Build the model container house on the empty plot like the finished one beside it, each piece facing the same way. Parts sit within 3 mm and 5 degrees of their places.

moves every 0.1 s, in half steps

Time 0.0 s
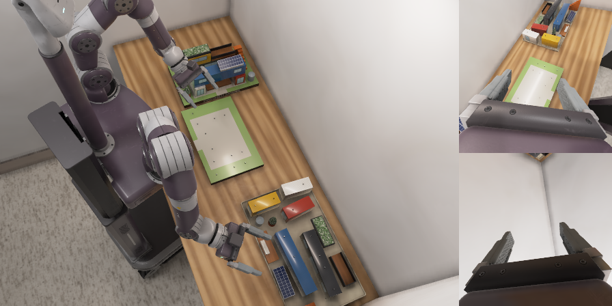C563 R540778305591530471530500595094e477697344 L494798451561567458428525435094e434695464

R499498501 L499500501
L494494508500498500500
L487486515499494501500
L475486529499486501500
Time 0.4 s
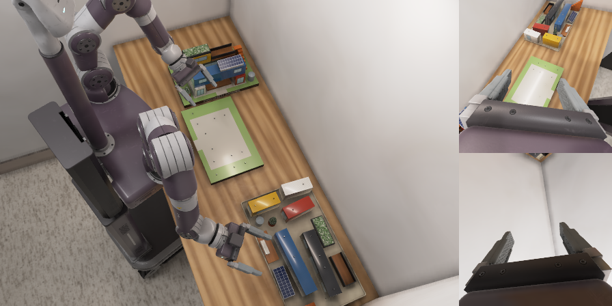C563 R540778305591530471530500595094e477697344 L492796453562567460430524433094e432694464

L461492543496478501500
L450498555494470503500
L443502562496466504500
L444506563496464504500
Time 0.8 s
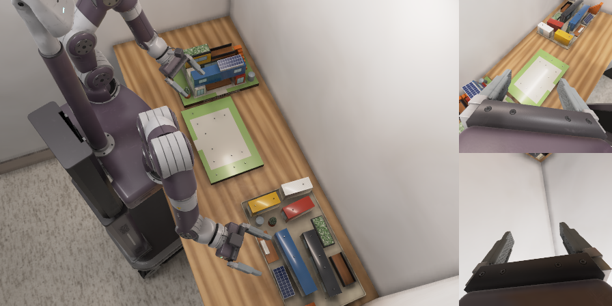C563 R540778305591530471530500595094e477697344 L482796465568567472446520418094e424692466

L446510562494462503500
L449510562494460503500
L452512562494462503500
L453512561494462503500
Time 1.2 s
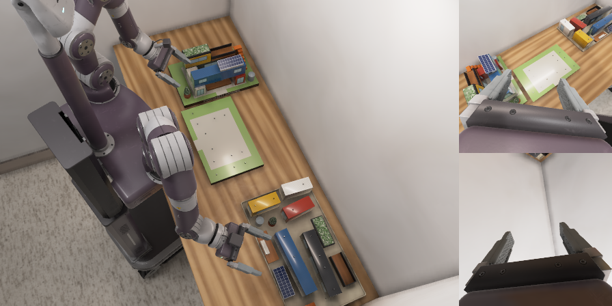C563 R540778305591530471530500595094e477697344 L471798477573567488471516406094e418693469

L453512561494462503500
L453512564493460501500
L454512565494460500500
L453512564494462500500
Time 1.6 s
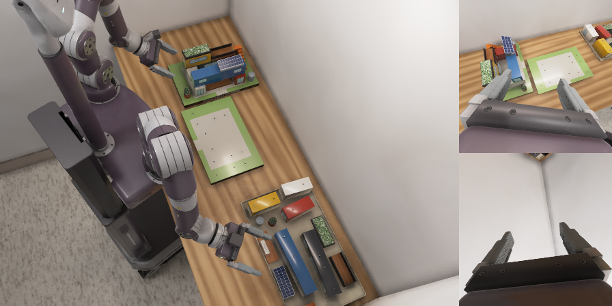C563 R540778305591530471530500595094e477697344 L462800490574567506498511401094e413694473

L450512566494462500500
L449512568494460500500
L447512569494460500500
L444514572494460500500
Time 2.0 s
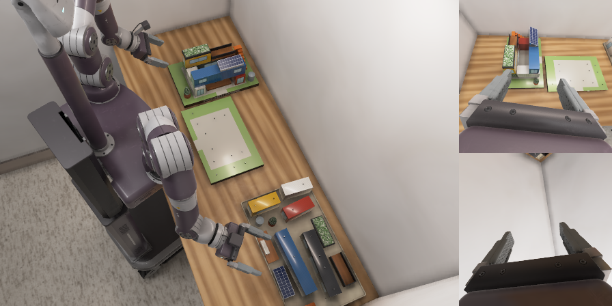C563 R540778305591530471530500595094e477697344 L451803504571567523526506404094e408696478

L439516572496460498500
L434518573496462498500
L430520572496462498500
L430522566496464498500e468520533
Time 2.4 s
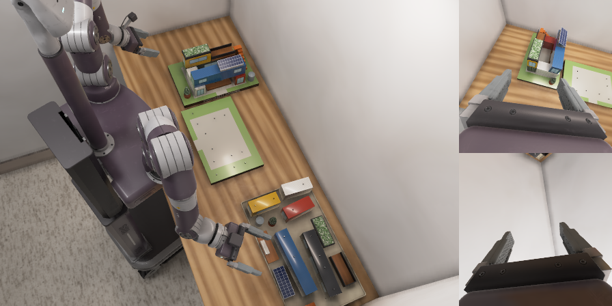C563 R540778305591530471530500595094e477697344 L437807519563567539552502414094e402700484

L436526558496468498500e469522534
L452526542499476499500e476524530
L468524527500484500500
L484516515
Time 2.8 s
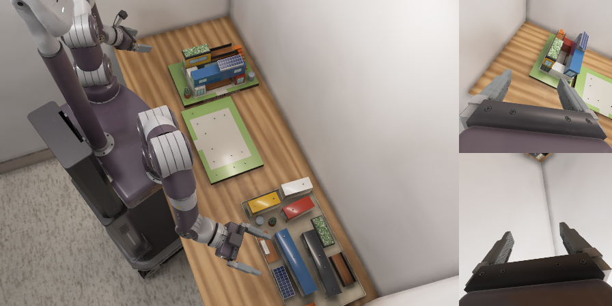C563 R539777306591530471530500595094e477697344 L428812527558567547564500423094e396705490

L494508505
L500502500
hold
hold
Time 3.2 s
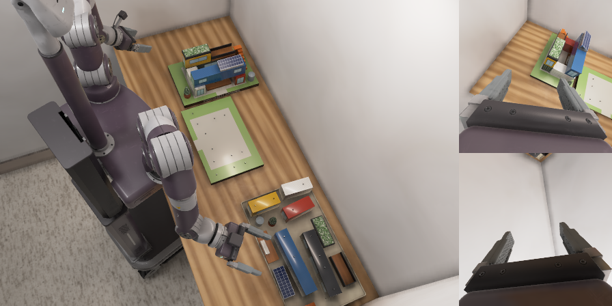C563 R540778305591530471530500595094e477697344 L428813527557567548564500423094e396705491

hold
R499500501 L500502500
R499510501e500512500 L500512500e501512499
R501528501e500528500 L500526500e501528499
R501538501e501540501 L501538501e501538499
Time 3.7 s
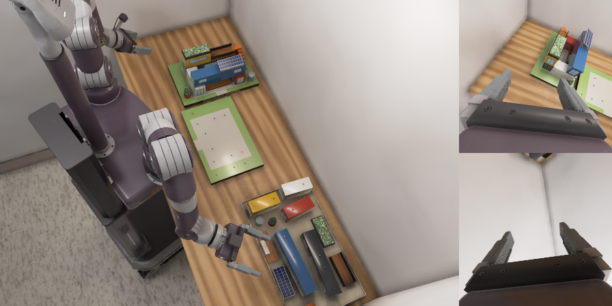C563 R539782306591530471530500595094e477700344 L428817527557567547564500423094e396708491

R500536500e499538501 L501538501e501538499
R500526500e499528501 L499526501e501528499
L499510501
hold
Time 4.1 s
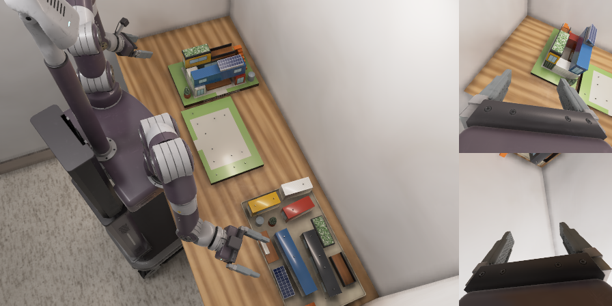C563 R540786305591530471530500595094e477705344 L428821527557567548564500423094e396714491

hold
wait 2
R501500501
R507502504504500499500
R520506509509502497500
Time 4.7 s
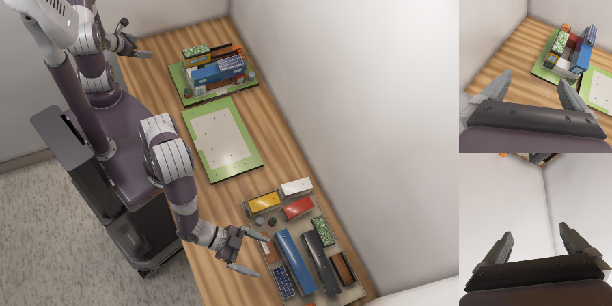C563 R540786306591530471530498595094e478706344 L428821527557567548564500423094e396714491

R531508515513502496500
R542512524517502495500e528510506
R551516531521504494500
R558520541527506494500
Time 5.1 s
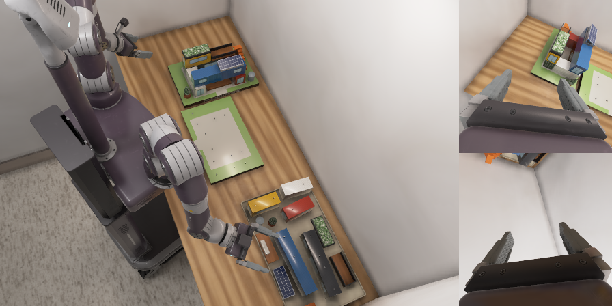C563 R549789310592530473532485593094e484708344 L428821527557567548564500423094e396714491

R565524551534506492500
R570530566537506493500
R571534578540506493500
R569540594544508494500
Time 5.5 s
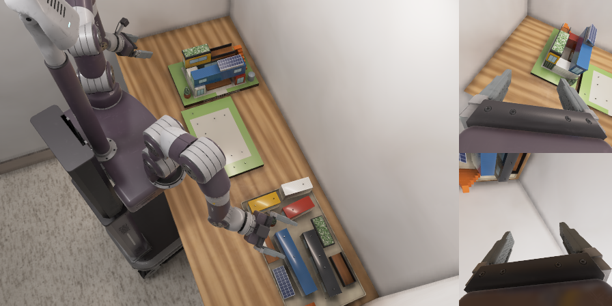C563 R564795323592531477535459584094e496712348 L428821527557567548564500423094e396714491

R564544602550512494500
R558544602557520493500
R550544596567532489500
R540544589574544485500
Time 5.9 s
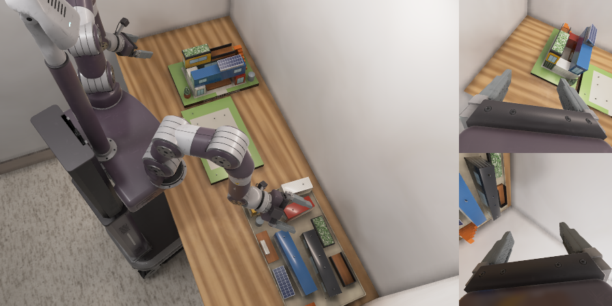C563 R577805344591535477542426553094e511718362 L428821527557567548564500423094e396714491

R526542580577554482500
R511538561578562478500
R497530538581570473500
R487524521580578468500
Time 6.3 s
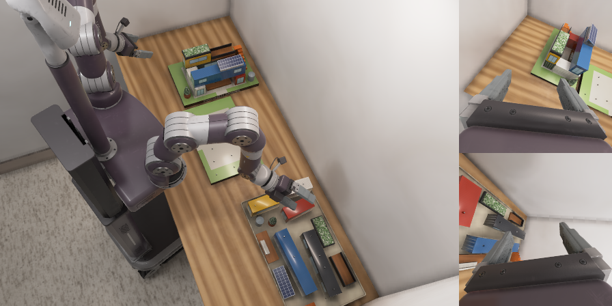C563 R581813358583539460535408482094e519724380 L428821527557567548564500423094e396714491

R478524515576580464500
R470528518573580461500
R462532527569580460500
R457536536565578461500
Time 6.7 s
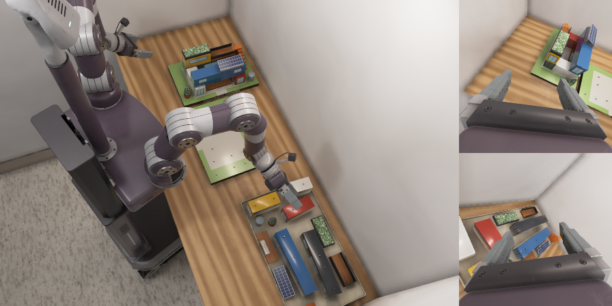C563 R576819363565547440483432428094e519727393 L428821527557567548564500423094e396714491

R454538541559574463500
R451536544550568466500
R452534545545562469500
R455532545539556474500
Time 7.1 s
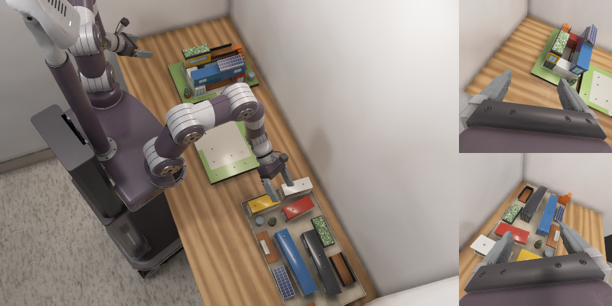C563 R566828373546558433433473430094e518730402 L428821527557567547564500423094e396714491

R459526541532548478500
R465522536525540482500
R472518529520532486500
R480512519514522492500
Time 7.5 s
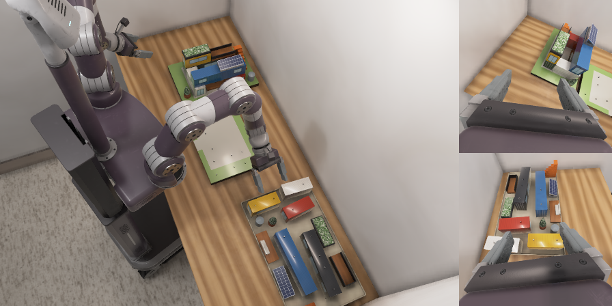C563 R558833382534566434413497451094e516732408 L428822527557567547564500423094e396714491

R488506508507512496500
R496502501504504499500
hold
R497498497500500500500
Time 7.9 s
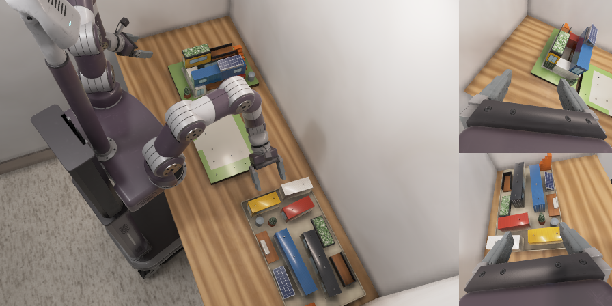C563 R557834384532568435410500456094e516732408 L428821527557567547564500423094e396714491

hold
B499499500
B495494498
B486484496
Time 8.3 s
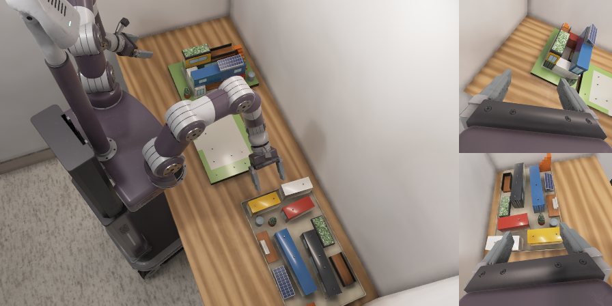C563 R557834383532568434410500456094e516732407 L428822527557567547564500423094e396714490

B477472493
B469463491
B464458489
B462455488
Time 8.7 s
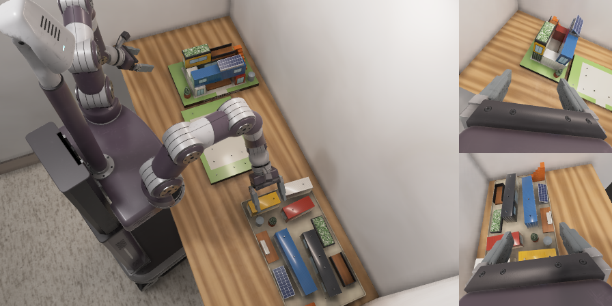C563 R556834359530568433409500459094e516732385 L431821507558567546562500421094e398714471

B464457489
B469463491
B476472493
B485483495
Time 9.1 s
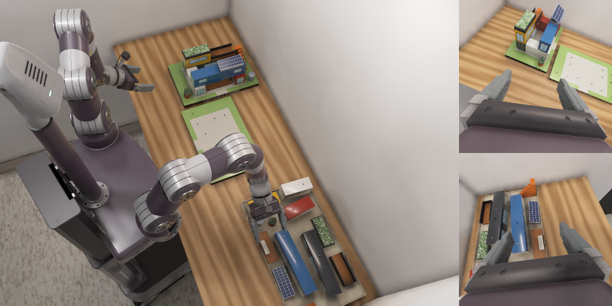C563 R555834334529568433408500461094e515732362 L434821485560567545560500420094e400714451

hold
R500498508
hold
hold
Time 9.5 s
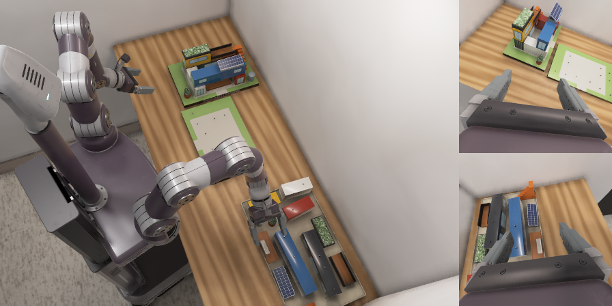C563 R554834333528568432408500461094e515732360 L434822484560567544559500419094e400714449

hold
hold
hold
hold
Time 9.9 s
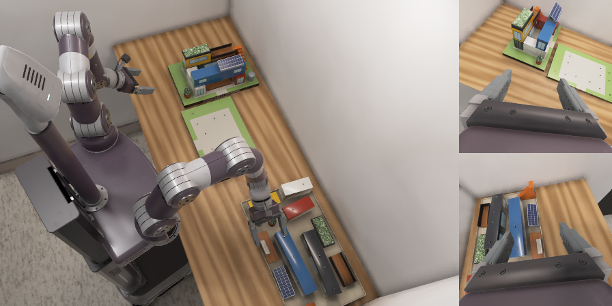C563 R554834332528568433408500461094e515732360 L434821483560567544559500419094e400714449

hold
hold
R499510499500500500460
R497524497500500500460
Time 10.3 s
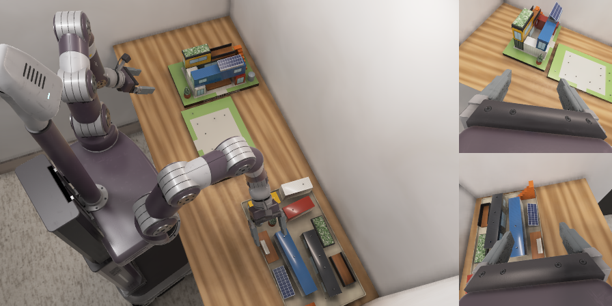C563 R554835333528568432408500462080e515733360 L434822484560567544559500419094e400714449

R496542498500500500460
R496554501500500500476
R493568501
R493574501
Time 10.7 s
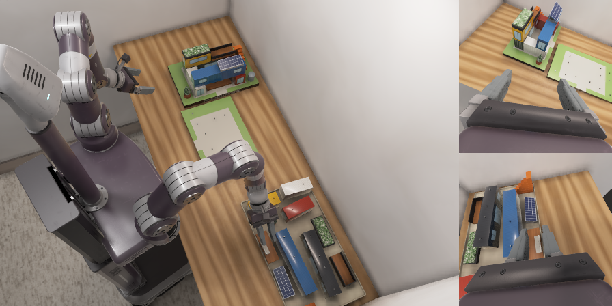C563 R554847333528568432408499462030e519743362 L434821484560567544559500419094e400714449

R496568501
R497558500
R496542498
R496526498
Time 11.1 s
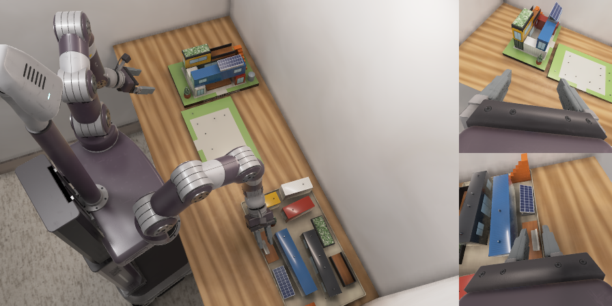C563 R553859333528568432407499462030e521755364 L434821484560567544559500419094e400714449

R499512499
hold
hold
hold
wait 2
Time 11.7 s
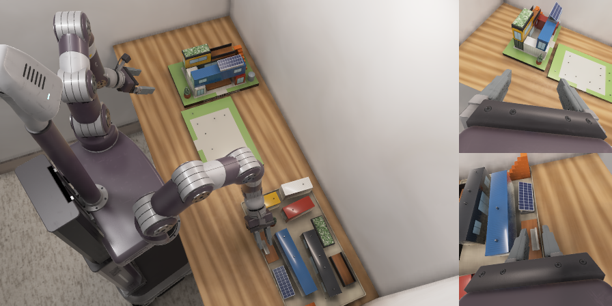C563 R553861333528568432408500462030e522756364 L434822484560567544559500419094e400714449

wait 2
R506504495503500497500
R512512492504500496500
R512522492
R506530495501500499500
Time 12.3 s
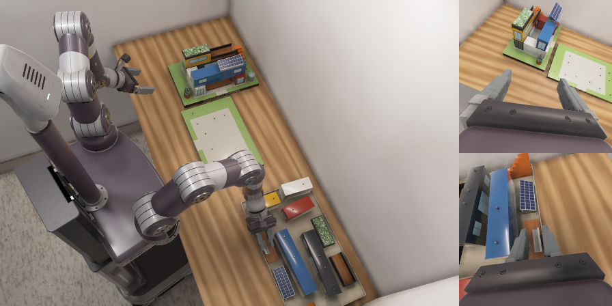C563 R555864332529569433408502462030e523759363 L434821484560567544559500419094e400714449

R503530497
R499524499
R499518499
R499512499
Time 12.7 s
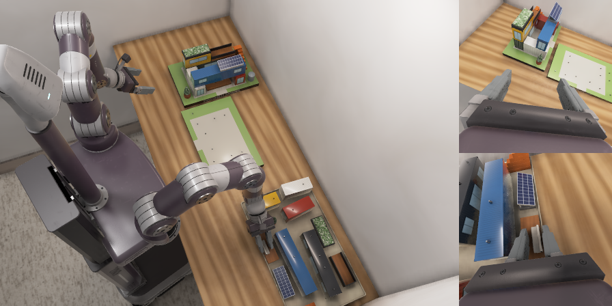C563 R556870332529569433408502462030e523764363 L434821484560567544559500419094e400714449

R500506500
hold
hold
R499498499500500500482
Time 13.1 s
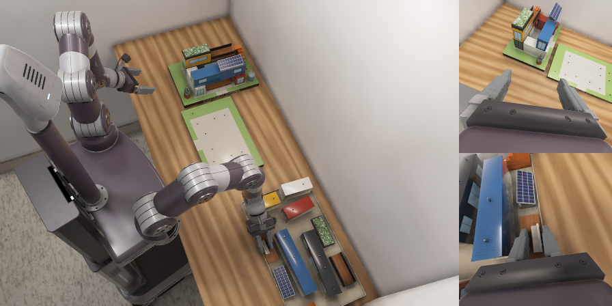C563 R556871332529569434408502462030e524765363 L434821484560567544559500419094e400714449

hold
hold
hold
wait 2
R499484499
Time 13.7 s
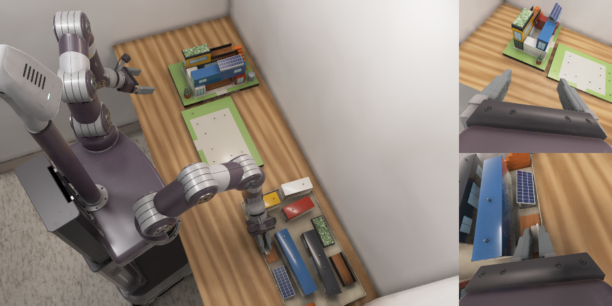C563 R556871332529569433408502462017e524765363 L434821484560567544559500419094e400714449

R499466499
R499446499
R500432497500500500500
R501424499
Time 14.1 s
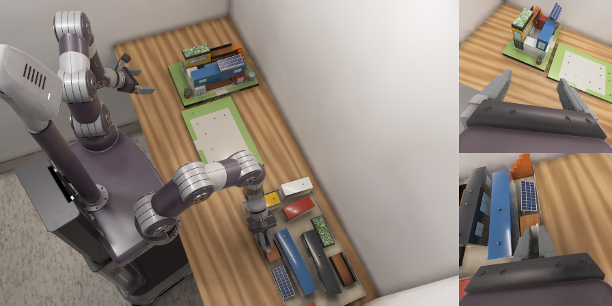C563 R556860332530569434408503461017e522755362 L434821484560567544559500419094e400714449

R507424504500496500500
R530434524500486500500
R554448543499474501500
R566466556499466501500
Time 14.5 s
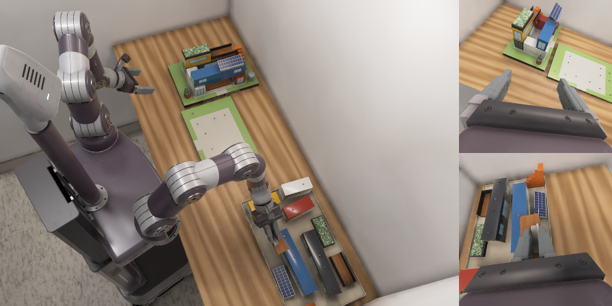C563 R562846337536569437412502452017e519743362 L434821484560567544559500419094e400714449

R568482563500462500500
R562492568501460499500
R557496570501460499500
R552500572501460499500
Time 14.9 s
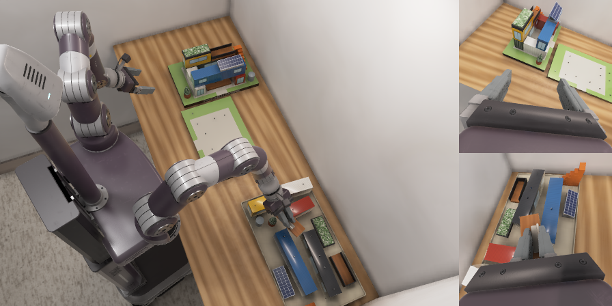C563 R576844351552569449429502429017e519743365 L434821484560567544559500419094e400714449

R549504575503460500500
R543506578503462500500
R539506579501462499500
R532506580500460500500
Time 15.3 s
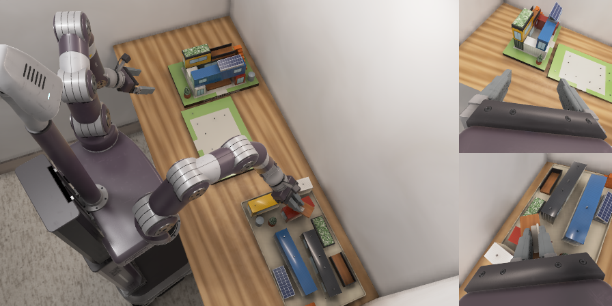C563 R585844368564569466451502413017e519746369 L434821484560567544559500419094e400714449

R527504581501460501500
R520504583503460500500
R516504584501460499500
R510506584501460499500
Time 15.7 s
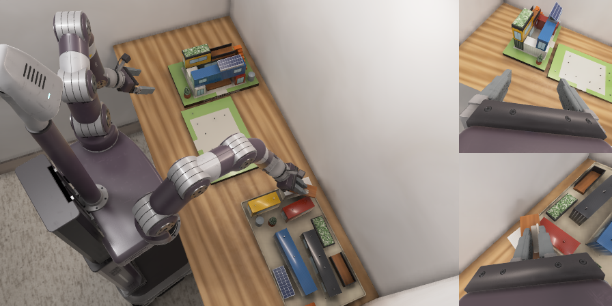C563 R590845386571569485479501402017e518749372 L434821484560567544559500419094e400714449

R505506584503460500500
R499506583501460501500
R492504582501460501500
R488504580503462500500
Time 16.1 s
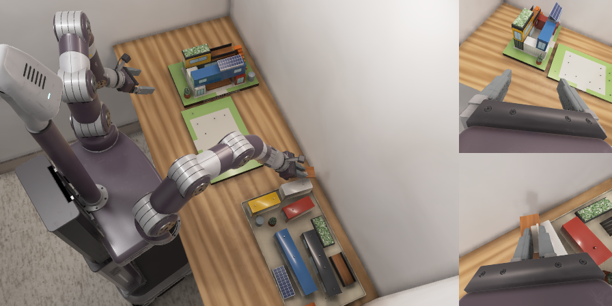C563 R591846404573569506507501400017e516752375 L434822484560567544559500419094e400714449

R484504579503462500500
R477506577501460501500
R470504576501460501500
R464504573501460501500
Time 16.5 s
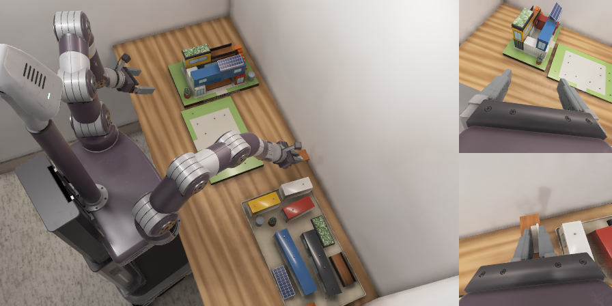C563 R587847421568569526535501406017e514755377 L434822484560567544559500419094e400714449

R460504571501460501500e487514507
R456504567503460500500e480522499 Le499500501
R452506562503462500500
R458504545501470501500
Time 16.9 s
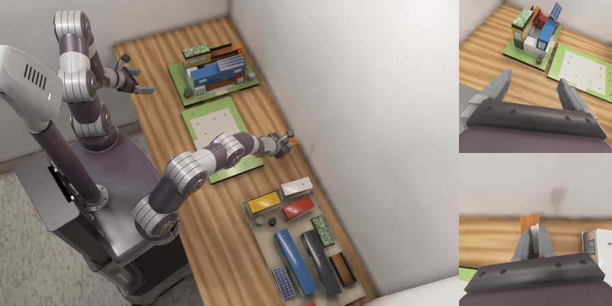C563 R578848435559568544560501420017e510759377 L434822484560567544559500419094e400714449

R469504532501478501500
R475502523501484501500
R474502516500486500500
R471500516500482500500
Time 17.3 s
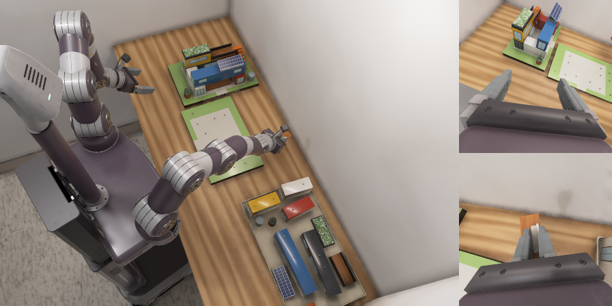C563 R572849441553568551569500428017e504765374 L434822484560567544559500419094e400714449

R463500524501476501500e466560469 Le501500501
R454500533503470503500
R438498548506462503500e490516498
R428504546504458502500
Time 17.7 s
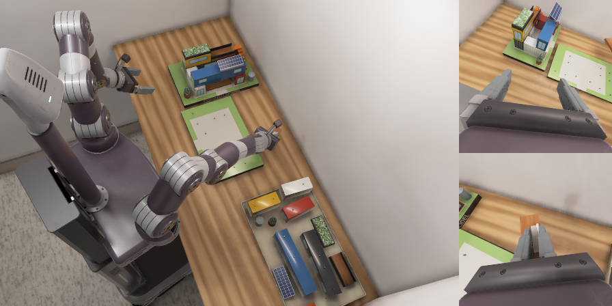C563 R562850448541569560582501443017e499773371 L434821484560567544559500419094e400714450

R428500538501460499500e489502503
R424506528500460500500e489500503
R422502522500460500500e491494505
R419504516501460501500e491490505
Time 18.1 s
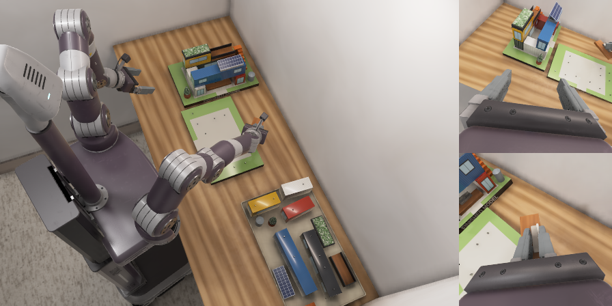C563 R547850455523568569595500469017e496772371 L434822484560567544559500419094e400714451

R416504513501462501500e493486507 Le502502487
R415506509500462500500e494486508
R412506500499460501500e493486507
R412504495499460501500e495480510 Le502500496
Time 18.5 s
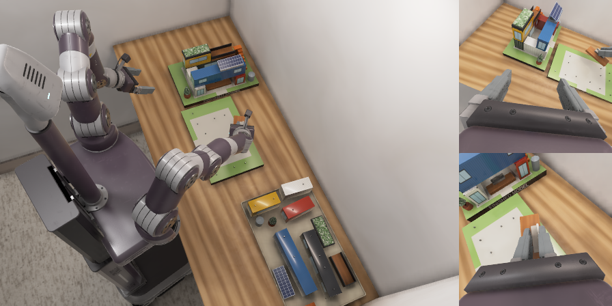C563 R529851458503568573600500496017e494769373 L434821484560567544559500419094e400714450

R413510489500460500500e495484510
R413510483501460501500
R417514479500464503500
R427518478499468501500
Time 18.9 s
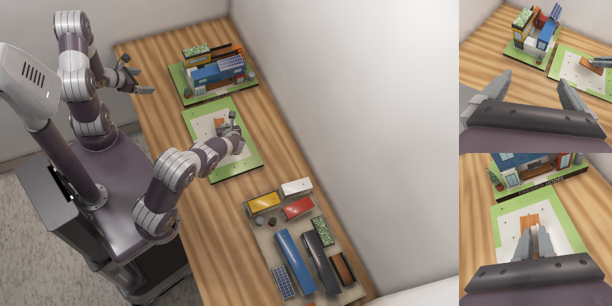C563 R511854456483568571597500524017e492767373 L434822484560567544559500419094e400714449

R445518480500476500500
R464518482500484500500
R481516488499490501500
R492508494
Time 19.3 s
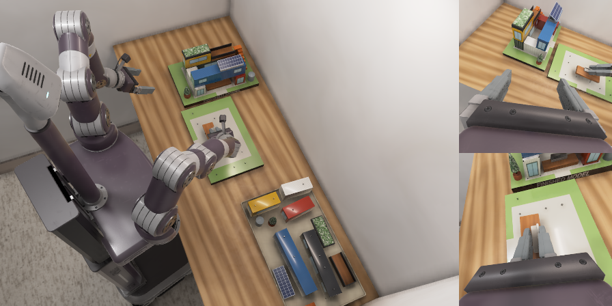C563 R502858453473568568593500536017e491769374 L434822484560567544559500419094e400714449

hold
hold
hold
R497500494
R496502493
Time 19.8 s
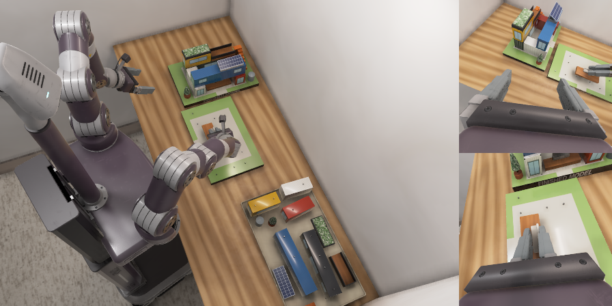C563 R502858453473568568593500537017e491770374 L434822484560567544559500419094e400714449

R495504494501498499500
R495504494
R493504493
R495504491
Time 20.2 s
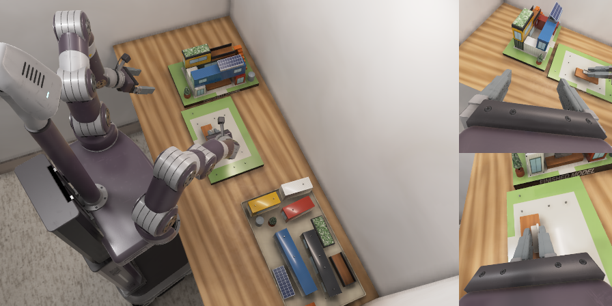C563 R501860452473568568593500538017e490770373 L434822484560567544559500419094e400714449

R495504491503498500500
R493506493
R495506494
R495504494
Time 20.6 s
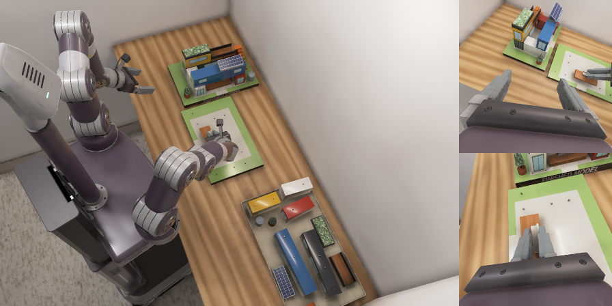C563 R499861451472567568592499538017e490772373 L434822484560567544559500419094e400714449

R497504494
R499506496
R500508497
R500508497
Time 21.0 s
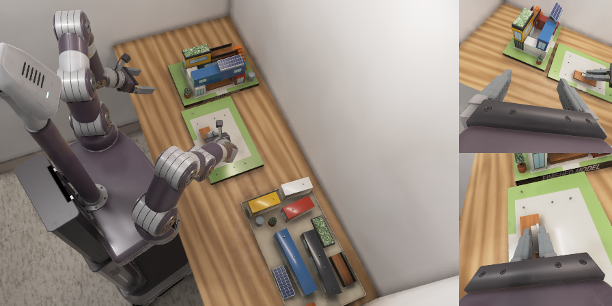C563 R499863450472567568592499538017e490773373 L434822484560567544559500419094e400714449

R500508497
R500508497
R500508497
R500506497
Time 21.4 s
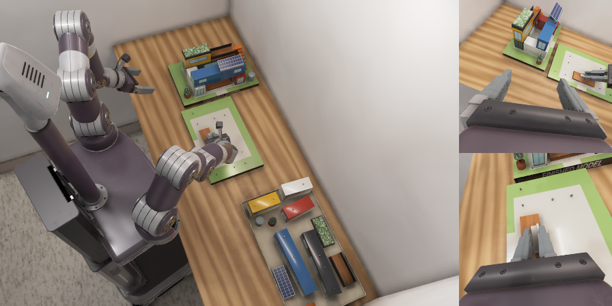C563 R499865451472567568592499538017e490775373 L434822484560567544559500419094e400714449

hold
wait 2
R500498497
hold
hold
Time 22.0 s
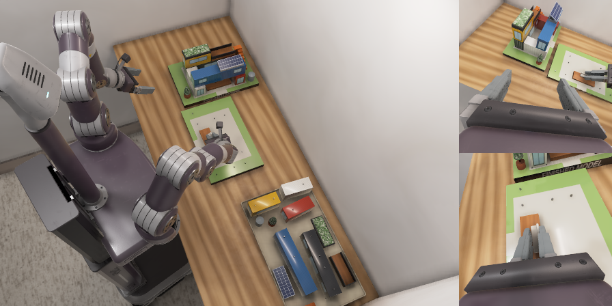C563 R499865451472567569592499538017e490775373 L434822484560567544559500419094e400714449

hold
R499498499500500500511
hold
hold
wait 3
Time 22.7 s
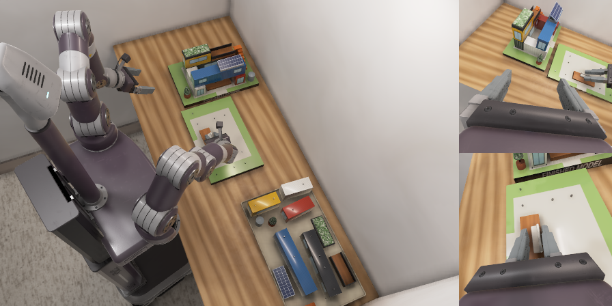C563 R499865451472567568592499538028e490775373 L434822484560567544559500419094e400714449

R499492496e503492503
R499482496e504478504 Le500500503
R503468492
R510454482500502500500
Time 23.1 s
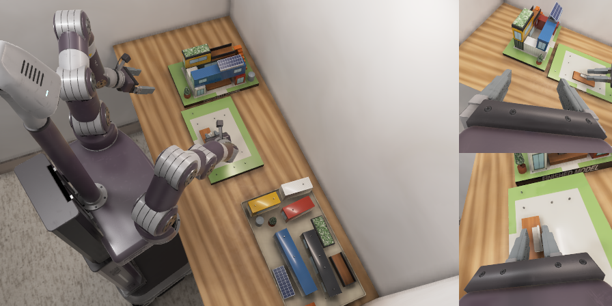C563 R500861450472567569592499538028e491771373 L434822484560567544559500419094e400714450

R522448462500506500500
R537456435499512499500
R548472414497516500500
R549484404499516501500
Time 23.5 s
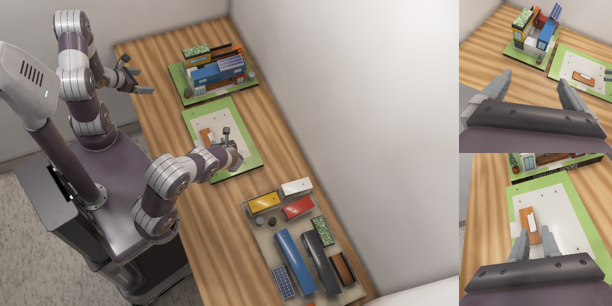C563 R508853435479568570596499529028e492759366 L434822484560567544559500419094e400714450

R551490402499518501500
R551492402497520500500
R550494401497522500513
R548496400497522500500
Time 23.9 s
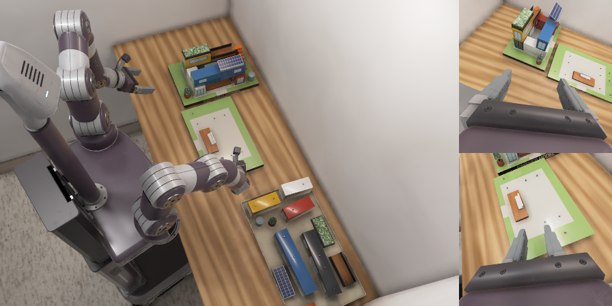C563 R519852414490569572599500514041e498752356 L434822484560567544559500419094e400714450

R550498401497522500500
R551498402497524500500
R551498402497524500500
R554498403497524500500
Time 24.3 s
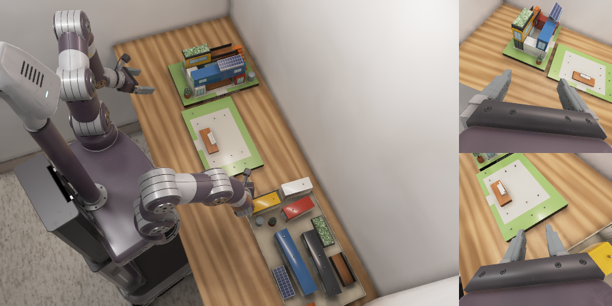C563 R530851393502570572600500497041e502749345 L434821484560567544559500419094e400714450

R557500403497524500500
R557502403496524501500
R555506404496524501500
R555512404497524500500
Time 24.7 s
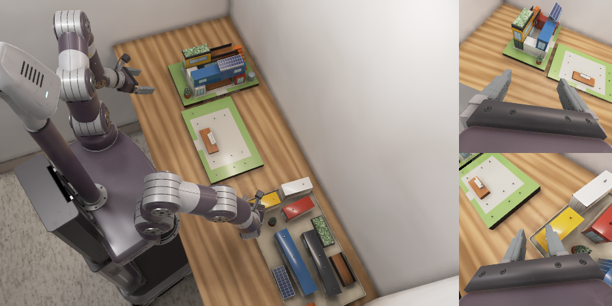C563 R542852372514571569598500480041e506748333 L434821484560567544559500419094e400714450

R549518409497520500500
R540528423497516500500
R530534444497512500500
R516532471497508500500
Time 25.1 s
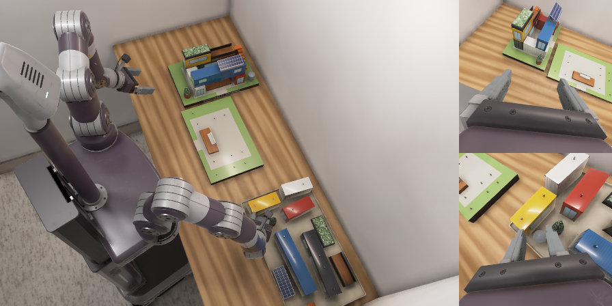C563 R550858358521572567595500470041e510754324 L434821483560567544559500419094e400714450

R505526487
hold
hold
hold
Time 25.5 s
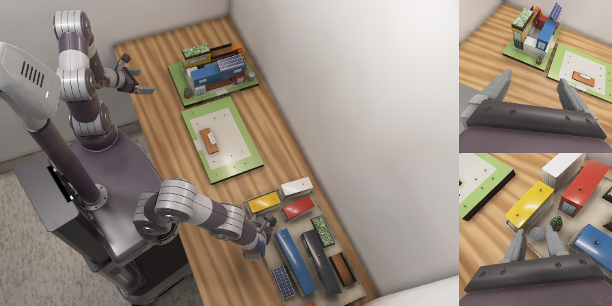C563 R550861357522572566595500469041e510756323 L434821484560567544559500419094e400714450

R500500500
hold
hold
hold
R503506503
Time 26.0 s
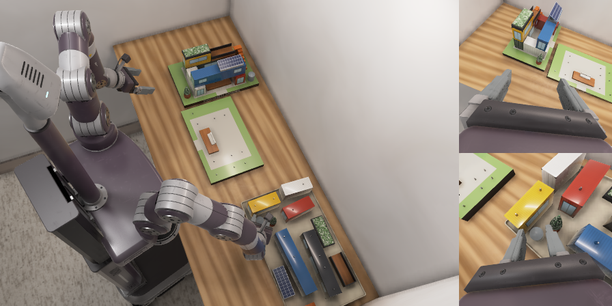C563 R550861357522572566595500469041e510757323 L434821484560567544559500419094e400714450

R504518507501500499500
R503528506e518524499
R499534501
R499532499
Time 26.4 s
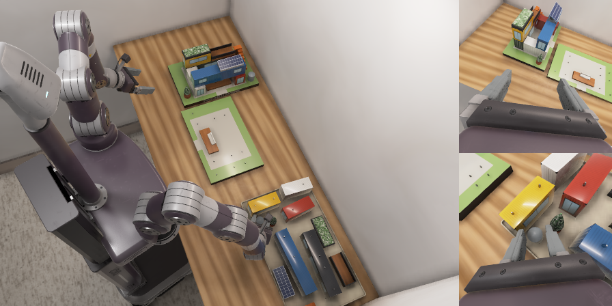C563 R551867359522572566595500469041e513762323 L434821484560567544559500419094e400714450

R499526499
R499518499
R499512499
hold
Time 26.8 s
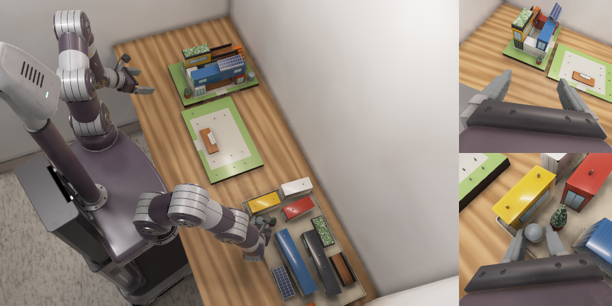C563 R551871359522572566595500469041e514766323 L434821484560567544559500419094e400714450

hold
R497500500500500500484
hold
hold
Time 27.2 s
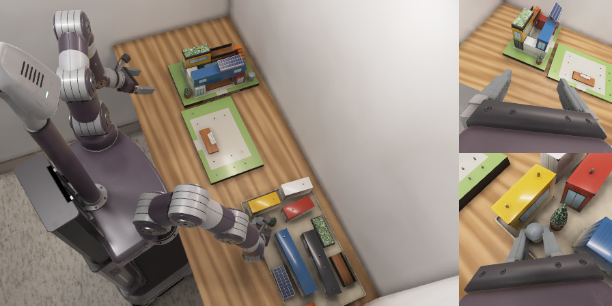C563 R551871358522572566595499469031e514766323 L434821484560567544559500419094e400714450

hold
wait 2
R500484500
R500466500
R500444500
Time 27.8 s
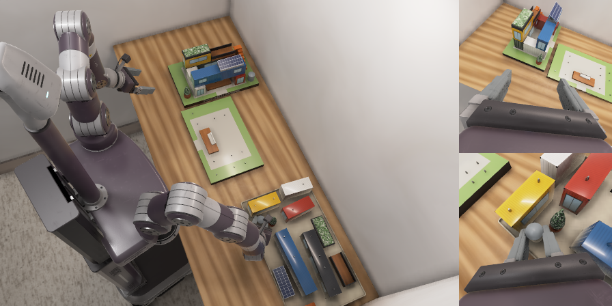C563 R551867358522572566595499469031e514763323 L434821484560567544559500419094e400714450

R500432500
R501422501
R507422504500500500500
R535430517500506500500
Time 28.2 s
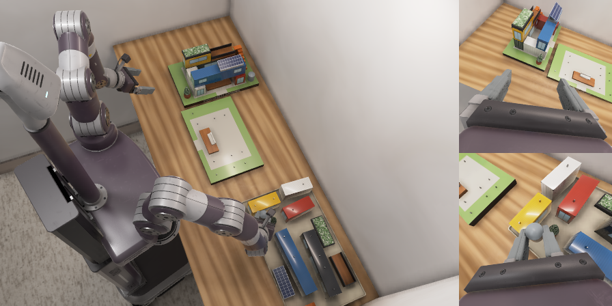C563 R552851359523572565595499468031e510749324 L434821484560567544559500419094e400714450

R564444533500512500500
R584464548500516500500
R590484558501520499500
R589496568501524499500
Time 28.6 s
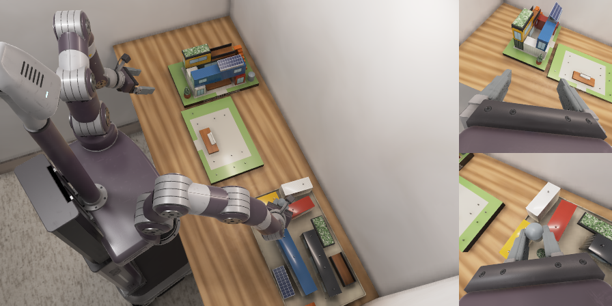C563 R570845370530572562590500456031e514746331 L434821484560567544559500419094e400714450

R581502574499524499500
R573506580499526499500
R563508587500526497500
R551508592500526497500
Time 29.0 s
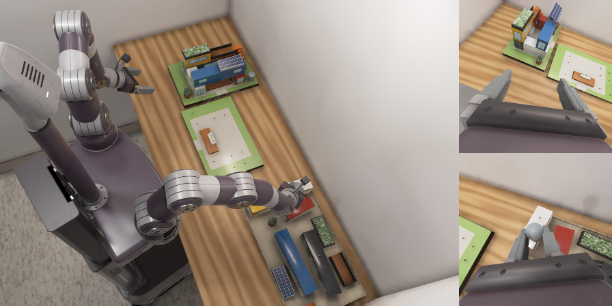C563 R585847389541572556581500441031e519751344 L434821484560567544559500419094e400714450

R540508597499528499500
R523508600499530499500
R507508603500530497500
R489508602500532497500
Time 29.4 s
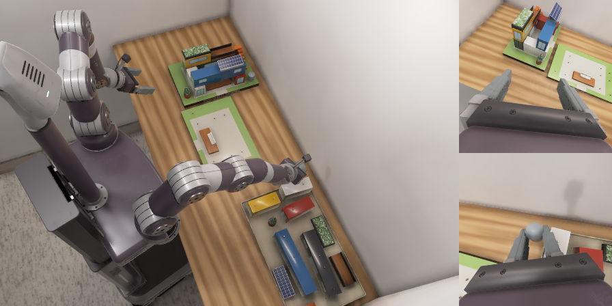C563 R589849411552572546566500425031e516758359 L434821484560567544559500419094e400714450

R469508595499532499500
R447508586499532499500
R428508576499532499500e427556539
R416508560500530497500e434532538 Le500502497
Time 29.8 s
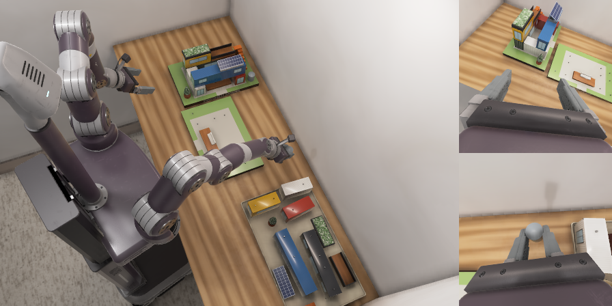C563 R577851429562572531546499411031e502771369 L434822484560567544559500419094e400714449

R410506544500530497500e444508539
R400506528501530499500e444494534
R395508514500528500500e447484531 Le501500504
R393508497500526500500e448476527 Le501500499
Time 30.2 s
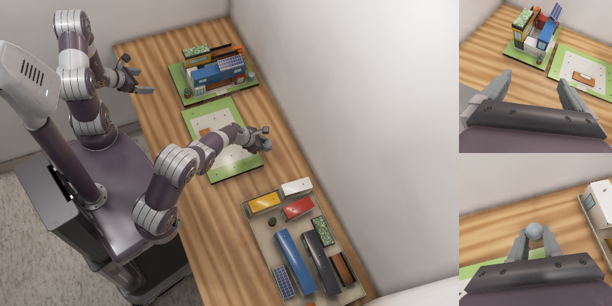C563 R555852435567571518527499404031e490770376 L434822484560567544559500419094e400714450

R393508483500526500500
R395508470500526500500
R396508460499524501500
R400508449499524501500
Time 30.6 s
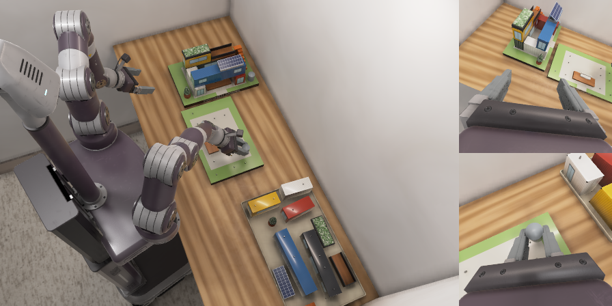C563 R532854429570571507509500400031e478767378 L434822484560567544559500419094e400714450

R403510441499524501500
R409514432499522501500
R417516430499520501500
R431518433499518501500
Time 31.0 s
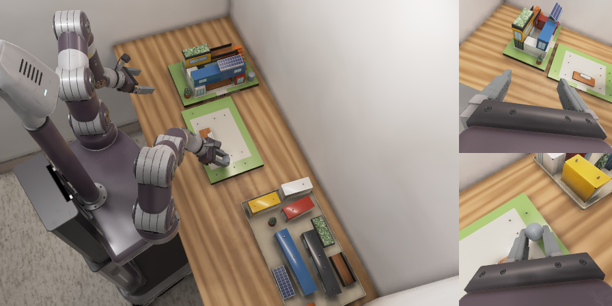C563 R513858416570571496495500400031e468762378 L434822484560567544559500419094e400714450

R445522442499516501500
R464524459499510501500
R481524474500506503500
R493516487
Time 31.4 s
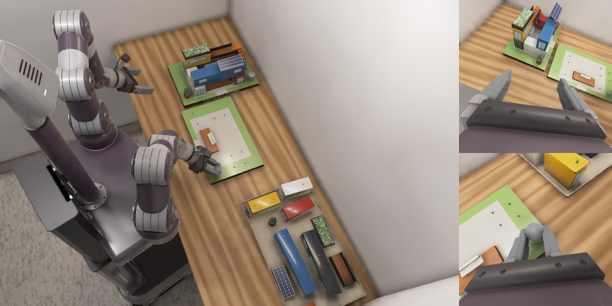C563 R506862409569572491488500401031e464762378 L434822484560567544559500419094e400714449

hold
hold
hold
R499500499501500499500
R499502499504502499500e496502507
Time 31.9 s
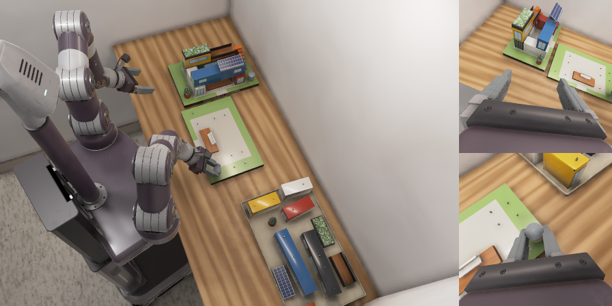C563 R506863409569572491488500401031e464763379 L434822484560567544559500419094e400714450

R499504499504502499500e497502508
R499508499e498504510
R499510499e498506510
R500508497e500506511
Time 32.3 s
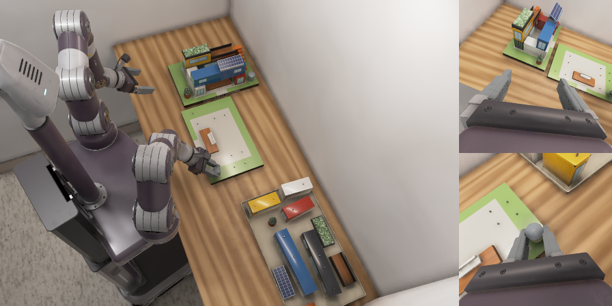C563 R506865409569572492487502401031e464764381 L434822484560567544559500419094e400714450

R500508497e500506511
R500510497e500506511
R500510497e500508511
R501510499e500506511
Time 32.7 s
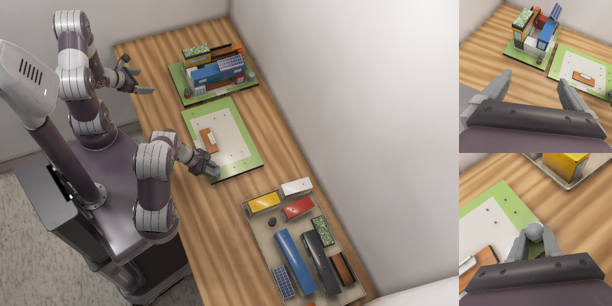C563 R506867409569572492487502401031e464765383 L434822484560567544559500419094e400714450

R500508497e501504510
R500498497
hold
hold
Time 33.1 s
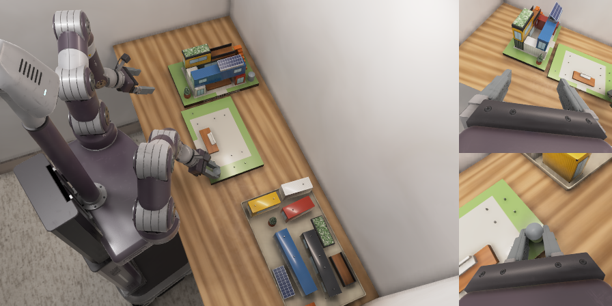C563 R506868409569572492487502401031e464765384 L434822484560567544559500419094e400714450

hold
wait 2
R500500500500500500511
R500500500501500499500
hold
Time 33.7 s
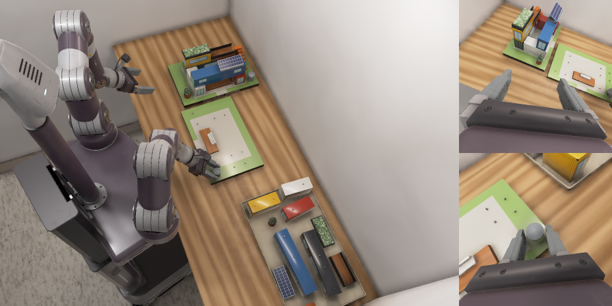C563 R506868409570571492487502401042e464765384 L434822484560567544559500419094e400714450

R500498497
hold
R500498497
R500494497
R500486497
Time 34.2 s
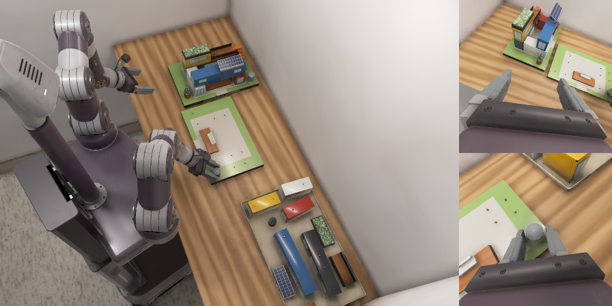C563 R506867409570571492487502401042e464765384 L434822484560567544559500419094e400714450

R500478497e501476504 Le501500499
R500460497
R501440499
R519434488500508500500
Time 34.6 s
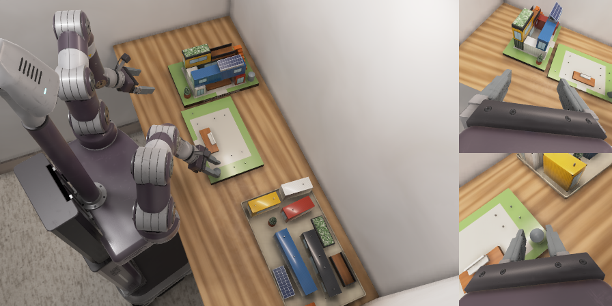C563 R507857409570572493487503401042e464757383 L434822484560567544559500419094e400714449

R546440467500518500500
R569454451499526499500
R582470442499532499500
R588482436499534499500e562484499 Le501500499
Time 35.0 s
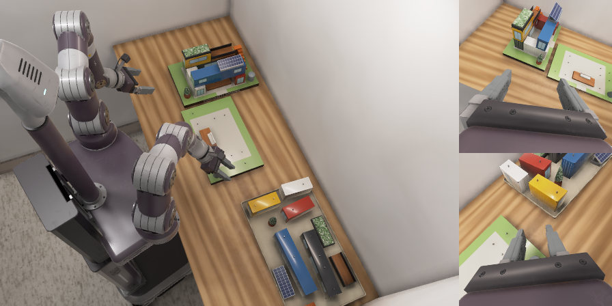C563 R522849399567572479468502405042e473748379 L434821484560567544559500419094e400714449

R590488432499534499519e564496492
R588494430497534497500
R588496430497534497500
R587496432499532499500
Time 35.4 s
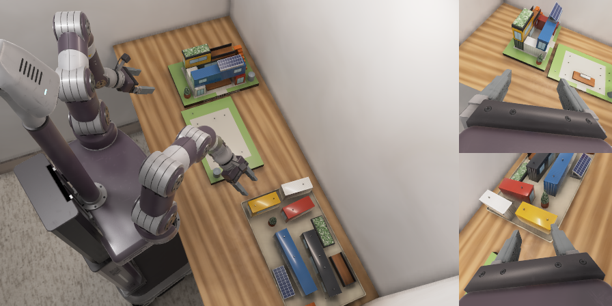C563 R541848385560571462446501416061e486748377 L434821484560567544559500419094e400714449

R587498432499532499500
R585500430499530499500
R584500429499528499500
R583498427499528499500
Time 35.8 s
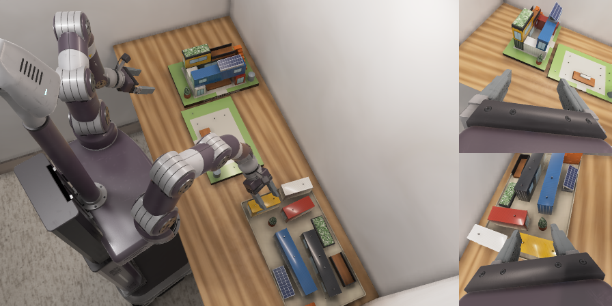C563 R560847370550571450429501430061e500751372 L434822484560567544559500419094e400714449

R581498426499526499500
R580498424499526499500
R580498424499524499500
R576498423499522499500
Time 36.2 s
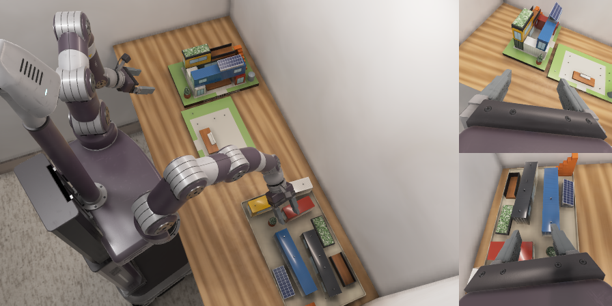C563 R577847354540570441417500444061e513755365 L434821484560567544559500419094e400714449

R574500421497520497500
R574502419500520497500
R572502416499520499500
R568506414499518499500
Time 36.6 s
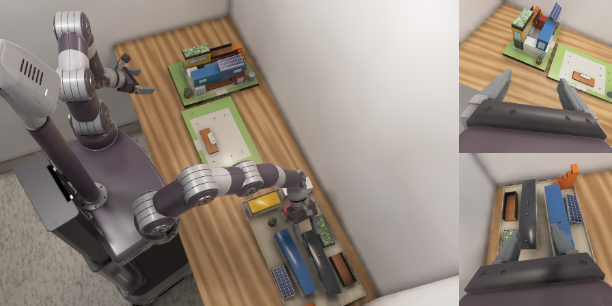C563 R593847337531569435410500457061e524763357 L434821484560567544559500419094e400714449

R565514414499518499500
R556520422499514499500
R543528435499512499500
R528530454
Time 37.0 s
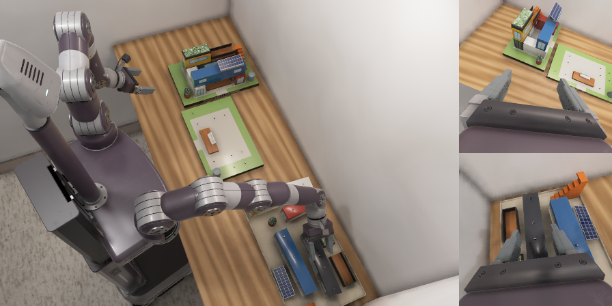C563 R604852321523569431405499467061e532775349 L434821483560567544559500419094e400714449

R513530474500504497500
R506520489
hold
hold
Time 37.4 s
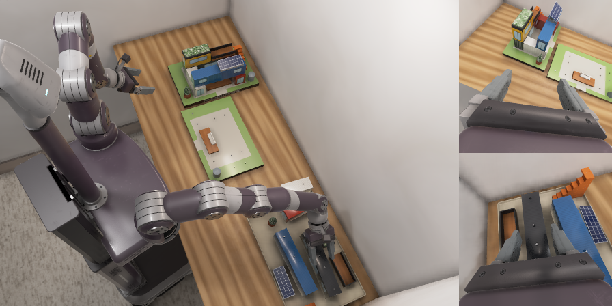C563 R605856319523569431405500468061e533782347 L434821484560567544559500419094e400714449

hold
R499500499
R500502497 Le503502486
R505508490
R508514485500498497500
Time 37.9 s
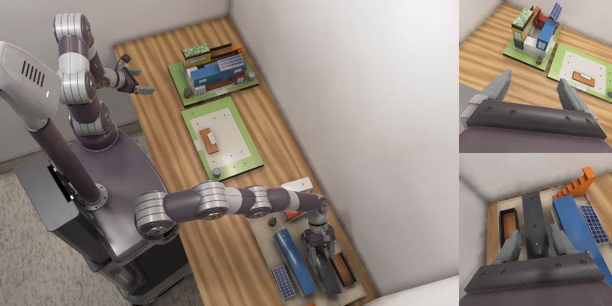C563 R606857319523568431405500468061e534784346 L434822484560567544559500419094e400715447

R506522486
R499528493500500497500
R497522497
R499514499
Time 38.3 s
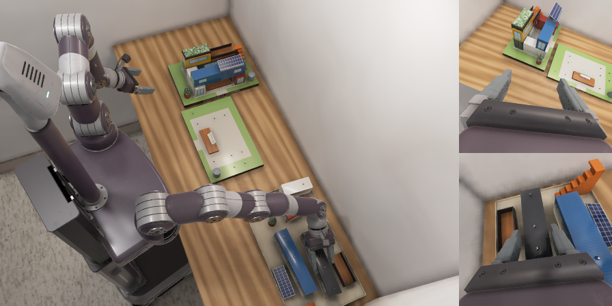C563 R607862317525568431405502468061e533789345 L434821484560567544559500419094e400714447

R499508499
hold
hold
R497496500500500500474
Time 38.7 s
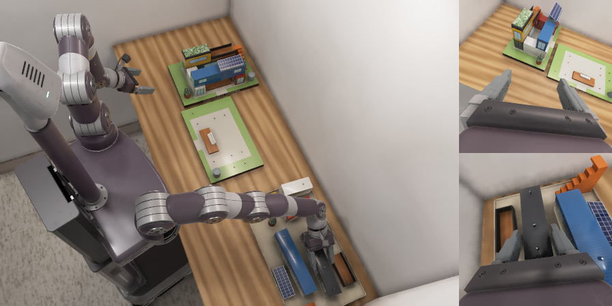C563 R607863317525568431405502468061e533791345 L434821484560567544559500419094e400714447

hold
hold
hold
hold
hold
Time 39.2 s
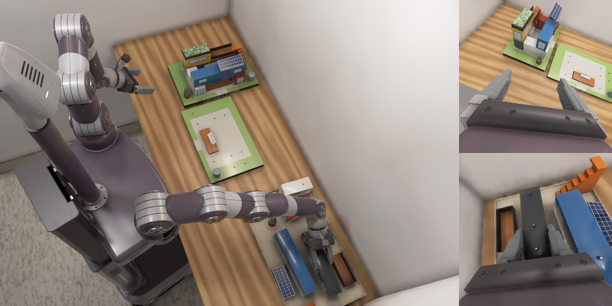C563 R607862317525568431405503468049e533790345 L434821484560567544559500419094e400714447

R499486499
R499468499
R499440501
R491420505499498499500
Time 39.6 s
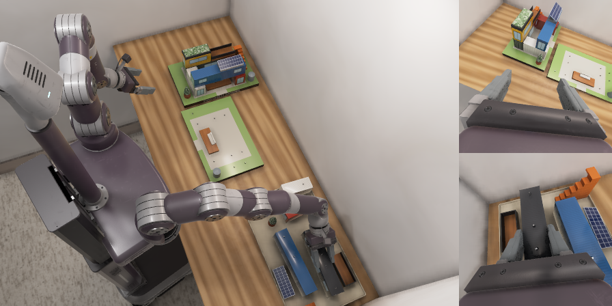C563 R607855317525568431406502467049e534783345 L434821483560567544559500419094e400714447

R482404519496494498500
R469402534496490498500
R455416551493486498500
R442434563493480498500
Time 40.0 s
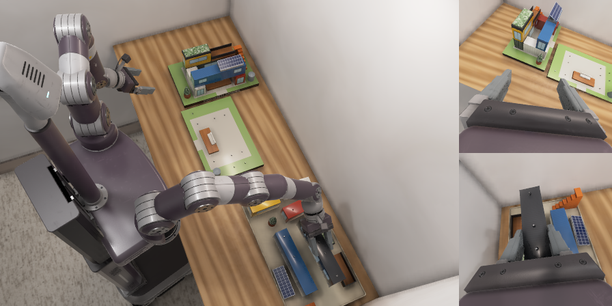C563 R600837325533565432409502458049e528762349 L434821483560567544559500419094e400714447

R436458575493474498500
R433476580493470498500
R437492584494466497500
R441500586497464497500
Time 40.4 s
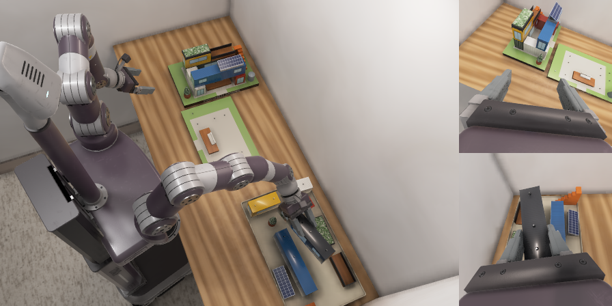C563 R586834343550561439422502438049e516750357 L434821484560567544559500419094e400714447

R447504586500464500500
R455506584499462501500
R462508585500460503500e456496520
R466508584503462503500
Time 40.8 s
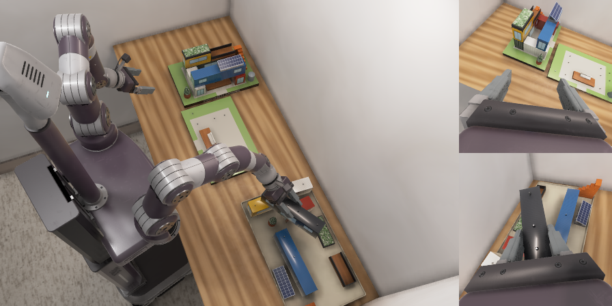C563 R577836362565562455442501419049e505747362 L434822484560567544559500419094e400715447

R471506583503462503500
R474506583503462506500
R475508584503462506500
R476508586503462506500
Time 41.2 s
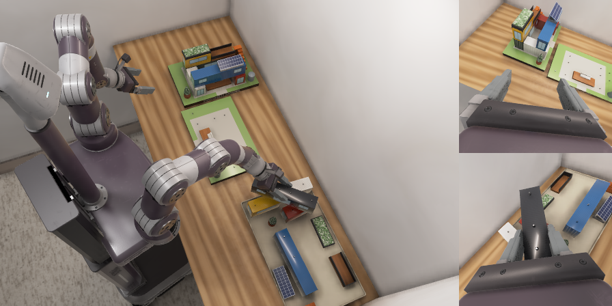C563 R571838379572564475466501406049e499746365 L434822484560567544559500419094e400715447

R476506586503462506500
R475506584503460506500
R475506581501460507500
R475506581501462507500
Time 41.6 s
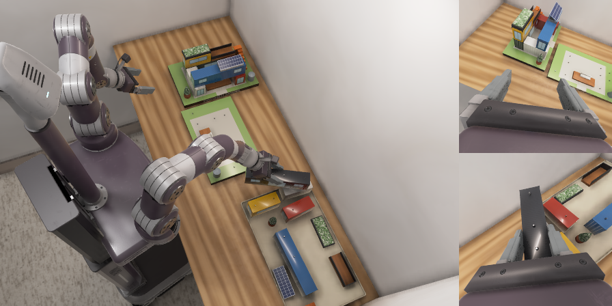C563 R566839397573568496494501400049e496746368 L434821484560567544559500419094e400715447

R475506581501462507500
R474508580501460507500
R472506578501460507500
R471504577500462506500
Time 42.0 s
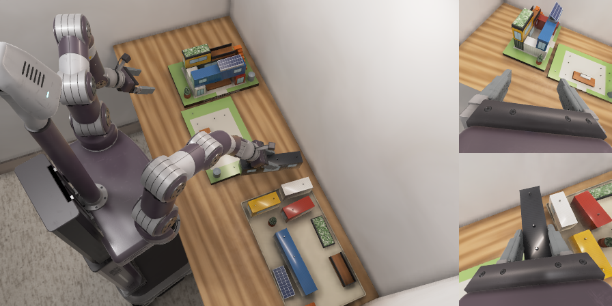C563 R561841414568572516522501402049e494747371 L434822484560567544559500419094e400715447

R472504573500462506500
R471504571500460506500
R471504568500460506500
R470504564498462504500
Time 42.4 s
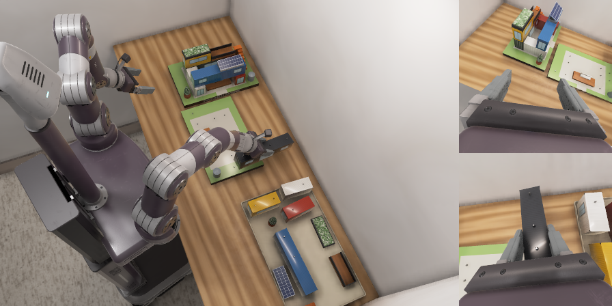C563 R555843429558574533548501412049e494749373 L434822484560567544559500419094e400715447

R470504561498462504500
R469504560498460504500
R469502557500460503500
R469502554500462503500
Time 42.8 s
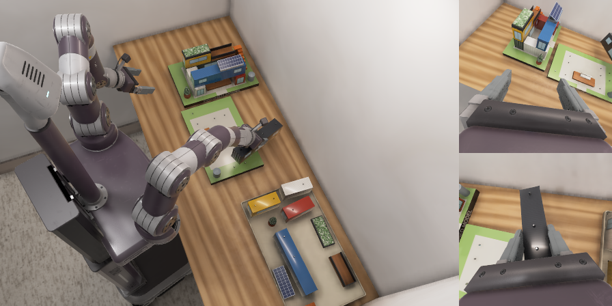C563 R549845442545576546571501430049e494752375 L434822484560567544559500419094e400715447

R470502550500462500500
R470502547500460500500
R469502543501460501500
R471502539503462500500
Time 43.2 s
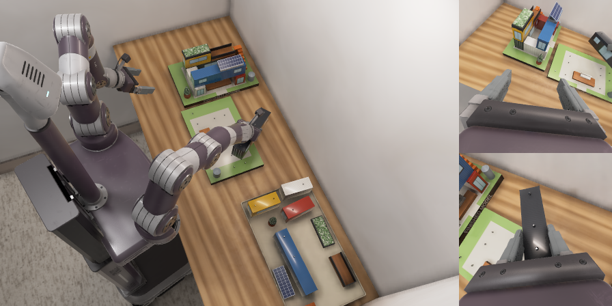C563 R542846452530577557588501452049e494757376 L434822484560567544559500419094e400715447

R471502533501462499500
R471502530503460500500
R471502527503460500500e510526505
R470504523504462499500e514516512
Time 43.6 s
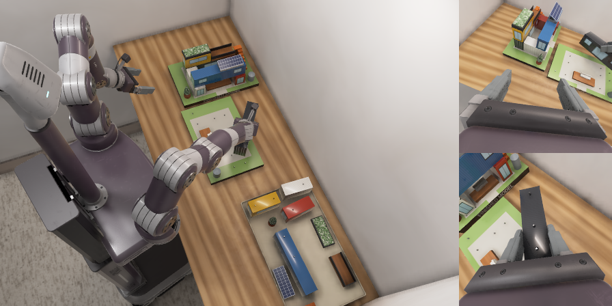C563 R536848459513576564598501479049e495764376 L434822484560567544559500419094e400715447

R470502520506462500500e518510513
R468502516506462500500e519512512 Le498500504
R470504512507462499500e518514510
R469504508508462500500e521514511
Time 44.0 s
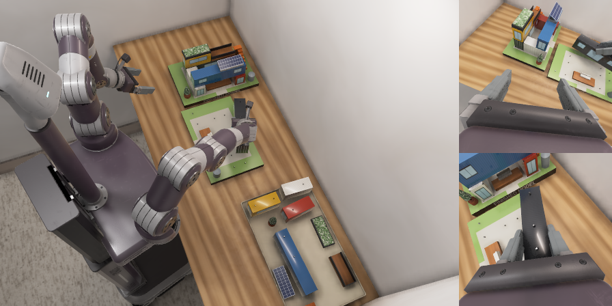C563 R530849462495574568600500507049e498766378 L434822484560567544559500419094e400714447

R469506502508462503500e521516511
R469508496508464503500e520520509 Le499500499
R473512492507468502500e517520506 Le499500501
R478514491507474502500e515522505 Le498500504
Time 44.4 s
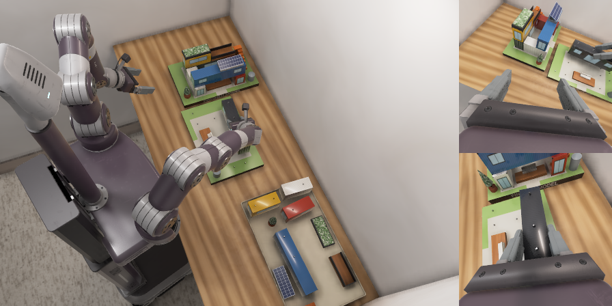C563 R524852462476570567595501533049e502770380 L434822484560567544559500419094e400714447

R483518491504482502500
R490518493503490500500
R496510496
hold
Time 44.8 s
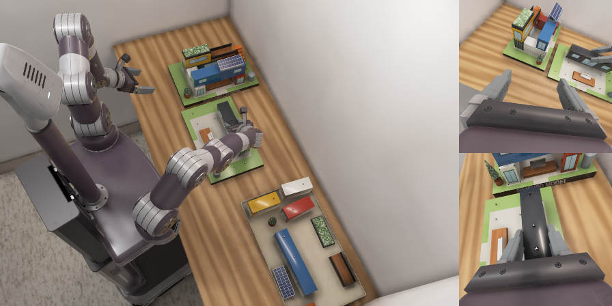C563 R522856461471569567592501539049e503774380 L434822484560567544559500419094e400714447

R500496497
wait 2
R502496496
R504496493
R505498490
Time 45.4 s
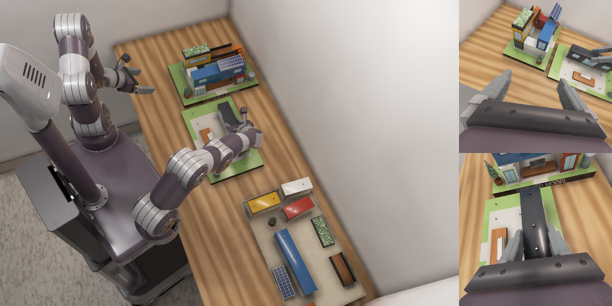C563 R522856461472569567592501539049e503774380 L434822484560567544559500419094e400714447

R503498492500498500500
R502500493
R502504496
R500506497
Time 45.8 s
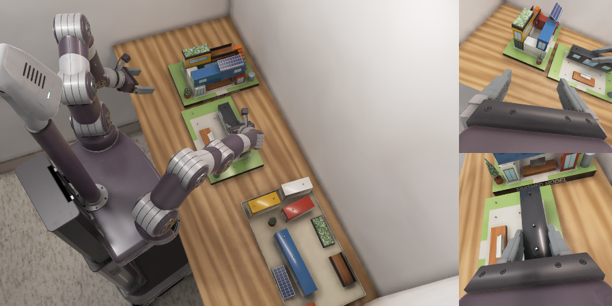C563 R523856460471568567592501540049e504775380 L434822484560567544559500419094e400714447

R499508496
R497510497497502497500
R497514497
R500498497500500500500
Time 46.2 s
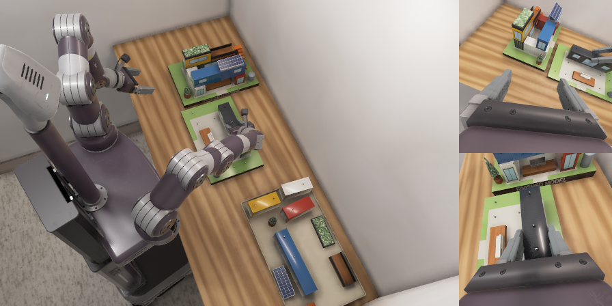C563 R523857460471568567592500540049e504776380 L434821484560567544559500419094e400715447

R500498497499500501500
hold
hold
hold
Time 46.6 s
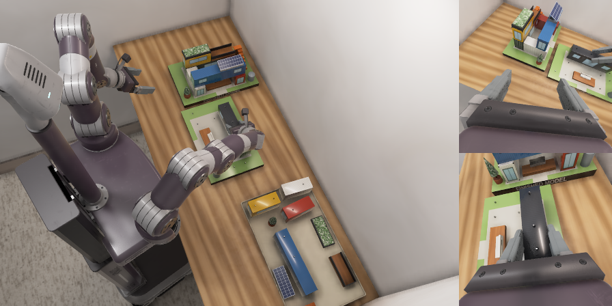C563 R523857460471569567592501540049e504776380 L434822484560567544559500419094e400715447

hold
R499494496499500499500
R499492496497502497500
R497492494
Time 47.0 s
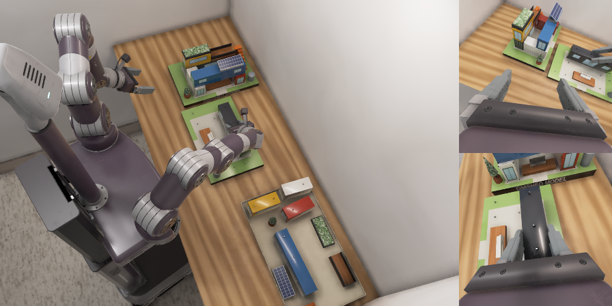C563 R523856460472570566592500539049e504774380 L434822484560567544559500419094e400714447

R497498494
R499502496
R500506497
R500508497499500499500
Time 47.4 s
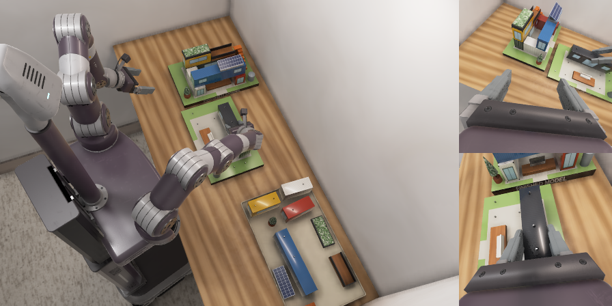C563 R522857460472569567592500539049e504775380 L434821484560567544559500419094e400714447

R500510497
R500512497
R501498499500500500500
hold
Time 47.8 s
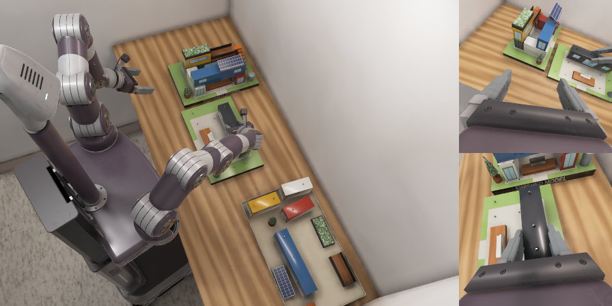C563 R522857460472569567592499539049e504775380 L434822484560567544559500419094e400715447

hold
hold
hold
hold
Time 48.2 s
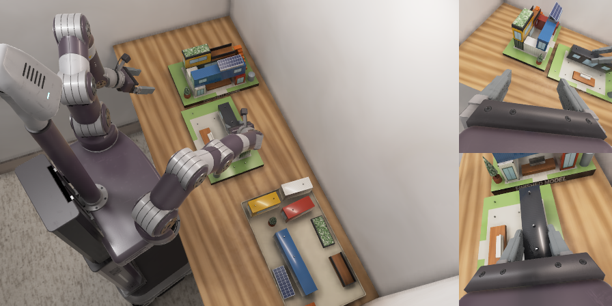C563 R523857460472569567592500539049e504775380 L434822484560567544559500419094e400714447

R499498496499500499500
R499500496
hold
R499502496
hold
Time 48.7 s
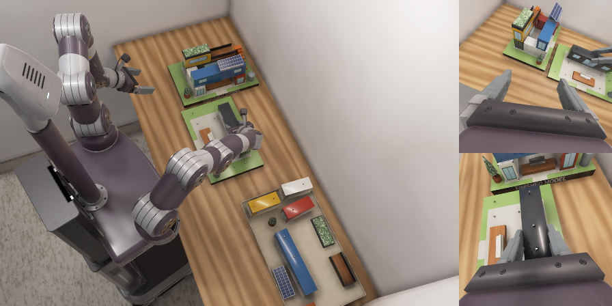C563 R523857460473569567592499539049e503774380 L434822484560567544559500419094e400714447

hold
R500502497
hold
R500502494
R497502494
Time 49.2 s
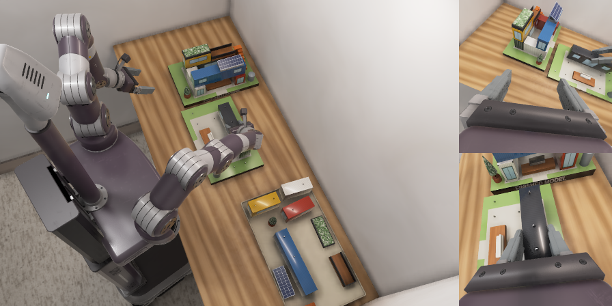C563 R523857460473570566592499539049e504774380 L434822484560567544559500419094e400715447

hold
R497502497
R496502498
hold
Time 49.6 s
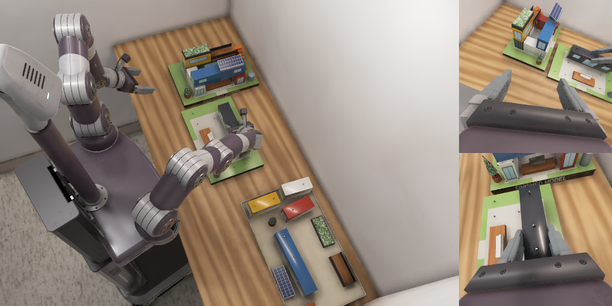C563 R523857460473570567592499539049e503774380 L434821484560567544559500419094e400715447

R499502499
R499502501
hold
R501500499
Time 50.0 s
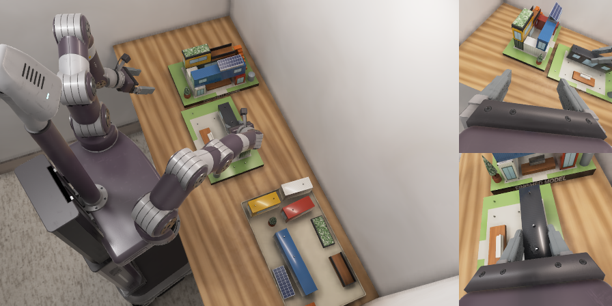C563 R523857460473570566592499539049e504774380 L434821484560567544559500419094e400715447

hold
hold
R502502496
R502500493
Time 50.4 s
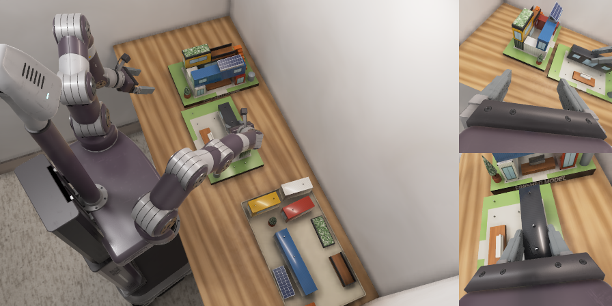C563 R523857460473570566592499539049e504774380 L434822484560567544559500419094e400715447

hold
R497502494
hold
R496500493
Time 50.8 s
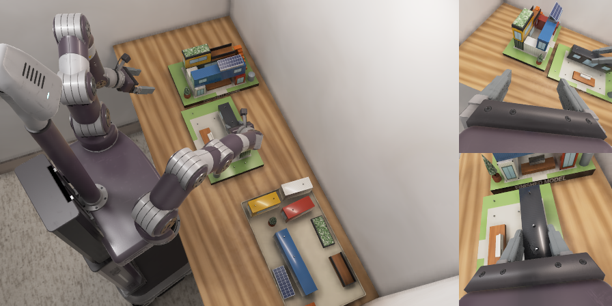C563 R523857459473570566592499539049e504774380 L434822484560567544559500419094e400714447

R495500494
R492502497
R493502498
R494502503
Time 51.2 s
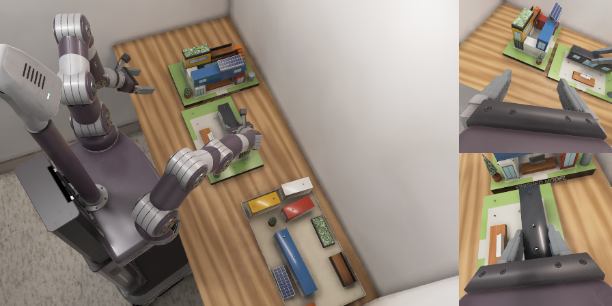C563 R522857459473570566592499539049e503774380 L434821484560567544559500419094e400714447

R494502503
R496502504
R496502504
R498500504
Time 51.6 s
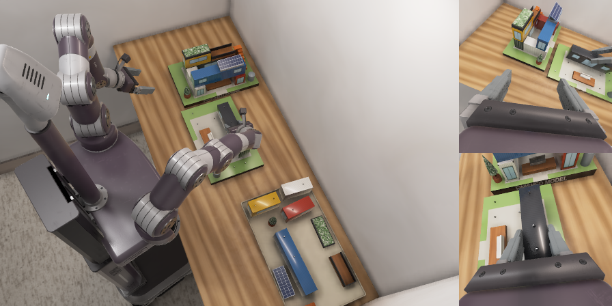C563 R522857460473570566592499539049e503774380 L434821484560567544559500419094e400715447

R501502501
hold
R501500501
hold
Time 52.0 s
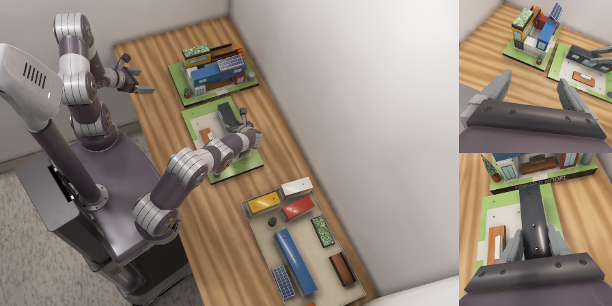C563 R522858461472570566592500539049e504775381 L434822484560567544559500419094e400715447

R499498499499500499500
R499500496
R499502496497500500500
R499502496
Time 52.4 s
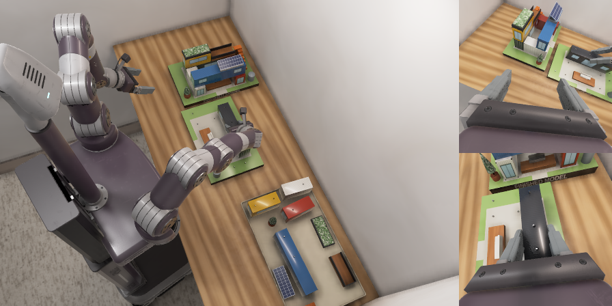C563 R522858461473571565592500539049e504775381 L434822484560567544559500419094e400714447

R499504496497500500500
R499504496
R499504496
hold
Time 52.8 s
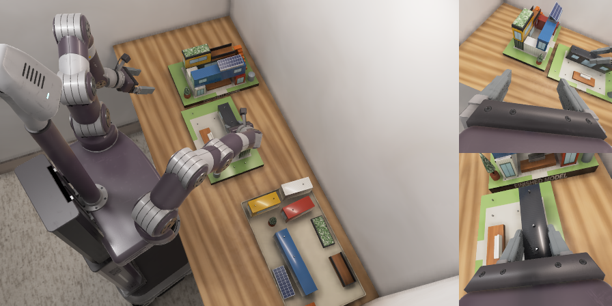C563 R522859460473571565592500539049e504775381 L434822484560567544559500419094e400714447

hold
hold
R500504497499500499500
R500502497
hold
R500498497500500500500
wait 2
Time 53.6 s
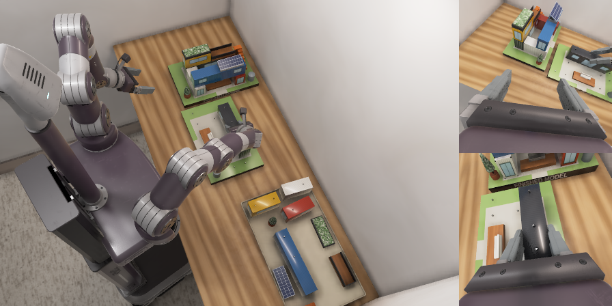C563 R522859460473571565592500539049e504775381 L434822484560567544559500419094e400715447

hold
hold
R500498497500500500510
hold
hold
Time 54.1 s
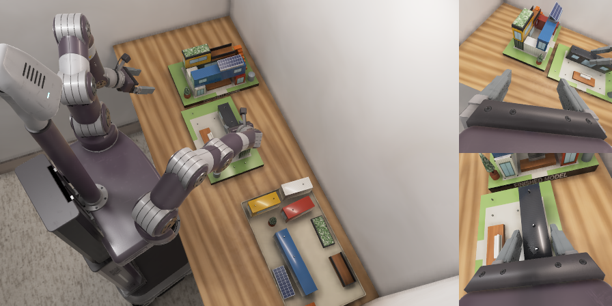C563 R523859460473571565592500539059e504775381 L434822484560567544559500419094e400714447

hold
R499496499
R499494499
R500488497
R500478497
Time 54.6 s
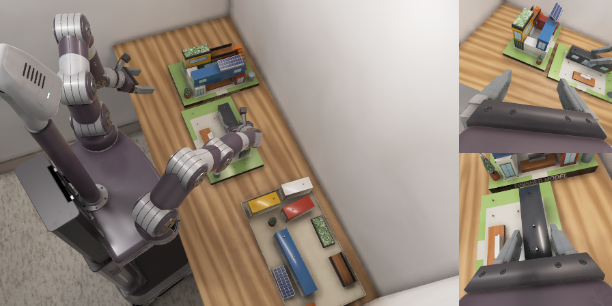C563 R522858460473571565592500539059e504774381 L434822484560567544559500419094e400714447

R502464493500502500500
R506450483500504500500
R514452459501510501500
R528466427501520501500
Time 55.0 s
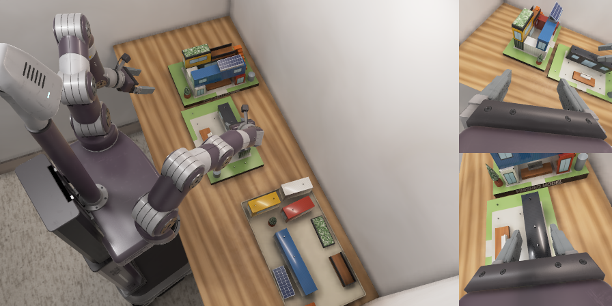C563 R524849457476571566594500535059e503765378 L434822484560567544559500419094e400714447

R539482408501530501500
R545492405500534500500
R548500408500536500500
R551502417500538500500e505472459 Le501500499
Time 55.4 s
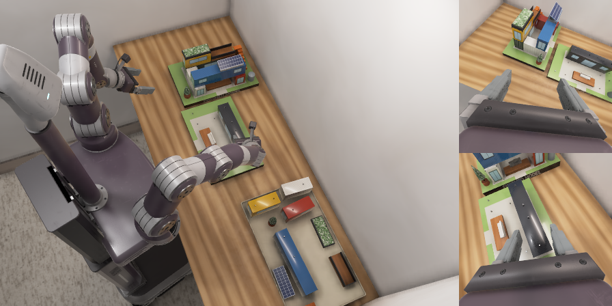C563 R533847437492570571599500512059e501758365 L434821484560567544559500419094e400715447

R553504422500538500503
R556502425500538500500
R556504428500538500500
R559504431500538500500
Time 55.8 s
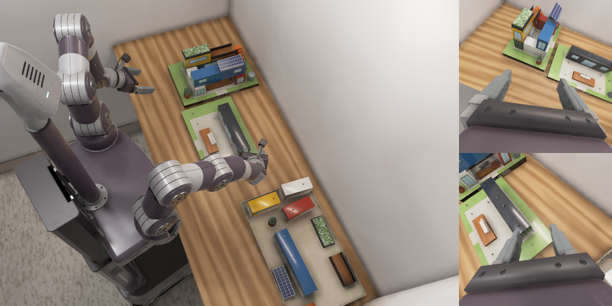C563 R545847422511569571599500484059e502755357 L434822484560567544559500419094e400715447

R560504432500538500500
R560504432500538500500
R561502434499538499500
R563502432499538499500
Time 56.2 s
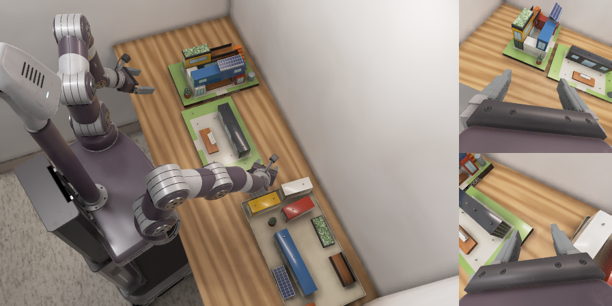C563 R558848408530569566591500458062e502755351 L434821484560567544559500419094e400715447

R563504432500540500500
R561504431500540500500
R561504428499538499500
R560506427500538497500
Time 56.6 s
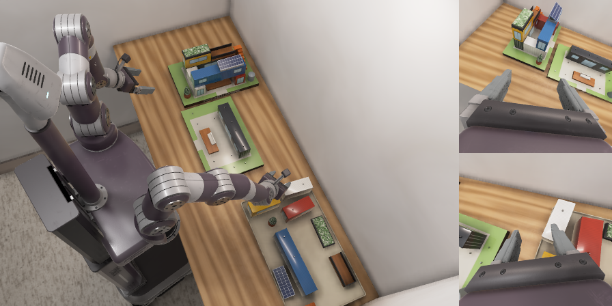C563 R571849394547569555576501435062e504756347 L434821484560567544559500419094e400715447

R559508425500540497500
R559510425499538499500
R553512431499536499500
R544514436499532499500
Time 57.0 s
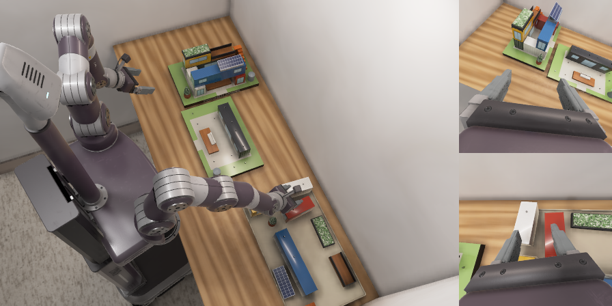C563 R583851379560568541556501417062e506759343 L434821484560567544559500419094e400715447

R533516450499524499500
R521518467500516500500
R510514482500510500500
R505506490
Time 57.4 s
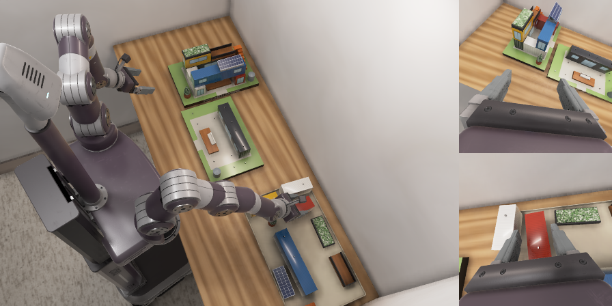C563 R589855371565568533545501411062e507763342 L434821484560567544559500419094e400715447

hold
hold
hold
R505506506500500497500e511506506
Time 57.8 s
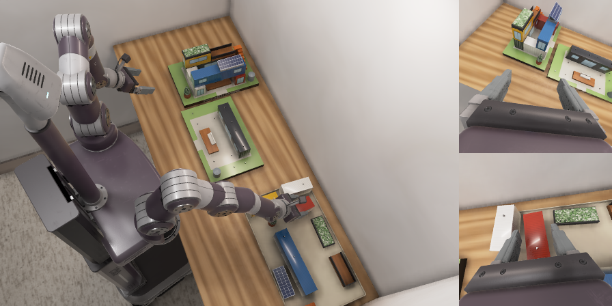C563 R589855371566568533544500410062e507764342 L434821484560567544559500419094e400715447

R510516510502500496500e520514509
R508524509e517520506 Le499500499
R503526503e515518505
R499522499
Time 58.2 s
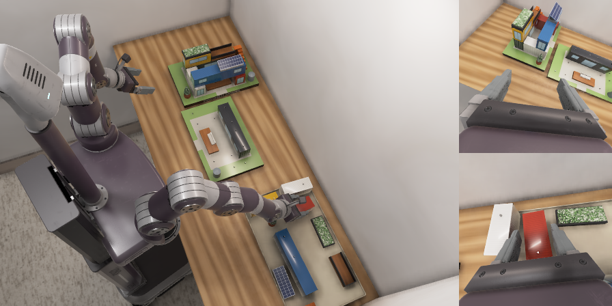C563 R591861373566567533544500410062e511767343 L434821484560567544559500419094e400715447

R497514497
R499506499
hold
hold
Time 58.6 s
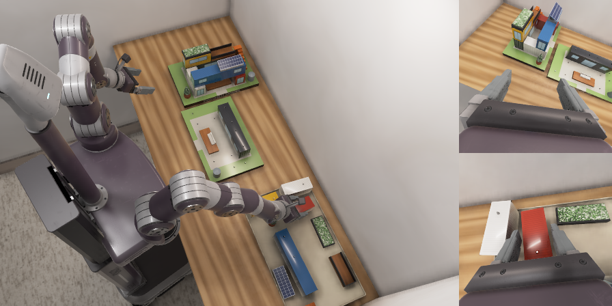C563 R591862373567567533544500410062e511769343 L434821484560567544559500419094e400715447

R499498499500498500473
hold
R499498499
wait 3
R499482499
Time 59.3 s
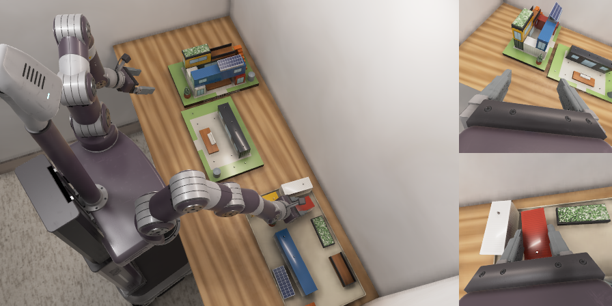C563 R591862373566567534545500411049e512769343 L434821484560567544559500419094e400715447

R499464499e500468500
R500444500
R500432500
R500426506
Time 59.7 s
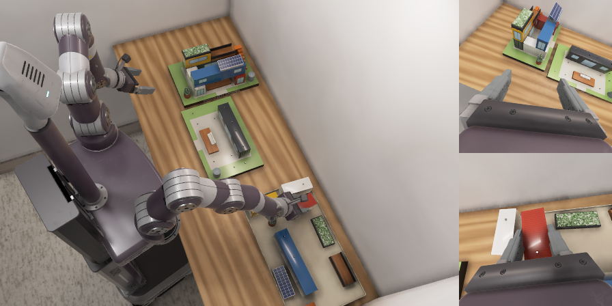C563 R590852373566567533545500411049e510760343 L434822484560567544559500419094e400714448

R501426516
R504444548500494500500
R505462584500488500500
R500476605500486500500
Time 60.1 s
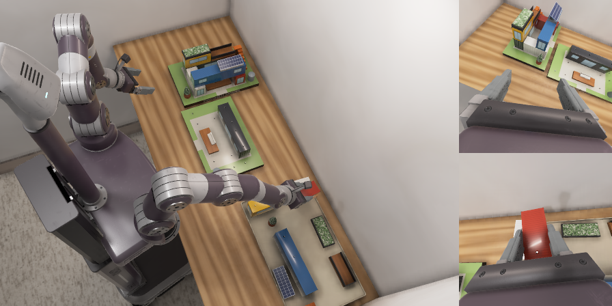C563 R591841383565567536548500413049e509752347 L434821483560567544559500419094e400714447

R494482610501486499500
R483488610501486499500
R471490607500488500500
R462492602500490500500
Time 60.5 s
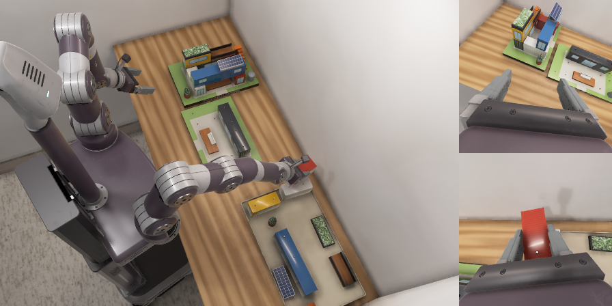C563 R588838406561567542556500417049e508754357 L434822484560567544559500419094e400714447

R453492599500492500500
R445492593500494500500e453542526 Le499500501
R435492589e453536526 Le498500504
R427492580501498499500
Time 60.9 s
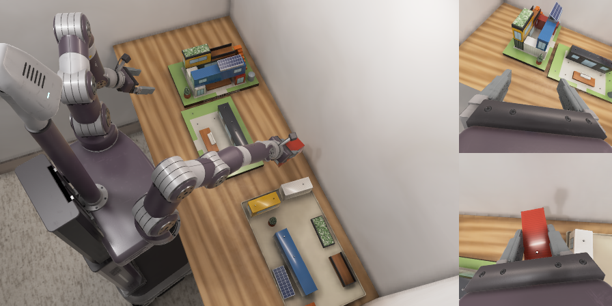C563 R577837427559568544560500420049e498762363 L434822484560567544559500419094e400714448

R423490573e458508526 Le502502493
R413494560500500500500e462484530
R405492548500504500500e461470531 Le501500501
R400492534500506500500
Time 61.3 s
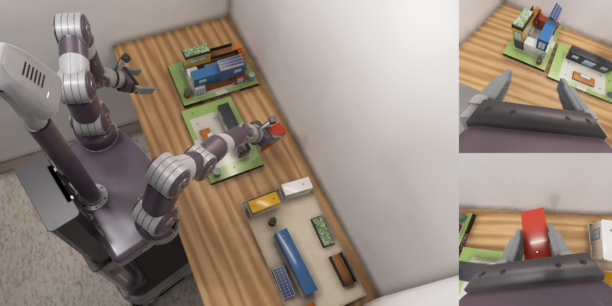C563 R558836441560568543559499419049e489760369 L434821484560567544559500419094e400714447

R396494518500508500500
R392494500500512500500
R394494484501514501500
R399498466501516501500
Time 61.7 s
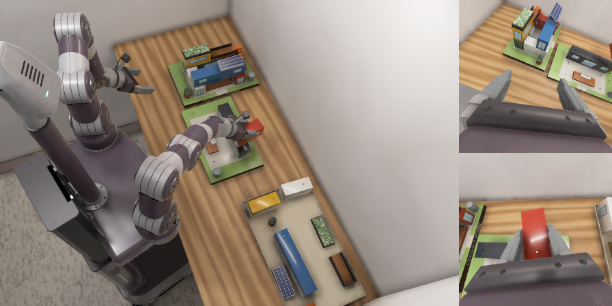C563 R535835443563568539553500415049e478752372 L434822484560567544559500419094e400714447

R405502449499516501500
R414508435499518501500
R428518433499518501500
R453536448500514500500
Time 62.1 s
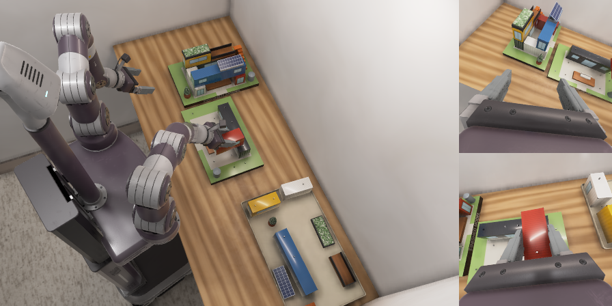C563 R516837432567568531542500409049e469745372 L434822484560567544559500419094e400714447

R477552470500508500500
R493562484
R500560492
R500548494
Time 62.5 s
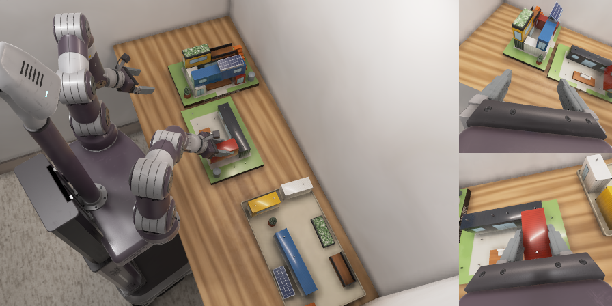C563 R513849428568568528539500408049e468752376 L434822484560567544559500419094e400714447

R499534493
R497516494
R499504496
hold
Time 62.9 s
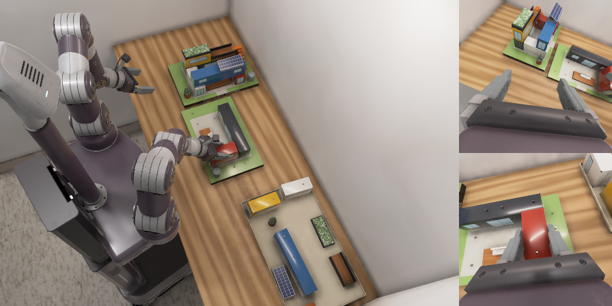C563 R513854428568568528539500408049e468756377 L434822484560567544559500419094e400714447

hold
R501498499
R504500499
R506504500501500501500e504502507
R506506500504500502500e505502509
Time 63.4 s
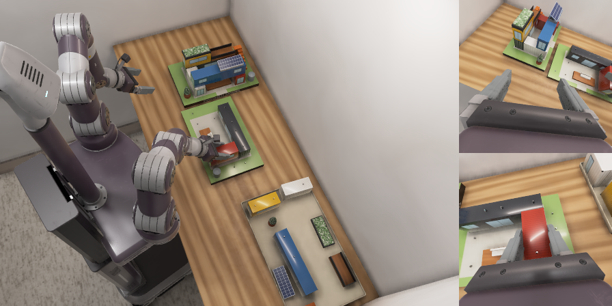C563 R514855428567568529539500408049e469757378 L434822484560567544559500419094e400714447

R506506500e505502509
R503506497e503504509
R500508497e503506509
R500510497e501506510
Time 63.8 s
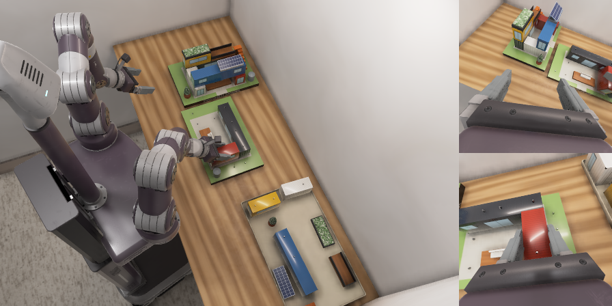C563 R515857429567568529539502408049e470758380 L434822484560567544559500419094e400714448

R499508499e501506510
R500508497e501506510
R500508497e501506507
R500504497e501504504
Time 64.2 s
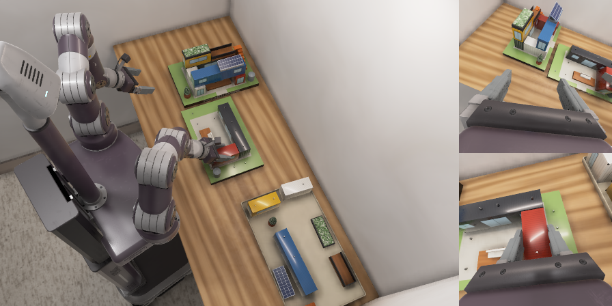C563 R515859429567568529539502408049e470759381 L434822484560567544559500419094e400714447

Re500504503
hold
hold
R501498499
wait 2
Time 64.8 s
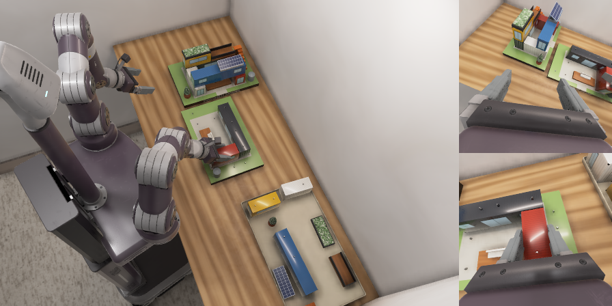C563 R515859429567568529539502408049e470759381 L434822484560567544559500419094e400714447

hold
R500498497
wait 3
R500498497500500500510
hold
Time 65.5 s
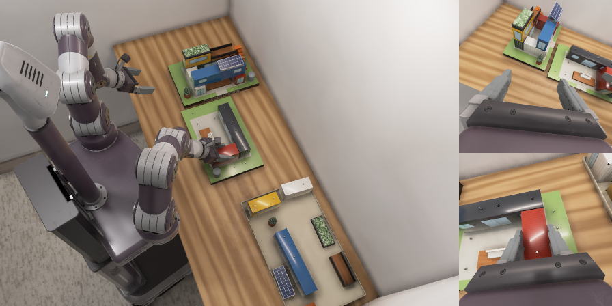C563 R515859429567568529539502408057e470758381 L434822484560567544559500419094e400714447

hold
hold
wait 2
R499496499e500496506
R499486499e501482507 Le501500501
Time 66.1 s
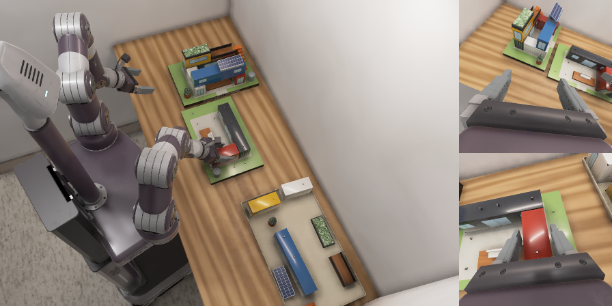C563 R515858429567568529539502408059e470758382 L434821484560567544559500419094e400714448

R501472501
R511456512501496501500
R525448526501492501500
R550460547500486500500
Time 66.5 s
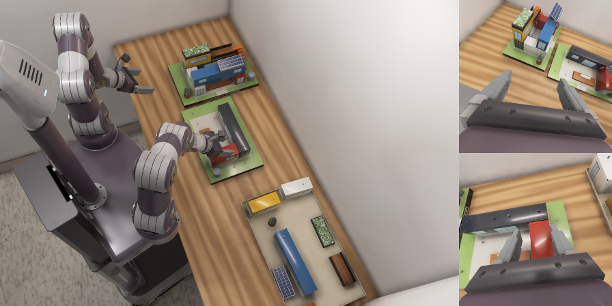C563 R518849433565568533543502410059e472751381 L434821484560567544559500419094e400714448

R572478561500482500500
R587492561500480500500
R596496549500478500500
R604498528500480500500
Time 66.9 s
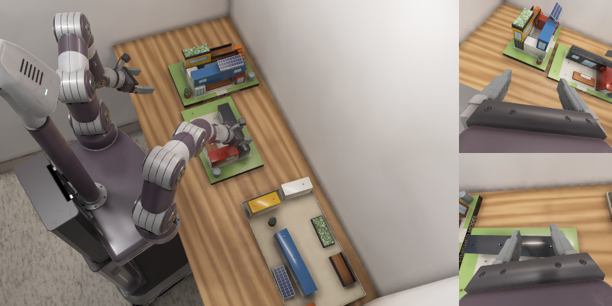C563 R538848445560569541556501417059e483753383 L434822484560567544559500419094e400714448

R596498511501482501500
R558498500e532524481
R520498498e505518485
R516498493501496499483
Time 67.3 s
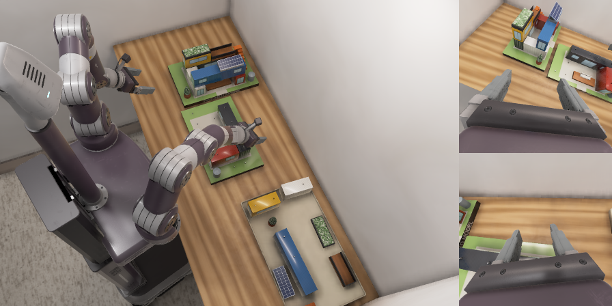C563 R549848446557569545561502421058e491758379 L434822484560567544559500419094e400715447

R551498482501492499500
R585500464500490500500
R594502445500490500500
R580500436500492500500
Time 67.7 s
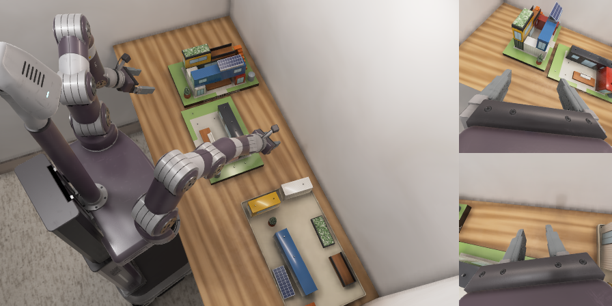C563 R566848437554568549566501425042e497764371 L434822484560567544559500419094e400715447

R551500441500496500500
R530498453
R522498460500500500500
R524498461
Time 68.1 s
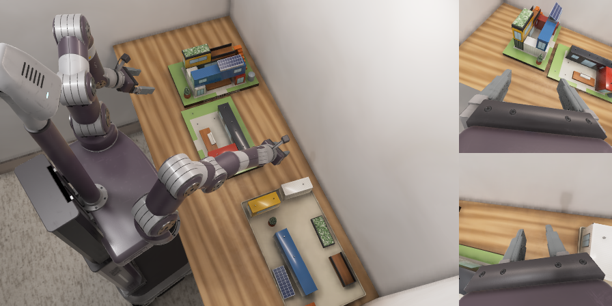C563 R573848427553569549567501426042e498770363 L434821484560567544559500419094e400715447

R526500446e518486478
R529502420e521476467 Le501500501
R531500391
R525498375500502497500
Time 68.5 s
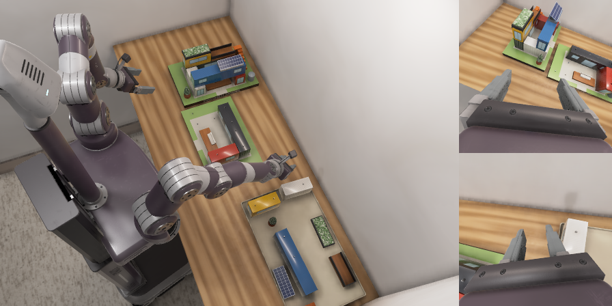C563 R579848410553568550567501426042e501766356 L434822484560567544559500419094e400715447

R509496381500504500500
R495498389500506500500
R483498392499508499500
R473500393497510500500
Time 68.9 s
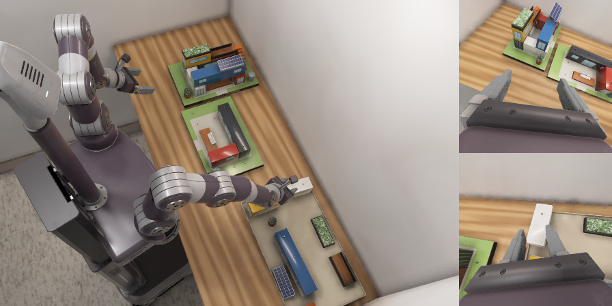C563 R578848386556568547564501423042e504756346 L434822484560567544559500419094e400715447

R463502394499510501500
R452504397499512501500
R446506408500512500500
R447512426500510500500
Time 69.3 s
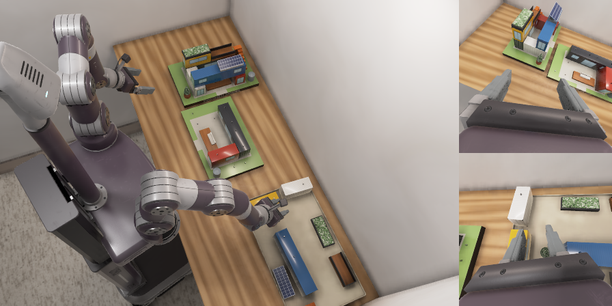C563 R568849365560568542557501418042e504749338 L434821484560567544559500419094e400715447

R456516445499508501500e508490479 Le501500499
R470518465499506501500
R482518484
R492510494500502500500
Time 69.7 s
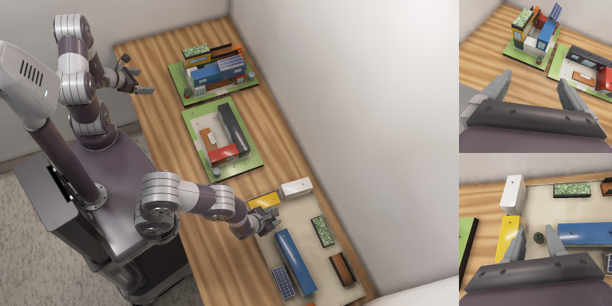C563 R562853358561568539554500416042e504749334 L434821484560567544559500419094e400715447

hold
hold
hold
hold
R510508505501500499500 Le500502486
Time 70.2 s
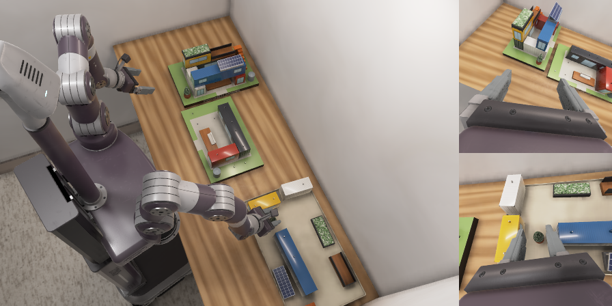C563 R562853358562568539553500415042e504749334 L434821484560567544559500419094e400715447

R517520509502500496500e522522506
R511534506e535530508
R504542502e538534505
R499548499e530542502 Le499502499
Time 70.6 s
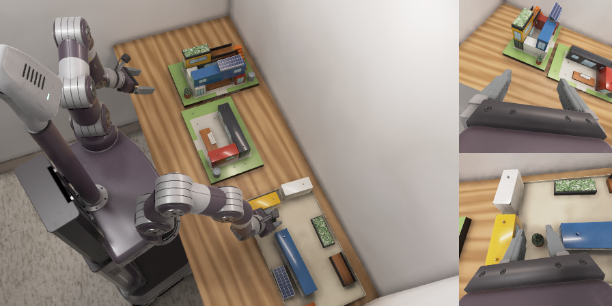C563 R565861360563567539553500415042e510755335 L434821484560567544559500419094e400715444

R496546498
R496542498
R499536499
R499528499
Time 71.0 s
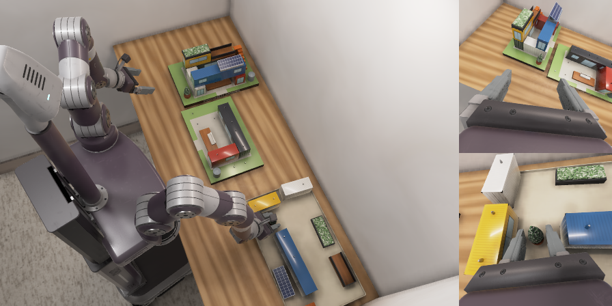C563 R565870360563567539553500415042e513764335 L434821484560567544559500419094e400715444

R497518500
R497508500
hold
R499498499
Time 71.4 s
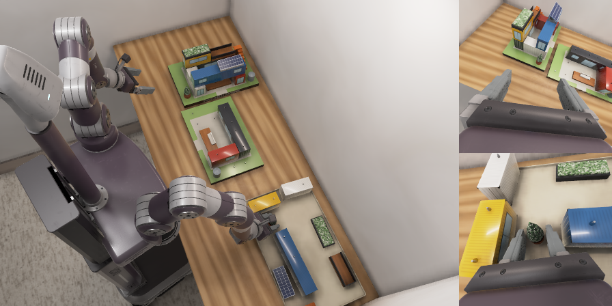C563 R565872360563567539553500415042e514767335 L434821484560567544559500419094e400715444

R499498499500500500483
hold
hold
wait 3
R499488499
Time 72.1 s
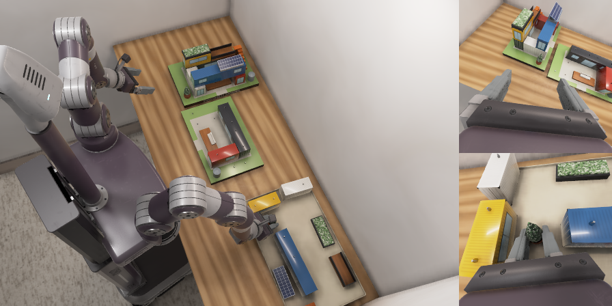C563 R565872360563567539553500415029e514767335 L434821484560567544559500419094e400715444

R499480499
R499486499
R500494500
hold
hold
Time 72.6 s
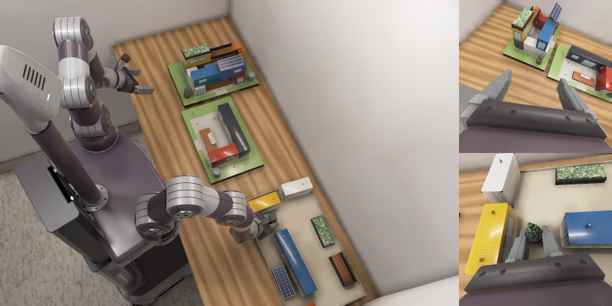C563 R565870360563567539553500415029e513764335 L434821484560567544559500419094e400715444

hold
hold
R501498499
R507498499 B498503499
R513498499 B496506498
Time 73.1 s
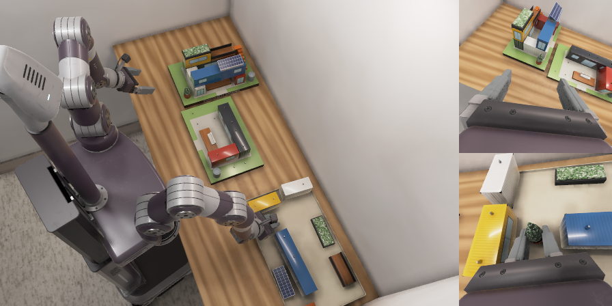C563 R565870360563567539553500415029e513764335 L434821484560567544559500419094e400715445

R516498499 B494509497
R517496500 B493510496
R517496500500498500500 B493510496
R516498499500498500500 B495508497
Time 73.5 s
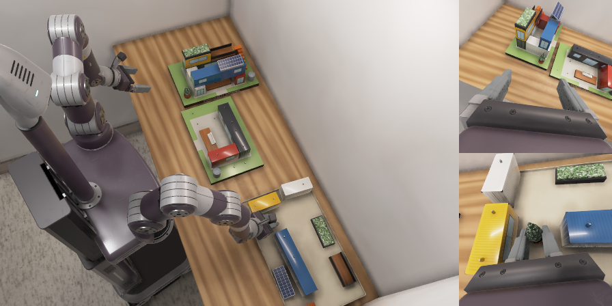C563 R564869360563567539553500415029e510765335 L430821485561567543558500419094e396715446

R511500497 B497505498
R507500499
hold
hold
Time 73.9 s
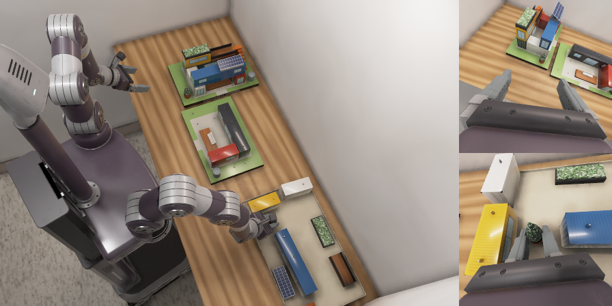C563 R565869360563567539553500415029e509765336 L430821486561567543558500419094e395715447

hold
hold
R497494500
R499482499
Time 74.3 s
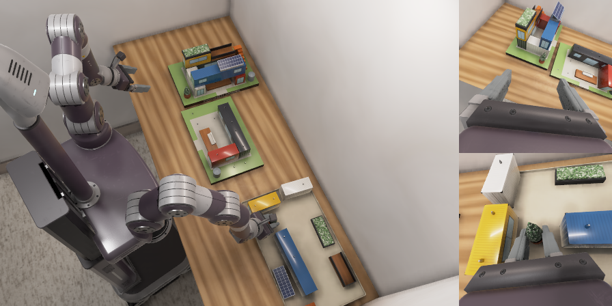C563 R565869360563567539553500415029e509765336 L430821486561567543558500419094e395715447

R500466500
R499446501
R503432509500498500500
R509428536500492500500
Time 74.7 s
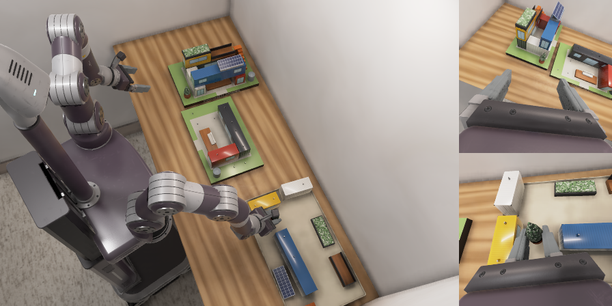C563 R565857361563567539553500415029e507755336 L430821486561567543558500419094e395715447

R514432567500484500500
R514448594500480500500
R512466606501478501500
R505480613501478501500
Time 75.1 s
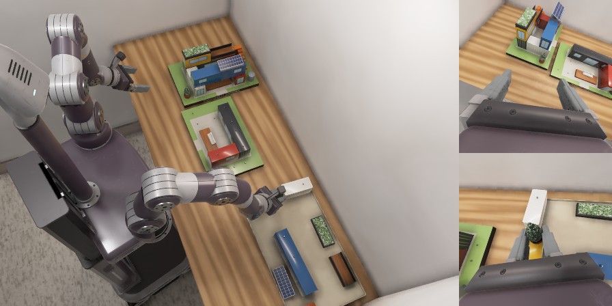C563 R568847382556568548565500424029e506747345 L430821486561567543558500419094e395715447

R498488615501478499500
R490494614501478499500
R481496611500480500500
R473496611500480500500
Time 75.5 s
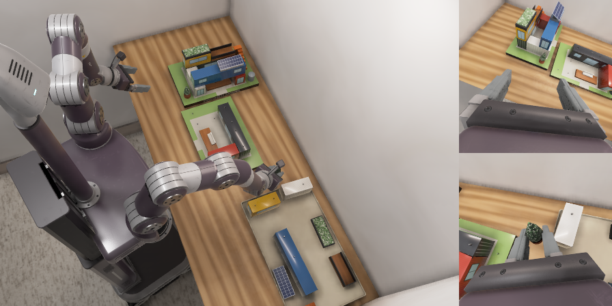C563 R566846406549568555575499434029e506749357 L430821486561567543558500419094e395715447

R466496609503482500500
R460496606503482500500
R453498605500482500500
R448498602500484500500
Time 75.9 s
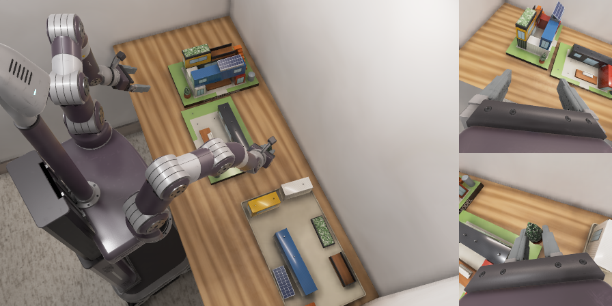C563 R557846429541568561583499444029e502751368 L430822486561567543558500419094e395715447

R442496599500486500500
R434498593500486500500
R428496590500486500500
R425496584501486501500
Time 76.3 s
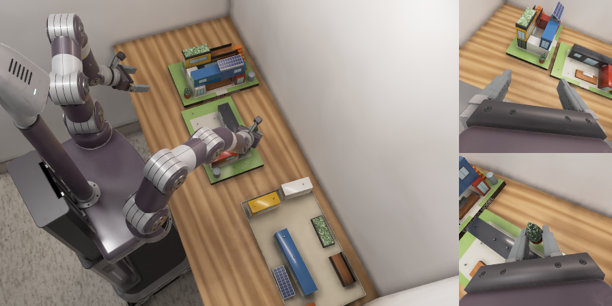C563 R543846450535568564588499453029e495753378 L429822486561567543558500419094e395715447

R420496581503486500500
R414498575501488499500
R412498570500490500500e447524520 Le499500501
R406498564501490501500
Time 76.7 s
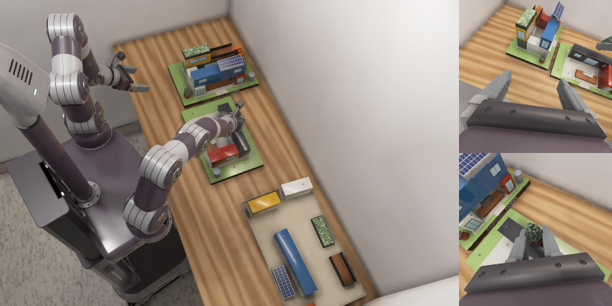C563 R525845466530568567592499460029e485757385 L429822486561567543558500419094e395715447

R404496558501490501500
R400496551500490500500
R398502544500492500500
R394506539500492500500e444556487
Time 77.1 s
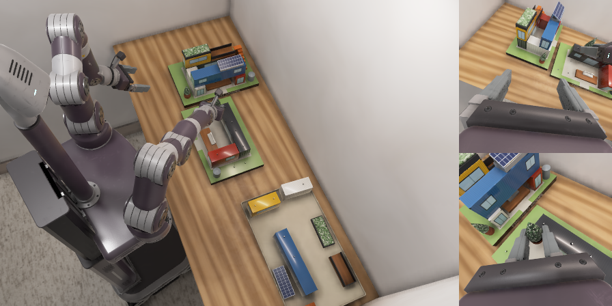C563 R503846477525569568594500466029e472768383 L429822486561567543558500419094e395715447

R396512532501492499500e453524511 Le498500504
R399528527e458520520 Le497500506
R409544520503496500500
R433554511
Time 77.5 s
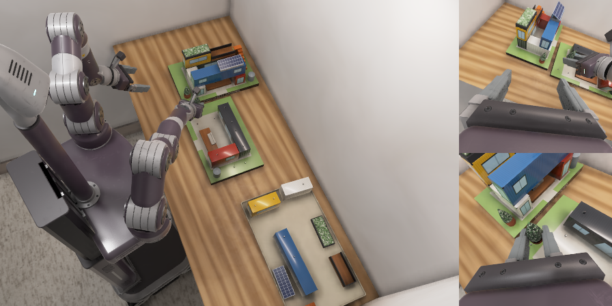C563 R482854483523569569595499470029e462775386 L429822486561567543558500419094e395715448

R456558503501496501500
R479550498
R494536497
R500518497
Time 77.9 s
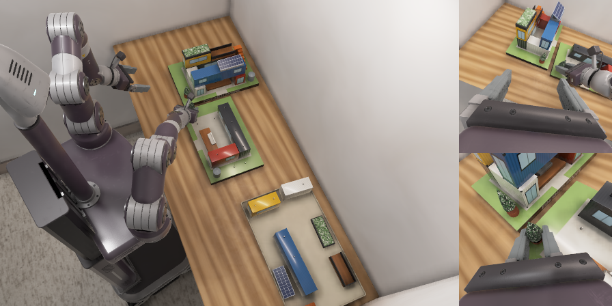C563 R478864483521569569596500471029e460782388 L429822486561567543558500419094e395715448

hold
hold
hold
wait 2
R501498499
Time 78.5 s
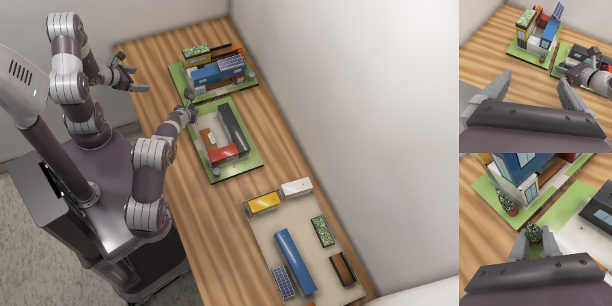C563 R478864484521569569596500471029e460783388 L429822486561567543558500419094e395715448

hold
R502498496
hold
hold
hold
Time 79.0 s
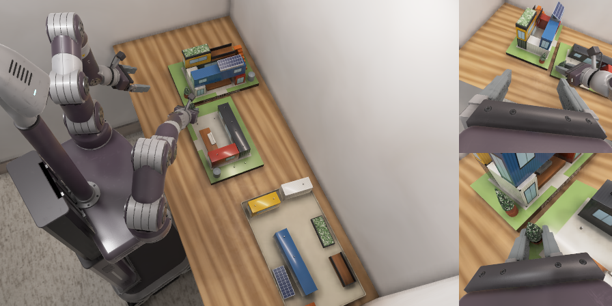C563 R478864483521569569596500471029e460783388 L429822486561567543558500419094e395715448

R500498497504502502500
R500500497507502502500
R497504497
R497506497
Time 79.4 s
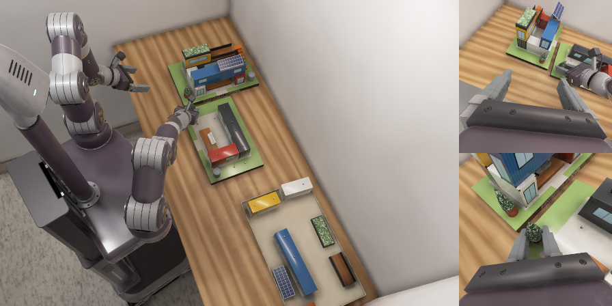C563 R478865483521567571595501470029e460783388 L429822486561567543558500419094e395715448

R499506499
R500508497
R500510497
R500508497
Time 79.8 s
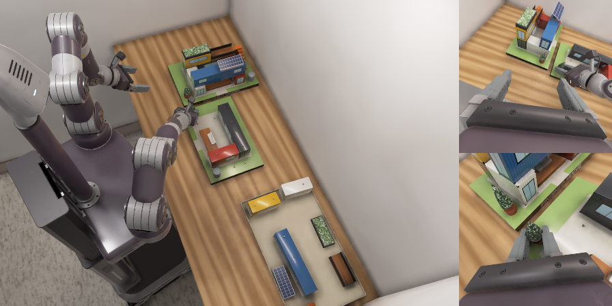C563 R478867483521567571595501470029e460785389 L429822486561567543558500419094e395715448

hold
hold
R500502497e501492507
R500504497496498501500e504490513
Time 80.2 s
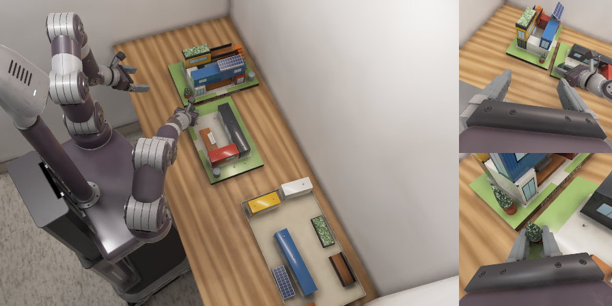C563 R478867483522567571595501470029e460785389 L429821486561567543558500419094e395715448

R500506497494498503500e504488516
R500506497494498503500e503490511
hold
hold
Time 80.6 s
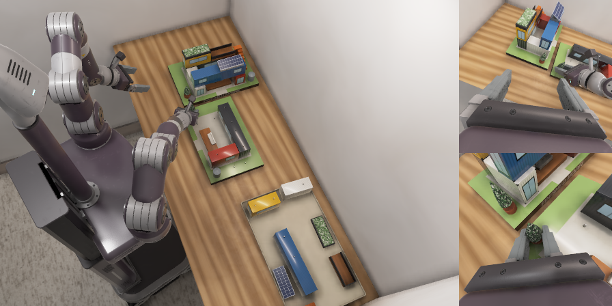C563 R478868483520569570596501471029e461783391 L429822486561567543558500419094e395715448

hold
hold
R500508497496500501500 Le500502492
R500510497493502501500
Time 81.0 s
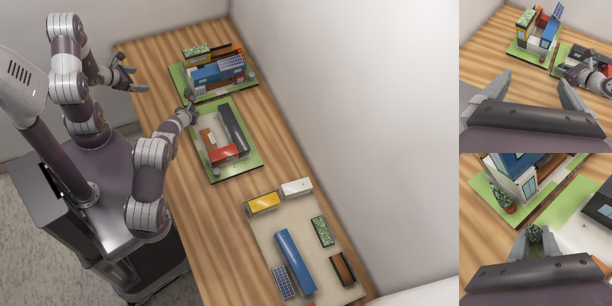C563 R478868483520570569596501471029e461782392 L429822486561567543558500419094e395715448

hold
R500508497497500503500
hold
hold
R501498499500500500500
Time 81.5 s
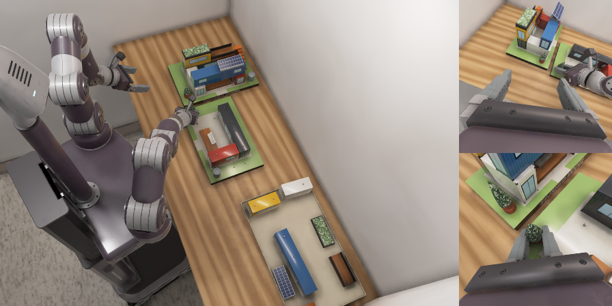C563 R478868483520571568595501470029e461781393 L429821486561567543558500419094e395715447

hold
hold
hold
R500498497
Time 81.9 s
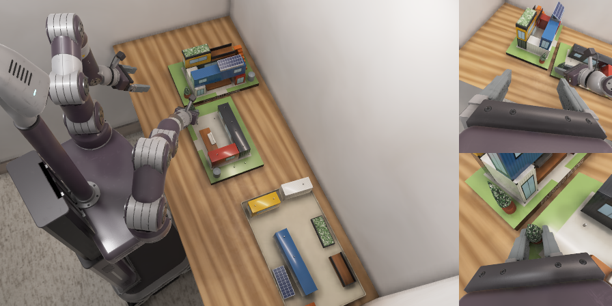C563 R478868483520571568595501470029e461781393 L429821486561567543558500419094e395715447

hold
hold
hold
R500498497500500500511
hold
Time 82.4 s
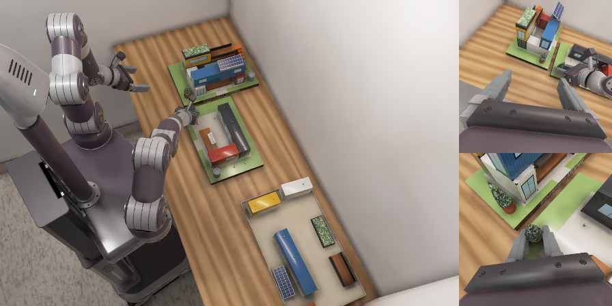C563 R478868483520571568595501470040e461781393 L429822486561567543558500419094e395715447

hold
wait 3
R499500496499500501500
R499494496
R500480497
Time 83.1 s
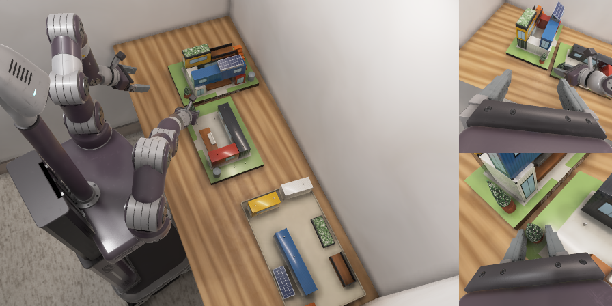C563 R478868483520572567595502470040e461780393 L429822486561567543558500419094e395715447

R501460499
R501440499
R501426499
R503422497
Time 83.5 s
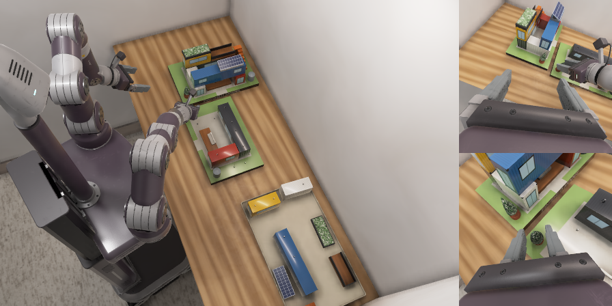C563 R478856483520571567595502470040e461769393 L429822486561567543558500419094e395715447

R522424485499504499500
R550432466497510500500
R574450450497516500500
R588470439496520501521
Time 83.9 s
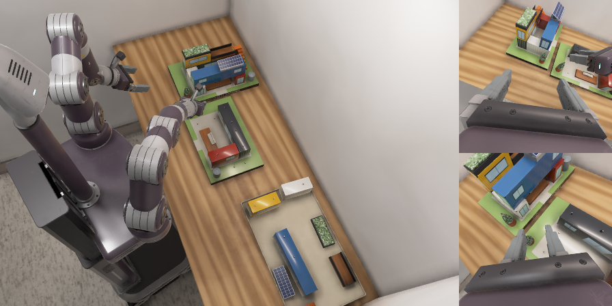C563 R488843477524572565593501464040e465755389 L429822486561567543558500418094e395715447

R594488433496522501500
R594498431496522501500
R593504429496522501500
R593506426496524501500
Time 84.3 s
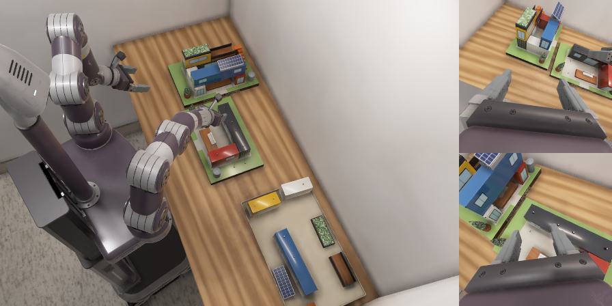C563 R507842463532574559587501451061e472751382 L429822486561567543558500419094e395715447

R591508425496524501500
R590510423496524501500
R590510423496524501500
R589510422496526501500
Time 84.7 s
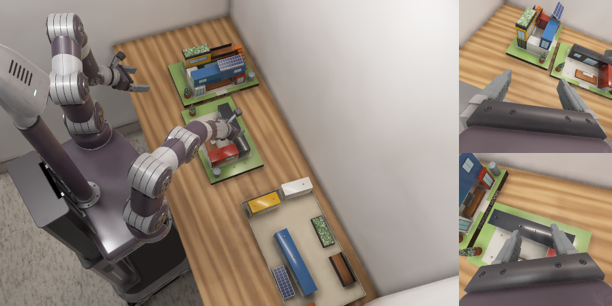C563 R527844448540576550577501437061e479751377 L429822486561567543558500419094e395715447

R589508422496526501500
R589508422496526501500
R587510423497524503500
R586510422497524503500
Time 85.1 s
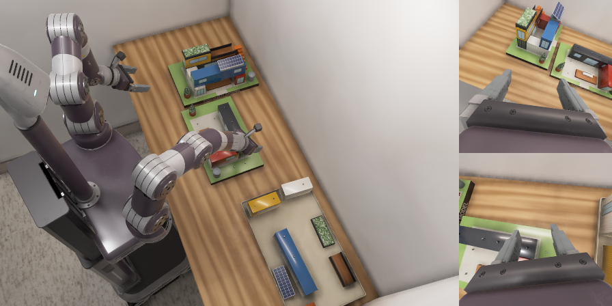C563 R545846432547578541565501424061e488751373 L429822486561567543558500419094e395715447

R586508422496524501500
R584508420496524501500
R584510420497524503500
R584512420497524503500
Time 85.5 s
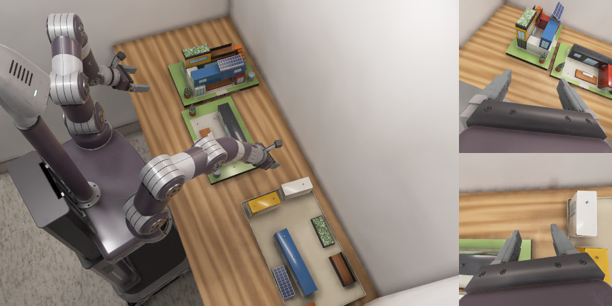C563 R564848416551580531551500414061e499751369 L429822486561567543558500419094e395715447

R582512420499524501500
R580514422499522501500
R571518427497520503500
R561520437499516501500
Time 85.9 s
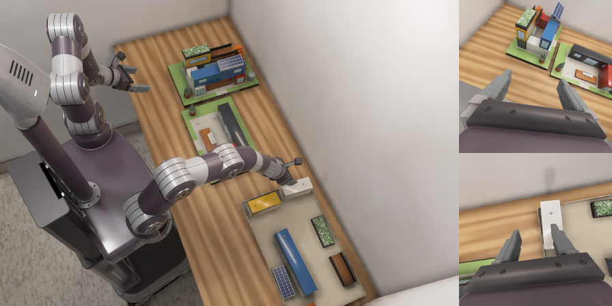C563 R581852400553582521537500407061e511753365 L429821486561567543558500419094e395715447

R544520453499512501500
R526520470499508499500
R512514483499504499500
R504504493
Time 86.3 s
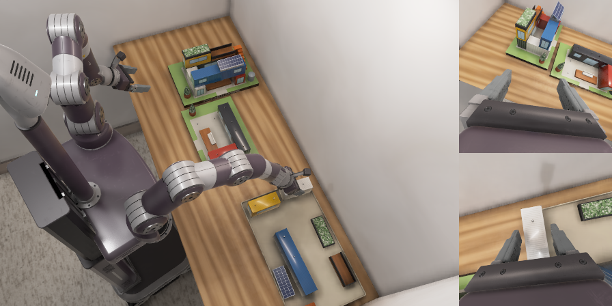C563 R588856393554582517531499405061e516757363 L430821486561567543558500419094e395715447

hold
hold
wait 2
R497500500
hold
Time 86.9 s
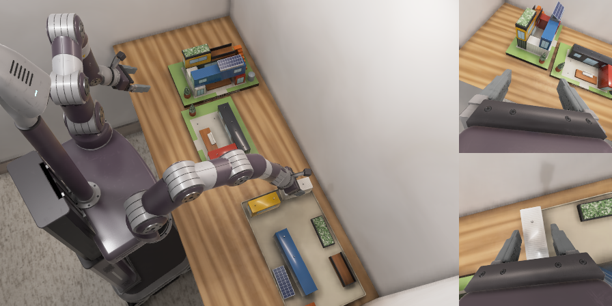C563 R588856393554582517531499405061e516757363 L430821486561567543558500419094e395715447

R497498500
hold
hold
R499500499 Le498498513
R504508504501500499500
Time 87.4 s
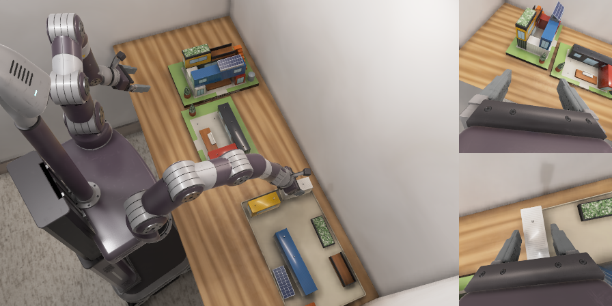C563 R588856393554582517531499405061e516757363 L430821486561567543558500419094e395715448

R510518510506502497500
R507526507
R503528500501500499500
R500524497
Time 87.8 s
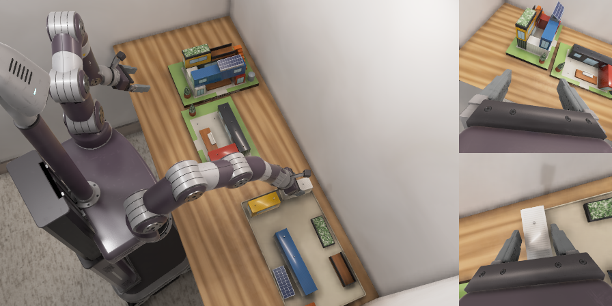C563 R589862395555581519531501405061e516764363 L430822486561567543558500419094e395715449

R499514499
R499506499
hold
R499498499
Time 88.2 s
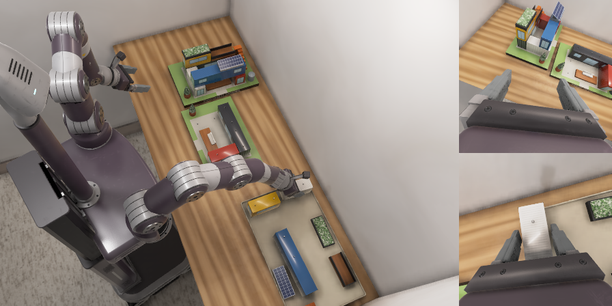C563 R590864394555581519531501405061e516766363 L430821486561567543558500419094e395715449

R499498499500500500474
hold
hold
hold
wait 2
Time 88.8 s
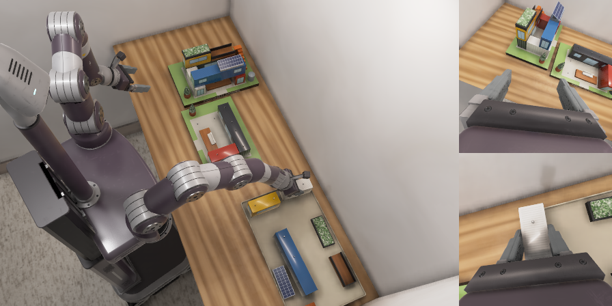C563 R590864394555581519531501405049e517766363 L430821486561567543558500419094e395715449

R497486500
R497472500
R498448504501496499500
R496432507501490499500
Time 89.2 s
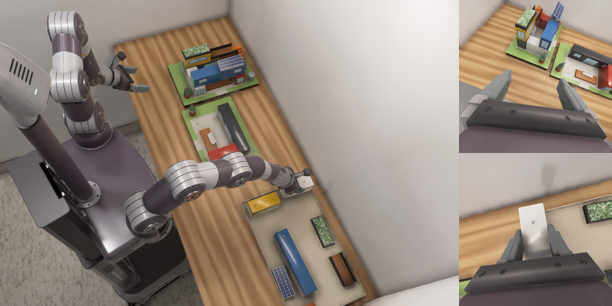C563 R589857395555581520533501406049e516761363 L430822486561567543558500419094e395715449

R490418512500480500500
R482410519501470501500
R480408522501466501500
R477414522500464500500
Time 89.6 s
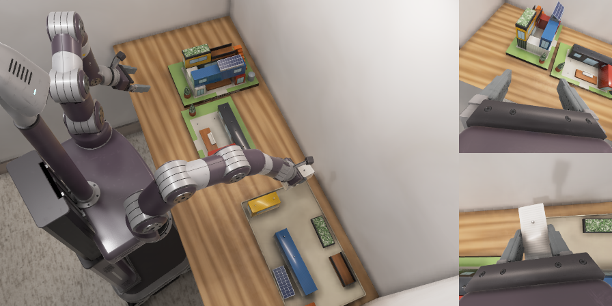C563 R585839399550581531552501415049e513746360 L430821486561567543558500419094e395715449

R474418522500464500500
R473420520501464501500
R470422518501464501500
R470430515500466500500
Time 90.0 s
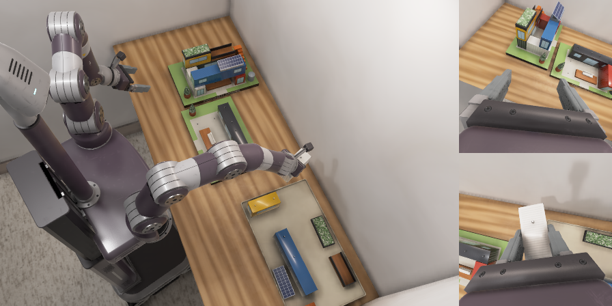C563 R579823403540581543572501431049e509733357 L430822486561567543558500419094e395715449

R473442512500470500500
R474458508501474501500
R483478505500482500500
R489494503500488500500
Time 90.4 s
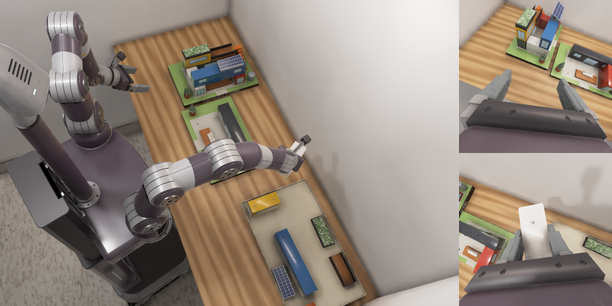C563 R575817405532581548582501443049e507727355 L429821486561567543558500419094e395715449

hold
hold
hold
B500501501
B504504507
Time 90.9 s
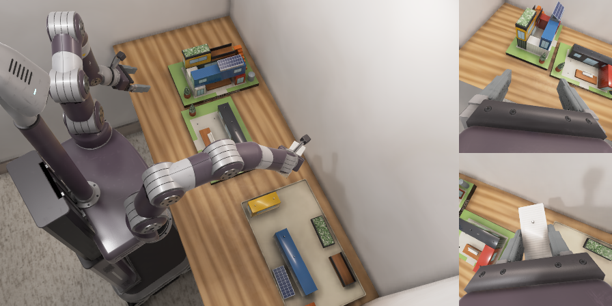C563 R574817405531581549583501445049e507727356 L429821486561567543558500419094e395715449

B510512520
B516521534
B522529547
R494498511 B527535558
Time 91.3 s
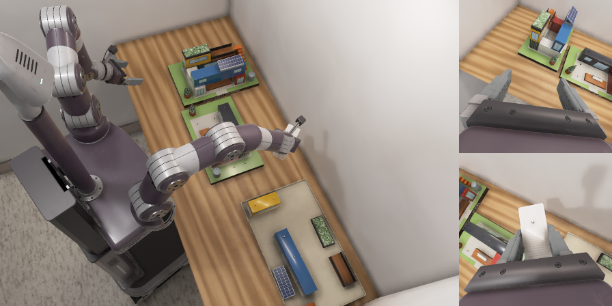C563 R570817429527581552588501453049e507727374 L418821496556567549565500424094e387715457

B530541566
B532545572
B533546574
B533545574
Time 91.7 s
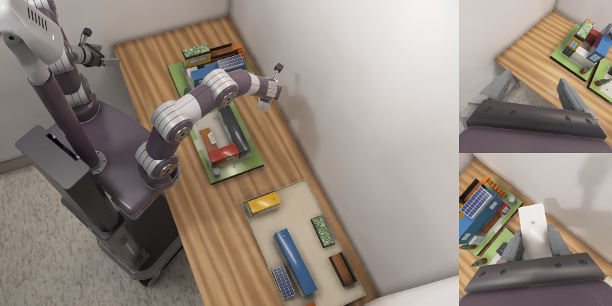C563 R552817484516581556596501472049e502727416 L390821518545567559580500439094e368715472

B531543570
B528539563
B525533553
B520525542
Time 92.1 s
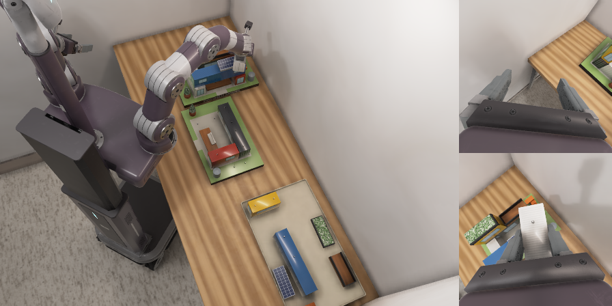C563 R525817529505582558600501490049e490727452 L360822532533567566590500456094e347715482

B513517529
B506508514
hold
hold
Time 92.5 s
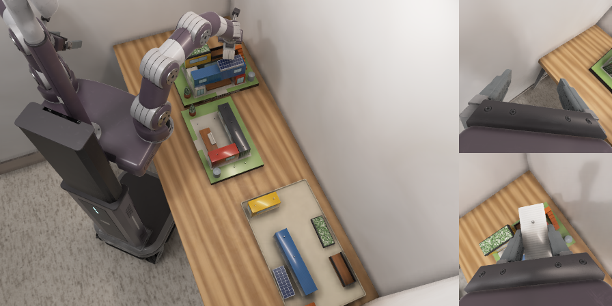C563 R517817540502581558600501496049e485727462 L351822534530567568592500461094e341714484

hold
hold
hold
hold
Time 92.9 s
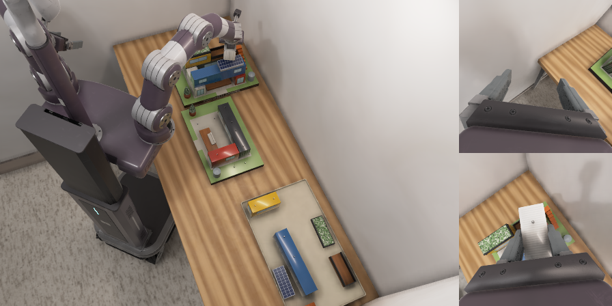C563 R517817540502581558600501496049e486727462 L352822534529567568592500461094e342715484

hold
hold
hold
R500484497
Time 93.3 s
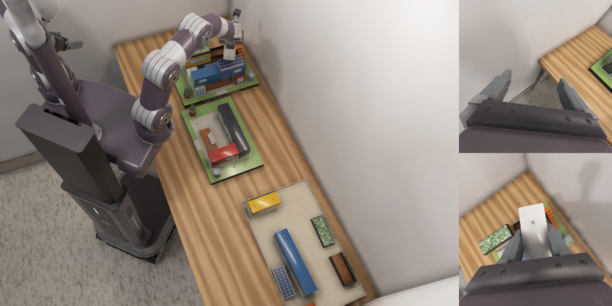C563 R517817540502581558600501496049e485727462 L352821534529567568592500461094e341715484

R496470498500498500500
R483466491500488500500
R468470481500478500500
R455480473500470500500
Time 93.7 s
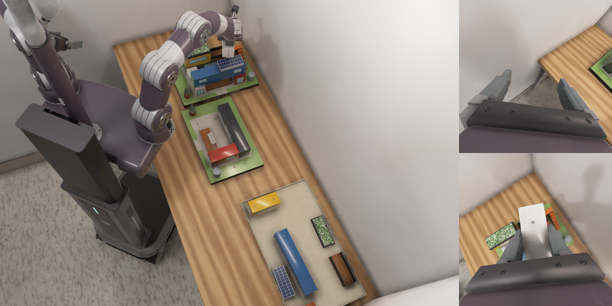C563 R514811538497581558600501504049e484723460 L352822534529567568592500461094e341715484

R449490469501464501500
R447498465501462501500
R447502462500462500500
R447504459499462501500
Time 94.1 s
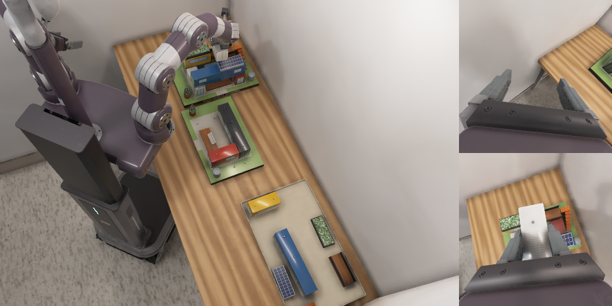C563 R503810531483581555595500530049e482721456 L352822534529567568592500461094e342715484

R449506455499462501500
R453506453500462500500
R453508451501460501500
R455508449500460503500
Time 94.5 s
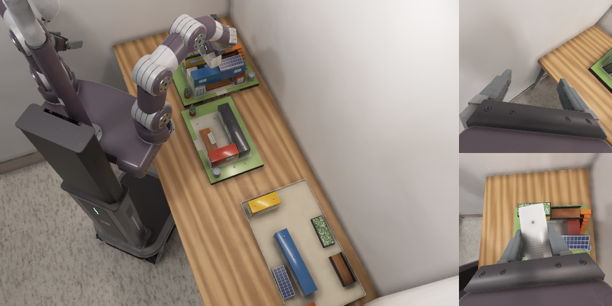C563 R493812522468582548583500555049e481720453 L352822534529567568592500461094e342715484

R456510448499462501500
R461510447500462500500
R463510444500462500500
R466510441500462500500
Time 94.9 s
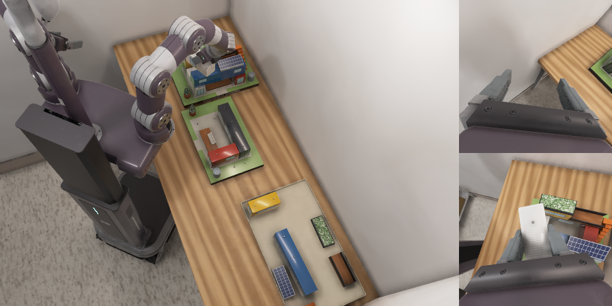C563 R484815511456582537565500576049e480720451 L352822534529567568592500461094e342715484

R469510441500460500500
R472510441500460503500
R476510443500462503500e508496503 Le501500499
R480510441500462500500
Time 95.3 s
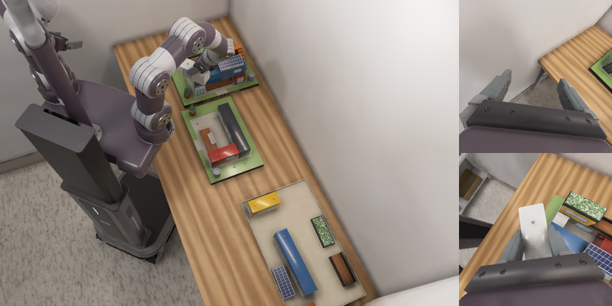C563 R478817499447582524541500591049e481720450 L352822534529567568592500460094e342715484

R485510440500462500500
R489510439500462500500
R495510442500462500500
R500514445500460500500
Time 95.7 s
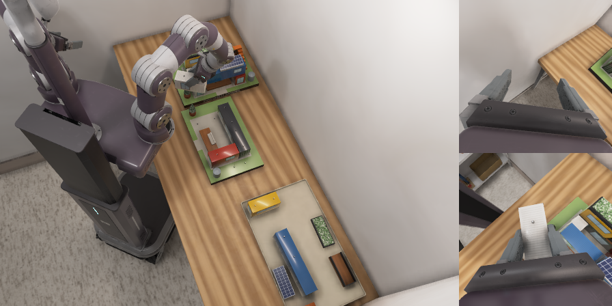C563 R476820487443582509515500599049e483718451 L352821534529567568592500460094e342715484

R504518446499460501500
R511522448500462500500
R520526451500462500500
R530532456500462500500
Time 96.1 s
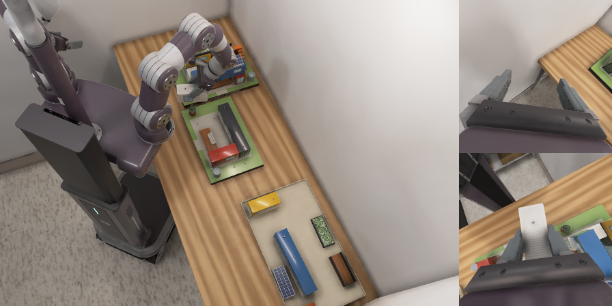C563 R479825477443582492486500599049e488720454 L352821534529567568592500460094e342715484

R539540463500462500500
R546558476501468499500
R547572486501476499500
R531574492500486497500
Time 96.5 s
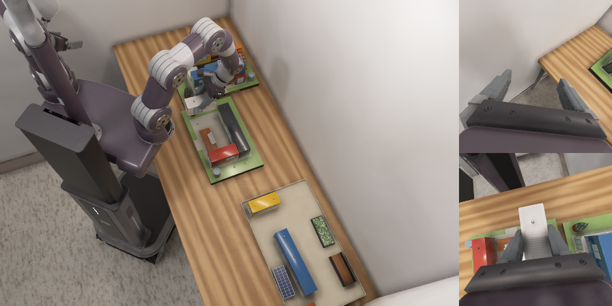C563 R488837471446582480464500593049e496730460 L352821534529567568592500460094e342715484

R513570496
R501564499
R499558499
R499546499
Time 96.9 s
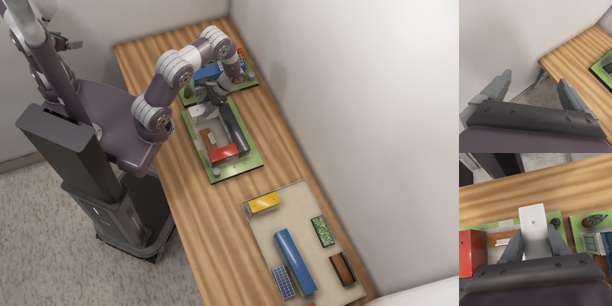C563 R490851471447582478462500592049e500742463 L352821534529567568592500460094e342715484

R499534499500500500500
R500518497
hold
hold
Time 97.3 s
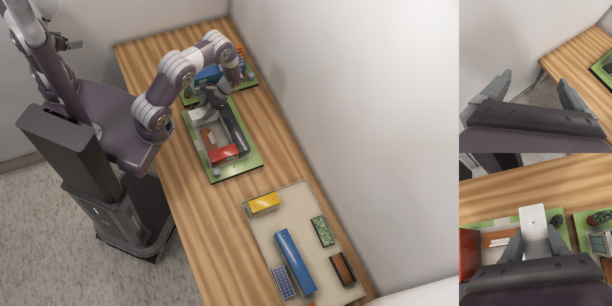C563 R490856471447582478462500592049e501746464 L352821534529567568592500460094e342715484

hold
hold
R501500499
R504502499
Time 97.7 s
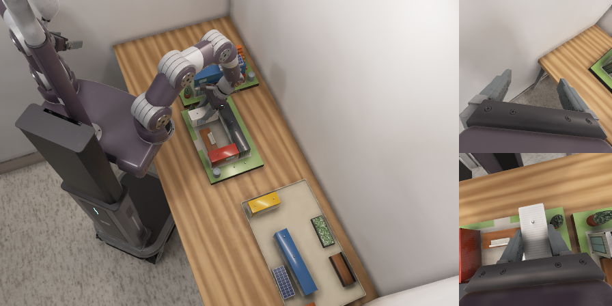C563 R490856471447582478462500592049e501746464 L352821534529567568592500461094e342715484

R507504499
R507504499501500499500
R506504497
R506502497
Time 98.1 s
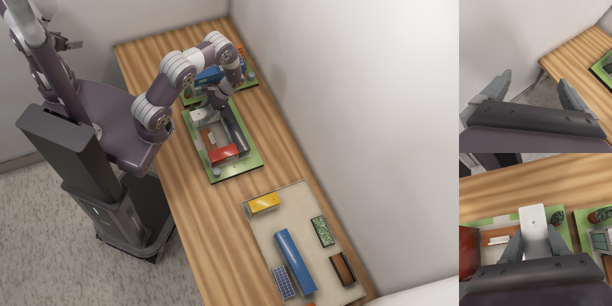C563 R491857471448582478462500592049e502747464 L352821534529567568592500461094e342715484

R506502497
R506504497503500500500
R503506497
R500506497500500500500
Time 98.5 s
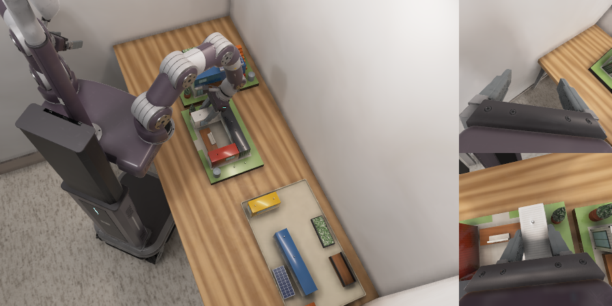C563 R493858471448583479462499592049e503749464 L352821534529567568592500460094e342715484

R499506499
R500506500
R500506497
R500506497
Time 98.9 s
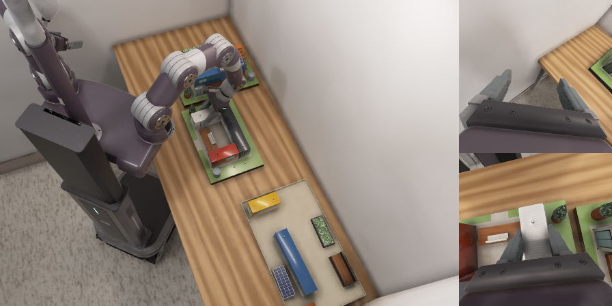C563 R493860471448583479462500592049e503750464 L352821534529567568592500461094e342715484

R499504499
hold
hold
R499500499500500500510
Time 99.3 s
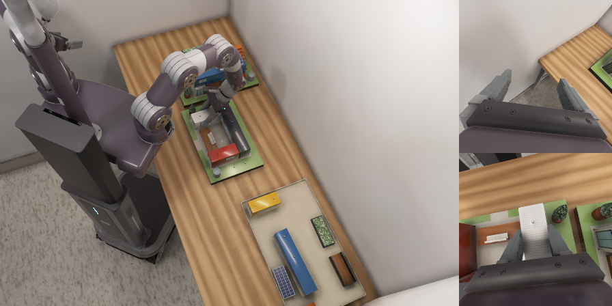C563 R493861471448582479462500592049e504751464 L352821534529567568592500461094e342715484

hold
hold
hold
Re510492505
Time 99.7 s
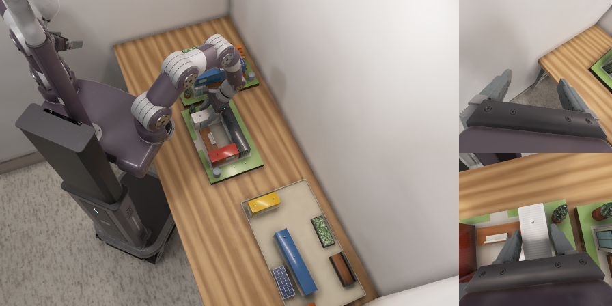C563 R493861471448582478462500592059e504751464 L352821534529567568592500461094e342715484

R500494497
R500486497
R499476499
R500464497500504500500
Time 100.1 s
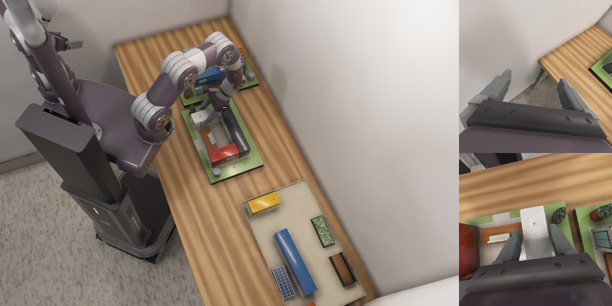C563 R493857471448583479462500592059e504748464 L352821534529567568592500461094e342715484

R502448496500508500500
R505448490501516501500
R508464485500526503500
R510480485498534504500
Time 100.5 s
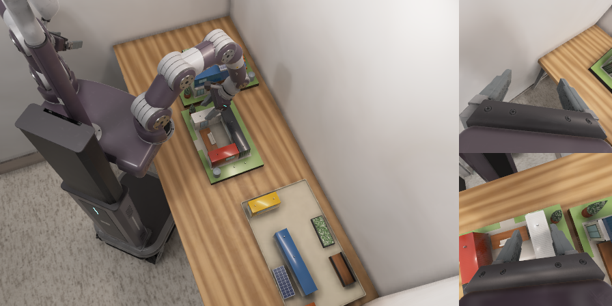C563 R494849469444582487476499597059e504740459 L352822534529567568592500460094e342715484

R514490489498538504500
R516494493498540504500
R516494496500540503500
R517496498500538503503
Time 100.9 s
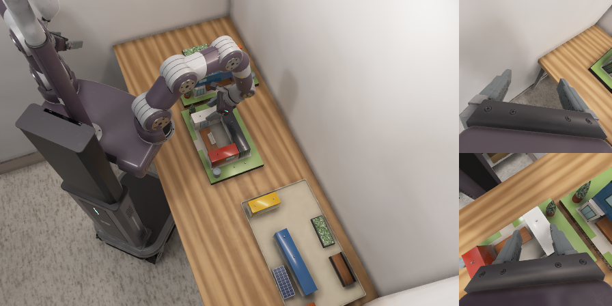C563 R498847468441580504506499600059e509739452 L352821534529567568592500460094e342715484

R520496501500538503500
R523498503500538503500
R527498505501538501500
R530500505501540501500
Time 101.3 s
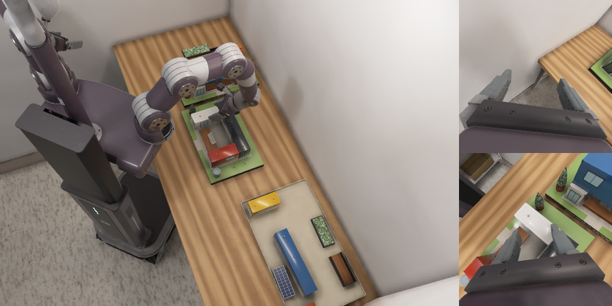C563 R503847469443579521534499594062e512739445 L352821534529567568592500460094e342715484

R532498505501540501500
R535498505501538501500
R538498505501538501500
R540500504500538500500
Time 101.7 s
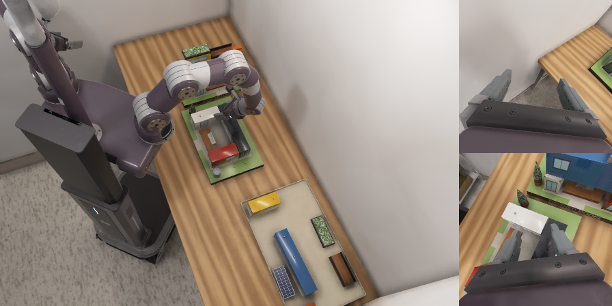C563 R511847470450578537559499581062e515740439 L352821534529567568592500460094e342715484

R542500504500540500500
R547500503501540501500
R547500500501538501500
R550498497501538501500
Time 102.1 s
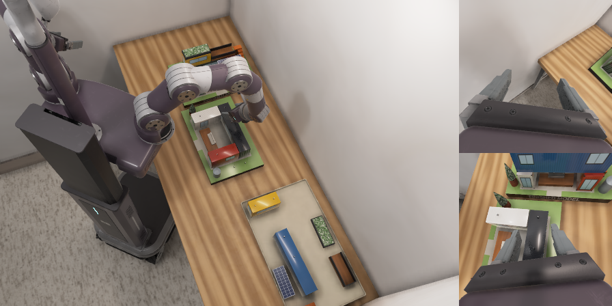C563 R521847471462577551580500560062e517741434 L352821534529567568592500460094e342715484

R554498496503538500500
R555500495501540499500
R555500492500540500500
R557498487501540501500
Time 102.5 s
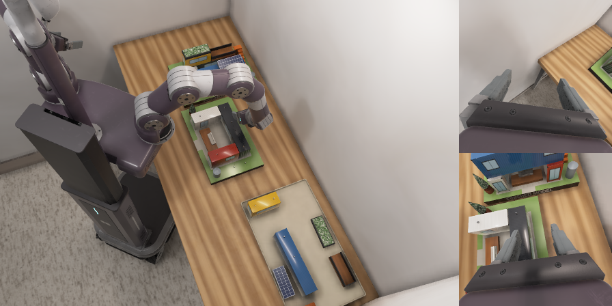C563 R533847469477576561594500535062e518741429 L352821533529567568592500460094e342715484

R560500485503538500500
R561500481501538499500
R561500478501540499500
R562498475501540499500
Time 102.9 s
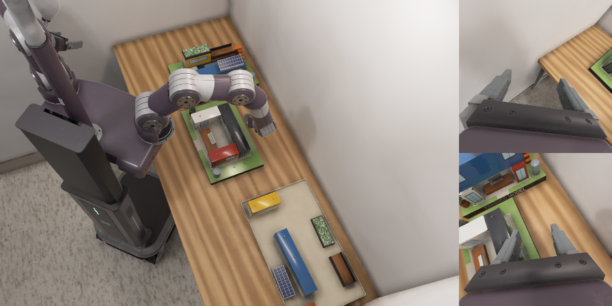C563 R547847465496575566600500506062e520743423 L352821533529567568592500460094e342715484

R562498472500538500500
R562500466500538500500
R562500464501540499500
R548498469500532497500
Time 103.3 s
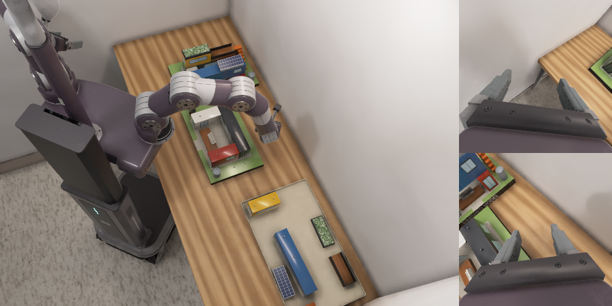C563 R561847458515574565597500478062e520744418 L352821533529567568592500460094e342715484

R522498485
hold
R499498501500500500500
hold
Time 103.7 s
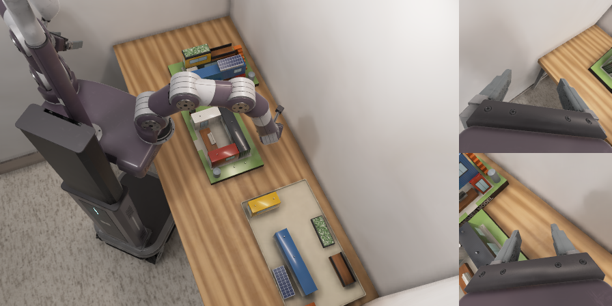C563 R562847457517574565597500474062e520744418 L352821533529567568592500461094e342715484

R499498499
R513498488500508500500
R536498471501524499500
R552500456501536499500
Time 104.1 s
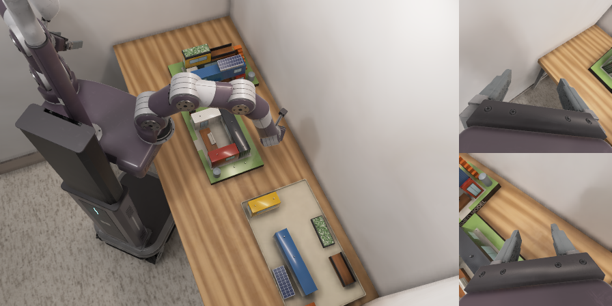C563 R567847453525574563593500464062e520745416 L352821533529567568592500460094e342715484

R558500448501540499500
R557500444500540500500
R554500441500540500500
R553498436500540497500
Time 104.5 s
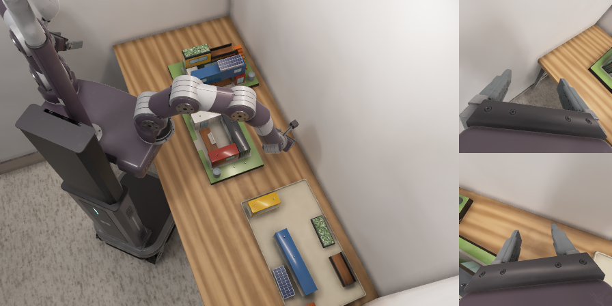C563 R580848441542573554579501438062e521746411 L352821533529567568592500460094e342715484

R551498435500540497500
R549498432499540499500
R545498428499540499500
R540500426500540497500
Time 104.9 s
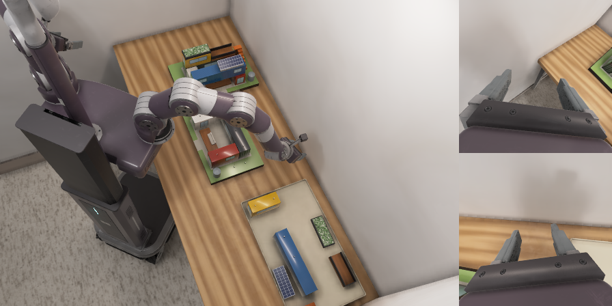C563 R590847426556572540558500418062e521748407 L352821533529567568592500460094e342715484

R538500423500540497500
R535498420499540499500
R531498419499540499500
R528498416499540499500
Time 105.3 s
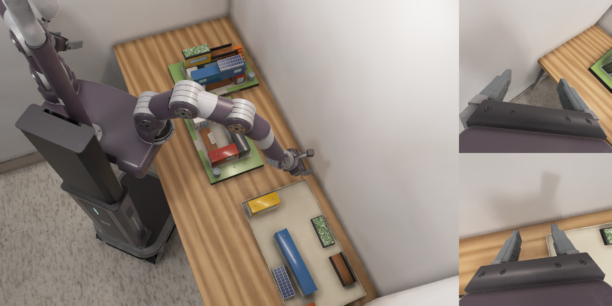C563 R598848409566572523532501405062e520751403 L352821533529567568592500460094e342715484

R524498414499540499500
R519498413499540499500e502508482 Le501500499
R514500413499540499500
R510500411499540499500
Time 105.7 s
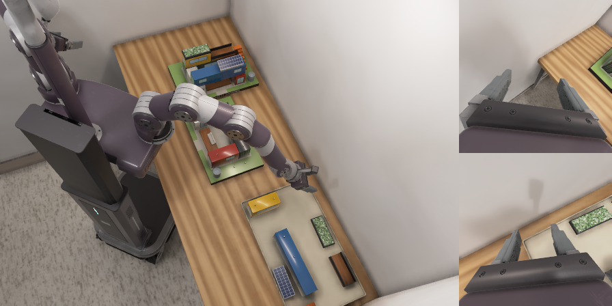C563 R602848390570571503503501400062e520753399 L352821533529567568592500460094e342715484

R505498412499540499500
R501498411499540499500
R498498411497540500500e460550496 Le499500501
R494498418497538500500
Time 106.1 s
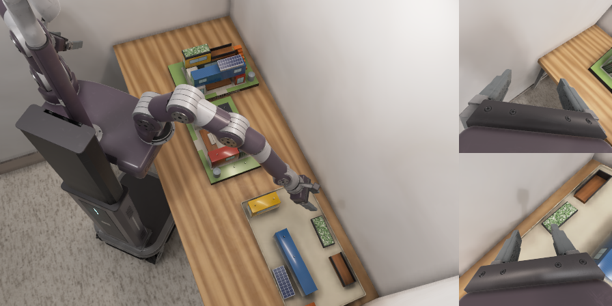C563 R602848371568571482474500403062e515759396 L352821533529567568592500461094e342715484

R491496435499532499500
R490494440499528499500
R485498434499530499500e478546494
R481496424497534497500e496520487 Le497500503
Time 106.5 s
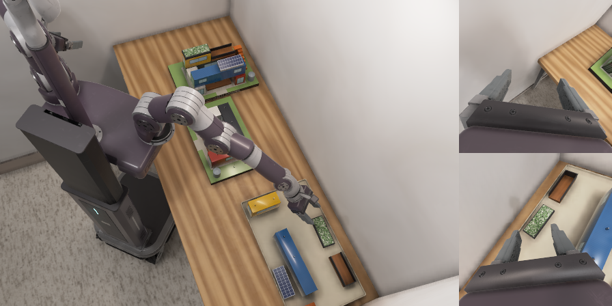C563 R600848357564570468454501411062e507773396 L352821533529567568592500460094e342715484

R477496417496538498500e502514484 Le496500504
R473498416496540498500e505516485 Le496500504
R470498421496540498500e506514483 Le496500504
R464502424497540500500e508512482
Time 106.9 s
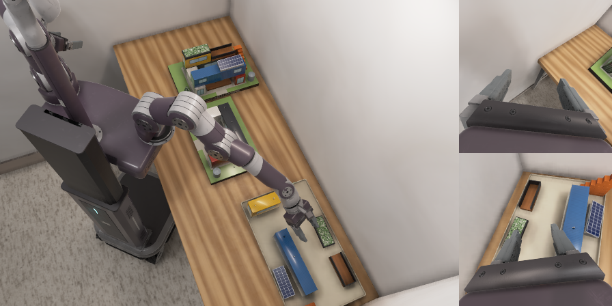C563 R594848340552569450431500428062e507776393 L352821533529567568592500461094e341714485

R461504430497540500500
R458508432497540500500e512508481
R459510439499536499500
R463514449499532499500
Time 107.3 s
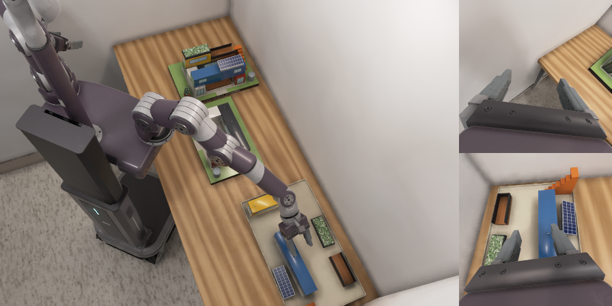C563 R585851325537569438414501450062e509778389 L352821533529567568592500460094e341714485

R469518464497526500500e513512485
R478520477497516500500e516506488
R489516488499508501500e510506493 Le500500500
Re503506497
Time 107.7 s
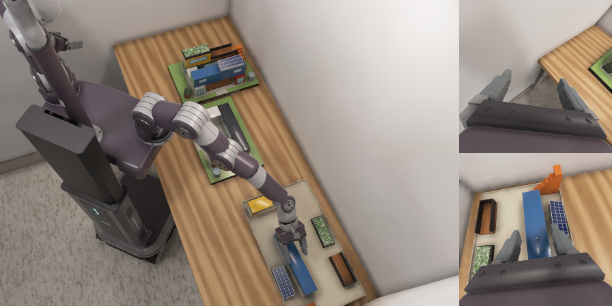C563 R582855320529568433409500459062e511780386 L352821533529567568592500460094e341714485

hold
hold
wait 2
R497498503
hold
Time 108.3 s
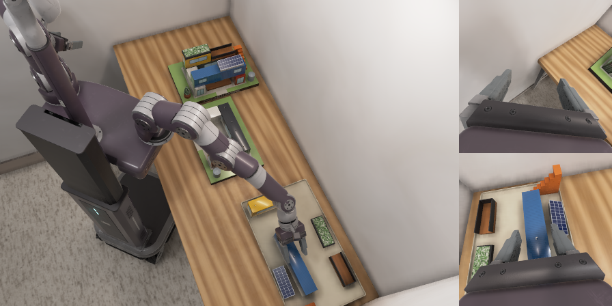C563 R581855321529568433409500459062e511780386 L352821533529567568592500461094e341714485

R498496504
hold
R499498501
hold
R500502494500500497500
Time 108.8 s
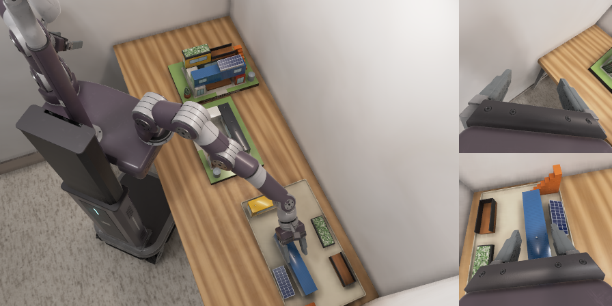C563 R582855321530568433409500459062e511780386 L352821533529567568592500461094e341714485

R506506483499500496500
R509514478499500496500
R508524482
R503528492
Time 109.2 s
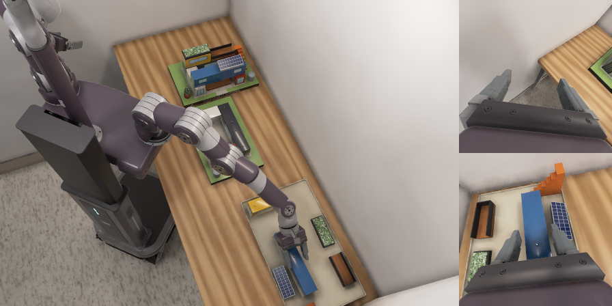C563 R583859317531568433409502460062e512786384 L352821533529567568592500460094e341714485

R501522499499500499500
R499512501e514490492
hold
hold
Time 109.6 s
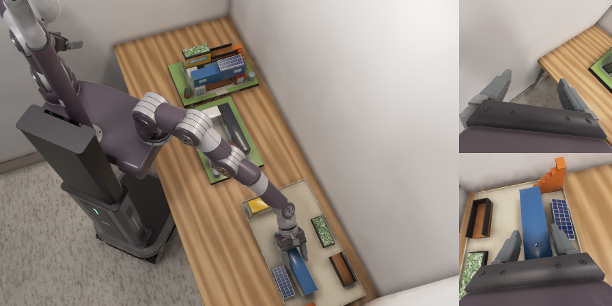C563 R583862317531567433409502460062e514786383 L352821533529567568592500460094e341714485

hold
R499498501500500500473
R499498501
hold
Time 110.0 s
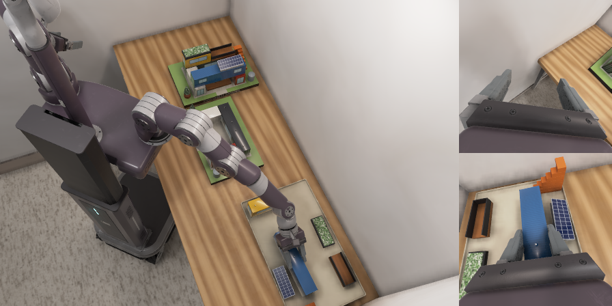C563 R583862317531567433409502460049e514786383 L352821533529567568592500461094e341714485

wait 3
R499482501
R500464500
R500442500
R500424503
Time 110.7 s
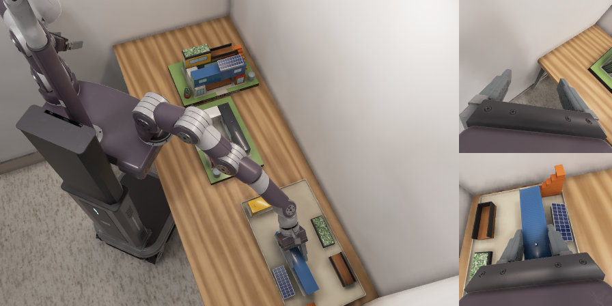C563 R584856317531567433409502459049e514780383 L352821533529567568592500461094e341714485

R504408513500494500500 Le504500493
R506402524500486500500
R513408543500476500500
R517422558500468500500
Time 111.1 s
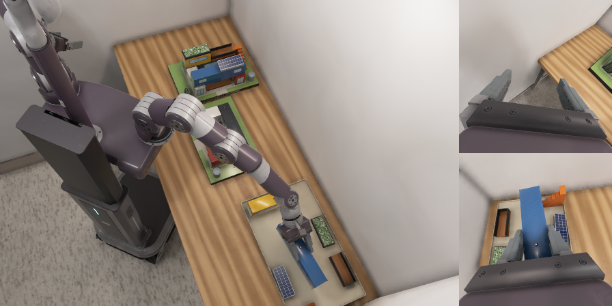C563 R585838322538567437413502450049e512761385 L352821533529567568592500461094e341715484

R515440568500464500500
R513456573500462500500
R512468577500460500500
R510476578501460499500
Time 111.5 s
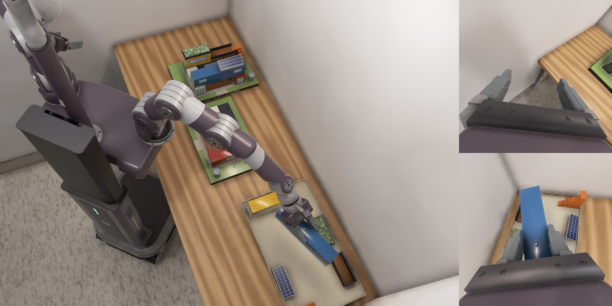C563 R588828337554567449430501428049e506750391 L352821533529567568592500461094e341715484

R506482579501462499500
R502486581500462500500
R499490583500460500500
R496492583500460500500
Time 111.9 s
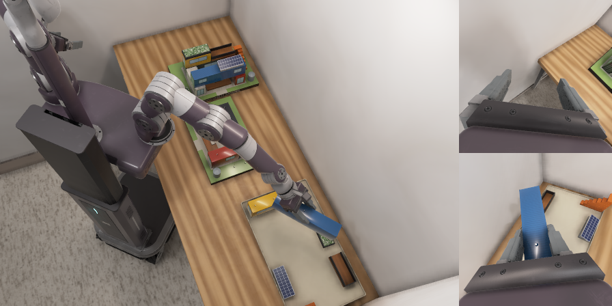C563 R589826354566567466453502412049e499748396 L352821533529567568592500461094e341715484

R492494585500462500500
R490494586500462500500
R486494587501460499500
R483492584501460499500e477488516
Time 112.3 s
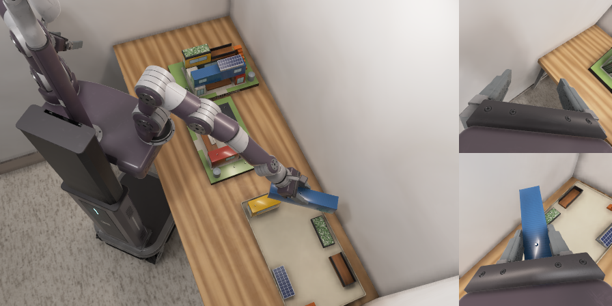C563 R587825372573567486480501402049e492747400 L352821533529567568592500461094e341715484

R478494584501462501500e484478512 Le501500499
R475494584500462500500e488474511 Le506502495
R471496583500460500500
R468492583501460499500
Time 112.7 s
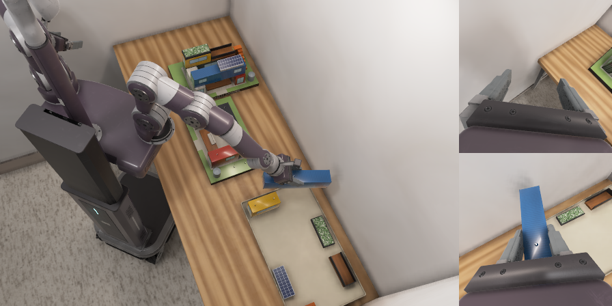C563 R582825390574567506508501400049e489743403 L352821533529567568592500460094e342715484

R464494581501460501500
R461492581500460500500
R458492578501462499500
R454494576501462499500
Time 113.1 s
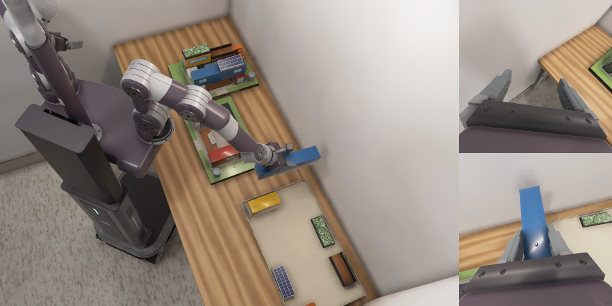C563 R574824406569568526535501406049e486738406 L352821533529567568592500461094e342715484

R451494574500460500500
R448494571501460501500
R444492566501460501500
R442492563501460499500
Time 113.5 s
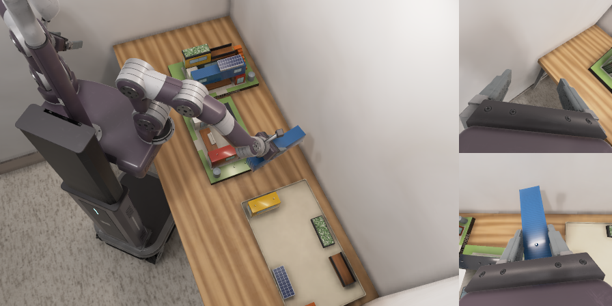C563 R563823421558568545560501420049e483735408 L352821533529567568592500461094e342715484

R440494562501460499500
R437494559501460499500
R433494555501460501500
R432494550501460501500
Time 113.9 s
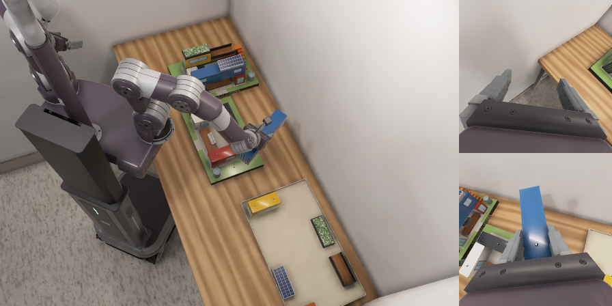C563 R550823434543568559580500441049e481732409 L352821533529567568592500461094e342715484

R431494546500462500500
R429494542501462499500
R430494539503460500500
R430494533501460501500
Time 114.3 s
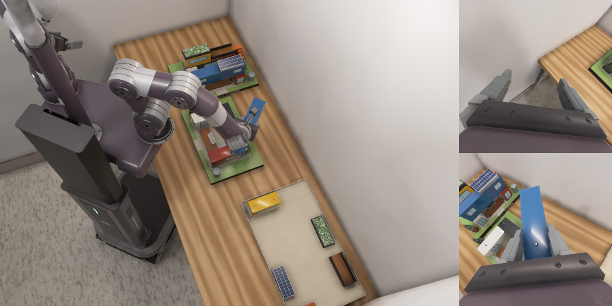C563 R535822443525568569594500465049e479730411 L352821533529567568592500461094e342715484

R428496529500460500500
R427498525501460499500
R429500521503462500500
R427504516501462501500
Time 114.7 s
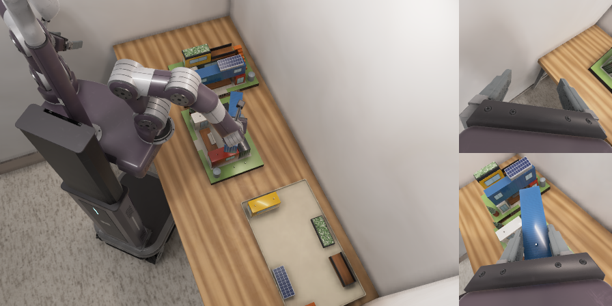C563 R520823448505568573600500493049e479727412 L352821533529567568592500461094e342715484

R428508511500460500500
R429516506501460501500
R433526502501462501500
R436538500503464500500
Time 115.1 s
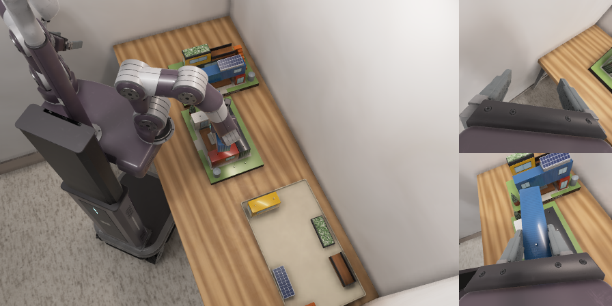C563 R505827450484568571598500522049e485726412 L352821533529567568592500460094e342715484

R448550497501470499500
R462558495500478500500
R479548495
R493534498500496500500
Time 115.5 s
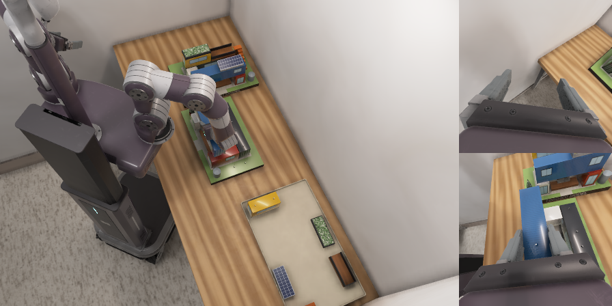C563 R497838449472568568593500538049e490735412 L352821533529567568592500460094e342715484

R499516499
Re558484495
hold
Re557480496
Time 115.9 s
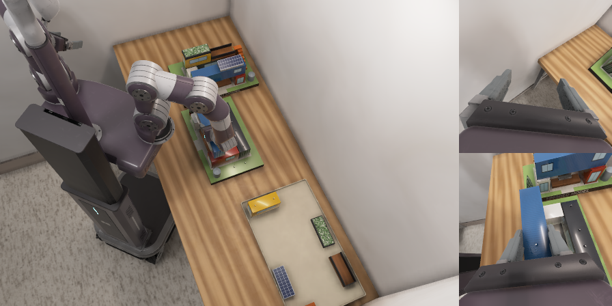C563 R497841449472568568592500538049e491737412 L352821533529567568592500461094e342715484

hold
R500498500
hold
R500502497499500499500
R499504493
R500506494e511502495
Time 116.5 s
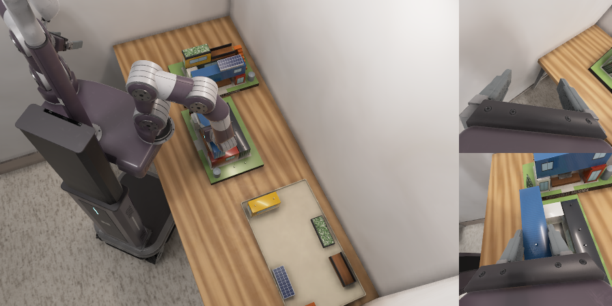C563 R497841449472568567592499538049e491737411 L352821533529567568592500461094e342715484

R500508497e516504496
R499508499e514506498
R500508500e517506498 Le500500500
R500508500e514506498
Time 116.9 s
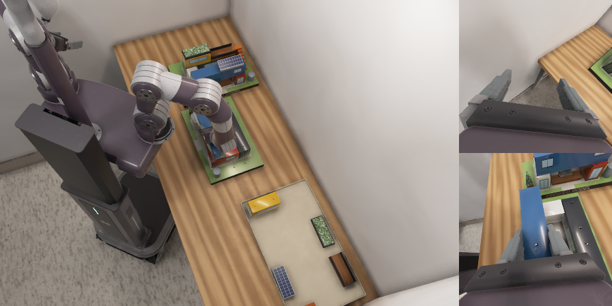C563 R497843449472568568592499538049e495738411 L352821533529567568592500461094e341715484

R499508499e514506498 Le503500497
R499508499e511506497
R500508500e510508499
R500504500e506504500
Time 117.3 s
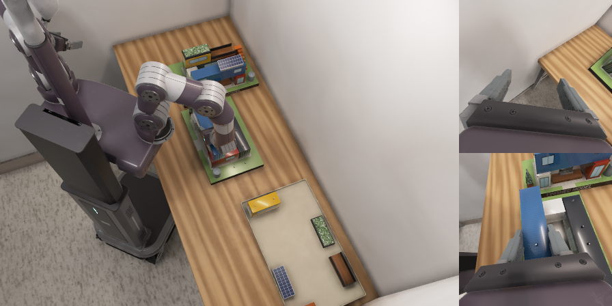C563 R497845448472568568592499538049e497739410 L352821533529567568592500460094e342715484

R500498500e499500501
hold
hold
hold
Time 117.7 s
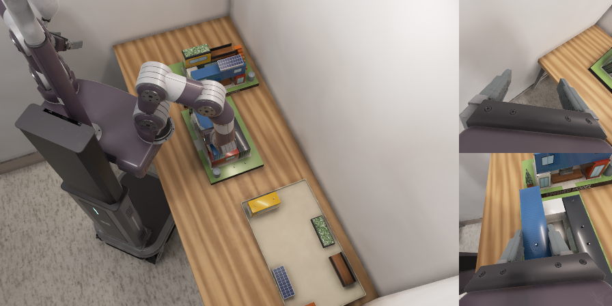C563 R497845448472568568592499538049e497739410 L352821533529567568592500461094e342715484

hold
hold
R500500500500500500510
hold
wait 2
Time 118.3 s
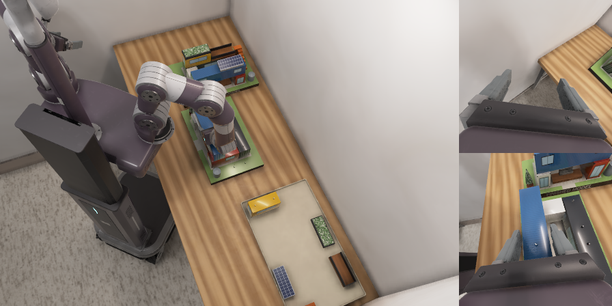C563 R497845448472568568592499538059e497740410 L352821533529567568592500461094e342715484

R500496500
R500494500
R500488500e503486500
R497478500
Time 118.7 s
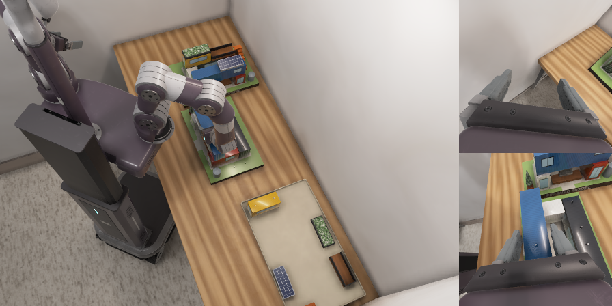C563 R497843448472568568592499538059e497738410 L352821533529567568592500461094e342715484

R503462497500502500500
R511444495500504500500
R530442485500514500500
R553460472499526499500
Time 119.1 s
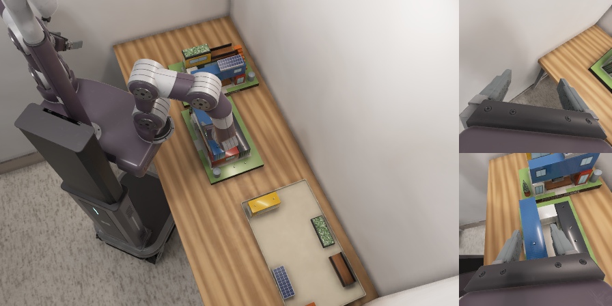C563 R502833446478569569595499531059e494729410 L352821533529567568592500461094e341715484

R569480462497534500500
R575494457499538501500
R573504455500538500500
R569510454499538499500
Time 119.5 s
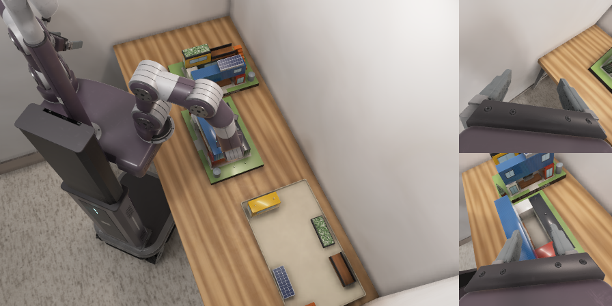C563 R517832437497569572600499504059e494729403 L352821533529567568592500460094e341715484

R565514452497538500503
R562514449497538500500
R560516447497540500500
R557518444497540500500
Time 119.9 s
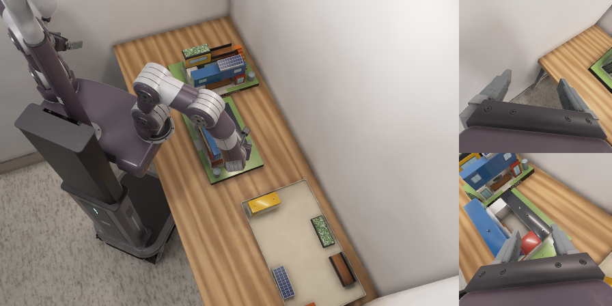C563 R530835426517570569597500476062e495732397 L352821533529567568592500460094e341715484

R554518441497538500500
R551516438497538500500
R549518435497540500500
R544518433497540500500
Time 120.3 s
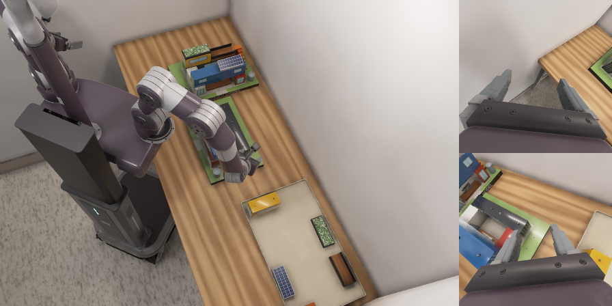C563 R541839412536571561586500449062e495736391 L352821533529567568592500460094e341715484

R542518433497538500500
R540518429497538500500
R536520427497540500500
R530522424497540500500
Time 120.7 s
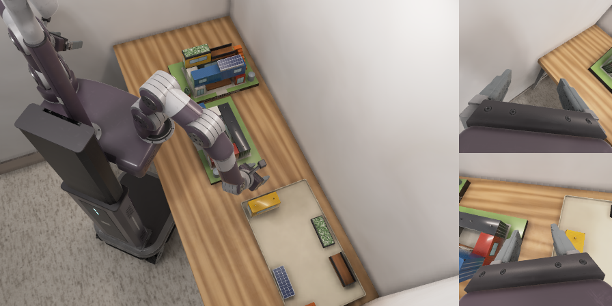C563 R549843396551571548569500427062e495740386 L352821533529567568592500460094e341715484

R526524423499540501500
R523526423499538501500
R518530428497536500500
R513532435497532500500
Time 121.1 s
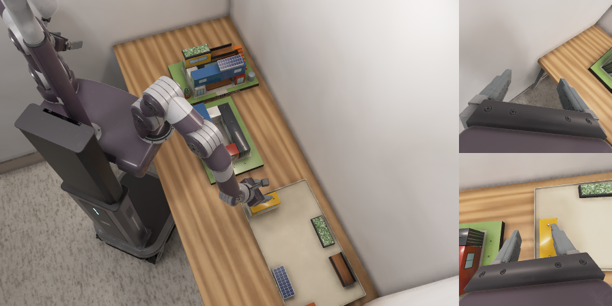C563 R554849380562571533547500412062e494746381 L352821533529567568592500460094e341715484

R507532452499524501500
R505530470499516501500
R502522487
hold
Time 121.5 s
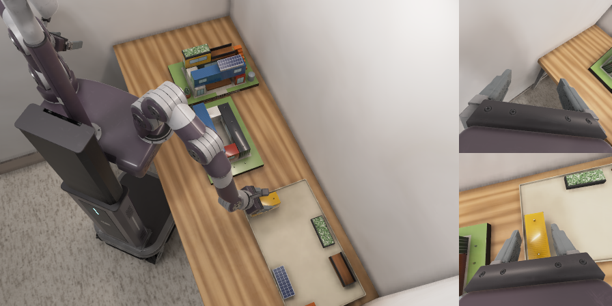C563 R555854374564572527539500408062e495751378 L352821533529567568592500460094e341715484

hold
R500498500
hold
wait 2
R505510506499502499500 Le507504490
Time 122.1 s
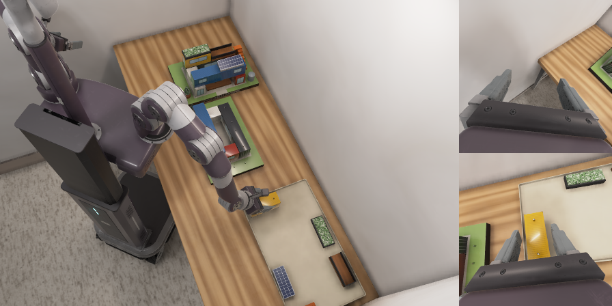C563 R555854374564572527538500408062e495751378 L352821533529567568592500460094e341715484

R511522509
R508532509499502499500
R504534504
R497530503
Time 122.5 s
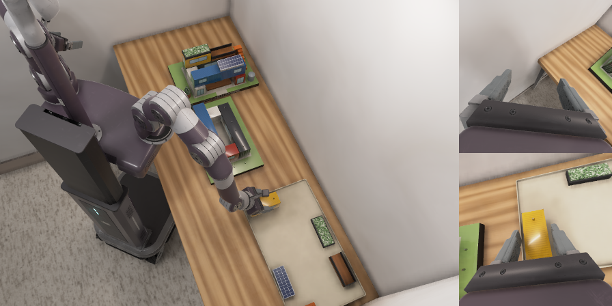C563 R557861376565571525537499407062e496758379 L352821533529567568592500461094e342715483

R497518500
R497508500
hold
hold
R500500503500500500473
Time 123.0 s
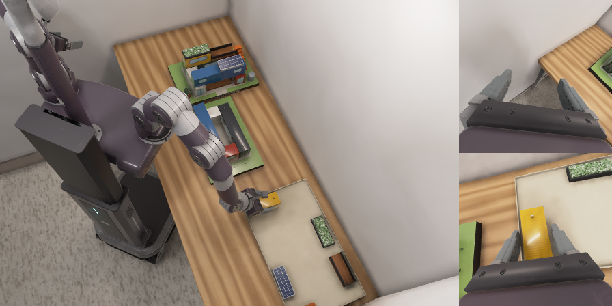C563 R557863375565571525537499407062e496760379 L352821533529567568592500461094e342715483

hold
R499498501
hold
hold
hold
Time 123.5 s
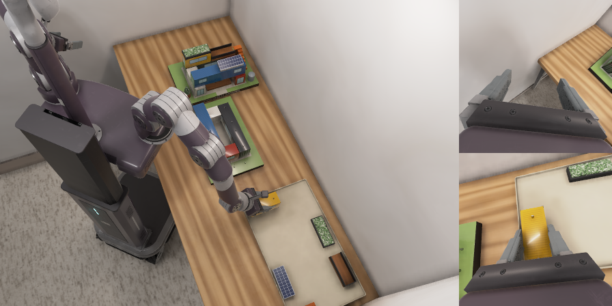C563 R557863375565571525537499407049e496760379 L352821533529567568592500461094e342715483

R500484500
R503468500
R516456493500508500500
R532454487500518500500
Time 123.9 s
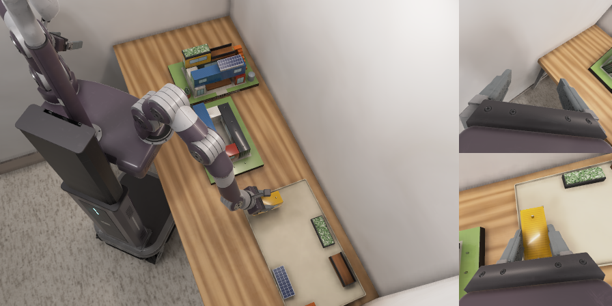C563 R559857374566571522533499406049e496756380 L352821533529567568592500461094e342715483

R551462482500526500500
R564476478499532499500
R566484479499536499500
R564486481499538499500
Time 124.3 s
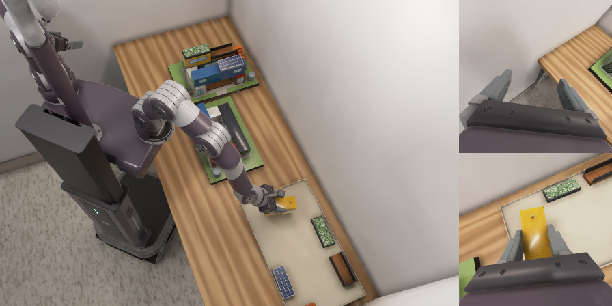C563 R573852370570571506510499400049e500753385 L352821533529567568592500461094e342715483

R560488485499538501500
R554488490499538501500
R550490497499538499500
R544492503499538499500
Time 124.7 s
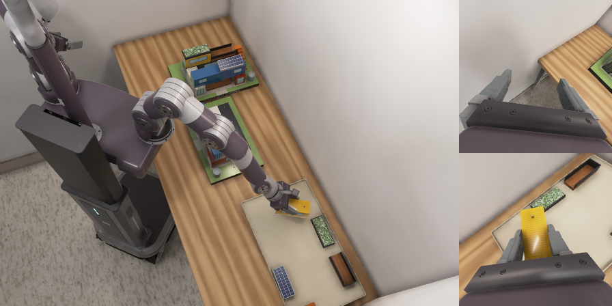C563 R585850368569571486482499402049e503756392 L352821533529567568592500461094e342715483

R530494505500530500500
R518494508500520500500
R513494507500514500500
R508494509500514500500e481538524
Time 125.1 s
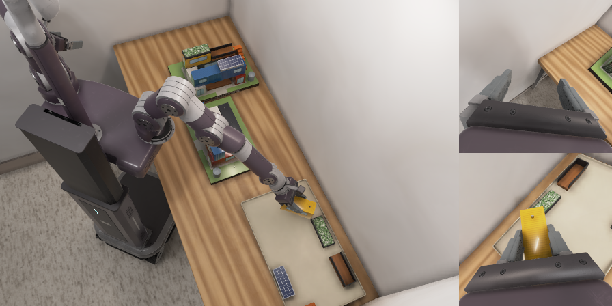C563 R589849369566572477467500406049e500765400 L352821533529567568592500461094e342715483

R510494507500514500500e497520517 Le497498503
R515494513497522500500e512510519
R522490526499530499500e519512532 Le496500504
R520490539499536499500e521514540 Le497502503
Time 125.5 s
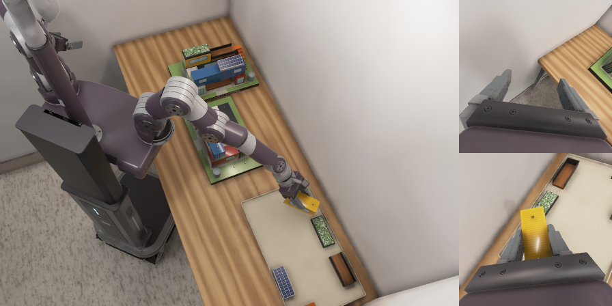C563 R593848373560572465451499413049e501769405 L352821533529567568592500460094e342715484

R513490548499538499500e529502542
R502490561499538499500e531494548
R495488573499538499500e528492556
R482488586500536500500e525488559
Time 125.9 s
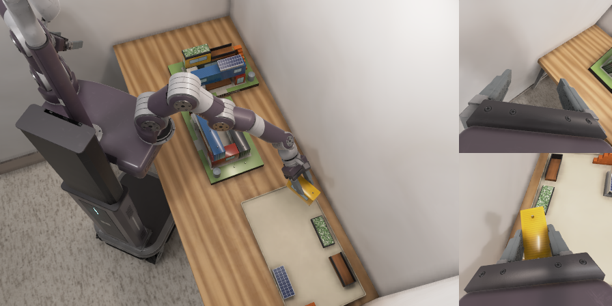C563 R593847388549571449428499430049e507768415 L352821533529567568592500460094e342715484

R472488595500534500500e525478564 Le503502494
R463486598500532500500e517480564
R458488598500528500500e504490562
R453488596500524500500e494494558
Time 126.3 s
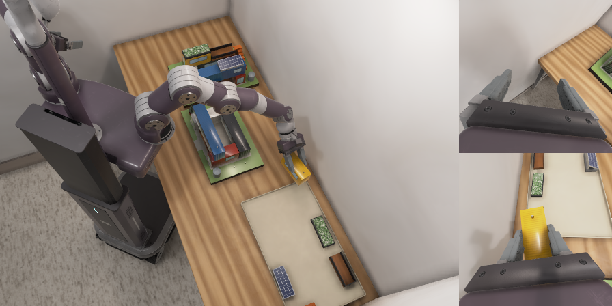C563 R586844409537571440415500448049e510765429 L352821533529567568592500461094e342715484

R446490595501522501500
R441488592501518501500
R438488589500516500500
R434488584500514500500
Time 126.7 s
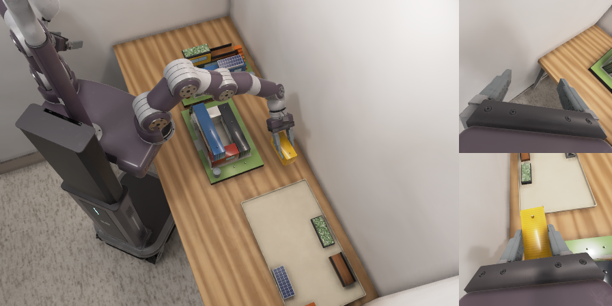C563 R574842429529571436409500460049e506763440 L352821534529567568592500461094e342715484

R431488581501512501500
R426488579501510501500
R424488577501508501500
R420490573501506501500
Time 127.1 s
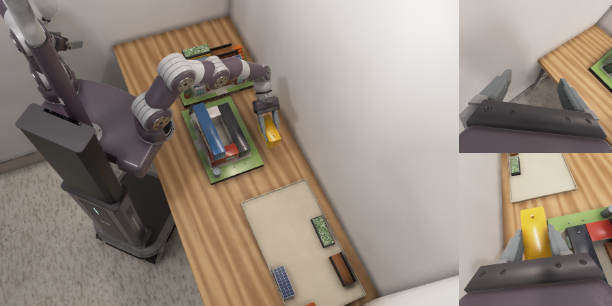C563 R558840446524571434406501466049e500760450 L352821534529567568592500461094e342715484

R416490568
R412490564
R411490560e453490526
R408492554
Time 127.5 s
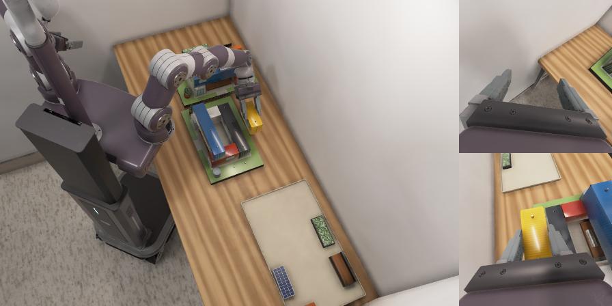C563 R540838461524572435406501466049e490757457 L352822534529567568592500461094e342715484

R407496547500496503500
R413502539500494503500
R423506529501494501500
R447514517501496501500
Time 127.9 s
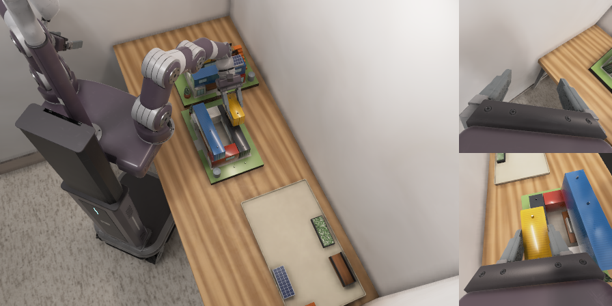C563 R522839469527572436407501462049e480755461 L352822534529567568592500461094e342715483

R470520506501498501500
R486516500
R496506498501498501500
hold
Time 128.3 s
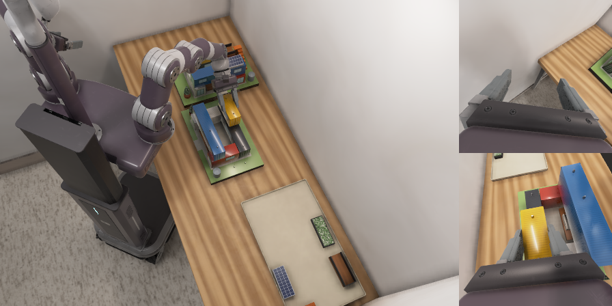C563 R520842470527572436408500461049e478756462 L352821534529567568592500461094e342715483

hold
R499498499
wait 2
R500500497
R500500494
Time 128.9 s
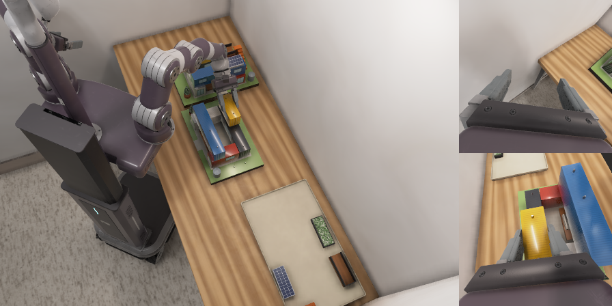C563 R520842470527572436408500461049e478756462 L352822534529567568592500461094e342715483

hold
hold
hold
R500498500
R499500501
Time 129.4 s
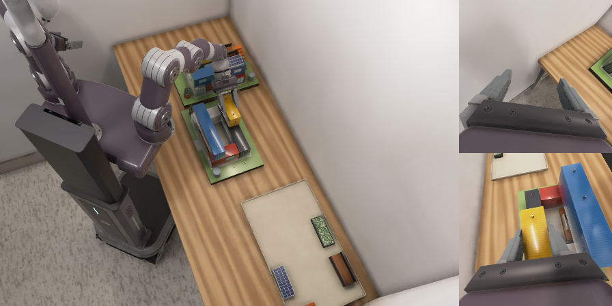C563 R520842469527572436408500461049e478756461 L352821534529567568592500461094e342715483

R497502503501500499500
R496504504503502497500
R496504504
R497504500
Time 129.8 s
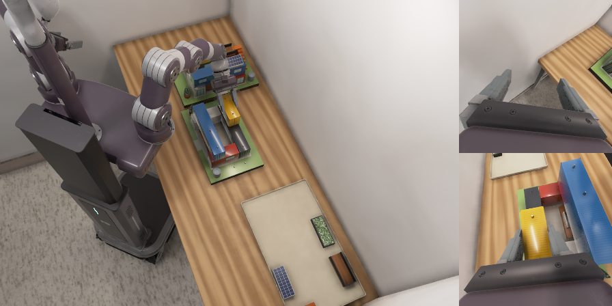C563 R519843471527573437407502462049e478757462 L352821534529567568592500461094e342715483

R499506499
R500506497
R500506497
R500508497
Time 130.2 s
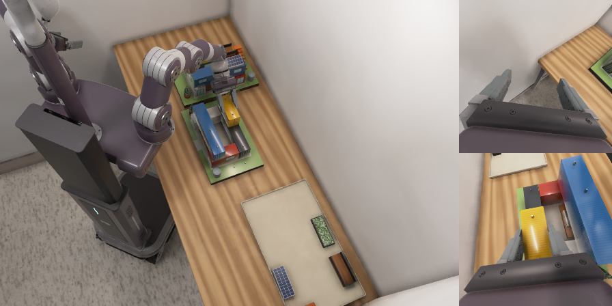C563 R519845471527573437407502462049e478758463 L352821534529567568592500461094e342715483

R500506497
R500498497
hold
hold
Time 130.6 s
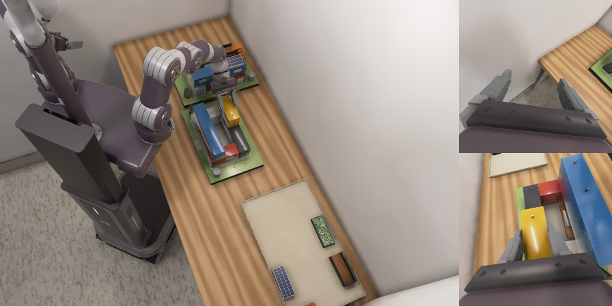C563 R519845470527573437407502462049e478758463 L352822534529567568592500461094e342715483

R499498499
hold
hold
R499498499500500500510
hold
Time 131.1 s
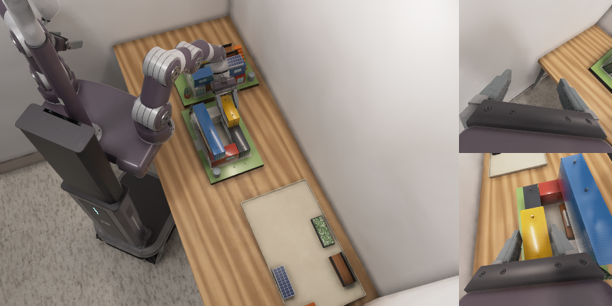C563 R519845471527573437407502462059e478758463 L352821534529567568592500461094e342715483

hold
R500498497
R500494497
R500486497
R500476497
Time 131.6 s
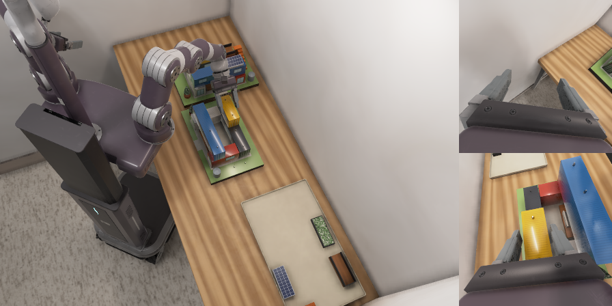C563 R519843471527573437407502462059e478757462 L352822534529567568592500461094e342715483

R505464490
R513450479500504500500
R527458455500510500500
R543478426500516500500e533472471 Le501500499
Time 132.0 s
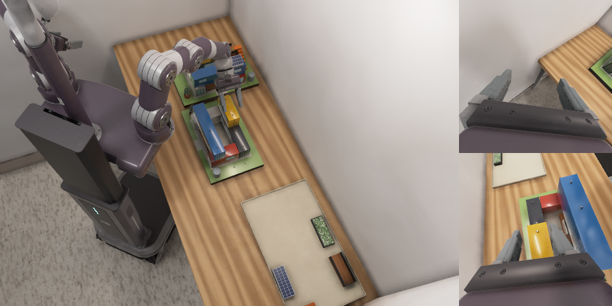C563 R523835464524573436406502467059e479751458 L352822534529567568592500461094e342715483

R554496408499520501500
R557506403499520501500
R554512403497516500500
R551512402499514499497
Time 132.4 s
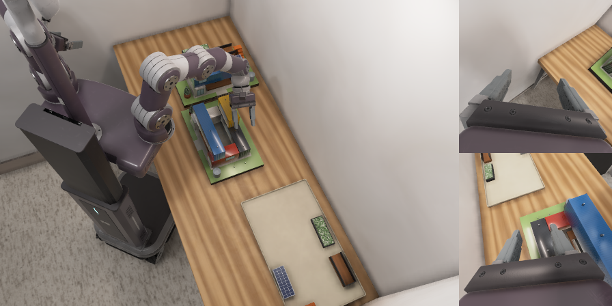C563 R535837443514572433402501480059e488749450 L352821534529567568592500460094e342715483

R547512401499514499500
R547514398499512499500
R547514398497508500500
R545516399497508500500e541506459 Le501500499
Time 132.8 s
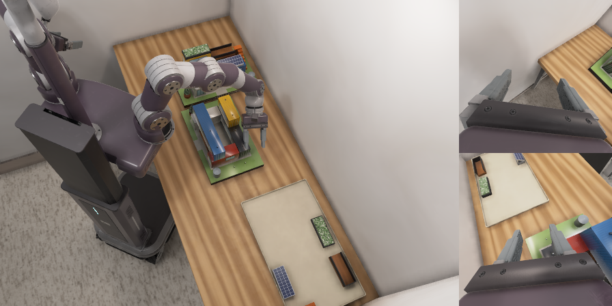C563 R545840422508572431401500488056e496751441 L352821534530567568592500460094e342715483

R543514399499506499500
R543514397499504499500
R540514396
R538516395499500499500
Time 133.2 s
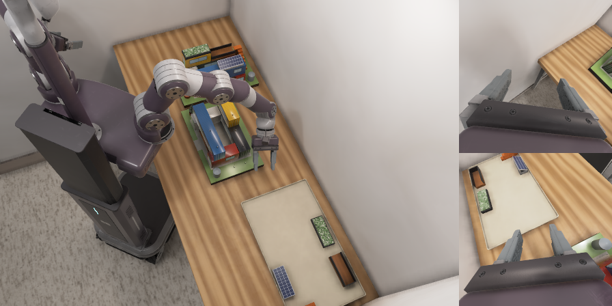C563 R554843399506571430400500492056e503753430 L352821534529567568592500460094e342715483

R537516396
R537516396
R536514395499496499500
R531514393
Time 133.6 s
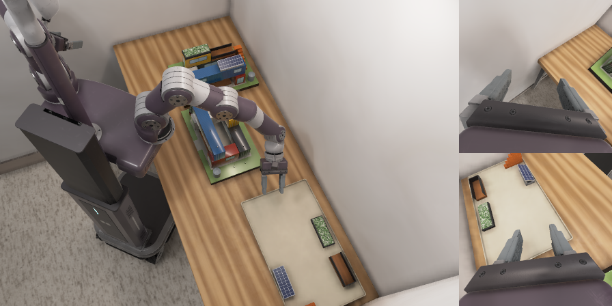C563 R562846377506571430400500491056e509757418 L352821533529567568592500460094e342715483

R529514393499494499500
R527514395499492499500
R526514393499492499500
R523516393499490499500
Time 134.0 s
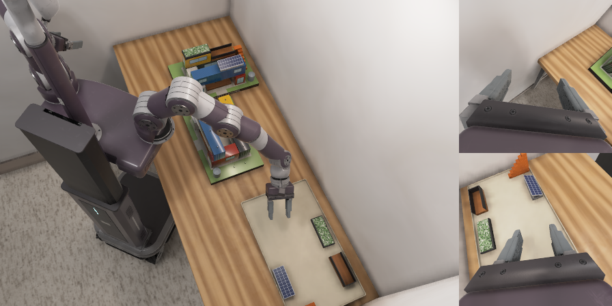C563 R568849353509570429401500486056e512763406 L352821533529567568592500460094e342715483

R522516392499488499500
R519514392499488499500
R516516392499488499500
R512518393499488499500
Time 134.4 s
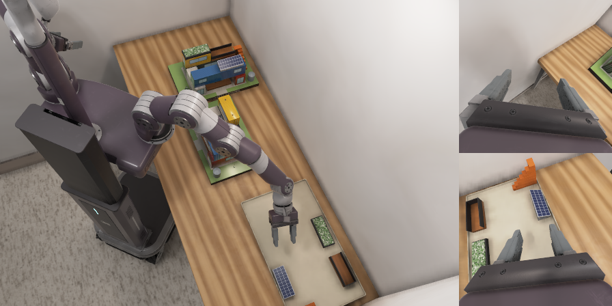C563 R571853330515570430402499479056e513769393 L352821533529567568592500460094e342715483

R509520393499486499500
R506522395499484499500
R501526405499486499500
R499530421499488499500
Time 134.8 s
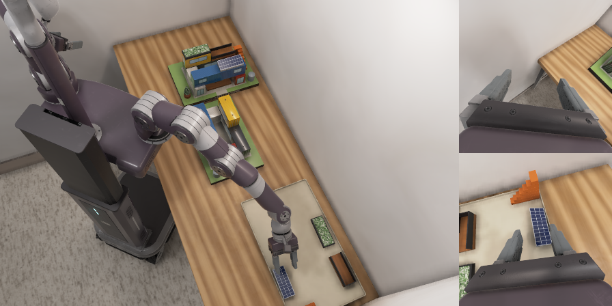C563 R572858308521569431405499470056e512778380 L352821533529567568592500460094e342715483

R500532445500490497500
R498528469
R499518487
R500508497499498499500
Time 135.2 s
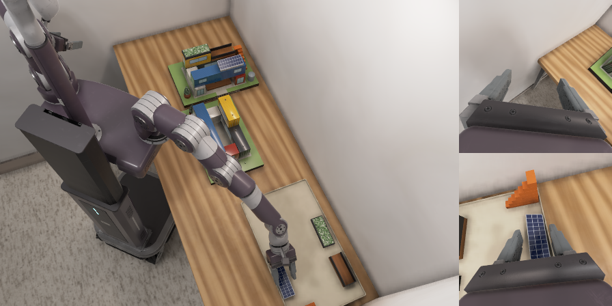C563 R572864301524569432406500466056e511786374 L352821533529567568592500460094e342715483

hold
R500498503
hold
R501502499499500499500
R503508489496500496500
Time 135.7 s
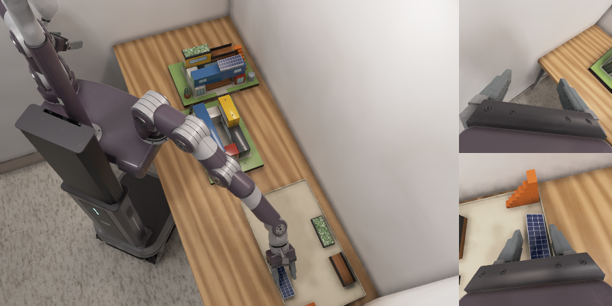C563 R572864301525569432406500466056e510787374 L352821533529567568592500461094e342715483

R503514486496500496500
R503520492497500497500
R500518497
R499514501e501514499
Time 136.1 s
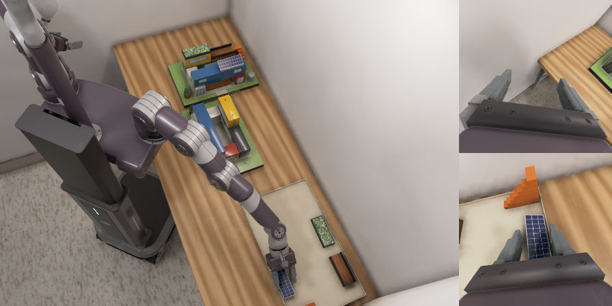C563 R573868299526567430406501466056e510794374 L352821533529567568592500460094e342715483

R499508501
hold
hold
R499496501500500500482
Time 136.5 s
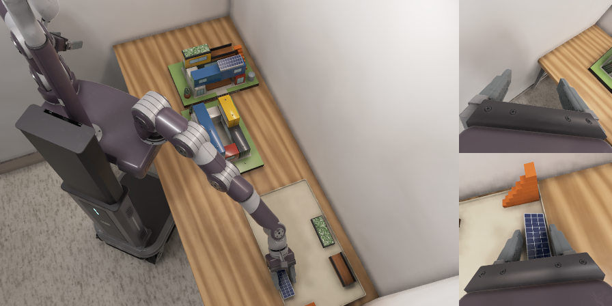C563 R573870299526567430406501466056e510795374 L352821533529567568592500460094e343715483

hold
hold
hold
hold
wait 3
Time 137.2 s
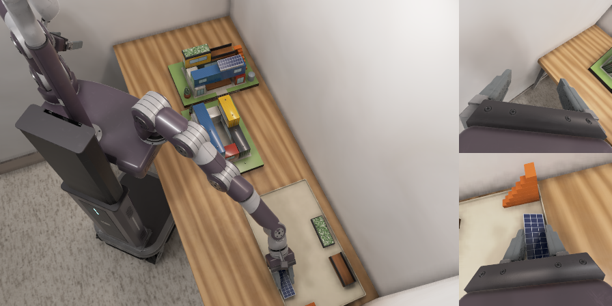C563 R573869299526567430406501466041e510795374 L352821533529567568592500461094e343715483

R498498504
hold
hold
R497494503
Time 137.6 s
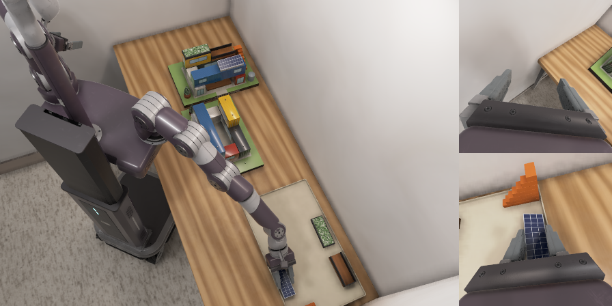C563 R573869299526567430406501466041e510795374 L352821533529567568592500461094e343715483

R497482503
R498466504
R498452521500502500500
R493444545500506500500
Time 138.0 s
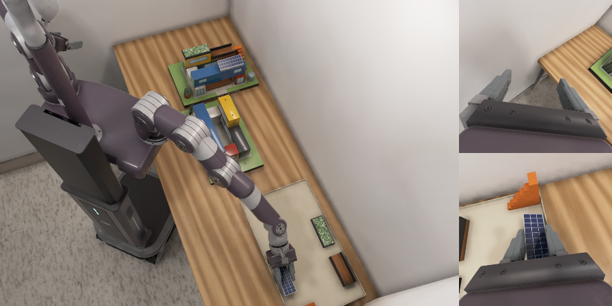C563 R573862302526567430406502467041e510788375 L352821533529567568592500461094e343715483

R488446575500510500500
R485454594499512501500
R479462603499514501500
R476466605500514503500
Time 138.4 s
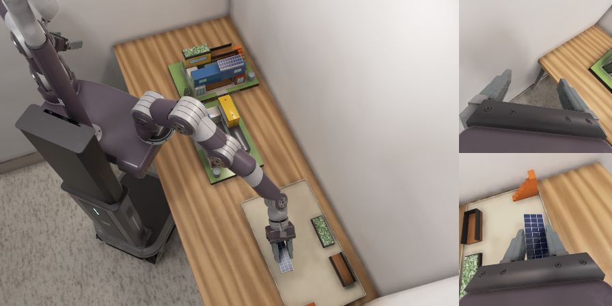C563 R569854322520566428403502475041e510774386 L352821533529567568592500461094e343715483

R470468605500512503500
R466470604501512501500
R463472604500512500500
R460472604499512501500
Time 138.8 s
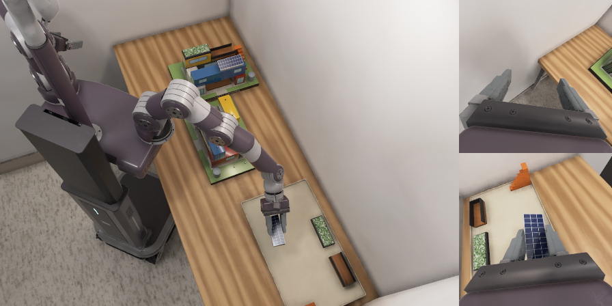C563 R562848344515567427402502482041e507763399 L352821533529567568592500461094e343715483

R456472602500510503500
R455472601501508501500
R450472599501508501500
R448472596500508503500
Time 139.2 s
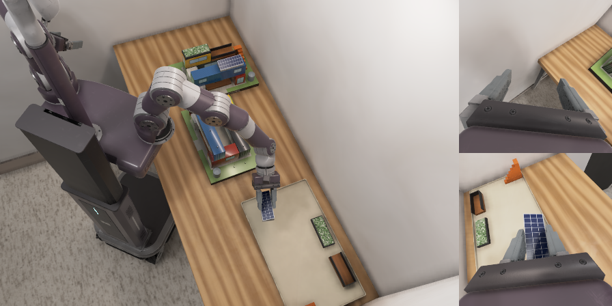C563 R553842366510567427401502487041e502754411 L352821533529567568592500461094e343715483

R444472595500506503500
R442472593499506501500
R438472592
R437472590
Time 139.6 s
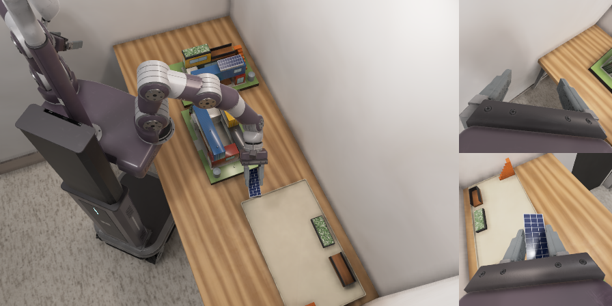C563 R540837386509567426401502490041e495746422 L352821533529567568592500461094e343715483

R435472589501500501500
R432472586500498503500
R433472583500496503500
R431474581500494503500
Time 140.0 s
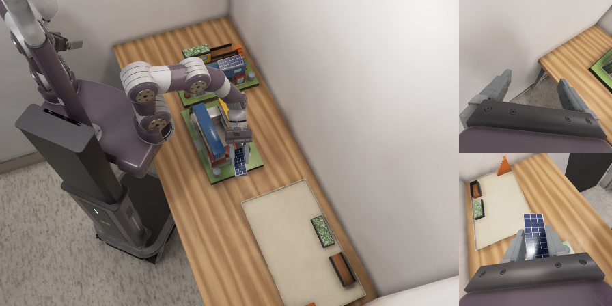C563 R526831405511567426401501487041e485739430 L352821533529567568592500461094e343715483

R430474580501490501500
R431478581501486501500
R431484581500482503500
R433494580500478503500
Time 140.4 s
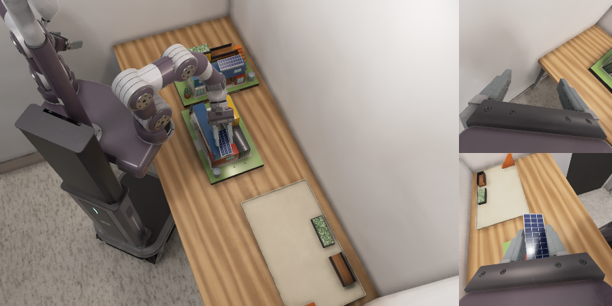C563 R512828423520567428403501474041e474733437 L352821533529567568592500461094e343715483

R443510571500476503500
R457524557501480504500
R476530533503488503500
R491528514501494501500
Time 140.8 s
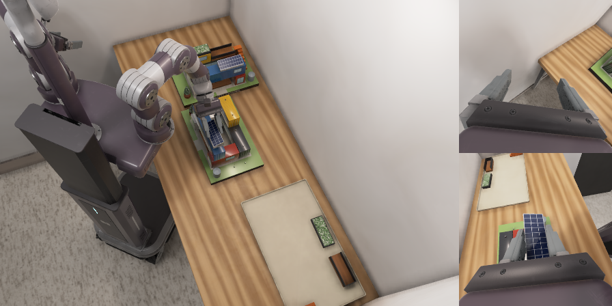C563 R504833433528567432407500462041e469734443 L352822534529567568592500461094e343715483

R498518504
hold
hold
hold
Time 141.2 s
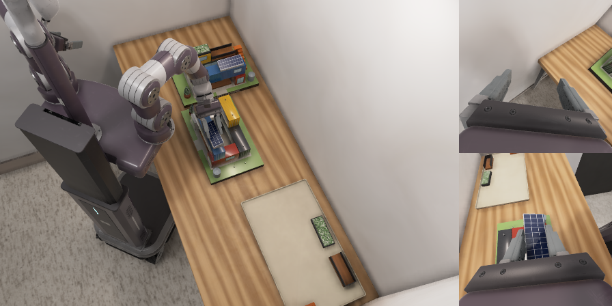C563 R504834434528567432408500462041e470736445 L352821534529567568592500461094e343715483

hold
hold
R502500496
hold
hold
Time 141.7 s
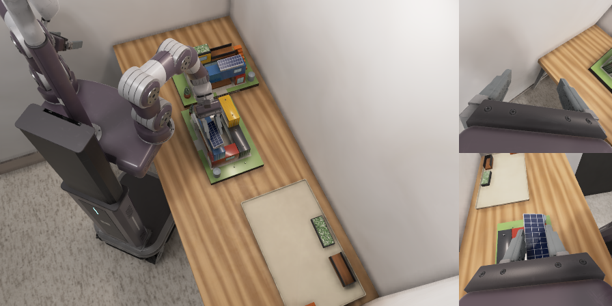C563 R504834433528567432408499462041e470736445 L352821534529567568592500461094e343715483

hold
R501502499501500499500
R502504496503500497500e503496503
R500506494504500499500e505494506 Le499500501
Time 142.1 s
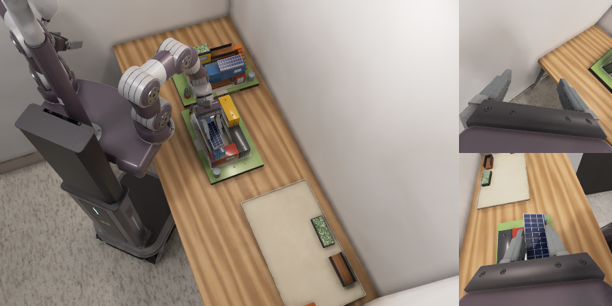C563 R504835433529568433408501462041e470736445 L352821534529567568592500461094e343715483

R500508497e507496510 Le501500499
R500508497e507502510
R501508499e505502511 Le501500499
R500508497e505504511 Le503500497
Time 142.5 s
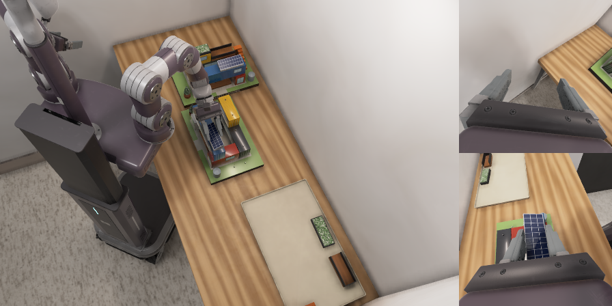C563 R504837433529569433408501462041e472735447 L352821534529567568592500460094e343715483

R499508499e505504511 Le504500496
R499508499e505504511 Le504500496
R500508500
R501506499
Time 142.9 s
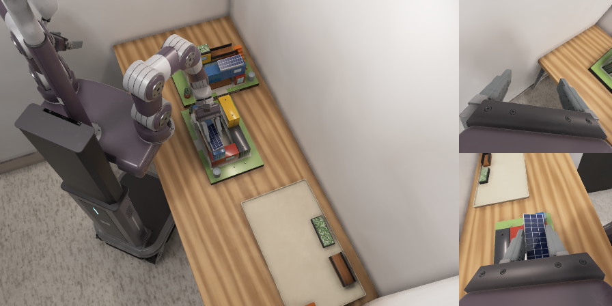C563 R504839432529568433408501462041e473736449 L352821533529567568592500460094e343715482

R500500500
hold
hold
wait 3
R500500500500500500513
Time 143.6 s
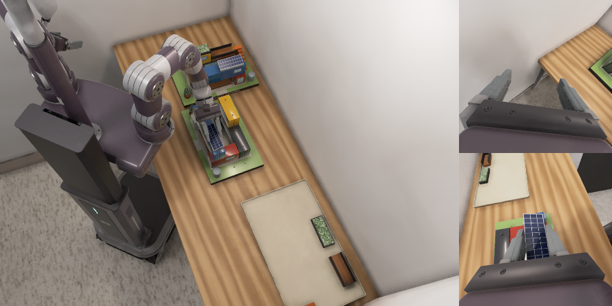C563 R504839432529568433408501462041e473736449 L352821533529567568592500461094e343715482

hold
hold
R501498499
hold
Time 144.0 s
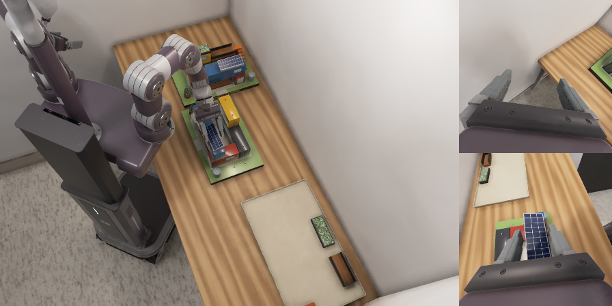C563 R504838433529568433408501462054e473736449 L352821534529567568592500461094e343715482

R500496497
R500494497
R500488500e501486504 Le501500499
R500482500e503480506 Le503500497
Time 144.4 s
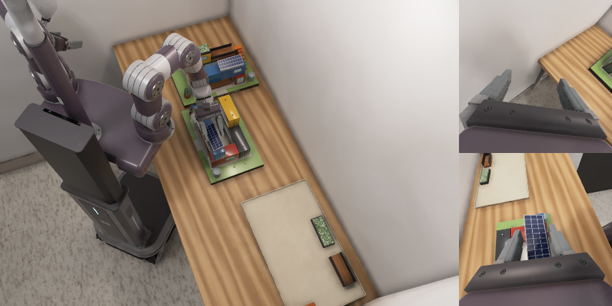C563 R504837433529569433408501462054e473735449 L352821534529567568592500461094e343715482

R500470500
R501460499
R500462497
R499470499
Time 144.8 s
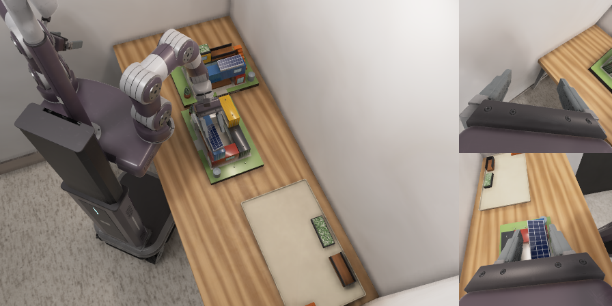C563 R504829432529569433408501462054e472729447 L352821534529567568592500461094e344715482

R499482499
hold
hold
hold
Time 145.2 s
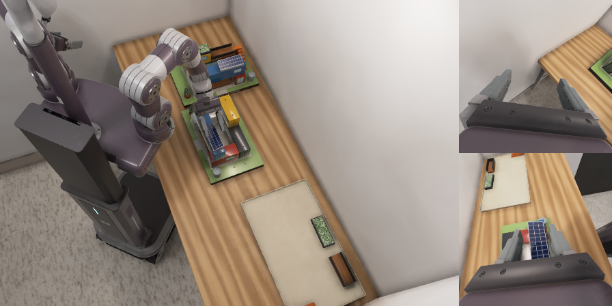C563 R504828433529568433408501462054e471727446 L352821534529567568592500461094e344715482

B497497500
R501498499 B491491500
B483484500
B476476500
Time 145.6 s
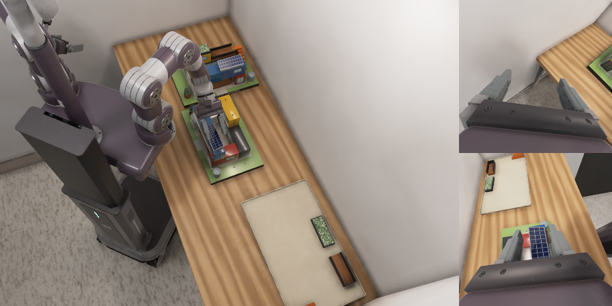C563 R506828427529568433408501462054e473727442 L354822528530567568592500460094e345715477

B470469500
B464464500
B459459500
B455456500
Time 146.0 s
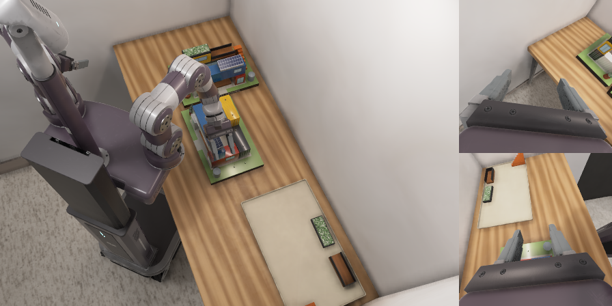C563 R515828405529568433408501462054e481727422 L363822506529567568592500460094e353715457

B453453500
B452452500
B452452500
B453453500
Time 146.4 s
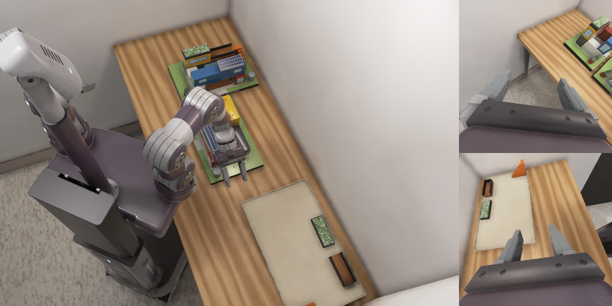C563 R526828378529569433408501462054e492727395 L374821479529567568592500460094e364715430

R500500500 B455455500
B459459500
B464464500
B470470500
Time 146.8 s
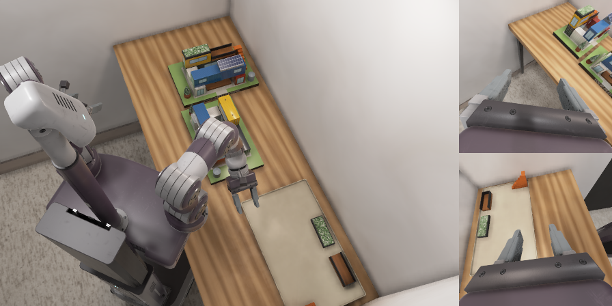C563 R535828355529569433408501462054e501727372 L383821456529567569592500461094e374715407

B476476501
B483483500
B490491500
hold
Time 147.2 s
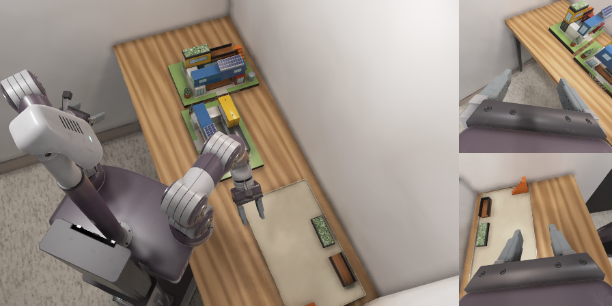C563 R538828347529569433408501462054e505727362 L386821448529567569592500461094e378715397

hold
hold
hold
hold
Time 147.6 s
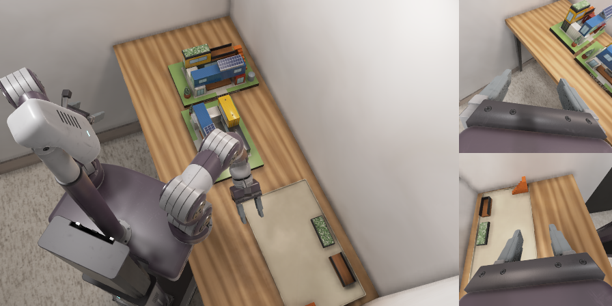C563 R538828348529568433408501462054e505727362 L386822449529567568592500461094e378715397

hold
hold
hold
hold
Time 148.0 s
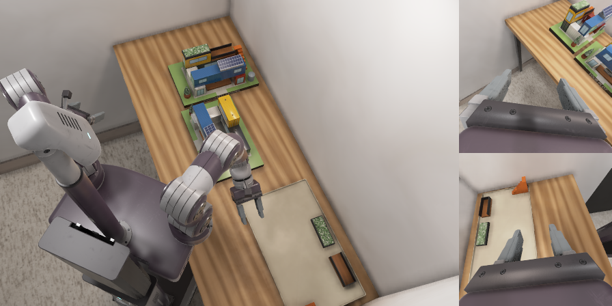C563 R538828348529568433408501462054e505727362 L386821449529567568592500461094e378715397

R510494493500500500507 Le506504492
R526490487
R546496479
R566508474
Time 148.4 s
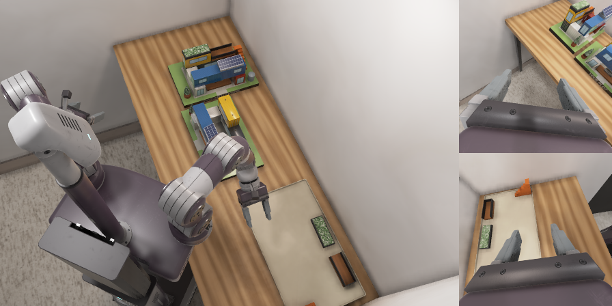C563 R545827344528569433408501462061e508727359 L386821448529567568592500461094e378716396

R581520473
R594528474500500500500
R600532475
R603534475500498500500
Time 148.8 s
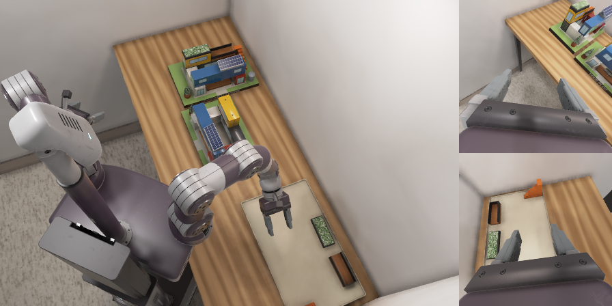C563 R565833339527568432407500463061e520733358 L386821449529567568592500461094e378716396

R601536473500498500500
R600538472
R598536470
R597536469
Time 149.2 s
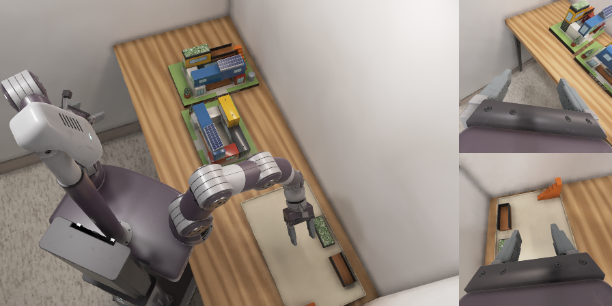C563 R587841332527568432407500463061e534744355 L386821449529567568592500461094e378716396

R596536467
R596538465
R595538460501498499500
R592540457
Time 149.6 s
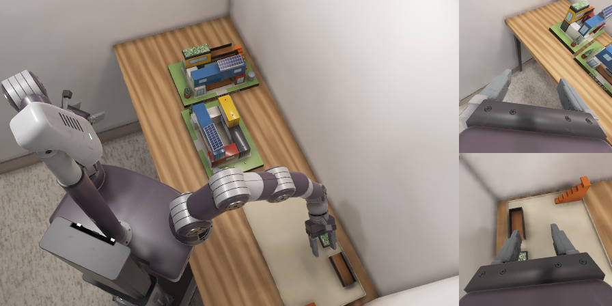C563 R608848324527568432407500463061e546757351 L386821449529567568592500460094e378716396

R589542457
R585542456
R573540461
R558538468
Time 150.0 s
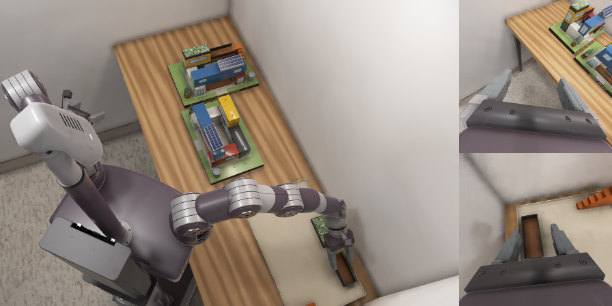C563 R625857315527568432407499463061e556773345 L386821449529567568592500461094e378716396

R537532478
R520526486
R507514496
R500504500500500500500
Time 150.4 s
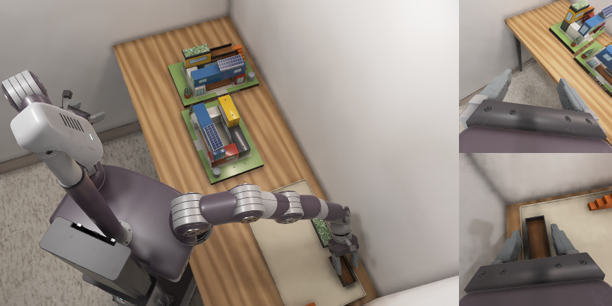C563 R629862312527568432407500462061e558783343 L386821449529567568592500461094e378716396

hold
hold
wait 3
R497496500
hold
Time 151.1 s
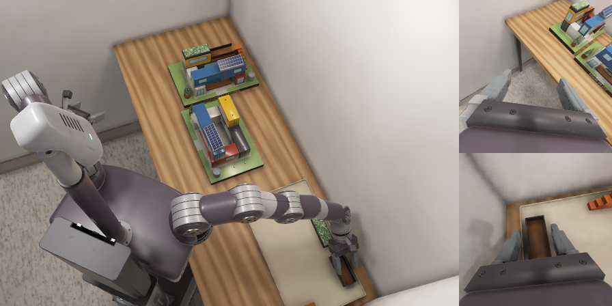C563 R629862313527568432407500462061e558783343 L386821449529567568592500461094e378716396

hold
hold
R500508494502500496500
R503520489
R502530490502500496500
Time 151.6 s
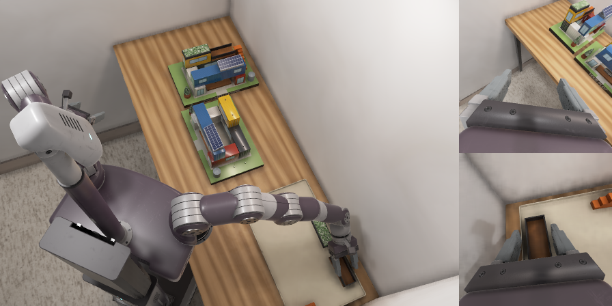C563 R630865311528568433407502463061e558785342 L386821449529567568592500461094e378716396

R499532496
R499524499
R497516500
R497506500
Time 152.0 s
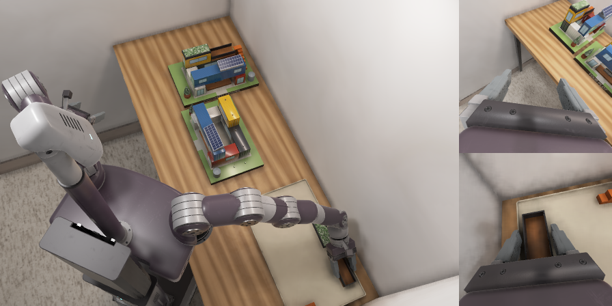C563 R630870311529568433407502463061e557791342 L386821449529567568592500461094e378716396

hold
hold
R499498499500500500482
hold
hold
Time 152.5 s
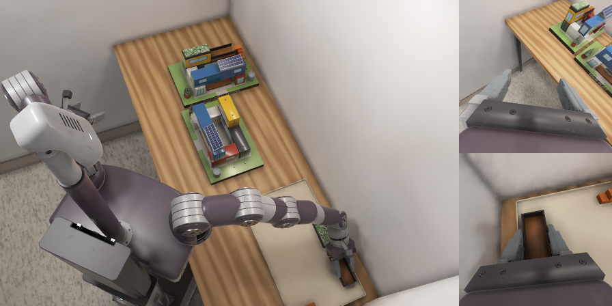C563 R630870311529568433407502463049e557792342 L386821449529567568592500461094e378716396

hold
hold
R497498500500500500494
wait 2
R500482500
R499466501
R494448511504498502500
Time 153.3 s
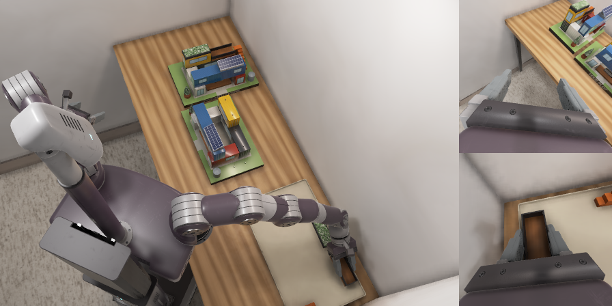C563 R630866311529568433407502462049e557788342 L386821449529567568592500461094e378716396

R485436528507494504500
R473436556514488506500
R462448580518482510500
R456462594521478513500
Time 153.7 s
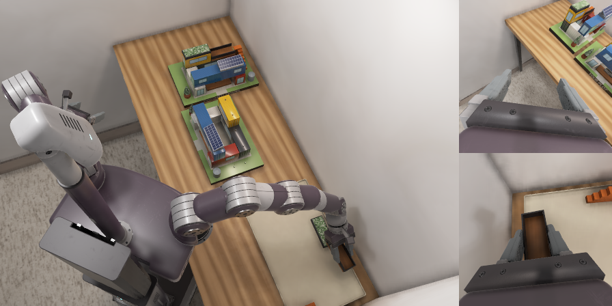C563 R624854325532576444412502452049e555768345 L386821449529567568592500461094e378716396

R456472599521474513500
R456480596518470513500
R456484591515468513500
R459488585514466512500
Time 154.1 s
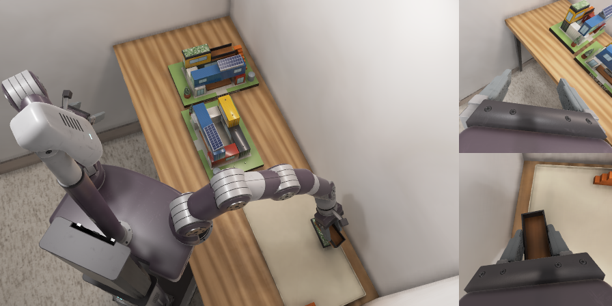C563 R615850345536585461425502434049e549754351 L386821449529567568592500461094e378716396

R461490581512464510500
R464490575510462510500
R465490571507462510500
R468490568505462509500
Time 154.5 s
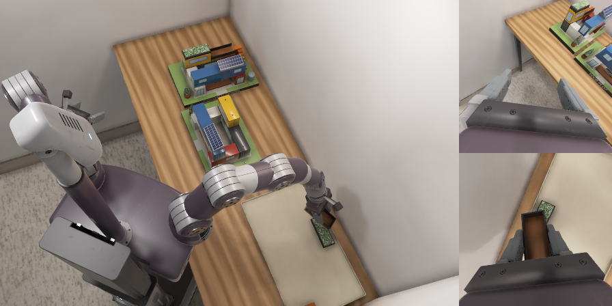C563 R607849361539589476446501416049e544747356 L386821449529567568592500461094e378716396

R470490564505462506500
R471490560504462504500
R473490559501462504500
R474490557501462504500
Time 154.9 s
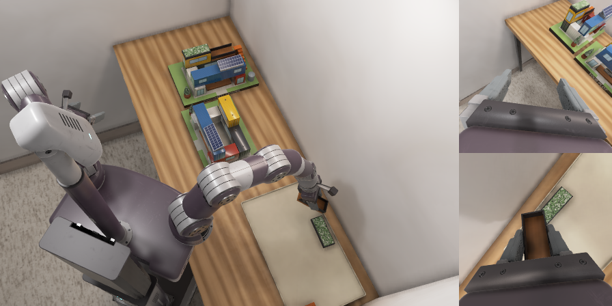C563 R601847374541590488471501404049e540742360 L386821449529567568592500461094e378716396

R474490554501462501500
R476490553503462500500
R476490550503462500500
R476490550500462500500
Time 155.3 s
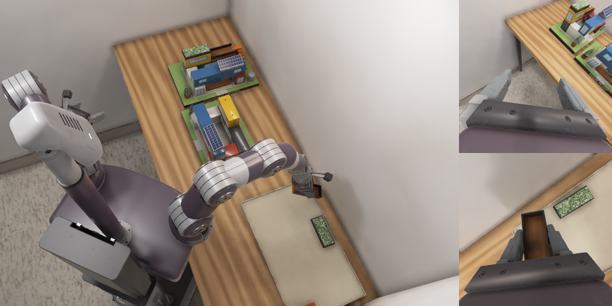C563 R597845385543590501499501400049e537739363 L386821449529567568592500461094e378716396

R476490550500462500500
R476488550501462499500
R475488549503462497500
R475490549502462496500
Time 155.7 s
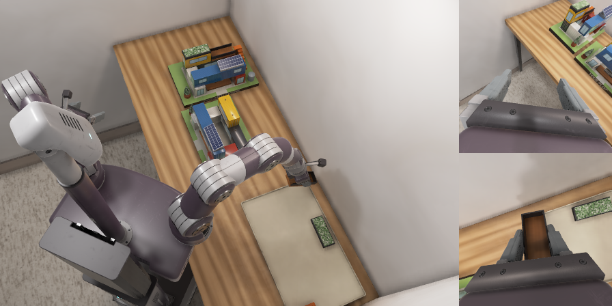C563 R591843397543590513527501404049e534736365 L386821449529567568592500461094e378716396

R475490549502462496500
R473490550503462497500
R472490549504462496500
R472490549504462496500
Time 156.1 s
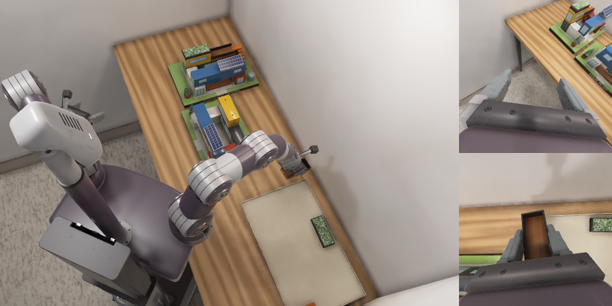C563 R586841408540588526553500415049e531736367 L386821449529567568592500461094e378716396

R469488549504462496500
R466488549504464496500
R465488547507464496500
R462488547507462496500
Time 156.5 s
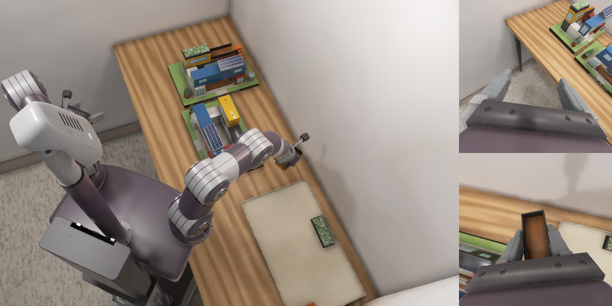C563 R578839419534585539574501433049e528735368 L386821449529567568592500461094e378716396

R460490546506462497500
R458488545507464496500
R455488545509464497500
R454488541509462497500
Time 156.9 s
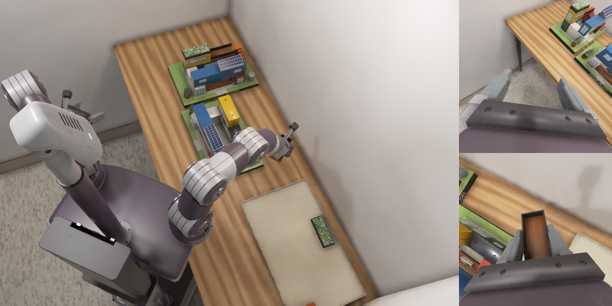C563 R569837429525582551590501456049e525736369 L386821449529567568592500461094e378716396

R449490540509462497500
R448488538509464497500
R447488537510464499500
R444488534510462499500
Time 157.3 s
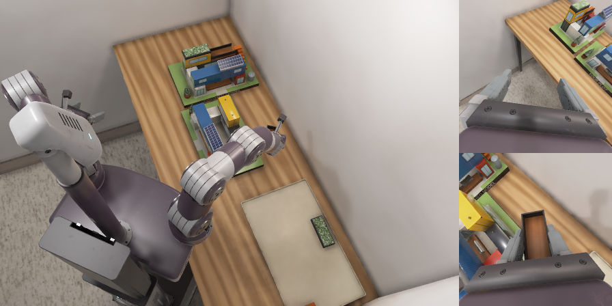C563 R558835437511579561598500482049e523736370 L386821449529567568592500461094e378716396

R441490531511462500500
R440492527510464502500
R438492525510464502500
R437492521510462502500
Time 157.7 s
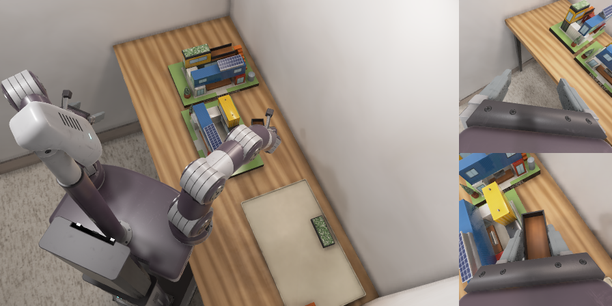C563 R545833444493574567600500510049e521737372 L386821449529567568592500461094e378716396

R436494517511462503500
R436498514511464503500
R439504508511468503500
R455522504508476503500
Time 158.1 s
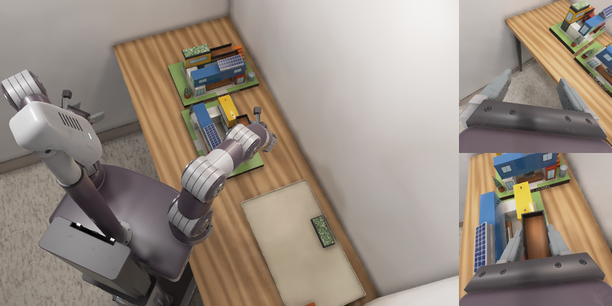C563 R531834447475569568594500534049e520740373 L386821449529567568592500461094e378716396

R473540501504486502500
R487552498501494501500
R496556496
R500546497
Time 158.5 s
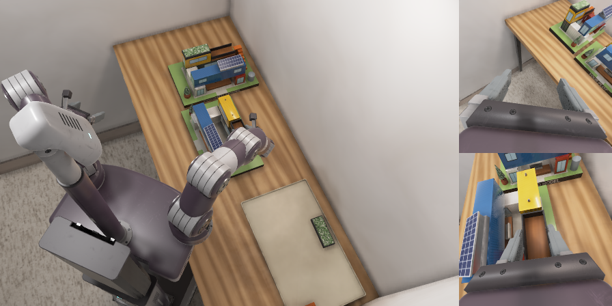C563 R529846447471568567592501539049e522749376 L386822449529567568592500461094e378716396

R502532496
R500516497
R500504497
hold
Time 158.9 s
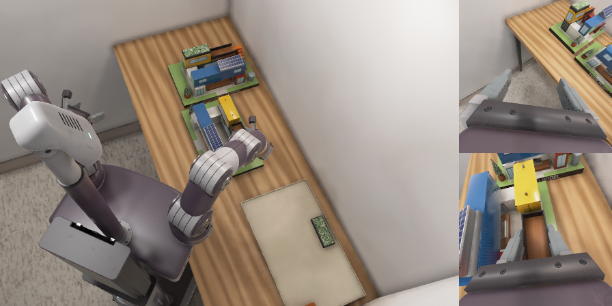C563 R529849447472568568592500538049e523753377 L386821449529567568592500461094e378716396

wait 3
R500498497
R502498496
hold
hold
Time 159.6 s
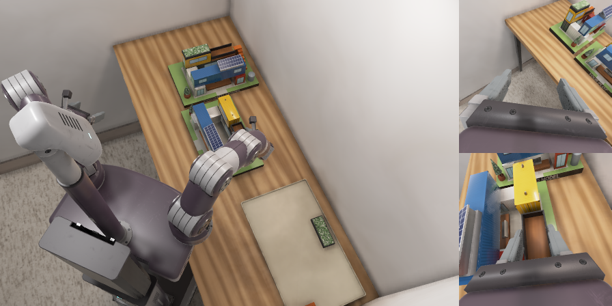C563 R529849447472568567592501538049e523753377 L386821449529567568592500461094e378716396

hold
R497498497
R494498500501498499500
R493500501
R492500500503498500500
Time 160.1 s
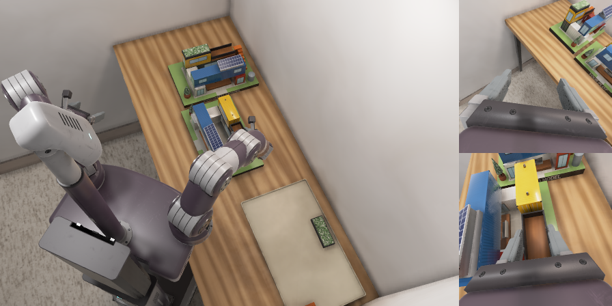C563 R528849447471568568592500539049e522753377 L386822449529567568592500461094e378716396

R494500500503500500500
R499502499
R500506497
R500508497
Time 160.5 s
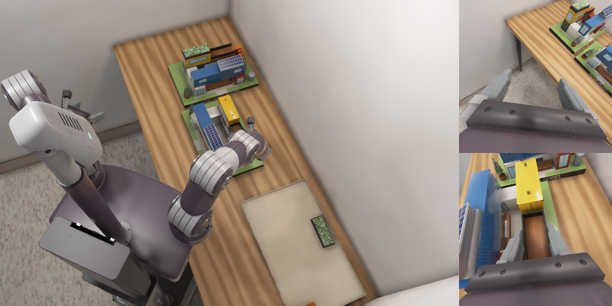C563 R528850447471567568592500539049e522754377 L386822449529567568592500461094e378716396

R500506497
R500506497
R500504497
R499502499
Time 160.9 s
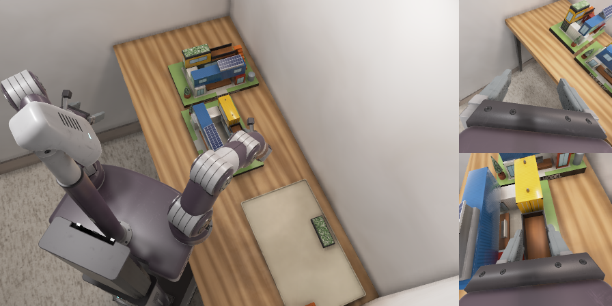C563 R528851447472567568592499539049e522755377 L386821449529567568592500461094e378716396

hold
hold
R501498499
hold
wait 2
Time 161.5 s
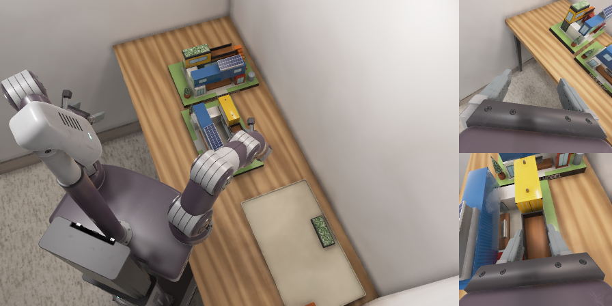C563 R528851447471567568592500539049e522755377 L386822449529567568592500461094e378716396

R499498499500500500511
hold
hold
hold
hold
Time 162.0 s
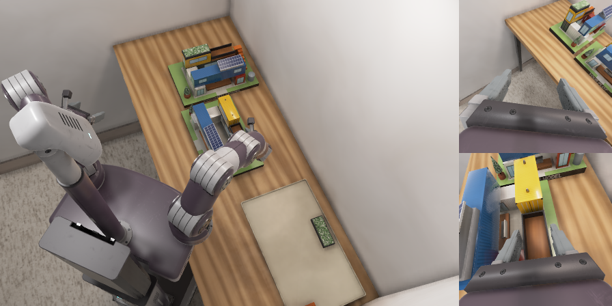C563 R528851447471567568592500539060e522755378 L386822449529567568592500461094e378716396

R500488497
R500474497
R503454497500502500500
R510434496499504499500
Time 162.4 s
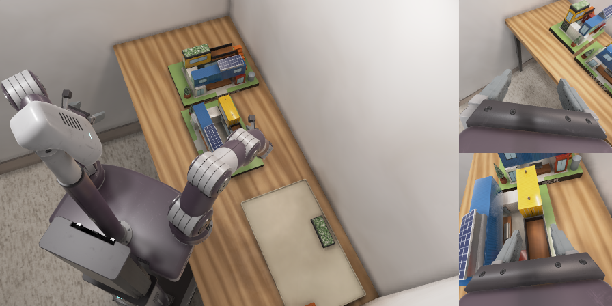C563 R529845447472567568593499538060e522751376 L386822449529567568592500461094e378716396

R536434488496514498500
R564446481493526498500
R580466471492534497500
R586482466490538498500
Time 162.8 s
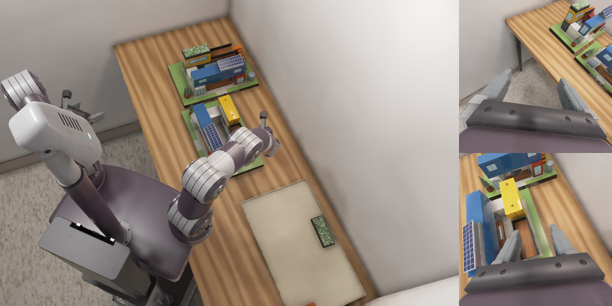C563 R542835442487571569598499519060e522740372 L386821449529567568592500461094e378716396

R585492461490538498500
R582498456490538498525
R579502450490540498500
R577506447492540500500
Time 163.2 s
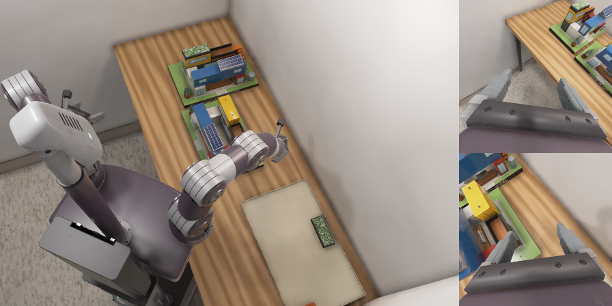C563 R560834433507576565600500491085e525737367 L386821449529567568592500461094e378716396

R574508444492540500500
R571508441493540501500
R567508437493540501500
R564508434493540501500
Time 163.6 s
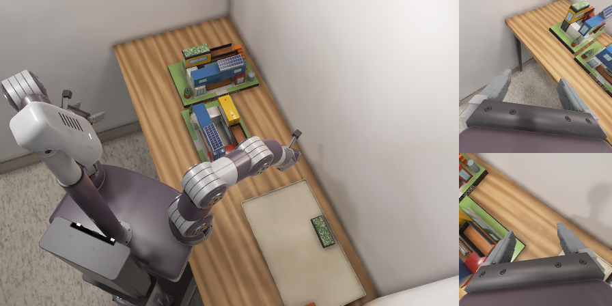C563 R574836420523579557593500463085e528737363 L386821449529567568592500461094e378716396

R561508431493540501500
R560508430493540501500
R554508427494540503500
R550508425496540501500
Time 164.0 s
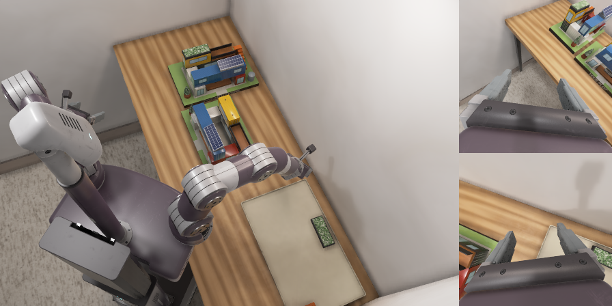C563 R587838406536581546578500438085e530737358 L386821449529567568592500461094e378716396

R546506424496540501500
R545506422496540501500
R540506421496540501500
R538506420499540501500
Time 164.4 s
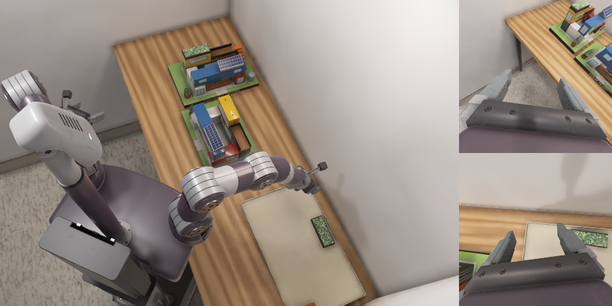C563 R596839389546583532557500418085e531738353 L386821449529567568592500461094e378716396

R533506419499540501500
R531508416497540500500
R528506416497540500500
R525506416499540499500
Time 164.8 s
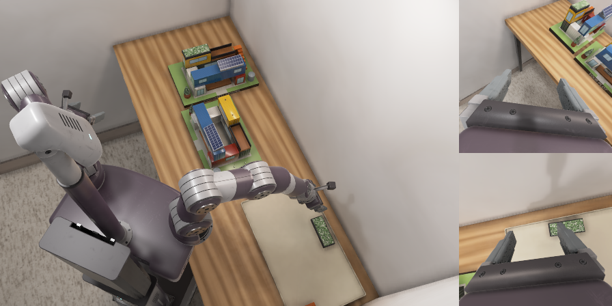C563 R603841372553583517532500405085e530741347 L386821449529567568592500461094e378716396

R519506416499540499500
R515504414499542499500
R512506411499542499500
R511506413499540499500
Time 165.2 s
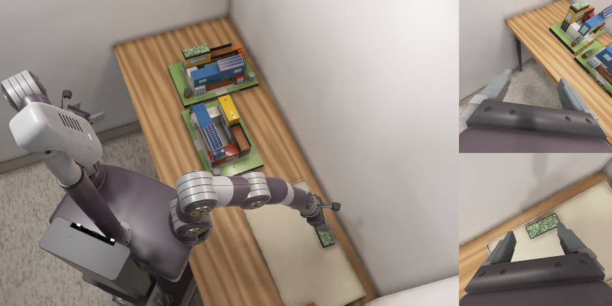C563 R606843353556583501502500400085e527746342 L386821449529567568592500461094e378716396

R507506414499540499500
R503506412497540497500
R498506411499540496500
R495506411499540496500
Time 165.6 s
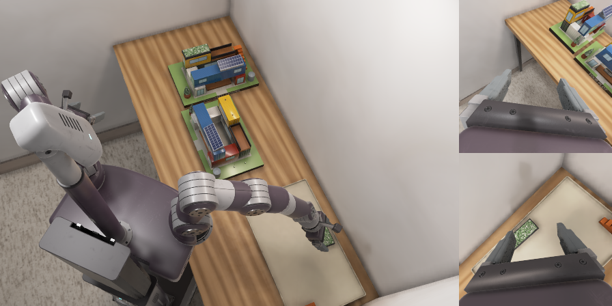C563 R607844335556582485474500403085e528747338 L386821449529567568592500461094e378716396

R491506412497540497500e509504480
R486504412496540496500e510502482
R483504412496540496500e512500483 Le500500500
R480506415496540496500e512504483
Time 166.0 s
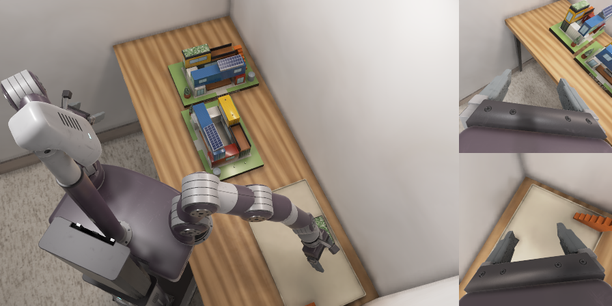C563 R604845316551580469447500415085e529747333 L386821449529567568592500461094e378716396

R477506414496540496500e515502481 Le503500497
R471506414495540494500
R467506416493540496500
R461508418493540496500
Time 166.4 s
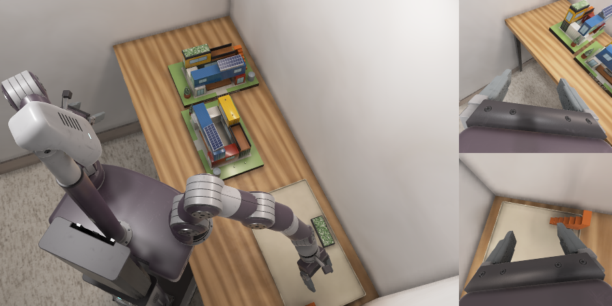C563 R598847298542577453425500434085e531748329 L386821448529567568592500461094e378716395

R458508421493538496500
R456510424492538494500
R457514431492536497500
R459518442493532498500
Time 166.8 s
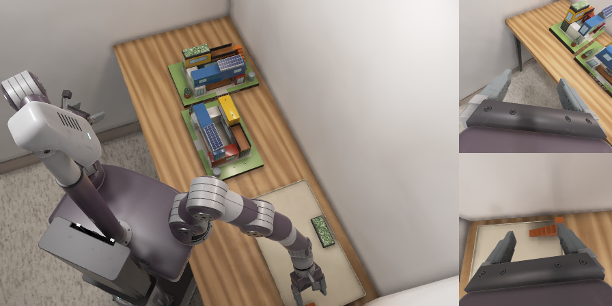C563 R590849283530574440410500456085e531752325 L386821448529567568592500461094e378716395

R467518459494524497500
R477520475496514498500
R488514487497508500500
hold
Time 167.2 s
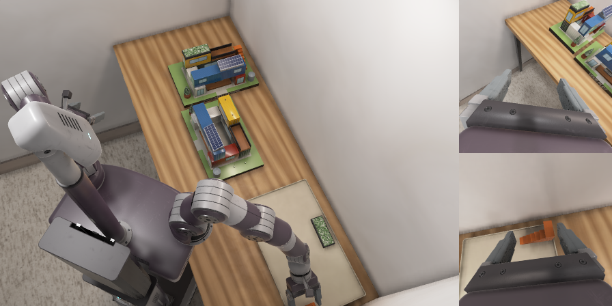C563 R586853277524572435406500465085e532756323 L386821448529567568592500461094e378716395

hold
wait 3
R499498501
R497500503
hold
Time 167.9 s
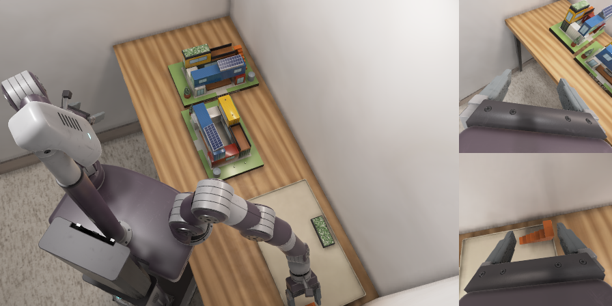C563 R585853278524572435406500465085e532756323 L386821448529567568592500461094e378716395

hold
R502504490 Le506504492
R503512483500500497500
R503522483e510518490
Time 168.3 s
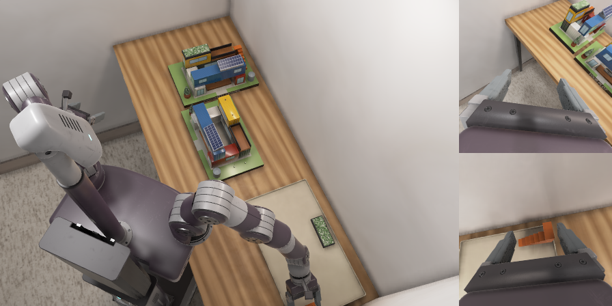C563 R586855275525572435406501465085e532758322 L386821448529567568592500461094e379716394

R503530489500500497500e519520491
R499538496e523524492
R497540500e523524492
R499534501e520522495
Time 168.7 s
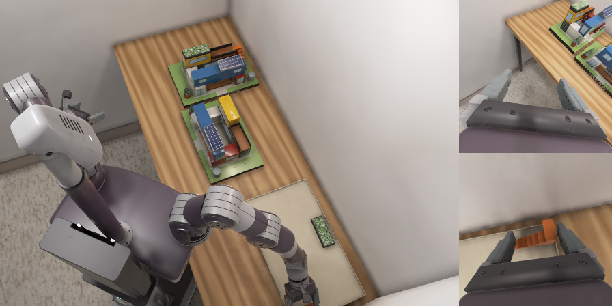C563 R586864274525572435406501465085e536763320 L386821448529567568592500461094e380716394

R499528501 Le494496505
R499518501
R499512501
R499506501
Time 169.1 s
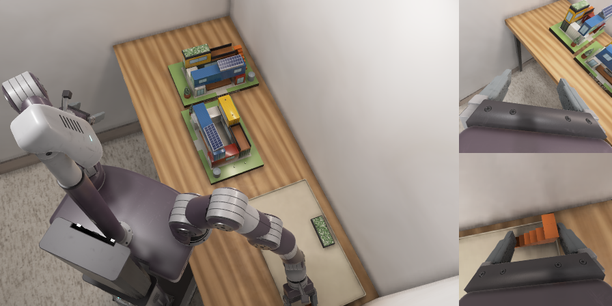C563 R586868274525572435406501465085e538767320 L386821448529567568592500461094e379716395

hold
R500498500
R500498500500500500480
hold
hold
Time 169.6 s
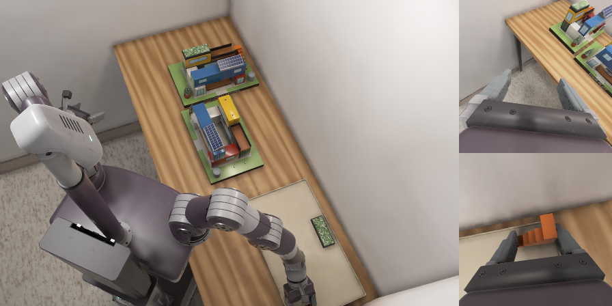C563 R587867274526572435406502465072e538767320 L386821448529567568592500461094e379716395

hold
hold
R497502500500500503492
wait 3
R497486500
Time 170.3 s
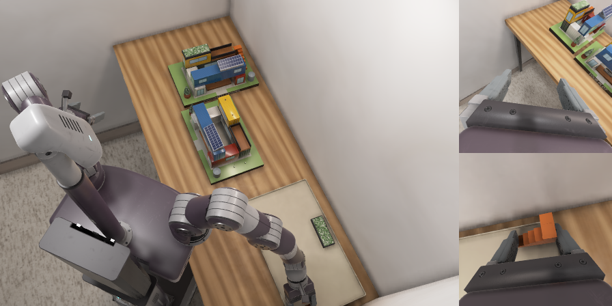C563 R587867274526572435406502465072e538767320 L386821448529567568592500461094e379716395

R500470503501498501500
R515460516503490500500
R530458532504482502500
R545468548506474503500
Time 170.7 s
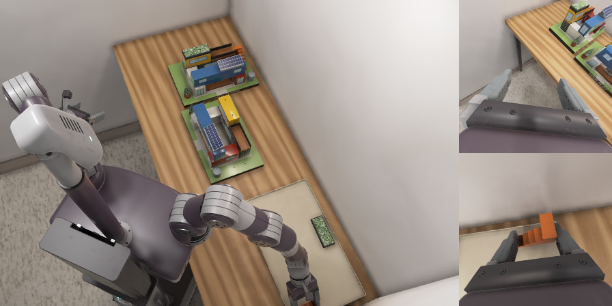C563 R590860278530573439409502458072e537760321 L386821448529567568592500461094e379716395

R555478561507466504500
R557486570507462504500
R553490574508462506500
R547492576508462506500
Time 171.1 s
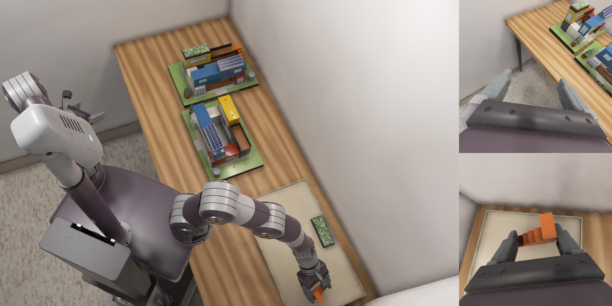C563 R601857292541577451423501436072e539756325 L386821448529567568592500461094e379716395

R540492578507462504500
R535494577507462504500
R532494580507462504500
R527494581506462503500
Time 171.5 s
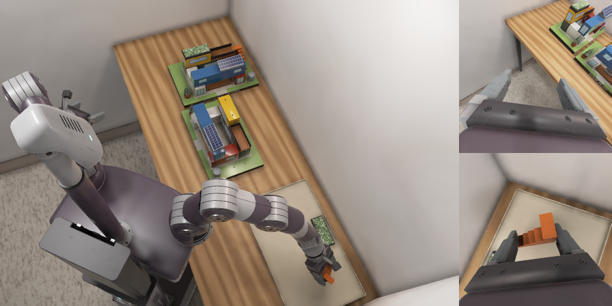C563 R609856309549581467443501418072e541754329 L386821448529567568592500461094e379716395

R525494581504460504500
R517494583504460504500
R513494581504462504500
R509494582503462503500
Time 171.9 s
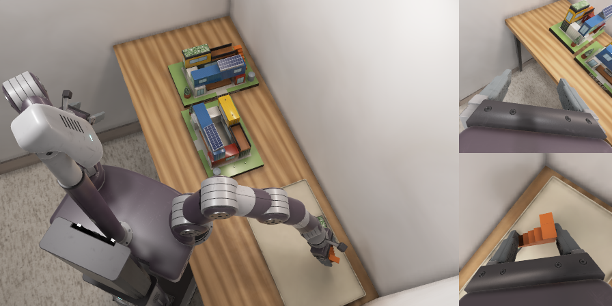C563 R614855327554583484469501405072e541752334 L386821449529567568592500461094e379716395

R505494584501460504500
R500492582501460504500
R496492581503460503500
R493492580503460503500
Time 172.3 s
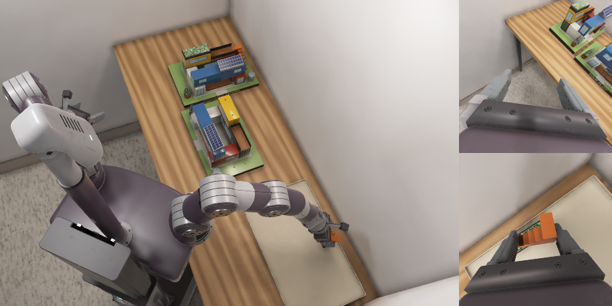C563 R614853344554584500497501400072e541751339 L386821449529567568592500461094e379716395

R488494580501462501500
R484494579501462501500
R479492577501460501500
R477492577501460501500
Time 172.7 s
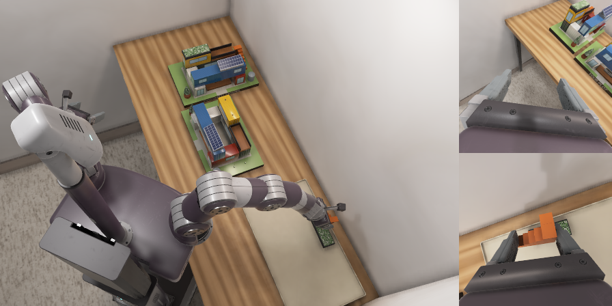C563 R611852361551585515526501403072e538751343 L386821449529567568592500461094e379716395

R472494576503460500500
R468492574503460500500
R465492571503462500500
R461492570501462499500
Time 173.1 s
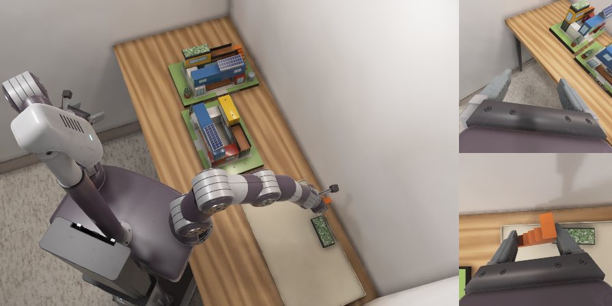C563 R605851377544585529552502415072e534752346 L386821449529567568592500461094e379716395

R457492568501460499500
R454492565503460500500e487500512
R451492565504462499500e492496515
R447494564504462499500e494492517 Le499500501
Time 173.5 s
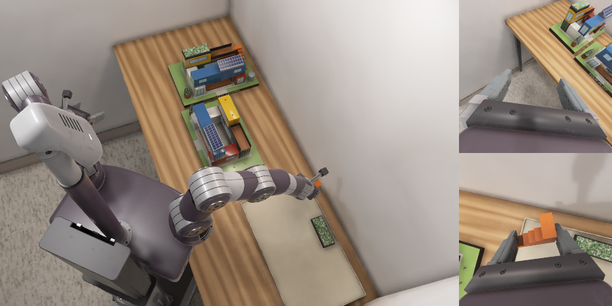C563 R595850392535584541574502433072e531752350 L386821449529567568592500461094e379716395

R443492559504460499500
R439492555504460499500
R438492553506460500500
R434492549507462499500
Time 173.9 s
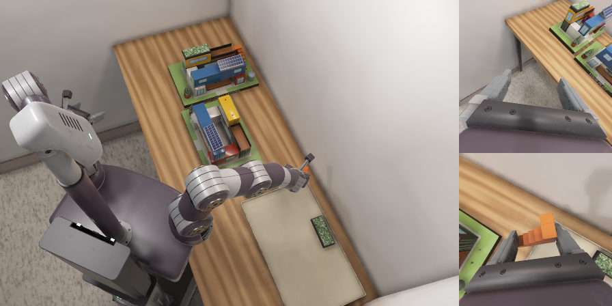C563 R583849405523582552590502457072e528751353 L386821449529567568592500461094e379716395

R431490546507462499500
R427492545507462499500
R424492542507460499500
R421492536508460500500
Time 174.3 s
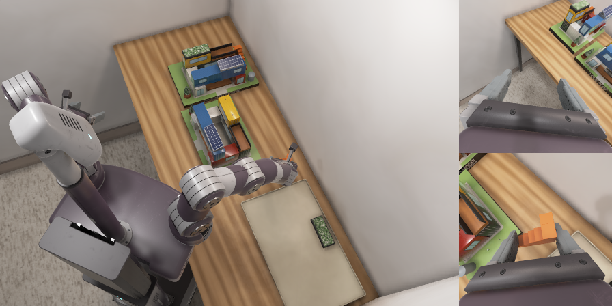C563 R568847415509580560599501484072e523751354 L386821449529567568592500461094e379716395

R420492532507462502500
R417492526508462503500
R414494523510462502500
R410496519510462502500
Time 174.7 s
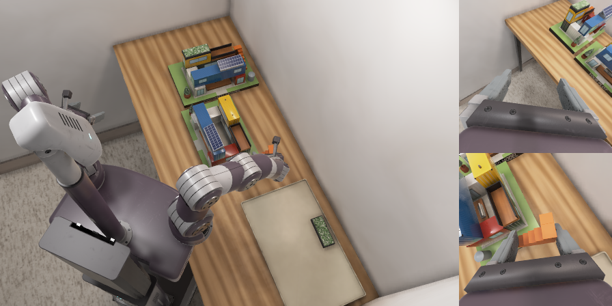C563 R550846421491576564599501512072e521749357 L386821449529567568592500461094e379716395

R410500513508462503500
R419510508510466505500
R432522504507470504500
R459540497504482504500
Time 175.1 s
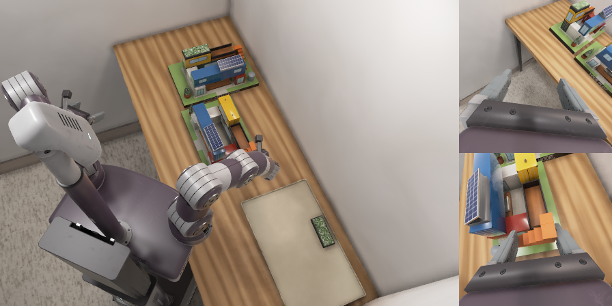C563 R533848423473572564593501537072e519751360 L386821449529567568592500461094e379716395

R486552497
R497550497
R500536497
R500518497
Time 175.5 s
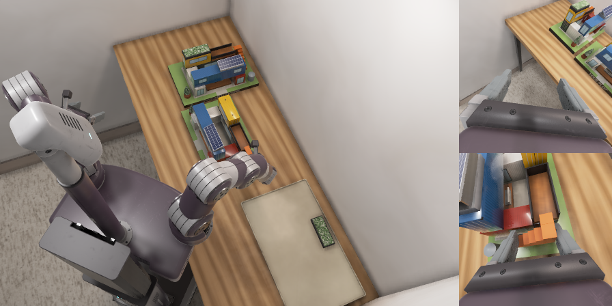C563 R532858424471571564592503539072e522759362 L386821449529567568592500461094e379716395

hold
hold
hold
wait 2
R500498497
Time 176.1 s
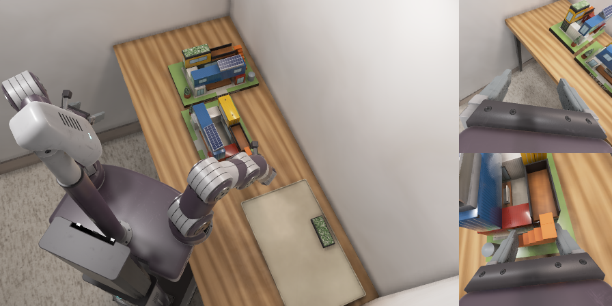C563 R532859423471571564592502539072e522760362 L386821449529567568592500461094e379716395

hold
R500496497
hold
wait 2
R501500499501500499500
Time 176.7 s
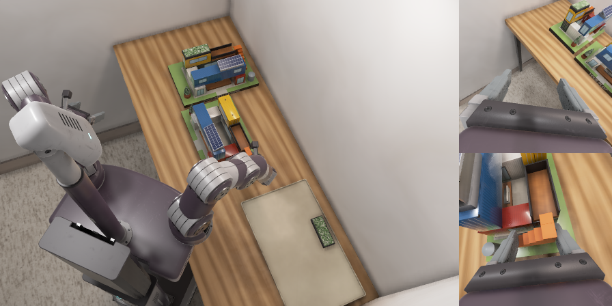C563 R532859423471571564592502539072e522760362 L386821449529567568592500461094e379716395

R504502499
R506504500501500499500e508504506
R506506500e511502509
R504506499e510504507
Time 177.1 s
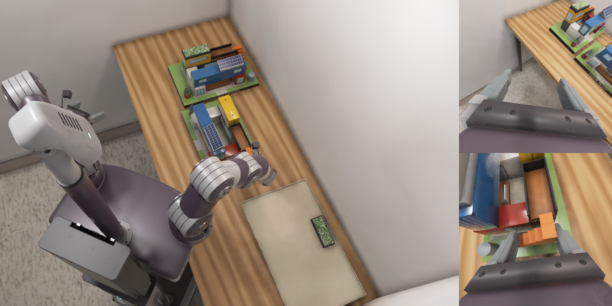C563 R533860423472571564592501539072e523760363 L386821449529567568592500461094e379716395

R501506499e508504506
R500506500e507504507
R499508499e507504507
R499508499e507506504
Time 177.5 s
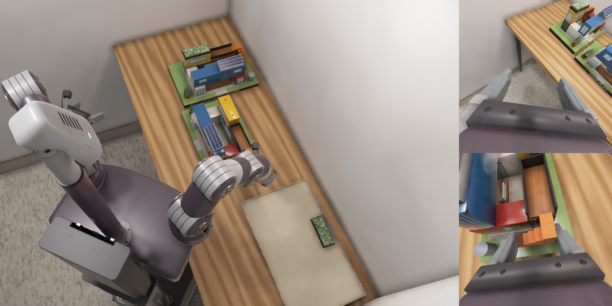C563 R533862424472571564592501539072e525761364 L386821449529567568592500461094e379716395

R500508497e507506504
R499498499e499500499
R499498499
hold
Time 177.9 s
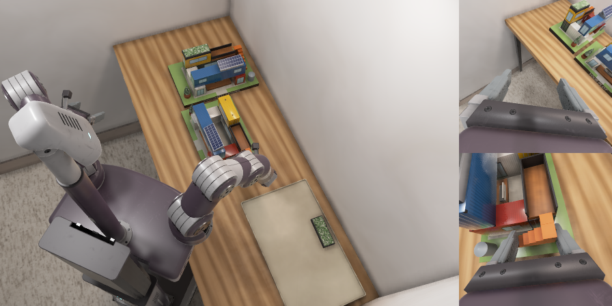C563 R533862424472571564592501539072e525761364 L386822449529567568592500461094e379716395

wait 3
R500498497
R500496497
R500496497499502501500
R499500496e508498506
R499504499e510502507
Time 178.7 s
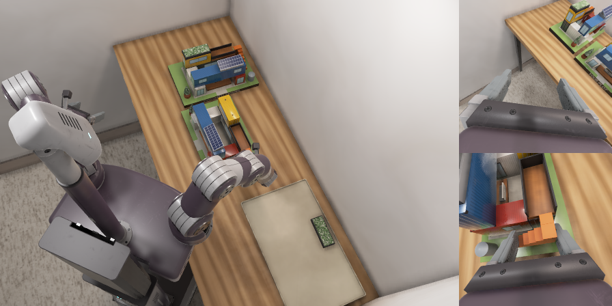C563 R533862423472571564592502538072e525760364 L386821449529567568592500461094e378716395

R499506499e507506504
R499506499e504508502
R501506499e504506502
R501506499
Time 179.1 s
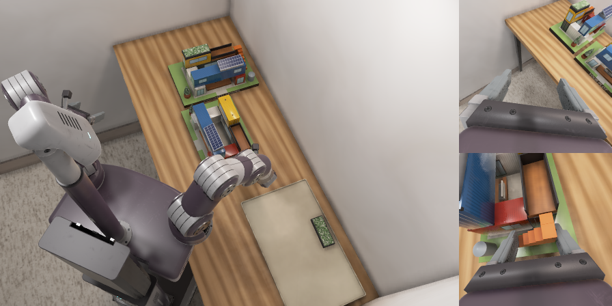C563 R533864423471571564592502538072e526762365 L386821449529567568592500461094e379716395

hold
R501502499501500499500
hold
hold
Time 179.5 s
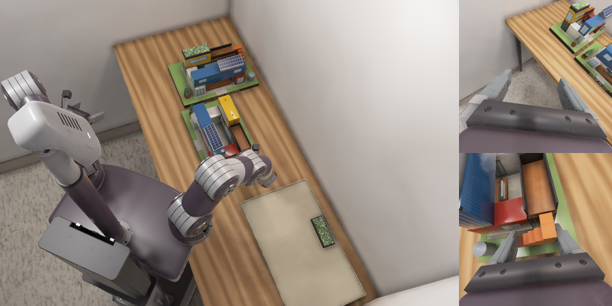C563 R533864423471571564592503538072e527762365 L386821449529567568592500461094e379716395

R501498499500500500500
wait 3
R500498497500500500500
hold
hold
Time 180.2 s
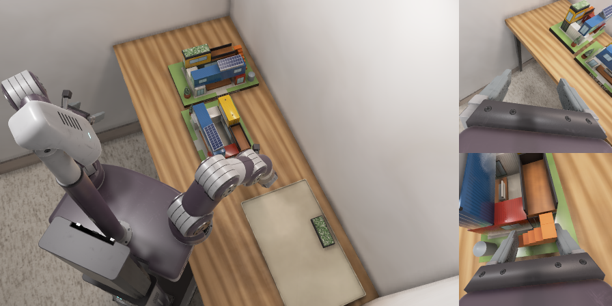C563 R533864423470571564592504539072e527762365 L386821449529567568592500461094e379716395

hold
R499498499500500500510
hold
hold
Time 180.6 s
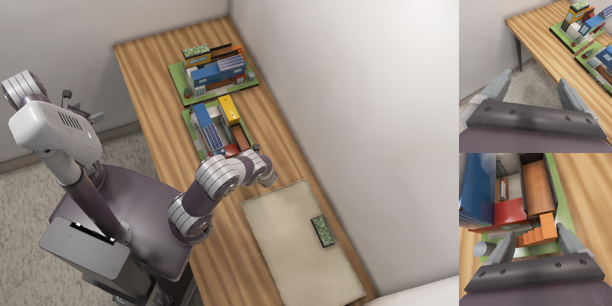C563 R533864423470571564592504539082e527762365 L386821449529567568592500461094e379716395

hold
hold
R501498499500500497500
R501494499
R499484499
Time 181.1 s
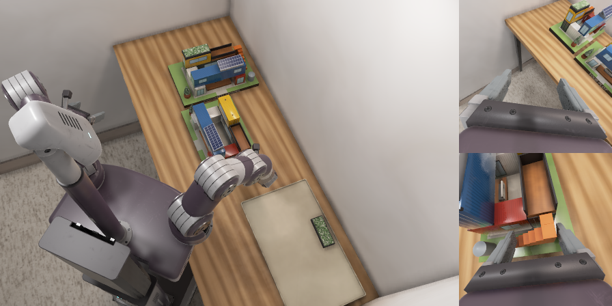C563 R533863423471571564592503539082e527761365 L386821449529567568592500461094e379716395

R499470499e500472500 Le501500499
R500450500501500499500
R503434500
R507426502500504500500
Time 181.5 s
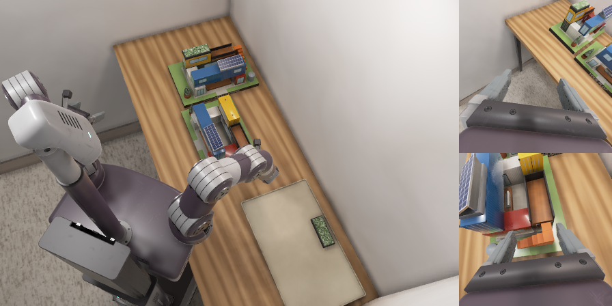C563 R534852423472571565593502538082e526752364 L386821449529567568592500461094e379716395

R518428505497512500500
R538446508497522500500
R553464510496532498500
R562480507496536498500
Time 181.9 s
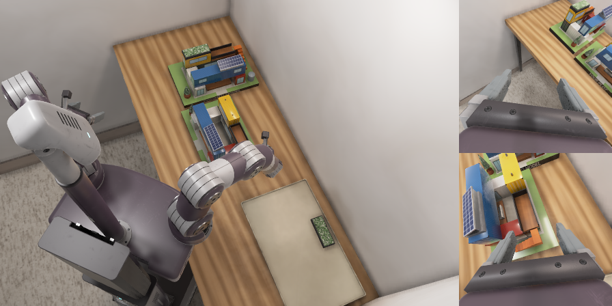C563 R542841425485573567598502520082e523742362 L386821449529567568592500461094e379716395

R563490506496538498479
R564494500496538498500
R562496496496538498500
R562498493494538500500
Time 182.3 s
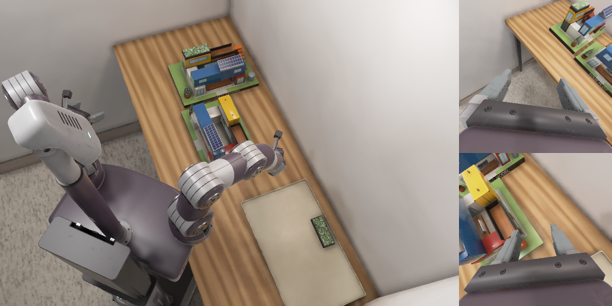C563 R556840425504575566600502492061e524741362 L386821449529567568592500461094e379716395

R560502490494538500500
R557504487496538498500
R556504483496538498500
R556504480494538500500
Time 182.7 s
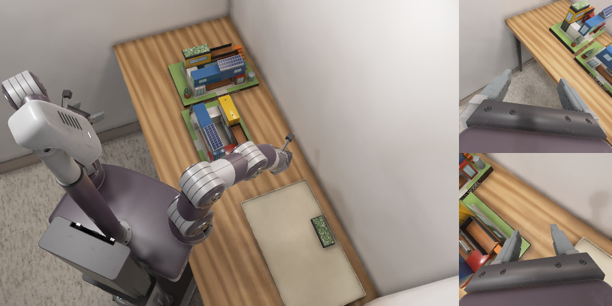C563 R569841423521577560594502465061e524742362 L386821449529567568592500461094e379716395

R554504476496538501500
R552504476497538500500
R549506473497538500500
R549504470496538501500
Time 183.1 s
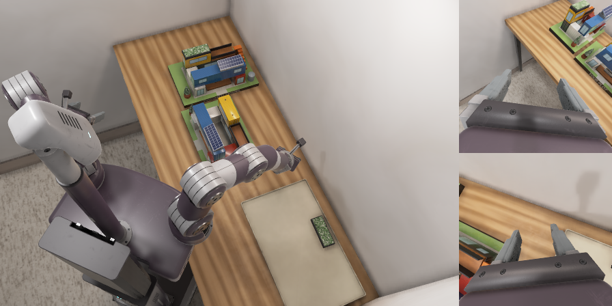C563 R580843418535578551580503440061e525744361 L386821449529567568592500461094e379716395

R546504467496538501500
R542504466496538501500
R539506463496538501500
R538504461497538500500
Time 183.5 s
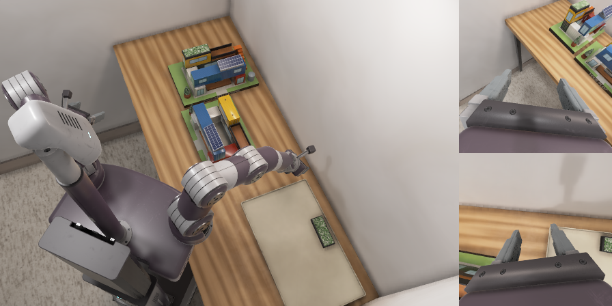C563 R589844410546580537560502420061e525747361 L386821449529567568592500461094e379716395

R535504461497538500500
R532504461499538501500
R529504461499538501500
R528504460497538500500e504514502
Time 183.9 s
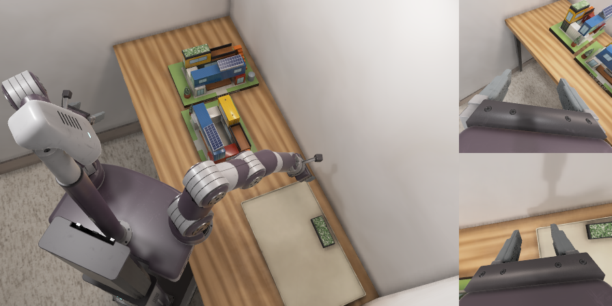C563 R596845402554581522535502407061e524751359 L386821449529567568592500461094e379716395

R527502458497538500500e511506506
R524502458499538501500e515502508 Le501500499
R521504458499538501500e513506505
R520504457499538501500e511510506
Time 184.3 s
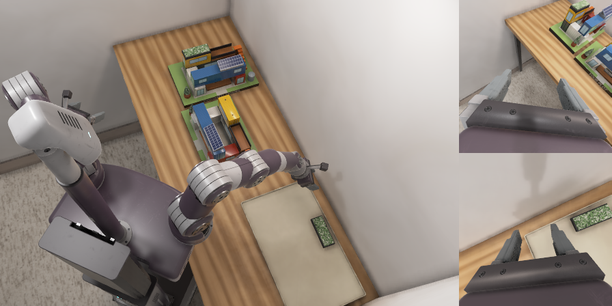C563 R602846393556582506508502400061e527752360 L386822449529567568592500461094e379716395

R518502458499538499500e510512505
R514502459499538499500e510512505 Le497500503
R511504459500538500500e510512505
R510504458500538500500e513512505
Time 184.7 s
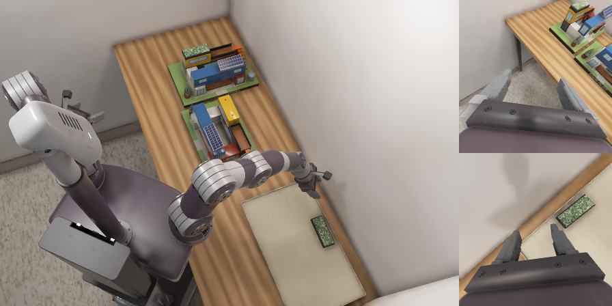C563 R605847385556583490480502402061e529755361 L386822449529567568592500461094e379716395

R508502459499538499500e511516503 Le500500500
R508502459499538499500
R505504459499538499500
R504502460499538499500
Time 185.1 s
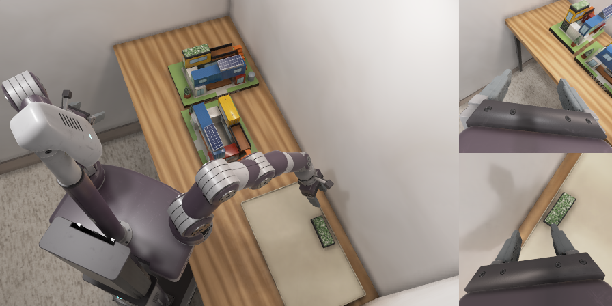C563 R607848376551582475453502412061e532758361 L386821449529567568592500461094e379716395

R503502462497538497500
R503504462497536497500
R501506460496536498500
R504506460494538497500
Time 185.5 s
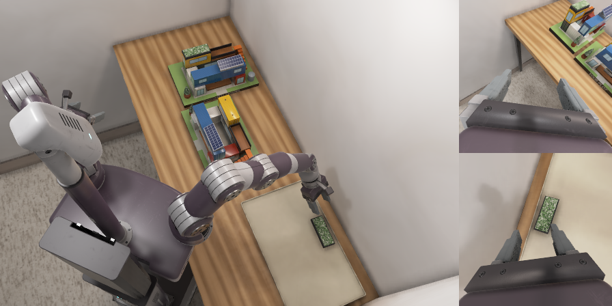C563 R607850368543581460430501428061e535761362 L386821449529567568592500461094e379716395

R504508460495538494500
R505510462492536494500
R507514461489536494500e529534508 Le499500501
R511520456487534493500
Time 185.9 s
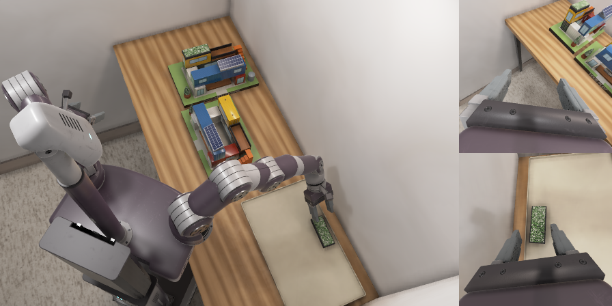C563 R609853360533577445413501450061e541768363 L386821449529567568592500461094e379716395

R515526455486532491500
R520534460485524492500
R518538467486516494500
R512536478490508495500
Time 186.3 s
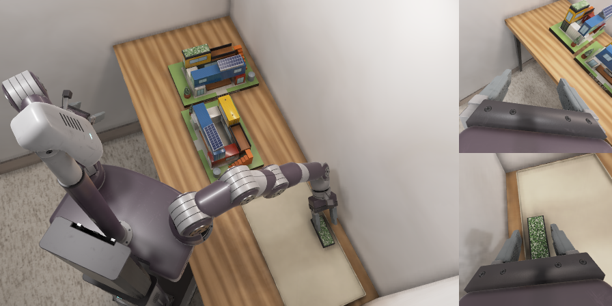C563 R613861352525569432406501466061e547783364 L386821449529567568592500461094e379716395

R506528489494502497500
R502514496499500499500e514500506 Le499500501
hold
hold
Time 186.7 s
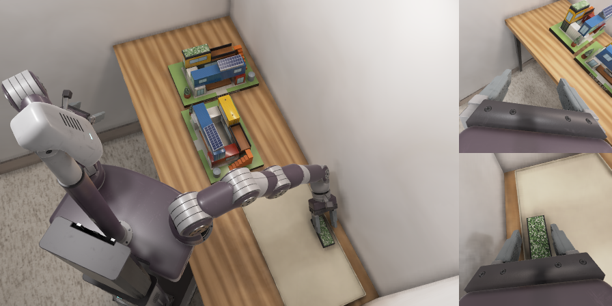C563 R614864351525568431406501466061e549786364 L386821449529567568592500461094e378716395

hold
hold
R499500499
R499508493
R500518489
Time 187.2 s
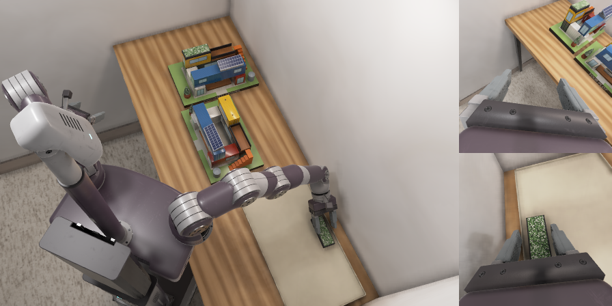C563 R614865350525568431406501466061e549787364 L386821449529567568592500461094e378716395

R500524489501500501500
R499524493
R499520496
R499514499
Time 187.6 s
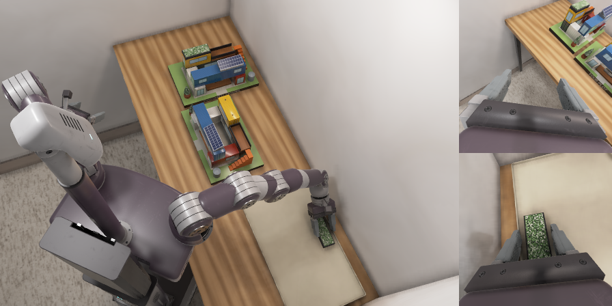C563 R614870349525569432406500466061e549792363 L386821449529567568592500461094e378716395

R499506499e507500504 Le499500501
Re507492504
R499498499500500500500
R499498499500500500482
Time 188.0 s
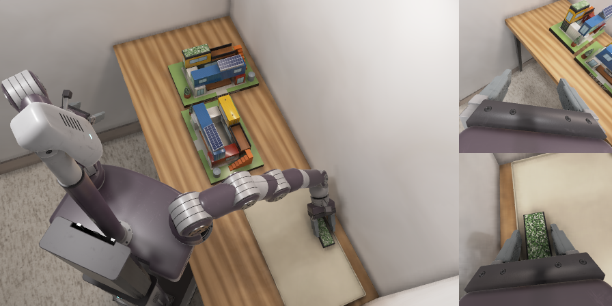C563 R614871349525568431406500466061e550792364 L386821449529567568592500461094e378716396

hold
hold
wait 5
R496498498
hold
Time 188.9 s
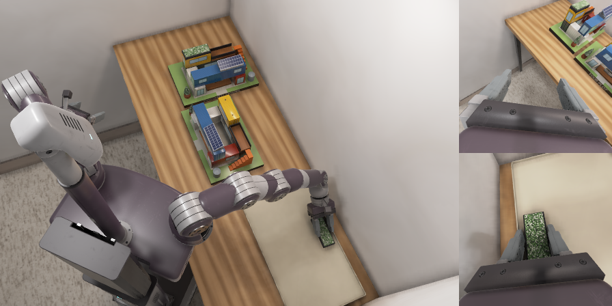C563 R614871349525568432406501466048e550791364 L386821449529567568592500461094e378716396

hold
hold
R499482499
R496466501500498500500
R483452511500492500500
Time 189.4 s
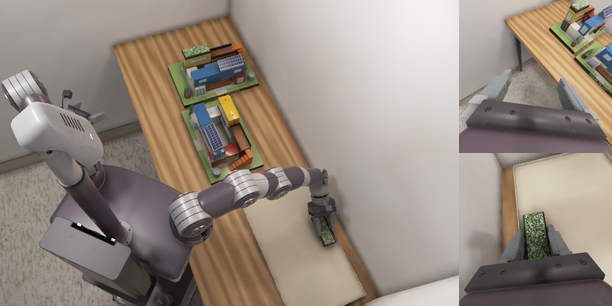C563 R614867349526568432406500465048e550787364 L386821449529567568592500461094e378716396

R465448524497486500500
R451450541497476500500
R445460552497466500500
R449470559499462499500
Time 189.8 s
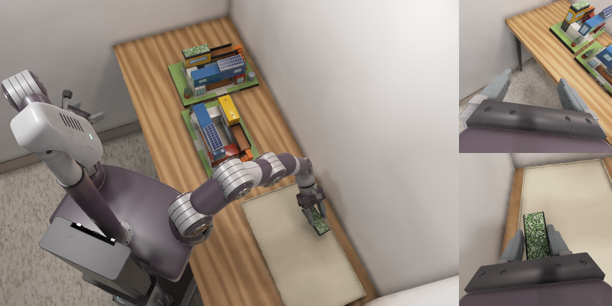C563 R604858359540567438416500446048e543771368 L386821449529567568592500461094e378716396

R457476560500462500500
R469478560500462500500
R477480563500462500500
R481484565500462500500
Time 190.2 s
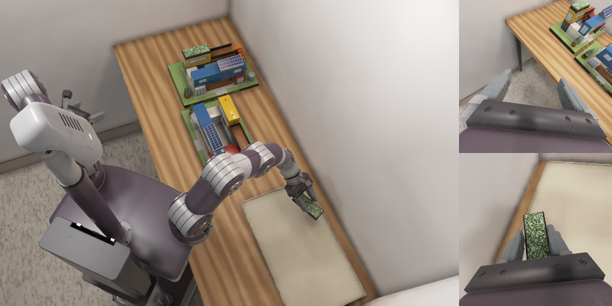C563 R597854373556567451434500425048e534762372 L386821449529567568592500461094e378716396

R485484566501462501500
R487484568501462501500
R488482569501462501500
R487482570501462501500
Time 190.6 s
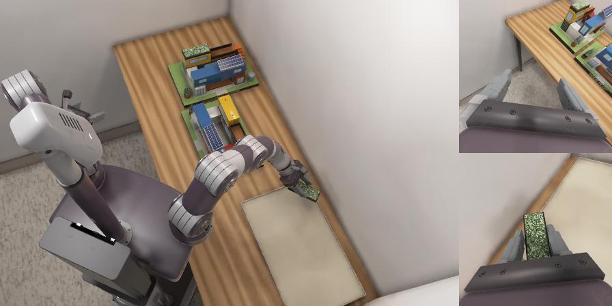C563 R594850388567567469458500409048e527758375 L386821449529567568592500461094e378716396

R487482573501462501500
R487484573501462501500
R487484573501460501500
R485482575501460501500
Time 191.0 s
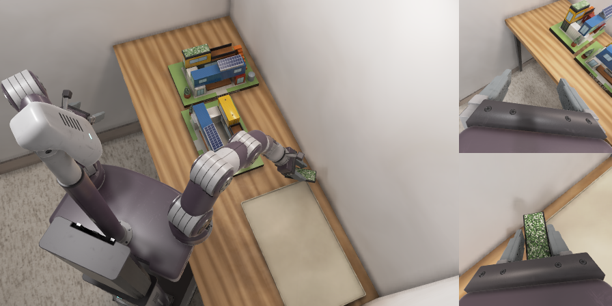C563 R591847404573568489486500401048e523755377 L386821449529567568592500461094e378716396

R481482576501462501500
R478482576501462501500
R478482576501462501500
R477480574501462501500
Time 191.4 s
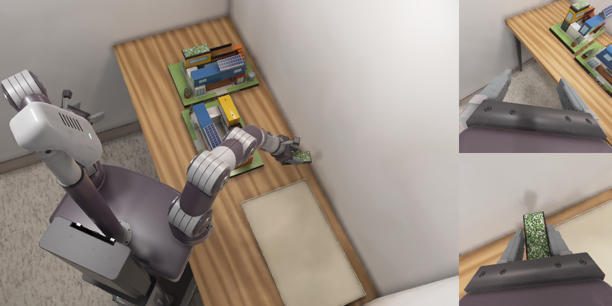C563 R586843421572568510514500401048e519752378 L386822449529567568592500461094e378716396

R472482573501462501500
R470482573501460501500
R467480573501460501500
R464480570501462501500
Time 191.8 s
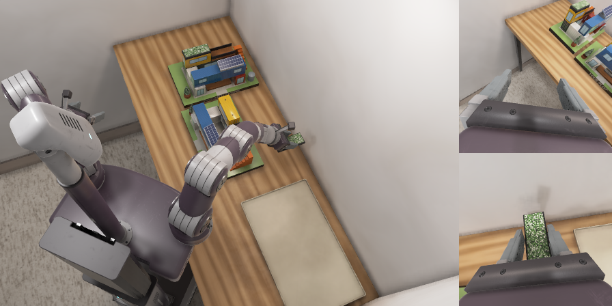C563 R579840437566569530541500409048e517750379 L386821449529567568592500461094e378716396

R461482567501462501500
R459482564501460501500
R457482562501460501500
R456482558501462501500
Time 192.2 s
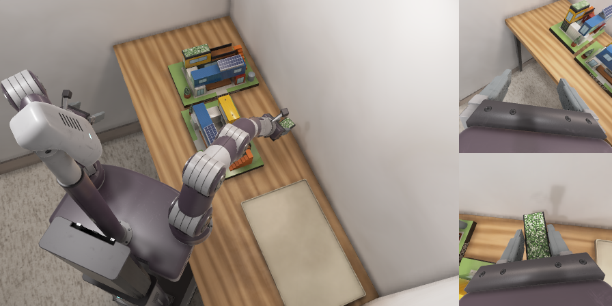C563 R570836451555569547566500425048e514749380 L386821449529567568592500461094e378716396

R453482558501462501500
R449482554501462501500
R449482551501460501500
R448482547501460501500
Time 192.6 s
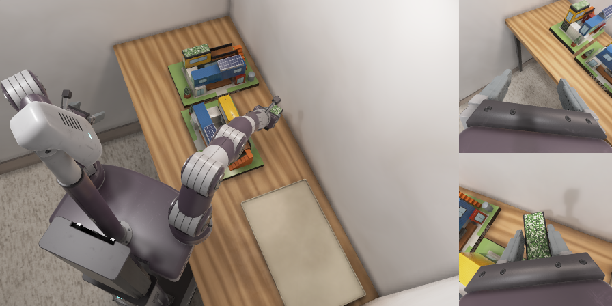C563 R559833462539569561584500446048e512750379 L386822449529567568592500461094e378716396

R445482541501462501500
R442482538501462501500
R442482535501460501500
R443482529501462501500
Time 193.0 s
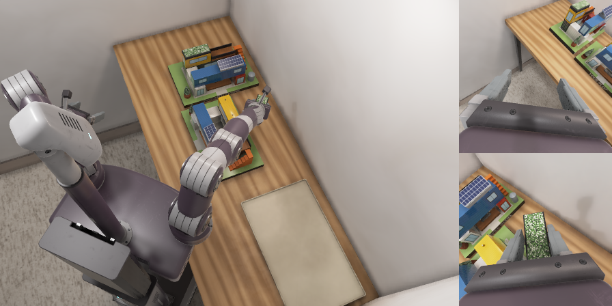C563 R547830470520569569596500472048e510753378 L386822449529567568592500461094e378716396

R441484525501462501500
R441484522501460501500e498502504
R442486517501460501500e501492510
R440488512503462500500e501492510 Le501500499
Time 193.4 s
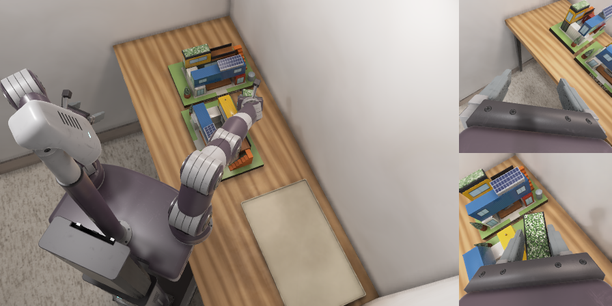C563 R534827475499569572600500501048e509754378 L386821449529567568592500461094e378715396

R440492507503462500500e501500507
R442494503501462501500
R443500498501462501500
R451512494501466501500
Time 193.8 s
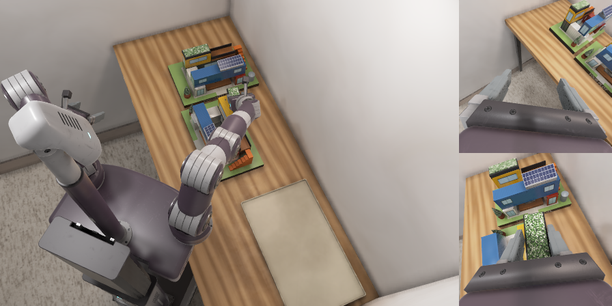C563 R521827476480569570596500528048e508754380 L386822449529567568592500461094e378716396

R461522493501472501500e505516511
R475526494501484501500e505512514
R487526495501492501500e504512510
R496516496e504508507
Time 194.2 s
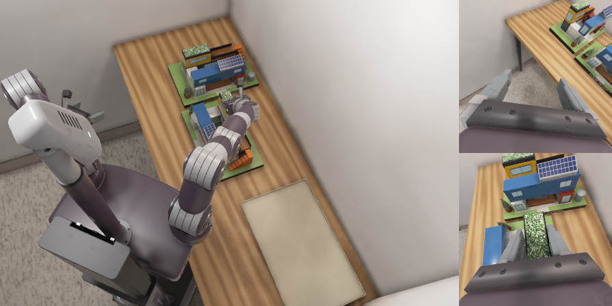C563 R516833475472568567592500539048e509757382 L386822449529567568592500461094e378716396

hold
hold
hold
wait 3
R503498497
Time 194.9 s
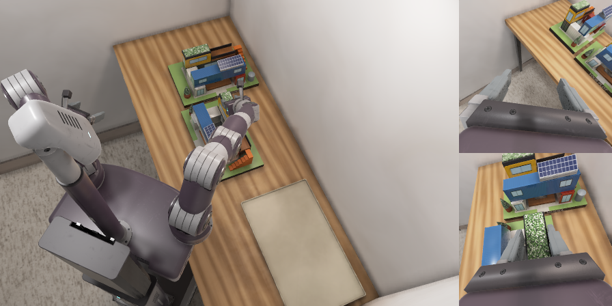C563 R517833475472568567592500539048e510758382 L386822449529567568592500461094e378716396

hold
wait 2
R499500496
R497500494
R496502496
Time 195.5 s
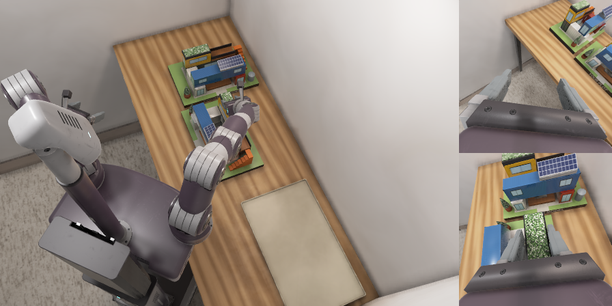C563 R517834475472568568592500539048e510758382 L386822449529567568592500461094e378716396

R496502496
R497504494
R499506496
R500508497
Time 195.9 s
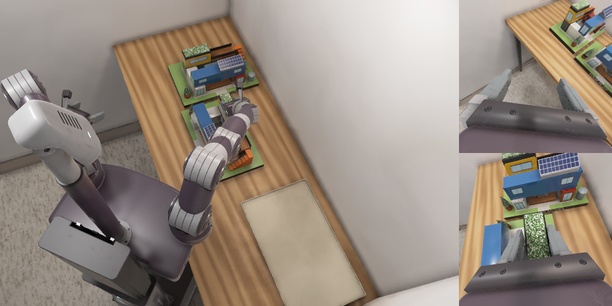C563 R516835474472568567592500539048e509758382 L386822449529567568592500461094e378716396

R501508499
R501508499
R500508497
R500506497
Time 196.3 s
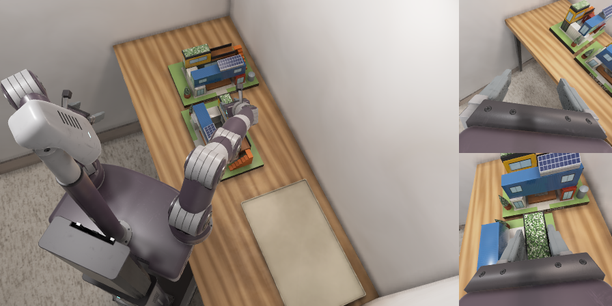C563 R516837474472568568592500539048e510760382 L386822449529567568592500461094e378716396

hold
hold
hold
R501498499500500500500
hold
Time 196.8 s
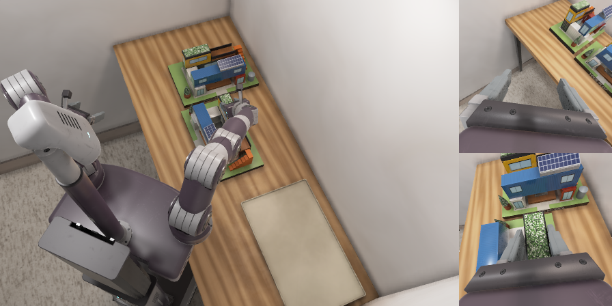C563 R516837474472568568592500539048e510760382 L386822449529567568592500461094e378716396

hold
hold
R500498497500500500511
hold
hold
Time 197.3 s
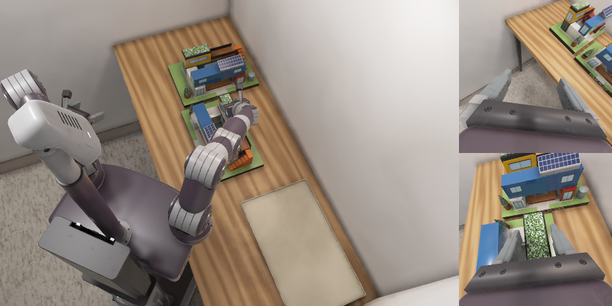C563 R516837474472568568592500539059e510760382 L386822449529567568592500461094e378716396

hold
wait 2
R499496496
R499488496
R499478496
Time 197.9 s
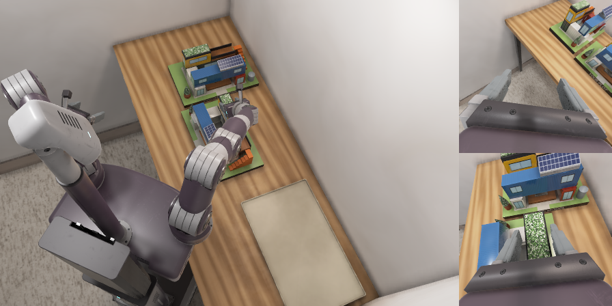C563 R516836474472568568592500539059e509759382 L386822449529567568592500461094e378716396

R499456496
R497434494
R488426473
R476428443
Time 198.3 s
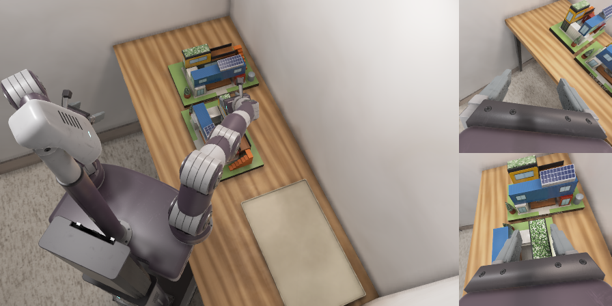C563 R515825472472568568592500538059e508750378 L386822449529567568592500461094e378716396

R468440420
R462460407499498501511
R462478410
R467488421
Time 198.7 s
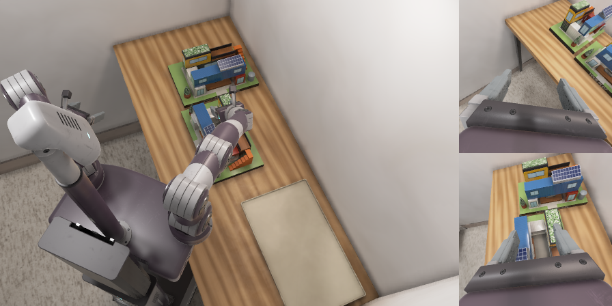C563 R507815454472568568592500538070e501737364 L386821449529567568592500461094e378716396

R475496438
R481498457
R491500476
hold
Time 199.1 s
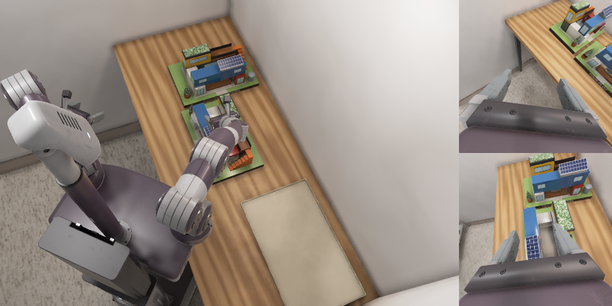C563 R503815444472568568592500539070e499731358 L386821449529567568592500461094e378716396

hold
hold
hold
R500498497
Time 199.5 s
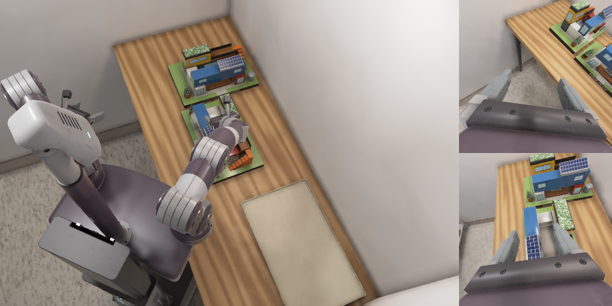C563 R503815444471568567592500539070e499731358 L386821449529567568592500461094e378716396

hold
hold
hold
hold
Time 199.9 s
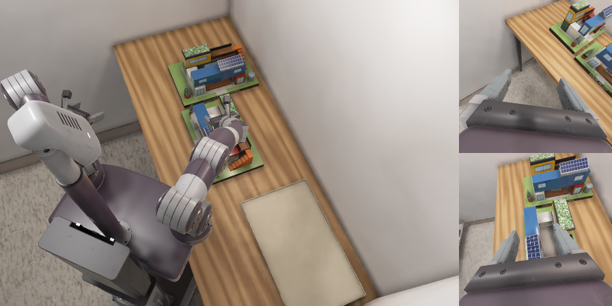C563 R503815444471568567592500539070e499731358 L386821449529567568592500461094e378716396

hold
hold
hold
hold
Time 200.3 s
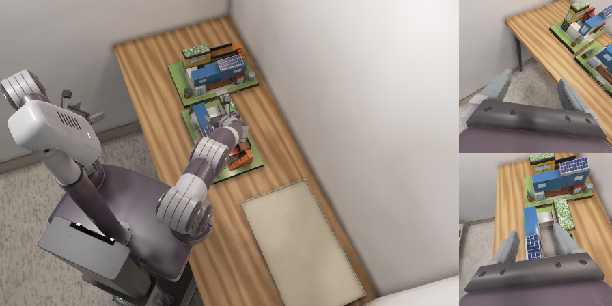C563 R503815444471568567592500539070e499731358 L386821449529567568592500461094e378716396

done
